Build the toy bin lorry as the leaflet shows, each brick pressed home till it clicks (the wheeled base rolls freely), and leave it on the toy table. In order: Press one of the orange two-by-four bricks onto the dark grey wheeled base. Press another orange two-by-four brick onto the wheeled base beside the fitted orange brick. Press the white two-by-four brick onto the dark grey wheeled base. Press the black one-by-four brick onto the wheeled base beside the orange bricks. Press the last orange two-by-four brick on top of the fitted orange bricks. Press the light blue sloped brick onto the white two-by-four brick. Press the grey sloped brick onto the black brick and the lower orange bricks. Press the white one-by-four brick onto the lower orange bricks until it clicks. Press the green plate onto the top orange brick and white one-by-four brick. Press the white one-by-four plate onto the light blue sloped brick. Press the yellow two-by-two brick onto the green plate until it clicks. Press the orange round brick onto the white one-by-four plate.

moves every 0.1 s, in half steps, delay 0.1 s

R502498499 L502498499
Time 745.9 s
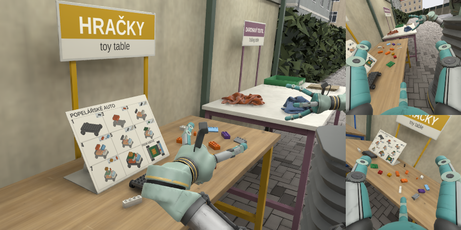C516 R626567546401507513514513598142t500418647i571541647m429541647e715599487 L527572419546507589585467459142t500582647i571459647m429459647e556592334

L501498484500496500500
L502498462500490500500
L504498429500482500500
L504498402500474500500
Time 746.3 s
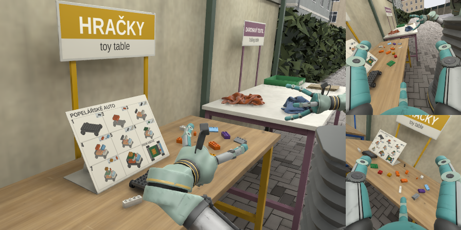C516 R626567546401507513514514598142t500418647i571541647m429541647e715599487 L527572416543507590586467461142t500582647i571459647m429459647e558593332

L505498382500470500500
L503498376501468502500e579506407
L504496374501468502500e581502414
L504498377500468500500e581500421
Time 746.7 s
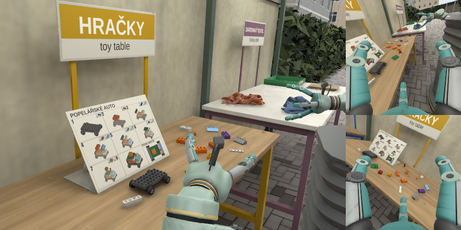C516 R626567546401507513513514598142t500418647i571541647m429541647e715599487 L527572397527507596592467477142t500582647i571459647m429459647e569594317

L504496392500472500500
L504498416500480500500
L502496447500488500500
L502498474
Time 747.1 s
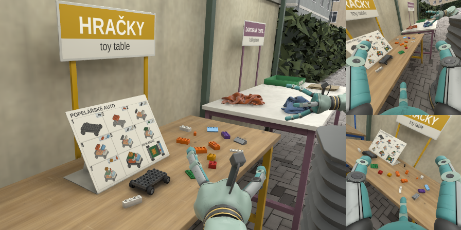C516 R626567546401507513514514598142t500418647i571541647m429541647e715600487 L527572380512507599594468491142t500582647i571459647m429459647e582594305

L501498492500498500500
L502498499
hold
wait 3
L503496500
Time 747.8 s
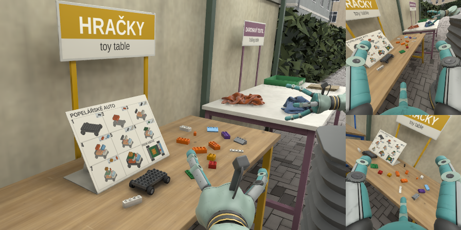C516 R626567546401507513514514598142t500418647i571541647m429541647e715600487 L527572378510507599594467493142t500582647i571459647m429459647e584594304

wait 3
B501499501
B505494508
B512485521
B522474536
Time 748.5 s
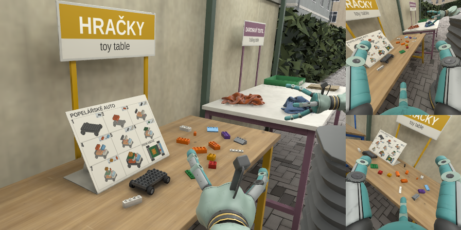C516 R625567546401507512513513598142t500418647i571541647m429541647e714600489 L527572378510507599594468493142t500582647i571459647m429459647e584594304

L499496510 B530464549
B537457559
B542453566
B544451570
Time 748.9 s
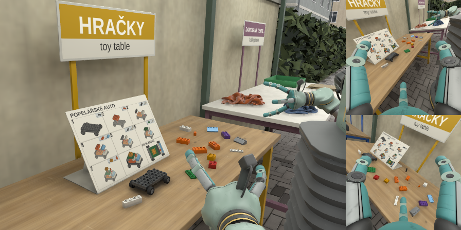C516 R602567559400507499500514599142t500418647i571541647m429541647e697600513 L526571379497507600594468505142t500582647i571459647m429459647e592594313

B544451570
B542454566
B537459559
B530465550
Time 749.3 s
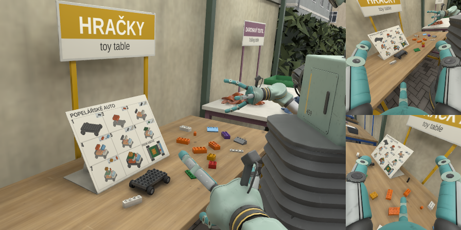C516 R562567571402507480481514597142t500418647i571541647m429541647e665600545 L523571380477507597592467524142t500582647i571459647m429459647e601594328

B522473537
B514483523
hold
hold
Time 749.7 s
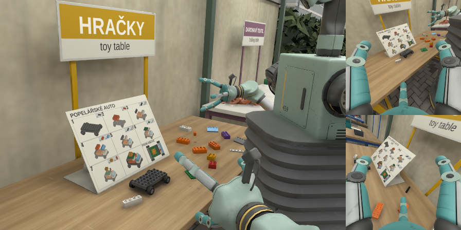C516 R538568575405507469470514594142t500418647i571541647m429541647e644600560 L521571381466507594588467534142t500582647i571459647m429459647e605593337

hold
hold
hold
hold
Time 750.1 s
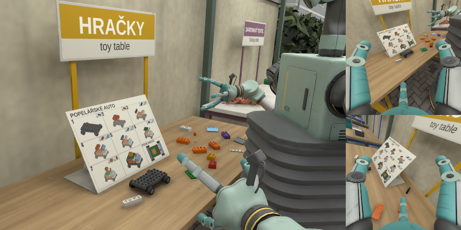C516 R539567574405507469470513594142t500418647i571541647m429541647e644600560 L522571379466507594588468534142t500582647i571459647m429459647e605593337

hold
hold
hold
hold
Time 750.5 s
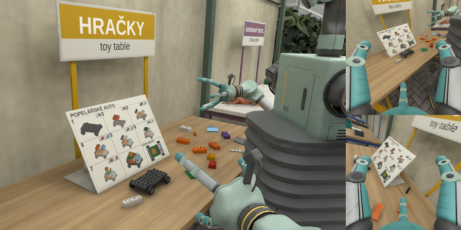C516 R538567574405507469470514594142t500418647i571541647m429541647e643600560 L521571380466507594588467534142t500582647i571459647m429459647e605593338

hold
hold
E496502
E476511
E446524
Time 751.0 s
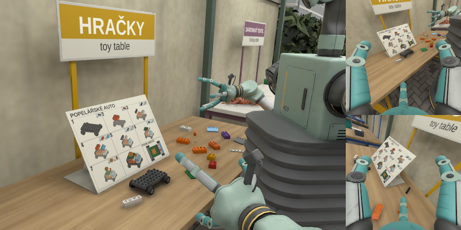C516 R538567574405507469470514594142t500418647i571541647m429541647e643600560 L521571380466507594588467534142t500582647i571459647m429459647e605594338

E417537
E403543
E412539
E441527
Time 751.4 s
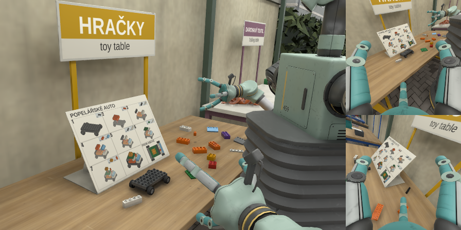C516 R538567574405507469470514594142t500418647i571541647m429541647e643600560 L521571380466507594588467534142t500582647i571459647m429459647e605593338

hold
hold
hold
hold
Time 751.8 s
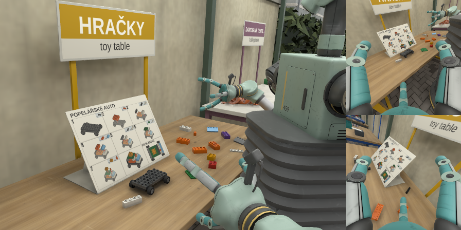C516 R538567574405507469470514594142t500418647i571541647m429541647e643600560 L521571380466507594588467534142t500582647i571459647m429459647e605593338

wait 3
R502498499
R496502495499496498500
R489504488496492498500e484504509
R480508480494486495500e474506515
R473512470492480493500e463508518
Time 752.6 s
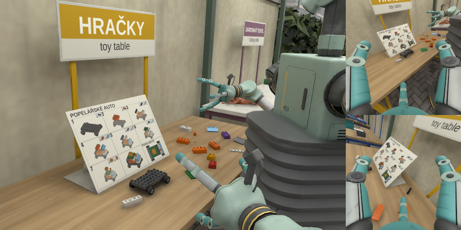C516 R537568573406508466467515593142t500418647i571541647m429541647e643599561 L521571380466507594588467534142t500582647i571459647m429459647e605594338

R467516460490474490500e455508524
R461518452489470488500e444508529
R457518442488466484500e435506534
R456518435488460481500e427502540
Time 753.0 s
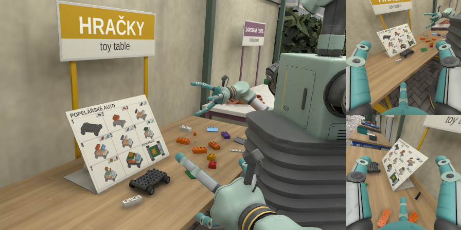C516 R531571566413511452455522587142t500418647i571541647m429541647e636601564 L521571380466507594588467534142t500582647i571459647m429459647e605593338

R456518428489456478500e418498541
R458518424491452474500e411494544
R461516422491450472500e405488546
R466512421496448468500e399480548
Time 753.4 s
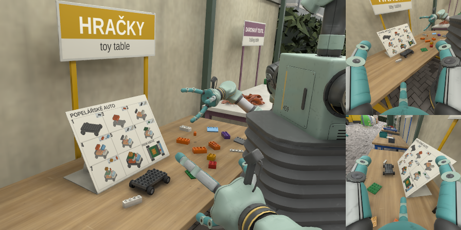C516 R524574553430517431439534571142t500418647i571541647m429541647e623601570 L521571380466507594588467534142t500582647i571459647m429459647e605593338

R472510423500448467500e397474550
R476506425505450466500e396466548
R482504429509452466500e398458547
R482500433515458466500e401450544
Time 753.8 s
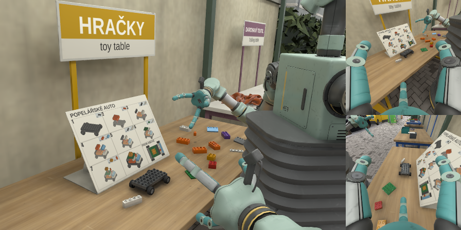C516 R520577539457528414428547551142t500418647i571541647m429541647e606598578 L521571380466507594588467534142t500582647i571459647m429459647e605594338

R483500438519462468500e406444541
R484500442522468473500
R484500445525474476500
R483502450527478482500e425432534
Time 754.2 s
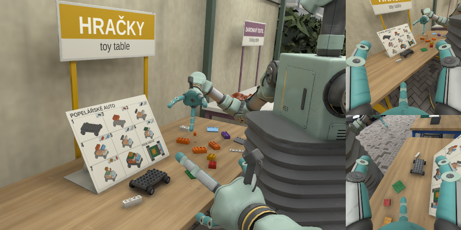C516 R517578529483543411427555541142t500418647i571541647m429541647e590589585 L521571380466507594588468534142t500582647i571459647m429459647e605593338

R486506455529482486500e433428530
R488510464530486487500e443424530
R492514473533492488500e450422527
R496518485533496488500e460422527
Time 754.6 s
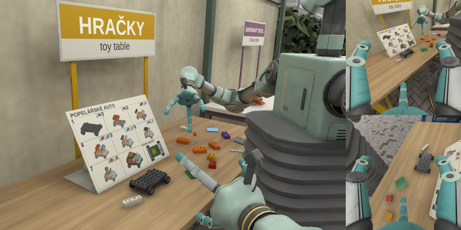C516 R515580522497558419428555542142t500418647i571541647m429541647e578577590 L521571380466507594588468534142t500582647i571459647m429459647e605593338

R500522497533498488500e468420527
R504524509533502488500e476420525
R507526520533504488500e485420524
R510526530533508488500e494424522
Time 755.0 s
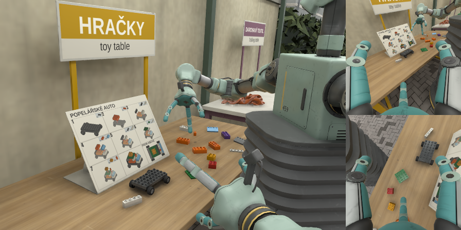C516 R515584521502573432431551552142t500418647i571541647m429541647e572564594 L521571380466507594588467534142t500582647i571459647m429459647e605594338

R513526540530512487500e500424520
R517528550530514487500e511426522
R520528557528516487500e517432520
R523526560526518488500e523438518
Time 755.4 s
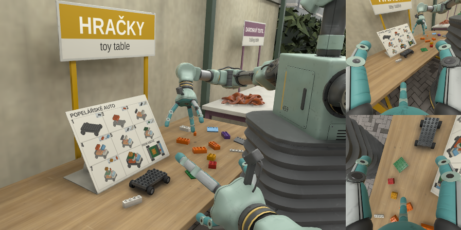C516 R517590529504584446439545565142t500418647i571541647m429541647e572551598 L521571380466507594588467534142t500582647i571459647m429459647e605594338

R525524564523520488500e526446515
R528524564522522489500e531450514
R532524563520522487500e535460514
R534522562517522490500e538466511
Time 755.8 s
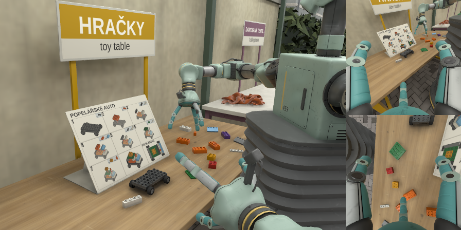C516 R521594540505590457450539577142t500418647i571541647m429541647e577541601 L521571380466507594588467534142t500582647i571459647m429459647e605594338

R537520560516522491500e537470510
R538520557513522490500
R538518551511520492500
R536518545508520491500e535482506 Le497498500
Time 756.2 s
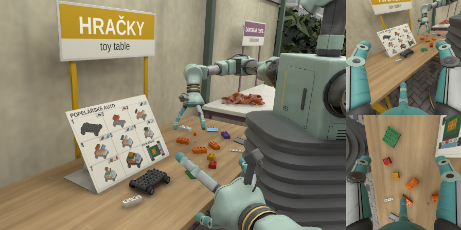C516 R526598550505594465463534586142t500418647i571541647m429541647e584534603 L521571380466507594588467534142t500582647i571459647m429459647e605594338

R534516539507518492500
R531514534507518492500
R531514532505516494500
R526512525504514495500
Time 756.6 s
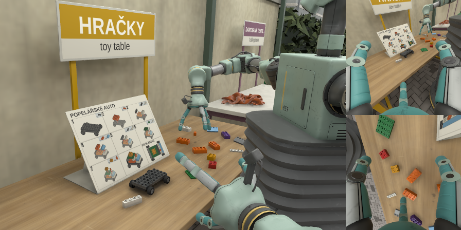C516 R531601557506595468474532591142t500418647i571541647m429541647e590531604 L521571380466507594588468534142t500582647i571459647m429459647e605593338

R523508520502510496500e521498504
R519506516503508498500e514502502
R514504509502506499500e511504502
R509500506502504499500
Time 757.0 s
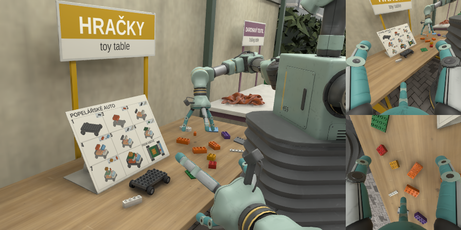C516 R535603560506595469480531593142t500418647i571541647m429541647e594530605 L521571380466507594588467534142t500582647i571459647m429459647e605594337

hold
R503498500
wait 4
R503496500
R504496499
hold
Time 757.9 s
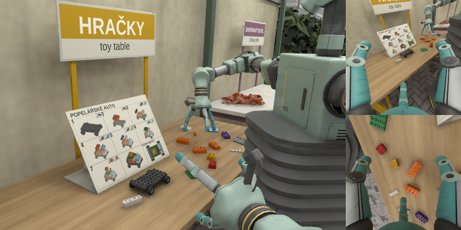C516 R536603561506595470481531593142t500418647i571541647m429541647e595530605 L521571380466507594588467534142t500582647i571459647m429459647e605593338

hold
hold
R502500499t500501500i499500500m501500500
R500520500t500509500i492496500m508496500
R500544500t500512500i490494500m510494500
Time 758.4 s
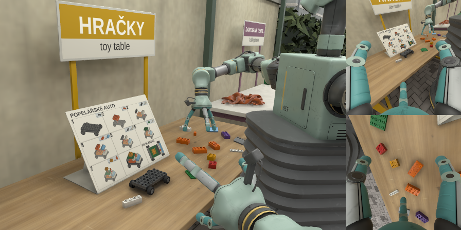C516 R536603561506595470481531593142t500418647i571541647m429541647e595530605 L521571380466507594588467534142t500582647i571459647m429459647e605593338

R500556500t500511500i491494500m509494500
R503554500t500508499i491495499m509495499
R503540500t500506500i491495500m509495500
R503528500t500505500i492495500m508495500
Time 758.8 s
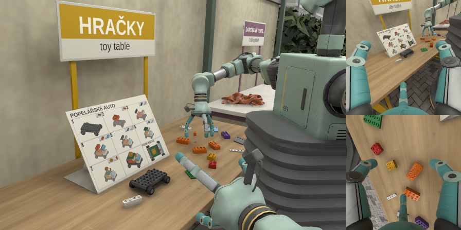C516 R536611561506595470481531593120t500432647i559534647m441534647e593532605 L521571380466507594588467534142t500582647i571459647m429459647e605593338

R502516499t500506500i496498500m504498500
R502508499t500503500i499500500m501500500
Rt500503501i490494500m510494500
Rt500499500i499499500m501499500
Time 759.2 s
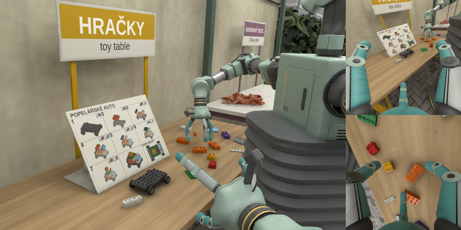C516 R536615561506595470481531593105t500439647i552530647m448530647e592532605 L521571380466507594588468534142t500582647i571459647m429459647e605593338

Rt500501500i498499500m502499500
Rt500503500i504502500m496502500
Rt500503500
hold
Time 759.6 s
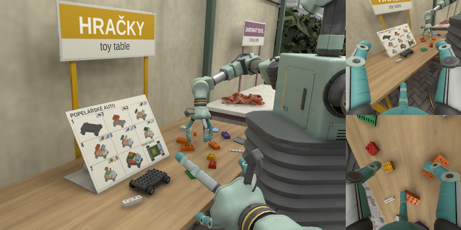C516 R536616561506595470481531593099t500440647i549528647m451528647e592532605 L521571380466507594588467534142t500582647i571459647m429459647e605593338

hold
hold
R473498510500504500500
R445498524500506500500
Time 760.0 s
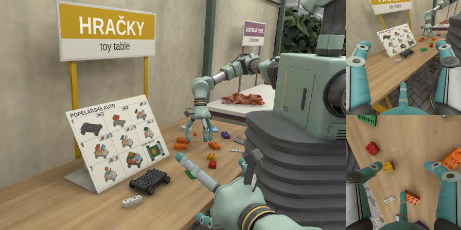C516 R536616561506595470481531593101t500442647i551529647m449529647e592532605 L521571380466507594588467534142t500582647i571459647m429459647e605593338

R427498530500508500500
R432498529500508503500
R450498520
R466496515501504502500
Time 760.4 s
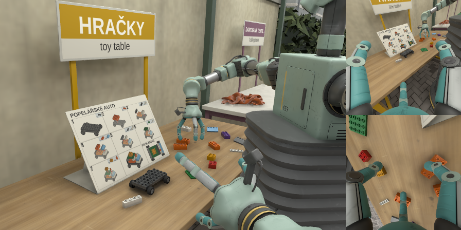C516 R525616565505595469485531594101t500442647i551529647m449529647e586535604 L521571380466507594588467534142t500582647i571459647m429459647e605593337

R480496507
hold
R496498501
hold
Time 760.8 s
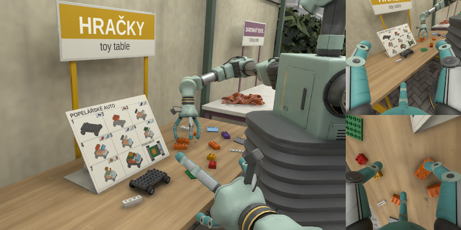C516 R521616567504595470486531594101t500442647i551529647m449529647e583536603 L521571380466507594588468534142t500582647i571459647m429459647e605593337

hold
hold
R488498507500502500500
R472498513
R462498516
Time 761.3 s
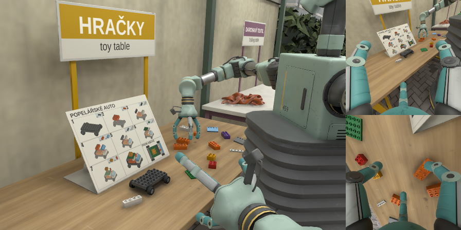C516 R520616567504595470486531594101t500442647i551529647m449529647e582537603 L521571380466507594588467534142t500582647i571459647m429459647e605593338

R464498515500502500500
R471496512
R482496509
R491496504
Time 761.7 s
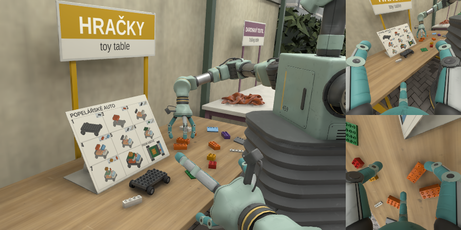C516 R514616569504595469488531594101t500442647i551529647m449529647e578539602 L521571380466507594588467534142t500582647i571459647m429459647e605593337

R497498502
hold
hold
hold
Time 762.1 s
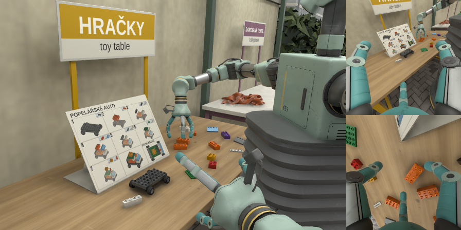C516 R512616570504595469488531594101t500442647i551529647m449529647e576539601 L521571380466507594588467534142t500582647i571459647m429459647e605593338

R502520499
R502544499
R502558499
R500554500
R502540499
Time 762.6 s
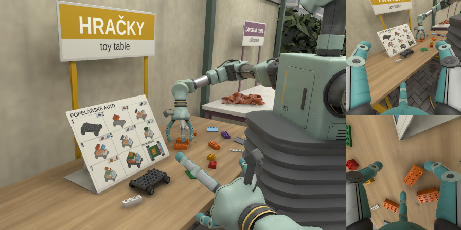C516 R512622570504595470488531594101t500442647i551529647m449529647e575541601 L521571380466507594588467534142t500582647i571459647m429459647e605593337

R503526500
R503512500
hold
hold
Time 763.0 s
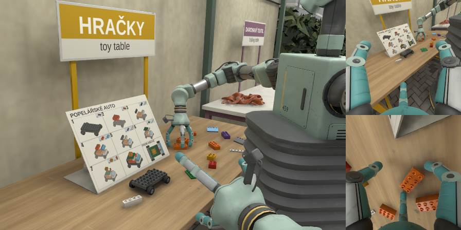C516 R512627570504595469488531594101t500442647i551529647m449529647e574543600 L521571380466507594588467534142t500582647i571459647m429459647e605593337

R502498499
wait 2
Rt500509500i493496500m506496500
Rt500512500i490495500m510495500
Ri490495500m510495500
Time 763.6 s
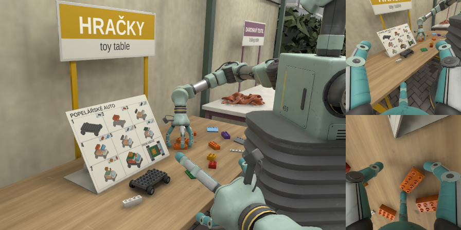C516 R512628570504595470488531594093t500446647i548527647m452527647e574543600 L521571380466507594588467534142t500582647i571459647m429459647e605593338

Rt500506500i490494500m510494500
Rt500506500i490494500m510494500
Rt500511500i490494500m510494500
Rt500502499i496498499m504498499
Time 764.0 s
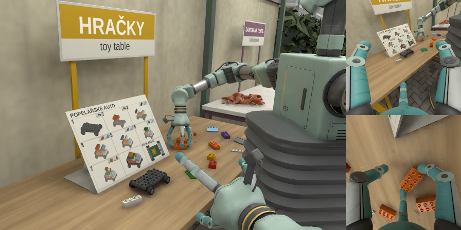C516 R512628570504595469488531594071t500456647i538521647m462521647e574543600 L521571380466507594588467534142t500582647i571459647m429459647e605593338

Rt500507498i486494496m514494496
Rt500514495i475488491m525488491
Rt500521493i468484487m532484487
hold
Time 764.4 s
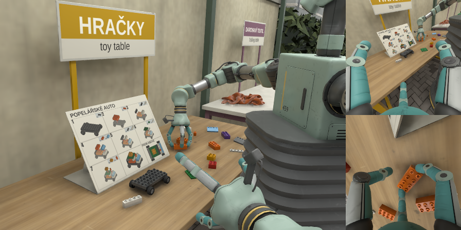C516 R512628570504595469488531594057t500469644i537515646m463515646e574543600 L521571380466507594588467534142t500582647i571459647m429459647e605593338

Rt500505498i471492490m529492490
R502496499t500494503i476498494m524498494
R502492499t500485507i494507502m506507502
R502484499i493508502m507508502
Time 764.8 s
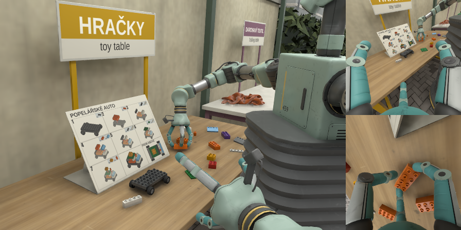C516 R512628570504595469488531594051t500476642i537509645m463509645e574543600 L521571380466507594588467534142t500582647i571459647m429459647e605593338

R503470500i492508501m508508501
R503452500i489506500m511506500
R503432500i488504499m512503499
R502422499i487502499m514502499
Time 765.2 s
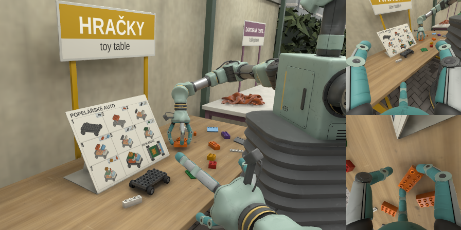C516 R512623570504595470488531594064t500465647i537520648m462520648e575542601 L521571380466507594588467534142t500582647i571459647m429459647e605593338

R502418499i485500498m515499498
R502430499i484498497m517498497
R502448499i483497496m518496496
R502468499i482496496m519496496
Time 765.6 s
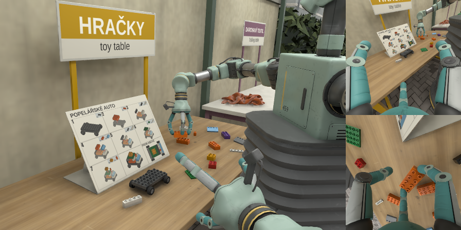C516 R512610570504595470488531594065t500465647i537522648m463522648e577538602 L521571380466507594588467534142t500582647i571459647m429459647e605593338

Ri481495495m520495495
Ri480494495m521494495
Ri478494494m522494494
R502496499i477495494m524494494
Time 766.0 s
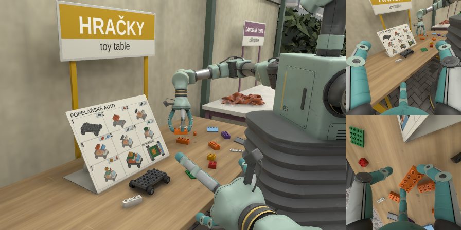C516 R512608570504595470488531594063t500465647i537520648m463520648e578537602 L521571380466507594588467534142t500582647i571459647m429459647e605593338

Ri476495493m525494493
Ri475495493m526494493
Ri474495492m527494492
Ri473495492m528494492
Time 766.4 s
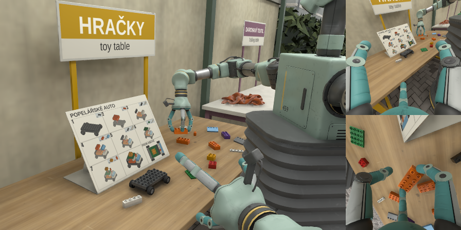C516 R512608570504595470488531594062t500465647i537519647m463519647e578537602 L521571380466507594588467534142t500582647i571459647m429459647e605593338

R502494499500502500500i472495492m529494491
R501472494500516500500i471495492m530494491
R495448484500534500500i470495491m531494490
R481426462500556500500m532494490
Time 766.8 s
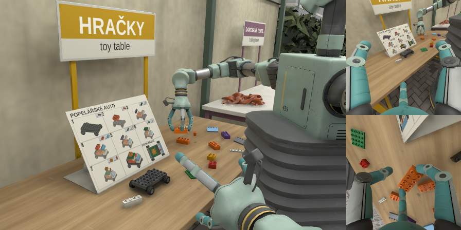C516 R512606570503595469492531595062t500465647i536518647m463518647e578537602 L521571380466507594588467534142t500582647i571459647m429459647e605593337

R468418434500572500500i468494490m533494489
R456426405500582500500m534494489
R450440387501588502500i466494489m535494488e450500487
R448456374500590500500i465494488m536493487e430506480
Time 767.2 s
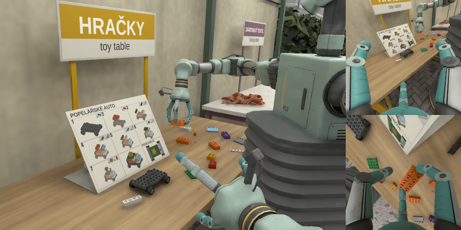C516 R506594559491595471530530591062t500465647i536518647m463518647e578535602 L521571380466507594588468534142t500582647i571459647m429459647e605593338

R449468368498592501500i464494488m537493487e408506467
R448478361498594501500i463494487m538493486e388518454
R445484356500598500500i462494487m539493486e362520433
R440490353500600500500i461494486m540493485
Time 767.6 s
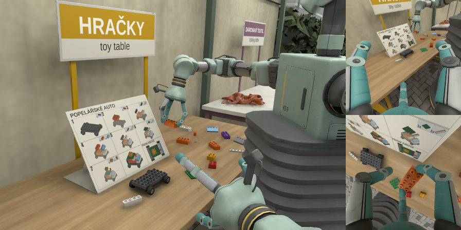C516 R497589537477595481571530564062t500465647i536518647m464518647e565537597 L521571380466507594588467534142t500582647i571459647m429459647e605593338

R436494351500602500500m541493485
R434496352498602501500i460493485m542493484
R434496352498602501500i459493484m543493483
R437498352498600501500i458493484m543492483
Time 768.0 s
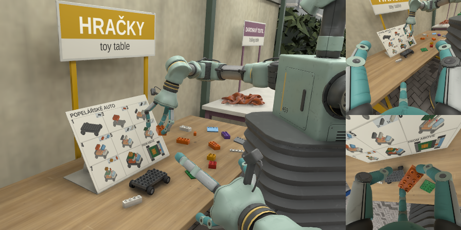C516 R486588513471596496594529514062t500465647i536518647m464518647e539540580 L521571380466507594588467534142t500582647i571459647m429459647e605594337

R437500352500600500500i457493483m544492482e377474312
R447526372500590500500i456493483m545492482e407468332
R459566406501576502500i455492482m545493481e437486362
R478604447501552502500e468524414
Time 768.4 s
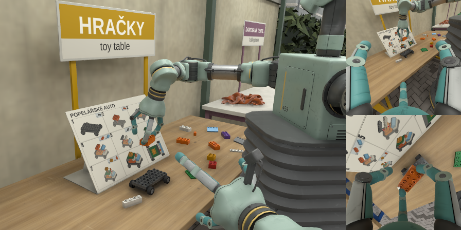C516 R476590490474596513588529463061t500465647i536518647m464518647e518537551 L521571380466507594588468534142t500582647i571459647m429459647e605593337

R490616477i455493481e488552454
R498606497498510501500i454493481m546493481e497546480
R501588502m546494481e500542487
R503562500i454494481e501530492
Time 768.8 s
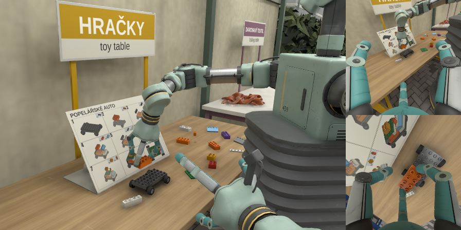C516 R474609485476595518580530448061t500465647i536518647m464518647e514542540 L521572380466507594588467534142t500582647i571459647m429459647e605594337

R503542500
R503526500m546494481
R501516502m547495481
Ri453495481
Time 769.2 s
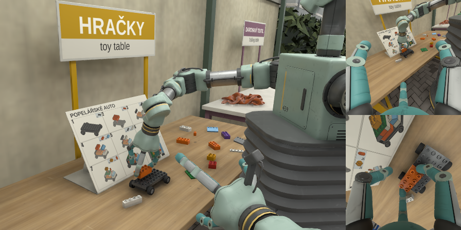C516 R474617485476595517580530448062t500465647i536519647m464519647e515546539 L521571380466507594588467534142t500582647i571459647m429459647e605594337

R502504503
hold
Ri453495480m547494480
hold
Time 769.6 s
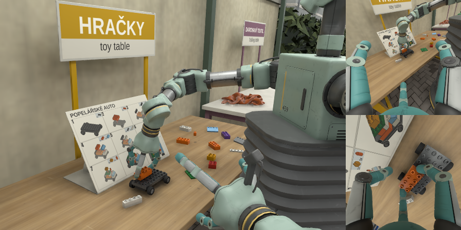C516 R474618485476595517580530448062t500465647i536520647m464520647e515547539 L521571380466507594588467534142t500582647i571459647m429459647e605594337

Rm547495480
hold
Ri453495480
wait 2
R502496503i452495480
R501496504
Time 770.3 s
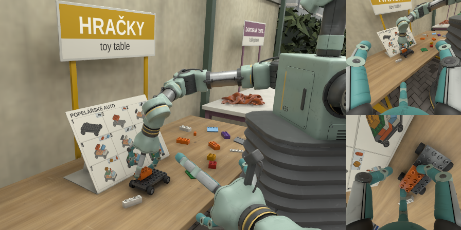C516 R474618485476595517580530448062t500465647i536520647m464520647e515547539 L521571380466507594588467534142t500582647i571459647m429459647e605594337

hold
Ri452495480m548495480
hold
hold
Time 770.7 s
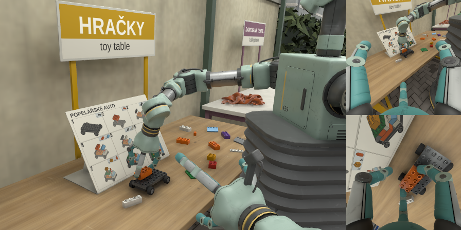C516 R474618485476595517580530448063t500465647i536521647m464521647e515547539 L521571380466507594588467534142t500582647i571459647m429459647e605594337

Rt500501500
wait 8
R505500504500498500500
R508502507501496502500
R508504507
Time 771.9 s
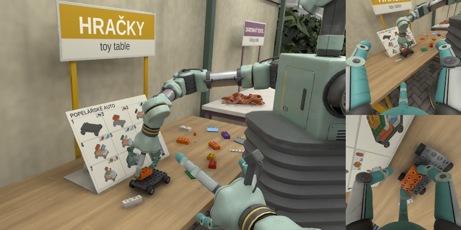C516 R474618485475595517581530449063t500466647i536521647m464521647e515547539 L521571380466507594588467534142t500582647i571459647m429459647e605594337

R504504505
R502504503
R501504502
hold
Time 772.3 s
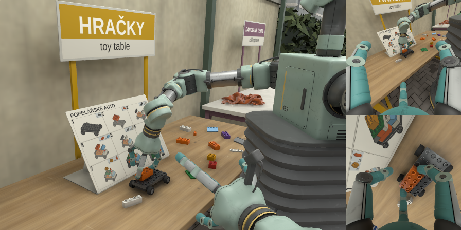C516 R474619486475595517581531450063t500466647i536521647m464521647e515547540 L521571380466507594588467534142t500582647i571459647m429459647e605594337

hold
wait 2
R502504503
R502510503
R502516503
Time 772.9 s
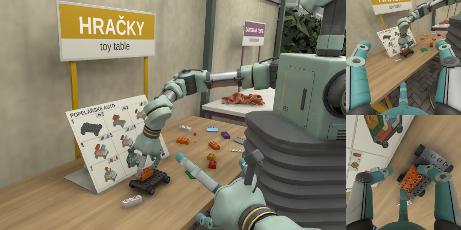C516 R474619486475595517581531450062t500466647i536521647m464521647e515548540 L521571380466507594588467534142t500582647i571459647m429459647e605594337

R502520503
R502524503
R502528503
R502530506
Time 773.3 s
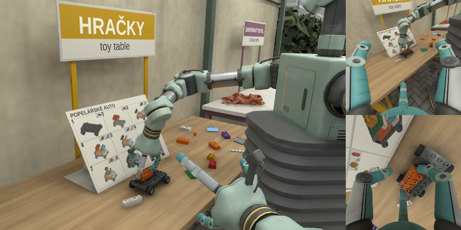C516 R474620486474595517581531450062t500466647i536521647m464521647e515549540 L522571380466507594588468534142t500582647i571459647m429459647e605593337

R504528505500500500500
R505528506
R503526508
R503518508
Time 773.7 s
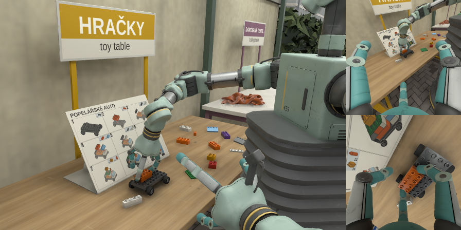C516 R474621485474595516581530450061t500466647i536520647m464519647e515549540 L522571380466507594588468534142t500582647i571459647m429459647e605594338

R503508508
R503500508
R503494508
R504494505
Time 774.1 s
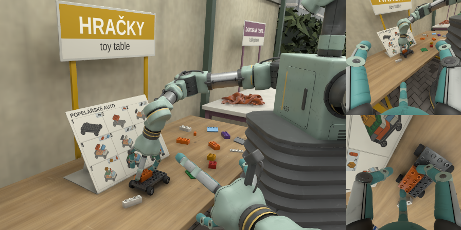C516 R474620486475596516581530450062t500466647i536520647m464520647e515549540 L521572380466507594588467534142t500582647i571459647m429459647e605594338

R502494503
hold
hold
hold
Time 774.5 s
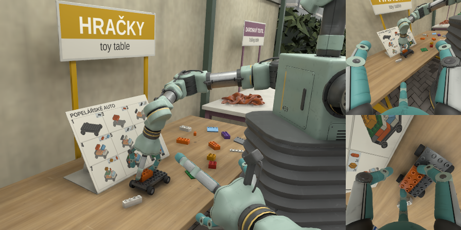C516 R474620486475595517581530450063t500466647i536521647m464521647e515548540 L521571380466507594588467534142t500582647i571459647m429459647e605594337

hold
hold
Ri476499494m525499494
Ri515508500m485508500
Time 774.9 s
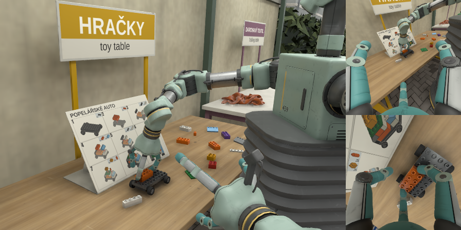C516 R474620486474595517581531450063t500466647i536522647m464521647e515548540 L521571380466507594588467534142t500582647i571459647m429459647e605594337

Ri515509500m485509500
Ri516509500m484508500
Ri509504499m490505499
Ri500499499m497502499
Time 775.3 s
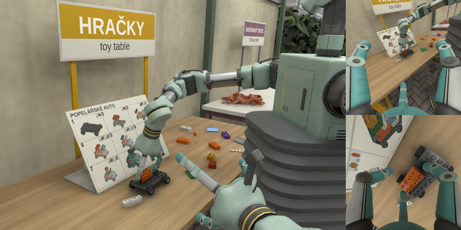C516 R474620486474595517581531450082t500466647i549529648m451528648e515548540 L521571380466507594588467534142t500582647i571459647m429459647e605594337

Ri496497499m503498499
Ri495497500m505497500
Ri497498500m505498500
hold
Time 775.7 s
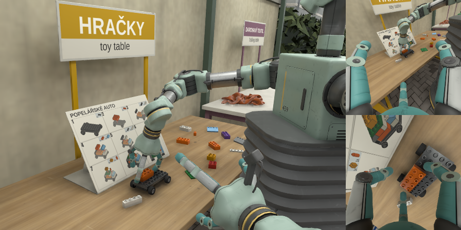C516 R474620486474595517581530450082t500466647i548528647m450528647e515548540 L521571380466507594588467534142t500582647i571459647m429459647e605594337

hold
hold
R502472503t500485500i495497500m505497500
R502444503t500477500i502501500m498501500
R501408502t500479500i504502500m496502500
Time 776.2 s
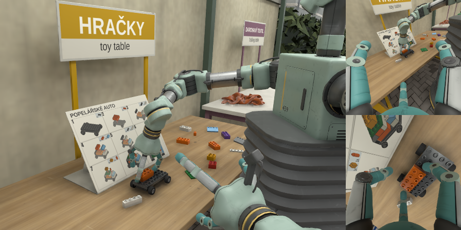C516 R474619486475595517581530450080t500463647i546527647m454527647e515548540 L521571380466507594588467534142t500582647i571459647m429459647e605594337

R502386503
R504366509500506500500
R510364523500512500500
R524394559500524500500
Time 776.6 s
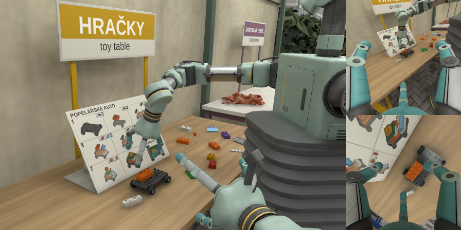C516 R474602486474595517581531449099t500443647i549529647m450529647e514537542 L521571380466507594588467534142t500582647i571459647m429459647e605594337

R542436599500534500500
R554472632500542500500
R558490644500546500500
R559496646500546500500
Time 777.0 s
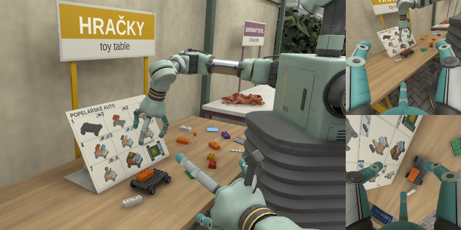C516 R479589499477595521571531437099t500442647i550529647m450529647e519528553 L521572380466507594588467534142t500582647i571459647m429459647e605594338

R558498644502546499500
R558498644502546499500
R558498644502546499500
R558498644500546500500
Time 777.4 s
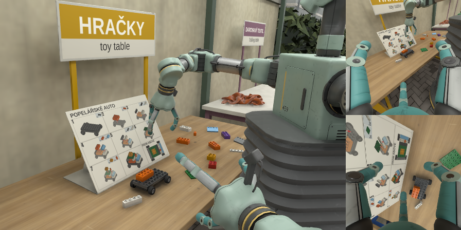C516 R489588524483595526552531420099t500442647i550529647m450529647e530528571 L521571380466507594588467534142t500582647i571459647m429459647e605594338

R558498644500546500500
R558500644500546500500
R558500644502546499500
R558504644503544500500
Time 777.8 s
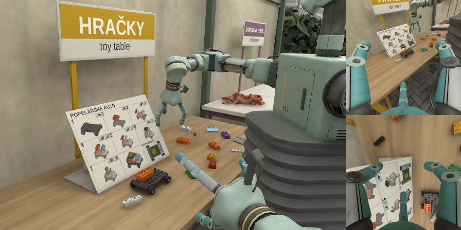C516 R498588548491595529529531409099t500442647i550529647m450529647e546529587 L521571380466507594588467534142t500582647i571459647m429459647e605594337

R558510644503544500500
R558520641503546500500
R557532640500546500500
R554548632500546500500
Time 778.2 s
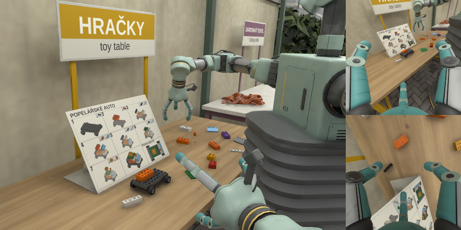C516 R507590572499595531505531405099t500442647i550529647m450529647e564531597 L521571380466507594588467534142t500582647i571459647m429459647e605594337

R551564624500544500500
R541578602503540500500
R532584576503536500500
R520578547503530500500
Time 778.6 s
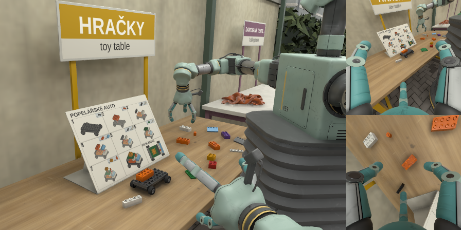C516 R516600593507595530480531407099t500442647i550529647m450529647e576534601 L521571380466507594588468534142t500582647i571459647m429459647e605594337

R512568526500524500500
R506550511500516500500
R502534503500510500500
R503518500501506502500
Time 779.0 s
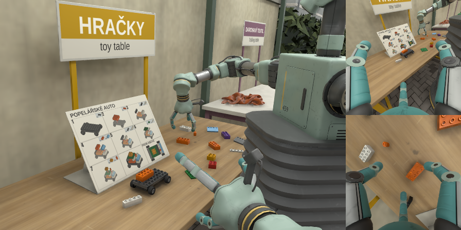C516 R518613600512595530466532412099t500442647i550529647m450529647e576536601 L521571380466507594588467534142t500582647i571459647m429459647e605594337

R503510500
hold
hold
hold
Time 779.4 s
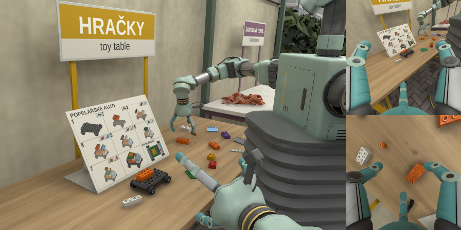C516 R518616600512595530464532413099t500442647i550529647m450529647e575537601 L521571380466507594588468534142t500582647i571459647m429459647e605594337

hold
hold
R500498497
hold
hold
R502496499
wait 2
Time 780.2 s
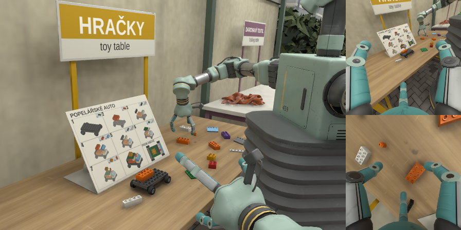C516 R518616600512595530464532413099t500442647i550529647m450529647e575537601 L521571380466507594588467534142t500582647i571459647m429459647e605594337

hold
R505520496
R505542494
R506556495
R503552498
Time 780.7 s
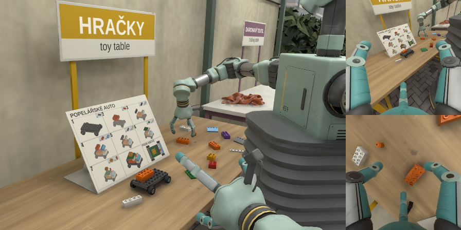C516 R519620599512595530464532413099t500442647i550529647m450529647e574538601 L521571380466507594588468534142t500582647i571459647m429459647e605594337

R502540499
R502526499e484504495
R502514499
hold
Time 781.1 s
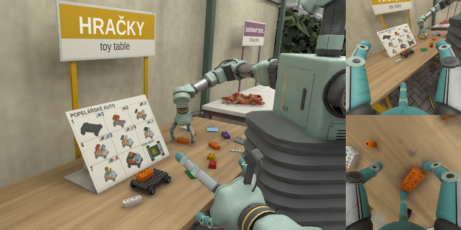C516 R519627599513595530464532413099t500442647i550529647m450529647e572540600 L521571380466507594588467534142t500582647i571459647m429459647e605593337

hold
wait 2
Rt500510500i494496500m506496500
Rt500513500i490494500m509494500
Ri490494500m509494500
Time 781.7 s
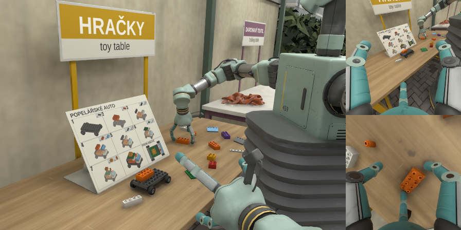C516 R519627599512595530464532413097t500444647i549528647m451529647e572539600 L521571380466507594588467534142t500582647i571459647m429459647e605593338

Rt500509500i490494500m510494500
Rt500511500i490494500m510494500
Rt500503500i494497500m507496500
Rt500504498i492496498m508497498
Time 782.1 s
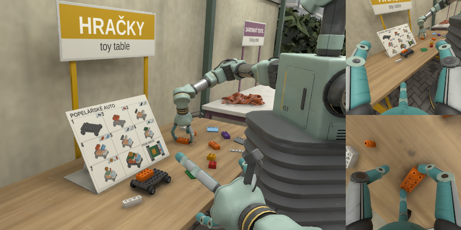C516 R519627599512595530464532413070t500459647i538521647m461521647e572539600 L521571380466507594588467534142t500582647i571459647m429459647e605593338

Rt500510496i481491494m519491494
Rt500520493i470485488m530485488
Rt500519493i468485487m532485487
Rt500510496i470489489m530489489
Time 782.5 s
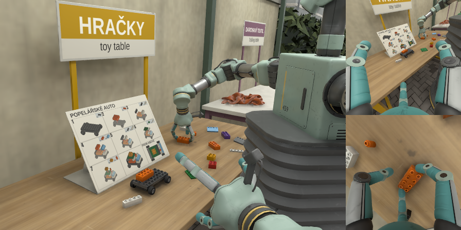C516 R519627599512595530464532413056t500471643i537514646m463515646e572539600 L521571380466507594588467534142t500582647i571459647m429459647e605593338

Rt500499501i474496493m525495493
R502494499t500484507i495507502m506507502
R502492499i494509502m507508502
R502482499i492508502m509508502
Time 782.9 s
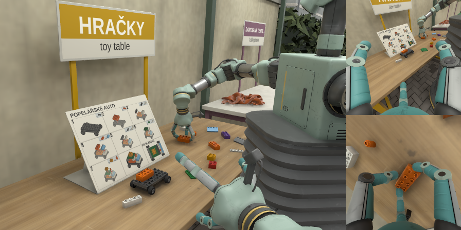C516 R519627599512595530464532413051t500476642i537510645m463511645e572539600 L521571380466507594588467534142t500582647i571459647m429459647e605593338

R502470499i489506500m510504500
R502452499i488504499m513503499
R503434500i486502498m514501498
R503422500i485500498m515500498
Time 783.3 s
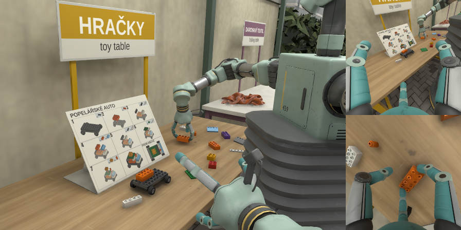C516 R519624599512595530464532413064t500465646i537521648m462520648e573538600 L521571380466507594588467534142t500582647i571459647m429459647e605593338

R503420500i484498497m516498497
R502430499i483497497m518497497
R502448499i481496496m519497496
R502468499499500498500i480495495m520496495
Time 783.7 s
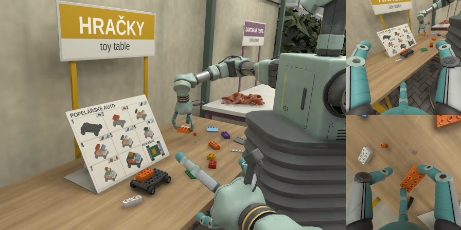C516 R519611599512595530464532413064t500465646i537522648m463521648e576536601 L521571380466507594588468534142t500582647i571459647m429459647e605593338

R502482499i479494495m521495495
Ri478494494m522495494
Ri477494494m523495494
Ri476494493m524494493
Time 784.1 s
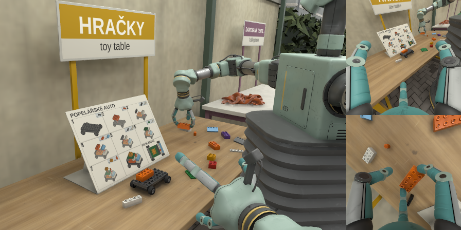C516 R519607599513595529464532412063t500465646i537520648m463520648e577535602 L521571380466507594588467534142t500582647i571459647m429459647e605593338

Ri474494493m525494493
Ri473494492m526494492
Ri472495492m527495492
R502494499i471495491m528495491
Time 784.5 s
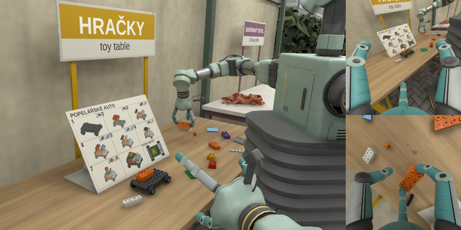C516 R519607599513595529464532412062t500465646i537518647m463518647e577535602 L521571380466507594588467534142t500582647i571459647m429459647e605593338

R501472494500492500500i470495491m529495491
R498448484500484500500i469494491m530495491
R490424460500474500500i468494490m531495490
R483416430500466500500i467494490m532495490
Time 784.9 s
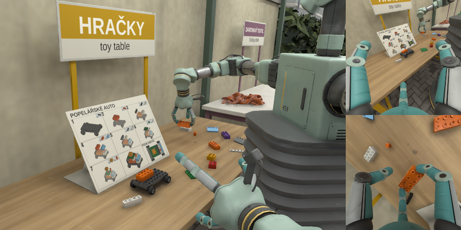C516 R518604598512595530467532411062t500465646i537518647m464518647e577534602 L521571380466507594588467534142t500582647i571459647m429459647e605593338

R470422397500460500500i466494489m533495490
R462434373500456500500i465494488m534495488
R454452359500454500500i464494487m535495488e412480466
R449466356500452500500i463494487m536494488e398480457
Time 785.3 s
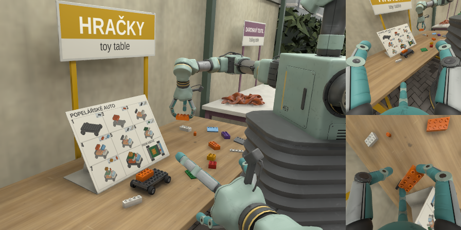C516 R514592584505595531486532406061t500465646i537518647m464518647e572532600 L521571380466507594588468534142t500582647i571459647m429459647e605593338

R444478355500452500500i462494486m537494487e392478449
R441486354500452500500i461493486m538494487
R442492353498454501500i460493485m539494486
R447496352498454501500i459493485
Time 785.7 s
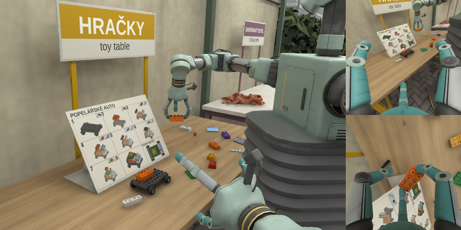C516 R504587560496595532513532406061t500465646i537518647m464518647e555529592 L521571380466507594588467534142t500582647i571459647m429459647e605593338

R456498351497454500500i458493484m540494485
R463498348497452500500i457493483m541494484
R472498346497452500500i456493483m542494484
R474498345498452501500i456492482m543494483
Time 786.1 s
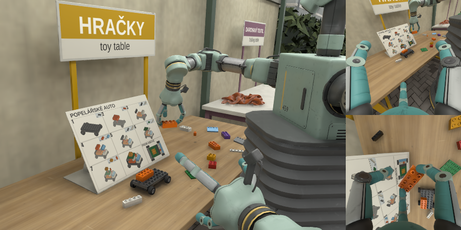C516 R496587535488595529537532413061t500465646i536518647m464518647e538528579 L521571380466507594588467534142t500582647i571459647m429459647e605593338

R468496347498452501500i455492482
R462496349500452500500m545493482
R457496350500452500500i454493481m545493481
R458502354500454500500
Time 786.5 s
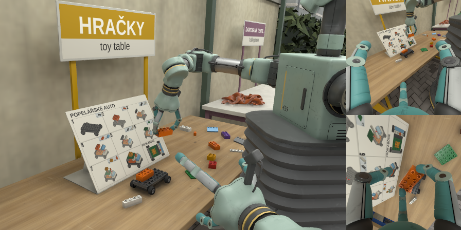C516 R490587509481595525560531426061t500465646i536518647m464518647e524527561 L521571380466507594588467534142t500582647i571459647m429459647e605593338

R461528372497456500500i454494481m546494481
R469558396497460500500
R480588437498472501500
R491600472i454494481m546495481
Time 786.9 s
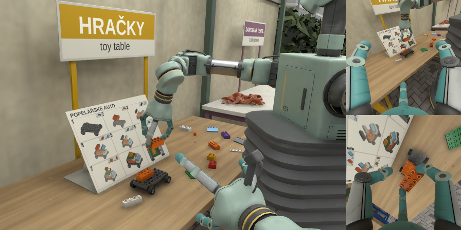C516 R483591486476595519577531444061t500465646i536518647m464518647e515530543 L521572380466507594588467534142t500582647i571459647m429459647e605593338

R498594494i453495481
R503578500
R503554500m547495480
R501536502i453495480
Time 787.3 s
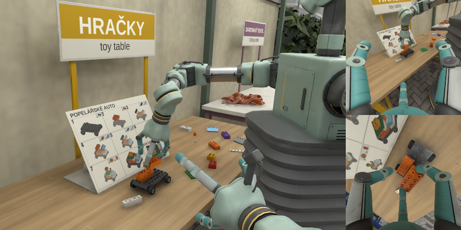C516 R482607482474595517580531449062t500465646i536519647m464519647e514540539 L521571380466507594588467534142t500582647i571459647m429459647e605593338

R501520502
R502512503m547495480
hold
R502502503
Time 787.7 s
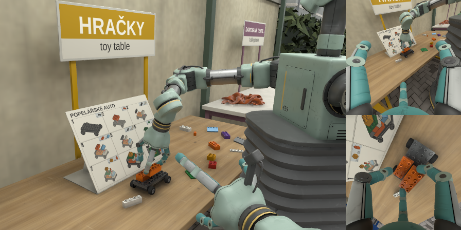C516 R482612482474595517580531449062t500465646i536520647m464519647e514544539 L521571380466507594588467534142t500582647i571459647m429459647e605593338

Rm547496480
Ri452495480
hold
hold
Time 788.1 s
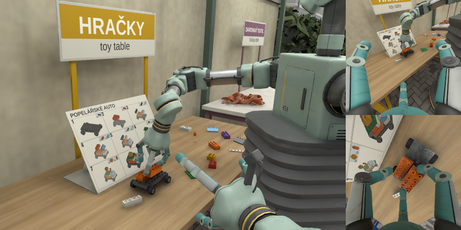C516 R482613482474595517580531449062t500465646i536520647m464520647e514544539 L521571380466507594588467534142t500582647i571459647m429459647e605593338

hold
Rm548495480
R502498503
Ri452495480
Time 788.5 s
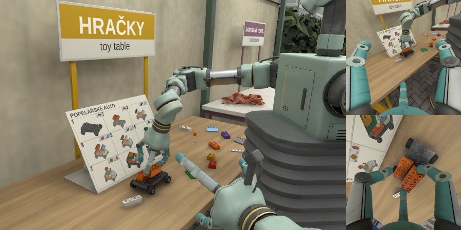C516 R482613482474595517580531449063t500465646i536521647m464521647e514544539 L521571380466507594588467534142t500582647i571459647m429459647e605593338

hold
R502498503
hold
hold
Rt500477501
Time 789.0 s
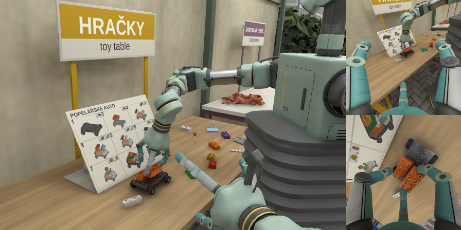C516 R482613482474595517580531449063t500465646i536521648m464521647e515545540 L521571380466507594588467534142t500582647i571459647m429459647e605593338

Rt500481502
Rt500485501
Rt500492501i452494480
Rt500493501
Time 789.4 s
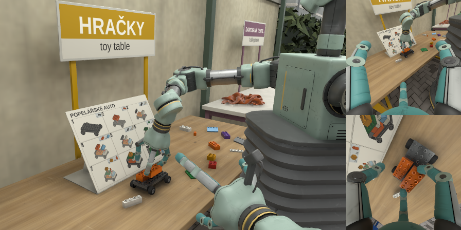C516 R482613482474595517580531449076t500446648i536521648m464521647e515545540 L521571380466507594588467534142t500582647i571459647m429459647e605593338

Rt500493501
Rt500493501
Rt500493501
hold
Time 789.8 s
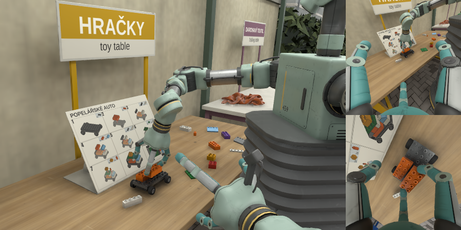C516 R482613482474595517580531449082t500437649i536521648m464521647e515545540 L521571380466507594588467534142t500582647i571459647m429459647e605593338

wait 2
R500498503
R497502502502500499500
R497508502
R500516503e498500494
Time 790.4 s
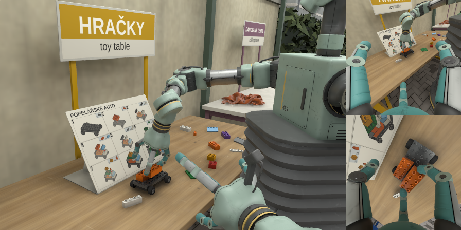C516 R482613482474595517580531449085t500433650i536521648m464521647e515545539 L521571380466507594588467534142t500582647i571459647m429459647e605593338

R500520503e498500494
R501518504e498498494
R501514502e499502496
R502510503
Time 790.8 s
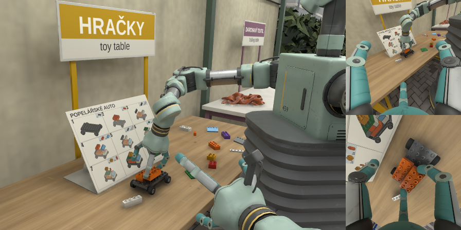C516 R481616482474595518580531449085t500433650i536521648m464521647e514545538 L521572380466507594588467534142t500582647i571459647m429459647e605593338

R501508502
R501506502
R501506502
hold
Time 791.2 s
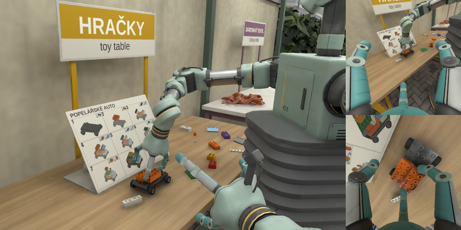C516 R481618482474595518580531449085t500433650i536521648m464521647e514545538 L521571380466507594588467534142t500582647i571459647m429459647e605593338

R502502503
hold
hold
hold
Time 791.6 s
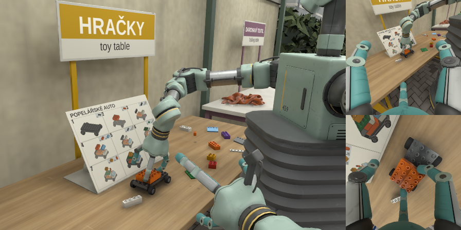C516 R481619482474595518580531449084t500433650i536521648m464521647e514546538 L521571380466507594588467534142t500582647i571459647m429459647e605593338

hold
R501500502
hold
hold
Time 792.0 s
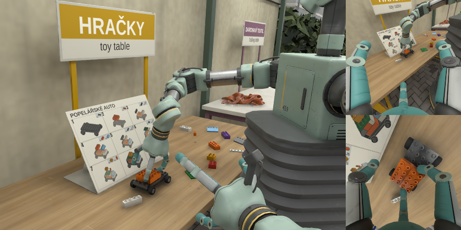C516 R481619482474595518580531449084t500433650i536521648m464521647e514546538 L521571380466507594588467534142t500582647i571459647m429459647e605593338

hold
R502506503
R502510503
R502516503
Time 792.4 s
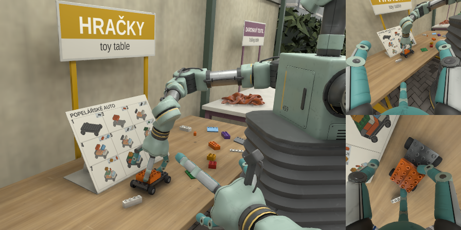C516 R481619482474595517580531449084t500433650i536521648m464521647e514546538 L521571380466507594588467534142t500582647i571459647m429459647e605593338

R502520503
R502524503
R501528504
R502530506
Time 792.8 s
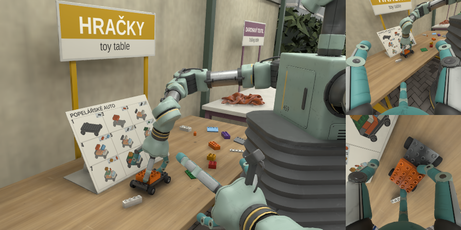C516 R481620482474595517580531449084t500433650i536521647m464521647e514547538 L521571380466507594588468534142t500582647i571459647m429459647e605593338

R504528505
hold
R503526508
R503518508
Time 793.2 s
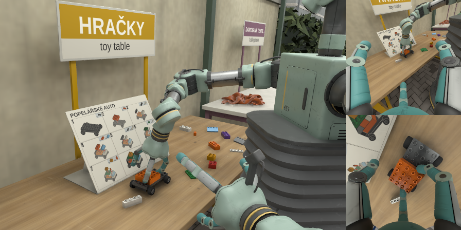C516 R481620482474595516580530449083t500433650i536519647m464520647e515547538 L522571380466507594588468534142t500582647i571459647m429459647e605593338

R503510508
R503500508
R503494508
R502494506
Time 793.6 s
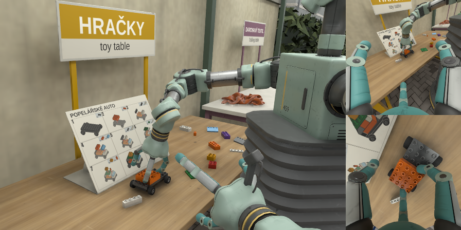C516 R481620482475595517581530449084t500433650i536520647m464520647e514547538 L521572380466507594588467534142t500582647i571459647m429459647e605593338

hold
R502496503
hold
hold
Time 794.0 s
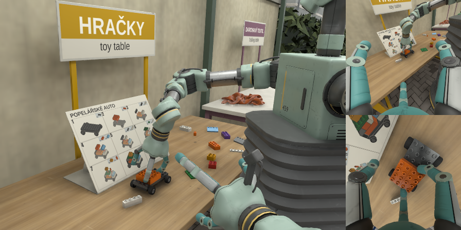C516 R481620482475595517580531449085t500433650i537521648m464521647e514546538 L521571380466507594588467534142t500582647i571459647m429459647e605593338

hold
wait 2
R501496502
hold
hold
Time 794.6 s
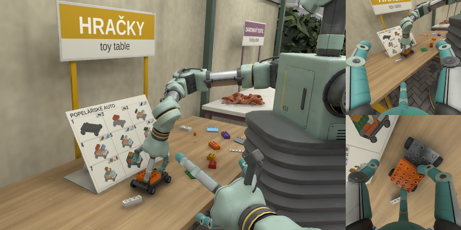C516 R481620482474595518580531449085t500433650i536522648m464522647e514546538 L521571380466507594588467534142t500582647i571459647m429459647e605593338

Rt500491498i503505500m498505500
Ri515509500m485509500
Rt500492499i516508500m485509500
Rt500494499i516507499m484507499
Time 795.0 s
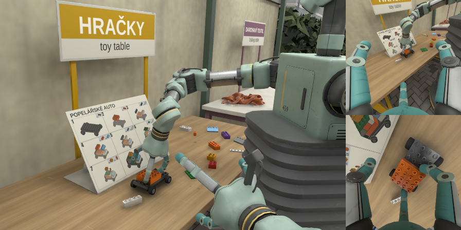C516 R481619482474595518580531449101t500426648i544527648m457527648e514546538 L521571380466507594588467534142t500582647i571459647m429459647e605593338

Rt500495499i504501499m495501499
R501498502t500493498i497498499m502498499
Rt500494498i494497499m505497499
Rt500495499m504497500
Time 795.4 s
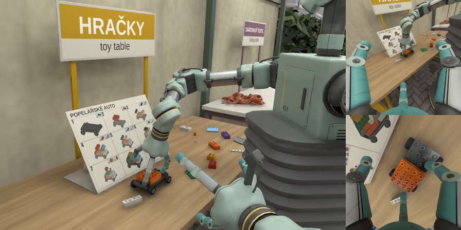C516 R481619482474595518580531449116t500418647i550529647m450529647e514546538 L521571380466507594588467534142t500582647i571459647m429459647e605593338

Rt500499500
Ri499499500
hold
Rt500501500
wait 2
R501472502t500510500i503502500m497502500
R501444502t500514500
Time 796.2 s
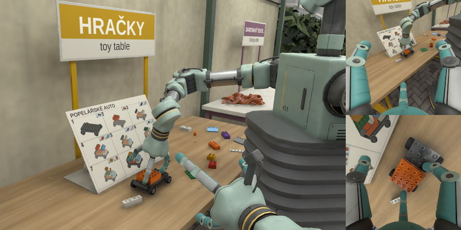C516 R481619482474595518580531449112t500417647i547527647m453527647e514546538 L521571380466507594588467534142t500582647i571459647m429459647e605593338

R501408502t500517500m497502500
R504386502t500516500
R504366509500504500500t500507501i493496500m507496500
R510364523500510500500t500503500i501500500m499500500
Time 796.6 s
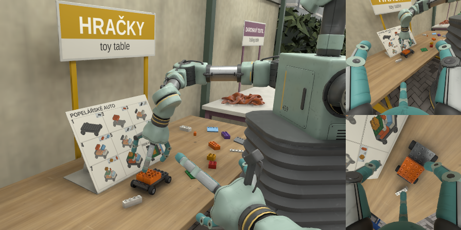C516 R481605482474595518580531449102t500438647i550529647m450529647e514538539 L521571380466507594588467534142t500582647i571459647m429459647e605593338

R518394561500520500500t500503500i496498500m504498500
R530434603500530500500t500503499i504502500m496502500
R538472637500536500500
R540490650501538502500i503502500
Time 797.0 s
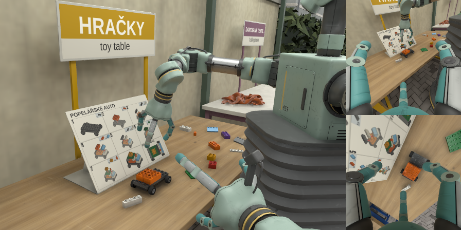C516 R484589493476595520574531440097t500441647i548528647m452528647e516526546 L521572380466507594588467534142t500582647i571459647m429459647e605593338

R541498652501538502500
R540498650501540502500
R542498649501540502500
R542498649503540500500
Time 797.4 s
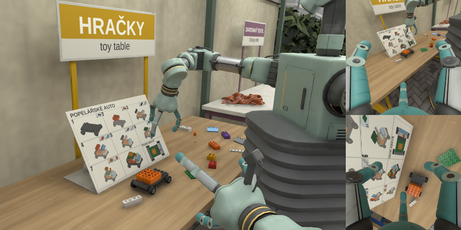C516 R490588518480595525558532425100t500442647i550529647m450529647e527525566 L521571380466507594588467534142t500582647i571459647m429459647e605593338

R543498650503538500500
R541498652502538499500
R541498652500538500500
R540498650501538502500
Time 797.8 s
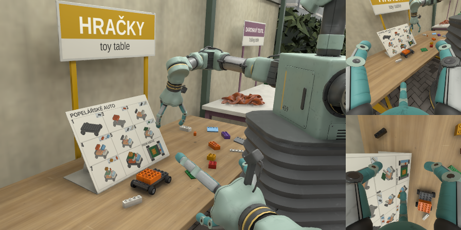C516 R497588544486594530540533414100t500442647i550529647m450529647e542526583 L521571380466507594588467534142t500582647i571459647m429459647e605593338

R542498649503538500500
R542498649503538500500
R542498649503540500500
R542498649503540500500
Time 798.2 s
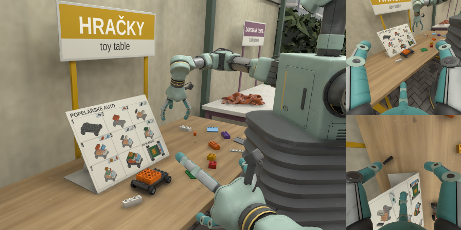C516 R503588569493594533520533408100t500442647i550529647m450529647e559528594 L521571380466507594588467534142t500582647i571459647m429459647e605593338

R540498650503538500500
R540498650503538500500
R542498649503538500500
R542500649503538500500
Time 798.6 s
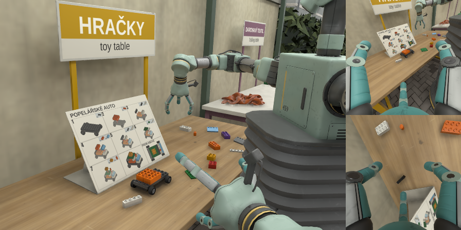C516 R510588594501594534499534406100t500442647i550529647m450529647e573530600 L521571380466507594588467534142t500582647i571459647m429459647e605593338

R540504647503538500500
R540510647503538500500
R539520646503538500500
R540534643503538500500
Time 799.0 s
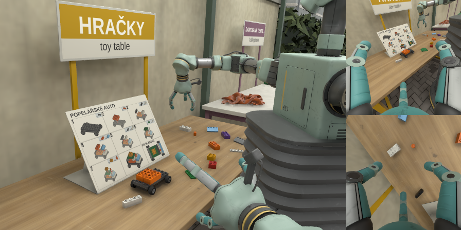C516 R516590619508594534478535409100t500442647i550529647m450529647e581532603 L521571380466507594588468534142t500582647i571459647m429459647e605593338

R538552634503538500500
R535570624503538500500
R528582601503536500500
R521586574503532500500
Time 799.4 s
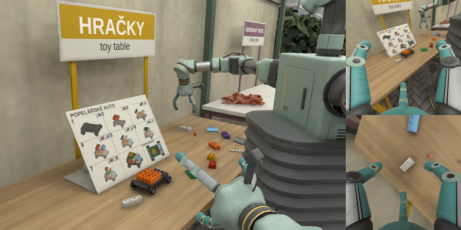C516 R522599641516593532459536416100t500442647i550529647m450529647e580533603 L521571380466507594588468534142t500582647i571459647m429459647e605593338

R512580546503524500500e444518485
R508568524503518500500e452516486
R504548509503514500500
R502532503
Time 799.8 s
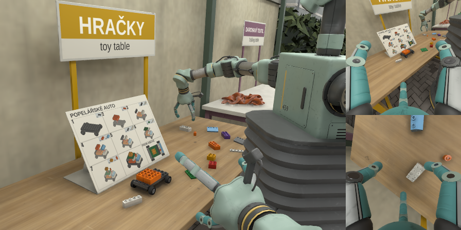C516 R524613650521593530447537423100t500442647i550529647m450529647e572536600 L521571380466507594588468534142t500582647i571459647m429459647e605593338

R503518500500506500500
R503510500
hold
hold
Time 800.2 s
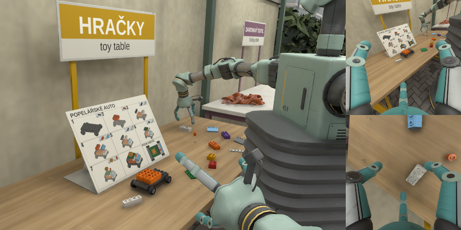C516 R524617650522593529445537425100t500442647i550529647m450529647e569538599 L521571380466507594588467534142t500582647i571459647m429459647e605593338

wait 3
R502496496
R504496495
hold
hold
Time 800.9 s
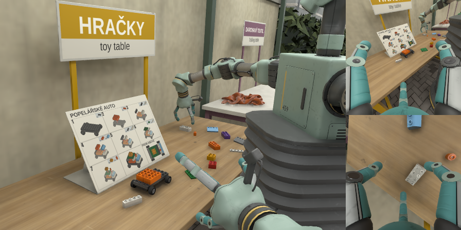C516 R524617650522593529445537425100t500442647i550529647m450529647e568538599 L521571380466507594588467534142t500582647i571459647m429459647e605593338

hold
hold
R502518496501500502500
R502540493
R502554493
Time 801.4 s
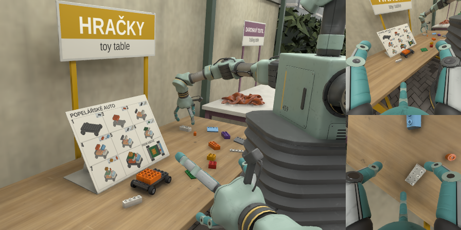C516 R524618650522593530445537425100t500442647i550529647m450529647e569538599 L521571380466507594588468534142t500582647i571459647m429459647e605593338

R502552496
R502538499
R500526497
hold
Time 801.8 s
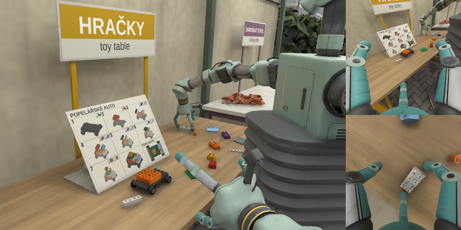C516 R524627649522593530444537425100t500442647i550529647m450529647e566542597 L521571380466507594588467534142t500582647i571459647m429459647e605593338

hold
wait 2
Rt500510500i493496500m507496500
Rt500513500i490494500m510495500
Ri490494500m510495500
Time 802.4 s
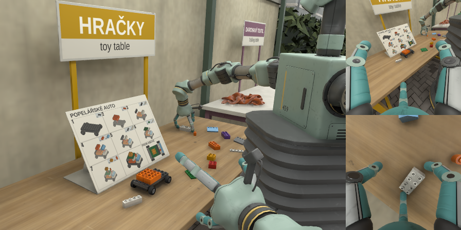C516 R524628649522593530444537425098t500443647i549529647m451528647e565543597 L521571380466507594588468534142t500582647i571459647m429459647e605593338

Rt500506500i490494500m510494500
Rt500511500i490494500m510494500
Rt500504500i497498500m503498500
Rt500504499i492496498m508496498
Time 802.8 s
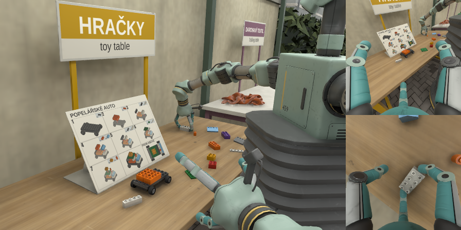C516 R524628649522593530444537425071t500457647i538521647m462521647e565543597 L521571380466507594588467534142t500582647i571459647m429459647e605593338

Rt500510497i481491494m519491494
Rt500520494i470484489m530484489
Rt500519494i469485488m531485488
Rt500511496i470489489
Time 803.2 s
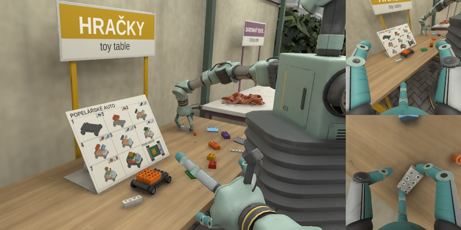C516 R524628649522593530444537425057t500469644i537515645m463515646e565543597 L521571380466507594588467534142t500582647i571459647m429459647e605593338

Rt500499500i475496492m526495492
Rt500485506i494508502m506507502
R502492499i493509502m507508502
R502482499i492509502m509508502
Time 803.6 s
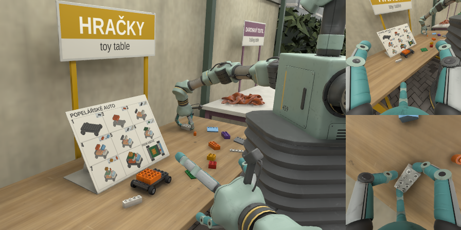C516 R524628649522593530444537425052t500475642i537510645m463511645e565543597 L521571380466507594588467534142t500582647i571459647m429459647e605593338

R502468499i490504500m510504500
R503450498i488503499m513503499
R503434498i487502498m514501498
R503422498i485500498m515500497
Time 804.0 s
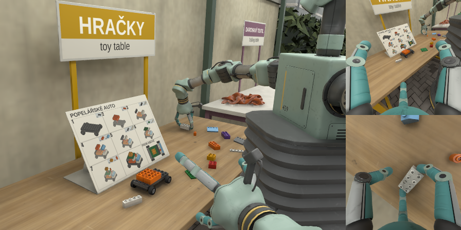C516 R524624649522593530445537425064t500465646i537520648m462520648e567541598 L521571380466507594588467534142t500582647i571459647m429459647e605593338

R503420498i484499498m516498497
R503430498i483497497m518497496
R502448499i481496496m519497495
R502466499i480495495m520496495
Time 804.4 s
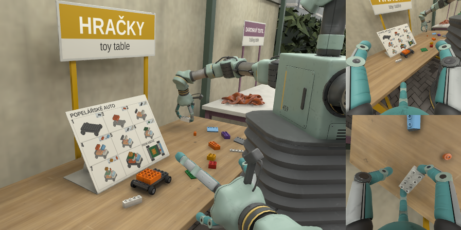C516 R524612649521593530444537425065t500465646i537522648m463521648e572536600 L521571380466507594588468534142t500582647i571459647m429459647e605593338

Ri479495495m520496495
Ri477494494m521495494
R502494499i476494494m523495494
Ri475494493m524495493
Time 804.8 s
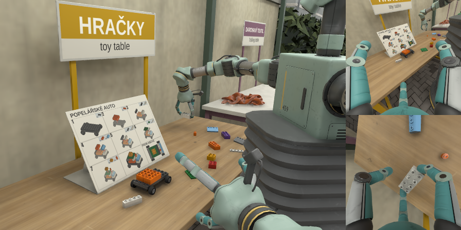C516 R524608649522593530444537425064t500465646i537521648m463520648e572535600 L521571380466507594588467534142t500582647i571459647m429459647e605593338

Ri474494493m525495494
Ri473494492m526494493
Ri472494492m527494493
R503492498500498500500i471494491m528494492
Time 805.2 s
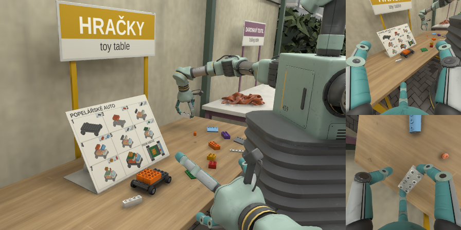C516 R524608649522593530444537425063t500465646i537519647m463519647e572535600 L521571380466507594588468534142t500582647i571459647m429459647e605593338

R501472492500486500500i470494491m529494492
R501446482500470500500i469494490m530494491
R495424456500452500500i468494490m532494490
R489414426500438500500i467494490m533494490
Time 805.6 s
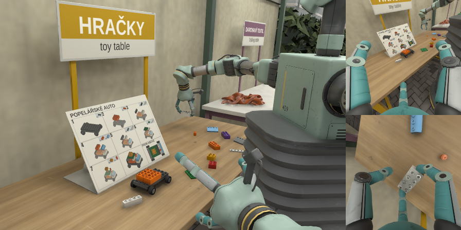C516 R524605648520593531450537422062t500465646i536519647m463518647e575534601 L521571380466507594588467534142t500582647i571459647m429459647e605593338

R480420393500426500500i466493489m534494489
R474432369500420500500i465493489m535494489
R471452354500416500500i464493488m536494488
R469466346502414499500m537493487
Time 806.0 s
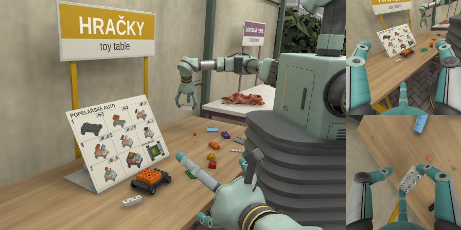C516 R521592633506593536483537409062t500465646i536518647m463518647e587533604 L521571380466507594588468534142t500582647i571459647m429459647e605593338

R470478343500414500500i463493487m538493487
R470486343499414498500i462493486m539493486
R470492343499414498500i461493486m540493486
R467496342499414498500i460492486m541493485
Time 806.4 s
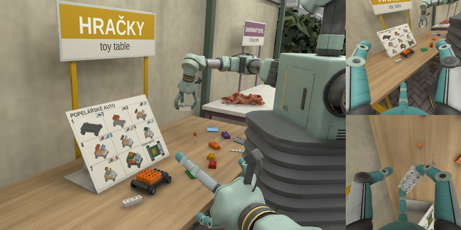C516 R515588608488593536529537412062t500465646i536518647m463518647e590533604 L521571380466507594588467534142t500582647i571459647m429459647e605593338

R467498342499414498500i459492485m542493484
R468498344499414498500i458492484m543492483
R468498344499414498500
R466498345497414500500i457492483m544492482e431484484 Le499500498
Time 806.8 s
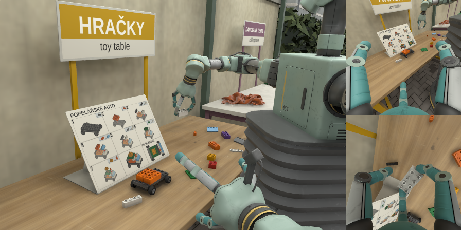C516 R509588582474593526568537437062t500465646i536518647m463518647e584532603 L521571380466507594588467534142t500582647i571459647m429459647e605593338

R459498348497414500500i456492482m545492481
R451496352498414501500
R451496352500414500500m546492481
R454498349500414500500m546493481
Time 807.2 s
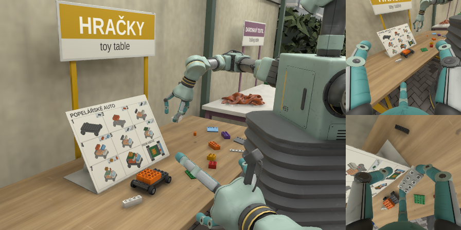C516 R502588556465593510590536477062t500465646i536518647m463518647e572530600 L521571380466507594588467534142t500582647i571459647m429459647e605593337

R463496348500414500500i455492481
R469496346500414500500i455493481e399484446
R478496344498414501500m546494481e402482439 Le497502502
R482498343498414501500
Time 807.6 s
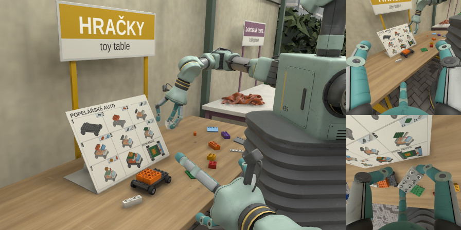C516 R495588530465593493591536523062t500465646i536518647m463519647e555527592 L521571380466507594588467534142t500582647i571459647m429459647e605593337

R479500346500414500500m547494481
R474506352500416500500i454494481
R474542379500428500500
R482582416498442501500m547494481
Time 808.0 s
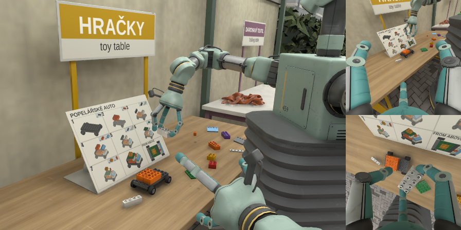C516 R492588503473594477569535564062t500465646i536519647m464519647e538525579 L521571380466507594588467534142t500582647i571459647m429459647e605594338

R490612457498464501500m547495480
R498614484i454495480e480564477
R502600499e489552486 Le497500500
R504578502i453495480
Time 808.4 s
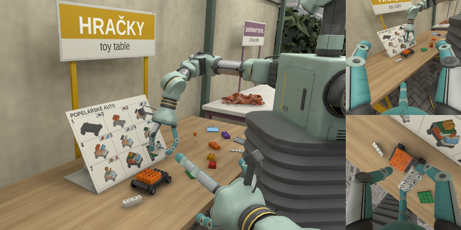C516 R489604492480594471550535579062t500465646i536519647m464520647e531533571 L521571380466507594588467534142t500582647i571459647m429459647e605593338

R502556503
R503536500m547495480
R500520500i453496480
R501514502
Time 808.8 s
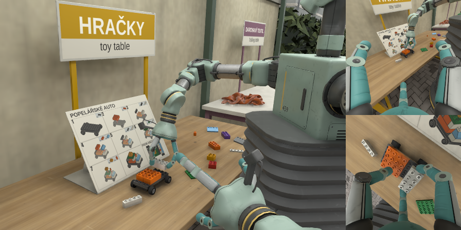C516 R489615492480593470549536579062t500465646i536519647m464520647e530539570 L521571380466507594588467534142t500582647i571459647m429459647e605594337

hold
Rm548494480
hold
Ri452496480
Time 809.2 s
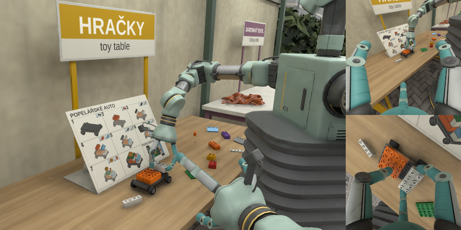C516 R489617492480593470549536579063t500465646i536520647m464521647e530540570 L521571380466507594588467534142t500582647i571459647m429459647e605594337

Rm548494480
hold
hold
hold
hold
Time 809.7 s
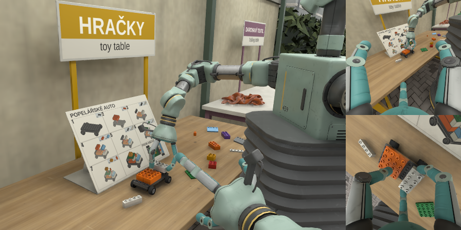C516 R489617492480593470549536579063t500465646i536521647m463521647e530540570 L521571380466507594588467534142t500582647i571459647m429459647e605594337

R502498503
hold
R502500503
Ri453494480
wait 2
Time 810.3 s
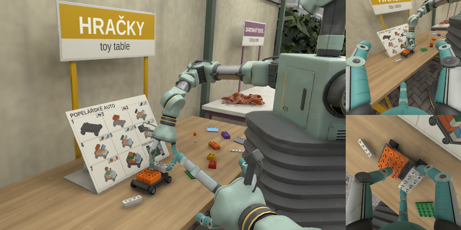C516 R489617492480593470549536579063t500465646i536521647m463521647e530540570 L521571380466507594588467534142t500582647i571459647m429459647e605594337

Rt500488501
Rt500478501
Rt500484501
Rt500489501
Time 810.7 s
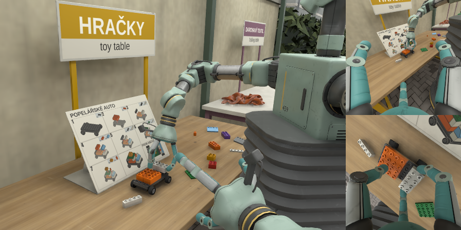C516 R489617492480593470549536579073t500450647i536521647m463521647e530540570 L521571380466507594588467534142t500582647i571459647m429459647e605594337

Rt500494501
Rt500494501
Rt500494501
Rt500494501
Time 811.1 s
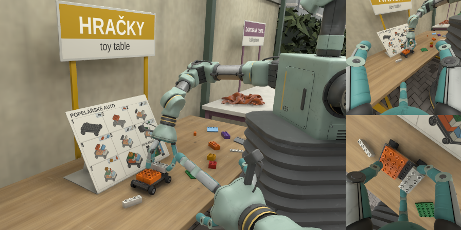C516 R489617492480593470549536579079t500441649i536521647m463521647e530540570 L521571380466507594588467534142t500582647i571459647m429459647e605594337

hold
hold
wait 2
R498502501499500498500
R497506500
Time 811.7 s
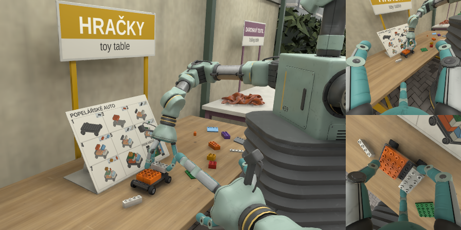C516 R489617492480593470549536579083t500436649i536521647m463521647e530540570 L521571380466507594588467534142t500582647i571459647m429459647e605594337

R497508500
R500508500
R501506502
R501504502500502500500
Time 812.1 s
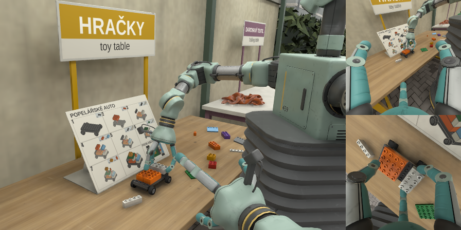C516 R489619492481593470549536579083t500436649i536521647m463521647e530541570 L521571380466507594588467534142t500582647i571459647m429459647e605594337

R501502502
hold
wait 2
R501502502
hold
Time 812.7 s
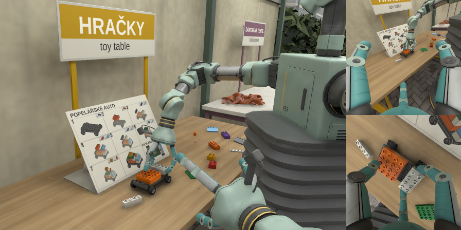C516 R489620492480593470550536579083t500436649i536521647m463521647e530542570 L521571380466507594588467534142t500582647i571459647m429459647e605594337

hold
R501506502
R501510502
R502516503
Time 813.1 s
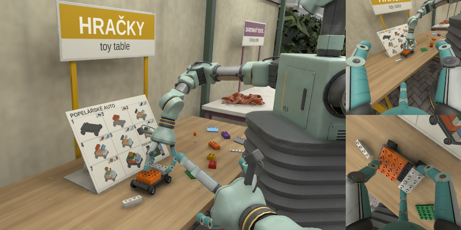C516 R489620492480593470550536579083t500436649i536521647m463521647e530542569 L521571380466507594588467534142t500582647i571459647m429459647e605594337

R502520503
R502524503
R502528503
R504530505
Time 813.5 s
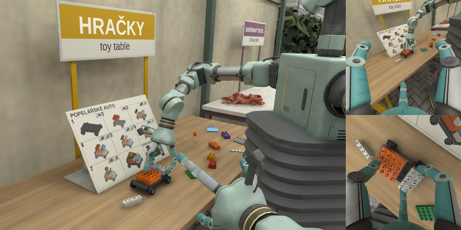C516 R488620492480593470550536579082t500436649i536520647m463520647e529542569 L521571380466507594588468534142t500582647i571459647m429459647e605594337

R504530505
hold
hold
R505518506
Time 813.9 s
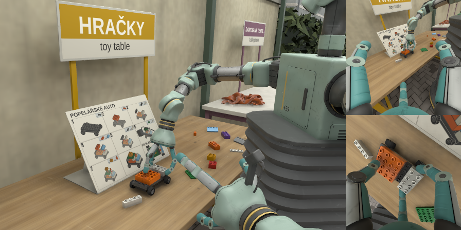C516 R488621491480593470550536579081t500436649i536518646m463518646e529543569 L521571380466507594588468534142t500582647i571459647m429459647e605594338

R505508506
R505502506
R504496505
hold
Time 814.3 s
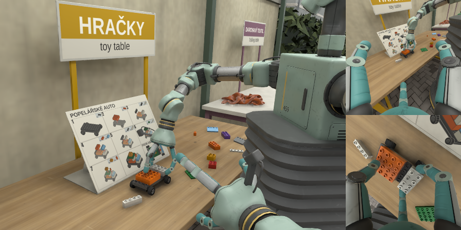C516 R488621492481594470550535579081t500436649i536518647m463518647e529543569 L521572380466507594588467534142t500582647i571459647m429459647e605594338

R502498503498500501500
hold
hold
hold
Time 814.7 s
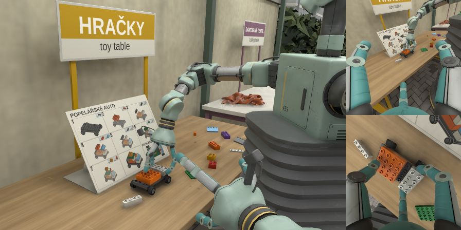C516 R489621492481593470550536579082t500436649i536520647m463520647e530542569 L521571380466507594588467534142t500582647i571459647m429459647e605594338

hold
Rt500493500i477500495m525499495
Ri515509501m485508501
Rt500493499m485509500
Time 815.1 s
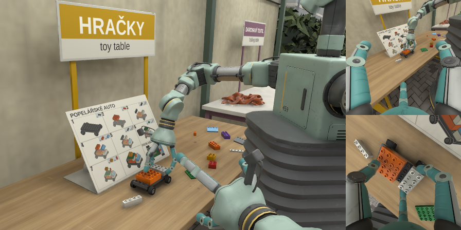C516 R489621492481593470550536579083t500434649i536520647m463520647e530542570 L521571380466507594588467534142t500582647i571459647m429459647e605594337

Rt500492499i515509500m485509500
Rt500493498i510505498m491505498
R503496500t500493499i501500499m500500499
Rt500493498i497498499m504498499
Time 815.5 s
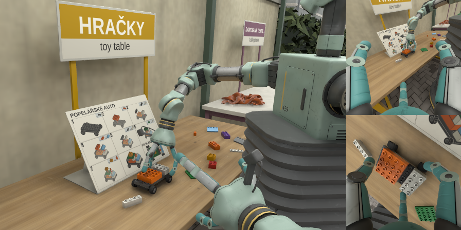C516 R488621492481593470550536579113t500424648i551529648m448529648e530543570 L521571380466507594588467534142t500582647i571459647m429459647e605594337

Rm505498500
Rt500495499
Rt500498499i498499500
hold
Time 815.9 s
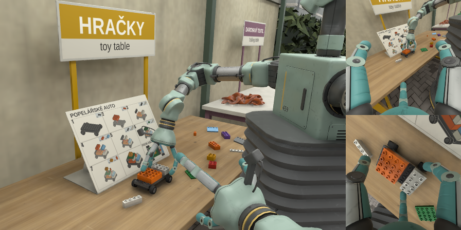C516 R489621492480593470550536579114t500415646i548528647m452527647e530543570 L521571380466507594588467534142t500582647i571459647m429459647e605594337

Rt500501500
Rt500501500
hold
R501484502t500512501i503502500m497502500
R501458502t500518501
R501424502t500518500i503502500
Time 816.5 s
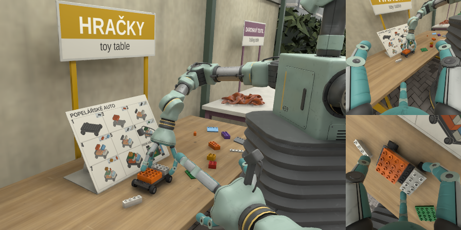C516 R489621492480593470550536579111t500419647i547527647m452527647e530542570 L521571380466507594588467534142t500582647i571459647m429459647e605594337

R503394500t500515499
R504372505t500505500i493496500m507496500
R503360518500498500500t500502500i501500500m499500500e517418520
R513376548500496500500t500503500i496497500m504497500e538428537
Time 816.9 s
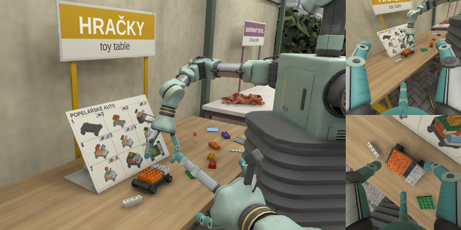C516 R489606492480593470550536579099t500440647i549528647m451528647e531534572 L521571380466507594588467534142t500582647i571459647m429459647e605594337

R532418589502492499500t500503500i504502500m496502500
R540460627500490497500
R533486650499490498500
R522496659500490500500
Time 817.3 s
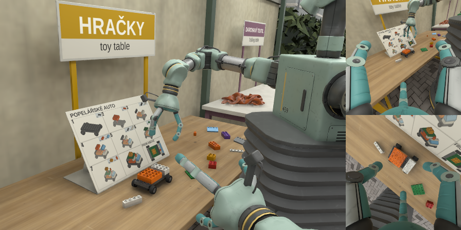C516 R492590504481593470547536581098t500442647i549528647m451528647e540525581 L521572380466507594588467534142t500582647i571459647m429459647e605594337

R518500661500490500500
R524498659502490499500
R533498658502490499500e603508550
R544498655502490499500
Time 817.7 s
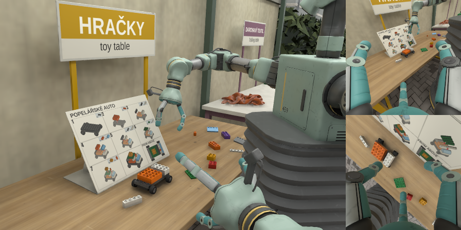C516 R495590531484593468543536583100t500442647i550529647m450529647e559528594 L521571380466507594588467534142t500582647i571459647m429459647e605594337

R554498652501490502500
R565498646501488502500
R575498644502488499500
R583498638502488499500
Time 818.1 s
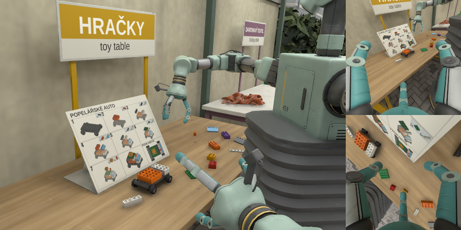C516 R503590556485593467538536585100t500442647i550529647m450529647e577531602 L521571380466507594588468534142t500582647i571459647m429459647e605593338

R590500633502490499500
R598502627502490499500
R604504622503490500500
R587512592502490499500
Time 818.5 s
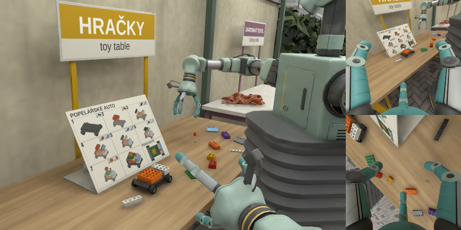C516 R517590579487593467533536587100t500442647i550529647m450529647e595535605 L521571380466507594588467534142t500582647i571459647m429459647e605593338

R545524546502490499500
R487534492502488499500
R434542452502488499500
R394542445502490499500
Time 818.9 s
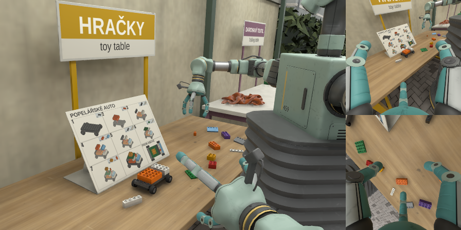C516 R526593590490594466528535589100t500442647i550529647m450529647e602537605 L521571380466507594588468534142t500582647i571459647m429459647e605593338

R368538464500490500500
R354538492501490502500
R350540510501490502500e327482452 Le500500500
R359544516501492502500e330492440
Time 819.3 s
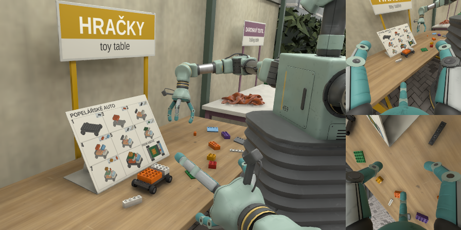C516 R506601584493594466522535591100t500442647i550529647m450529647e580533603 L521571380466507594588467534142t500582647i571459647m429459647e605593338

R375546516501492502500
R400546513502494503500
R428548507501494502500
R455542504501496502500
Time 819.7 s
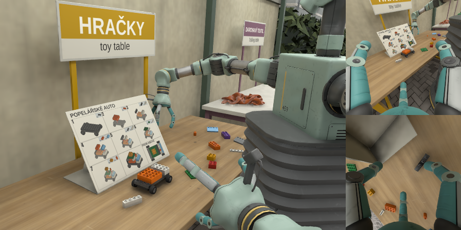C516 R484609586494594466518535592100t500442647i550529647m450529647e554534592 L521571380466507594588467534142t500582647i571459647m429459647e605594338

R477534502
R488522501
R496514501
hold
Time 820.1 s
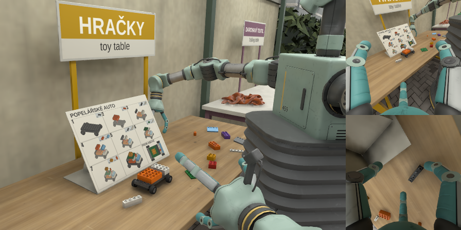C516 R478616587495594466516535592100t500442647i550529647m450529647e545538585 L521571380466507594588468534142t500582647i571459647m429459647e605594337

R502502499
hold
hold
R502496499
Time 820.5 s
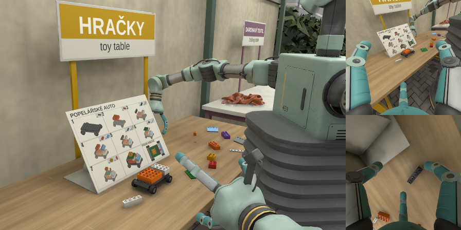C516 R477617587494594466516534593100t500442647i550529647m450529647e544539585 L521571380466507594588467534142t500582647i571459647m429459647e605594337

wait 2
R502520499501498502500
R503540500501496502500
R504556499
R504552499
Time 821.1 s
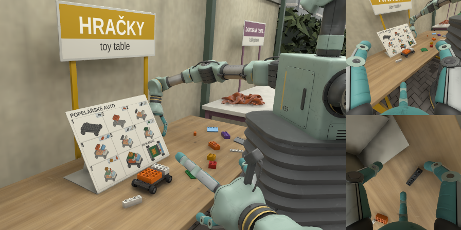C516 R477621587495594466514534593100t500442647i550529647m450529647e544541584 L521571380466507594588468534142t500582647i571459647m429459647e605594337

R503540498
R502526499
hold
hold
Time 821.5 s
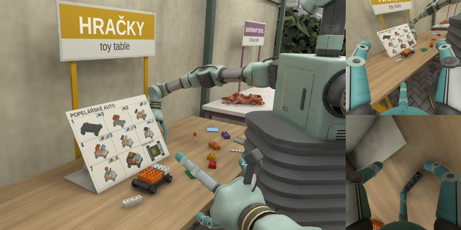C516 R477628587495594466514534593100t500442647i550529647m450529647e542546581 L521571380466507594588467534142t500582647i571459647m429459647e605594337

R503498498
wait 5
R503496498m500501499
hold
hold
R503496498
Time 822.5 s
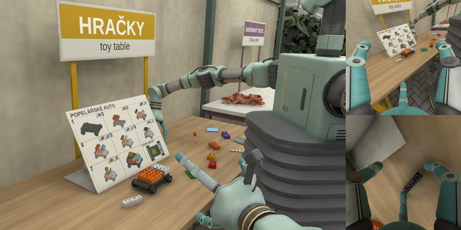C516 R478628587495594466514534593100t500442647i550529647m450529646e541547581 L521571380466507594588467534142t500582647i571459647m429459647e605594337

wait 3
Rt500508500i493497500m508495501
Rt500512500i490495500m511493501
Ri490495500m511493501
Rt500506500i490494500m510494500
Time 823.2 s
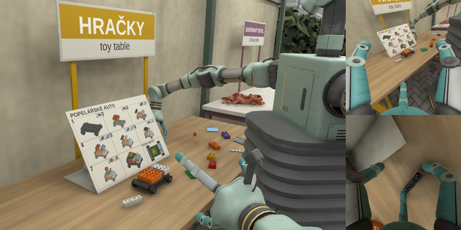C516 R478628587495594466514534593088t500449647i545526647m455526647e542547581 L521571380466507594588467534142t500582647i571459647m429459647e605594337

Rt500507500i490494500m510494500
Rt500511500i490494500m505497500
Rt500502499i496498499m505498499
Rt500507498i486494496m515493496
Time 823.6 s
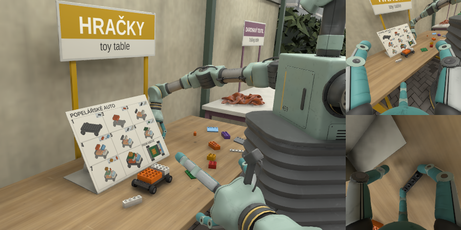C516 R478628587495594466514534593069t500459647i538520647m462520648e542547581 L521571380466507594588467534142t500582647i571459647m429459647e605594337

Rt500514495i475488491m527486490
Rt500521493i468484487m533483486
Rt500515495m532487487
Rt500504499i471492491m529493491
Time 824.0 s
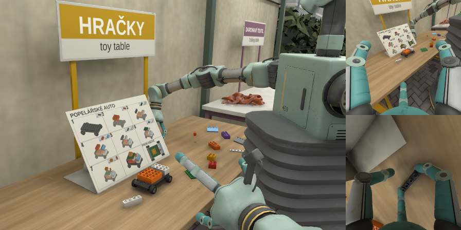C516 R478628587495594466514534593053t500474642i537513645m464511645e542547581 L521571380466507594588467534142t500582647i571459647m429459647e605594337

Rt500486506i496503502m503506502
R503492498i494505502m504507502
R503484498i493505501m505507502
R503468498i490503500m507505501
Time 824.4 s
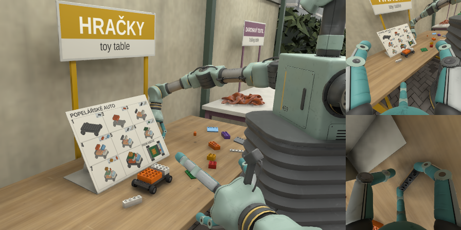C516 R478628587495594466514534593058t500469645i539513647m463512647e542547581 L521571380466507594588467534142t500582647i571459647m429459647e605594337

R502450499i488504499m510505500
R502432499i487504499m512504499
R502422499i486503498m514504498
R504418499i485502497m516502497
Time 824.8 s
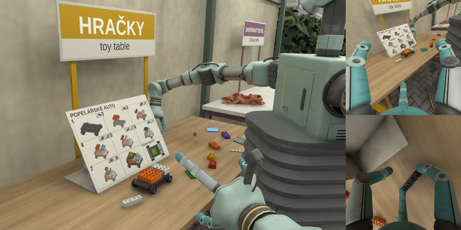C516 R477622587494594466514534593063t500465646i537519648m462520648e543542584 L521571380466507594588467534142t500582647i571459647m429459647e605594337

R504430499i483500497m517500497
R503448498i482499496m518498496
R503468498i481497496m519496495
R502482499i480496495m520495495
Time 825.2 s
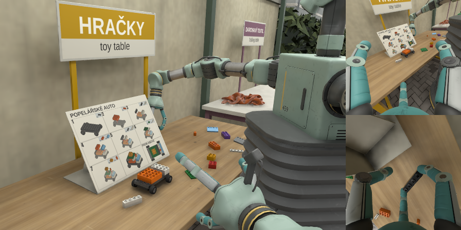C516 R478610587494594467514534593065t500465646i537522648m463523648e546536586 L521571380466507594588468534142t500582647i571459647m429459647e605594337

R502490499i479496495m522494494
Ri478495494m523494494
Ri477495494m524494494
R503496498i476494493m525494493
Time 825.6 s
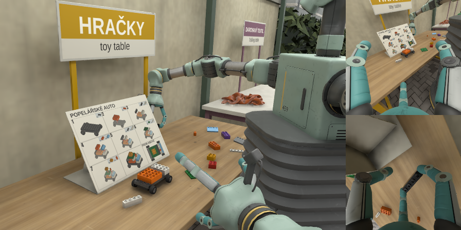C516 R477609587495594466514534593064t500465646i537521648m463521647e546535587 L521571380466507594588467534142t500582647i571459647m429459647e605594337

Ri475494493m526494493
Ri474494492m527493492
Ri473494492m529493492
R507496500500502500500i472495492m530493491
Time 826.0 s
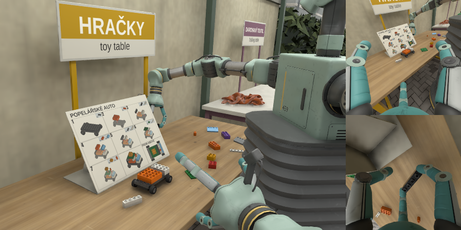C516 R478608587495594466514534593063t500465646i536519647m463520647e546535587 L521571380466507594588468534142t500582647i571459647m429459647e605594337

R526486498500516500500i471495491m531493491
R552476499500534500500i469495491m532493490
R581464494500554500500i468495491m533493490
R600460490500566500500i467494490m534493489
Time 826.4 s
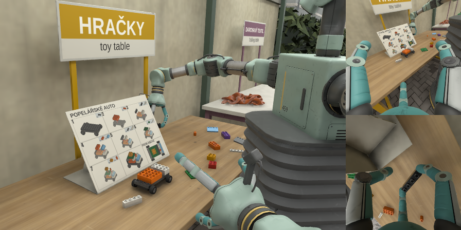C516 R480607587492594467521534592062t500465646i536518647m463518647e552533590 L521571380466507594588467534142t500582647i571459647m429459647e605594337

R616456481500576500500i466494490m535493489
R624456472500582500500i465494489m536493488
R631452464500590500500m537493487
R633444460500596500500i463494488m538493487e660538517
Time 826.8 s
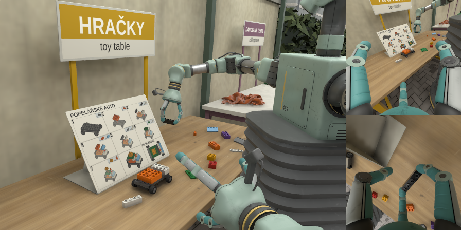C516 R498601585480594474556533576062t500465646i537518647m464518647e579533602 L521571380466507594588468534142t500582647i571459647m429459647e605594337

R596442445499598498500i462494487
R532446423499596498500i461493487m539492486
R471456402499594498500i460493486m540492485
R438470387499592498500m541492484
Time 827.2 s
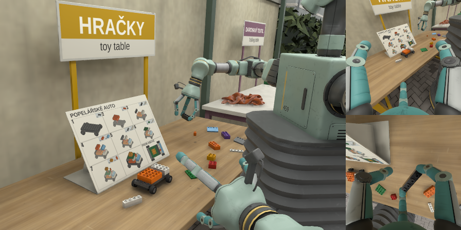C516 R514592578469594488587533536062t500465646i537518647m464518647e600538605 L522571380466507594588468534142t500582647i571459647m429459647e605593337

R432482379499592498500i459493485m542492484
R437490370499592498500i458493484m543492483
R444492365500594500500i457492483e307442432
R449494356498598501500i456492483m544492482e298446404
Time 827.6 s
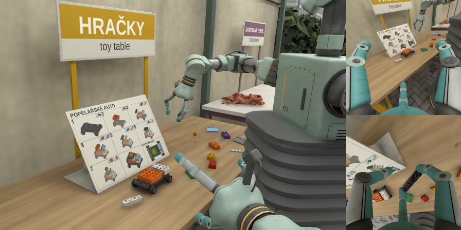C516 R504588559468595506594532487061t500465646i537518647m464518647e576530601 L521571380466507594588467534142t500582647i571459647m429459647e605593337

R456494351498600501500i455492482e302454379
R464496345498602501500m545492482e310474357
R471498342499602498500i455493481
R480498340499602498500m545493481
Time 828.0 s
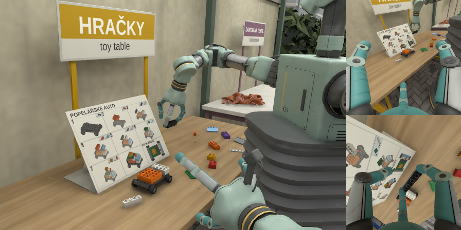C516 R496588535476595522572532439061t500465646i536518647m464518647e544522584 L521571380466507594588467534142t500582647i571459647m429459647e605594337

R488498341497602500500i454493481
R497498342498602501500
R495498346498602501500i454494481m546494481
R470498357498602501500
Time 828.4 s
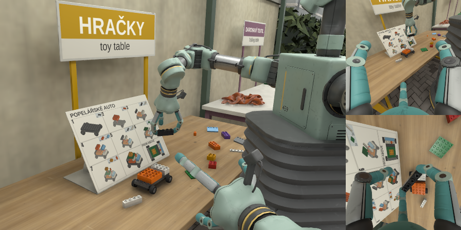C516 R493588509493595531526532409061t500465646i536519647m464518647e521523557 L521571380466507594588467534142t500582647i571459647m429459647e605593338

R437502372497600500500
R421524394497596500500i453494481
R424554415497586500500
R450584447498560501500i453495480m547495480
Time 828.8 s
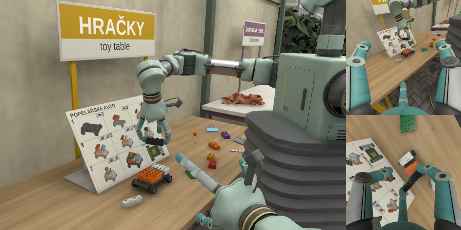C516 R486589486511595530472532409062t500465646i536519647m464519647e512528531 L521571380466507594588467534142t500582647i571459647m429459647e605593337

R475600476500532503500
R493596498
R499582506
R501558504m547495480
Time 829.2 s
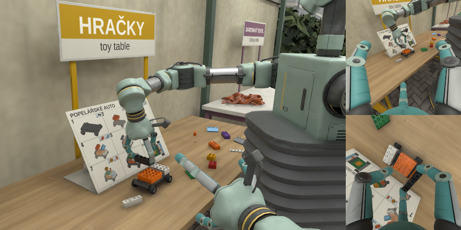C516 R480604478519595526449532420062t500465646i536520647m464519647e510540521 L521572380466507594588467534142t500582647i571459647m429459647e605594337

R500540503i453495480
R501522502m547496480
R501512502
R502506503i452495480
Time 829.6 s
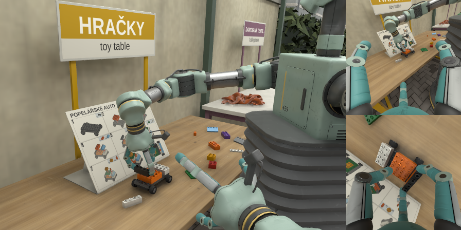C516 R480612479518595526449531420062t500465646i536520647m464519647e511546520 L521571380466507594588467534142t500582647i571459647m429459647e605594338

hold
Ri452496480m548495480
hold
hold
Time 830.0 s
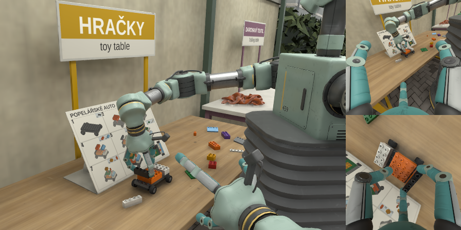C516 R480614479518595526449531420063t500465646i536520647m464521647e511547520 L521571380466507594588467534142t500582647i571459647m429459647e605594338

hold
hold
R502498503m548494480
R502498506
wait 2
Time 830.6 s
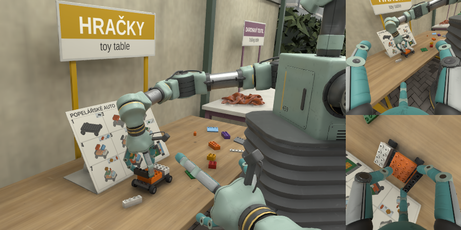C516 R480614479518595526449531420063t500465646i536521647m464522647e511547520 L521571380466507594588467534142t500582647i571459647m429459647e605593338

hold
Rt500499500i453494480
hold
hold
Rm548493480
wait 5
R504500499
R506502498
R506510498
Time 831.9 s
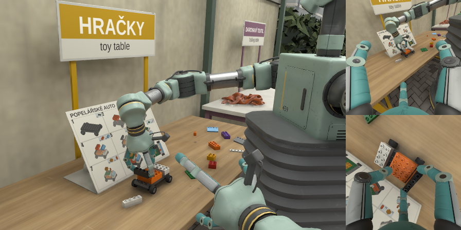C516 R480614479518595526449531420064t500464646i536521647m464521647e511547520 L521571380466507594588467534142t500582647i571459647m429459647e605593338

R504516499
R502520503
R502520503
R504514505
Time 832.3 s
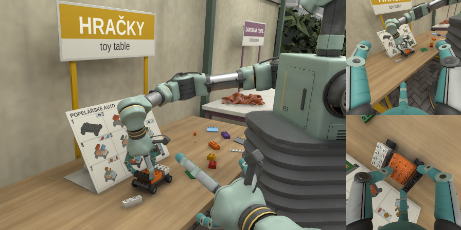C516 R480617479518595526449531420064t500464646i536521647m464521647e511548520 L521571380466507594588467534142t500582647i571459647m429459647e605593338

R502510503
R502508503
R502506503
R502506503
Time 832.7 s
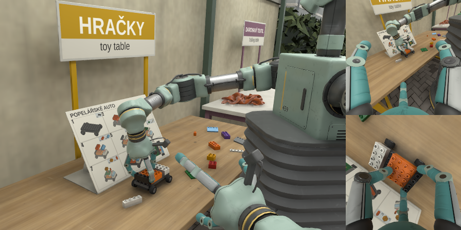C516 R480619479518595525449531420064t500464646i536521647m464521647e512550520 L521571380466507594588467534142t500582647i571459647m429459647e605593338

hold
R501502502
hold
hold
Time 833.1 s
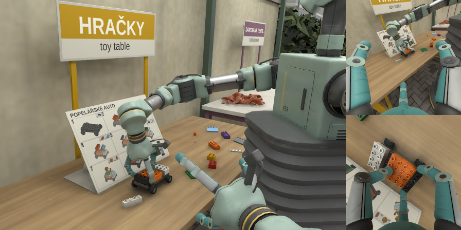C516 R480620479518595525449531420064t500464646i536521647m464521647e512551520 L521571380466507594588467534142t500582647i571459647m429459647e605593338

hold
hold
R504502502
R504506502
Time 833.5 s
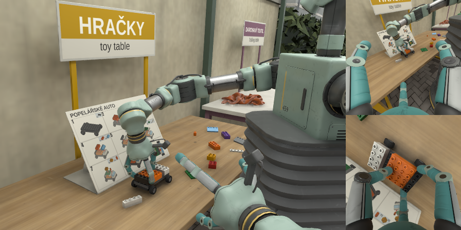C516 R480620479517595525449531420064t500464646i536521647m464521647e512551520 L521571380466507594588467534142t500582647i571459647m429459647e605593338

R504510502
R502514503
R502516503502500499500
R504518505
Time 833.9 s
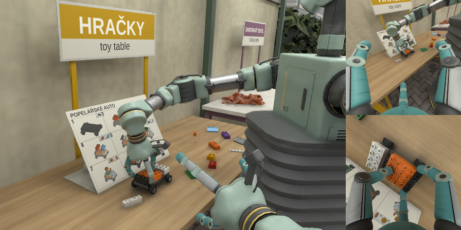C516 R480620479517595525449530420064t500464646i536521647m464521647e512551520 L521571380466507594588468534142t500582647i571459647m429459647e605593338

R504518505
R504520505
Rt500501501
Rt500502501
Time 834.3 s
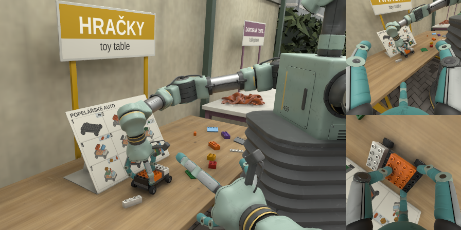C516 R480621479517595526449531420064t500463646i536521647m464521647e512552519 L521571380466507594588468534142t500582647i571459647m429459647e605593338

R505514506t500503502
R505508506t500504502
R505502506t500504501
R504500505
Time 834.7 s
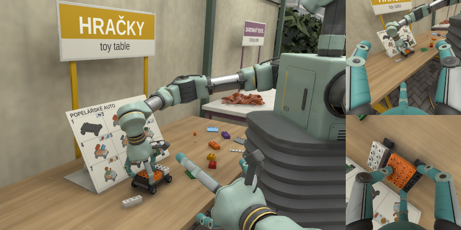C516 R480621479518595527449532420064t500464648i536521647m464521647e512551518 L521571380466507594588467534142t500582647i571459647m429459647e605593338

hold
R502498503t500499498
Rt500499497
Rt500499495
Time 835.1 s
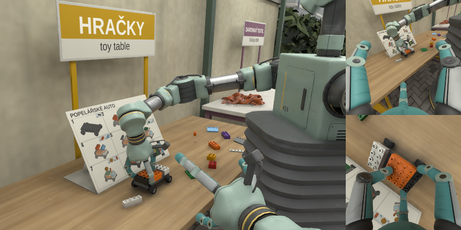C516 R480621479518595527449532420064t500465647i536521647m464521647e512551518 L521571380466507594588467534142t500582647i571459647m429459647e605594338

Rt500499499
Rt500500501
hold
hold
Ri504505500m498505500
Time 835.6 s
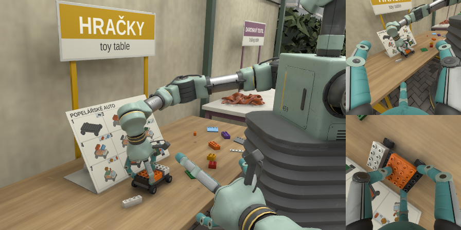C516 R480621479518595526449531420064t500464646i536521647m464522647e512551519 L521571380466507594588467534142t500582647i571459647m429459647e605593337

Ri515509500m485509500
R504498502t500500501i515509500m485509500
R504500502i516508499m484507499
Ri504501499m495501499
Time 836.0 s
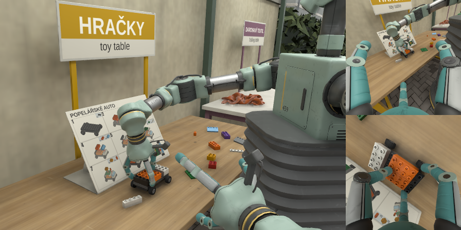C516 R480621479518595526449531420080t500464646i546528648m454528648e512551519 L521571380466507594588467534142t500582647i571459647m429459647e605593337

Ri497498499m502498499
Ri494496500m505497500
hold
Rm503498500
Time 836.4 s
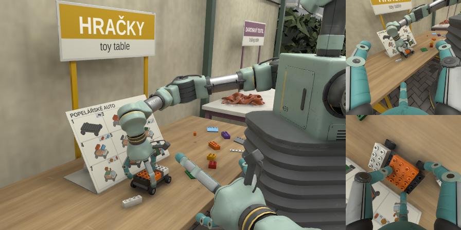C516 R480621479518595526449531420084t500464647i549529647m451529647e512551519 L521571380466507594588467534142t500582647i571459647m429459647e605593338

hold
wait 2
R501472502
R501444502
R501408502
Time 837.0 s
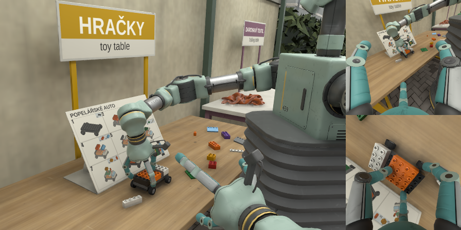C516 R480620479518595526449532420080t500464647i547527647m453527647e512551519 L521571380466507594588467534142t500582647i571459647m429459647e605594338

R505386504500498500500
R508370511500486500500
R513368528500472500500
R528400564500446500500
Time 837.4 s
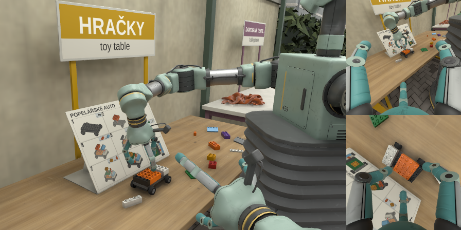C516 R480604479517595526450531419080t500464647i547527647m453527647e511539522 L521571380466507594588467534142t500582647i571459647m429459647e605593338

R541440602502426499500
R553476630502410499500
R557490642502404499500
R558496644502404499500
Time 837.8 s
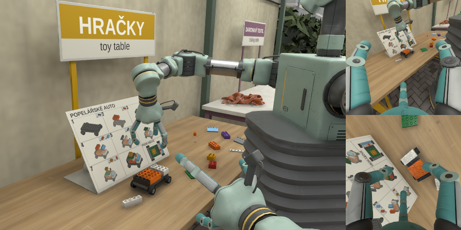C516 R485591493506595531483532407080t500464647i547527647m453527647e513527538 L521572380466507594588467534142t500582647i571459647m429459647e605594338

R558496641502404499500
R558498641503404500500
R557498642501404502500
R554498645501404502500
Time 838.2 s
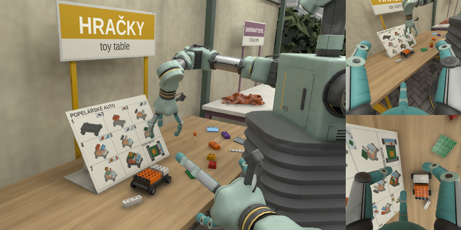C516 R494590517488595530535532412080t500464647i547527647m453527647e526523564 L521571380466507594588467534142t500582647i571459647m429459647e605594338

R549498646500404500500
R549498646503402500500
R552502646503402500500
R557510640501402502500
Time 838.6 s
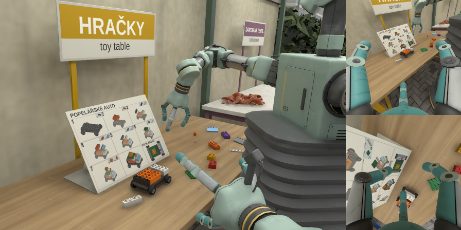C516 R501590541474595519576532444080t500464647i547527647m453527647e551524590 L521571380466507594588467534142t500582647i571459647m429459647e605593338

R558526627501408502500
R544554589501428502500
R526578548501452502500
R510582517
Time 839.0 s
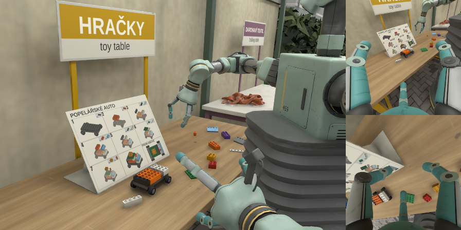C516 R510594561467594503594533490080t500464647i547527647m453527647e584533603 L521571380466507594588468534142t500582647i571459647m429459647e605593337

R502572503
R502552499
R504536499
R504520499
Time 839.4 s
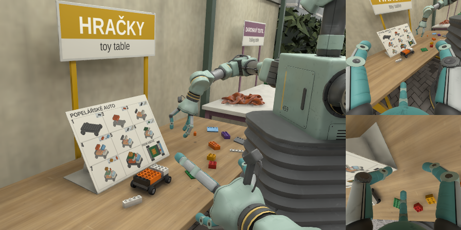C516 R510607564467594500594533500080t500464647i547527647m453527647e586535604 L521571380466507594588467534142t500582647i571459647m429459647e605593337

R503512500
hold
hold
hold
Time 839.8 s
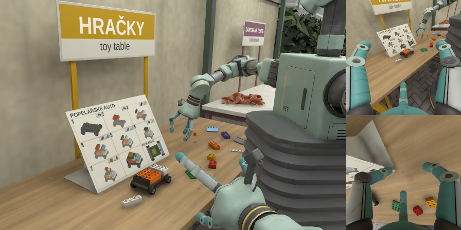C516 R511610564467594500594533500080t500464647i547527647m453527647e585535603 L521571380466507594588468534142t500582647i571459647m429459647e605593337

hold
hold
hold
R502496499
R500496497
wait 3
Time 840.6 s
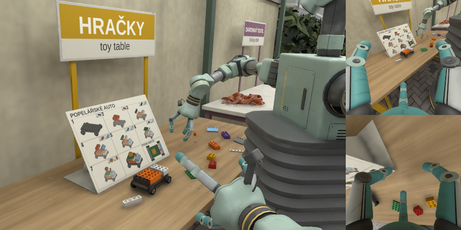C516 R510610563467594500594533500080t500464647i547527647m453527647e584535603 L521571380466507594588467534142t500582647i571459647m429459647e605593337

hold
B499504495
B494515481
B489529462
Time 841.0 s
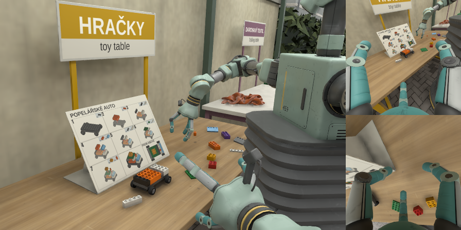C516 R511611564467594500594533499080t500464647i547527647m453527647e585535603 L520571381467507594588467533142t500582647i571459647m429459647e605593337

B486540449
B486543447
B487536455
B492522472
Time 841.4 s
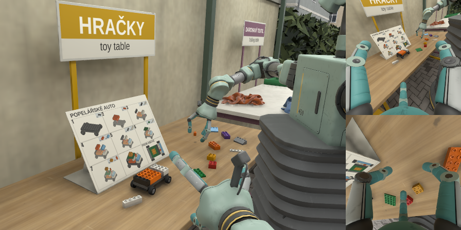C516 R534609561467594505593534486080t500464647i547527647m453527647e609535592 L518571378480507598592468521142t500582647i571459647m429459647e596593326

hold
hold
R500506511
hold
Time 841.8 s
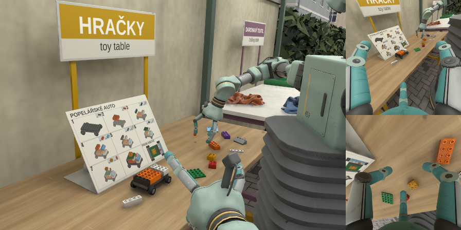C516 R538611561467594506593533483080t500464647i547527647m453527647e618535587 L516571380484507598593467518142t500582647i571459647m429459647e591594322

hold
hold
hold
hold
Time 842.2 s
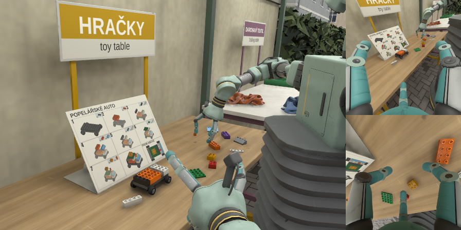C516 R539610561467594506593534483080t500464647i547527647m453527647e618535587 L517571378483507598593468518142t500582647i571459647m429459647e591593322

hold
hold
hold
hold
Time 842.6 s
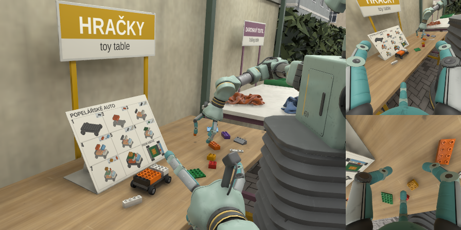C516 R538611561467594506593533483080t500464647i547527647m453527647e618535587 L516571379483507598593467518142t500582647i571459647m429459647e591593322

R515496522500484500500t500487500i496497500m504498500
R529498548501466499500t500478500i503502500m497502500
R547504579500446497500m496503500
R556510593500434497500m495503500e575498493 Le496500502
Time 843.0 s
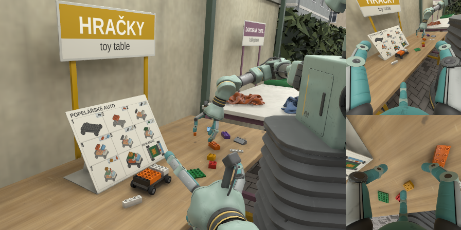C516 R541610565467594503594533493090t500448647i547527647m453527647e622535587 L516571379483507598593467518142t500582647i571459647m429459647e591593322

R551516586500438497500e556492495
R539520569501448499500
R524522542501462499500
R512520522501474499500
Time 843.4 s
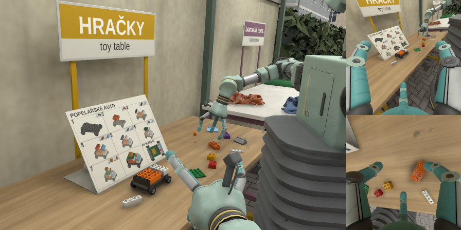C516 R548614579470595492592531524099t500442647i550529647m450529647e632535586 L517571379483507598593468518142t500582647i571459647m429459647e591594322

R506516508
R503508503501492501500
R503504500
hold
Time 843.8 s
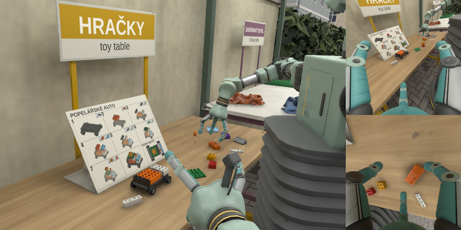C516 R549617581471595489589531533099t500442647i550529647m450529647e632535586 L516571379483507598593467518142t500582647i571459647m429459647e591594322

hold
hold
R504520498500498500500
R506544497
R508558497
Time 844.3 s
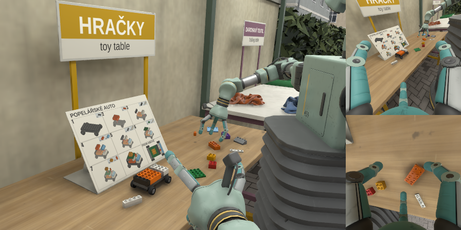C516 R549617581471595489589531533100t500442647i550529647m450529647e632535586 L516571379483507598593467518142t500582647i571459647m429459647e591594322

R506556497
R503540497
R501526499
R501512499
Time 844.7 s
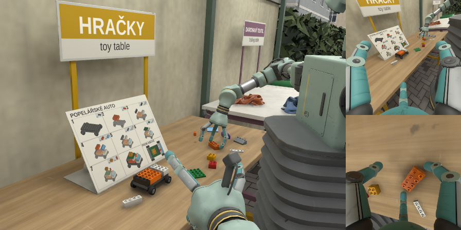C516 R550627580471595489589531534100t500442647i550529647m450529647e628536587 L516571379483507598593467518142t500582647i571459647m429459647e591594322

R501504499
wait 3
Ri501500500
Rt500510500i494496500m507496500
Rt500513500i491495500m510494500
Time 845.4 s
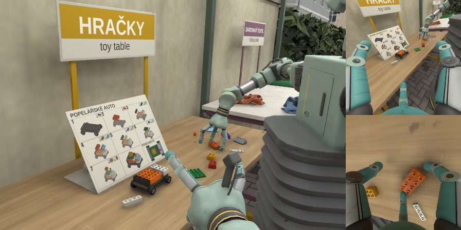C516 R550629580471595489589531534099t500442647i550529647m450529647e627536587 L516571379483507598593467518142t500582647i571459647m429459647e591594322

Ri491495500m510494500
Ri490495500m510494500
Rt500510500i490494500m510494500
Rt500510500i490494500m509495500
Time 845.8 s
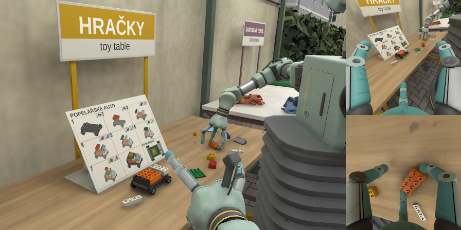C516 R550629580471595489589531534076t500455647i541523647m460523647e627536587 L516571379483507598593467518142t500582647i571459647m429459647e591594322

Rt500505499i493496498m507497498
Rt500509496i482491494m518491494
Rt500516494i471486489m529486489
Rt500517494i470486488m531486488
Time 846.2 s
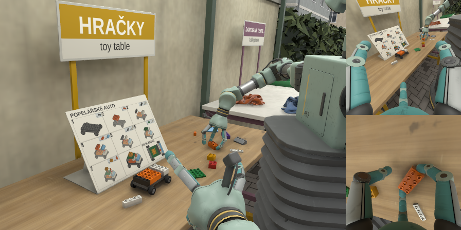C516 R550629580471595489589531534063t500464646i538518647m463518646e627536587 L516571379483507598593467518142t500582647i571459647m429459647e591594322

Rt500510496m530489489
Rt500500501i475496493m525495493
R501496499t500485506i493507502m506507502
R501492499i492508502m506509502
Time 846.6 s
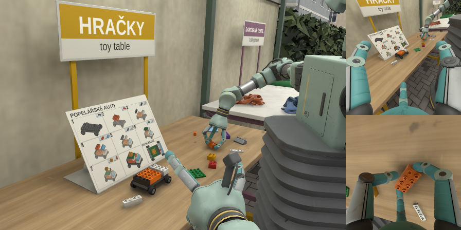C516 R550629580471595489589531534048t500479640i537509645m464509645e627536587 L516571379483507598593467518142t500582647i571459647m429459647e591594322

R501482499t500490504i491508502m508508502
R501468499i489503500m509504500
R501452499i487503499m512503499
R503434500i486501498m514501498
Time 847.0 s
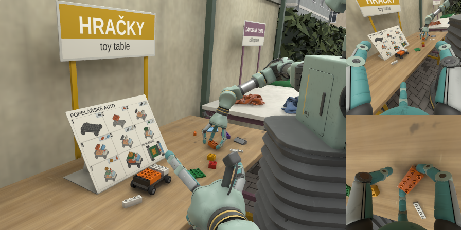C516 R550627580471595489589531534064t500465647i538519648m462519648e628536587 L516571379483507598593467518142t500582647i571459647m429459647e591594322

R503424500i485500498m515500498
R501420499i484498497m516499497
R501430499i482497497m517498497
R501448499i481496496m519497496
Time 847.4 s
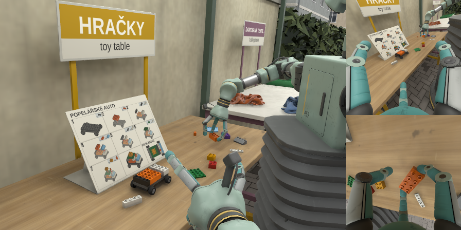C516 R550616580471595489589531534064t500465647i537521648m463522648e633534586 L516571379483507598593468518142t500582647i571459647m429459647e591594322

R501468499i480496495m520496495
R501482499i479495495m521495495
Ri478495494m522495494
Ri477495494m523494494
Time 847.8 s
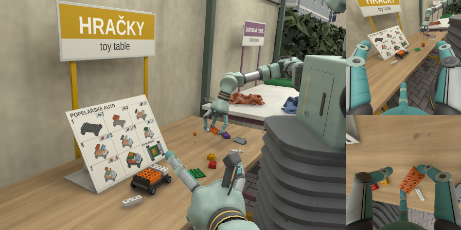C516 R550609580471595489589531534064t500465647i537521648m463521648e635534586 L516571379483507598593467518142t500582647i571459647m429459647e591594322

Ri476494493m524494493
Ri475494493m525494493
Ri474494492m527495492
Ri472495492m528495492
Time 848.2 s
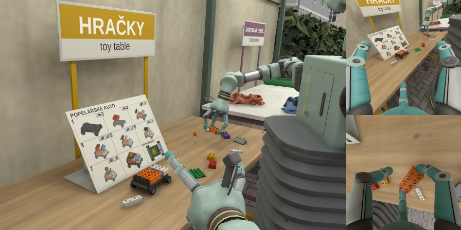C516 R550609580471595489589531534062t500465647i537519648m463519647e635534586 L516571379483507598593467518142t500582647i571459647m429459647e591594322

R500496497i471495491m529495491
R491486483500496500500i470495491
R475476466501492499500i469495490m531495490
R451472441501488499500i468495490
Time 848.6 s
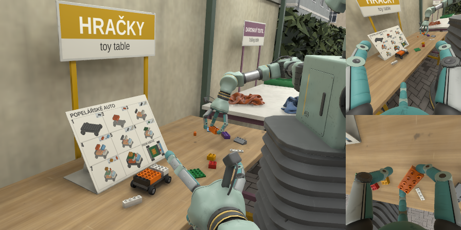C516 R550609580471595489589531534062t500465647i537518647m463518647e635534586 L516571379483507598593467518142t500582647i571459647m429459647e591594322

R431476422501484499500i467495489m532494489
R416482405500482500500i466495489m533494489
R410486394500480500500i465495488m534494488
R412490386500480500500m535494488
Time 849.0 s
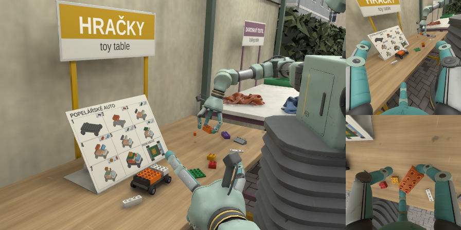C516 R540605568473595487586530542062t500465647i537518647m464518647e624534587 L516571379483507598593467518142t500582647i571459647m429459647e591594322

R416492378500478500500i463494487m536494487e372498490 Le500500500
R425494373500478500500i462494486m537494486
R427494370500478500500m538494486
R429496371500480500500i461494485m539494485
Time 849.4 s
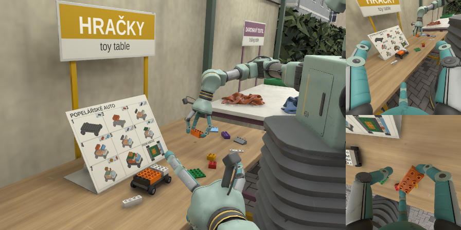C516 R525604549475595484580530552061t500465647i537518647m464518647e604534586 L516571379483507598593467518142t500582647i571459647m429459647e591594322

R425498373500480500500i460494484m540494485
R421498377500480500500i459494484m541494484
R418496377500478500500i458494483
R415496377500478500500i457494483m542493483e372500430
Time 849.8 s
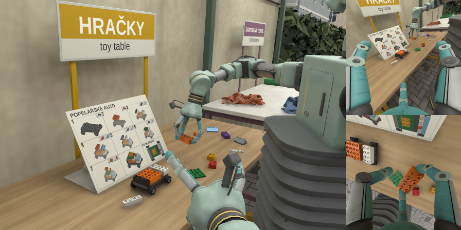C516 R513604527477596481573529561061t500465647i536518647m464518647e582534580 L516571379483507598593467518142t500582647i571459647m429459647e591594322

R415496377500478500500i457494482m543493482e375500420
R416496379500480500500i456494482m544493482e381498411 Le497496500
R416496378499480501500i455494482m545493482e386502402
R416498378499480501500i454494481m545493481
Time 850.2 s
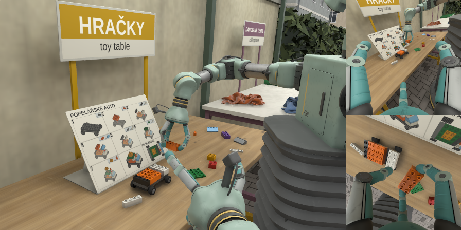C516 R499604507481596479565529570061t500465647i536518647m464518647e561534567 L516571379483507598593468518142t500582647i571459647m429459647e592593322

R416498381499480501500
R425504392500480500500m546494481
R437514409501482501500i454494481
R460530438501486501500i454495481
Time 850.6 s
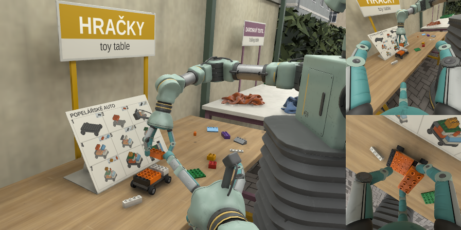C516 R485604486483596476557529577061t500465647i536518647m464518647e545535549 L516571379483507598593467518142t500582647i571459647m429459647e592593322

R478540465m546494481
R492540488499496501500i453495481m546495481
R499530499m547495481
R501520501
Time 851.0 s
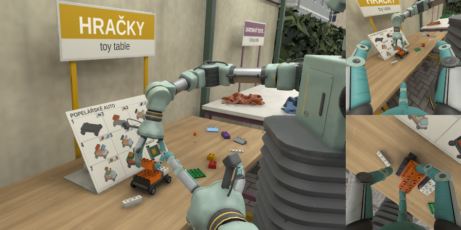C516 R479610478485596476552528581062t500465647i536519647m464518647e539539540 L516571378483507598593467518142t500582647i571459647m429459647e592593322

R501510501i453495480m547495480
R501504501m547495480
R504502501
hold
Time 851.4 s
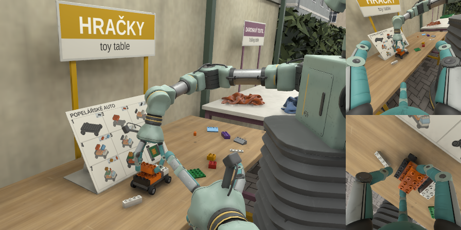C516 R479613478484596475551529581062t500465647i536520647m464519647e539541539 L516571379483507598593467518142t500582647i571459647m429459647e592593322

Rm547495480
Ri452495480
hold
Rm548496480
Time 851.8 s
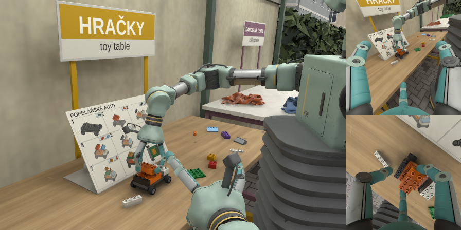C516 R479613478484596475551529581062t500465647i536520647m464520647e539541539 L516571379483507598593467518142t500582647i571459647m429459647e592593322

Ri452495480
hold
hold
R502496504
hold
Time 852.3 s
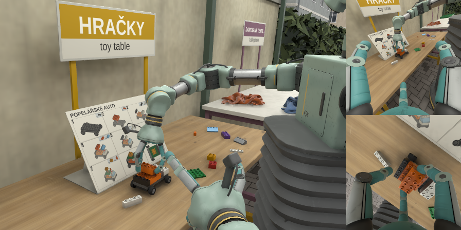C516 R479613478484596475551529581063t500465647i536521648m464521647e539541539 L516571379483507598593467518142t500582647i571459647m429459647e592593322

hold
hold
Rt500501500m547494480
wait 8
R507502501
R509506503499502501500
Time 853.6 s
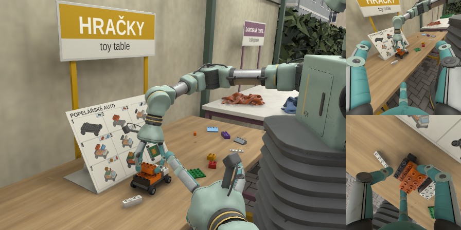C516 R479613478484596475551529581062t500466647i536521648m464521647e539541540 L516571379483507598593467518142t500582647i571459647m429459647e592593322

R509508503
R506508503
hold
R501504501
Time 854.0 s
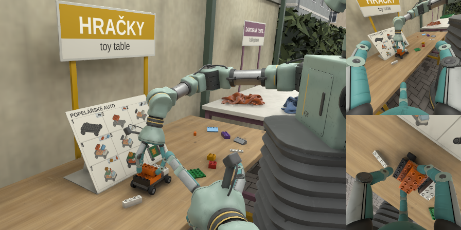C516 R480615478484595475552530580062t500466647i536521648m464521647e540542540 L516571379483507598593467518142t500582647i571459647m429459647e592593322

R501502501
hold
hold
hold
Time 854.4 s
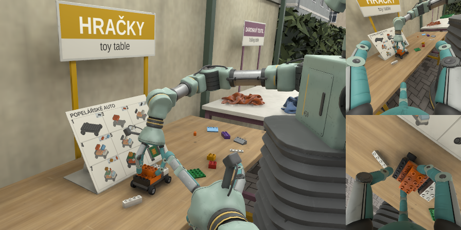C516 R480615478484595475552530580062t500466647i536521648m464521647e540543540 L516571379483507598593467518142t500582647i571459647m429459647e592593322

R501500501
hold
R500502503
R503504503
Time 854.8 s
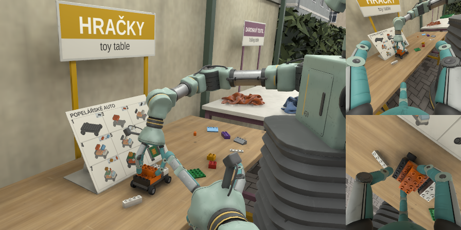C516 R480616478484595475552530580062t500466647i536521648m464521647e540543540 L516571379483507598593467518142t500582647i571459647m429459647e592593322

R503510503
R503514503
R503518503
R503522503
R503526503
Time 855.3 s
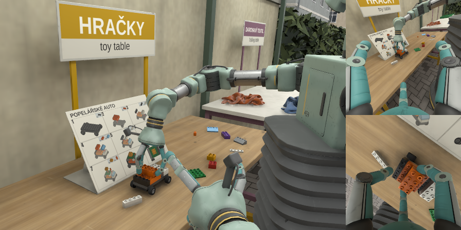C516 R480616478483595475552530580062t500466647i536521648m464521647e539543540 L517571378483507598593468518142t500582647i571459647m429459647e592593322

R503530503
R503528503
R504528504
R504526504
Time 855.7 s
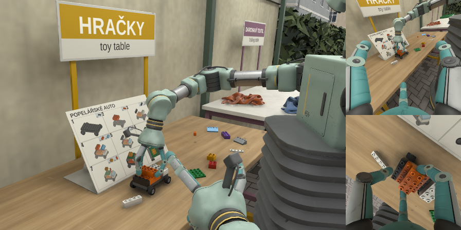C516 R479617478483595475552530580062t500466647i536520647m464520647e539544539 L517571378483507598593468518142t500582647i571459647m429459647e591593322

R504518504
R504510504
R504502504
R504496504
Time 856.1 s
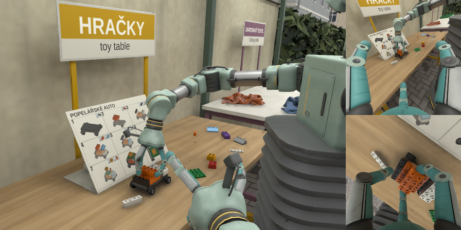C516 R479617478484596475552530580062t500466647i536520647m463520647e539544539 L517571378483507598593468518142t500582647i571459647m429459647e591593322

hold
hold
hold
hold
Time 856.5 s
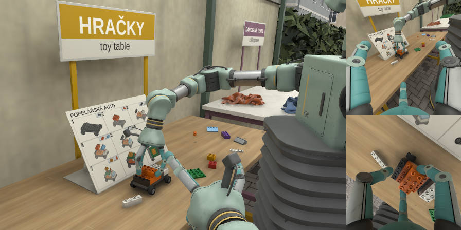C516 R480617478484596475552529580062t500466647i536520647m463521647e539543540 L516571379483507598593467518142t500582647i571459647m429459647e591593322

hold
hold
Ri476499495m524499495
Ri515508500m485508500
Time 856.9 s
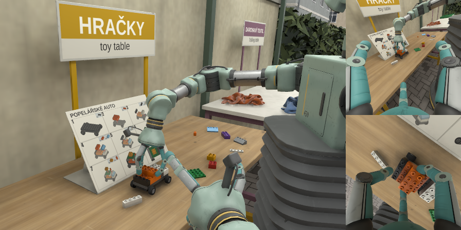C516 R480617478484595475552530580062t500466647i536521647m463521647e539543540 L516571379483507598593467518142t500582647i571459647m429459647e592593322

Ri515509500m485509500
Ri515509500m485509500
Ri509505499m491504499
Ri500500499m500499499
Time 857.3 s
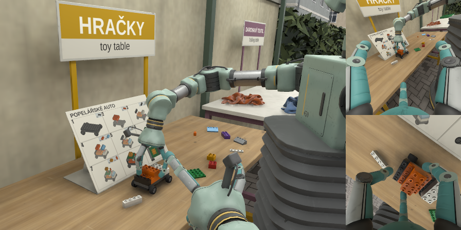C516 R480617478484595475552530580082t500466647i549529648m451529648e540543540 L516571379483507598593467518142t500582647i571459647m429459647e592593322

Ri497498499m504498499
Ri496497499m505498500
hold
hold
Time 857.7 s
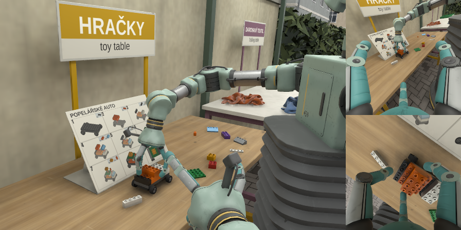C516 R480617478484595475552530580081t500466647i548528647m452528647e540543540 L516571379483507598593467518142t500582647i571459647m429459647e592593322

hold
R503472503t500486500i495497500m505497500
R504448507500504500500t500477500i502501500m498501500
R517430532499518501500t500478500i504502500m496502500
R533436564499534501500i505503500
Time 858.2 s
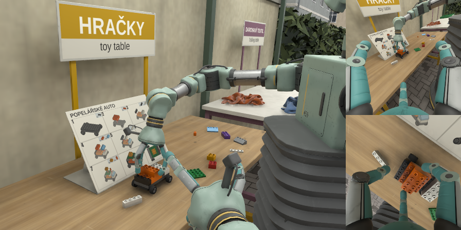C516 R480614479484595475552530580084t500454647i545526646m455526647e540541541 L516571379483507598593467518142t500582647i571459647m429459647e592593322

R552456600499548501500
R564476622499554501500
R569492635499558501500
R570498639499558501500
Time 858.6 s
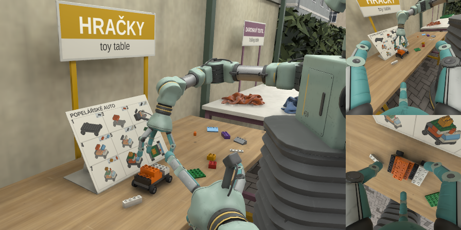C516 R486605492477595479569531566100t500442647i550529646m450529647e548536554 L516571379483507598593467518142t500582647i571459647m429459647e592593322

R570500639499558501500
R570498639500558500500
R571498638500558500500
R570498636500558500500
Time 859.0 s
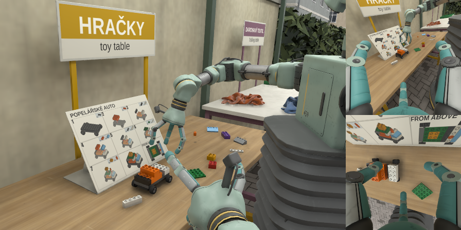C516 R497605515471595487586532539100t500442647i550529646m450529647e565536570 L516571379483507598593467518142t500582647i571459647m429459647e592593322

R570498636499558501500
R569498638500558503500
R570498639501558501500
R569498638501558501500
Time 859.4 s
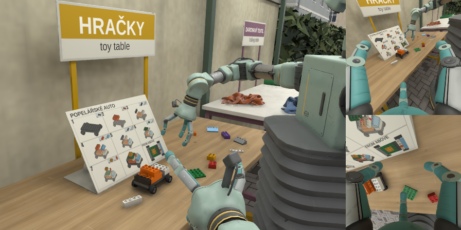C516 R508605539467594497594533508100t500442647i550529646m450529647e584537580 L516571379483507598593467518142t500582647i571459647m429459647e592593322

R570498636501560501500
R569498638501560501500
R569498638501558501500
R569498638501558501500
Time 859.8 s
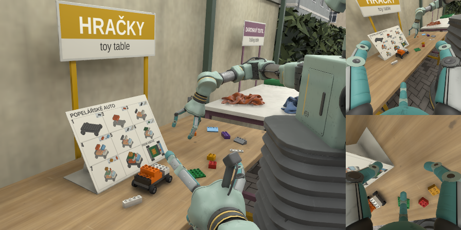C516 R519605562467594509591534476100t500442647i550529646m450529647e601536586 L516571379483507598593467518142t500582647i571459647m429459647e591593322

R567498636501558501500
R567496636501558501500
R567496636501558501500
R569498638501558501500
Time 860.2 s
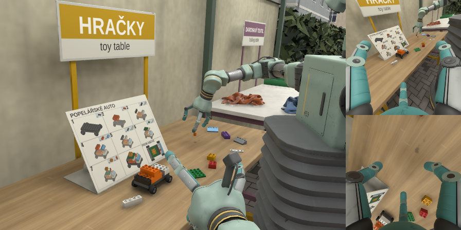C516 R530605586472594520578535447100t500442647i550529646m450529647e614535587 L516571379483507598593468518142t500582647i571459647m429459647e591593322

R567498636501558501500
R567498636501558501500
R567500636503558500500
R567504636503560500500
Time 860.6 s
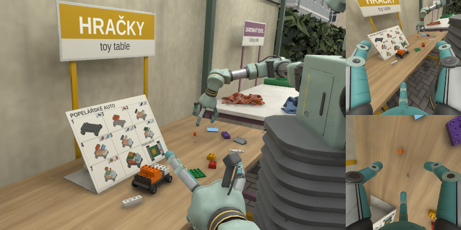C516 R541606609479594528556535425100t500442647i550529646m450529647e621534587 L516571379483507598593467518142t500582647i571459647m429459647e591593322

R567508636503560500500
R566514632503558500500
R560520621504552501500
R552526606504546501500
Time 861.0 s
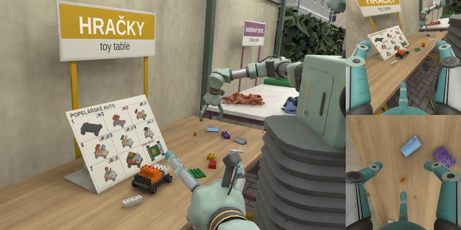C516 R552607633490593534527536411100t500442647i550529646m450529647e621534587 L516571379483507598593467518142t500582647i571459647m429459647e591593322

R541530582503538500500
R529532557503530500500
R518528533503522500500
R511524518503514500500e472506498
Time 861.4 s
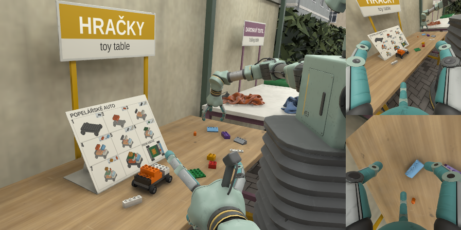C516 R559613649499593537505537407100t500442647i550529646m450529647e614537587 L516571379483507598593468518142t500582647i571459647m429459647e591593322

R506516508500508500500
R503508503500504500500
hold
hold
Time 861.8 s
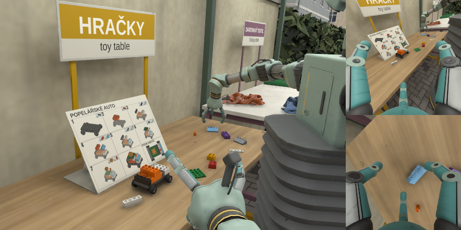C516 R561616651501593537499537407100t500442647i550529646m450529647e611537587 L516571379483507598593468518142t500582647i571459647m429459647e592593322

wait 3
R501496496
hold
R500496494
hold
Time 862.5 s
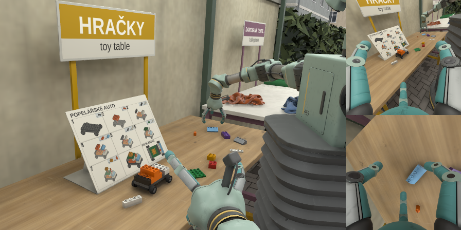C516 R560617651502593537498537407100t500442647i550529646m450529647e611538587 L516571379483507598593467518142t500582647i571459647m429459647e592593322

hold
hold
R504518493500500503500
R505540491
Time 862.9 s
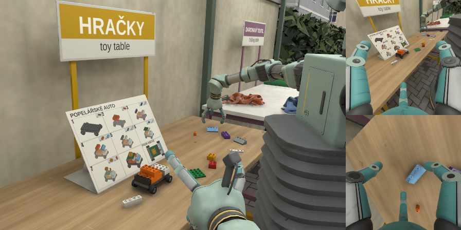C516 R560617651502593537498537407100t500442647i550529646m450529647e611537587 L516571379483507598593467518142t500582647i571459647m429459647e592593322

R507554490
R503552494
R503538497
R501526499
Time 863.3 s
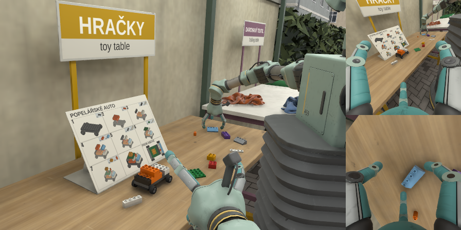C516 R561625650501593537498537407100t500442647i550529646m450529647e609540587 L516571379483507598593467518142t500582647i571459647m429459647e592593322

hold
hold
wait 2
Rt500510500i492496500m506496500
Rt500514500i489494500m510494500
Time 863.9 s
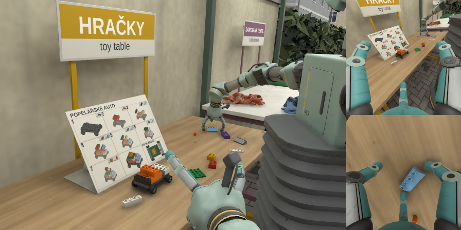C516 R561628650500593537498537407100t500442647i550529646m450529647e608541586 L516571379483507598593468518142t500582647i571459647m429459647e592593322

Ri489494500m510494500
Rt500507500i490494500m510494500
Rt500511500i490494500m510494500
Rt500502499i498498499m503499499
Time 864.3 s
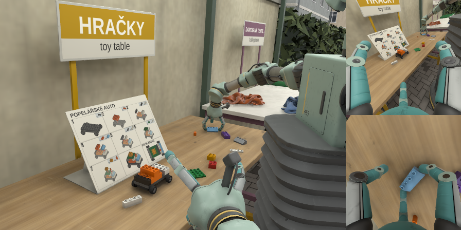C516 R561628650501593537498537407074t500455647i539523647m460523647e608541586 L516571379483507598593467518142t500582647i571459647m429459647e592593322

Rt500508498i488494497m512494497
Rt500514495i477488492m524488492
Rt500522493i468484488m532483488
Rt500516494
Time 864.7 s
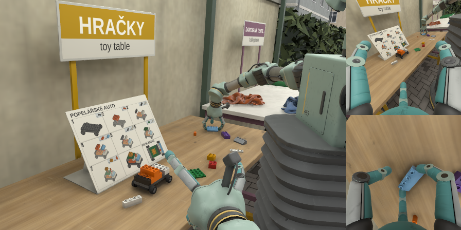C516 R561628650501593537498537407061t500466645i537517646m463517646e608541586 L516571379483507598593467518142t500582647i571459647m429459647e592593322

Rt500506498i471492490m529491490
Rt500485507i497504502m504504502
Rt500484507i495506502m506506502
R503492497i494506502m507506502
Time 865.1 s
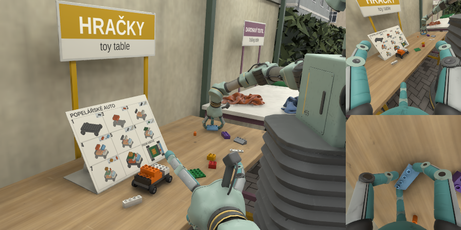C516 R561628650501593537498537407050t500477642i537510645m462510645e608541586 L516571379483507598593468518142t500582647i571459647m429459647e592593322

R503482497i492504501m509504500
R501468499i490504500m512503499
R501450499i488504499m513503498
R501434499i486503498m515503498
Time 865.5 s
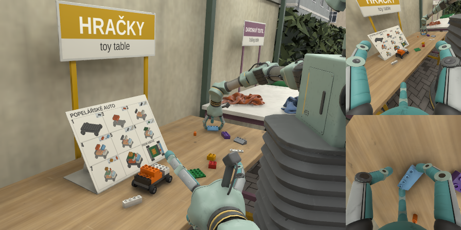C516 R561626650501593537498537407063t500465647i538518648m463518648e609540586 L516571379483507598593467518142t500582647i571459647m429459647e592593322

R503422497i484501497m515501497
R503418497i483500497m517499497
R501428496i481498496m517498496
R501448499i480497495m519497496
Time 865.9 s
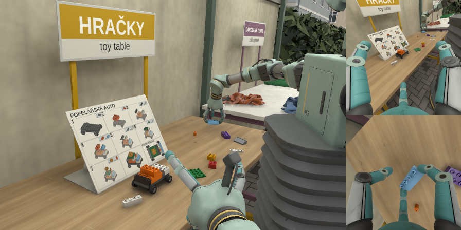C516 R561615650500593537498537407065t500465647i538522648m463522648e613537587 L516571379483507598593468518142t500582647i571459647m429459647e592593322

R501468499i479496494m520496495
R503482500i478495494m521495495
R501490499i477495494m522495494
Ri476494493m524495493
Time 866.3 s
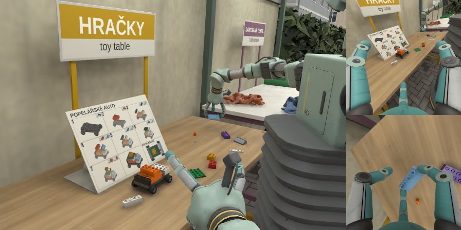C516 R561608650501593537498537407064t500465647i537521648m463521648e615535587 L516571379483507598593467518142t500582647i571459647m429459647e592593322

Ri475494493m525495493
Ri474493493m526494493
Ri473494492m527494492
Ri472494492m528494492
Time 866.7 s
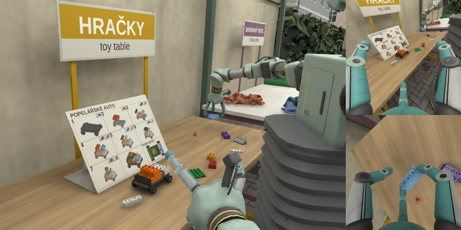C516 R561608650501593537498537407063t500465647i537520647m463520647e615535587 L516571379483507598593468518142t500582647i571459647m429459647e592593322

R500494494i471494491m529494491
R492484479500490500500i470493491m530494491
R483474457500478500500i469493490m531494490
R470470426500462500500i467493490m532494490
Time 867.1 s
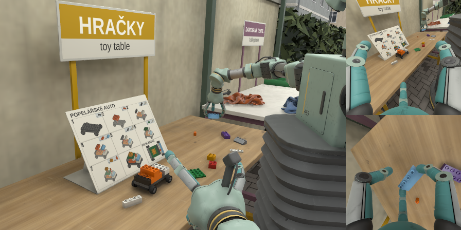C516 R560608649500593537499537407062t500465647i537519647m463519647e616535587 L516571379483507598593467518142t500582647i571459647m429459647e592593322

R460474400500452500500m533493489
R447480377501444501500i465493489m534493489
R441484366501438501500i464493488m535493488
R438488358500434500500i463493488m536493488
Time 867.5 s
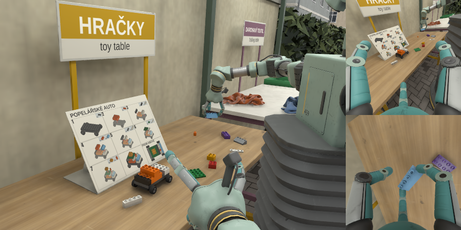C516 R554604635491593537522538410062t500465647i537518647m463518647e623533587 L516571379483507598593468518142t500582647i571459647m429459647e592593322

R437492357500432500500m537493487
R437494357500432500500i462493487m538493487
R437496357500434500500i461493486m539493486
R438496358500434500500i460493486m540492486
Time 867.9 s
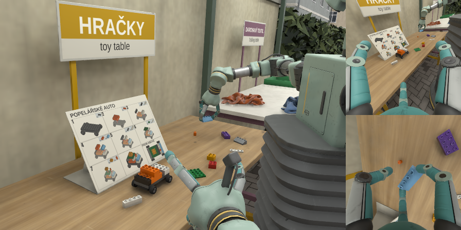C516 R543603611478592531554538425062t500465647i536518647m463518647e624532587 L516571379483507598593467518142t500582647i571459647m429459647e592593322

R438498358500434500500i459493485m541492485
R437498359499432501500i458493485m542492484
R435496358497432500500i457492484m543492484
R435496358499432499500m544492483e429512497 Le496500502
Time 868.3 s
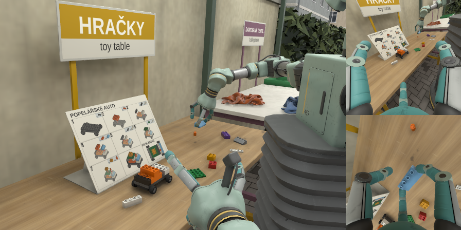C516 R532603587468592521578538451062t500465647i536518647m463518647e619533587 L516571379483507598593467518142t500582647i571459647m429459647e592593322

R435496358500434500500i456492483m544492482e421510494
R434496359501434501500i456493482m545492482
R436498361499434501500i455493482
R437498359500434500500
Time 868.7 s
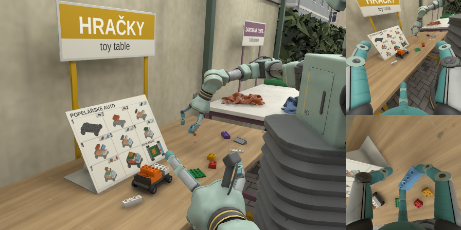C516 R521603563463592507591538484061t500465647i536518647m464518647e607535586 L516571379483507598593467518142t500582647i571459647m429459647e592593322

R437498359500434500500i455493481m545493481
R437496359500432500500e391512467
R434496359499432501500i454494481m546493481e385504459
R434496359499434501500e382502450
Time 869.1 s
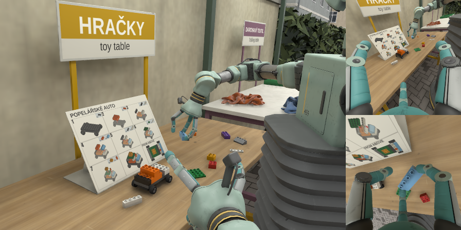C516 R510603539463593493590538520062t500465647i536518647m464519647e590538582 L516571379483507598593467518142t500582647i571459647m429459647e592593322

R434496359499434501500m546494481e380504441
R434496359500434500500i454494481
R434496362499434501500i454495481
R442504372499440501500
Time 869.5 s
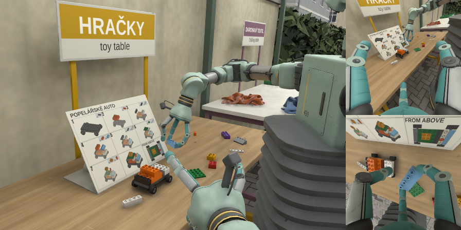C516 R499603515469593479576538552062t500465647i536518647m464519647e571538573 L516571379483507598593468518142t500582647i571459647m429459647e592593322

R451512391499446501500i453495480
R466528425499460501500m547495480
R482540458500472500500i453495480
R494542483500484500500
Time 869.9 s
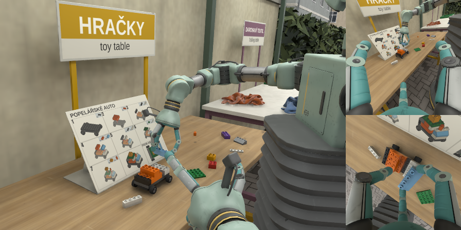C516 R490605495477592469556538574062t500465647i536519647m464519647e555540561 L516572379483507598593467518142t500582647i571459647m429459647e592593322

R501534496i453495480m547495480
R501520501
R501512501i453496480m548496480
R501504501
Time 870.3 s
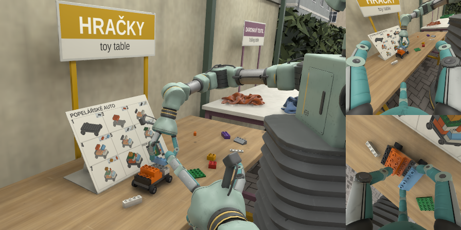C516 R490611493480592468550538578062t500465647i536519647m464519647e553544559 L516571379483507598593467518142t500582647i571459647m429459647e592593322

hold
hold
Ri452495480
hold
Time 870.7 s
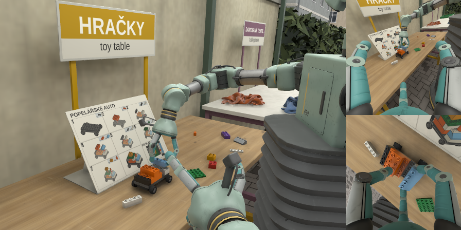C516 R489612493479592468550538578063t500465647i536521647m464521647e553544558 L516571379483507598593467518142t500582647i571459647m429459647e592593322

R503498500
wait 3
R501498501
R503498503m548495480
hold
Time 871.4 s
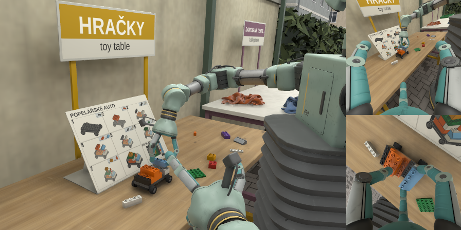C516 R490612493479592468550538578063t500465647i536521647m464521647e553544558 L516571379483507598593467518142t500582647i571459647m429459647e592593322

R503498503
hold
hold
Rt500478501m548493480
Rt500481502
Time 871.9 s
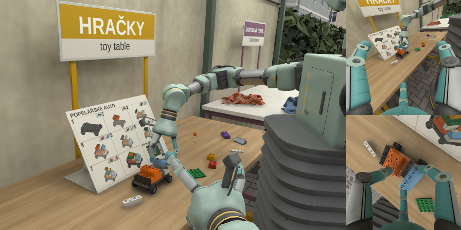C516 R490612493479592468550538578063t500465647i536521647m464522647e554544559 L516571379483507598593467518142t500582647i571459647m429459647e592593322

Rt500484501
Rt500491501
Rt500492501
Rt500493501
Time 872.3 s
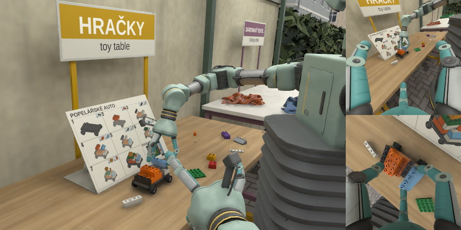C516 R490612493479592468550538578077t500444649i536521647m464522648e554544559 L516571379483507598593467518142t500582647i571459647m429459647e592593322

Rt500493500
Rt500492500
hold
hold
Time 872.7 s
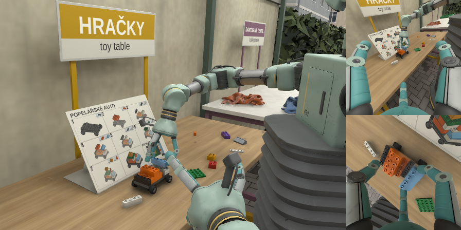C516 R490612493479592468550538578084t500435649i536521647m464522648e554544559 L516571379483507598593467518142t500582647i571459647m429459647e592593322

hold
R503504500499500501500
R503510500497500503500
R503512500
R501508501
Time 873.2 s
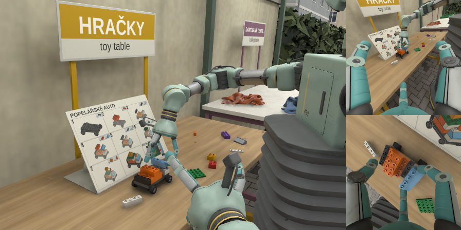C516 R490613493479592467550539577086t500431649i536521647m464522648e554545559 L516571379483507598593467518142t500582647i571459647m429459647e592593322

R501504501
R501504501
R503502500
hold
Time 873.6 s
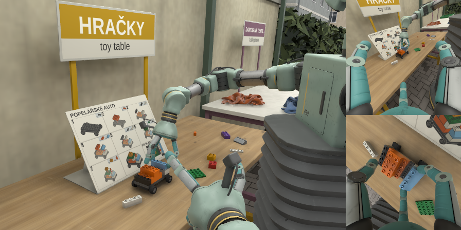C516 R490614493478592467550540577086t500431649i536521647m464522648e554546559 L516571379483507598593467518142t500582647i571459647m429459647e592593322

hold
R503506500
R503512500
R503518500
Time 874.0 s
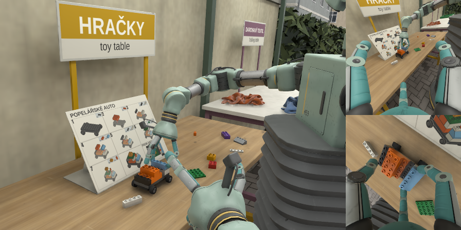C516 R489615493478592467550540577086t500431649i536521647m464521648e554546559 L516571379483507598593467518142t500582647i571459647m429459647e592593322

R503522503
R503526503
R504530504
R503530503
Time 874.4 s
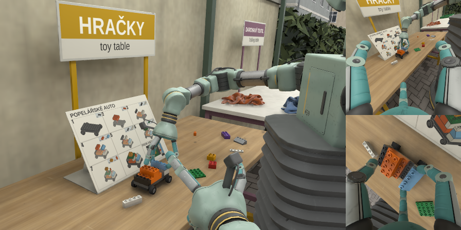C516 R489615493478592467550540577085t500431649i536521647m463521647e554547558 L517571378483507598593468518142t500582647i571459647m429459647e592593322

R506530503
hold
hold
R504520504
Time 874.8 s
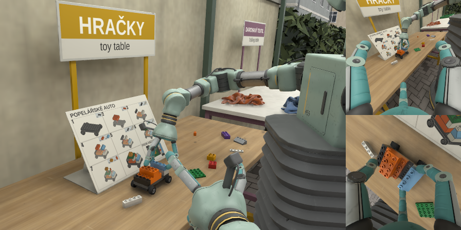C516 R489616493478592467549540577084t500431649i536519647m464518647e554547558 L517571378483507598593468518142t500582647i571459647m429459647e592593322

R504510504
R506502503
R504496501
R504496501
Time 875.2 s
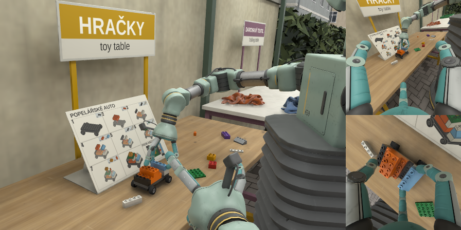C516 R489616493478592467550539577084t500431649i536519647m463519647e554547558 L516572379483507598593467518142t500582647i571459647m429459647e591593322

hold
hold
hold
hold
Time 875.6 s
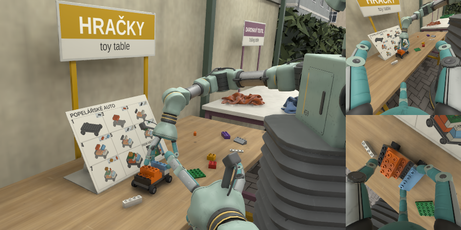C516 R490616493478592467550539577085t500431649i536521647m464520647e554547559 L516571379483507598593467518142t500582647i571459647m429459647e592593322

hold
hold
Rt500493499i503505500m498505500
Ri515509500m485509500
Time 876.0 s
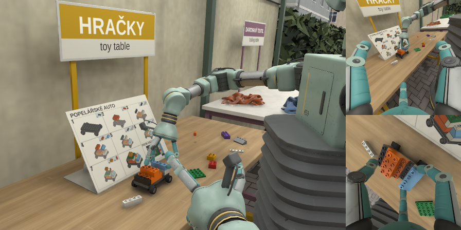C516 R490615493478592467550540577086t500431649i536521647m464520647e554547559 L516571379483507598593467518142t500582647i571459647m429459647e592593322

Rt500493499i515509500m485509500
Rt500494499i516508499m484508499
Rt500494498i504502499m496501499
Rt500493498i498498499m502498499
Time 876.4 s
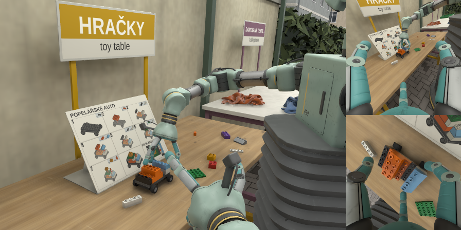C516 R490616493478592467550540577116t500421648i552530647m448530647e554547559 L516571379483507598593467518142t500582647i571459647m429459647e592593322

Rt500494498i495497500m505497500
Ri496498500m504498500
Rt500499500
Rt500501501
Rt500502501
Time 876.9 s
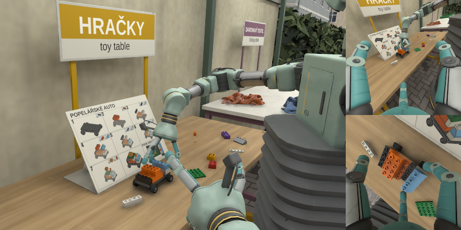C516 R490616493478592467550540577114t500415646i548528647m453527647e554547559 L516571379483507598593467518142t500582647i571459647m429459647e592593322

hold
Rt500501500
hold
R501484501t500510500i503502500m497502500
R501460501t500514500
R515440514501502501500t500515500
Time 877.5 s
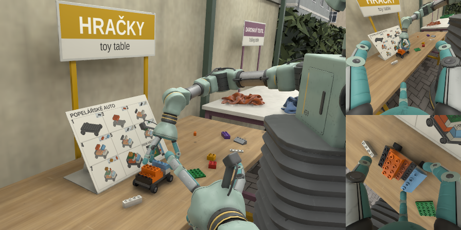C516 R490615493478592467550540577110t500422647i549528647m452528647e554547559 L516571379483507598593467518142t500582647i571459647m429459647e592593322

R537434537503506500500t500516500
R565446566501508499500t500505500i496497500m504498500
R585466590501510499500t500510500i486491499m514492499
R600484604501510499500t500502500i500499500m500500499
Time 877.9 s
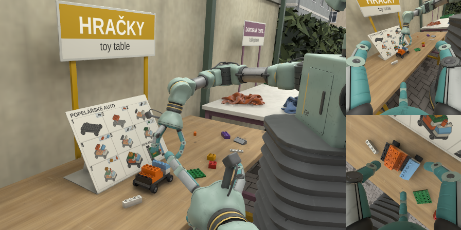C516 R496605500477592469552539576100t500437647i548528647m452528647e559541564 L516571378483507598593467518142t500582647i571459647m429459647e592593322

R604496611501510499500t500504500i505503500m495503500
R598500615503510497500
R581500624503510497500
R567498633503510497500
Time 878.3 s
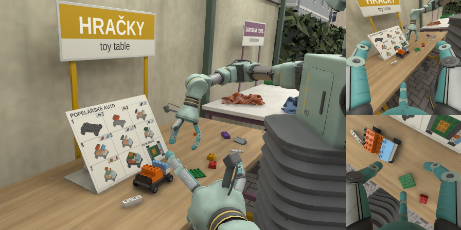C516 R512604519476593471557538573099t500442647i550529647m450529647e578539577 L516571379483507598593468518142t500582647i571459647m429459647e592593322

R560498638501510499500
R563498638501510499500
R570498636503510497500
R577498632503510497500
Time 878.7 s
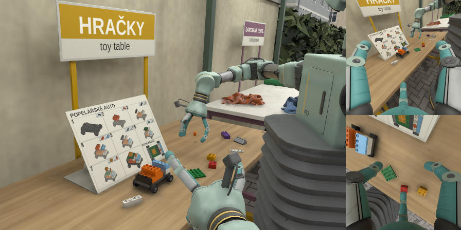C516 R522605542475593473562537570100t500442647i550529647m450529647e598537585 L516571379483507598593467518142t500582647i571459647m429459647e592593322

R584496627503512497500
R592498621501512499500
R599498617501510499500
R606498609503510497500
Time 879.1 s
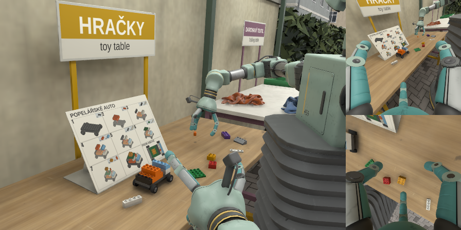C516 R535605563475594476566535566100t500442647i551529647m450529647e616534587 L516571379483507598593467518142t500582647i571459647m429459647e592593322

R611498604503510497500e603486492
R618500596503510497500e603490486
R622502589501510499500e600492481
R627508580501510499500e600488475
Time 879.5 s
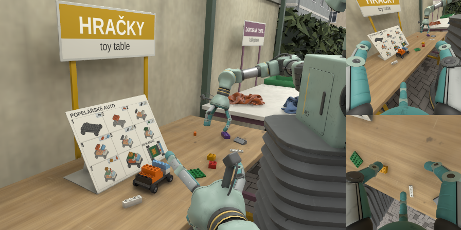C516 R554605581475594478570533563100t500442647i551529647m450529647e634531586 L516571379483507598593467518142t500582647i571459647m429459647e591593322

R633514572503512497500e595486471
R628522562503510497500e585488470
R618528550503510497500e568494473
R595534539501508499500
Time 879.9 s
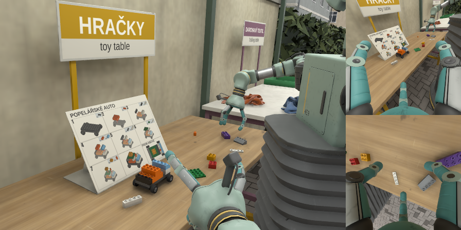C516 R575608593474595481575532558100t500442647i551529647m450529647e651529582 L516571379483507598593467518142t500582647i571459647m429459647e591593322

R568538530501506499500
R542536523501504499500
R523530516
R512522508
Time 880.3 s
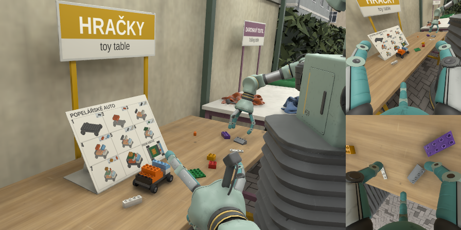C516 R586614599474595482577531556100t500442647i551529647m450529647e657529579 L516571379483507598593467518142t500582647i571459647m429459647e591593322

R506514503500502500500
hold
R501502499
hold
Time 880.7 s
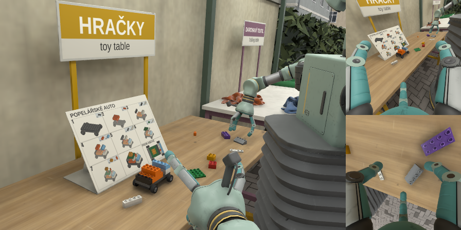C516 R587617600474595482577531555100t500442647i551529647m450529647e657530579 L516571379483507598593467518142t500582647i571459647m429459647e591593322

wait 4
R501496499
hold
hold
R503518494500498500500
R504540493
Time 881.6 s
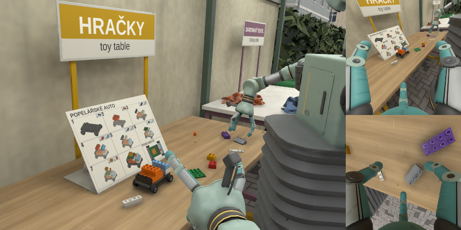C516 R586617600474595482577531555100t500442647i551529647m450529647e657530579 L516571379483507598593467518142t500582647i571459647m429459647e591593322

R503554494
R503552497e480520506
R503540500e483518506
R503526500e492514503
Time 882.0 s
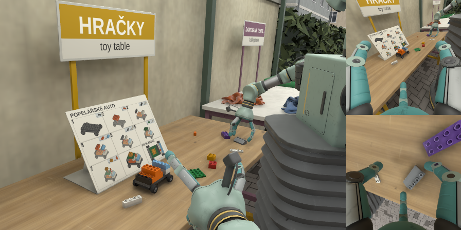C516 R587625599475595482577531556100t500442647i551529647m450529647e654532580 L516571379483507598593467518142t500582647i571459647m429459647e591593322

R501512499500500500500
hold
hold
hold
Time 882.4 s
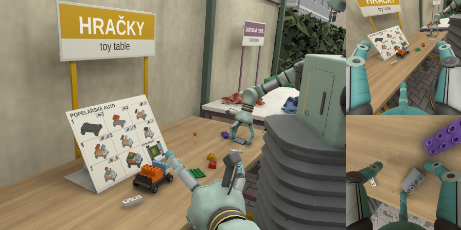C516 R587628599475595482577531556100t500442647i551529647m450529647e653534581 L516571379483507598593468518142t500582647i571459647m429459647e591593322

Rt500505500i496498500m503498500
Rt500513500i490494500m510494500
Ri490494500
Ri490494500m510494500
Rt500506499i490494500m510494500
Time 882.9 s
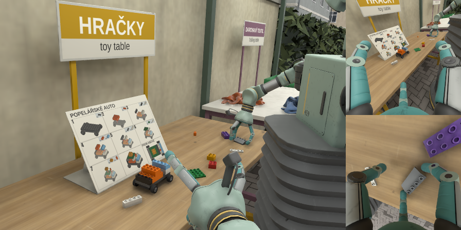C516 R587628599475595482577531556082t500452647i543525647m457525647e653534581 L516571379483507598593467518142t500582647i571459647m429459647e591593322

Rt500511500i490494500m510494500
Rt500505499i493497499m507497499
Rt500511497i482492495m518492495
Rt500517494i471486489m529486489
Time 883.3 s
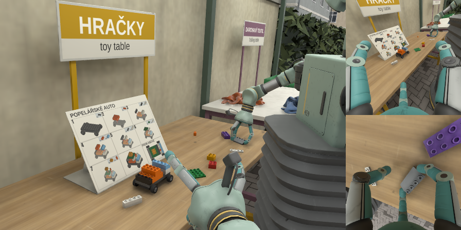C516 R587628599475595482577531556066t500462647i538519647m462520647e653534581 L516571379483507598593467518142t500582647i571459647m429459647e591593322

Rt500519493i469485487m532485487
Rt500511496i470489489m530488489
Rt500500501i474495492m526495492
Rt500485507i494507502m506507502
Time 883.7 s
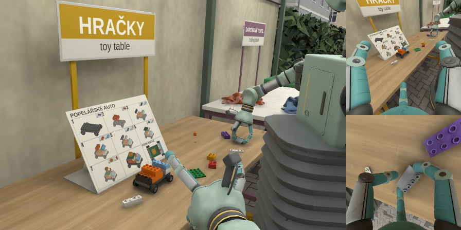C516 R587628599475595482577531556048t500480640i537510645m463510645e653534581 L516571379483507598593467518142t500582647i571459647m429459647e591593322

R503494500i493508502m507509502
R503490500i492508502m509508502
R501476499i490504501
R501462499t500499500i488503500m513503499
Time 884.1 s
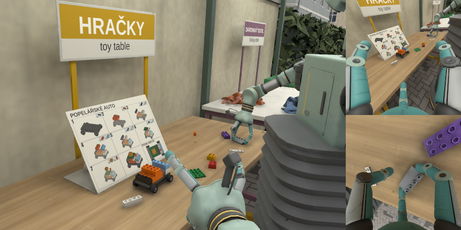C516 R587628599475595482577531556062t500466647i538517648m462518648e653534581 L516571379483507598593467518142t500582647i571459647m429459647e591593322

R501442499i486502499m514501498
R503428500i485500497m515500497
R501420499i483498497m516498497
R501422499i482497496m517497496e521480489
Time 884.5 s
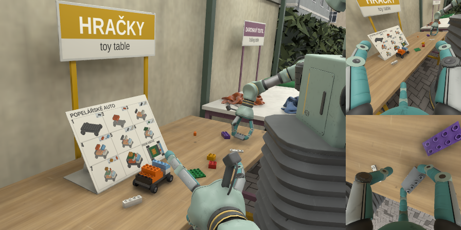C516 R587620599475595482577531556065t500465647i538522649m463521648e656531580 L516571379483507598593467518142t500582647i571459647m429459647e591593322

R501438499i481496495m518496496e515488492
R501458499i480495494m519496495
R501476499i479495494m521495495
R501488499i478495494m522495494
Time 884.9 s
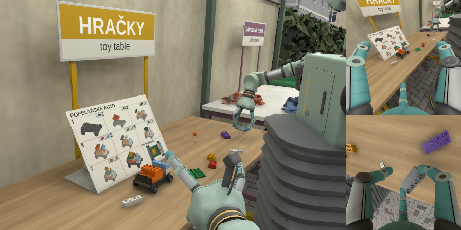C516 R587610599475595482577531556064t500465647i537521648m463521648e659528578 L516571379483507598593468518142t500582647i571459647m429459647e591593322

Ri477495494m523495494
R501496499i476495493m524495493
Ri475494493m525495493
Ri474494492m526495492
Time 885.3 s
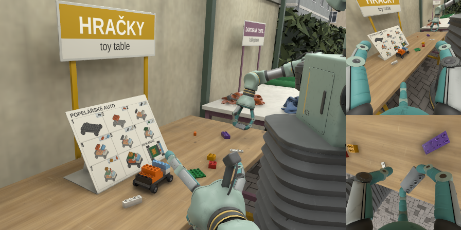C516 R587608599475595482577531556063t500465647i537519647m463519648e659527578 L516571379483507598593467518142t500582647i571459647m429459647e591593322

Ri473494492m528495492
Ri471495492
Ri470495491m529495491
R493490493i469495491m530495491
R474480484501498499500i468495490m531494490
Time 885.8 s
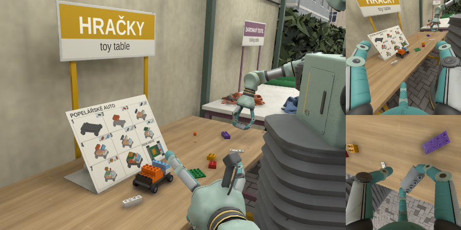C516 R587608599475595482577531556062t500465647i537518647m463519647e659527578 L516571379483507598593467518142t500582647i571459647m429459647e591593322

R445474471501496499500i467495490m532494490
R416476461501492499500i466495489m533494489
R392480449500492500500i465495489m534494489
R376484439500492500500i464495488m535494488e408518534
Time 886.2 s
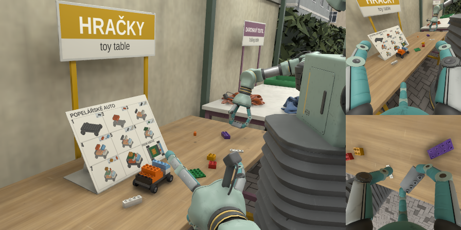C516 R580606595476595482576530557062t500465647i537518647m464519647e655527580 L516571379483507598593468518142t500582647i571459647m429459647e591593322

R370488428500492500500i463494488m536493488e402520532
R371492418500490500500i462494487m537493487e394524529
R376494410500490500500i461494486m538493486
R382494401501490501500i460494486m539493486
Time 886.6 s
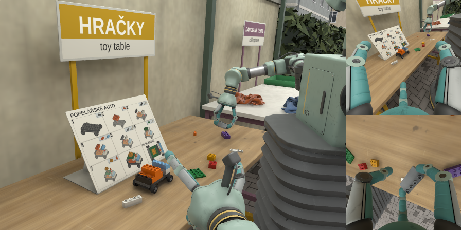C516 R559604584477595481573530561062t500465647i536518647m464518647e639530585 L516571379483507598593467518142t500582647i571459647m429459647e591593322

R387494395501492501500i459494485m540493485
R394496388503490500500i458494485m541492485
R401496383500490500500i457494484m542492484
R408498376500490500500m543492483
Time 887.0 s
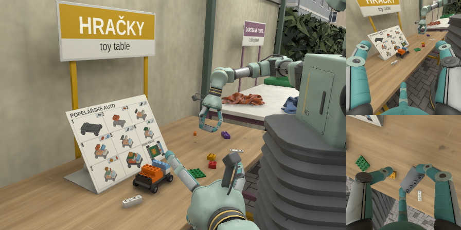C516 R539604567478596480570529565061t500465647i536518647m464519647e621533587 L516571379483507598593467518142t500582647i571459647m429459647e591593322

R416496373500492500500i456494483
R423496366500492500500i455494482m544492482e373514478
R431496362501490501500m545492481
R440496359501490501500
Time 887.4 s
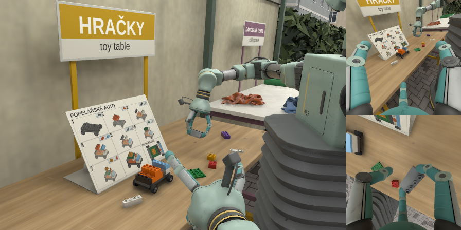C516 R524604546480596479566529569061t500465647i536518647m464519647e600536585 L516571379483507598593467518142t500582647i571459647m429459647e592593322

R448498356501490501500i454494481
R449498355500492500500i454495481
R441498361500490500500m546493481
R425496370500490500500i454495481
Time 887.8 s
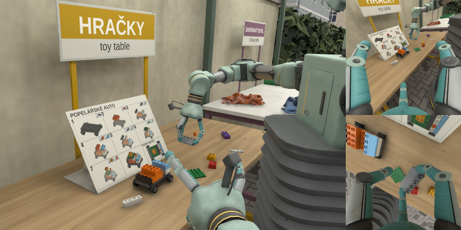C516 R515604522481596479562528573061t500465647i536518647m463519647e580538579 L516571379483507598593467518142t500582647i571459647m429459647e592593322

R409496380501490499500
R401496383500492500500
R400496385500492500500i453495481m547494481
R400496385501490501500
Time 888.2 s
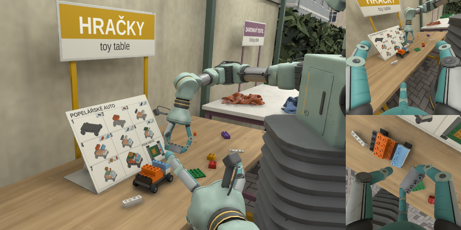C516 R501604501483596479558527576062t500465647i536519647m463519647e559540565 L516571379483507598593467518142t500582647i571459647m429459647e592593322

R405496390501490501500
R414498401501492501500i453494480
R431504419500494500500i453494480m547495480
R447514440
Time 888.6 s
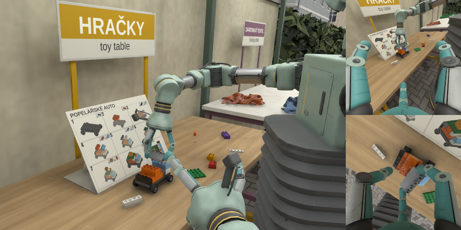C516 R485604482485596478554526580062t500465647i536520647m463519647e543541546 L516571379483507598593467518142t500582647i571459647m429459647e592593322

R466520460499496501500
R481524479m548495480
R494520492500498503500i453494480
R500514500
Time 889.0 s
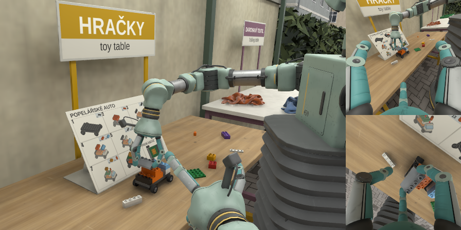C516 R477607473485596478552527581062t500465647i536520647m463520647e537543535 L516571378483507598593467518142t500582647i571459647m429459647e592593322

R501508501m548495480
hold
hold
Rm548495480
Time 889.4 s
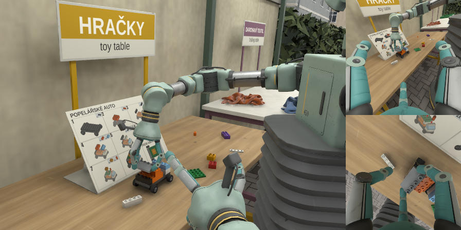C516 R477609473485596478552527581063t500465647i536520647m464520647e537544534 L516571379483507598593467518142t500582647i571459647m429459647e592593322

hold
hold
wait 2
R504498504
hold
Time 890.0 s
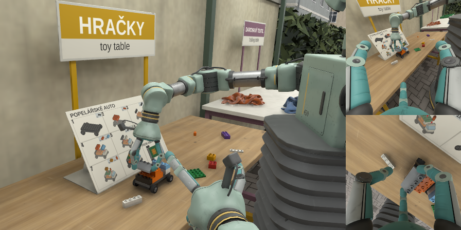C516 R477609473485596478552527581063t500465647i536520647m464521647e537544534 L516571379483507598593467518142t500582647i571459647m429459647e592593322

hold
hold
Ri453495480
hold
hold
Rt500501500
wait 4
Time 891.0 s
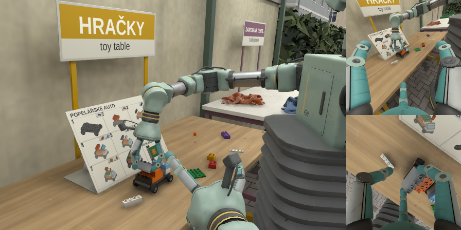C516 R477609474485596478552527581062t500466647i536521647m464521647e537544535 L516571379483507598593467518142t500582647i571459647m429459647e592593322

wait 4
R501496501497500500500
R501498501496500502500
R501506501
R503514503
R503520503
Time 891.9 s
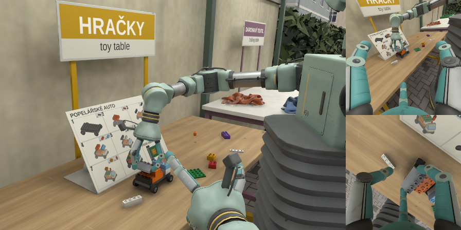C516 R477610473484596476552528581062t500466647i536521647m464521647e537545535 L516571379483507598593467518142t500582647i571459647m429459647e592593322

R503520503
R503516503
R503510503
R503506503
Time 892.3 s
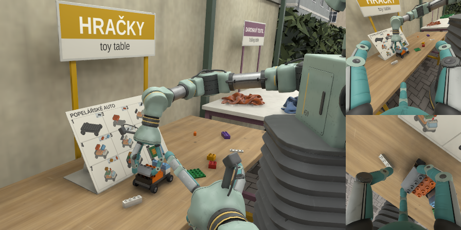C516 R477613474484596476552528581062t500466647i536521647m464521647e538547535 L516571379483507598593467518142t500582647i571459647m429459647e592593322

R503506503
R503504503
R503504503
hold
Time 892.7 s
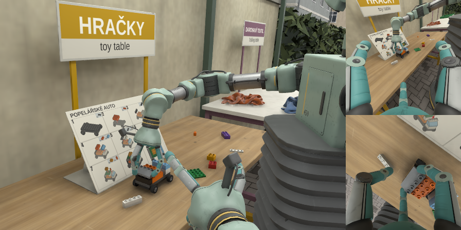C516 R477615474484596476552528581062t500466647i536521647m464521647e538548535 L516571379483507598593467518142t500582647i571459647m429459647e592593322

hold
hold
R503500500
hold
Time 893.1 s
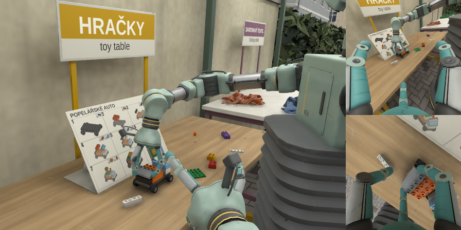C516 R477615474484596476552528581062t500466647i536521647m464521647e538548535 L516571379483507598593467518142t500582647i571459647m429459647e592593322

hold
R504500501
R504504501
R503508503
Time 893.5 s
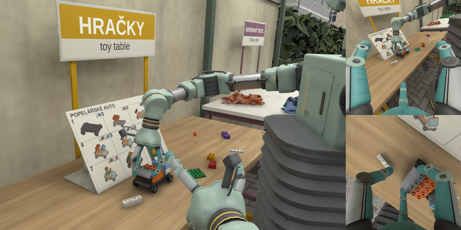C516 R477615474484596476552528581062t500466647i536521647m464521647e538548535 L516571379483507598593467518142t500582647i571459647m429459647e592593322

R503512503
R501518501
R501522501
R503526503
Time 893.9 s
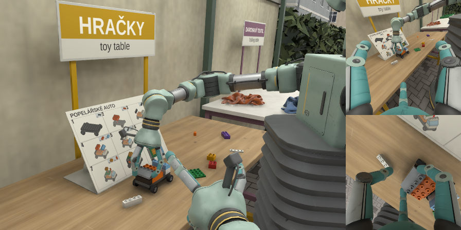C516 R477615474484596476552529581062t500466647i536521647m464521647e538548535 L517571378483507598593468518142t500582647i571459647m429459647e592593322

R503528503
R504530504
R503526503
R504524504
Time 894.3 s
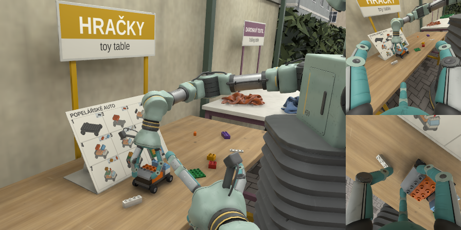C516 R477616474484596477552528581062t500466647i536520647m464520647e538549534 L517571378483507598593468518142t500582647i571459647m429459647e592593322

R504516504
R504508504
R503502503
R504498501
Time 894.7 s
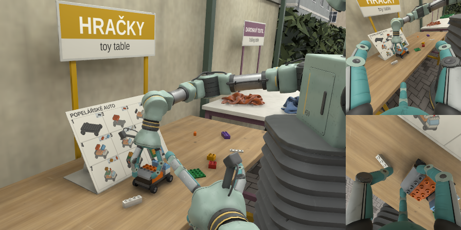C516 R477616474484596477552528581062t500466647i536520647m464520647e538549534 L516571379483507598593467518142t500582647i571459647m429459647e591593322

R504496501
hold
hold
hold
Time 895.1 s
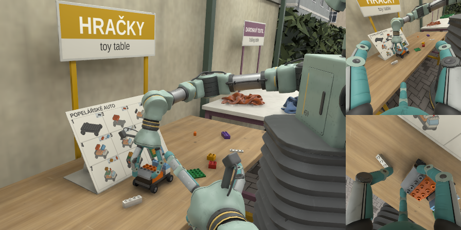C516 R477616474484596477552528581062t500466647i536521647m464521647e538549535 L516571379483507598593467518142t500582647i571459647m429459647e592593322

hold
hold
hold
Ri504505500m497505500
Ri515509500m485509500
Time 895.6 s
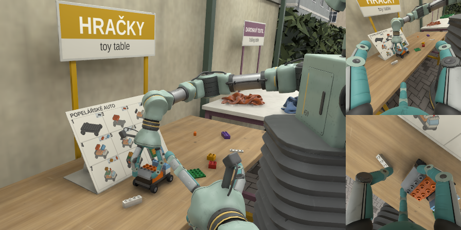C516 R477616474484596476552528581062t500466647i536521647m464521647e538549535 L516571379483507598593467518142t500582647i571459647m429459647e592593322

Ri515509500
Ri516508499m484507499
Ri504501499m496501499
Ri497498500m502498500
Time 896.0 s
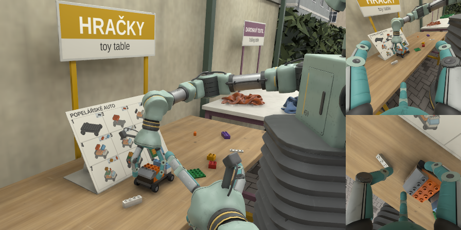C516 R477616474484596476552528581087t500466647i553531647m449530647e538549535 L516571379483507598593467518142t500582647i571459647m429459647e592593322

Rm505497500
Ri496498500
hold
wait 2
R501474501500502500500t500485500i495497500m505497500
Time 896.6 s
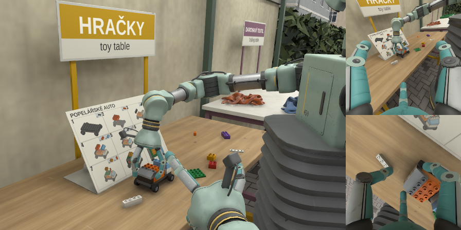C516 R477616474484596476552528581080t500466647i548528647m453527647e538549535 L516571379483507598593467518142t500582647i571459647m429459647e592593322

R501454501499506501500t500477500i502501500m498501500
R500442497499528501500t500478500i504502500m496502500
R500450492497552500500m495503500
R492460479497574503500
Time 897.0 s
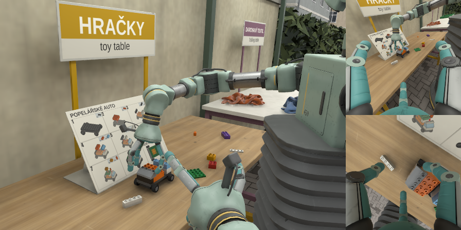C516 R477610474482596477558529576096t500444647i549528647m451528647e538546536 L516571379483507598593467518142t500582647i571459647m429459647e592593322

R486470468497584503500
R482480461497590503500
R479488455497592503500
R479494455499592504500
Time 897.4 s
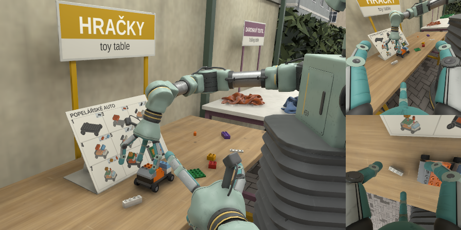C516 R474605469472595487586531540100t500442647i550529647m450529647e536544532 L516571379483507598593467518142t500582647i571459647m429459647e592593322

R479498455500592506500
R479504458500592506500
R480514460500594506500e475496395
R485528467500594506500e481494395
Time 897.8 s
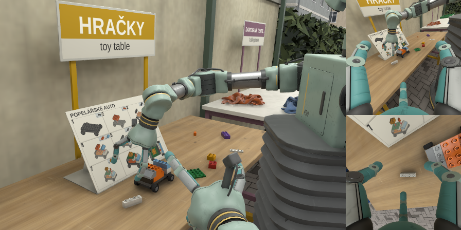C516 R470606461467594504594533491100t500442647i550529647m450529647e531544518 L516571379483507598593467518142t500582647i571459647m429459647e592593322

R489536476500592506500e485496396
R494538486502584504500e491504401
R497536492502574504500e497506412
R500530494503560503500
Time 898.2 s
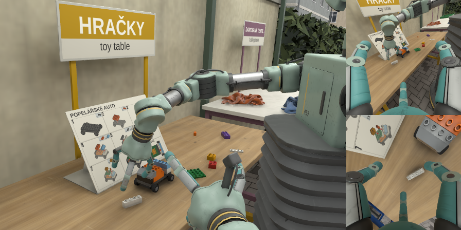C516 R467612458471594521577535446100t500442647i550529647m450529647e528543502 L516571378483507598593467518142t500582647i571459647m429459647e592593322

R501522499503546503500
R503514500501532501500
R503510503499522501500
R501506501499514501500
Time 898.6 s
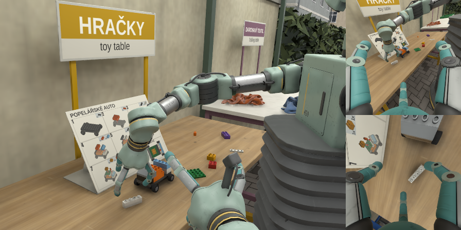C516 R467616457476593529560537429100t500442647i550529647m450529647e528545491 L516571378483507598593467518142t500582647i571459647m429459647e592593322

hold
R501498501500504500500
hold
hold
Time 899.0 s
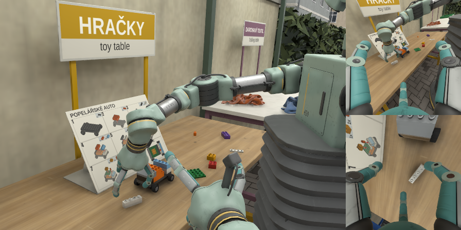C516 R467617457478593530556537426100t500442647i550529647m450529647e529546489 L516571379483507598593467518142t500582647i571459647m429459647e592593322

hold
R509510503
R514522502
R516532504
R511532502
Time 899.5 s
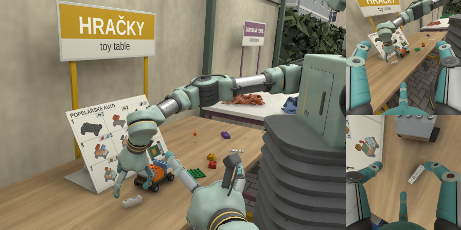C516 R468618457478593530556537426100t500442647i550529647m450529647e529547489 L516571379483507598593467518142t500582647i571459647m429459647e592593322

R509536503
R504538501
R504534501
R503526503
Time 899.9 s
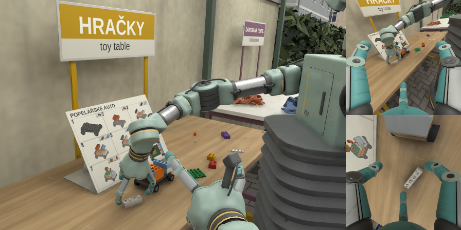C516 R469625457478593530556537426100t500442647i550529647m450529647e530551489 L516571379483507598593467518142t500582647i571459647m429459647e592593322

R503512503
hold
hold
hold
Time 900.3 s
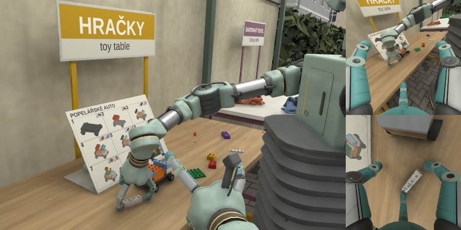C516 R469628457478593530556537426100t500442647i550529647m450529647e530553488 L516571379483507598593467518142t500582647i571459647m429459647e592593322

Rt500510500i493496500m507496500
Rt500514500i490494500m510494500
Ri490494500m510494500
Ri490494500m510494500
Rt500510500i490494500m510494500
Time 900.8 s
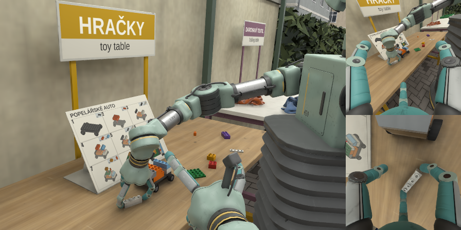C516 R469628457478593530556537426077t500454647i541524647m459523647e530553488 L516571379483507598593467518142t500582647i571459647m429459647e592593322

Rt500501500i499499500m501499500
Rt500506498i492496498m508496498
Rt500512496i480490494m520490494
Rt500522493i469484488m531484488
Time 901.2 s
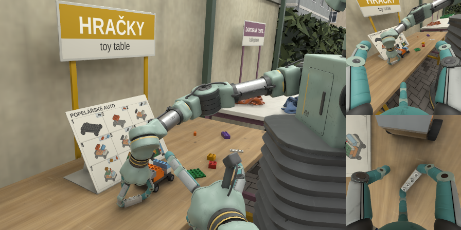C516 R469628457478593530556537426067t500461646i538520647m462519647e530553488 L516571379483507598593467518142t500582647i571459647m429459647e592593322

Rt500519494i469485488m531485488
Rt500510497i470490489m530490489
Rt500498501i475496493m525496493
Rt500484507i494507502m506507502
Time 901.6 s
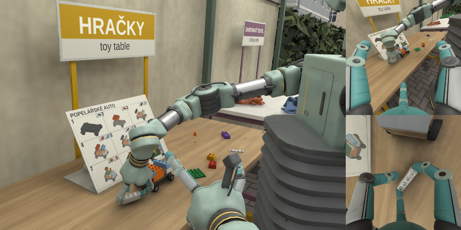C516 R469628457478593530556537426047t500481640i537509645m463509645e530553488 L516571379483507598593467518142t500582647i571459647m429459647e592593322

R503494503i493508502m507508502
R503484503i492508502m508508502
R503468503i490504500m511506500
R504450501i487503499m512504499
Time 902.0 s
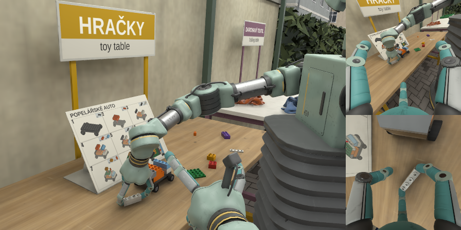C516 R469627457478593530556537426063t500465647i538519648m462518648e530553488 L516571379483507598593467518142t500582647i571459647m429459647e592593322

R504432501i486501499m513502498
R503422500i484500498m514500498
R501420501i483498497m516499497
R503430503i482497496m517497496
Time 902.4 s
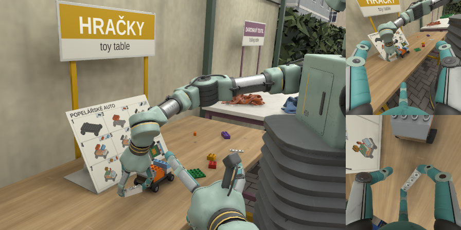C516 R469617457478593530556537426065t500465647i537522649m463522648e529546491 L516571379483507598593467518142t500582647i571459647m429459647e592593322

R503448503i481496496m518496496
R503466503i480495495m519496495
Ri479495495m520495495
R503490500i477494494m521495494
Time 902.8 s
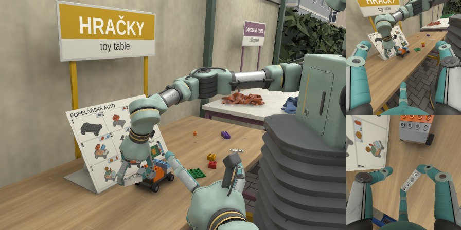C516 R469609457478593530556537426064t500465647i537521648m463521648e528540492 L516571379483507598593467518142t500582647i571459647m429459647e592593322

Ri476494494m523495494
Ri475494493m524495494
Ri474494492m525495493
Ri473494492m526494493
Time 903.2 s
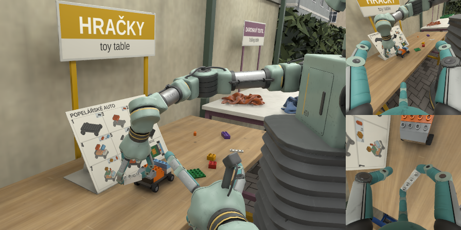C516 R469608457478593530556537426063t500465647i537519648m463519647e528539492 L516571379483507598593467518142t500582647i571459647m429459647e592593322

Ri472494492m527494492
Ri472494491m528494491
R503496503500498500500i471494491m530495491
R504486504500484500500i469494490m531495491
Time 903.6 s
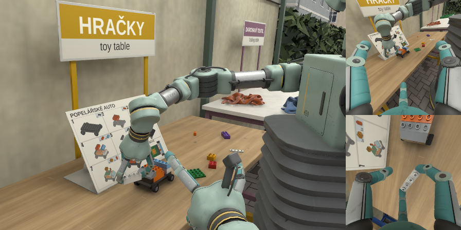C516 R469608457478593530556537426062t500465647i536518647m463518647e528539492 L516571379483507598593467518142t500582647i571459647m429459647e592593322

R507474510500466500500i468495490m532495490
R514466524500444500500m533495490
R521468539500428500500i466495489m534495489
R532478554500416500500m535495489
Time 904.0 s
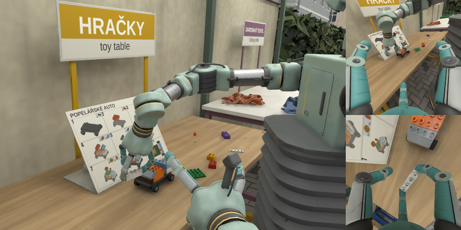C516 R470605459472593525570537439062t500465647i536518647m463518647e528537498 L516572378483507598593467518142t500582647i571459647m429459647e592593322

R538488562499408499500i464495488m536494488
R541494568499402499500i464495488m537494488
R541496571500400500500i463494487m538494487
R541496571500400500500i462494486
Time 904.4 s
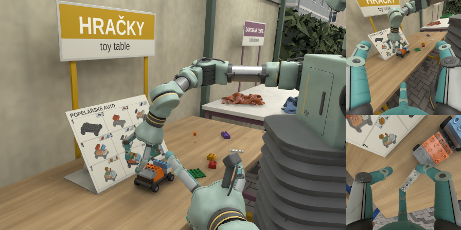C516 R475603468464593507592537483062t500465647i536518647m463518647e531534521 L516571379483507598593467518142t500582647i571459647m429459647e592593322

R539496572501402499500i461494486m539494486
R538498571501402499500i460494485m540494485
R536500569501402499500i459494485m541494485
R532506563500408500500i458494484m542494484
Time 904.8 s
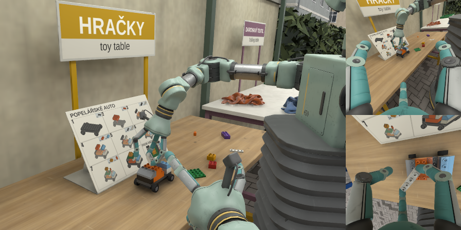C516 R481603480466593487586536535061t500465647i536518647m464518647e540534542 L516571379483507598593467518142t500582647i571459647m429459647e592593322

R529510554500418500500i457494483m543494484
R521516539500434500500m544493483
R514518526500448500500i456494482m545493482
R508518512500464500500i455493481
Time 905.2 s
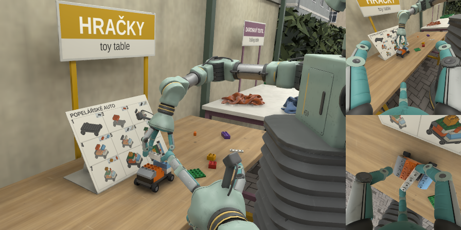C516 R486605488476593474562536570061t500465647i536518647m464518647e547534553 L516571379483507598593467518142t500582647i571459647m429459647e592593322

R504514507500476500500i454494481
R503510503500486500500m546494481
R503506503500492500500
R503504500i454494481
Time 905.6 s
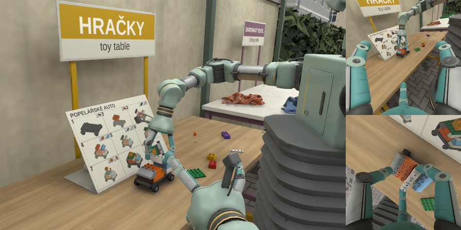C516 R486608489480593471552536578062t500465647i536518647m464518647e548536553 L516571379483507598593467518142t500582647i571459647m429459647e592593322

Rm547495481
Ri454495481
Ri453495481
hold
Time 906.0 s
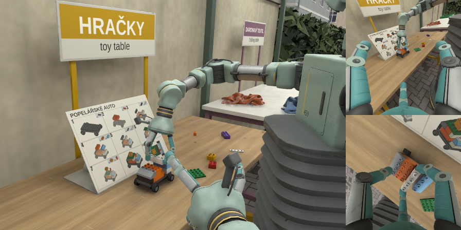C516 R486609489480593470551536578062t500465647i536519647m464519647e548537553 L516571379483507598593467518142t500582647i571459647m429459647e592593322

Ri453495480
Ri453495480m547495480
hold
Rt500480500
Rt500478501
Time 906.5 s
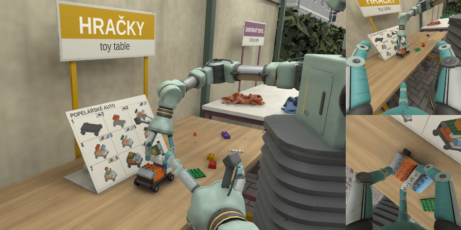C516 R486609489480593470551536578062t500465647i536520647m464520647e548537553 L516571379483507598593467518142t500582647i571459647m429459647e592593322

Rt500484501
Rt500492501
Rt500494501
Rt500494501
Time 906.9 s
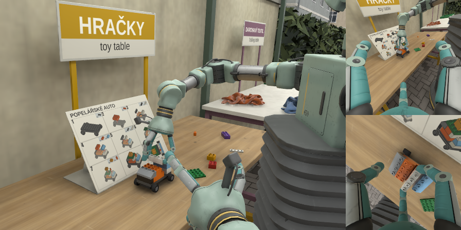C516 R486609488480593470551536578076t500444648i536520647m464520647e548537553 L516571379483507598593467518142t500582647i571459647m429459647e592593322

Rt500494501
Rt500494500
hold
hold
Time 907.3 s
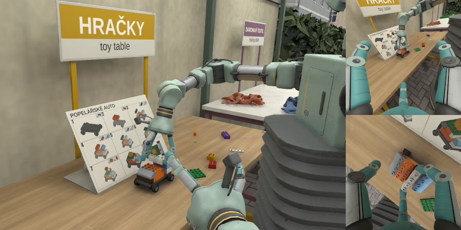C516 R486609488480593470551536578082t500436649i536520647m464520647e548537553 L516571379483507598593467518142t500582647i571459647m429459647e592593322

R501500501
R500502500501500499500
R500510500
R501518499
R503522500
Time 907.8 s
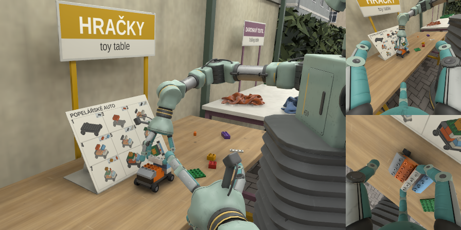C516 R486609488481594471551535579083t500434649i536520647m464520647e547537553 L516571379483507598593467518142t500582647i571459647m429459647e592593322

R501520499
R501516499
R501510499
R501508501
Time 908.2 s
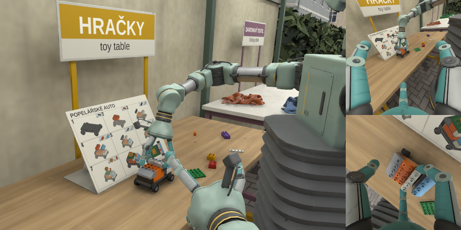C516 R486613488481594471551535579083t500434649i536520647m464520647e547539552 L516571379483507598593467518142t500582647i571459647m429459647e592593322

R501504501
R501504501
R503504500
hold
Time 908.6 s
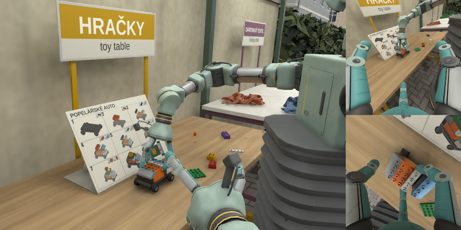C516 R486615488481594471551535579083t500434649i536520647m464520647e547540552 L516571379483507598593467518142t500582647i571459647m429459647e592593322

hold
hold
R503496500
R501494501
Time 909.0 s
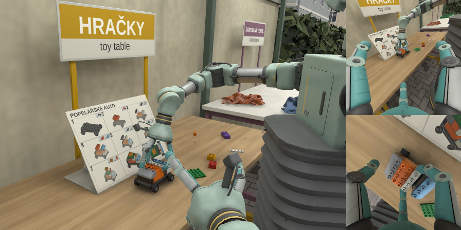C516 R486615488481594471551535579083t500434649i536520647m464520647e547540552 L516571379483507598593467518142t500582647i571459647m429459647e592593322

R501492501
R501492501
hold
R503496500500502503500
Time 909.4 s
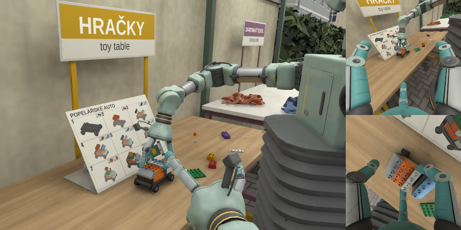C516 R486614488481594471551535579083t500434649i536520647m464520647e547540552 L516571379483507598593467518142t500582647i571459647m429459647e592593322

hold
hold
R503500500
R501502501
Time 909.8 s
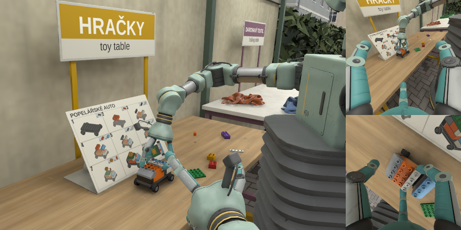C516 R486614488480594471551535578083t500434649i536520647m464520647e547540552 L516571379483507598593467518142t500582647i571459647m429459647e592593322

R501504501
R501504501
hold
R503502500
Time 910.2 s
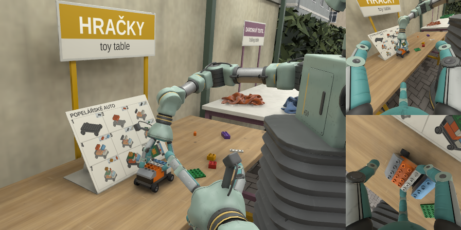C516 R486615488480594471551535578083t500434649i536520647m464520647e547540552 L516571379483507598593467518142t500582647i571459647m429459647e592593322

hold
hold
hold
hold
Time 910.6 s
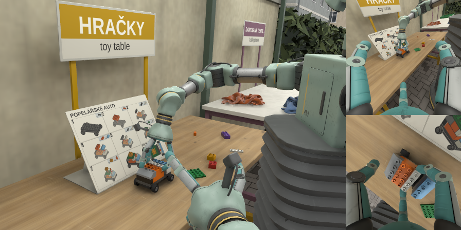C516 R486615488480594471551535578083t500434649i536520647m464520647e547540552 L516571379483507598593467518142t500582647i571459647m429459647e592593322

R503506500
R503510500
R504512501
R503516503
R503518503
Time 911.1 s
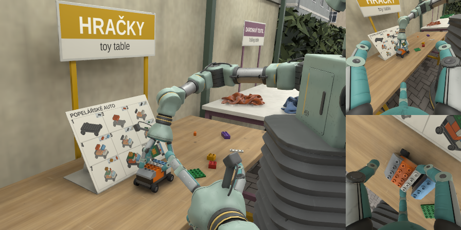C516 R486615488480594471551535578083t500434649i536520647m464519647e547541551 L516571379483507598593468518142t500582647i571459647m429459647e592593322

R503520503
R503522503
R504524504
R504524504
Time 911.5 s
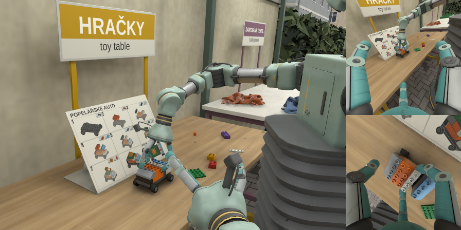C516 R485615487479594471551535578082t500434649i536519647m464518646e547541551 L517571378483507598593468518142t500582647i571459647m429459647e592593322

hold
R504516504
R504512504
R504506504
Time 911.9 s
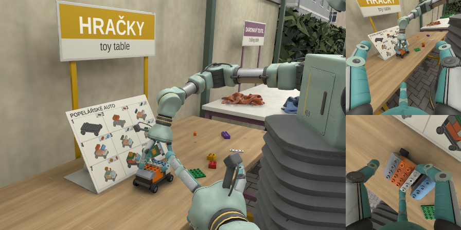C516 R485616487479594471551535578081t500434649i536518647m464517646e547541551 L517571378483507598593468518142t500582647i571459647m429459647e591593322

R504504504
R504502504
hold
hold
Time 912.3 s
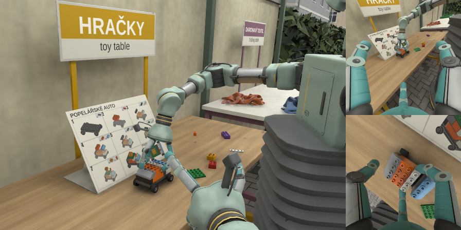C516 R486615488480594471551535578082t500434649i536518647m464518646e547541551 L516571379483507598593467518142t500582647i571459647m429459647e592593322

hold
hold
R503498503
R503494503
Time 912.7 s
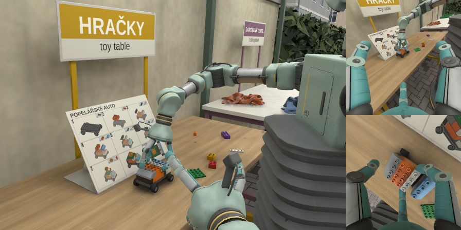C516 R486615488480594471551535578082t500434649i536519647m464518646e547541552 L516571379483507598593467518142t500582647i571459647m429459647e592593322

R503492503
R503492500
R501492499503498500500
R503494497506498500500
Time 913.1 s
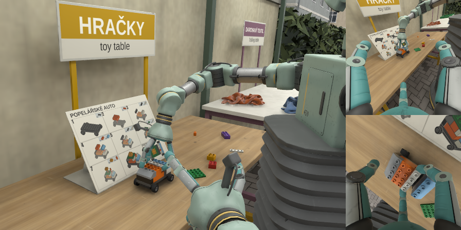C516 R486615488480594471551535578083t500434649i536520647m464519647e547540552 L516571379483507598593467518142t500582647i571459647m429459647e592593322

R503498497507498498500
hold
R501502501
R501504501
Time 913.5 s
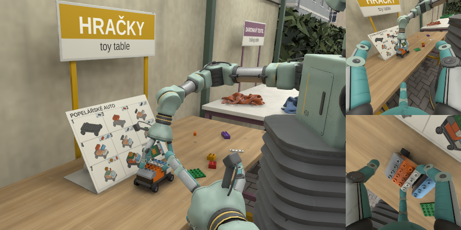C516 R486615487481595474551532580083t500434649i536520647m464519647e546539550 L516571379483507598593467518142t500582647i571459647m429459647e592593322

R501504501
R501504501
R501502501
hold
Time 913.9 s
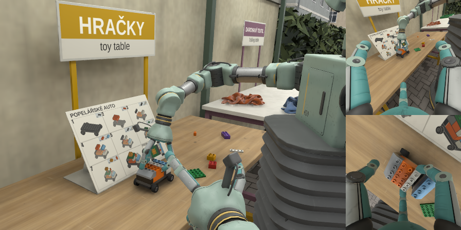C516 R486615487481595474551532580083t500434649i536520647m464519647e546540550 L516571379483507598593467518142t500582647i571459647m429459647e592593322

hold
hold
hold
R503506503
R503508503
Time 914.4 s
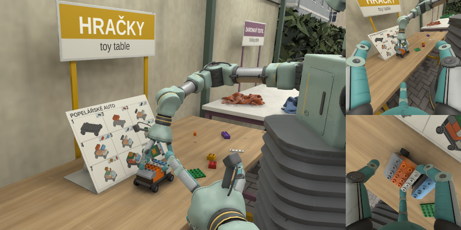C516 R486615487481595474551532580083t500434649i536520647m464519647e546540550 L516571379483507598593467518142t500582647i571459647m429459647e592593322

R503512503
R503514503
R503518503
R503518503
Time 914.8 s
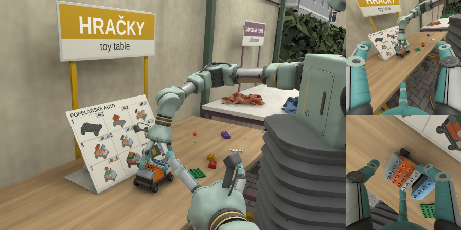C516 R486616487481595474551532580083t500434649i536520647m464519647e546540550 L517571378483507598593468518142t500582647i571459647m429459647e592593322

R503518503
R503520503
hold
hold
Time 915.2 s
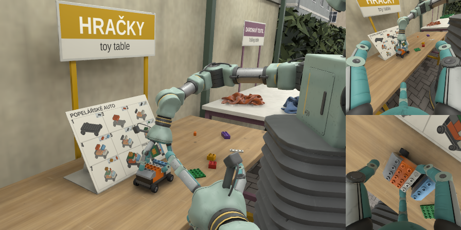C516 R485617487481595474551532580082t500434649i536519647m464519646e545541550 L517571378483507598593468518142t500582647i571459647m429459647e592593322

R504512504
R504508504
R504502504
R504498504
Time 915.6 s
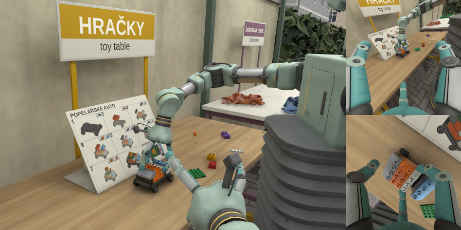C516 R486616487481595474551532580082t500434649i536520647m464519646e545541549 L516571379483507598593467518142t500582647i571459647m429459647e591593322

R503498503499500501500
hold
hold
hold
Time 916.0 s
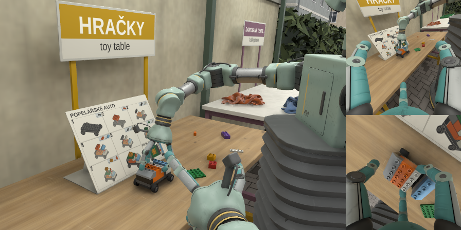C516 R486616487481595474551532580083t500434649i536520647m464519646e546540550 L516571379483507598593467518142t500582647i571459647m429459647e592593322

hold
Rt500495500i504505500m497506500
Ri515509500m485509500
Rt500495500i515509500
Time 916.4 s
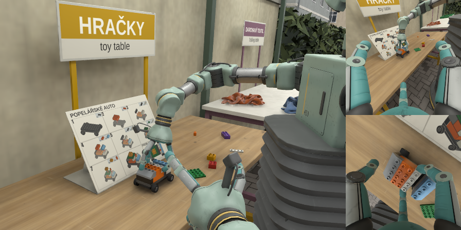C516 R486616487481595474551532580087t500431649i538521647m462521647e546540550 L516571379483507598593467518142t500582647i571459647m429459647e592593322

Rt500494499i516508499m484507499
Rt500494499i504502499m495503499
Rt500494499i497499499m501500500
Rt500495500m505498501
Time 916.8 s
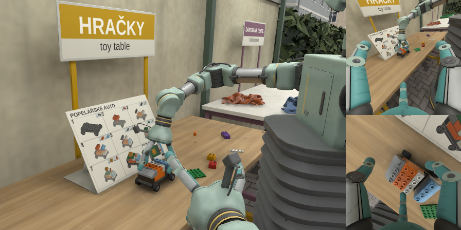C516 R486617487481595474551532580114t500424648i552529647m448529646e546541550 L516571379483507598593467518142t500582647i571459647m429459647e592593322

Rt500495499i496498500
Rt500494498m503499500
hold
hold
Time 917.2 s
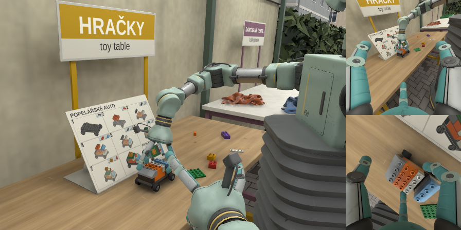C516 R486617487481595474551532580112t500417647i548527647m453527647e546541550 L516571379483507598593467518142t500582647i571459647m429459647e592593322

hold
R504472501500498500500t500514501i499500500
R509448503500494500500t500517501
R535432516500476500500t500518500
R568436530500456500500t500514499
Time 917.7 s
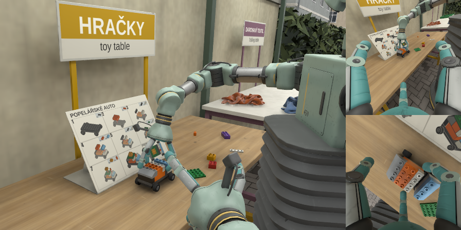C516 R486613487481595474550532580105t500427647i547527647m453527647e546539551 L516571379483507598593467518142t500582647i571459647m429459647e592593322

R606458544501438499500t500513499
R629478555500430497500t500503500i495497500m505497500
R644492560501426496500t500509500i484491498m516491498
R644500560501426496500t500503500i501500500m500501500
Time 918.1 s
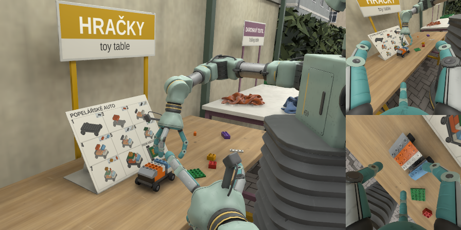C516 R500605493489595470524532592093t500443646i546527647m454526647e554533560 L516571379483507598593467518142t500582647i571459647m429459647e592593322

R628514551501430499500m495503500
R603532542501438499500
R569548526501450499500i504502500
R539554514500460497500
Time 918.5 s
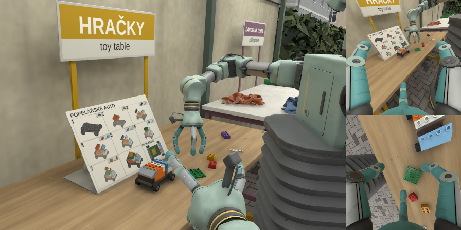C516 R522607503503595469487531594090t500446646i545526647m455526646e566532571 L516571379483507598593468518142t500582647i571459647m429459647e592593322

R517546505500472497500e485516489
R506536503501480499500e481506488
R501522501e485504489 Le497498500
R501514501501494501500
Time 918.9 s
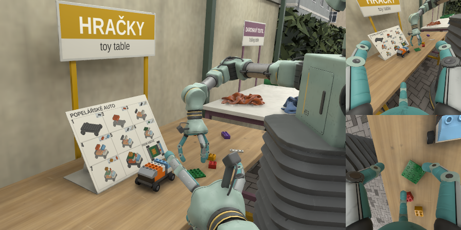C516 R527615504510595470469531590091t500446646i546527647m454527646e566535570 L516571379483507598593467518142t500582647i571459647m429459647e592593322

R503502500500496500500
hold
hold
hold
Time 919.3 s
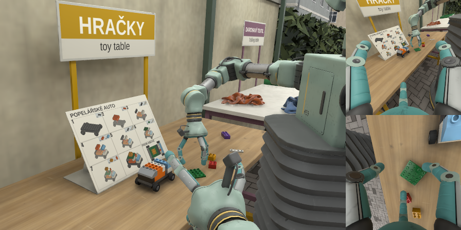C516 R527617505511595471466531589091t500446646i546527647m454527646e565535570 L516571379483507598593468518142t500582647i571459647m429459647e592593322

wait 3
R501498499
hold
hold
R503520500
R506542503500502500500
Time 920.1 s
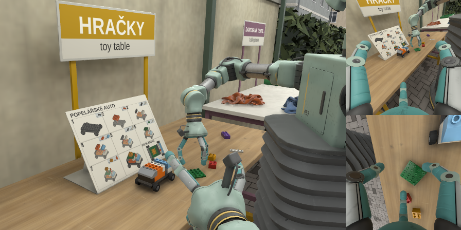C516 R527618504511595471466531589091t500446646i546527647m454527646e565535570 L516571379483507598593467518142t500582647i571459647m429459647e592593322

R506556503
R506554503
R503542500
R503528500
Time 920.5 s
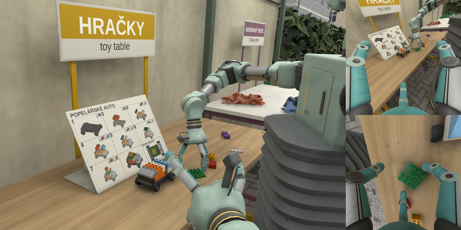C516 R527625505511595471467531589091t500446646i546527647m454527646e564540569 L516571379483507598593467518142t500582647i571459647m429459647e592593322

R503514500
hold
hold
hold
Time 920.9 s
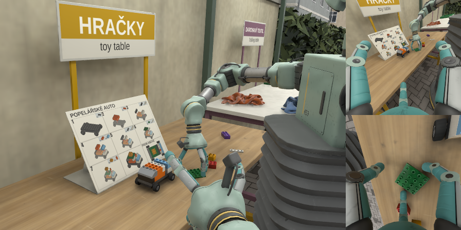C516 R527629505511595471467531589091t500446646i546527647m454527646e564542568 L516571379483507598593467518142t500582647i571459647m429459647e592593322

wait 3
Ri500501500
R501500501m500500501
hold
hold
R503500500
Rm499501500
R503500500499500501500t500509500i493496500m507496500
Rt500512500i489494500m510495500
Rt500512500m510495500
Rt500512500i490494500m511495500
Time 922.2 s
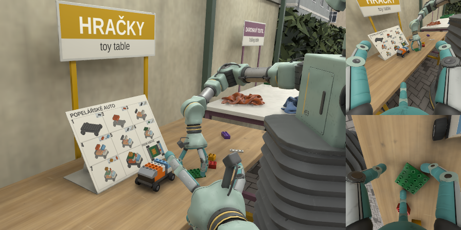C516 R527629505511595471467531589080t500453647i542524647m458524647e564542568 L516571379483507598593467518142t500582647i571459647m429459647e592593322

Rt500507500m507496500
Rt500503499i493496498m507496498
Ri494498498
Rt500505499i490496498m510496498
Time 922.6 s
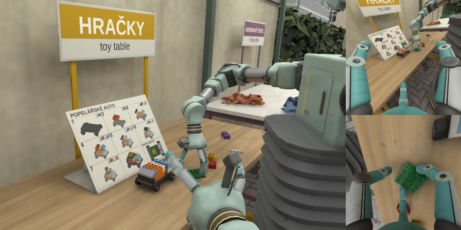C516 R527629505511595471467531589061t500463646i534518646m465519646e564542568 L516571379483507598593467518142t500582647i571459647m429459647e592593322

Rt500506499i490496498m510496498
Rt500506499i489495498m511496498
Rt500504499i487495497m512496497
Rt500503499i486496497m513496497
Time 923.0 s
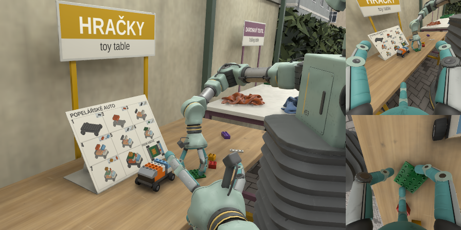C516 R527629505511595471467531589055t500469645i534516646m466516646e564542568 L516571379483507598593467518142t500582647i571459647m429459647e592593322

Rt500503500i485496497m515496497
Rt500503499i484496496m516495496
Rt500503499i483495496m517495496
Rt500503499i482495495m518495495
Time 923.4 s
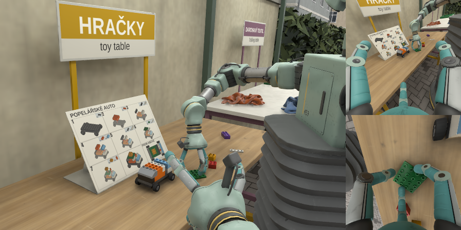C516 R527629505511595471467531589052t500473644i534514646m466514646e564542568 L516571379483507598593467518142t500582647i571459647m429459647e592593322

Rt500503499i481495494m519495494
Rt500503499i480495494m520495494
R501496501
R501494501t500499500i482497495m518497495
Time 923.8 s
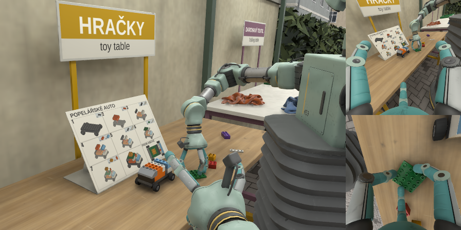C516 R527629505511595471467531589049t500476643i534512646m466512646e564542568 L516571379483507598593467518142t500582647i571459647m429459647e592593322

R503484500t500497501i484498496m516499496
R503470500t500496502i485499497m515499497
R503452500i486499497m514500497
R501434501t500498501
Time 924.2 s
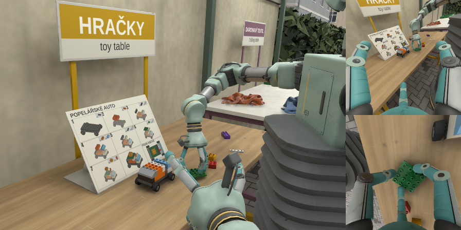C516 R528627505511595471467531589051t500473644i534513646m466513646e564541569 L516571379483507598593467518142t500582647i571459647m429459647e592593322

R500422500i487499497m513500497
R503418500t500499500
R503430500t500499500i487500497m512499498
R503450500i487499497m513499497
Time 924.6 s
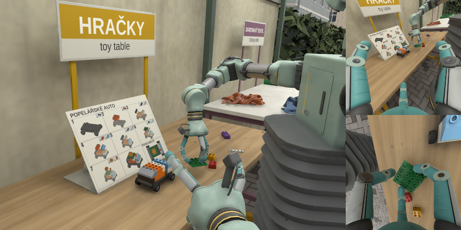C516 R527615505510595471467531589052t500472645i534513646m466514646e566535570 L516571379483507598593467518142t500582647i571459647m429459647e592593322

R503470500t500501500i485498497m514498497
R501482499t500502499i484497496m516497496
hold
hold
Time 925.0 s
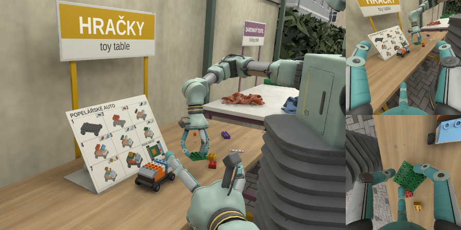C516 R527609505510595471467531589051t500473644i534513646m465514646e567532571 L516571379483507598593467518142t500582647i571459647m429459647e592593322

Ri485498496m515497496
hold
R501498501
hold
R501494501500502500500
R500472500500512500500
R494448497500526500500
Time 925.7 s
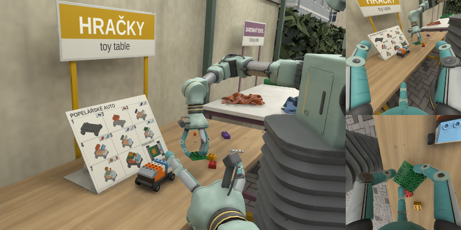C516 R527609505510595471467531589051t500473644i534513646m465514646e567532571 L516571379483507598593467518142t500582647i571459647m429459647e592593322

R465438484500542500500e491474495
R435446470500554500500e465476476 Le497500500
R398466454500564500500
R375486444500570500500
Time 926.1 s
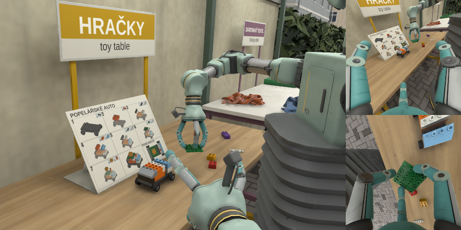C516 R520600502503595469489531594051t500473644i534513646m465514646e566528571 L517571379483507598593468518142t500582647i571459647m429459647e592592322

R361492439501574501500
R359496437501574501500
R373502442501568501500
R393512450500560503500
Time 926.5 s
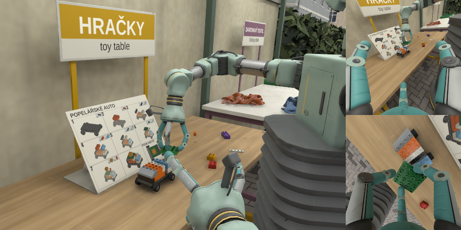C516 R497599491491595472529530591051t500473644i534513646m465514646e553529559 L516571379483507598593467518142t500582647i571459647m429459647e592593322

R425528466500546503500
R457540482500534503500
R481542494
R496534499
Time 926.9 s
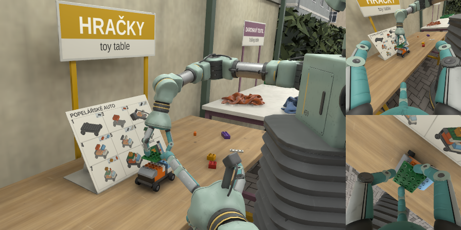C516 R484604486484595475551530580051t500473644i534513646m465514646e544532549 L516571378483507598593467518142t500582647i571459647m429459647e592593322

R501522501
R504512501
R503504503500500500500
hold
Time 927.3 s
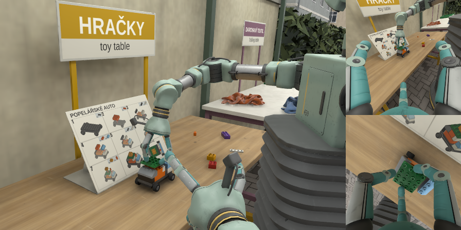C516 R484608485483595475553530579051t500473644i534513646m465514646e544535548 L516571379483507598593467518142t500582647i571459647m429459647e592593322

hold
hold
Rt500493503
R503498500
hold
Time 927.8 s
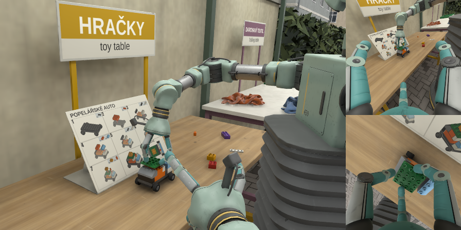C516 R484609486483595476553530579053t500470645i534513646m465514646e544535548 L516571379483507598593467518142t500582647i571459647m429459647e592593322

hold
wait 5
R503502503
R503508503
R503510503
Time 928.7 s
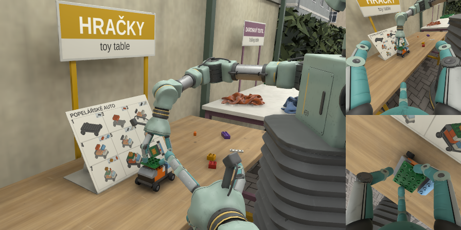C516 R484609485483595475553530580055t500467647i534513646m465514646e544535548 L516571379483507598593467518142t500582647i571459647m429459647e592593322

R503508503
R501506501
hold
R503502500
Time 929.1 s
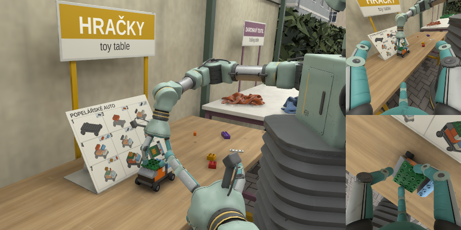C516 R484611486483595475553530579055t500467647i534513646m465514646e544536548 L516571379483507598593467518142t500582647i571459647m429459647e592593322

hold
hold
hold
hold
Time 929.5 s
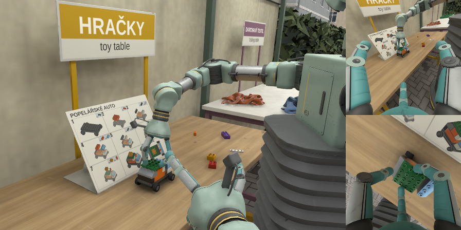C516 R484611485483595476553530580055t500467647i534513646m465513646e544537547 L516571379483507598593467518142t500582647i571459647m429459647e592593322

hold
R504502501
hold
hold
R504504501
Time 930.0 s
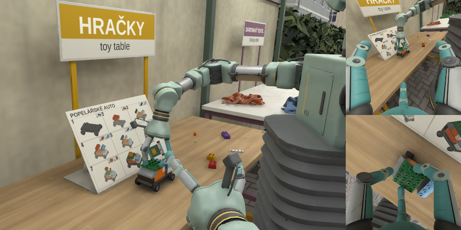C516 R484611485483595476553530580055t500467647i534513646m466513646e544537547 L516571379483507598593467518142t500582647i571459647m429459647e592593322

R503508500
R501512501
R501514501
R503518503
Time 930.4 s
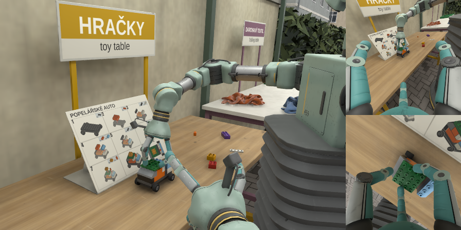C516 R484611485483595476553530580055t500467647i534511646m465511645e543537547 L516571379483507598593468518142t500582647i571459647m429459647e592593322

R503520503
R504522504i485502497
R504524504m515502498
Ri485502498
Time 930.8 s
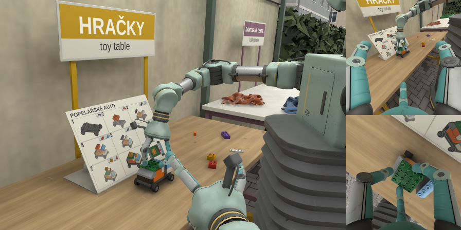C516 R484612485482595475553530580054t500467647i534509645m465509644e543537547 L517571378483507598593468518142t500582647i571459647m429459647e592593322

R506520503i485503498
R506514503m516503498
R506508503
R506500503
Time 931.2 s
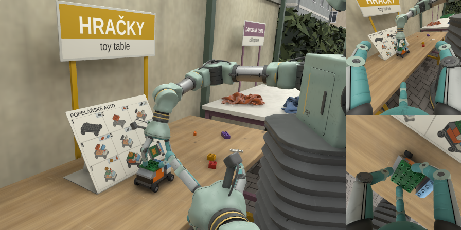C516 R484612485482595475553530580054t500467647i534508644m465508644e543538547 L517571378483507598593468518142t500582647i571459647m429459647e592593322

R504494501
R504492501
hold
hold
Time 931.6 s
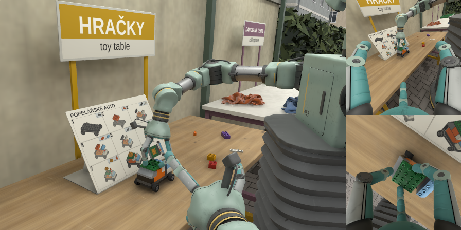C516 R484612485483595476553530580054t500467647i534511646m465511645e543537547 L516572379483507598593467518142t500582647i571459647m429459647e592593322

hold
Ri484499496m515498496
hold
hold
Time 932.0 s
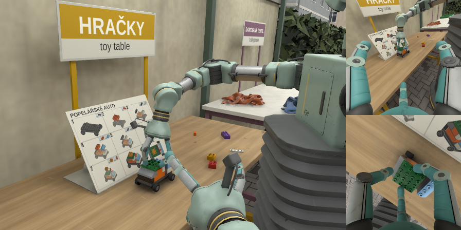C516 R484611485483595476553530580055t500467647i534512646m466512645e544537547 L516571379483507598593467518142t500582647i571459647m429459647e592593322

hold
hold
Ri513507501m487507501
Ri515508501m485508501
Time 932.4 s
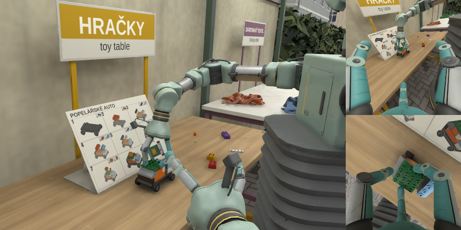C516 R484611485483595476553530580055t500467647i534512646m466512645e544537548 L516571379483507598593467518142t500582647i571459647m429459647e592593322

Ri515508501m485508501
Ri512509499m488509499
Ri502507499m498506499
Ri498505500m502505500
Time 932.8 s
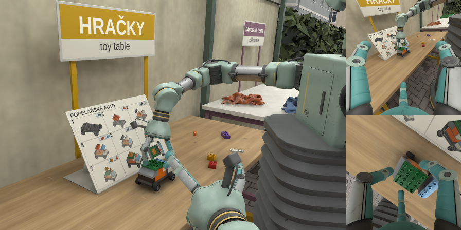C516 R484611485483595476553530579077t500467647i549521647m451521646e544537548 L516571379483507598593467518142t500582647i571459647m429459647e592593322

Ri496502500m505502500
Ri497501500
Rm502501500
hold
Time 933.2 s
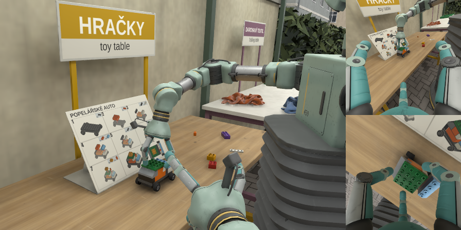C516 R484611485483595476553530579077t500467647i546526646m454526646e544537547 L516571379483507598593467518142t500582647i571459647m429459647e592593322

Ri499500500
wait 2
R501494501
R501490501
R501484501
R503482503
R503484503
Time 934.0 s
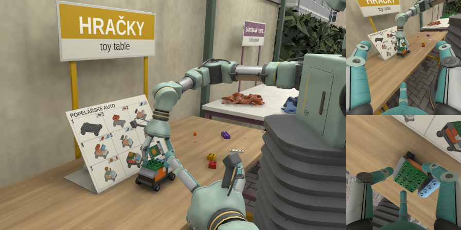C516 R484610485483595476553530579077t500467647i546526646m454526646e544536548 L516571379483507598593467518142t500582647i571459647m429459647e592593322

R504488501
R503492500
hold
hold
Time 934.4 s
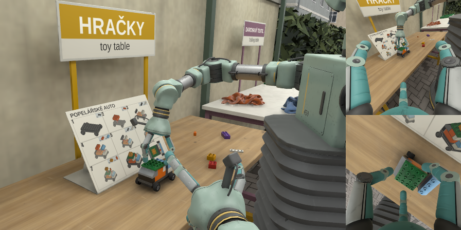C516 R484608485483595476553530579077t500467647i546526646m454526646e544535548 L516571379483507598593467518142t500582647i571459647m429459647e592593322

hold
R504498504507500496500t500504500i496498500m504498500
R506500508514500491500t500512500i489494500m511494500
R507500510522500485500t500512500
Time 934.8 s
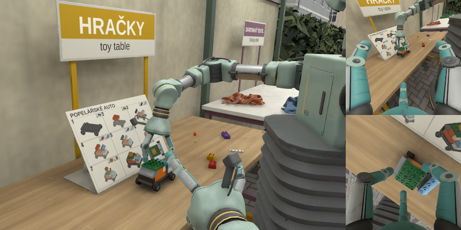C516 R485608486484596477553528580073t500469647i544525646m456525646e544535548 L516571379483507598593467518142t500582647i571459647m429459647e592593322

R509500511525500482500t500505500i490494500m510494500
R509500511528498482500t500504500i490494500m510494500
R509500511526498483500i490494500m510494500
R507500510521500487500i490494500m510494500
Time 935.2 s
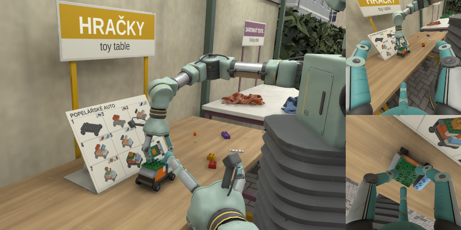C516 R486609488493599491555511583047t500478647i531518647m469518646e539531541 L516571379483507598593467518142t500582647i571459647m429459647e592593322

R506500508515500490500i490494500m510494500
R503506506i490495500m510494500
R503512503t500506498i494497498m506497498
R503518503501500499500t500500499i498499500m502499500
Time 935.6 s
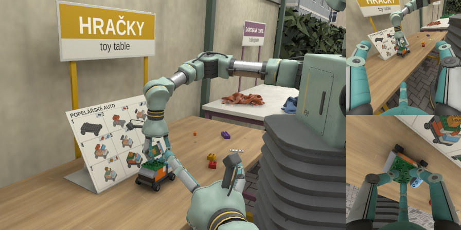C516 R486610489499600500555501584028t500480647i520511647m480511646e536529535 L516571379483507598593467518142t500582647i571459647m429459647e592593322

R504520501t500503498i495497498m504498498
R503522500t500507497i489493495m511494496
R501526501t500508497i489493495m511493495
R503532503t500505499i494496498m506496498
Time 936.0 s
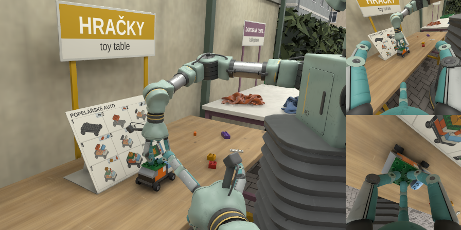C516 R486612489499600500555500584017t500485644i514509644m485509644e536530535 L517571378483507598593468518142t500582647i571459647m429459647e592593322

R503538506t500501501i499498500m501498500
R504542507
R504546507t500501500
hold
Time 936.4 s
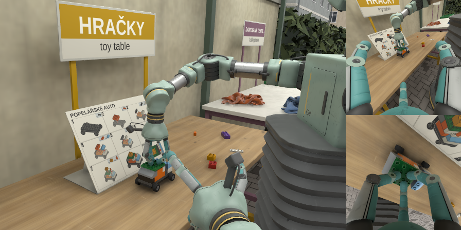C516 R486612488498600499555502584016t500485644i514509644m486510644e536531534 L517571378483507598593468518142t500582647i571459647m429459647e592593322

hold
R506528508
R507518510
R507508510
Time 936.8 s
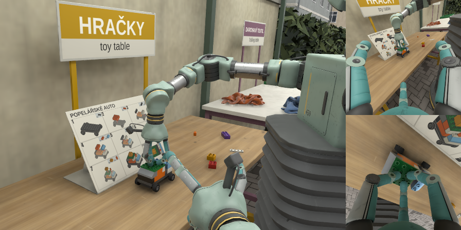C516 R486613488498600499554502584017t500485644i514509644m485509643e536532534 L517571378483507598593468518142t500582647i571459647m429459647e591593322

R506500508
R504498507
R504496504
R503494503
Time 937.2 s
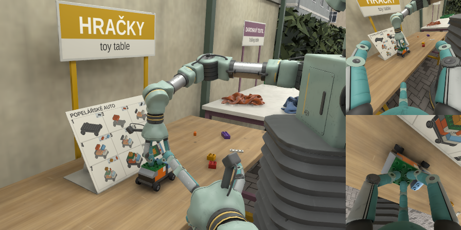C516 R486613489500600500555500584017t500484645i514509645m485509645e536531534 L516572379483507598593467518142t500582647i571459647m429459647e592593322

R503492503t500503500i498498499m503498499
R501492501
R501490501t500501500i501500500m499500500
R501488501
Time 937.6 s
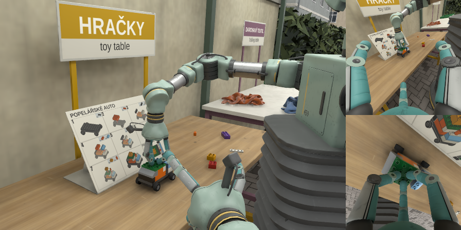C516 R487612489500600500555500584015t500485645i514508644m486508644e536530535 L516571379483507598593467518142t500582647i571459647m429459647e592593322

R501486501t500499500m498501501
R504486501t500494501i503502502m497502502
R504486501
Rt500496501
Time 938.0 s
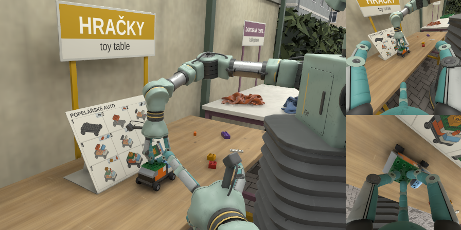C516 R486610489500600500555500584020t500482646i515509645m484509646e536529535 L516571379483507598593467518142t500582647i571459647m429459647e592593322

hold
hold
R501498501
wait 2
R504472501t500491500i508505500m492505500
R509448505t500483500i516509500m485509500
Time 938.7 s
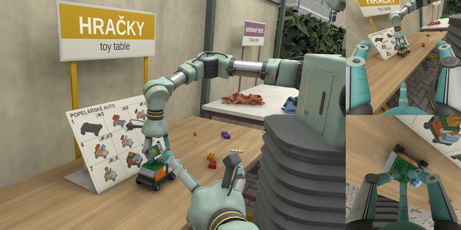C516 R486609489500600500555500584024t500480646i517510646m483510646e536528535 L516571379483507598593467518142t500582647i571459647m429459647e592593322

R528432523497496503500t500476500i522512500m479512500
R555436546494492503500t500475500i524513500m477513500
R588458573493488504500
R608478589490486505500
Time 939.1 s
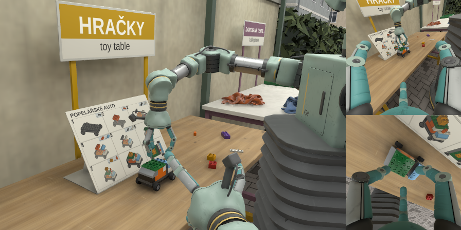C516 R490601492499600499553502585070t500456647i537521647m463521647e540523540 L516572378483507598593467518142t500582647i571459647m429459647e592593322

R620492600490486505500
R621496602490486505500i501501500
R623498600490486505500t500499500
R622500597492486503500
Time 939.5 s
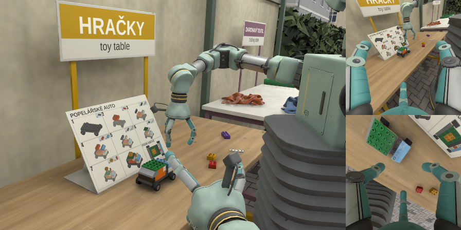C516 R508598507496600493546508588090t500447647i546526646m454526646e556521562 L516571379483507598593467518142t500582647i571459647m429459647e592593322

R621500599492486503500
R623498600492486503500
R622498600490486502500
R623498600490486502500
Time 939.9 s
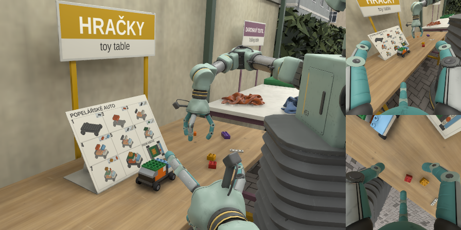C516 R527598524494599488538514591091t500446647i546527646m454527646e581524579 L516571379483507598593467518142t500582647i571459647m429459647e592593322

R621502599490486502500
R621504599490486502500
R617510600490486502500
R614516603490484502500e667558491
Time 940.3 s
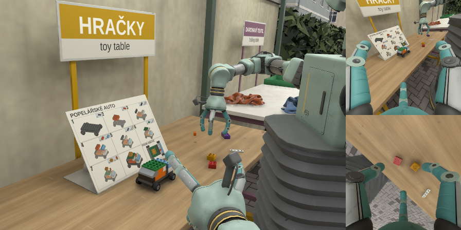C516 R547598541494598481531520593091t500446647i546527646m454527646e611531587 L516571379483507598593467518142t500582647i571459647m429459647e592593322

R613526602492484503500e651554479
R611538595492484503500e636548471
R602550578492486503500
R587558562493488502500
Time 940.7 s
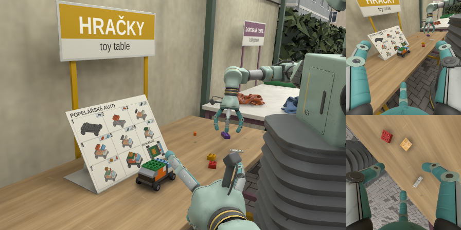C516 R566602558494597475522526594091t500446647i546527646m454527646e639540585 L516571379483507598593468518142t500582647i571459647m429459647e592593322

R562558542494490500500
R540556524496492499500
R522546512
R512534505e501510499
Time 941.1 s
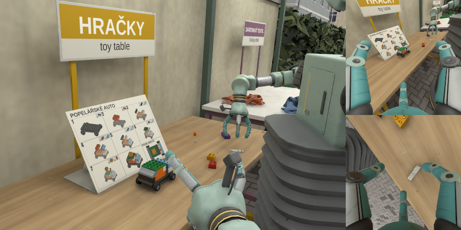C516 R578612566495595470516530594091t500446647i546527646m454527646e650542581 L516571379483507598593468518142t500582647i571459647m429459647e591593322

R504520501499498501500e499512499
R503510500e497506500
Re496498502
hold
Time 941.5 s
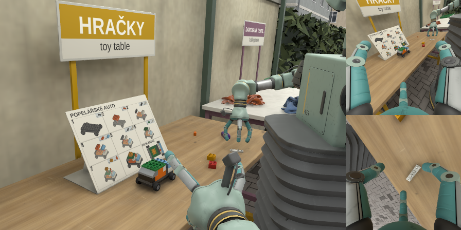C516 R579617567495595469515531594091t500446647i546527646m454527646e650544581 L516571379483507598593467518142t500582647i571459647m429459647e591593322

hold
R501498499
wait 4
R501496499
hold
hold
R503520497
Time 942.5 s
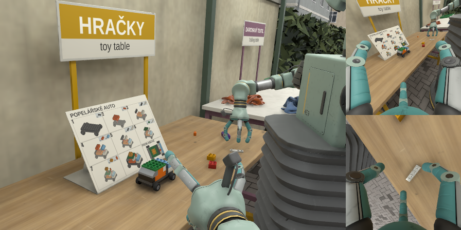C516 R579617567495595469515531594091t500446647i546527646m454527646e650543581 L516571379483507598593467518142t500582647i571459647m429459647e591593322

R504542496501498499500
R504556496
R501552499
R501538499501500501500e479490508
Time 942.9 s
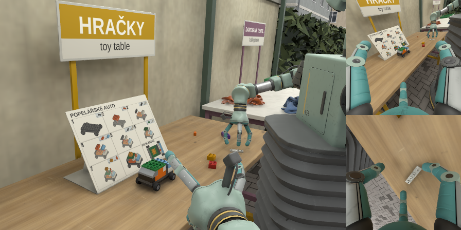C516 R579623567496595469514531594091t500446647i546527646m454527646e648543582 L516571379483507598593467518142t500582647i571459647m429459647e591593322

R503526500e482484508
Re490486505
R501504499
hold
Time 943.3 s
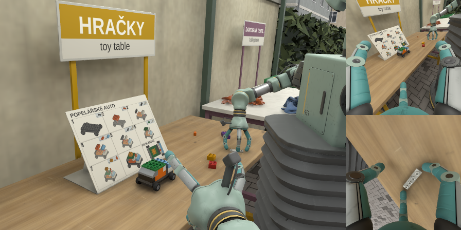C516 R580629567496595470514530594091t500446647i546527646m454527646e645541583 L516571379483507598593467518142t500582647i571459647m429459647e591593322

hold
hold
R503500500t500504500i496498500m504498500
Rt500512500i489494500m511494500
R501500499t500512500
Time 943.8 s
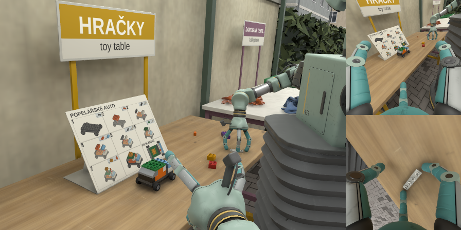C516 R579629567495595470514530594087t500448647i545526646m456526646e645541583 L516571379483507598593467518142t500582647i571459647m429459647e592593322

R501500499t500512500i490494500m510494500
Rt500511500i490494500m510494500
Rt500504499i493496499m507496499
Rt500504499i490496498m509496498
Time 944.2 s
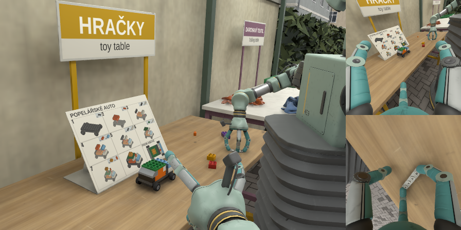C516 R579629567495595470514530594062t500464647i536519647m465519647e645541583 L516571379483507598593467518142t500582647i571459647m429459647e592593322

Rt500505498i488495497m512495497
Rt500507498i487495497m513495497
Ri487495497m513495497
Rt500504500i486495497m514495497
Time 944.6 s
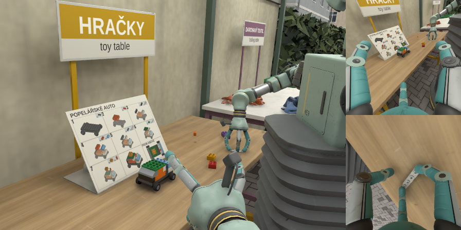C516 R579629567495595470514530594055t500470644i535516646m466516646e645541583 L516571379483507598593467518142t500582647i571459647m429459647e591593322

Rt500503500i484495497m516495497
Rt500503500i483495496m517496496
Rt500503499i482495495m518496495
Rt500503499i481495495m519495495
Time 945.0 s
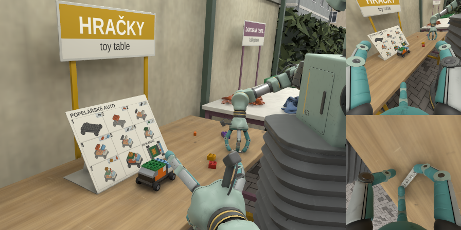C516 R579629567495595470514530594051t500473644i534513646m466513646e645541583 L516571379483507598593467518142t500582647i571459647m429459647e591593322

Rt500493502i495501500m505501500
Rt500492503i493504500
Ri492505500m506502500
R503496500i492502500m507502500e494488503
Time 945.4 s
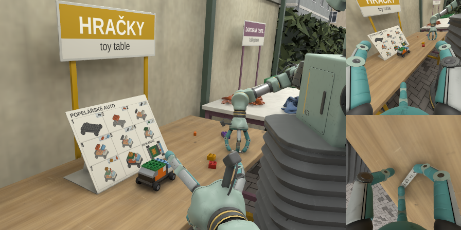C516 R579629567495595470514530594054t500468646i534514647m466514647e645541583 L516571379483507598593467518142t500582647i571459647m429459647e591593322

R503490500i491503499m509502499
R501476501i490503499m510502499
R500460500i489502498m511502498
R500440500i488501498m513502498
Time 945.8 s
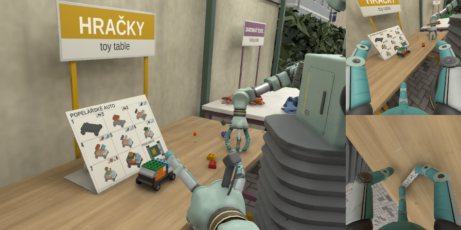C516 R579627567495595470514530594057t500467647i534518648m466516648e645540583 L516571379483507598593467518142t500582647i571459647m429459647e592593322

R503426500i487499497m514501497
R504420498i486498497m515500497
R503422497i485498497m516499497e517494494
R503440497i484497496m516499496e513498495
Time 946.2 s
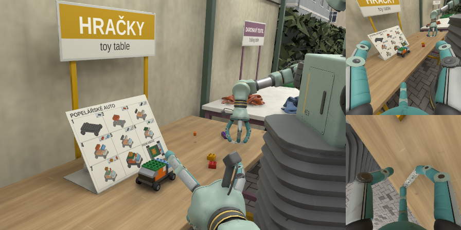C516 R579616567495595470514530594058t500467647i534519648m466519648e649538582 L516571379483507598593468518142t500582647i571459647m429459647e592593322

R500458500i483496496m517498496
R500478500i482496495m518497495
R501488499i481496495m519497495
Ri480495494m520496494
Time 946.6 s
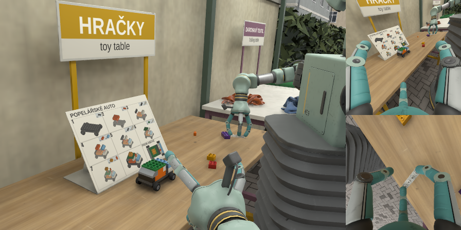C516 R579609567495595470514530594058t500467647i534519648m466519648e651538582 L516571379483507598593467518142t500582647i571459647m429459647e592593322

Ri479495494m521496494
Ri478495493m522495493
Ri477495493m523495493
Ri476495492
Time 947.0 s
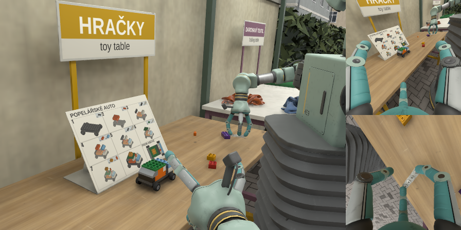C516 R579609567495595470514530594057t500467647i534518648m466519648e651538582 L516571379483507598593467518142t500582647i571459647m429459647e592593322

Ri475495492m524495492
R496486496500502500500i474495491m525494491
R485468489500504500500i473495491m526494491
R462454476499508501500i472495491m527495491
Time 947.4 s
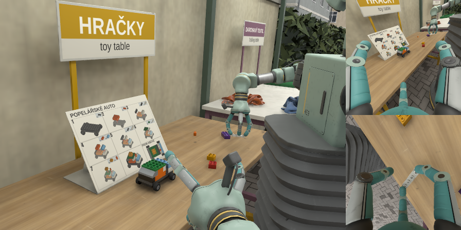C516 R579608566495595470515530594057t500467647i534517647m466517648e651537582 L516571379483507598593467518142t500582647i571459647m429459647e592593322

R436450457499510501500i471495490m528495490
R413456435497512500500m529495490
R398466416497514500500i470494489m530495489
R390476406497516500500i469494489m531495489
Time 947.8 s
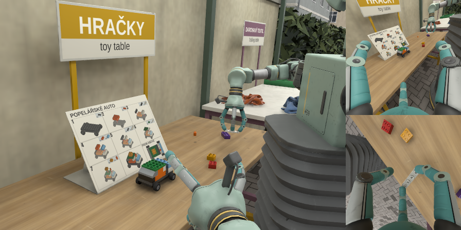C516 R568601559493595470520531593057t500467647i534517647m466517647e644536584 L516571379483507598593468518142t500582647i571459647m429459647e592593322

R389482402499516501500i468494488m532495488
R386486402499518501500i467494488
R385490404499518501500i466494487m533494487
R385494404499518501500i465494487m534494487
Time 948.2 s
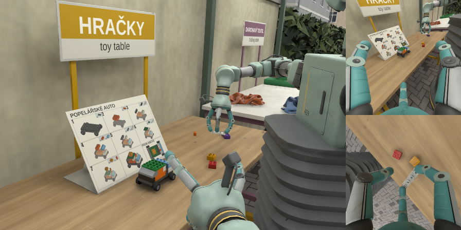C516 R549598543491595470529532590057t500467647i534517647m466517647e622533587 L516571379483507598593467518142t500582647i571459647m429459647e592593322

R383496405497516503500i465494486m535494486e348476479
R383496405497516503500i464494485m536494485e350476470
R382496407497516503500i463493485m537494485
R385496407499518501500i462493484m537494484
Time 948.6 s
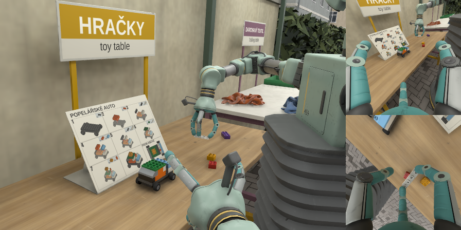C516 R529598527487594470537533587057t500467647i534517647m466517647e597529585 L516571379483507598593467518142t500582647i571459647m429459647e592592322

R383496405499518501500i461493484m538494484
R383496405497518503500i461493483m539494483
R383498405497516503500i460493482m540493482
R391502412497516503500i459493482
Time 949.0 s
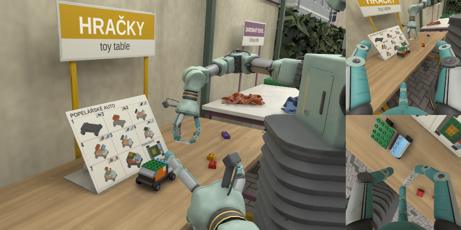C516 R509598511484594470545534582057t500467647i534517647m466517647e574528575 L516571379483507598593467518142t500582647i571459647m429459647e592593322

R402508420499514501500m541493482
R426520439499512501500i458493481m542493481
R453536462500508503500i457493481e450520457
R480542484m543493481e475522477
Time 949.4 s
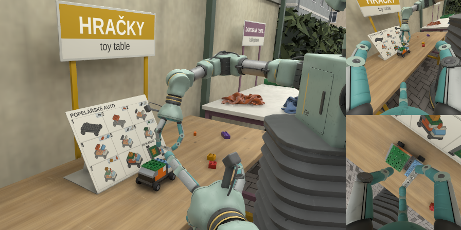C516 R493600498481594471552534578057t500467647i534517647m466517647e557529563 L516572379483507598593467518142t500582647i571459647m429459647e592593322

R496536496i456492480m544493480e487516488
R501526501499502501500i456493480
R501516501m545493480
R501508501i455493480m545494480
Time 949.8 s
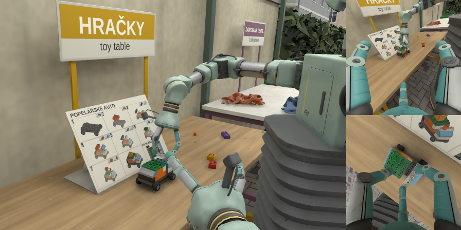C516 R492606497480594471552535578057t500467647i534517647m466517648e554532560 L516571379483507598593467518142t500582647i571459647m429459647e592593322

hold
Ri455494480
hold
Rm545494479
hold
Ri454494479
Rm545494479
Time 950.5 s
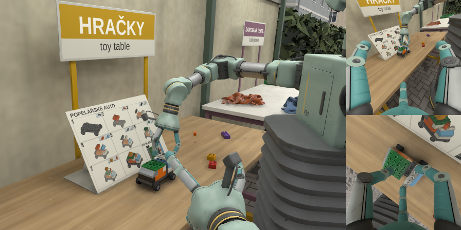C516 R492607497480594471553535577057t500467647i534518648m466518648e554533560 L516571379483507598593467518142t500582647i571459647m429459647e592593322

Ri454495479
Rm546495479
hold
R503498503
hold
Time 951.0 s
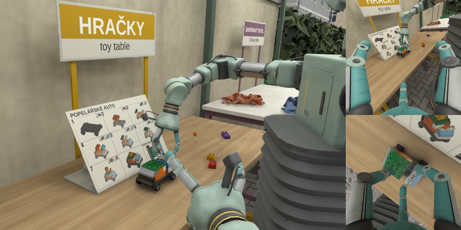C516 R492607497480594471553535577058t500467647i534519648m466519648e554533560 L516571379483507598593467518142t500582647i571459647m429459647e592593322

hold
hold
hold
Rt500499500
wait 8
R503502500
R503508497499498499500
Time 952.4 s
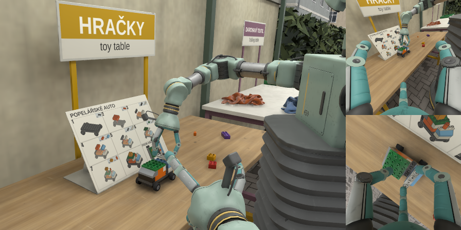C516 R492608497480594471553535577058t500466647i534519648m466519648e554533560 L516571379483507598593467518142t500582647i571459647m429459647e592593322

R503510497
R503508500
R503506500
hold
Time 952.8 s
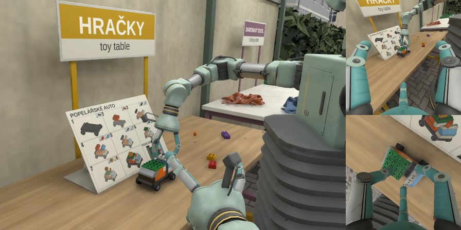C516 R492609497481594470552535578058t500466647i534519648m466519648e554534560 L516571379483507598593467518142t500582647i571459647m429459647e592593322

R501502501
R501500501
hold
hold
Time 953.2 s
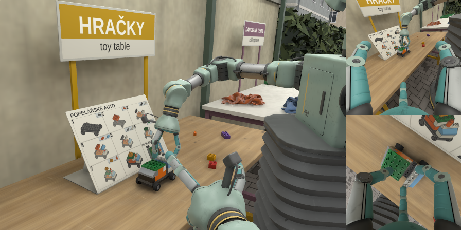C516 R492610497481594470552535578058t500466647i534519648m466519648e553534560 L516571379483507598593467518142t500582647i571459647m429459647e592593322

hold
R501500501
hold
R501502501
R501504501
R501506501
R501510501
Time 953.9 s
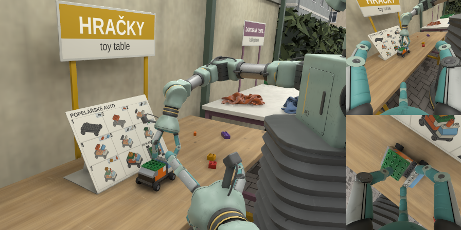C516 R492610497481594470552535578058t500466647i534519648m466519648e553535560 L516571379483507598593467518142t500582647i571459647m429459647e592593322

R501512501
R503516503
R503518503
R503516503
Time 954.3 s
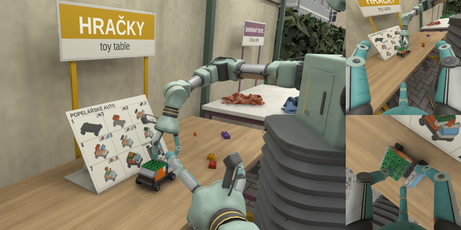C516 R492611497481594470552535578058t500466647i534519648m466519648e553535559 L516571379483507598593468518142t500582647i571459647m429459647e592593322

R503518503
hold
hold
R504512504
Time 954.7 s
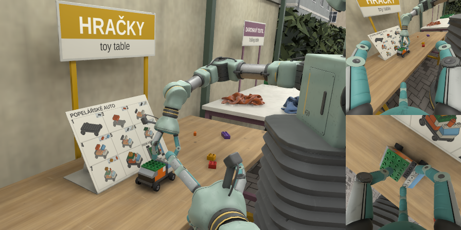C516 R492611496480594471552535578058t500466647i534518648m466519648e553535559 L517571378483507598593468518142t500582647i571459647m429459647e592593322

R504506504
R504502504
R503500503
hold
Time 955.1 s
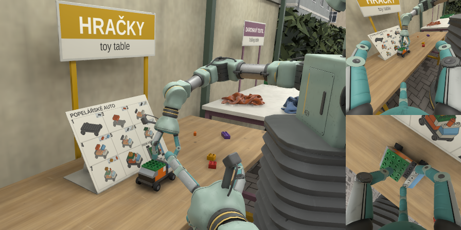C516 R492611497481594471552535578058t500466647i534518648m466519648e553535559 L516571379483507598593467518142t500582647i571459647m429459647e592593322

hold
hold
hold
Ri505506500m495506500
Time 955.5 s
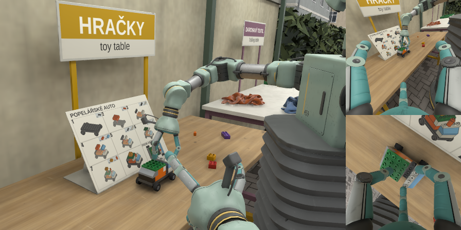C516 R492611497481594471552535578058t500466647i534518648m466519648e553535559 L516571379483507598593467518142t500582647i571459647m429459647e592593322

Ri515509501m485509501
hold
R501500501i517507500m483507500
R501496501i507503498m493502498
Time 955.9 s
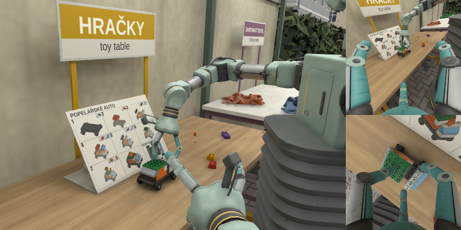C516 R492611497481594470552535578078t500466647i546526649m454527649e553535559 L516571379483507598593467518142t500582647i571459647m429459647e592593322

Ri500501498m500500498
Ri497499499m504499499
Rm503499499
Ri498499500
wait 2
R503472500500502500500t500494500i497499500m503498500
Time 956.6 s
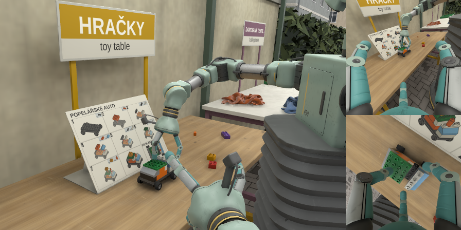C516 R492611497481594470552535578079t500466647i547527647m453527647e553535560 L516571379483507598593467518142t500582647i571459647m429459647e592593322

R506450503500510500500i490495500m510494500
R516434512500532500500i490494500m510494500
R533440526500558500500i490494500m510495500
R552456541500582500500t500505499i495497499m505497499
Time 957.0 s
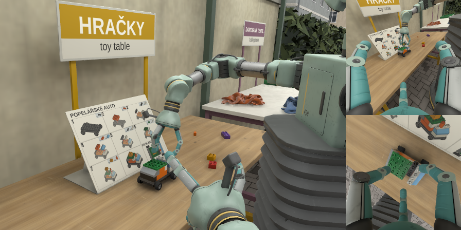C516 R493604498478594472559535572070t500461647i539522647m461522647e555532561 L516571379483507598593467518142t500582647i571459647m429459647e592593322

R566474553500594500500t500499500m502499500
R574490561501600499500t500499500i499499500m501499500
R574496564501602499500
R574498564500602497500
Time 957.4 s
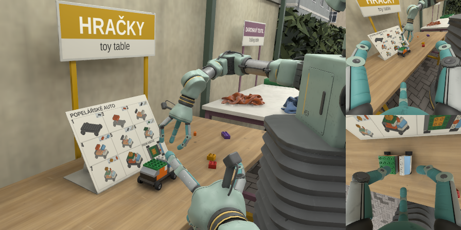C516 R503600507467594488588535533064t500461646i535520646m465520646e563529568 L516571379483507598593467518142t500582647i571459647m429459647e592593322

R573498562499602499500
R574498561499602499500e523498513
R576500562500602497500
R574500564500602497500
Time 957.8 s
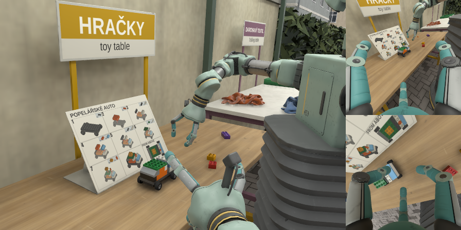C516 R515600518467594507592534478064t500461646i535520647m465520646e569530573 L516571379483507598593467518142t500582647i571459647m429459647e592593322

R574502564500602497500
R572504564500602497500
R572508564500602497500
R572514564499602499500
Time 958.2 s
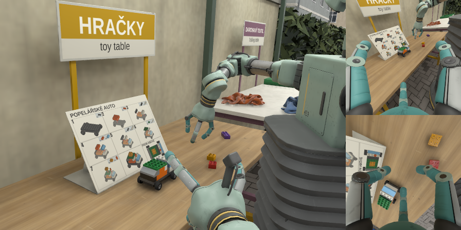C516 R527600529478595524564533431064t500461646i535520647m465520646e573530575 L516571379483507598593467518142t500582647i571459647m429459647e592593322

R570520563500602500500
R567528563500602500500
R563536559499600499500e536524514
R554544550499592499500e533522514
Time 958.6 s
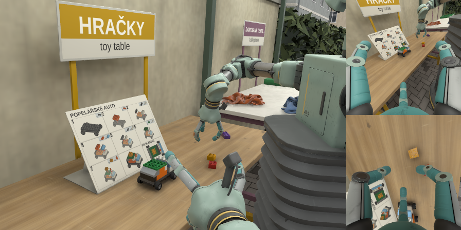C516 R538604540495595532515532407064t500461646i535520647m465520646e579534578 L516571379483507598593468518142t500582647i571459647m429459647e592593322

R542548539499582499500
R528548526500566500500
R516540515500552500500
R509530508500536500500
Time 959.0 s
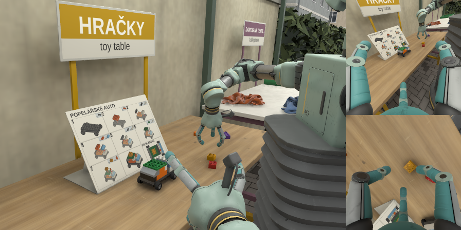C516 R546612547510595530472532409064t500461646i535520647m465520646e584538580 L516571379483507598593467518142t500582647i571459647m429459647e592593322

R506520503500524500500
R504512501499516501500
R503506500
hold
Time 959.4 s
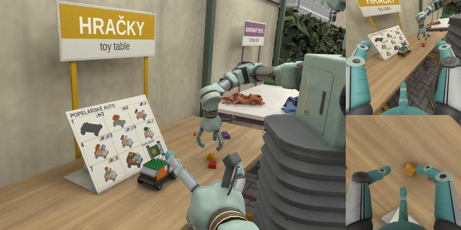C516 R546616547514595528459531415064t500461646i535520647m465520646e584540580 L516571379483507598593467518142t500582647i571459647m429459647e592593322

R501500499500502500500
hold
hold
hold
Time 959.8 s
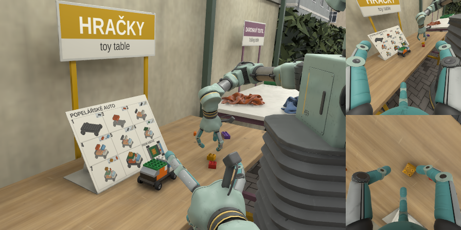C516 R546617547514595528457531415064t500461646i535520647m465520646e584541580 L516571379483507598593467518142t500582647i571459647m429459647e592593322

R507510504
R512522508
R515532511
R512534508
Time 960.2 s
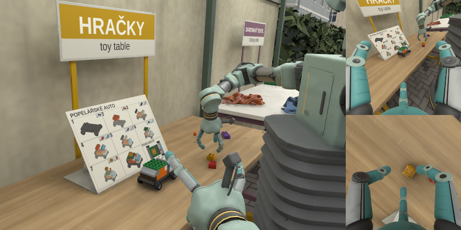C516 R547619548515595528457531415064t500461646i535520647m465520646e585542580 L516571379483507598593467518142t500582647i571459647m429459647e592593322

R507538504
R503540503500498503500
R501536501
R501526501
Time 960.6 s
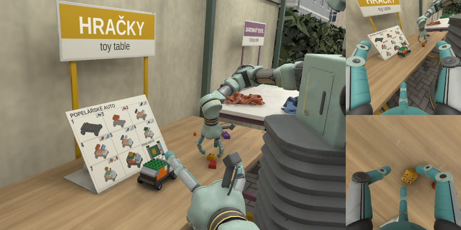C516 R548626549514595528457531415064t500461646i535520647m465520646e586544580 L516571379483507598593467518142t500582647i571459647m429459647e592593322

R501514499500500500500
hold
hold
hold
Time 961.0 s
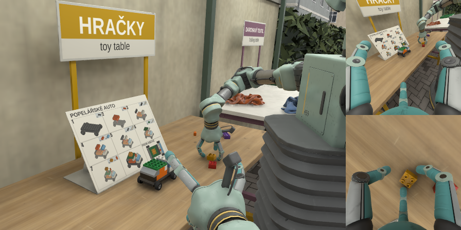C516 R548628549514595528458531415064t500461646i535520647m465520646e585546580 L516571379483507598593467518142t500582647i571459647m429459647e592593322

Rt500504500i496498500m504498500
Rt500512500i489494500m510494500
Ri489494500m510494500
Rt500512500i489494500m510494500
Rt500511500i489494500m510494500
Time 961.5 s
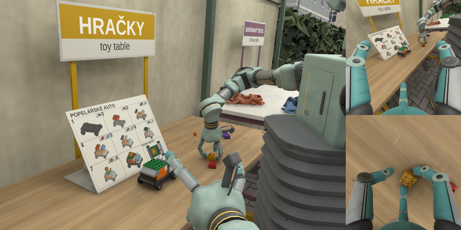C516 R548628549514595528458531415046t500470647i527515647m473516647e585546580 L516571379483507598593467518142t500582647i571459647m429459647e592593322

Rt500503499i495497498m504498499
Rt500508496i487492493m513493494
Rt500515492i477488486m523488487
Rt500519490i472486482m529485482
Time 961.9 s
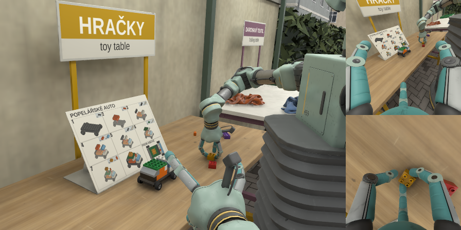C516 R548628549514595528458531415030t500479645i521510646m478511646e585546580 L516571379483507598593467518142t500582647i571459647m429459647e592593322

hold
R501496501t500508496i471490483m529490483
R501494501
R501490501t500506497i470490482m529491483
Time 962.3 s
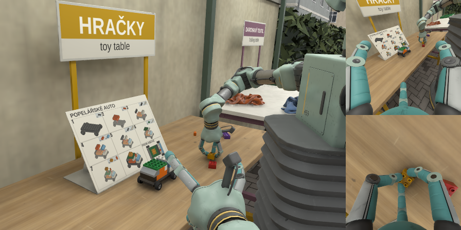C516 R548628549514595528458531415020t500489640i520506644m479506645e585546580 L516571379483507598593467518142t500582647i571459647m429459647e592593322

R503478500
R503462500m529492483
R503442500t500506497i470491482
R501426499m530492483
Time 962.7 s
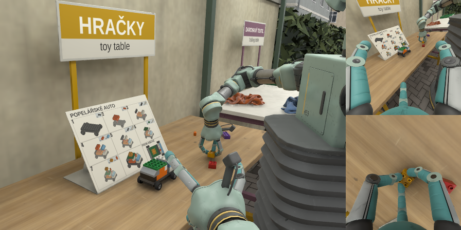C516 R548626549514595528458531415020t500489640i520506644m479506645e586545580 L516571379483507598593467518142t500582647i571459647m429459647e592593322

R501420499
R501424499m530493483
R503440500i469491482
R503458500t500505498
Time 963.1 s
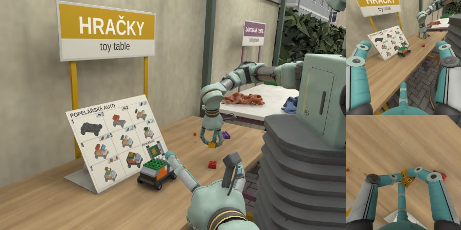C516 R548614549514595528458531415020t500489640i520506644m479507645e587540581 L516571379483507598593467518142t500582647i571459647m429459647e592593322

R503476500i469492481m531493482
hold
hold
Ri468492481
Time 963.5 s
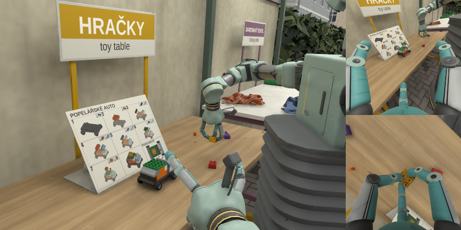C516 R548608549514595528457531415020t500489640i520506644m479507645e588538582 L516571379483507598593467518142t500582647i571459647m429459647e592593322

hold
Rt500504498
hold
Rm532493481
R496486496500494500500t500503499i467492480
R488468486500484500500
R469452469501470501500i468493481
R449450447503456500500e430470473
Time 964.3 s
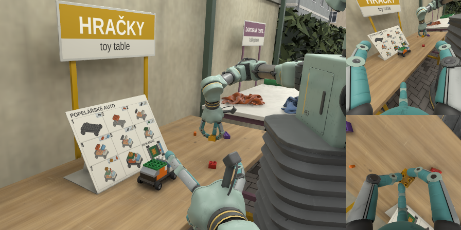C516 R547606548513595528462531413020t500489641i520506645m479507645e587537582 L516571379483507598593467518142t500582647i571459647m429459647e592593322

R425456428503446500500t500503499m532494481
R409466413503438500500t500502499
R399476403503436500500i468494481
R397484399501434501500t500501500i468494482m531494482
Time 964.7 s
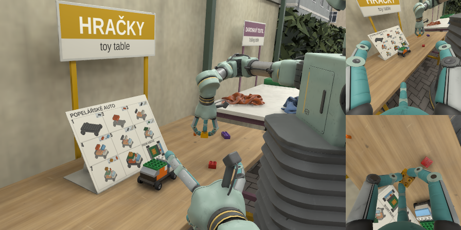C516 R534599536503595532490532406020t500489641i520506645m480507645e574532576 L516571379483507598593467518142t500582647i571459647m429459647e592592322

R396490398501432501500i468494481m532494481
R396494400501432501500i467494480m533493480
R394496399503432503500i468494481m532494481
R394496399502432504500m531495482
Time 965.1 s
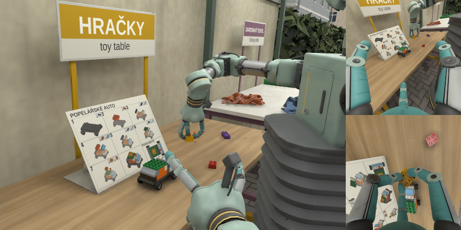C516 R516598519490594532527533410020t500489641i520506645m480507645e557530563 L516571379483507598593467518142t500582647i571459647m429459647e592592322

R394498399502432504500t500501500
R395498402500432503500m532495481
R402502409500436503500i468495481
R412508418500442503500
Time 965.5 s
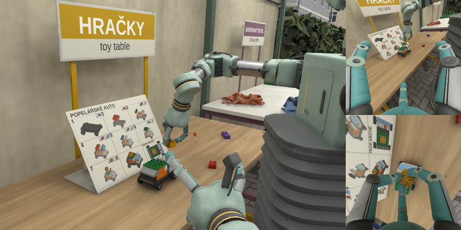C516 R498598502478594527559535427020t500489641i520506645m480507645e544529549 L516571379483507598593467518142t500582647i571459647m429459647e592592322

R434522439500452503500t500500501m531495482
R459536462500466503500
R482542484500478503500
R496536496
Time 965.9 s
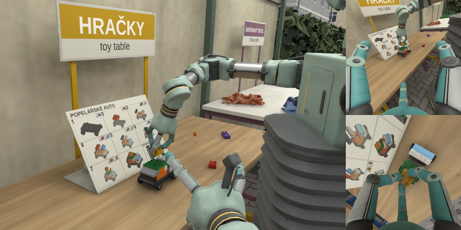C516 R487602491471593520576536445020t500488642i520506645m480507645e539532540 L516572378483507598593467518142t500582647i571459647m429459647e592592322

R501526501t500499501i468496482m531496483
R501514501t500498501
R501508501499500501500i469497483m530497484
hold
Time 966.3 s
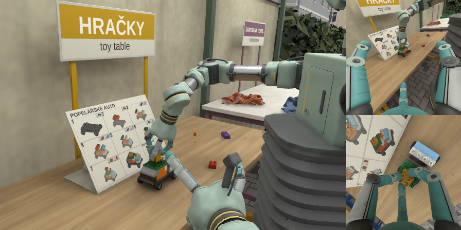C516 R486607491469593519577536447021t500488642i520506645m480508645e538536539 L516571379483507598593467518142t500582647i571459647m429459647e592592322

Rt500498501
hold
Ri468496482m531496483
Rt500499501
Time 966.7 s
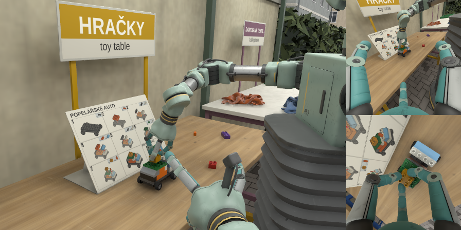C516 R486607491469593519577536447021t500487642i520506645m480508645e539536539 L516571379483507598593467518142t500582647i571459647m429459647e592592322

Rm532496482
Ri467496481m531496482
Rt500491506
Rt500489507
Rt500488506
Rt500494503
Rt500501499i468497482
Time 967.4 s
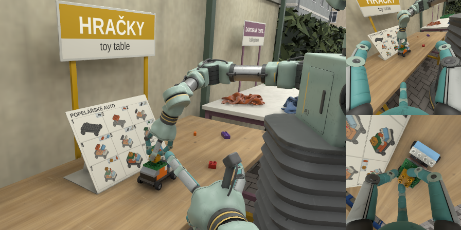C516 R486607491469593519577536447028t500477649i520506644m479508645e539536539 L516571379483507598593467518142t500582647i571459647m429459647e592592322

Rt500505498
hold
hold
hold
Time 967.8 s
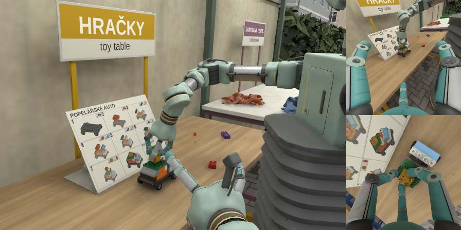C516 R486607491469593519577536447027t500479648i520506644m479508645e539536539 L516571379483507598593467518142t500582647i571459647m429459647e592592322

hold
R504504501494502492500
R506510503487504485500
R504512504487504485500
R504510504
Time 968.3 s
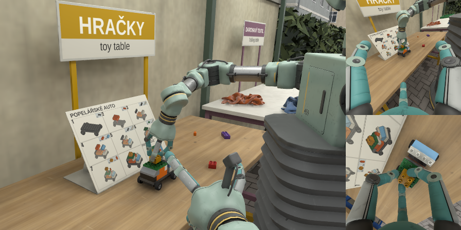C516 R486608491474595515578530445026t500480647i520506644m479508645e539537539 L516571378483507598593467518142t500582647i571459647m429459647e592592322

R503506503
R503504500
hold
hold
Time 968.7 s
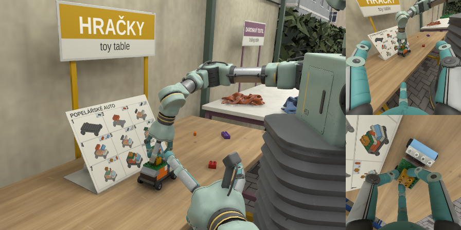C516 R487610491477596513578527444026t500480647i520506644m479508644e539539540 L516571379483507598593467518142t500582647i571459647m429459647e592592322

R503500503
hold
hold
hold
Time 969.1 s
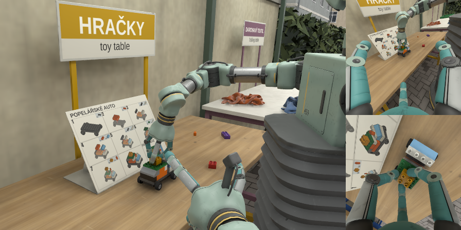C516 R487610491476596513578527444026t500480647i520506644m479508644e539539540 L516571379483507598593467518142t500582647i571459647m429459647e592592322

hold
hold
R501504501
R501506501
R503510500
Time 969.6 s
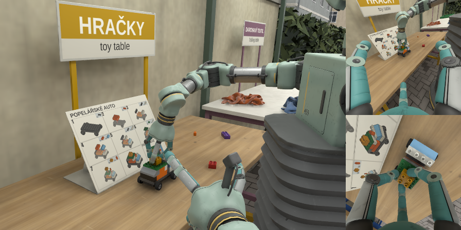C516 R487610491476596513578527444026t500480647i520506644m479507644e539539540 L516571379483507598593467518142t500582647i571459647m429459647e592592322

R503512503
R503514503
R503516503
R503516503
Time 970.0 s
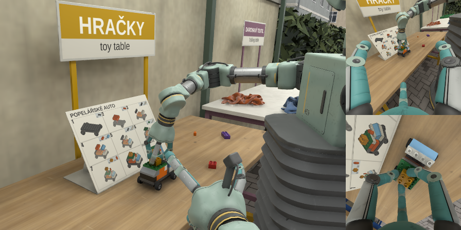C516 R487611490476596513578527444026t500480647i520505643m479507644e539539540 L516571378483507598593468518142t500582647i571459647m429459647e592592322

R503516503
hold
hold
R502508504
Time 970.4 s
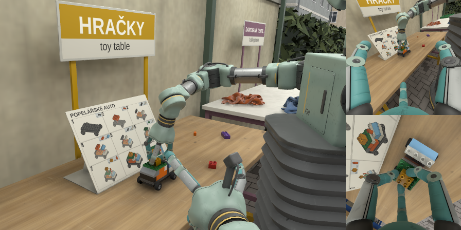C516 R487611490476596513578527444025t500480647i520504643m479505643e539540540 L517571378483507598593468518142t500582647i571459647m429459647e592592322

R502502504
R502498504
R502494504
R502494504
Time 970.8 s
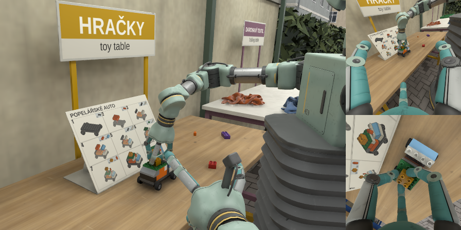C516 R487611490477596513578527444025t500480647i520504643m479506643e539540540 L516572379483507598593467518142t500582647i571459647m429459647e592592322

R503494503
hold
hold
hold
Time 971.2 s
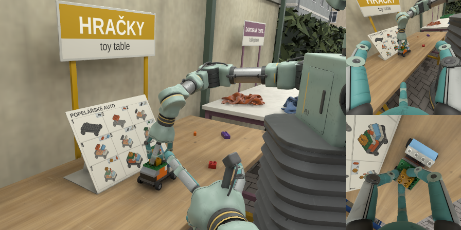C516 R487611491477596513578527444026t500480647i520505643m479507644e539539540 L516571379483507598593467518142t500582647i571459647m429459647e592592322

hold
hold
hold
Rt500501499i506504498m493504499
Rm494503498
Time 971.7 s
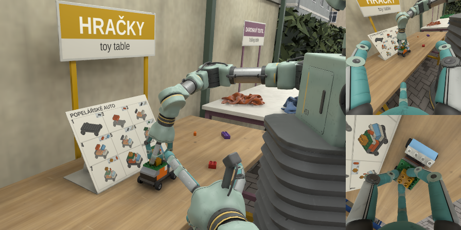C516 R487611491477596513578527444026t500480647i520505643m479507644e539539540 L516571379483507598593467518142t500582647i571459647m429459647e592592322

Ri506503498m494503498
Ri507503498m493504499
Ri511508502m490508502
Ri510508503m493506503
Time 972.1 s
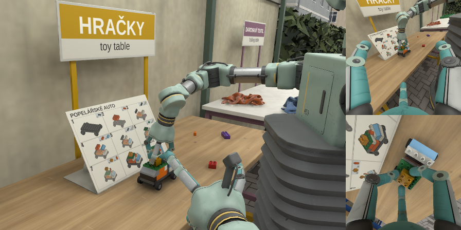C516 R487611491476596513578527444036t500481647i527509641m471511642e539539540 L516571379483507598593467518142t500582647i571459647m429459647e592592322

hold
Ri502502501
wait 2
R503472503500502500500
R504448507500504500500
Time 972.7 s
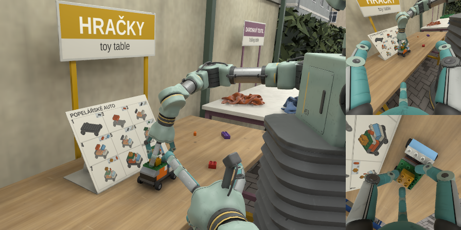C516 R487611491477596513578527444048t500481647i535516644m465516645e539539540 L516571379483507598593467518142t500582647i571459647m429459647e592592322

R514430535501514501500
R525436570501524501500i499502502m501501501
R539456610503532503500i498502502m502502501
R549478633501536501500i498502502m502502501
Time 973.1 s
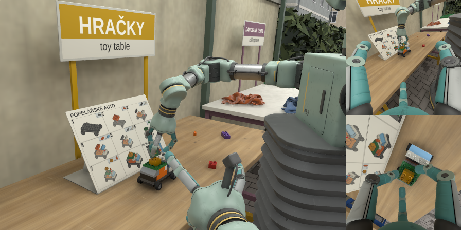C516 R488602495477596516575528439048t500481646i535516644m466517645e541533544 L516572378483507598593467518142t500582647i571459647m429459647e592592322

R555492647503538500500m501501501e573486589 Le494500500
R555498649503540500500i499501501
R555498649504542501500
R555498649504542501500
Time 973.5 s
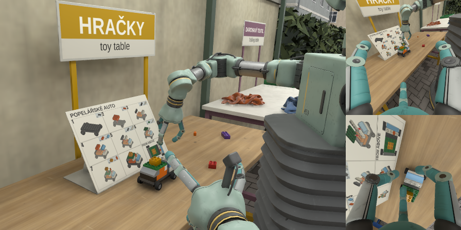C516 R496599518480596521560529425047t500481646i533518646m467519646e552531559 L516571379483507598593467518142t500582647i571459647m429459647e592592322

R555498649504540501500
R555498649503540500500
R555498649503540500500
R555498649503540500500
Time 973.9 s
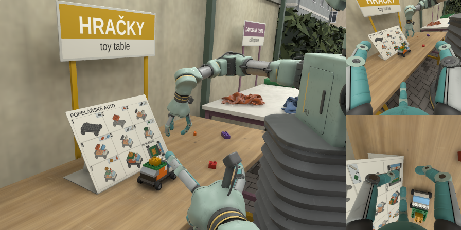C516 R505599543485595527541531414047t500481646i533519647m467518646e567531571 L516571379483507598593467518142t500582647i571459647m429459647e592592322

R555498649504540501500
R555498649506540500500
R555498649506540500500
R555500649504540498500
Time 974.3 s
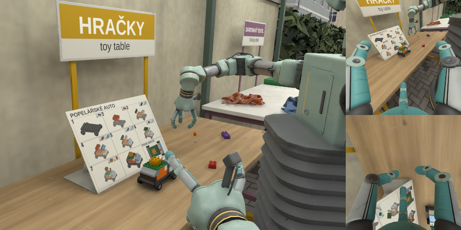C516 R513599568492595532519533407047t500481646i533519647m467518646e581531579 L516571379483507598593467518142t500582647i571459647m429459647e592592322

R555506649503540500500
R555512647503540500500
R553520645504540498500
R552528641504540498500
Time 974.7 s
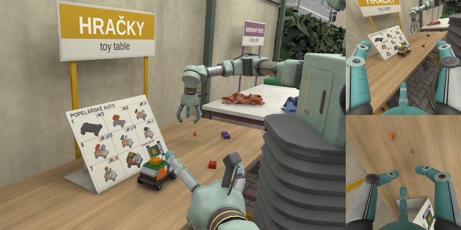C516 R522601594500594534498534406047t500481646i533519647m467518646e591532583 L516571379483507598593467518142t500582647i571459647m429459647e592592322

R546540627504536498500
R539550605503532500500e484516496
R527554574503526500500
R520552549503520500500
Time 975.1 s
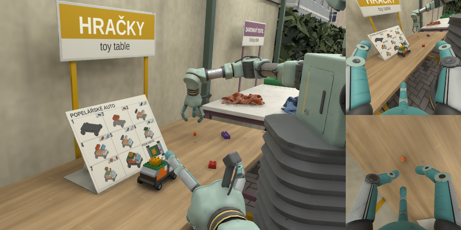C516 R530607616509594534478535409047t500481646i533519647m467518646e592535583 L516571379483507598593467518142t500582647i571459647m429459647e592592322

R509542525503514500500
R506532511503510500500
R503520503
R503510500
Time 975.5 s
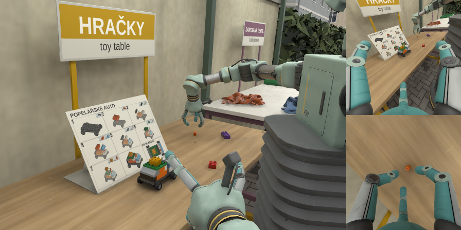C516 R532615622513593534469537412047t500481646i533519647m467518646e589538582 L516571379483507598593468518142t500582647i571459647m429459647e592593322

hold
hold
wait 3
R501496496
hold
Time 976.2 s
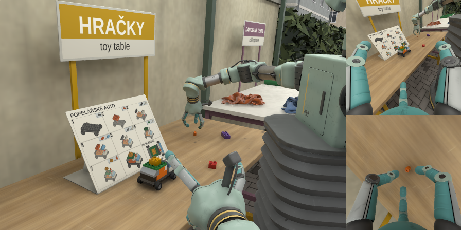C516 R532617623513593535468537413047t500481646i533519647m467518646e588539582 L516571379483507598593467518142t500582647i571459647m429459647e592593322

hold
hold
R506510505
R512522511
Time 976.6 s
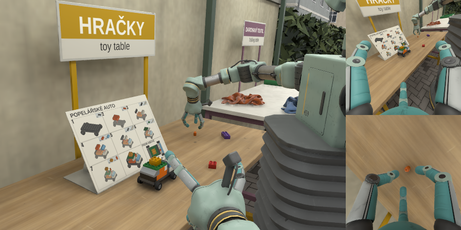C516 R532617622513593535468537413047t500481646i533519647m467518646e588539582 L516571379483507598593467518142t500582647i571459647m429459647e592593322

R513530512
R512532511
R506536505
R504540501
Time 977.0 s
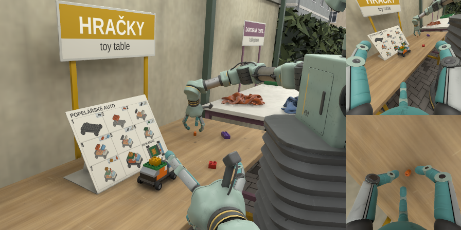C516 R534622625513593535468537413047t500481646i533519647m467518646e588541581 L516571379483507598593467518142t500582647i571459647m429459647e592593322

R501534499
R503524500
R501512499
hold
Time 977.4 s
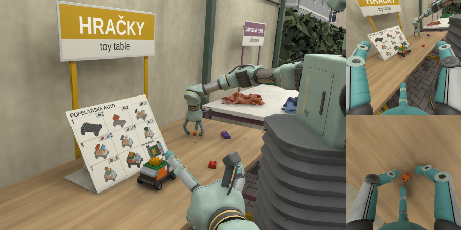C516 R534628625513593535468537413047t500481646i533519647m467518646e586544580 L516571379483507598593467518142t500582647i571459647m429459647e592593322

hold
hold
Ri492495500m508496500
Ri494497502m506497502
Ri494497502m506497502
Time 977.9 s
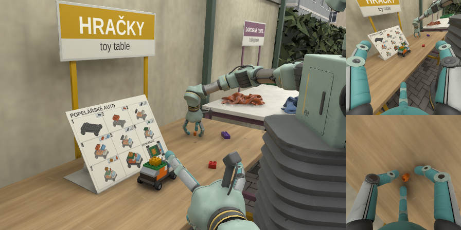C516 R534629625513593535468537413043t500481646i530517647m470517646e586544580 L516571379483507598593467518142t500582647i571459647m429459647e592593322

Ri494497502m506497502
Ri492496501m507496501
Ri491495500m508495500
Ri490494498m509495499
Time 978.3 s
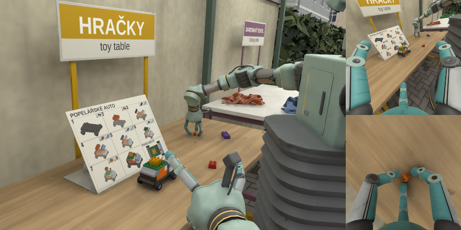C516 R534629625513593535468537413032t500481646i522513649m477513649e586544580 L516571379483507598593467518142t500582647i571459647m429459647e592593322

Ri489494497m510494498
Ri489494497m510494498
Ri490494497m510494497
Ri490494496m511495496
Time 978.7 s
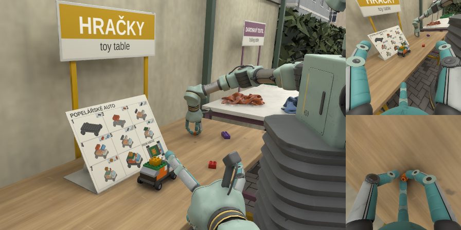C516 R534629625513593535468537413017t500481646i513507647m486507648e586544580 L516571379483507598593467518142t500582647i571459647m429459647e592593322

Ri488495495m512496495
Ri488497496m512498496
Ri488499496
R503494497
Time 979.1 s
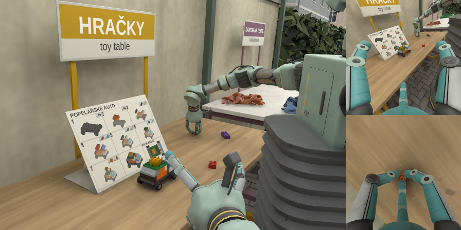C516 R534629625513593535468537413014t500481646i512503648m487504648e586544580 L516571379483507598593467518142t500582647i571459647m429459647e592593322

R503490497
R501480499
R501468499
R501450499
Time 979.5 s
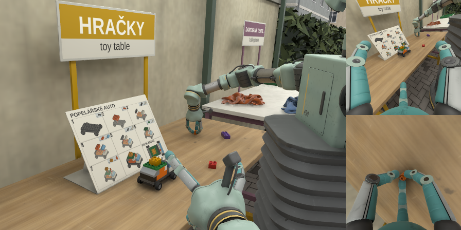C516 R534627625513593535468537413014t500481646i512504648m487504648e587544581 L516571379483507598593467518142t500582647i571459647m429459647e592593322

R501434499
R503422500
R503420497
R503432497
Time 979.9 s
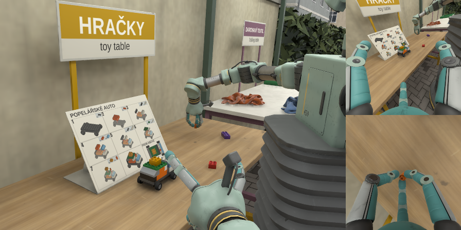C516 R534617625513593535468537413014t500481646i512504648m487504648e589540582 L516571379483507598593468518142t500582647i571459647m429459647e592593322

R501450499
R501468499
hold
R503490500
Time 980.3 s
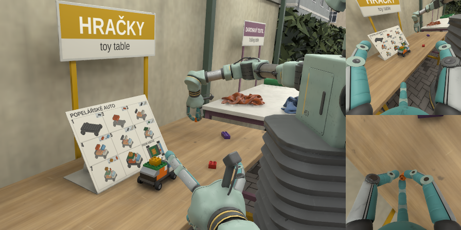C516 R534609625513593535468537413014t500481646i512504648m487504648e591536583 L516571379483507598593467518142t500582647i571459647m429459647e592593322

hold
hold
hold
R498476485500494500500
R492458468500486500500
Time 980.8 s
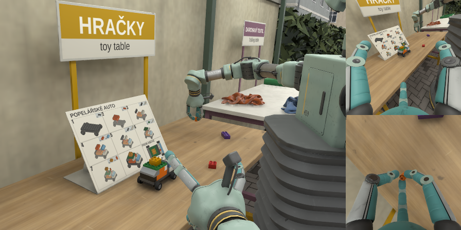C516 R534609625513593535468537413014t500481646i512504648m487504648e591536583 L516571379483507598593468518142t500582647i571459647m429459647e592593322

R484446436500476500500
R475448406501468501500
R467458377501462501500
R461466360499458501500
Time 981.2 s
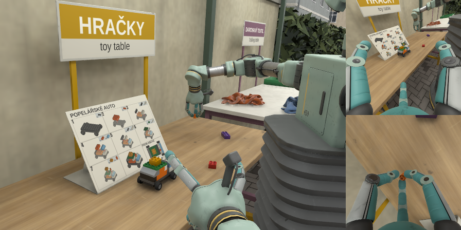C516 R531601614508593537481537409014t500481646i512504648m487504648e595533584 L516571379483507598593468518142t500582647i571459647m429459647e592593322

R458478352499456501500
R458484349499454501500e467488488
R458490349500454500500
R458492349500456500500
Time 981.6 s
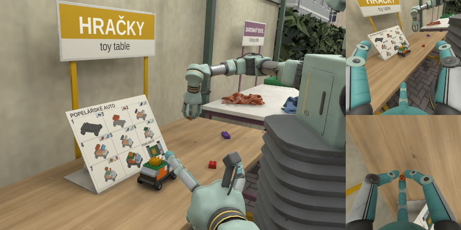C516 R523598590497593537504537407014t500481646i512504648m487504648e594531584 L516571379483507598593467518142t500582647i571459647m429459647e592593322

R458496349500456500500
R458498349499456501500
R458498349497454500500
R459498350497456500500e415494459 Le496500499
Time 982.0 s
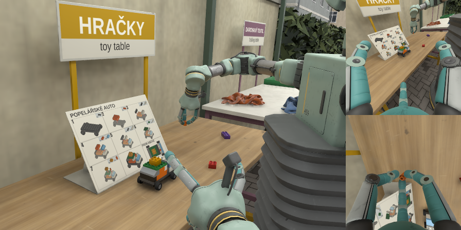C516 R516597564488593536527538411014t500481646i512504648m487504648e584530580 L516571379483507598593467518142t500582647i571459647m429459647e592592322

R459498350499456501500
R459496350499456501500
R456496350499454501500
R456496350500454500500
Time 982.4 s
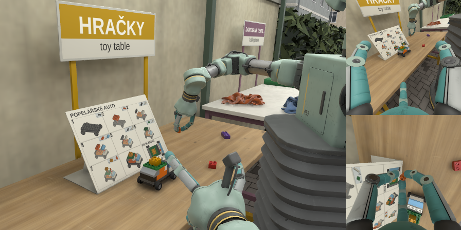C516 R509597539479593531549537421014t500481646i512504648m487504648e570529573 L516571379483507598593467518142t500582647i571459647m429459647e592593322

R458498352500454500500
R459500353499456501500
R463504367497460500500
R468512385497464500500
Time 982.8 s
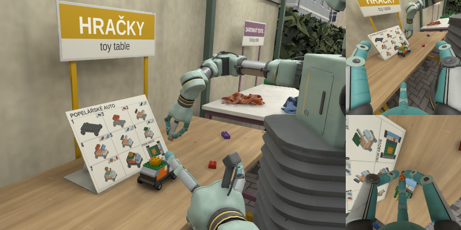C516 R501597514472593524568537437014t500481646i512504648m487504648e555529561 L516571379483507598593467518142t500582647i571459647m429459647e592592322

R479526420499472501500
R490540455499480501500e475526468
R497542483e488524483
R500534497
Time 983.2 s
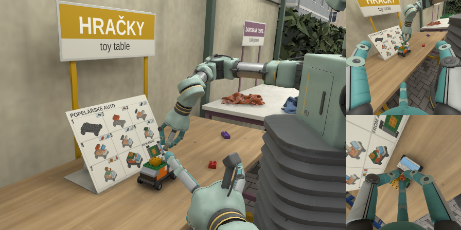C516 R497602500468593519577537448014t500481646i512504648m487504648e546532552 L516572378483507598593467518142t500582647i571459647m429459647e592592322

R501520501
R503512503
hold
R501502501
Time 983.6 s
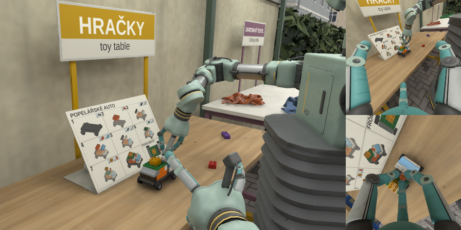C516 R497606500468593518577537448014t500481646i512504648m487504648e546535551 L516571379483507598593467518142t500582647i571459647m429459647e592592322

hold
R503500500
hold
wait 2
R503498503
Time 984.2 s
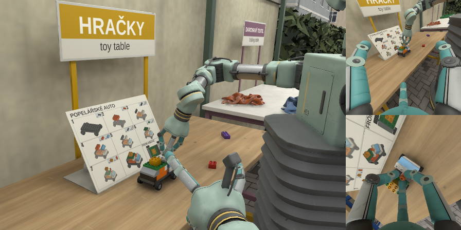C516 R497607500468593518577537448014t500481646i512504648m487504648e546535551 L516571379483507598593467518142t500582647i571459647m429459647e592592322

R503498506
hold
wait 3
R503504503
R503508503
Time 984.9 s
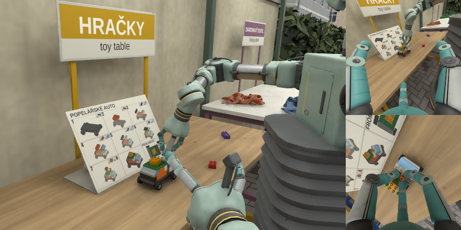C516 R497607500468593518577537448014t500481646i512504648m487504648e546535551 L516571379483507598593467518142t500582647i571459647m429459647e592592322

R504510504
R503508503
hold
R503504500
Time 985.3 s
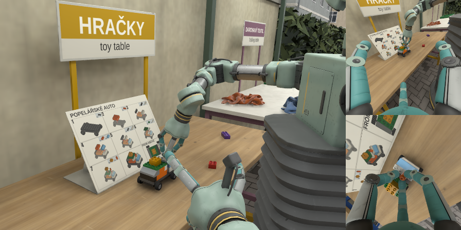C516 R498608501468593518577537448014t500481646i512504648m487504648e547536552 L516571379483507598593467518142t500582647i571459647m429459647e592592322

hold
hold
hold
hold
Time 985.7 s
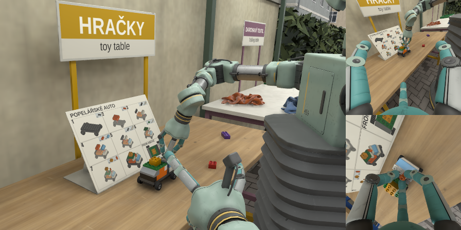C516 R498609501468593518577537448014t500481646i512503648m487504648e546537551 L516571379483507598593467518142t500582647i571459647m429459647e592592322

R501496501
R501494501
R501492501
R501492501
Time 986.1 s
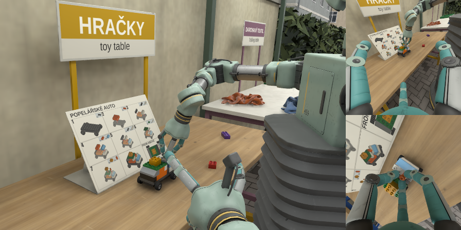C516 R498609501468593518577537448014t500481646i512504648m487504648e546537551 L516571379483507598593467518142t500582647i571459647m429459647e592592322

R501494499499500501500
R501496499496500502500
hold
R501500499
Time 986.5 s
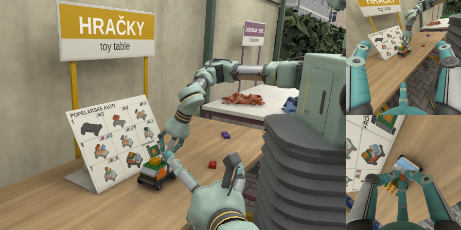C516 R498608500468593518577537448014t500481646i512504648m487504648e547536552 L516571379483507598593467518142t500582647i571459647m429459647e592592322

hold
R501502501
R501504501
hold
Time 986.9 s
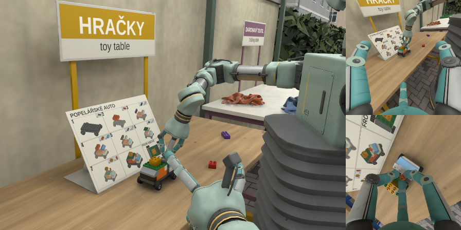C516 R497609500467593517577536448014t500481646i512504648m487504648e547537552 L516571379483507598593467518142t500582647i571459647m429459647e592592322

R501504501
hold
hold
hold
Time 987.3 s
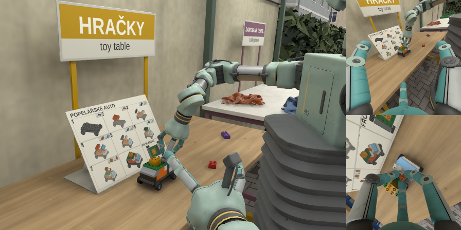C516 R497609500467593517577536448014t500481646i512503648m487504648e547537552 L516571379483507598593467518142t500582647i571459647m429459647e592592322

hold
hold
hold
R504504501
R503506503
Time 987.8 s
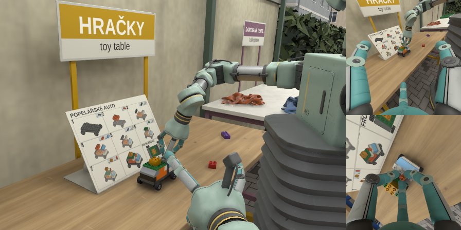C516 R497609500467593517577536448014t500481646i512503648m487504648e547537552 L516571379483507598593467518142t500582647i571459647m429459647e592592322

R503508503
R501508501
R501508501
hold
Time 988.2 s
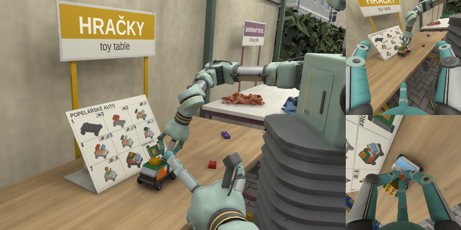C516 R497610500467593517577536448014t500481646i511503647m487504648e547538552 L516571379483507598593467518142t500582647i571459647m429459647e592592322

R503506503
hold
R502502504
R502500504
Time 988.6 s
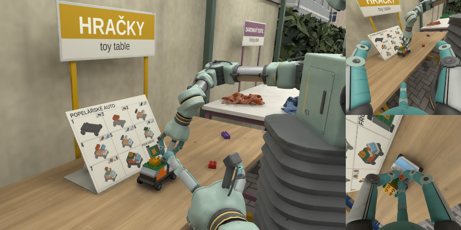C516 R497611500467593517577536448014t500481646i511502647m486503648e547538552 L516571378483507598593467518142t500582647i571459647m429459647e592592322

R502498504
R503496503
hold
hold
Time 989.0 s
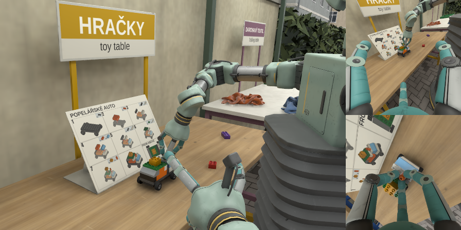C516 R498610500467593517577536448014t500481646i511502647m486503648e547538552 L516571379483507598593467518142t500582647i571459647m429459647e592592322

hold
hold
R501498501
hold
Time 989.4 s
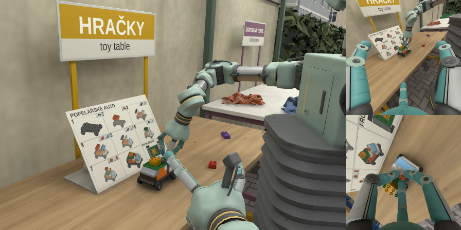C516 R498610500468593517577536448014t500481646i511503648m486503648e547538552 L516571379483507598593467518142t500582647i571459647m429459647e592592322

Ri506504499m494504499
hold
Ri507504499m493504499
Ri507504499m493504499
Ri507506500m493506500
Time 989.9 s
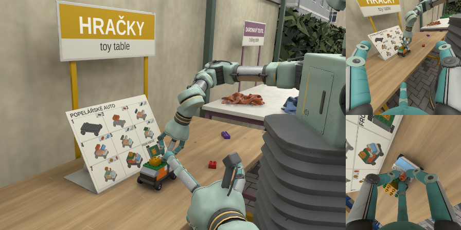C516 R497610500468593517577536448023t500481646i517506646m481507647e547538552 L516571379483507598593467518142t500582647i571459647m429459647e592592322

Ri508507500m492507500
Ri508507501m494506500
Rm497504500
hold
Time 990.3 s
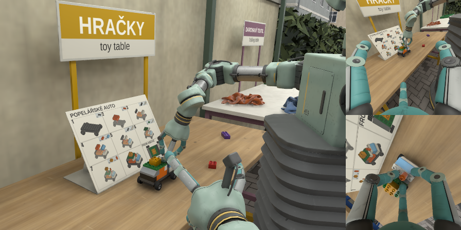C516 R498610500468593517577536448037t500481646i526514646m473514647e547538552 L516571379483507598593467518142t500582647i571459647m429459647e592592322

Ri501502500
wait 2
R501474501t500485500i502501500m498502500
R503448503t500477500i509505500m491506500
R507414507t500473500i516509500m484510500
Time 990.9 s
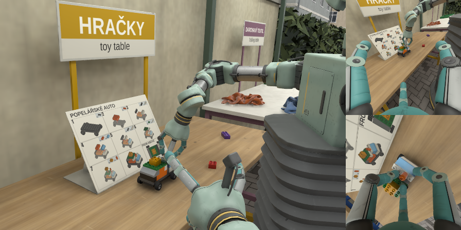C516 R498610500468593517577536448041t500478647i528516647m472516647e547538552 L516571379483507598593467518142t500582647i571459647m429459647e592592322

R519396515t500473500i521512500m478512500
R547402538t500477500i520511500m480511500
R576422562
R592452575
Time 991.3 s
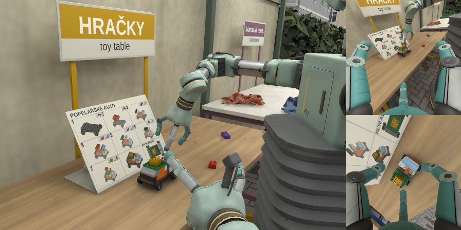C516 R500595502467593517577536448095t500444647i548528647m452528647e549528555 L516571378483507598593467518142t500582647i571459647m429459647e592592322

R590476573
R577492561500500500500
R561498549
R542498534
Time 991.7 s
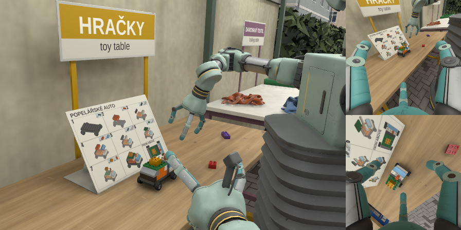C516 R514589514467593516577536448109t500437647i554531647m446531647e563525568 L517571379483507598593468518142t500582647i571459647m429459647e592592322

R529498524
R519498515
R513498509
hold
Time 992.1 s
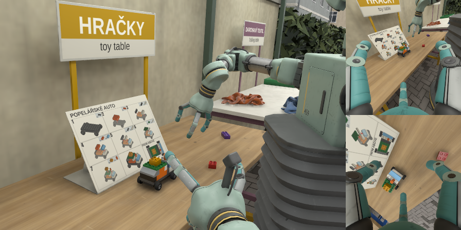C516 R520589519467593516577537448109t500437647i554531647m446531647e569526572 L516571379483507598593467518142t500582647i571459647m429459647e592592322

hold
hold
hold
hold
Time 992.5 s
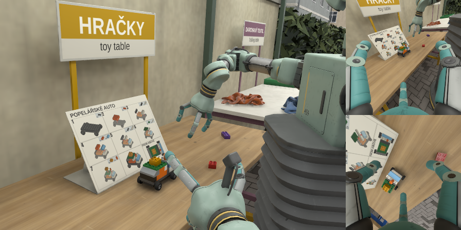C516 R521589519467593517577537448109t500437647i554531647m446531647e570526573 L516571379483507598593467518142t500582647i571459647m429459647e592592322

hold
hold
hold
hold
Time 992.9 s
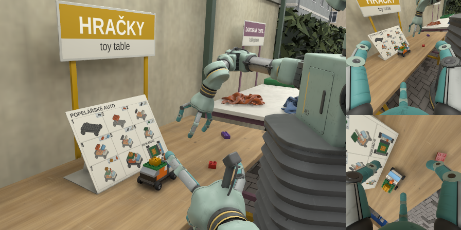C516 R520589519467593517577536448109t500437647i554531647m446531647e570526573 L516571379483507598593467518142t500582647i571459647m429459647e592592322

hold
hold
hold
hold
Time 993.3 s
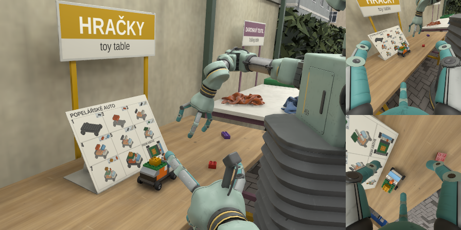C516 R520589519467593517577537448109t500437647i554531647m446531647e570526573 L516571379483507598593467518142t500582647i571459647m429459647e592592322

done
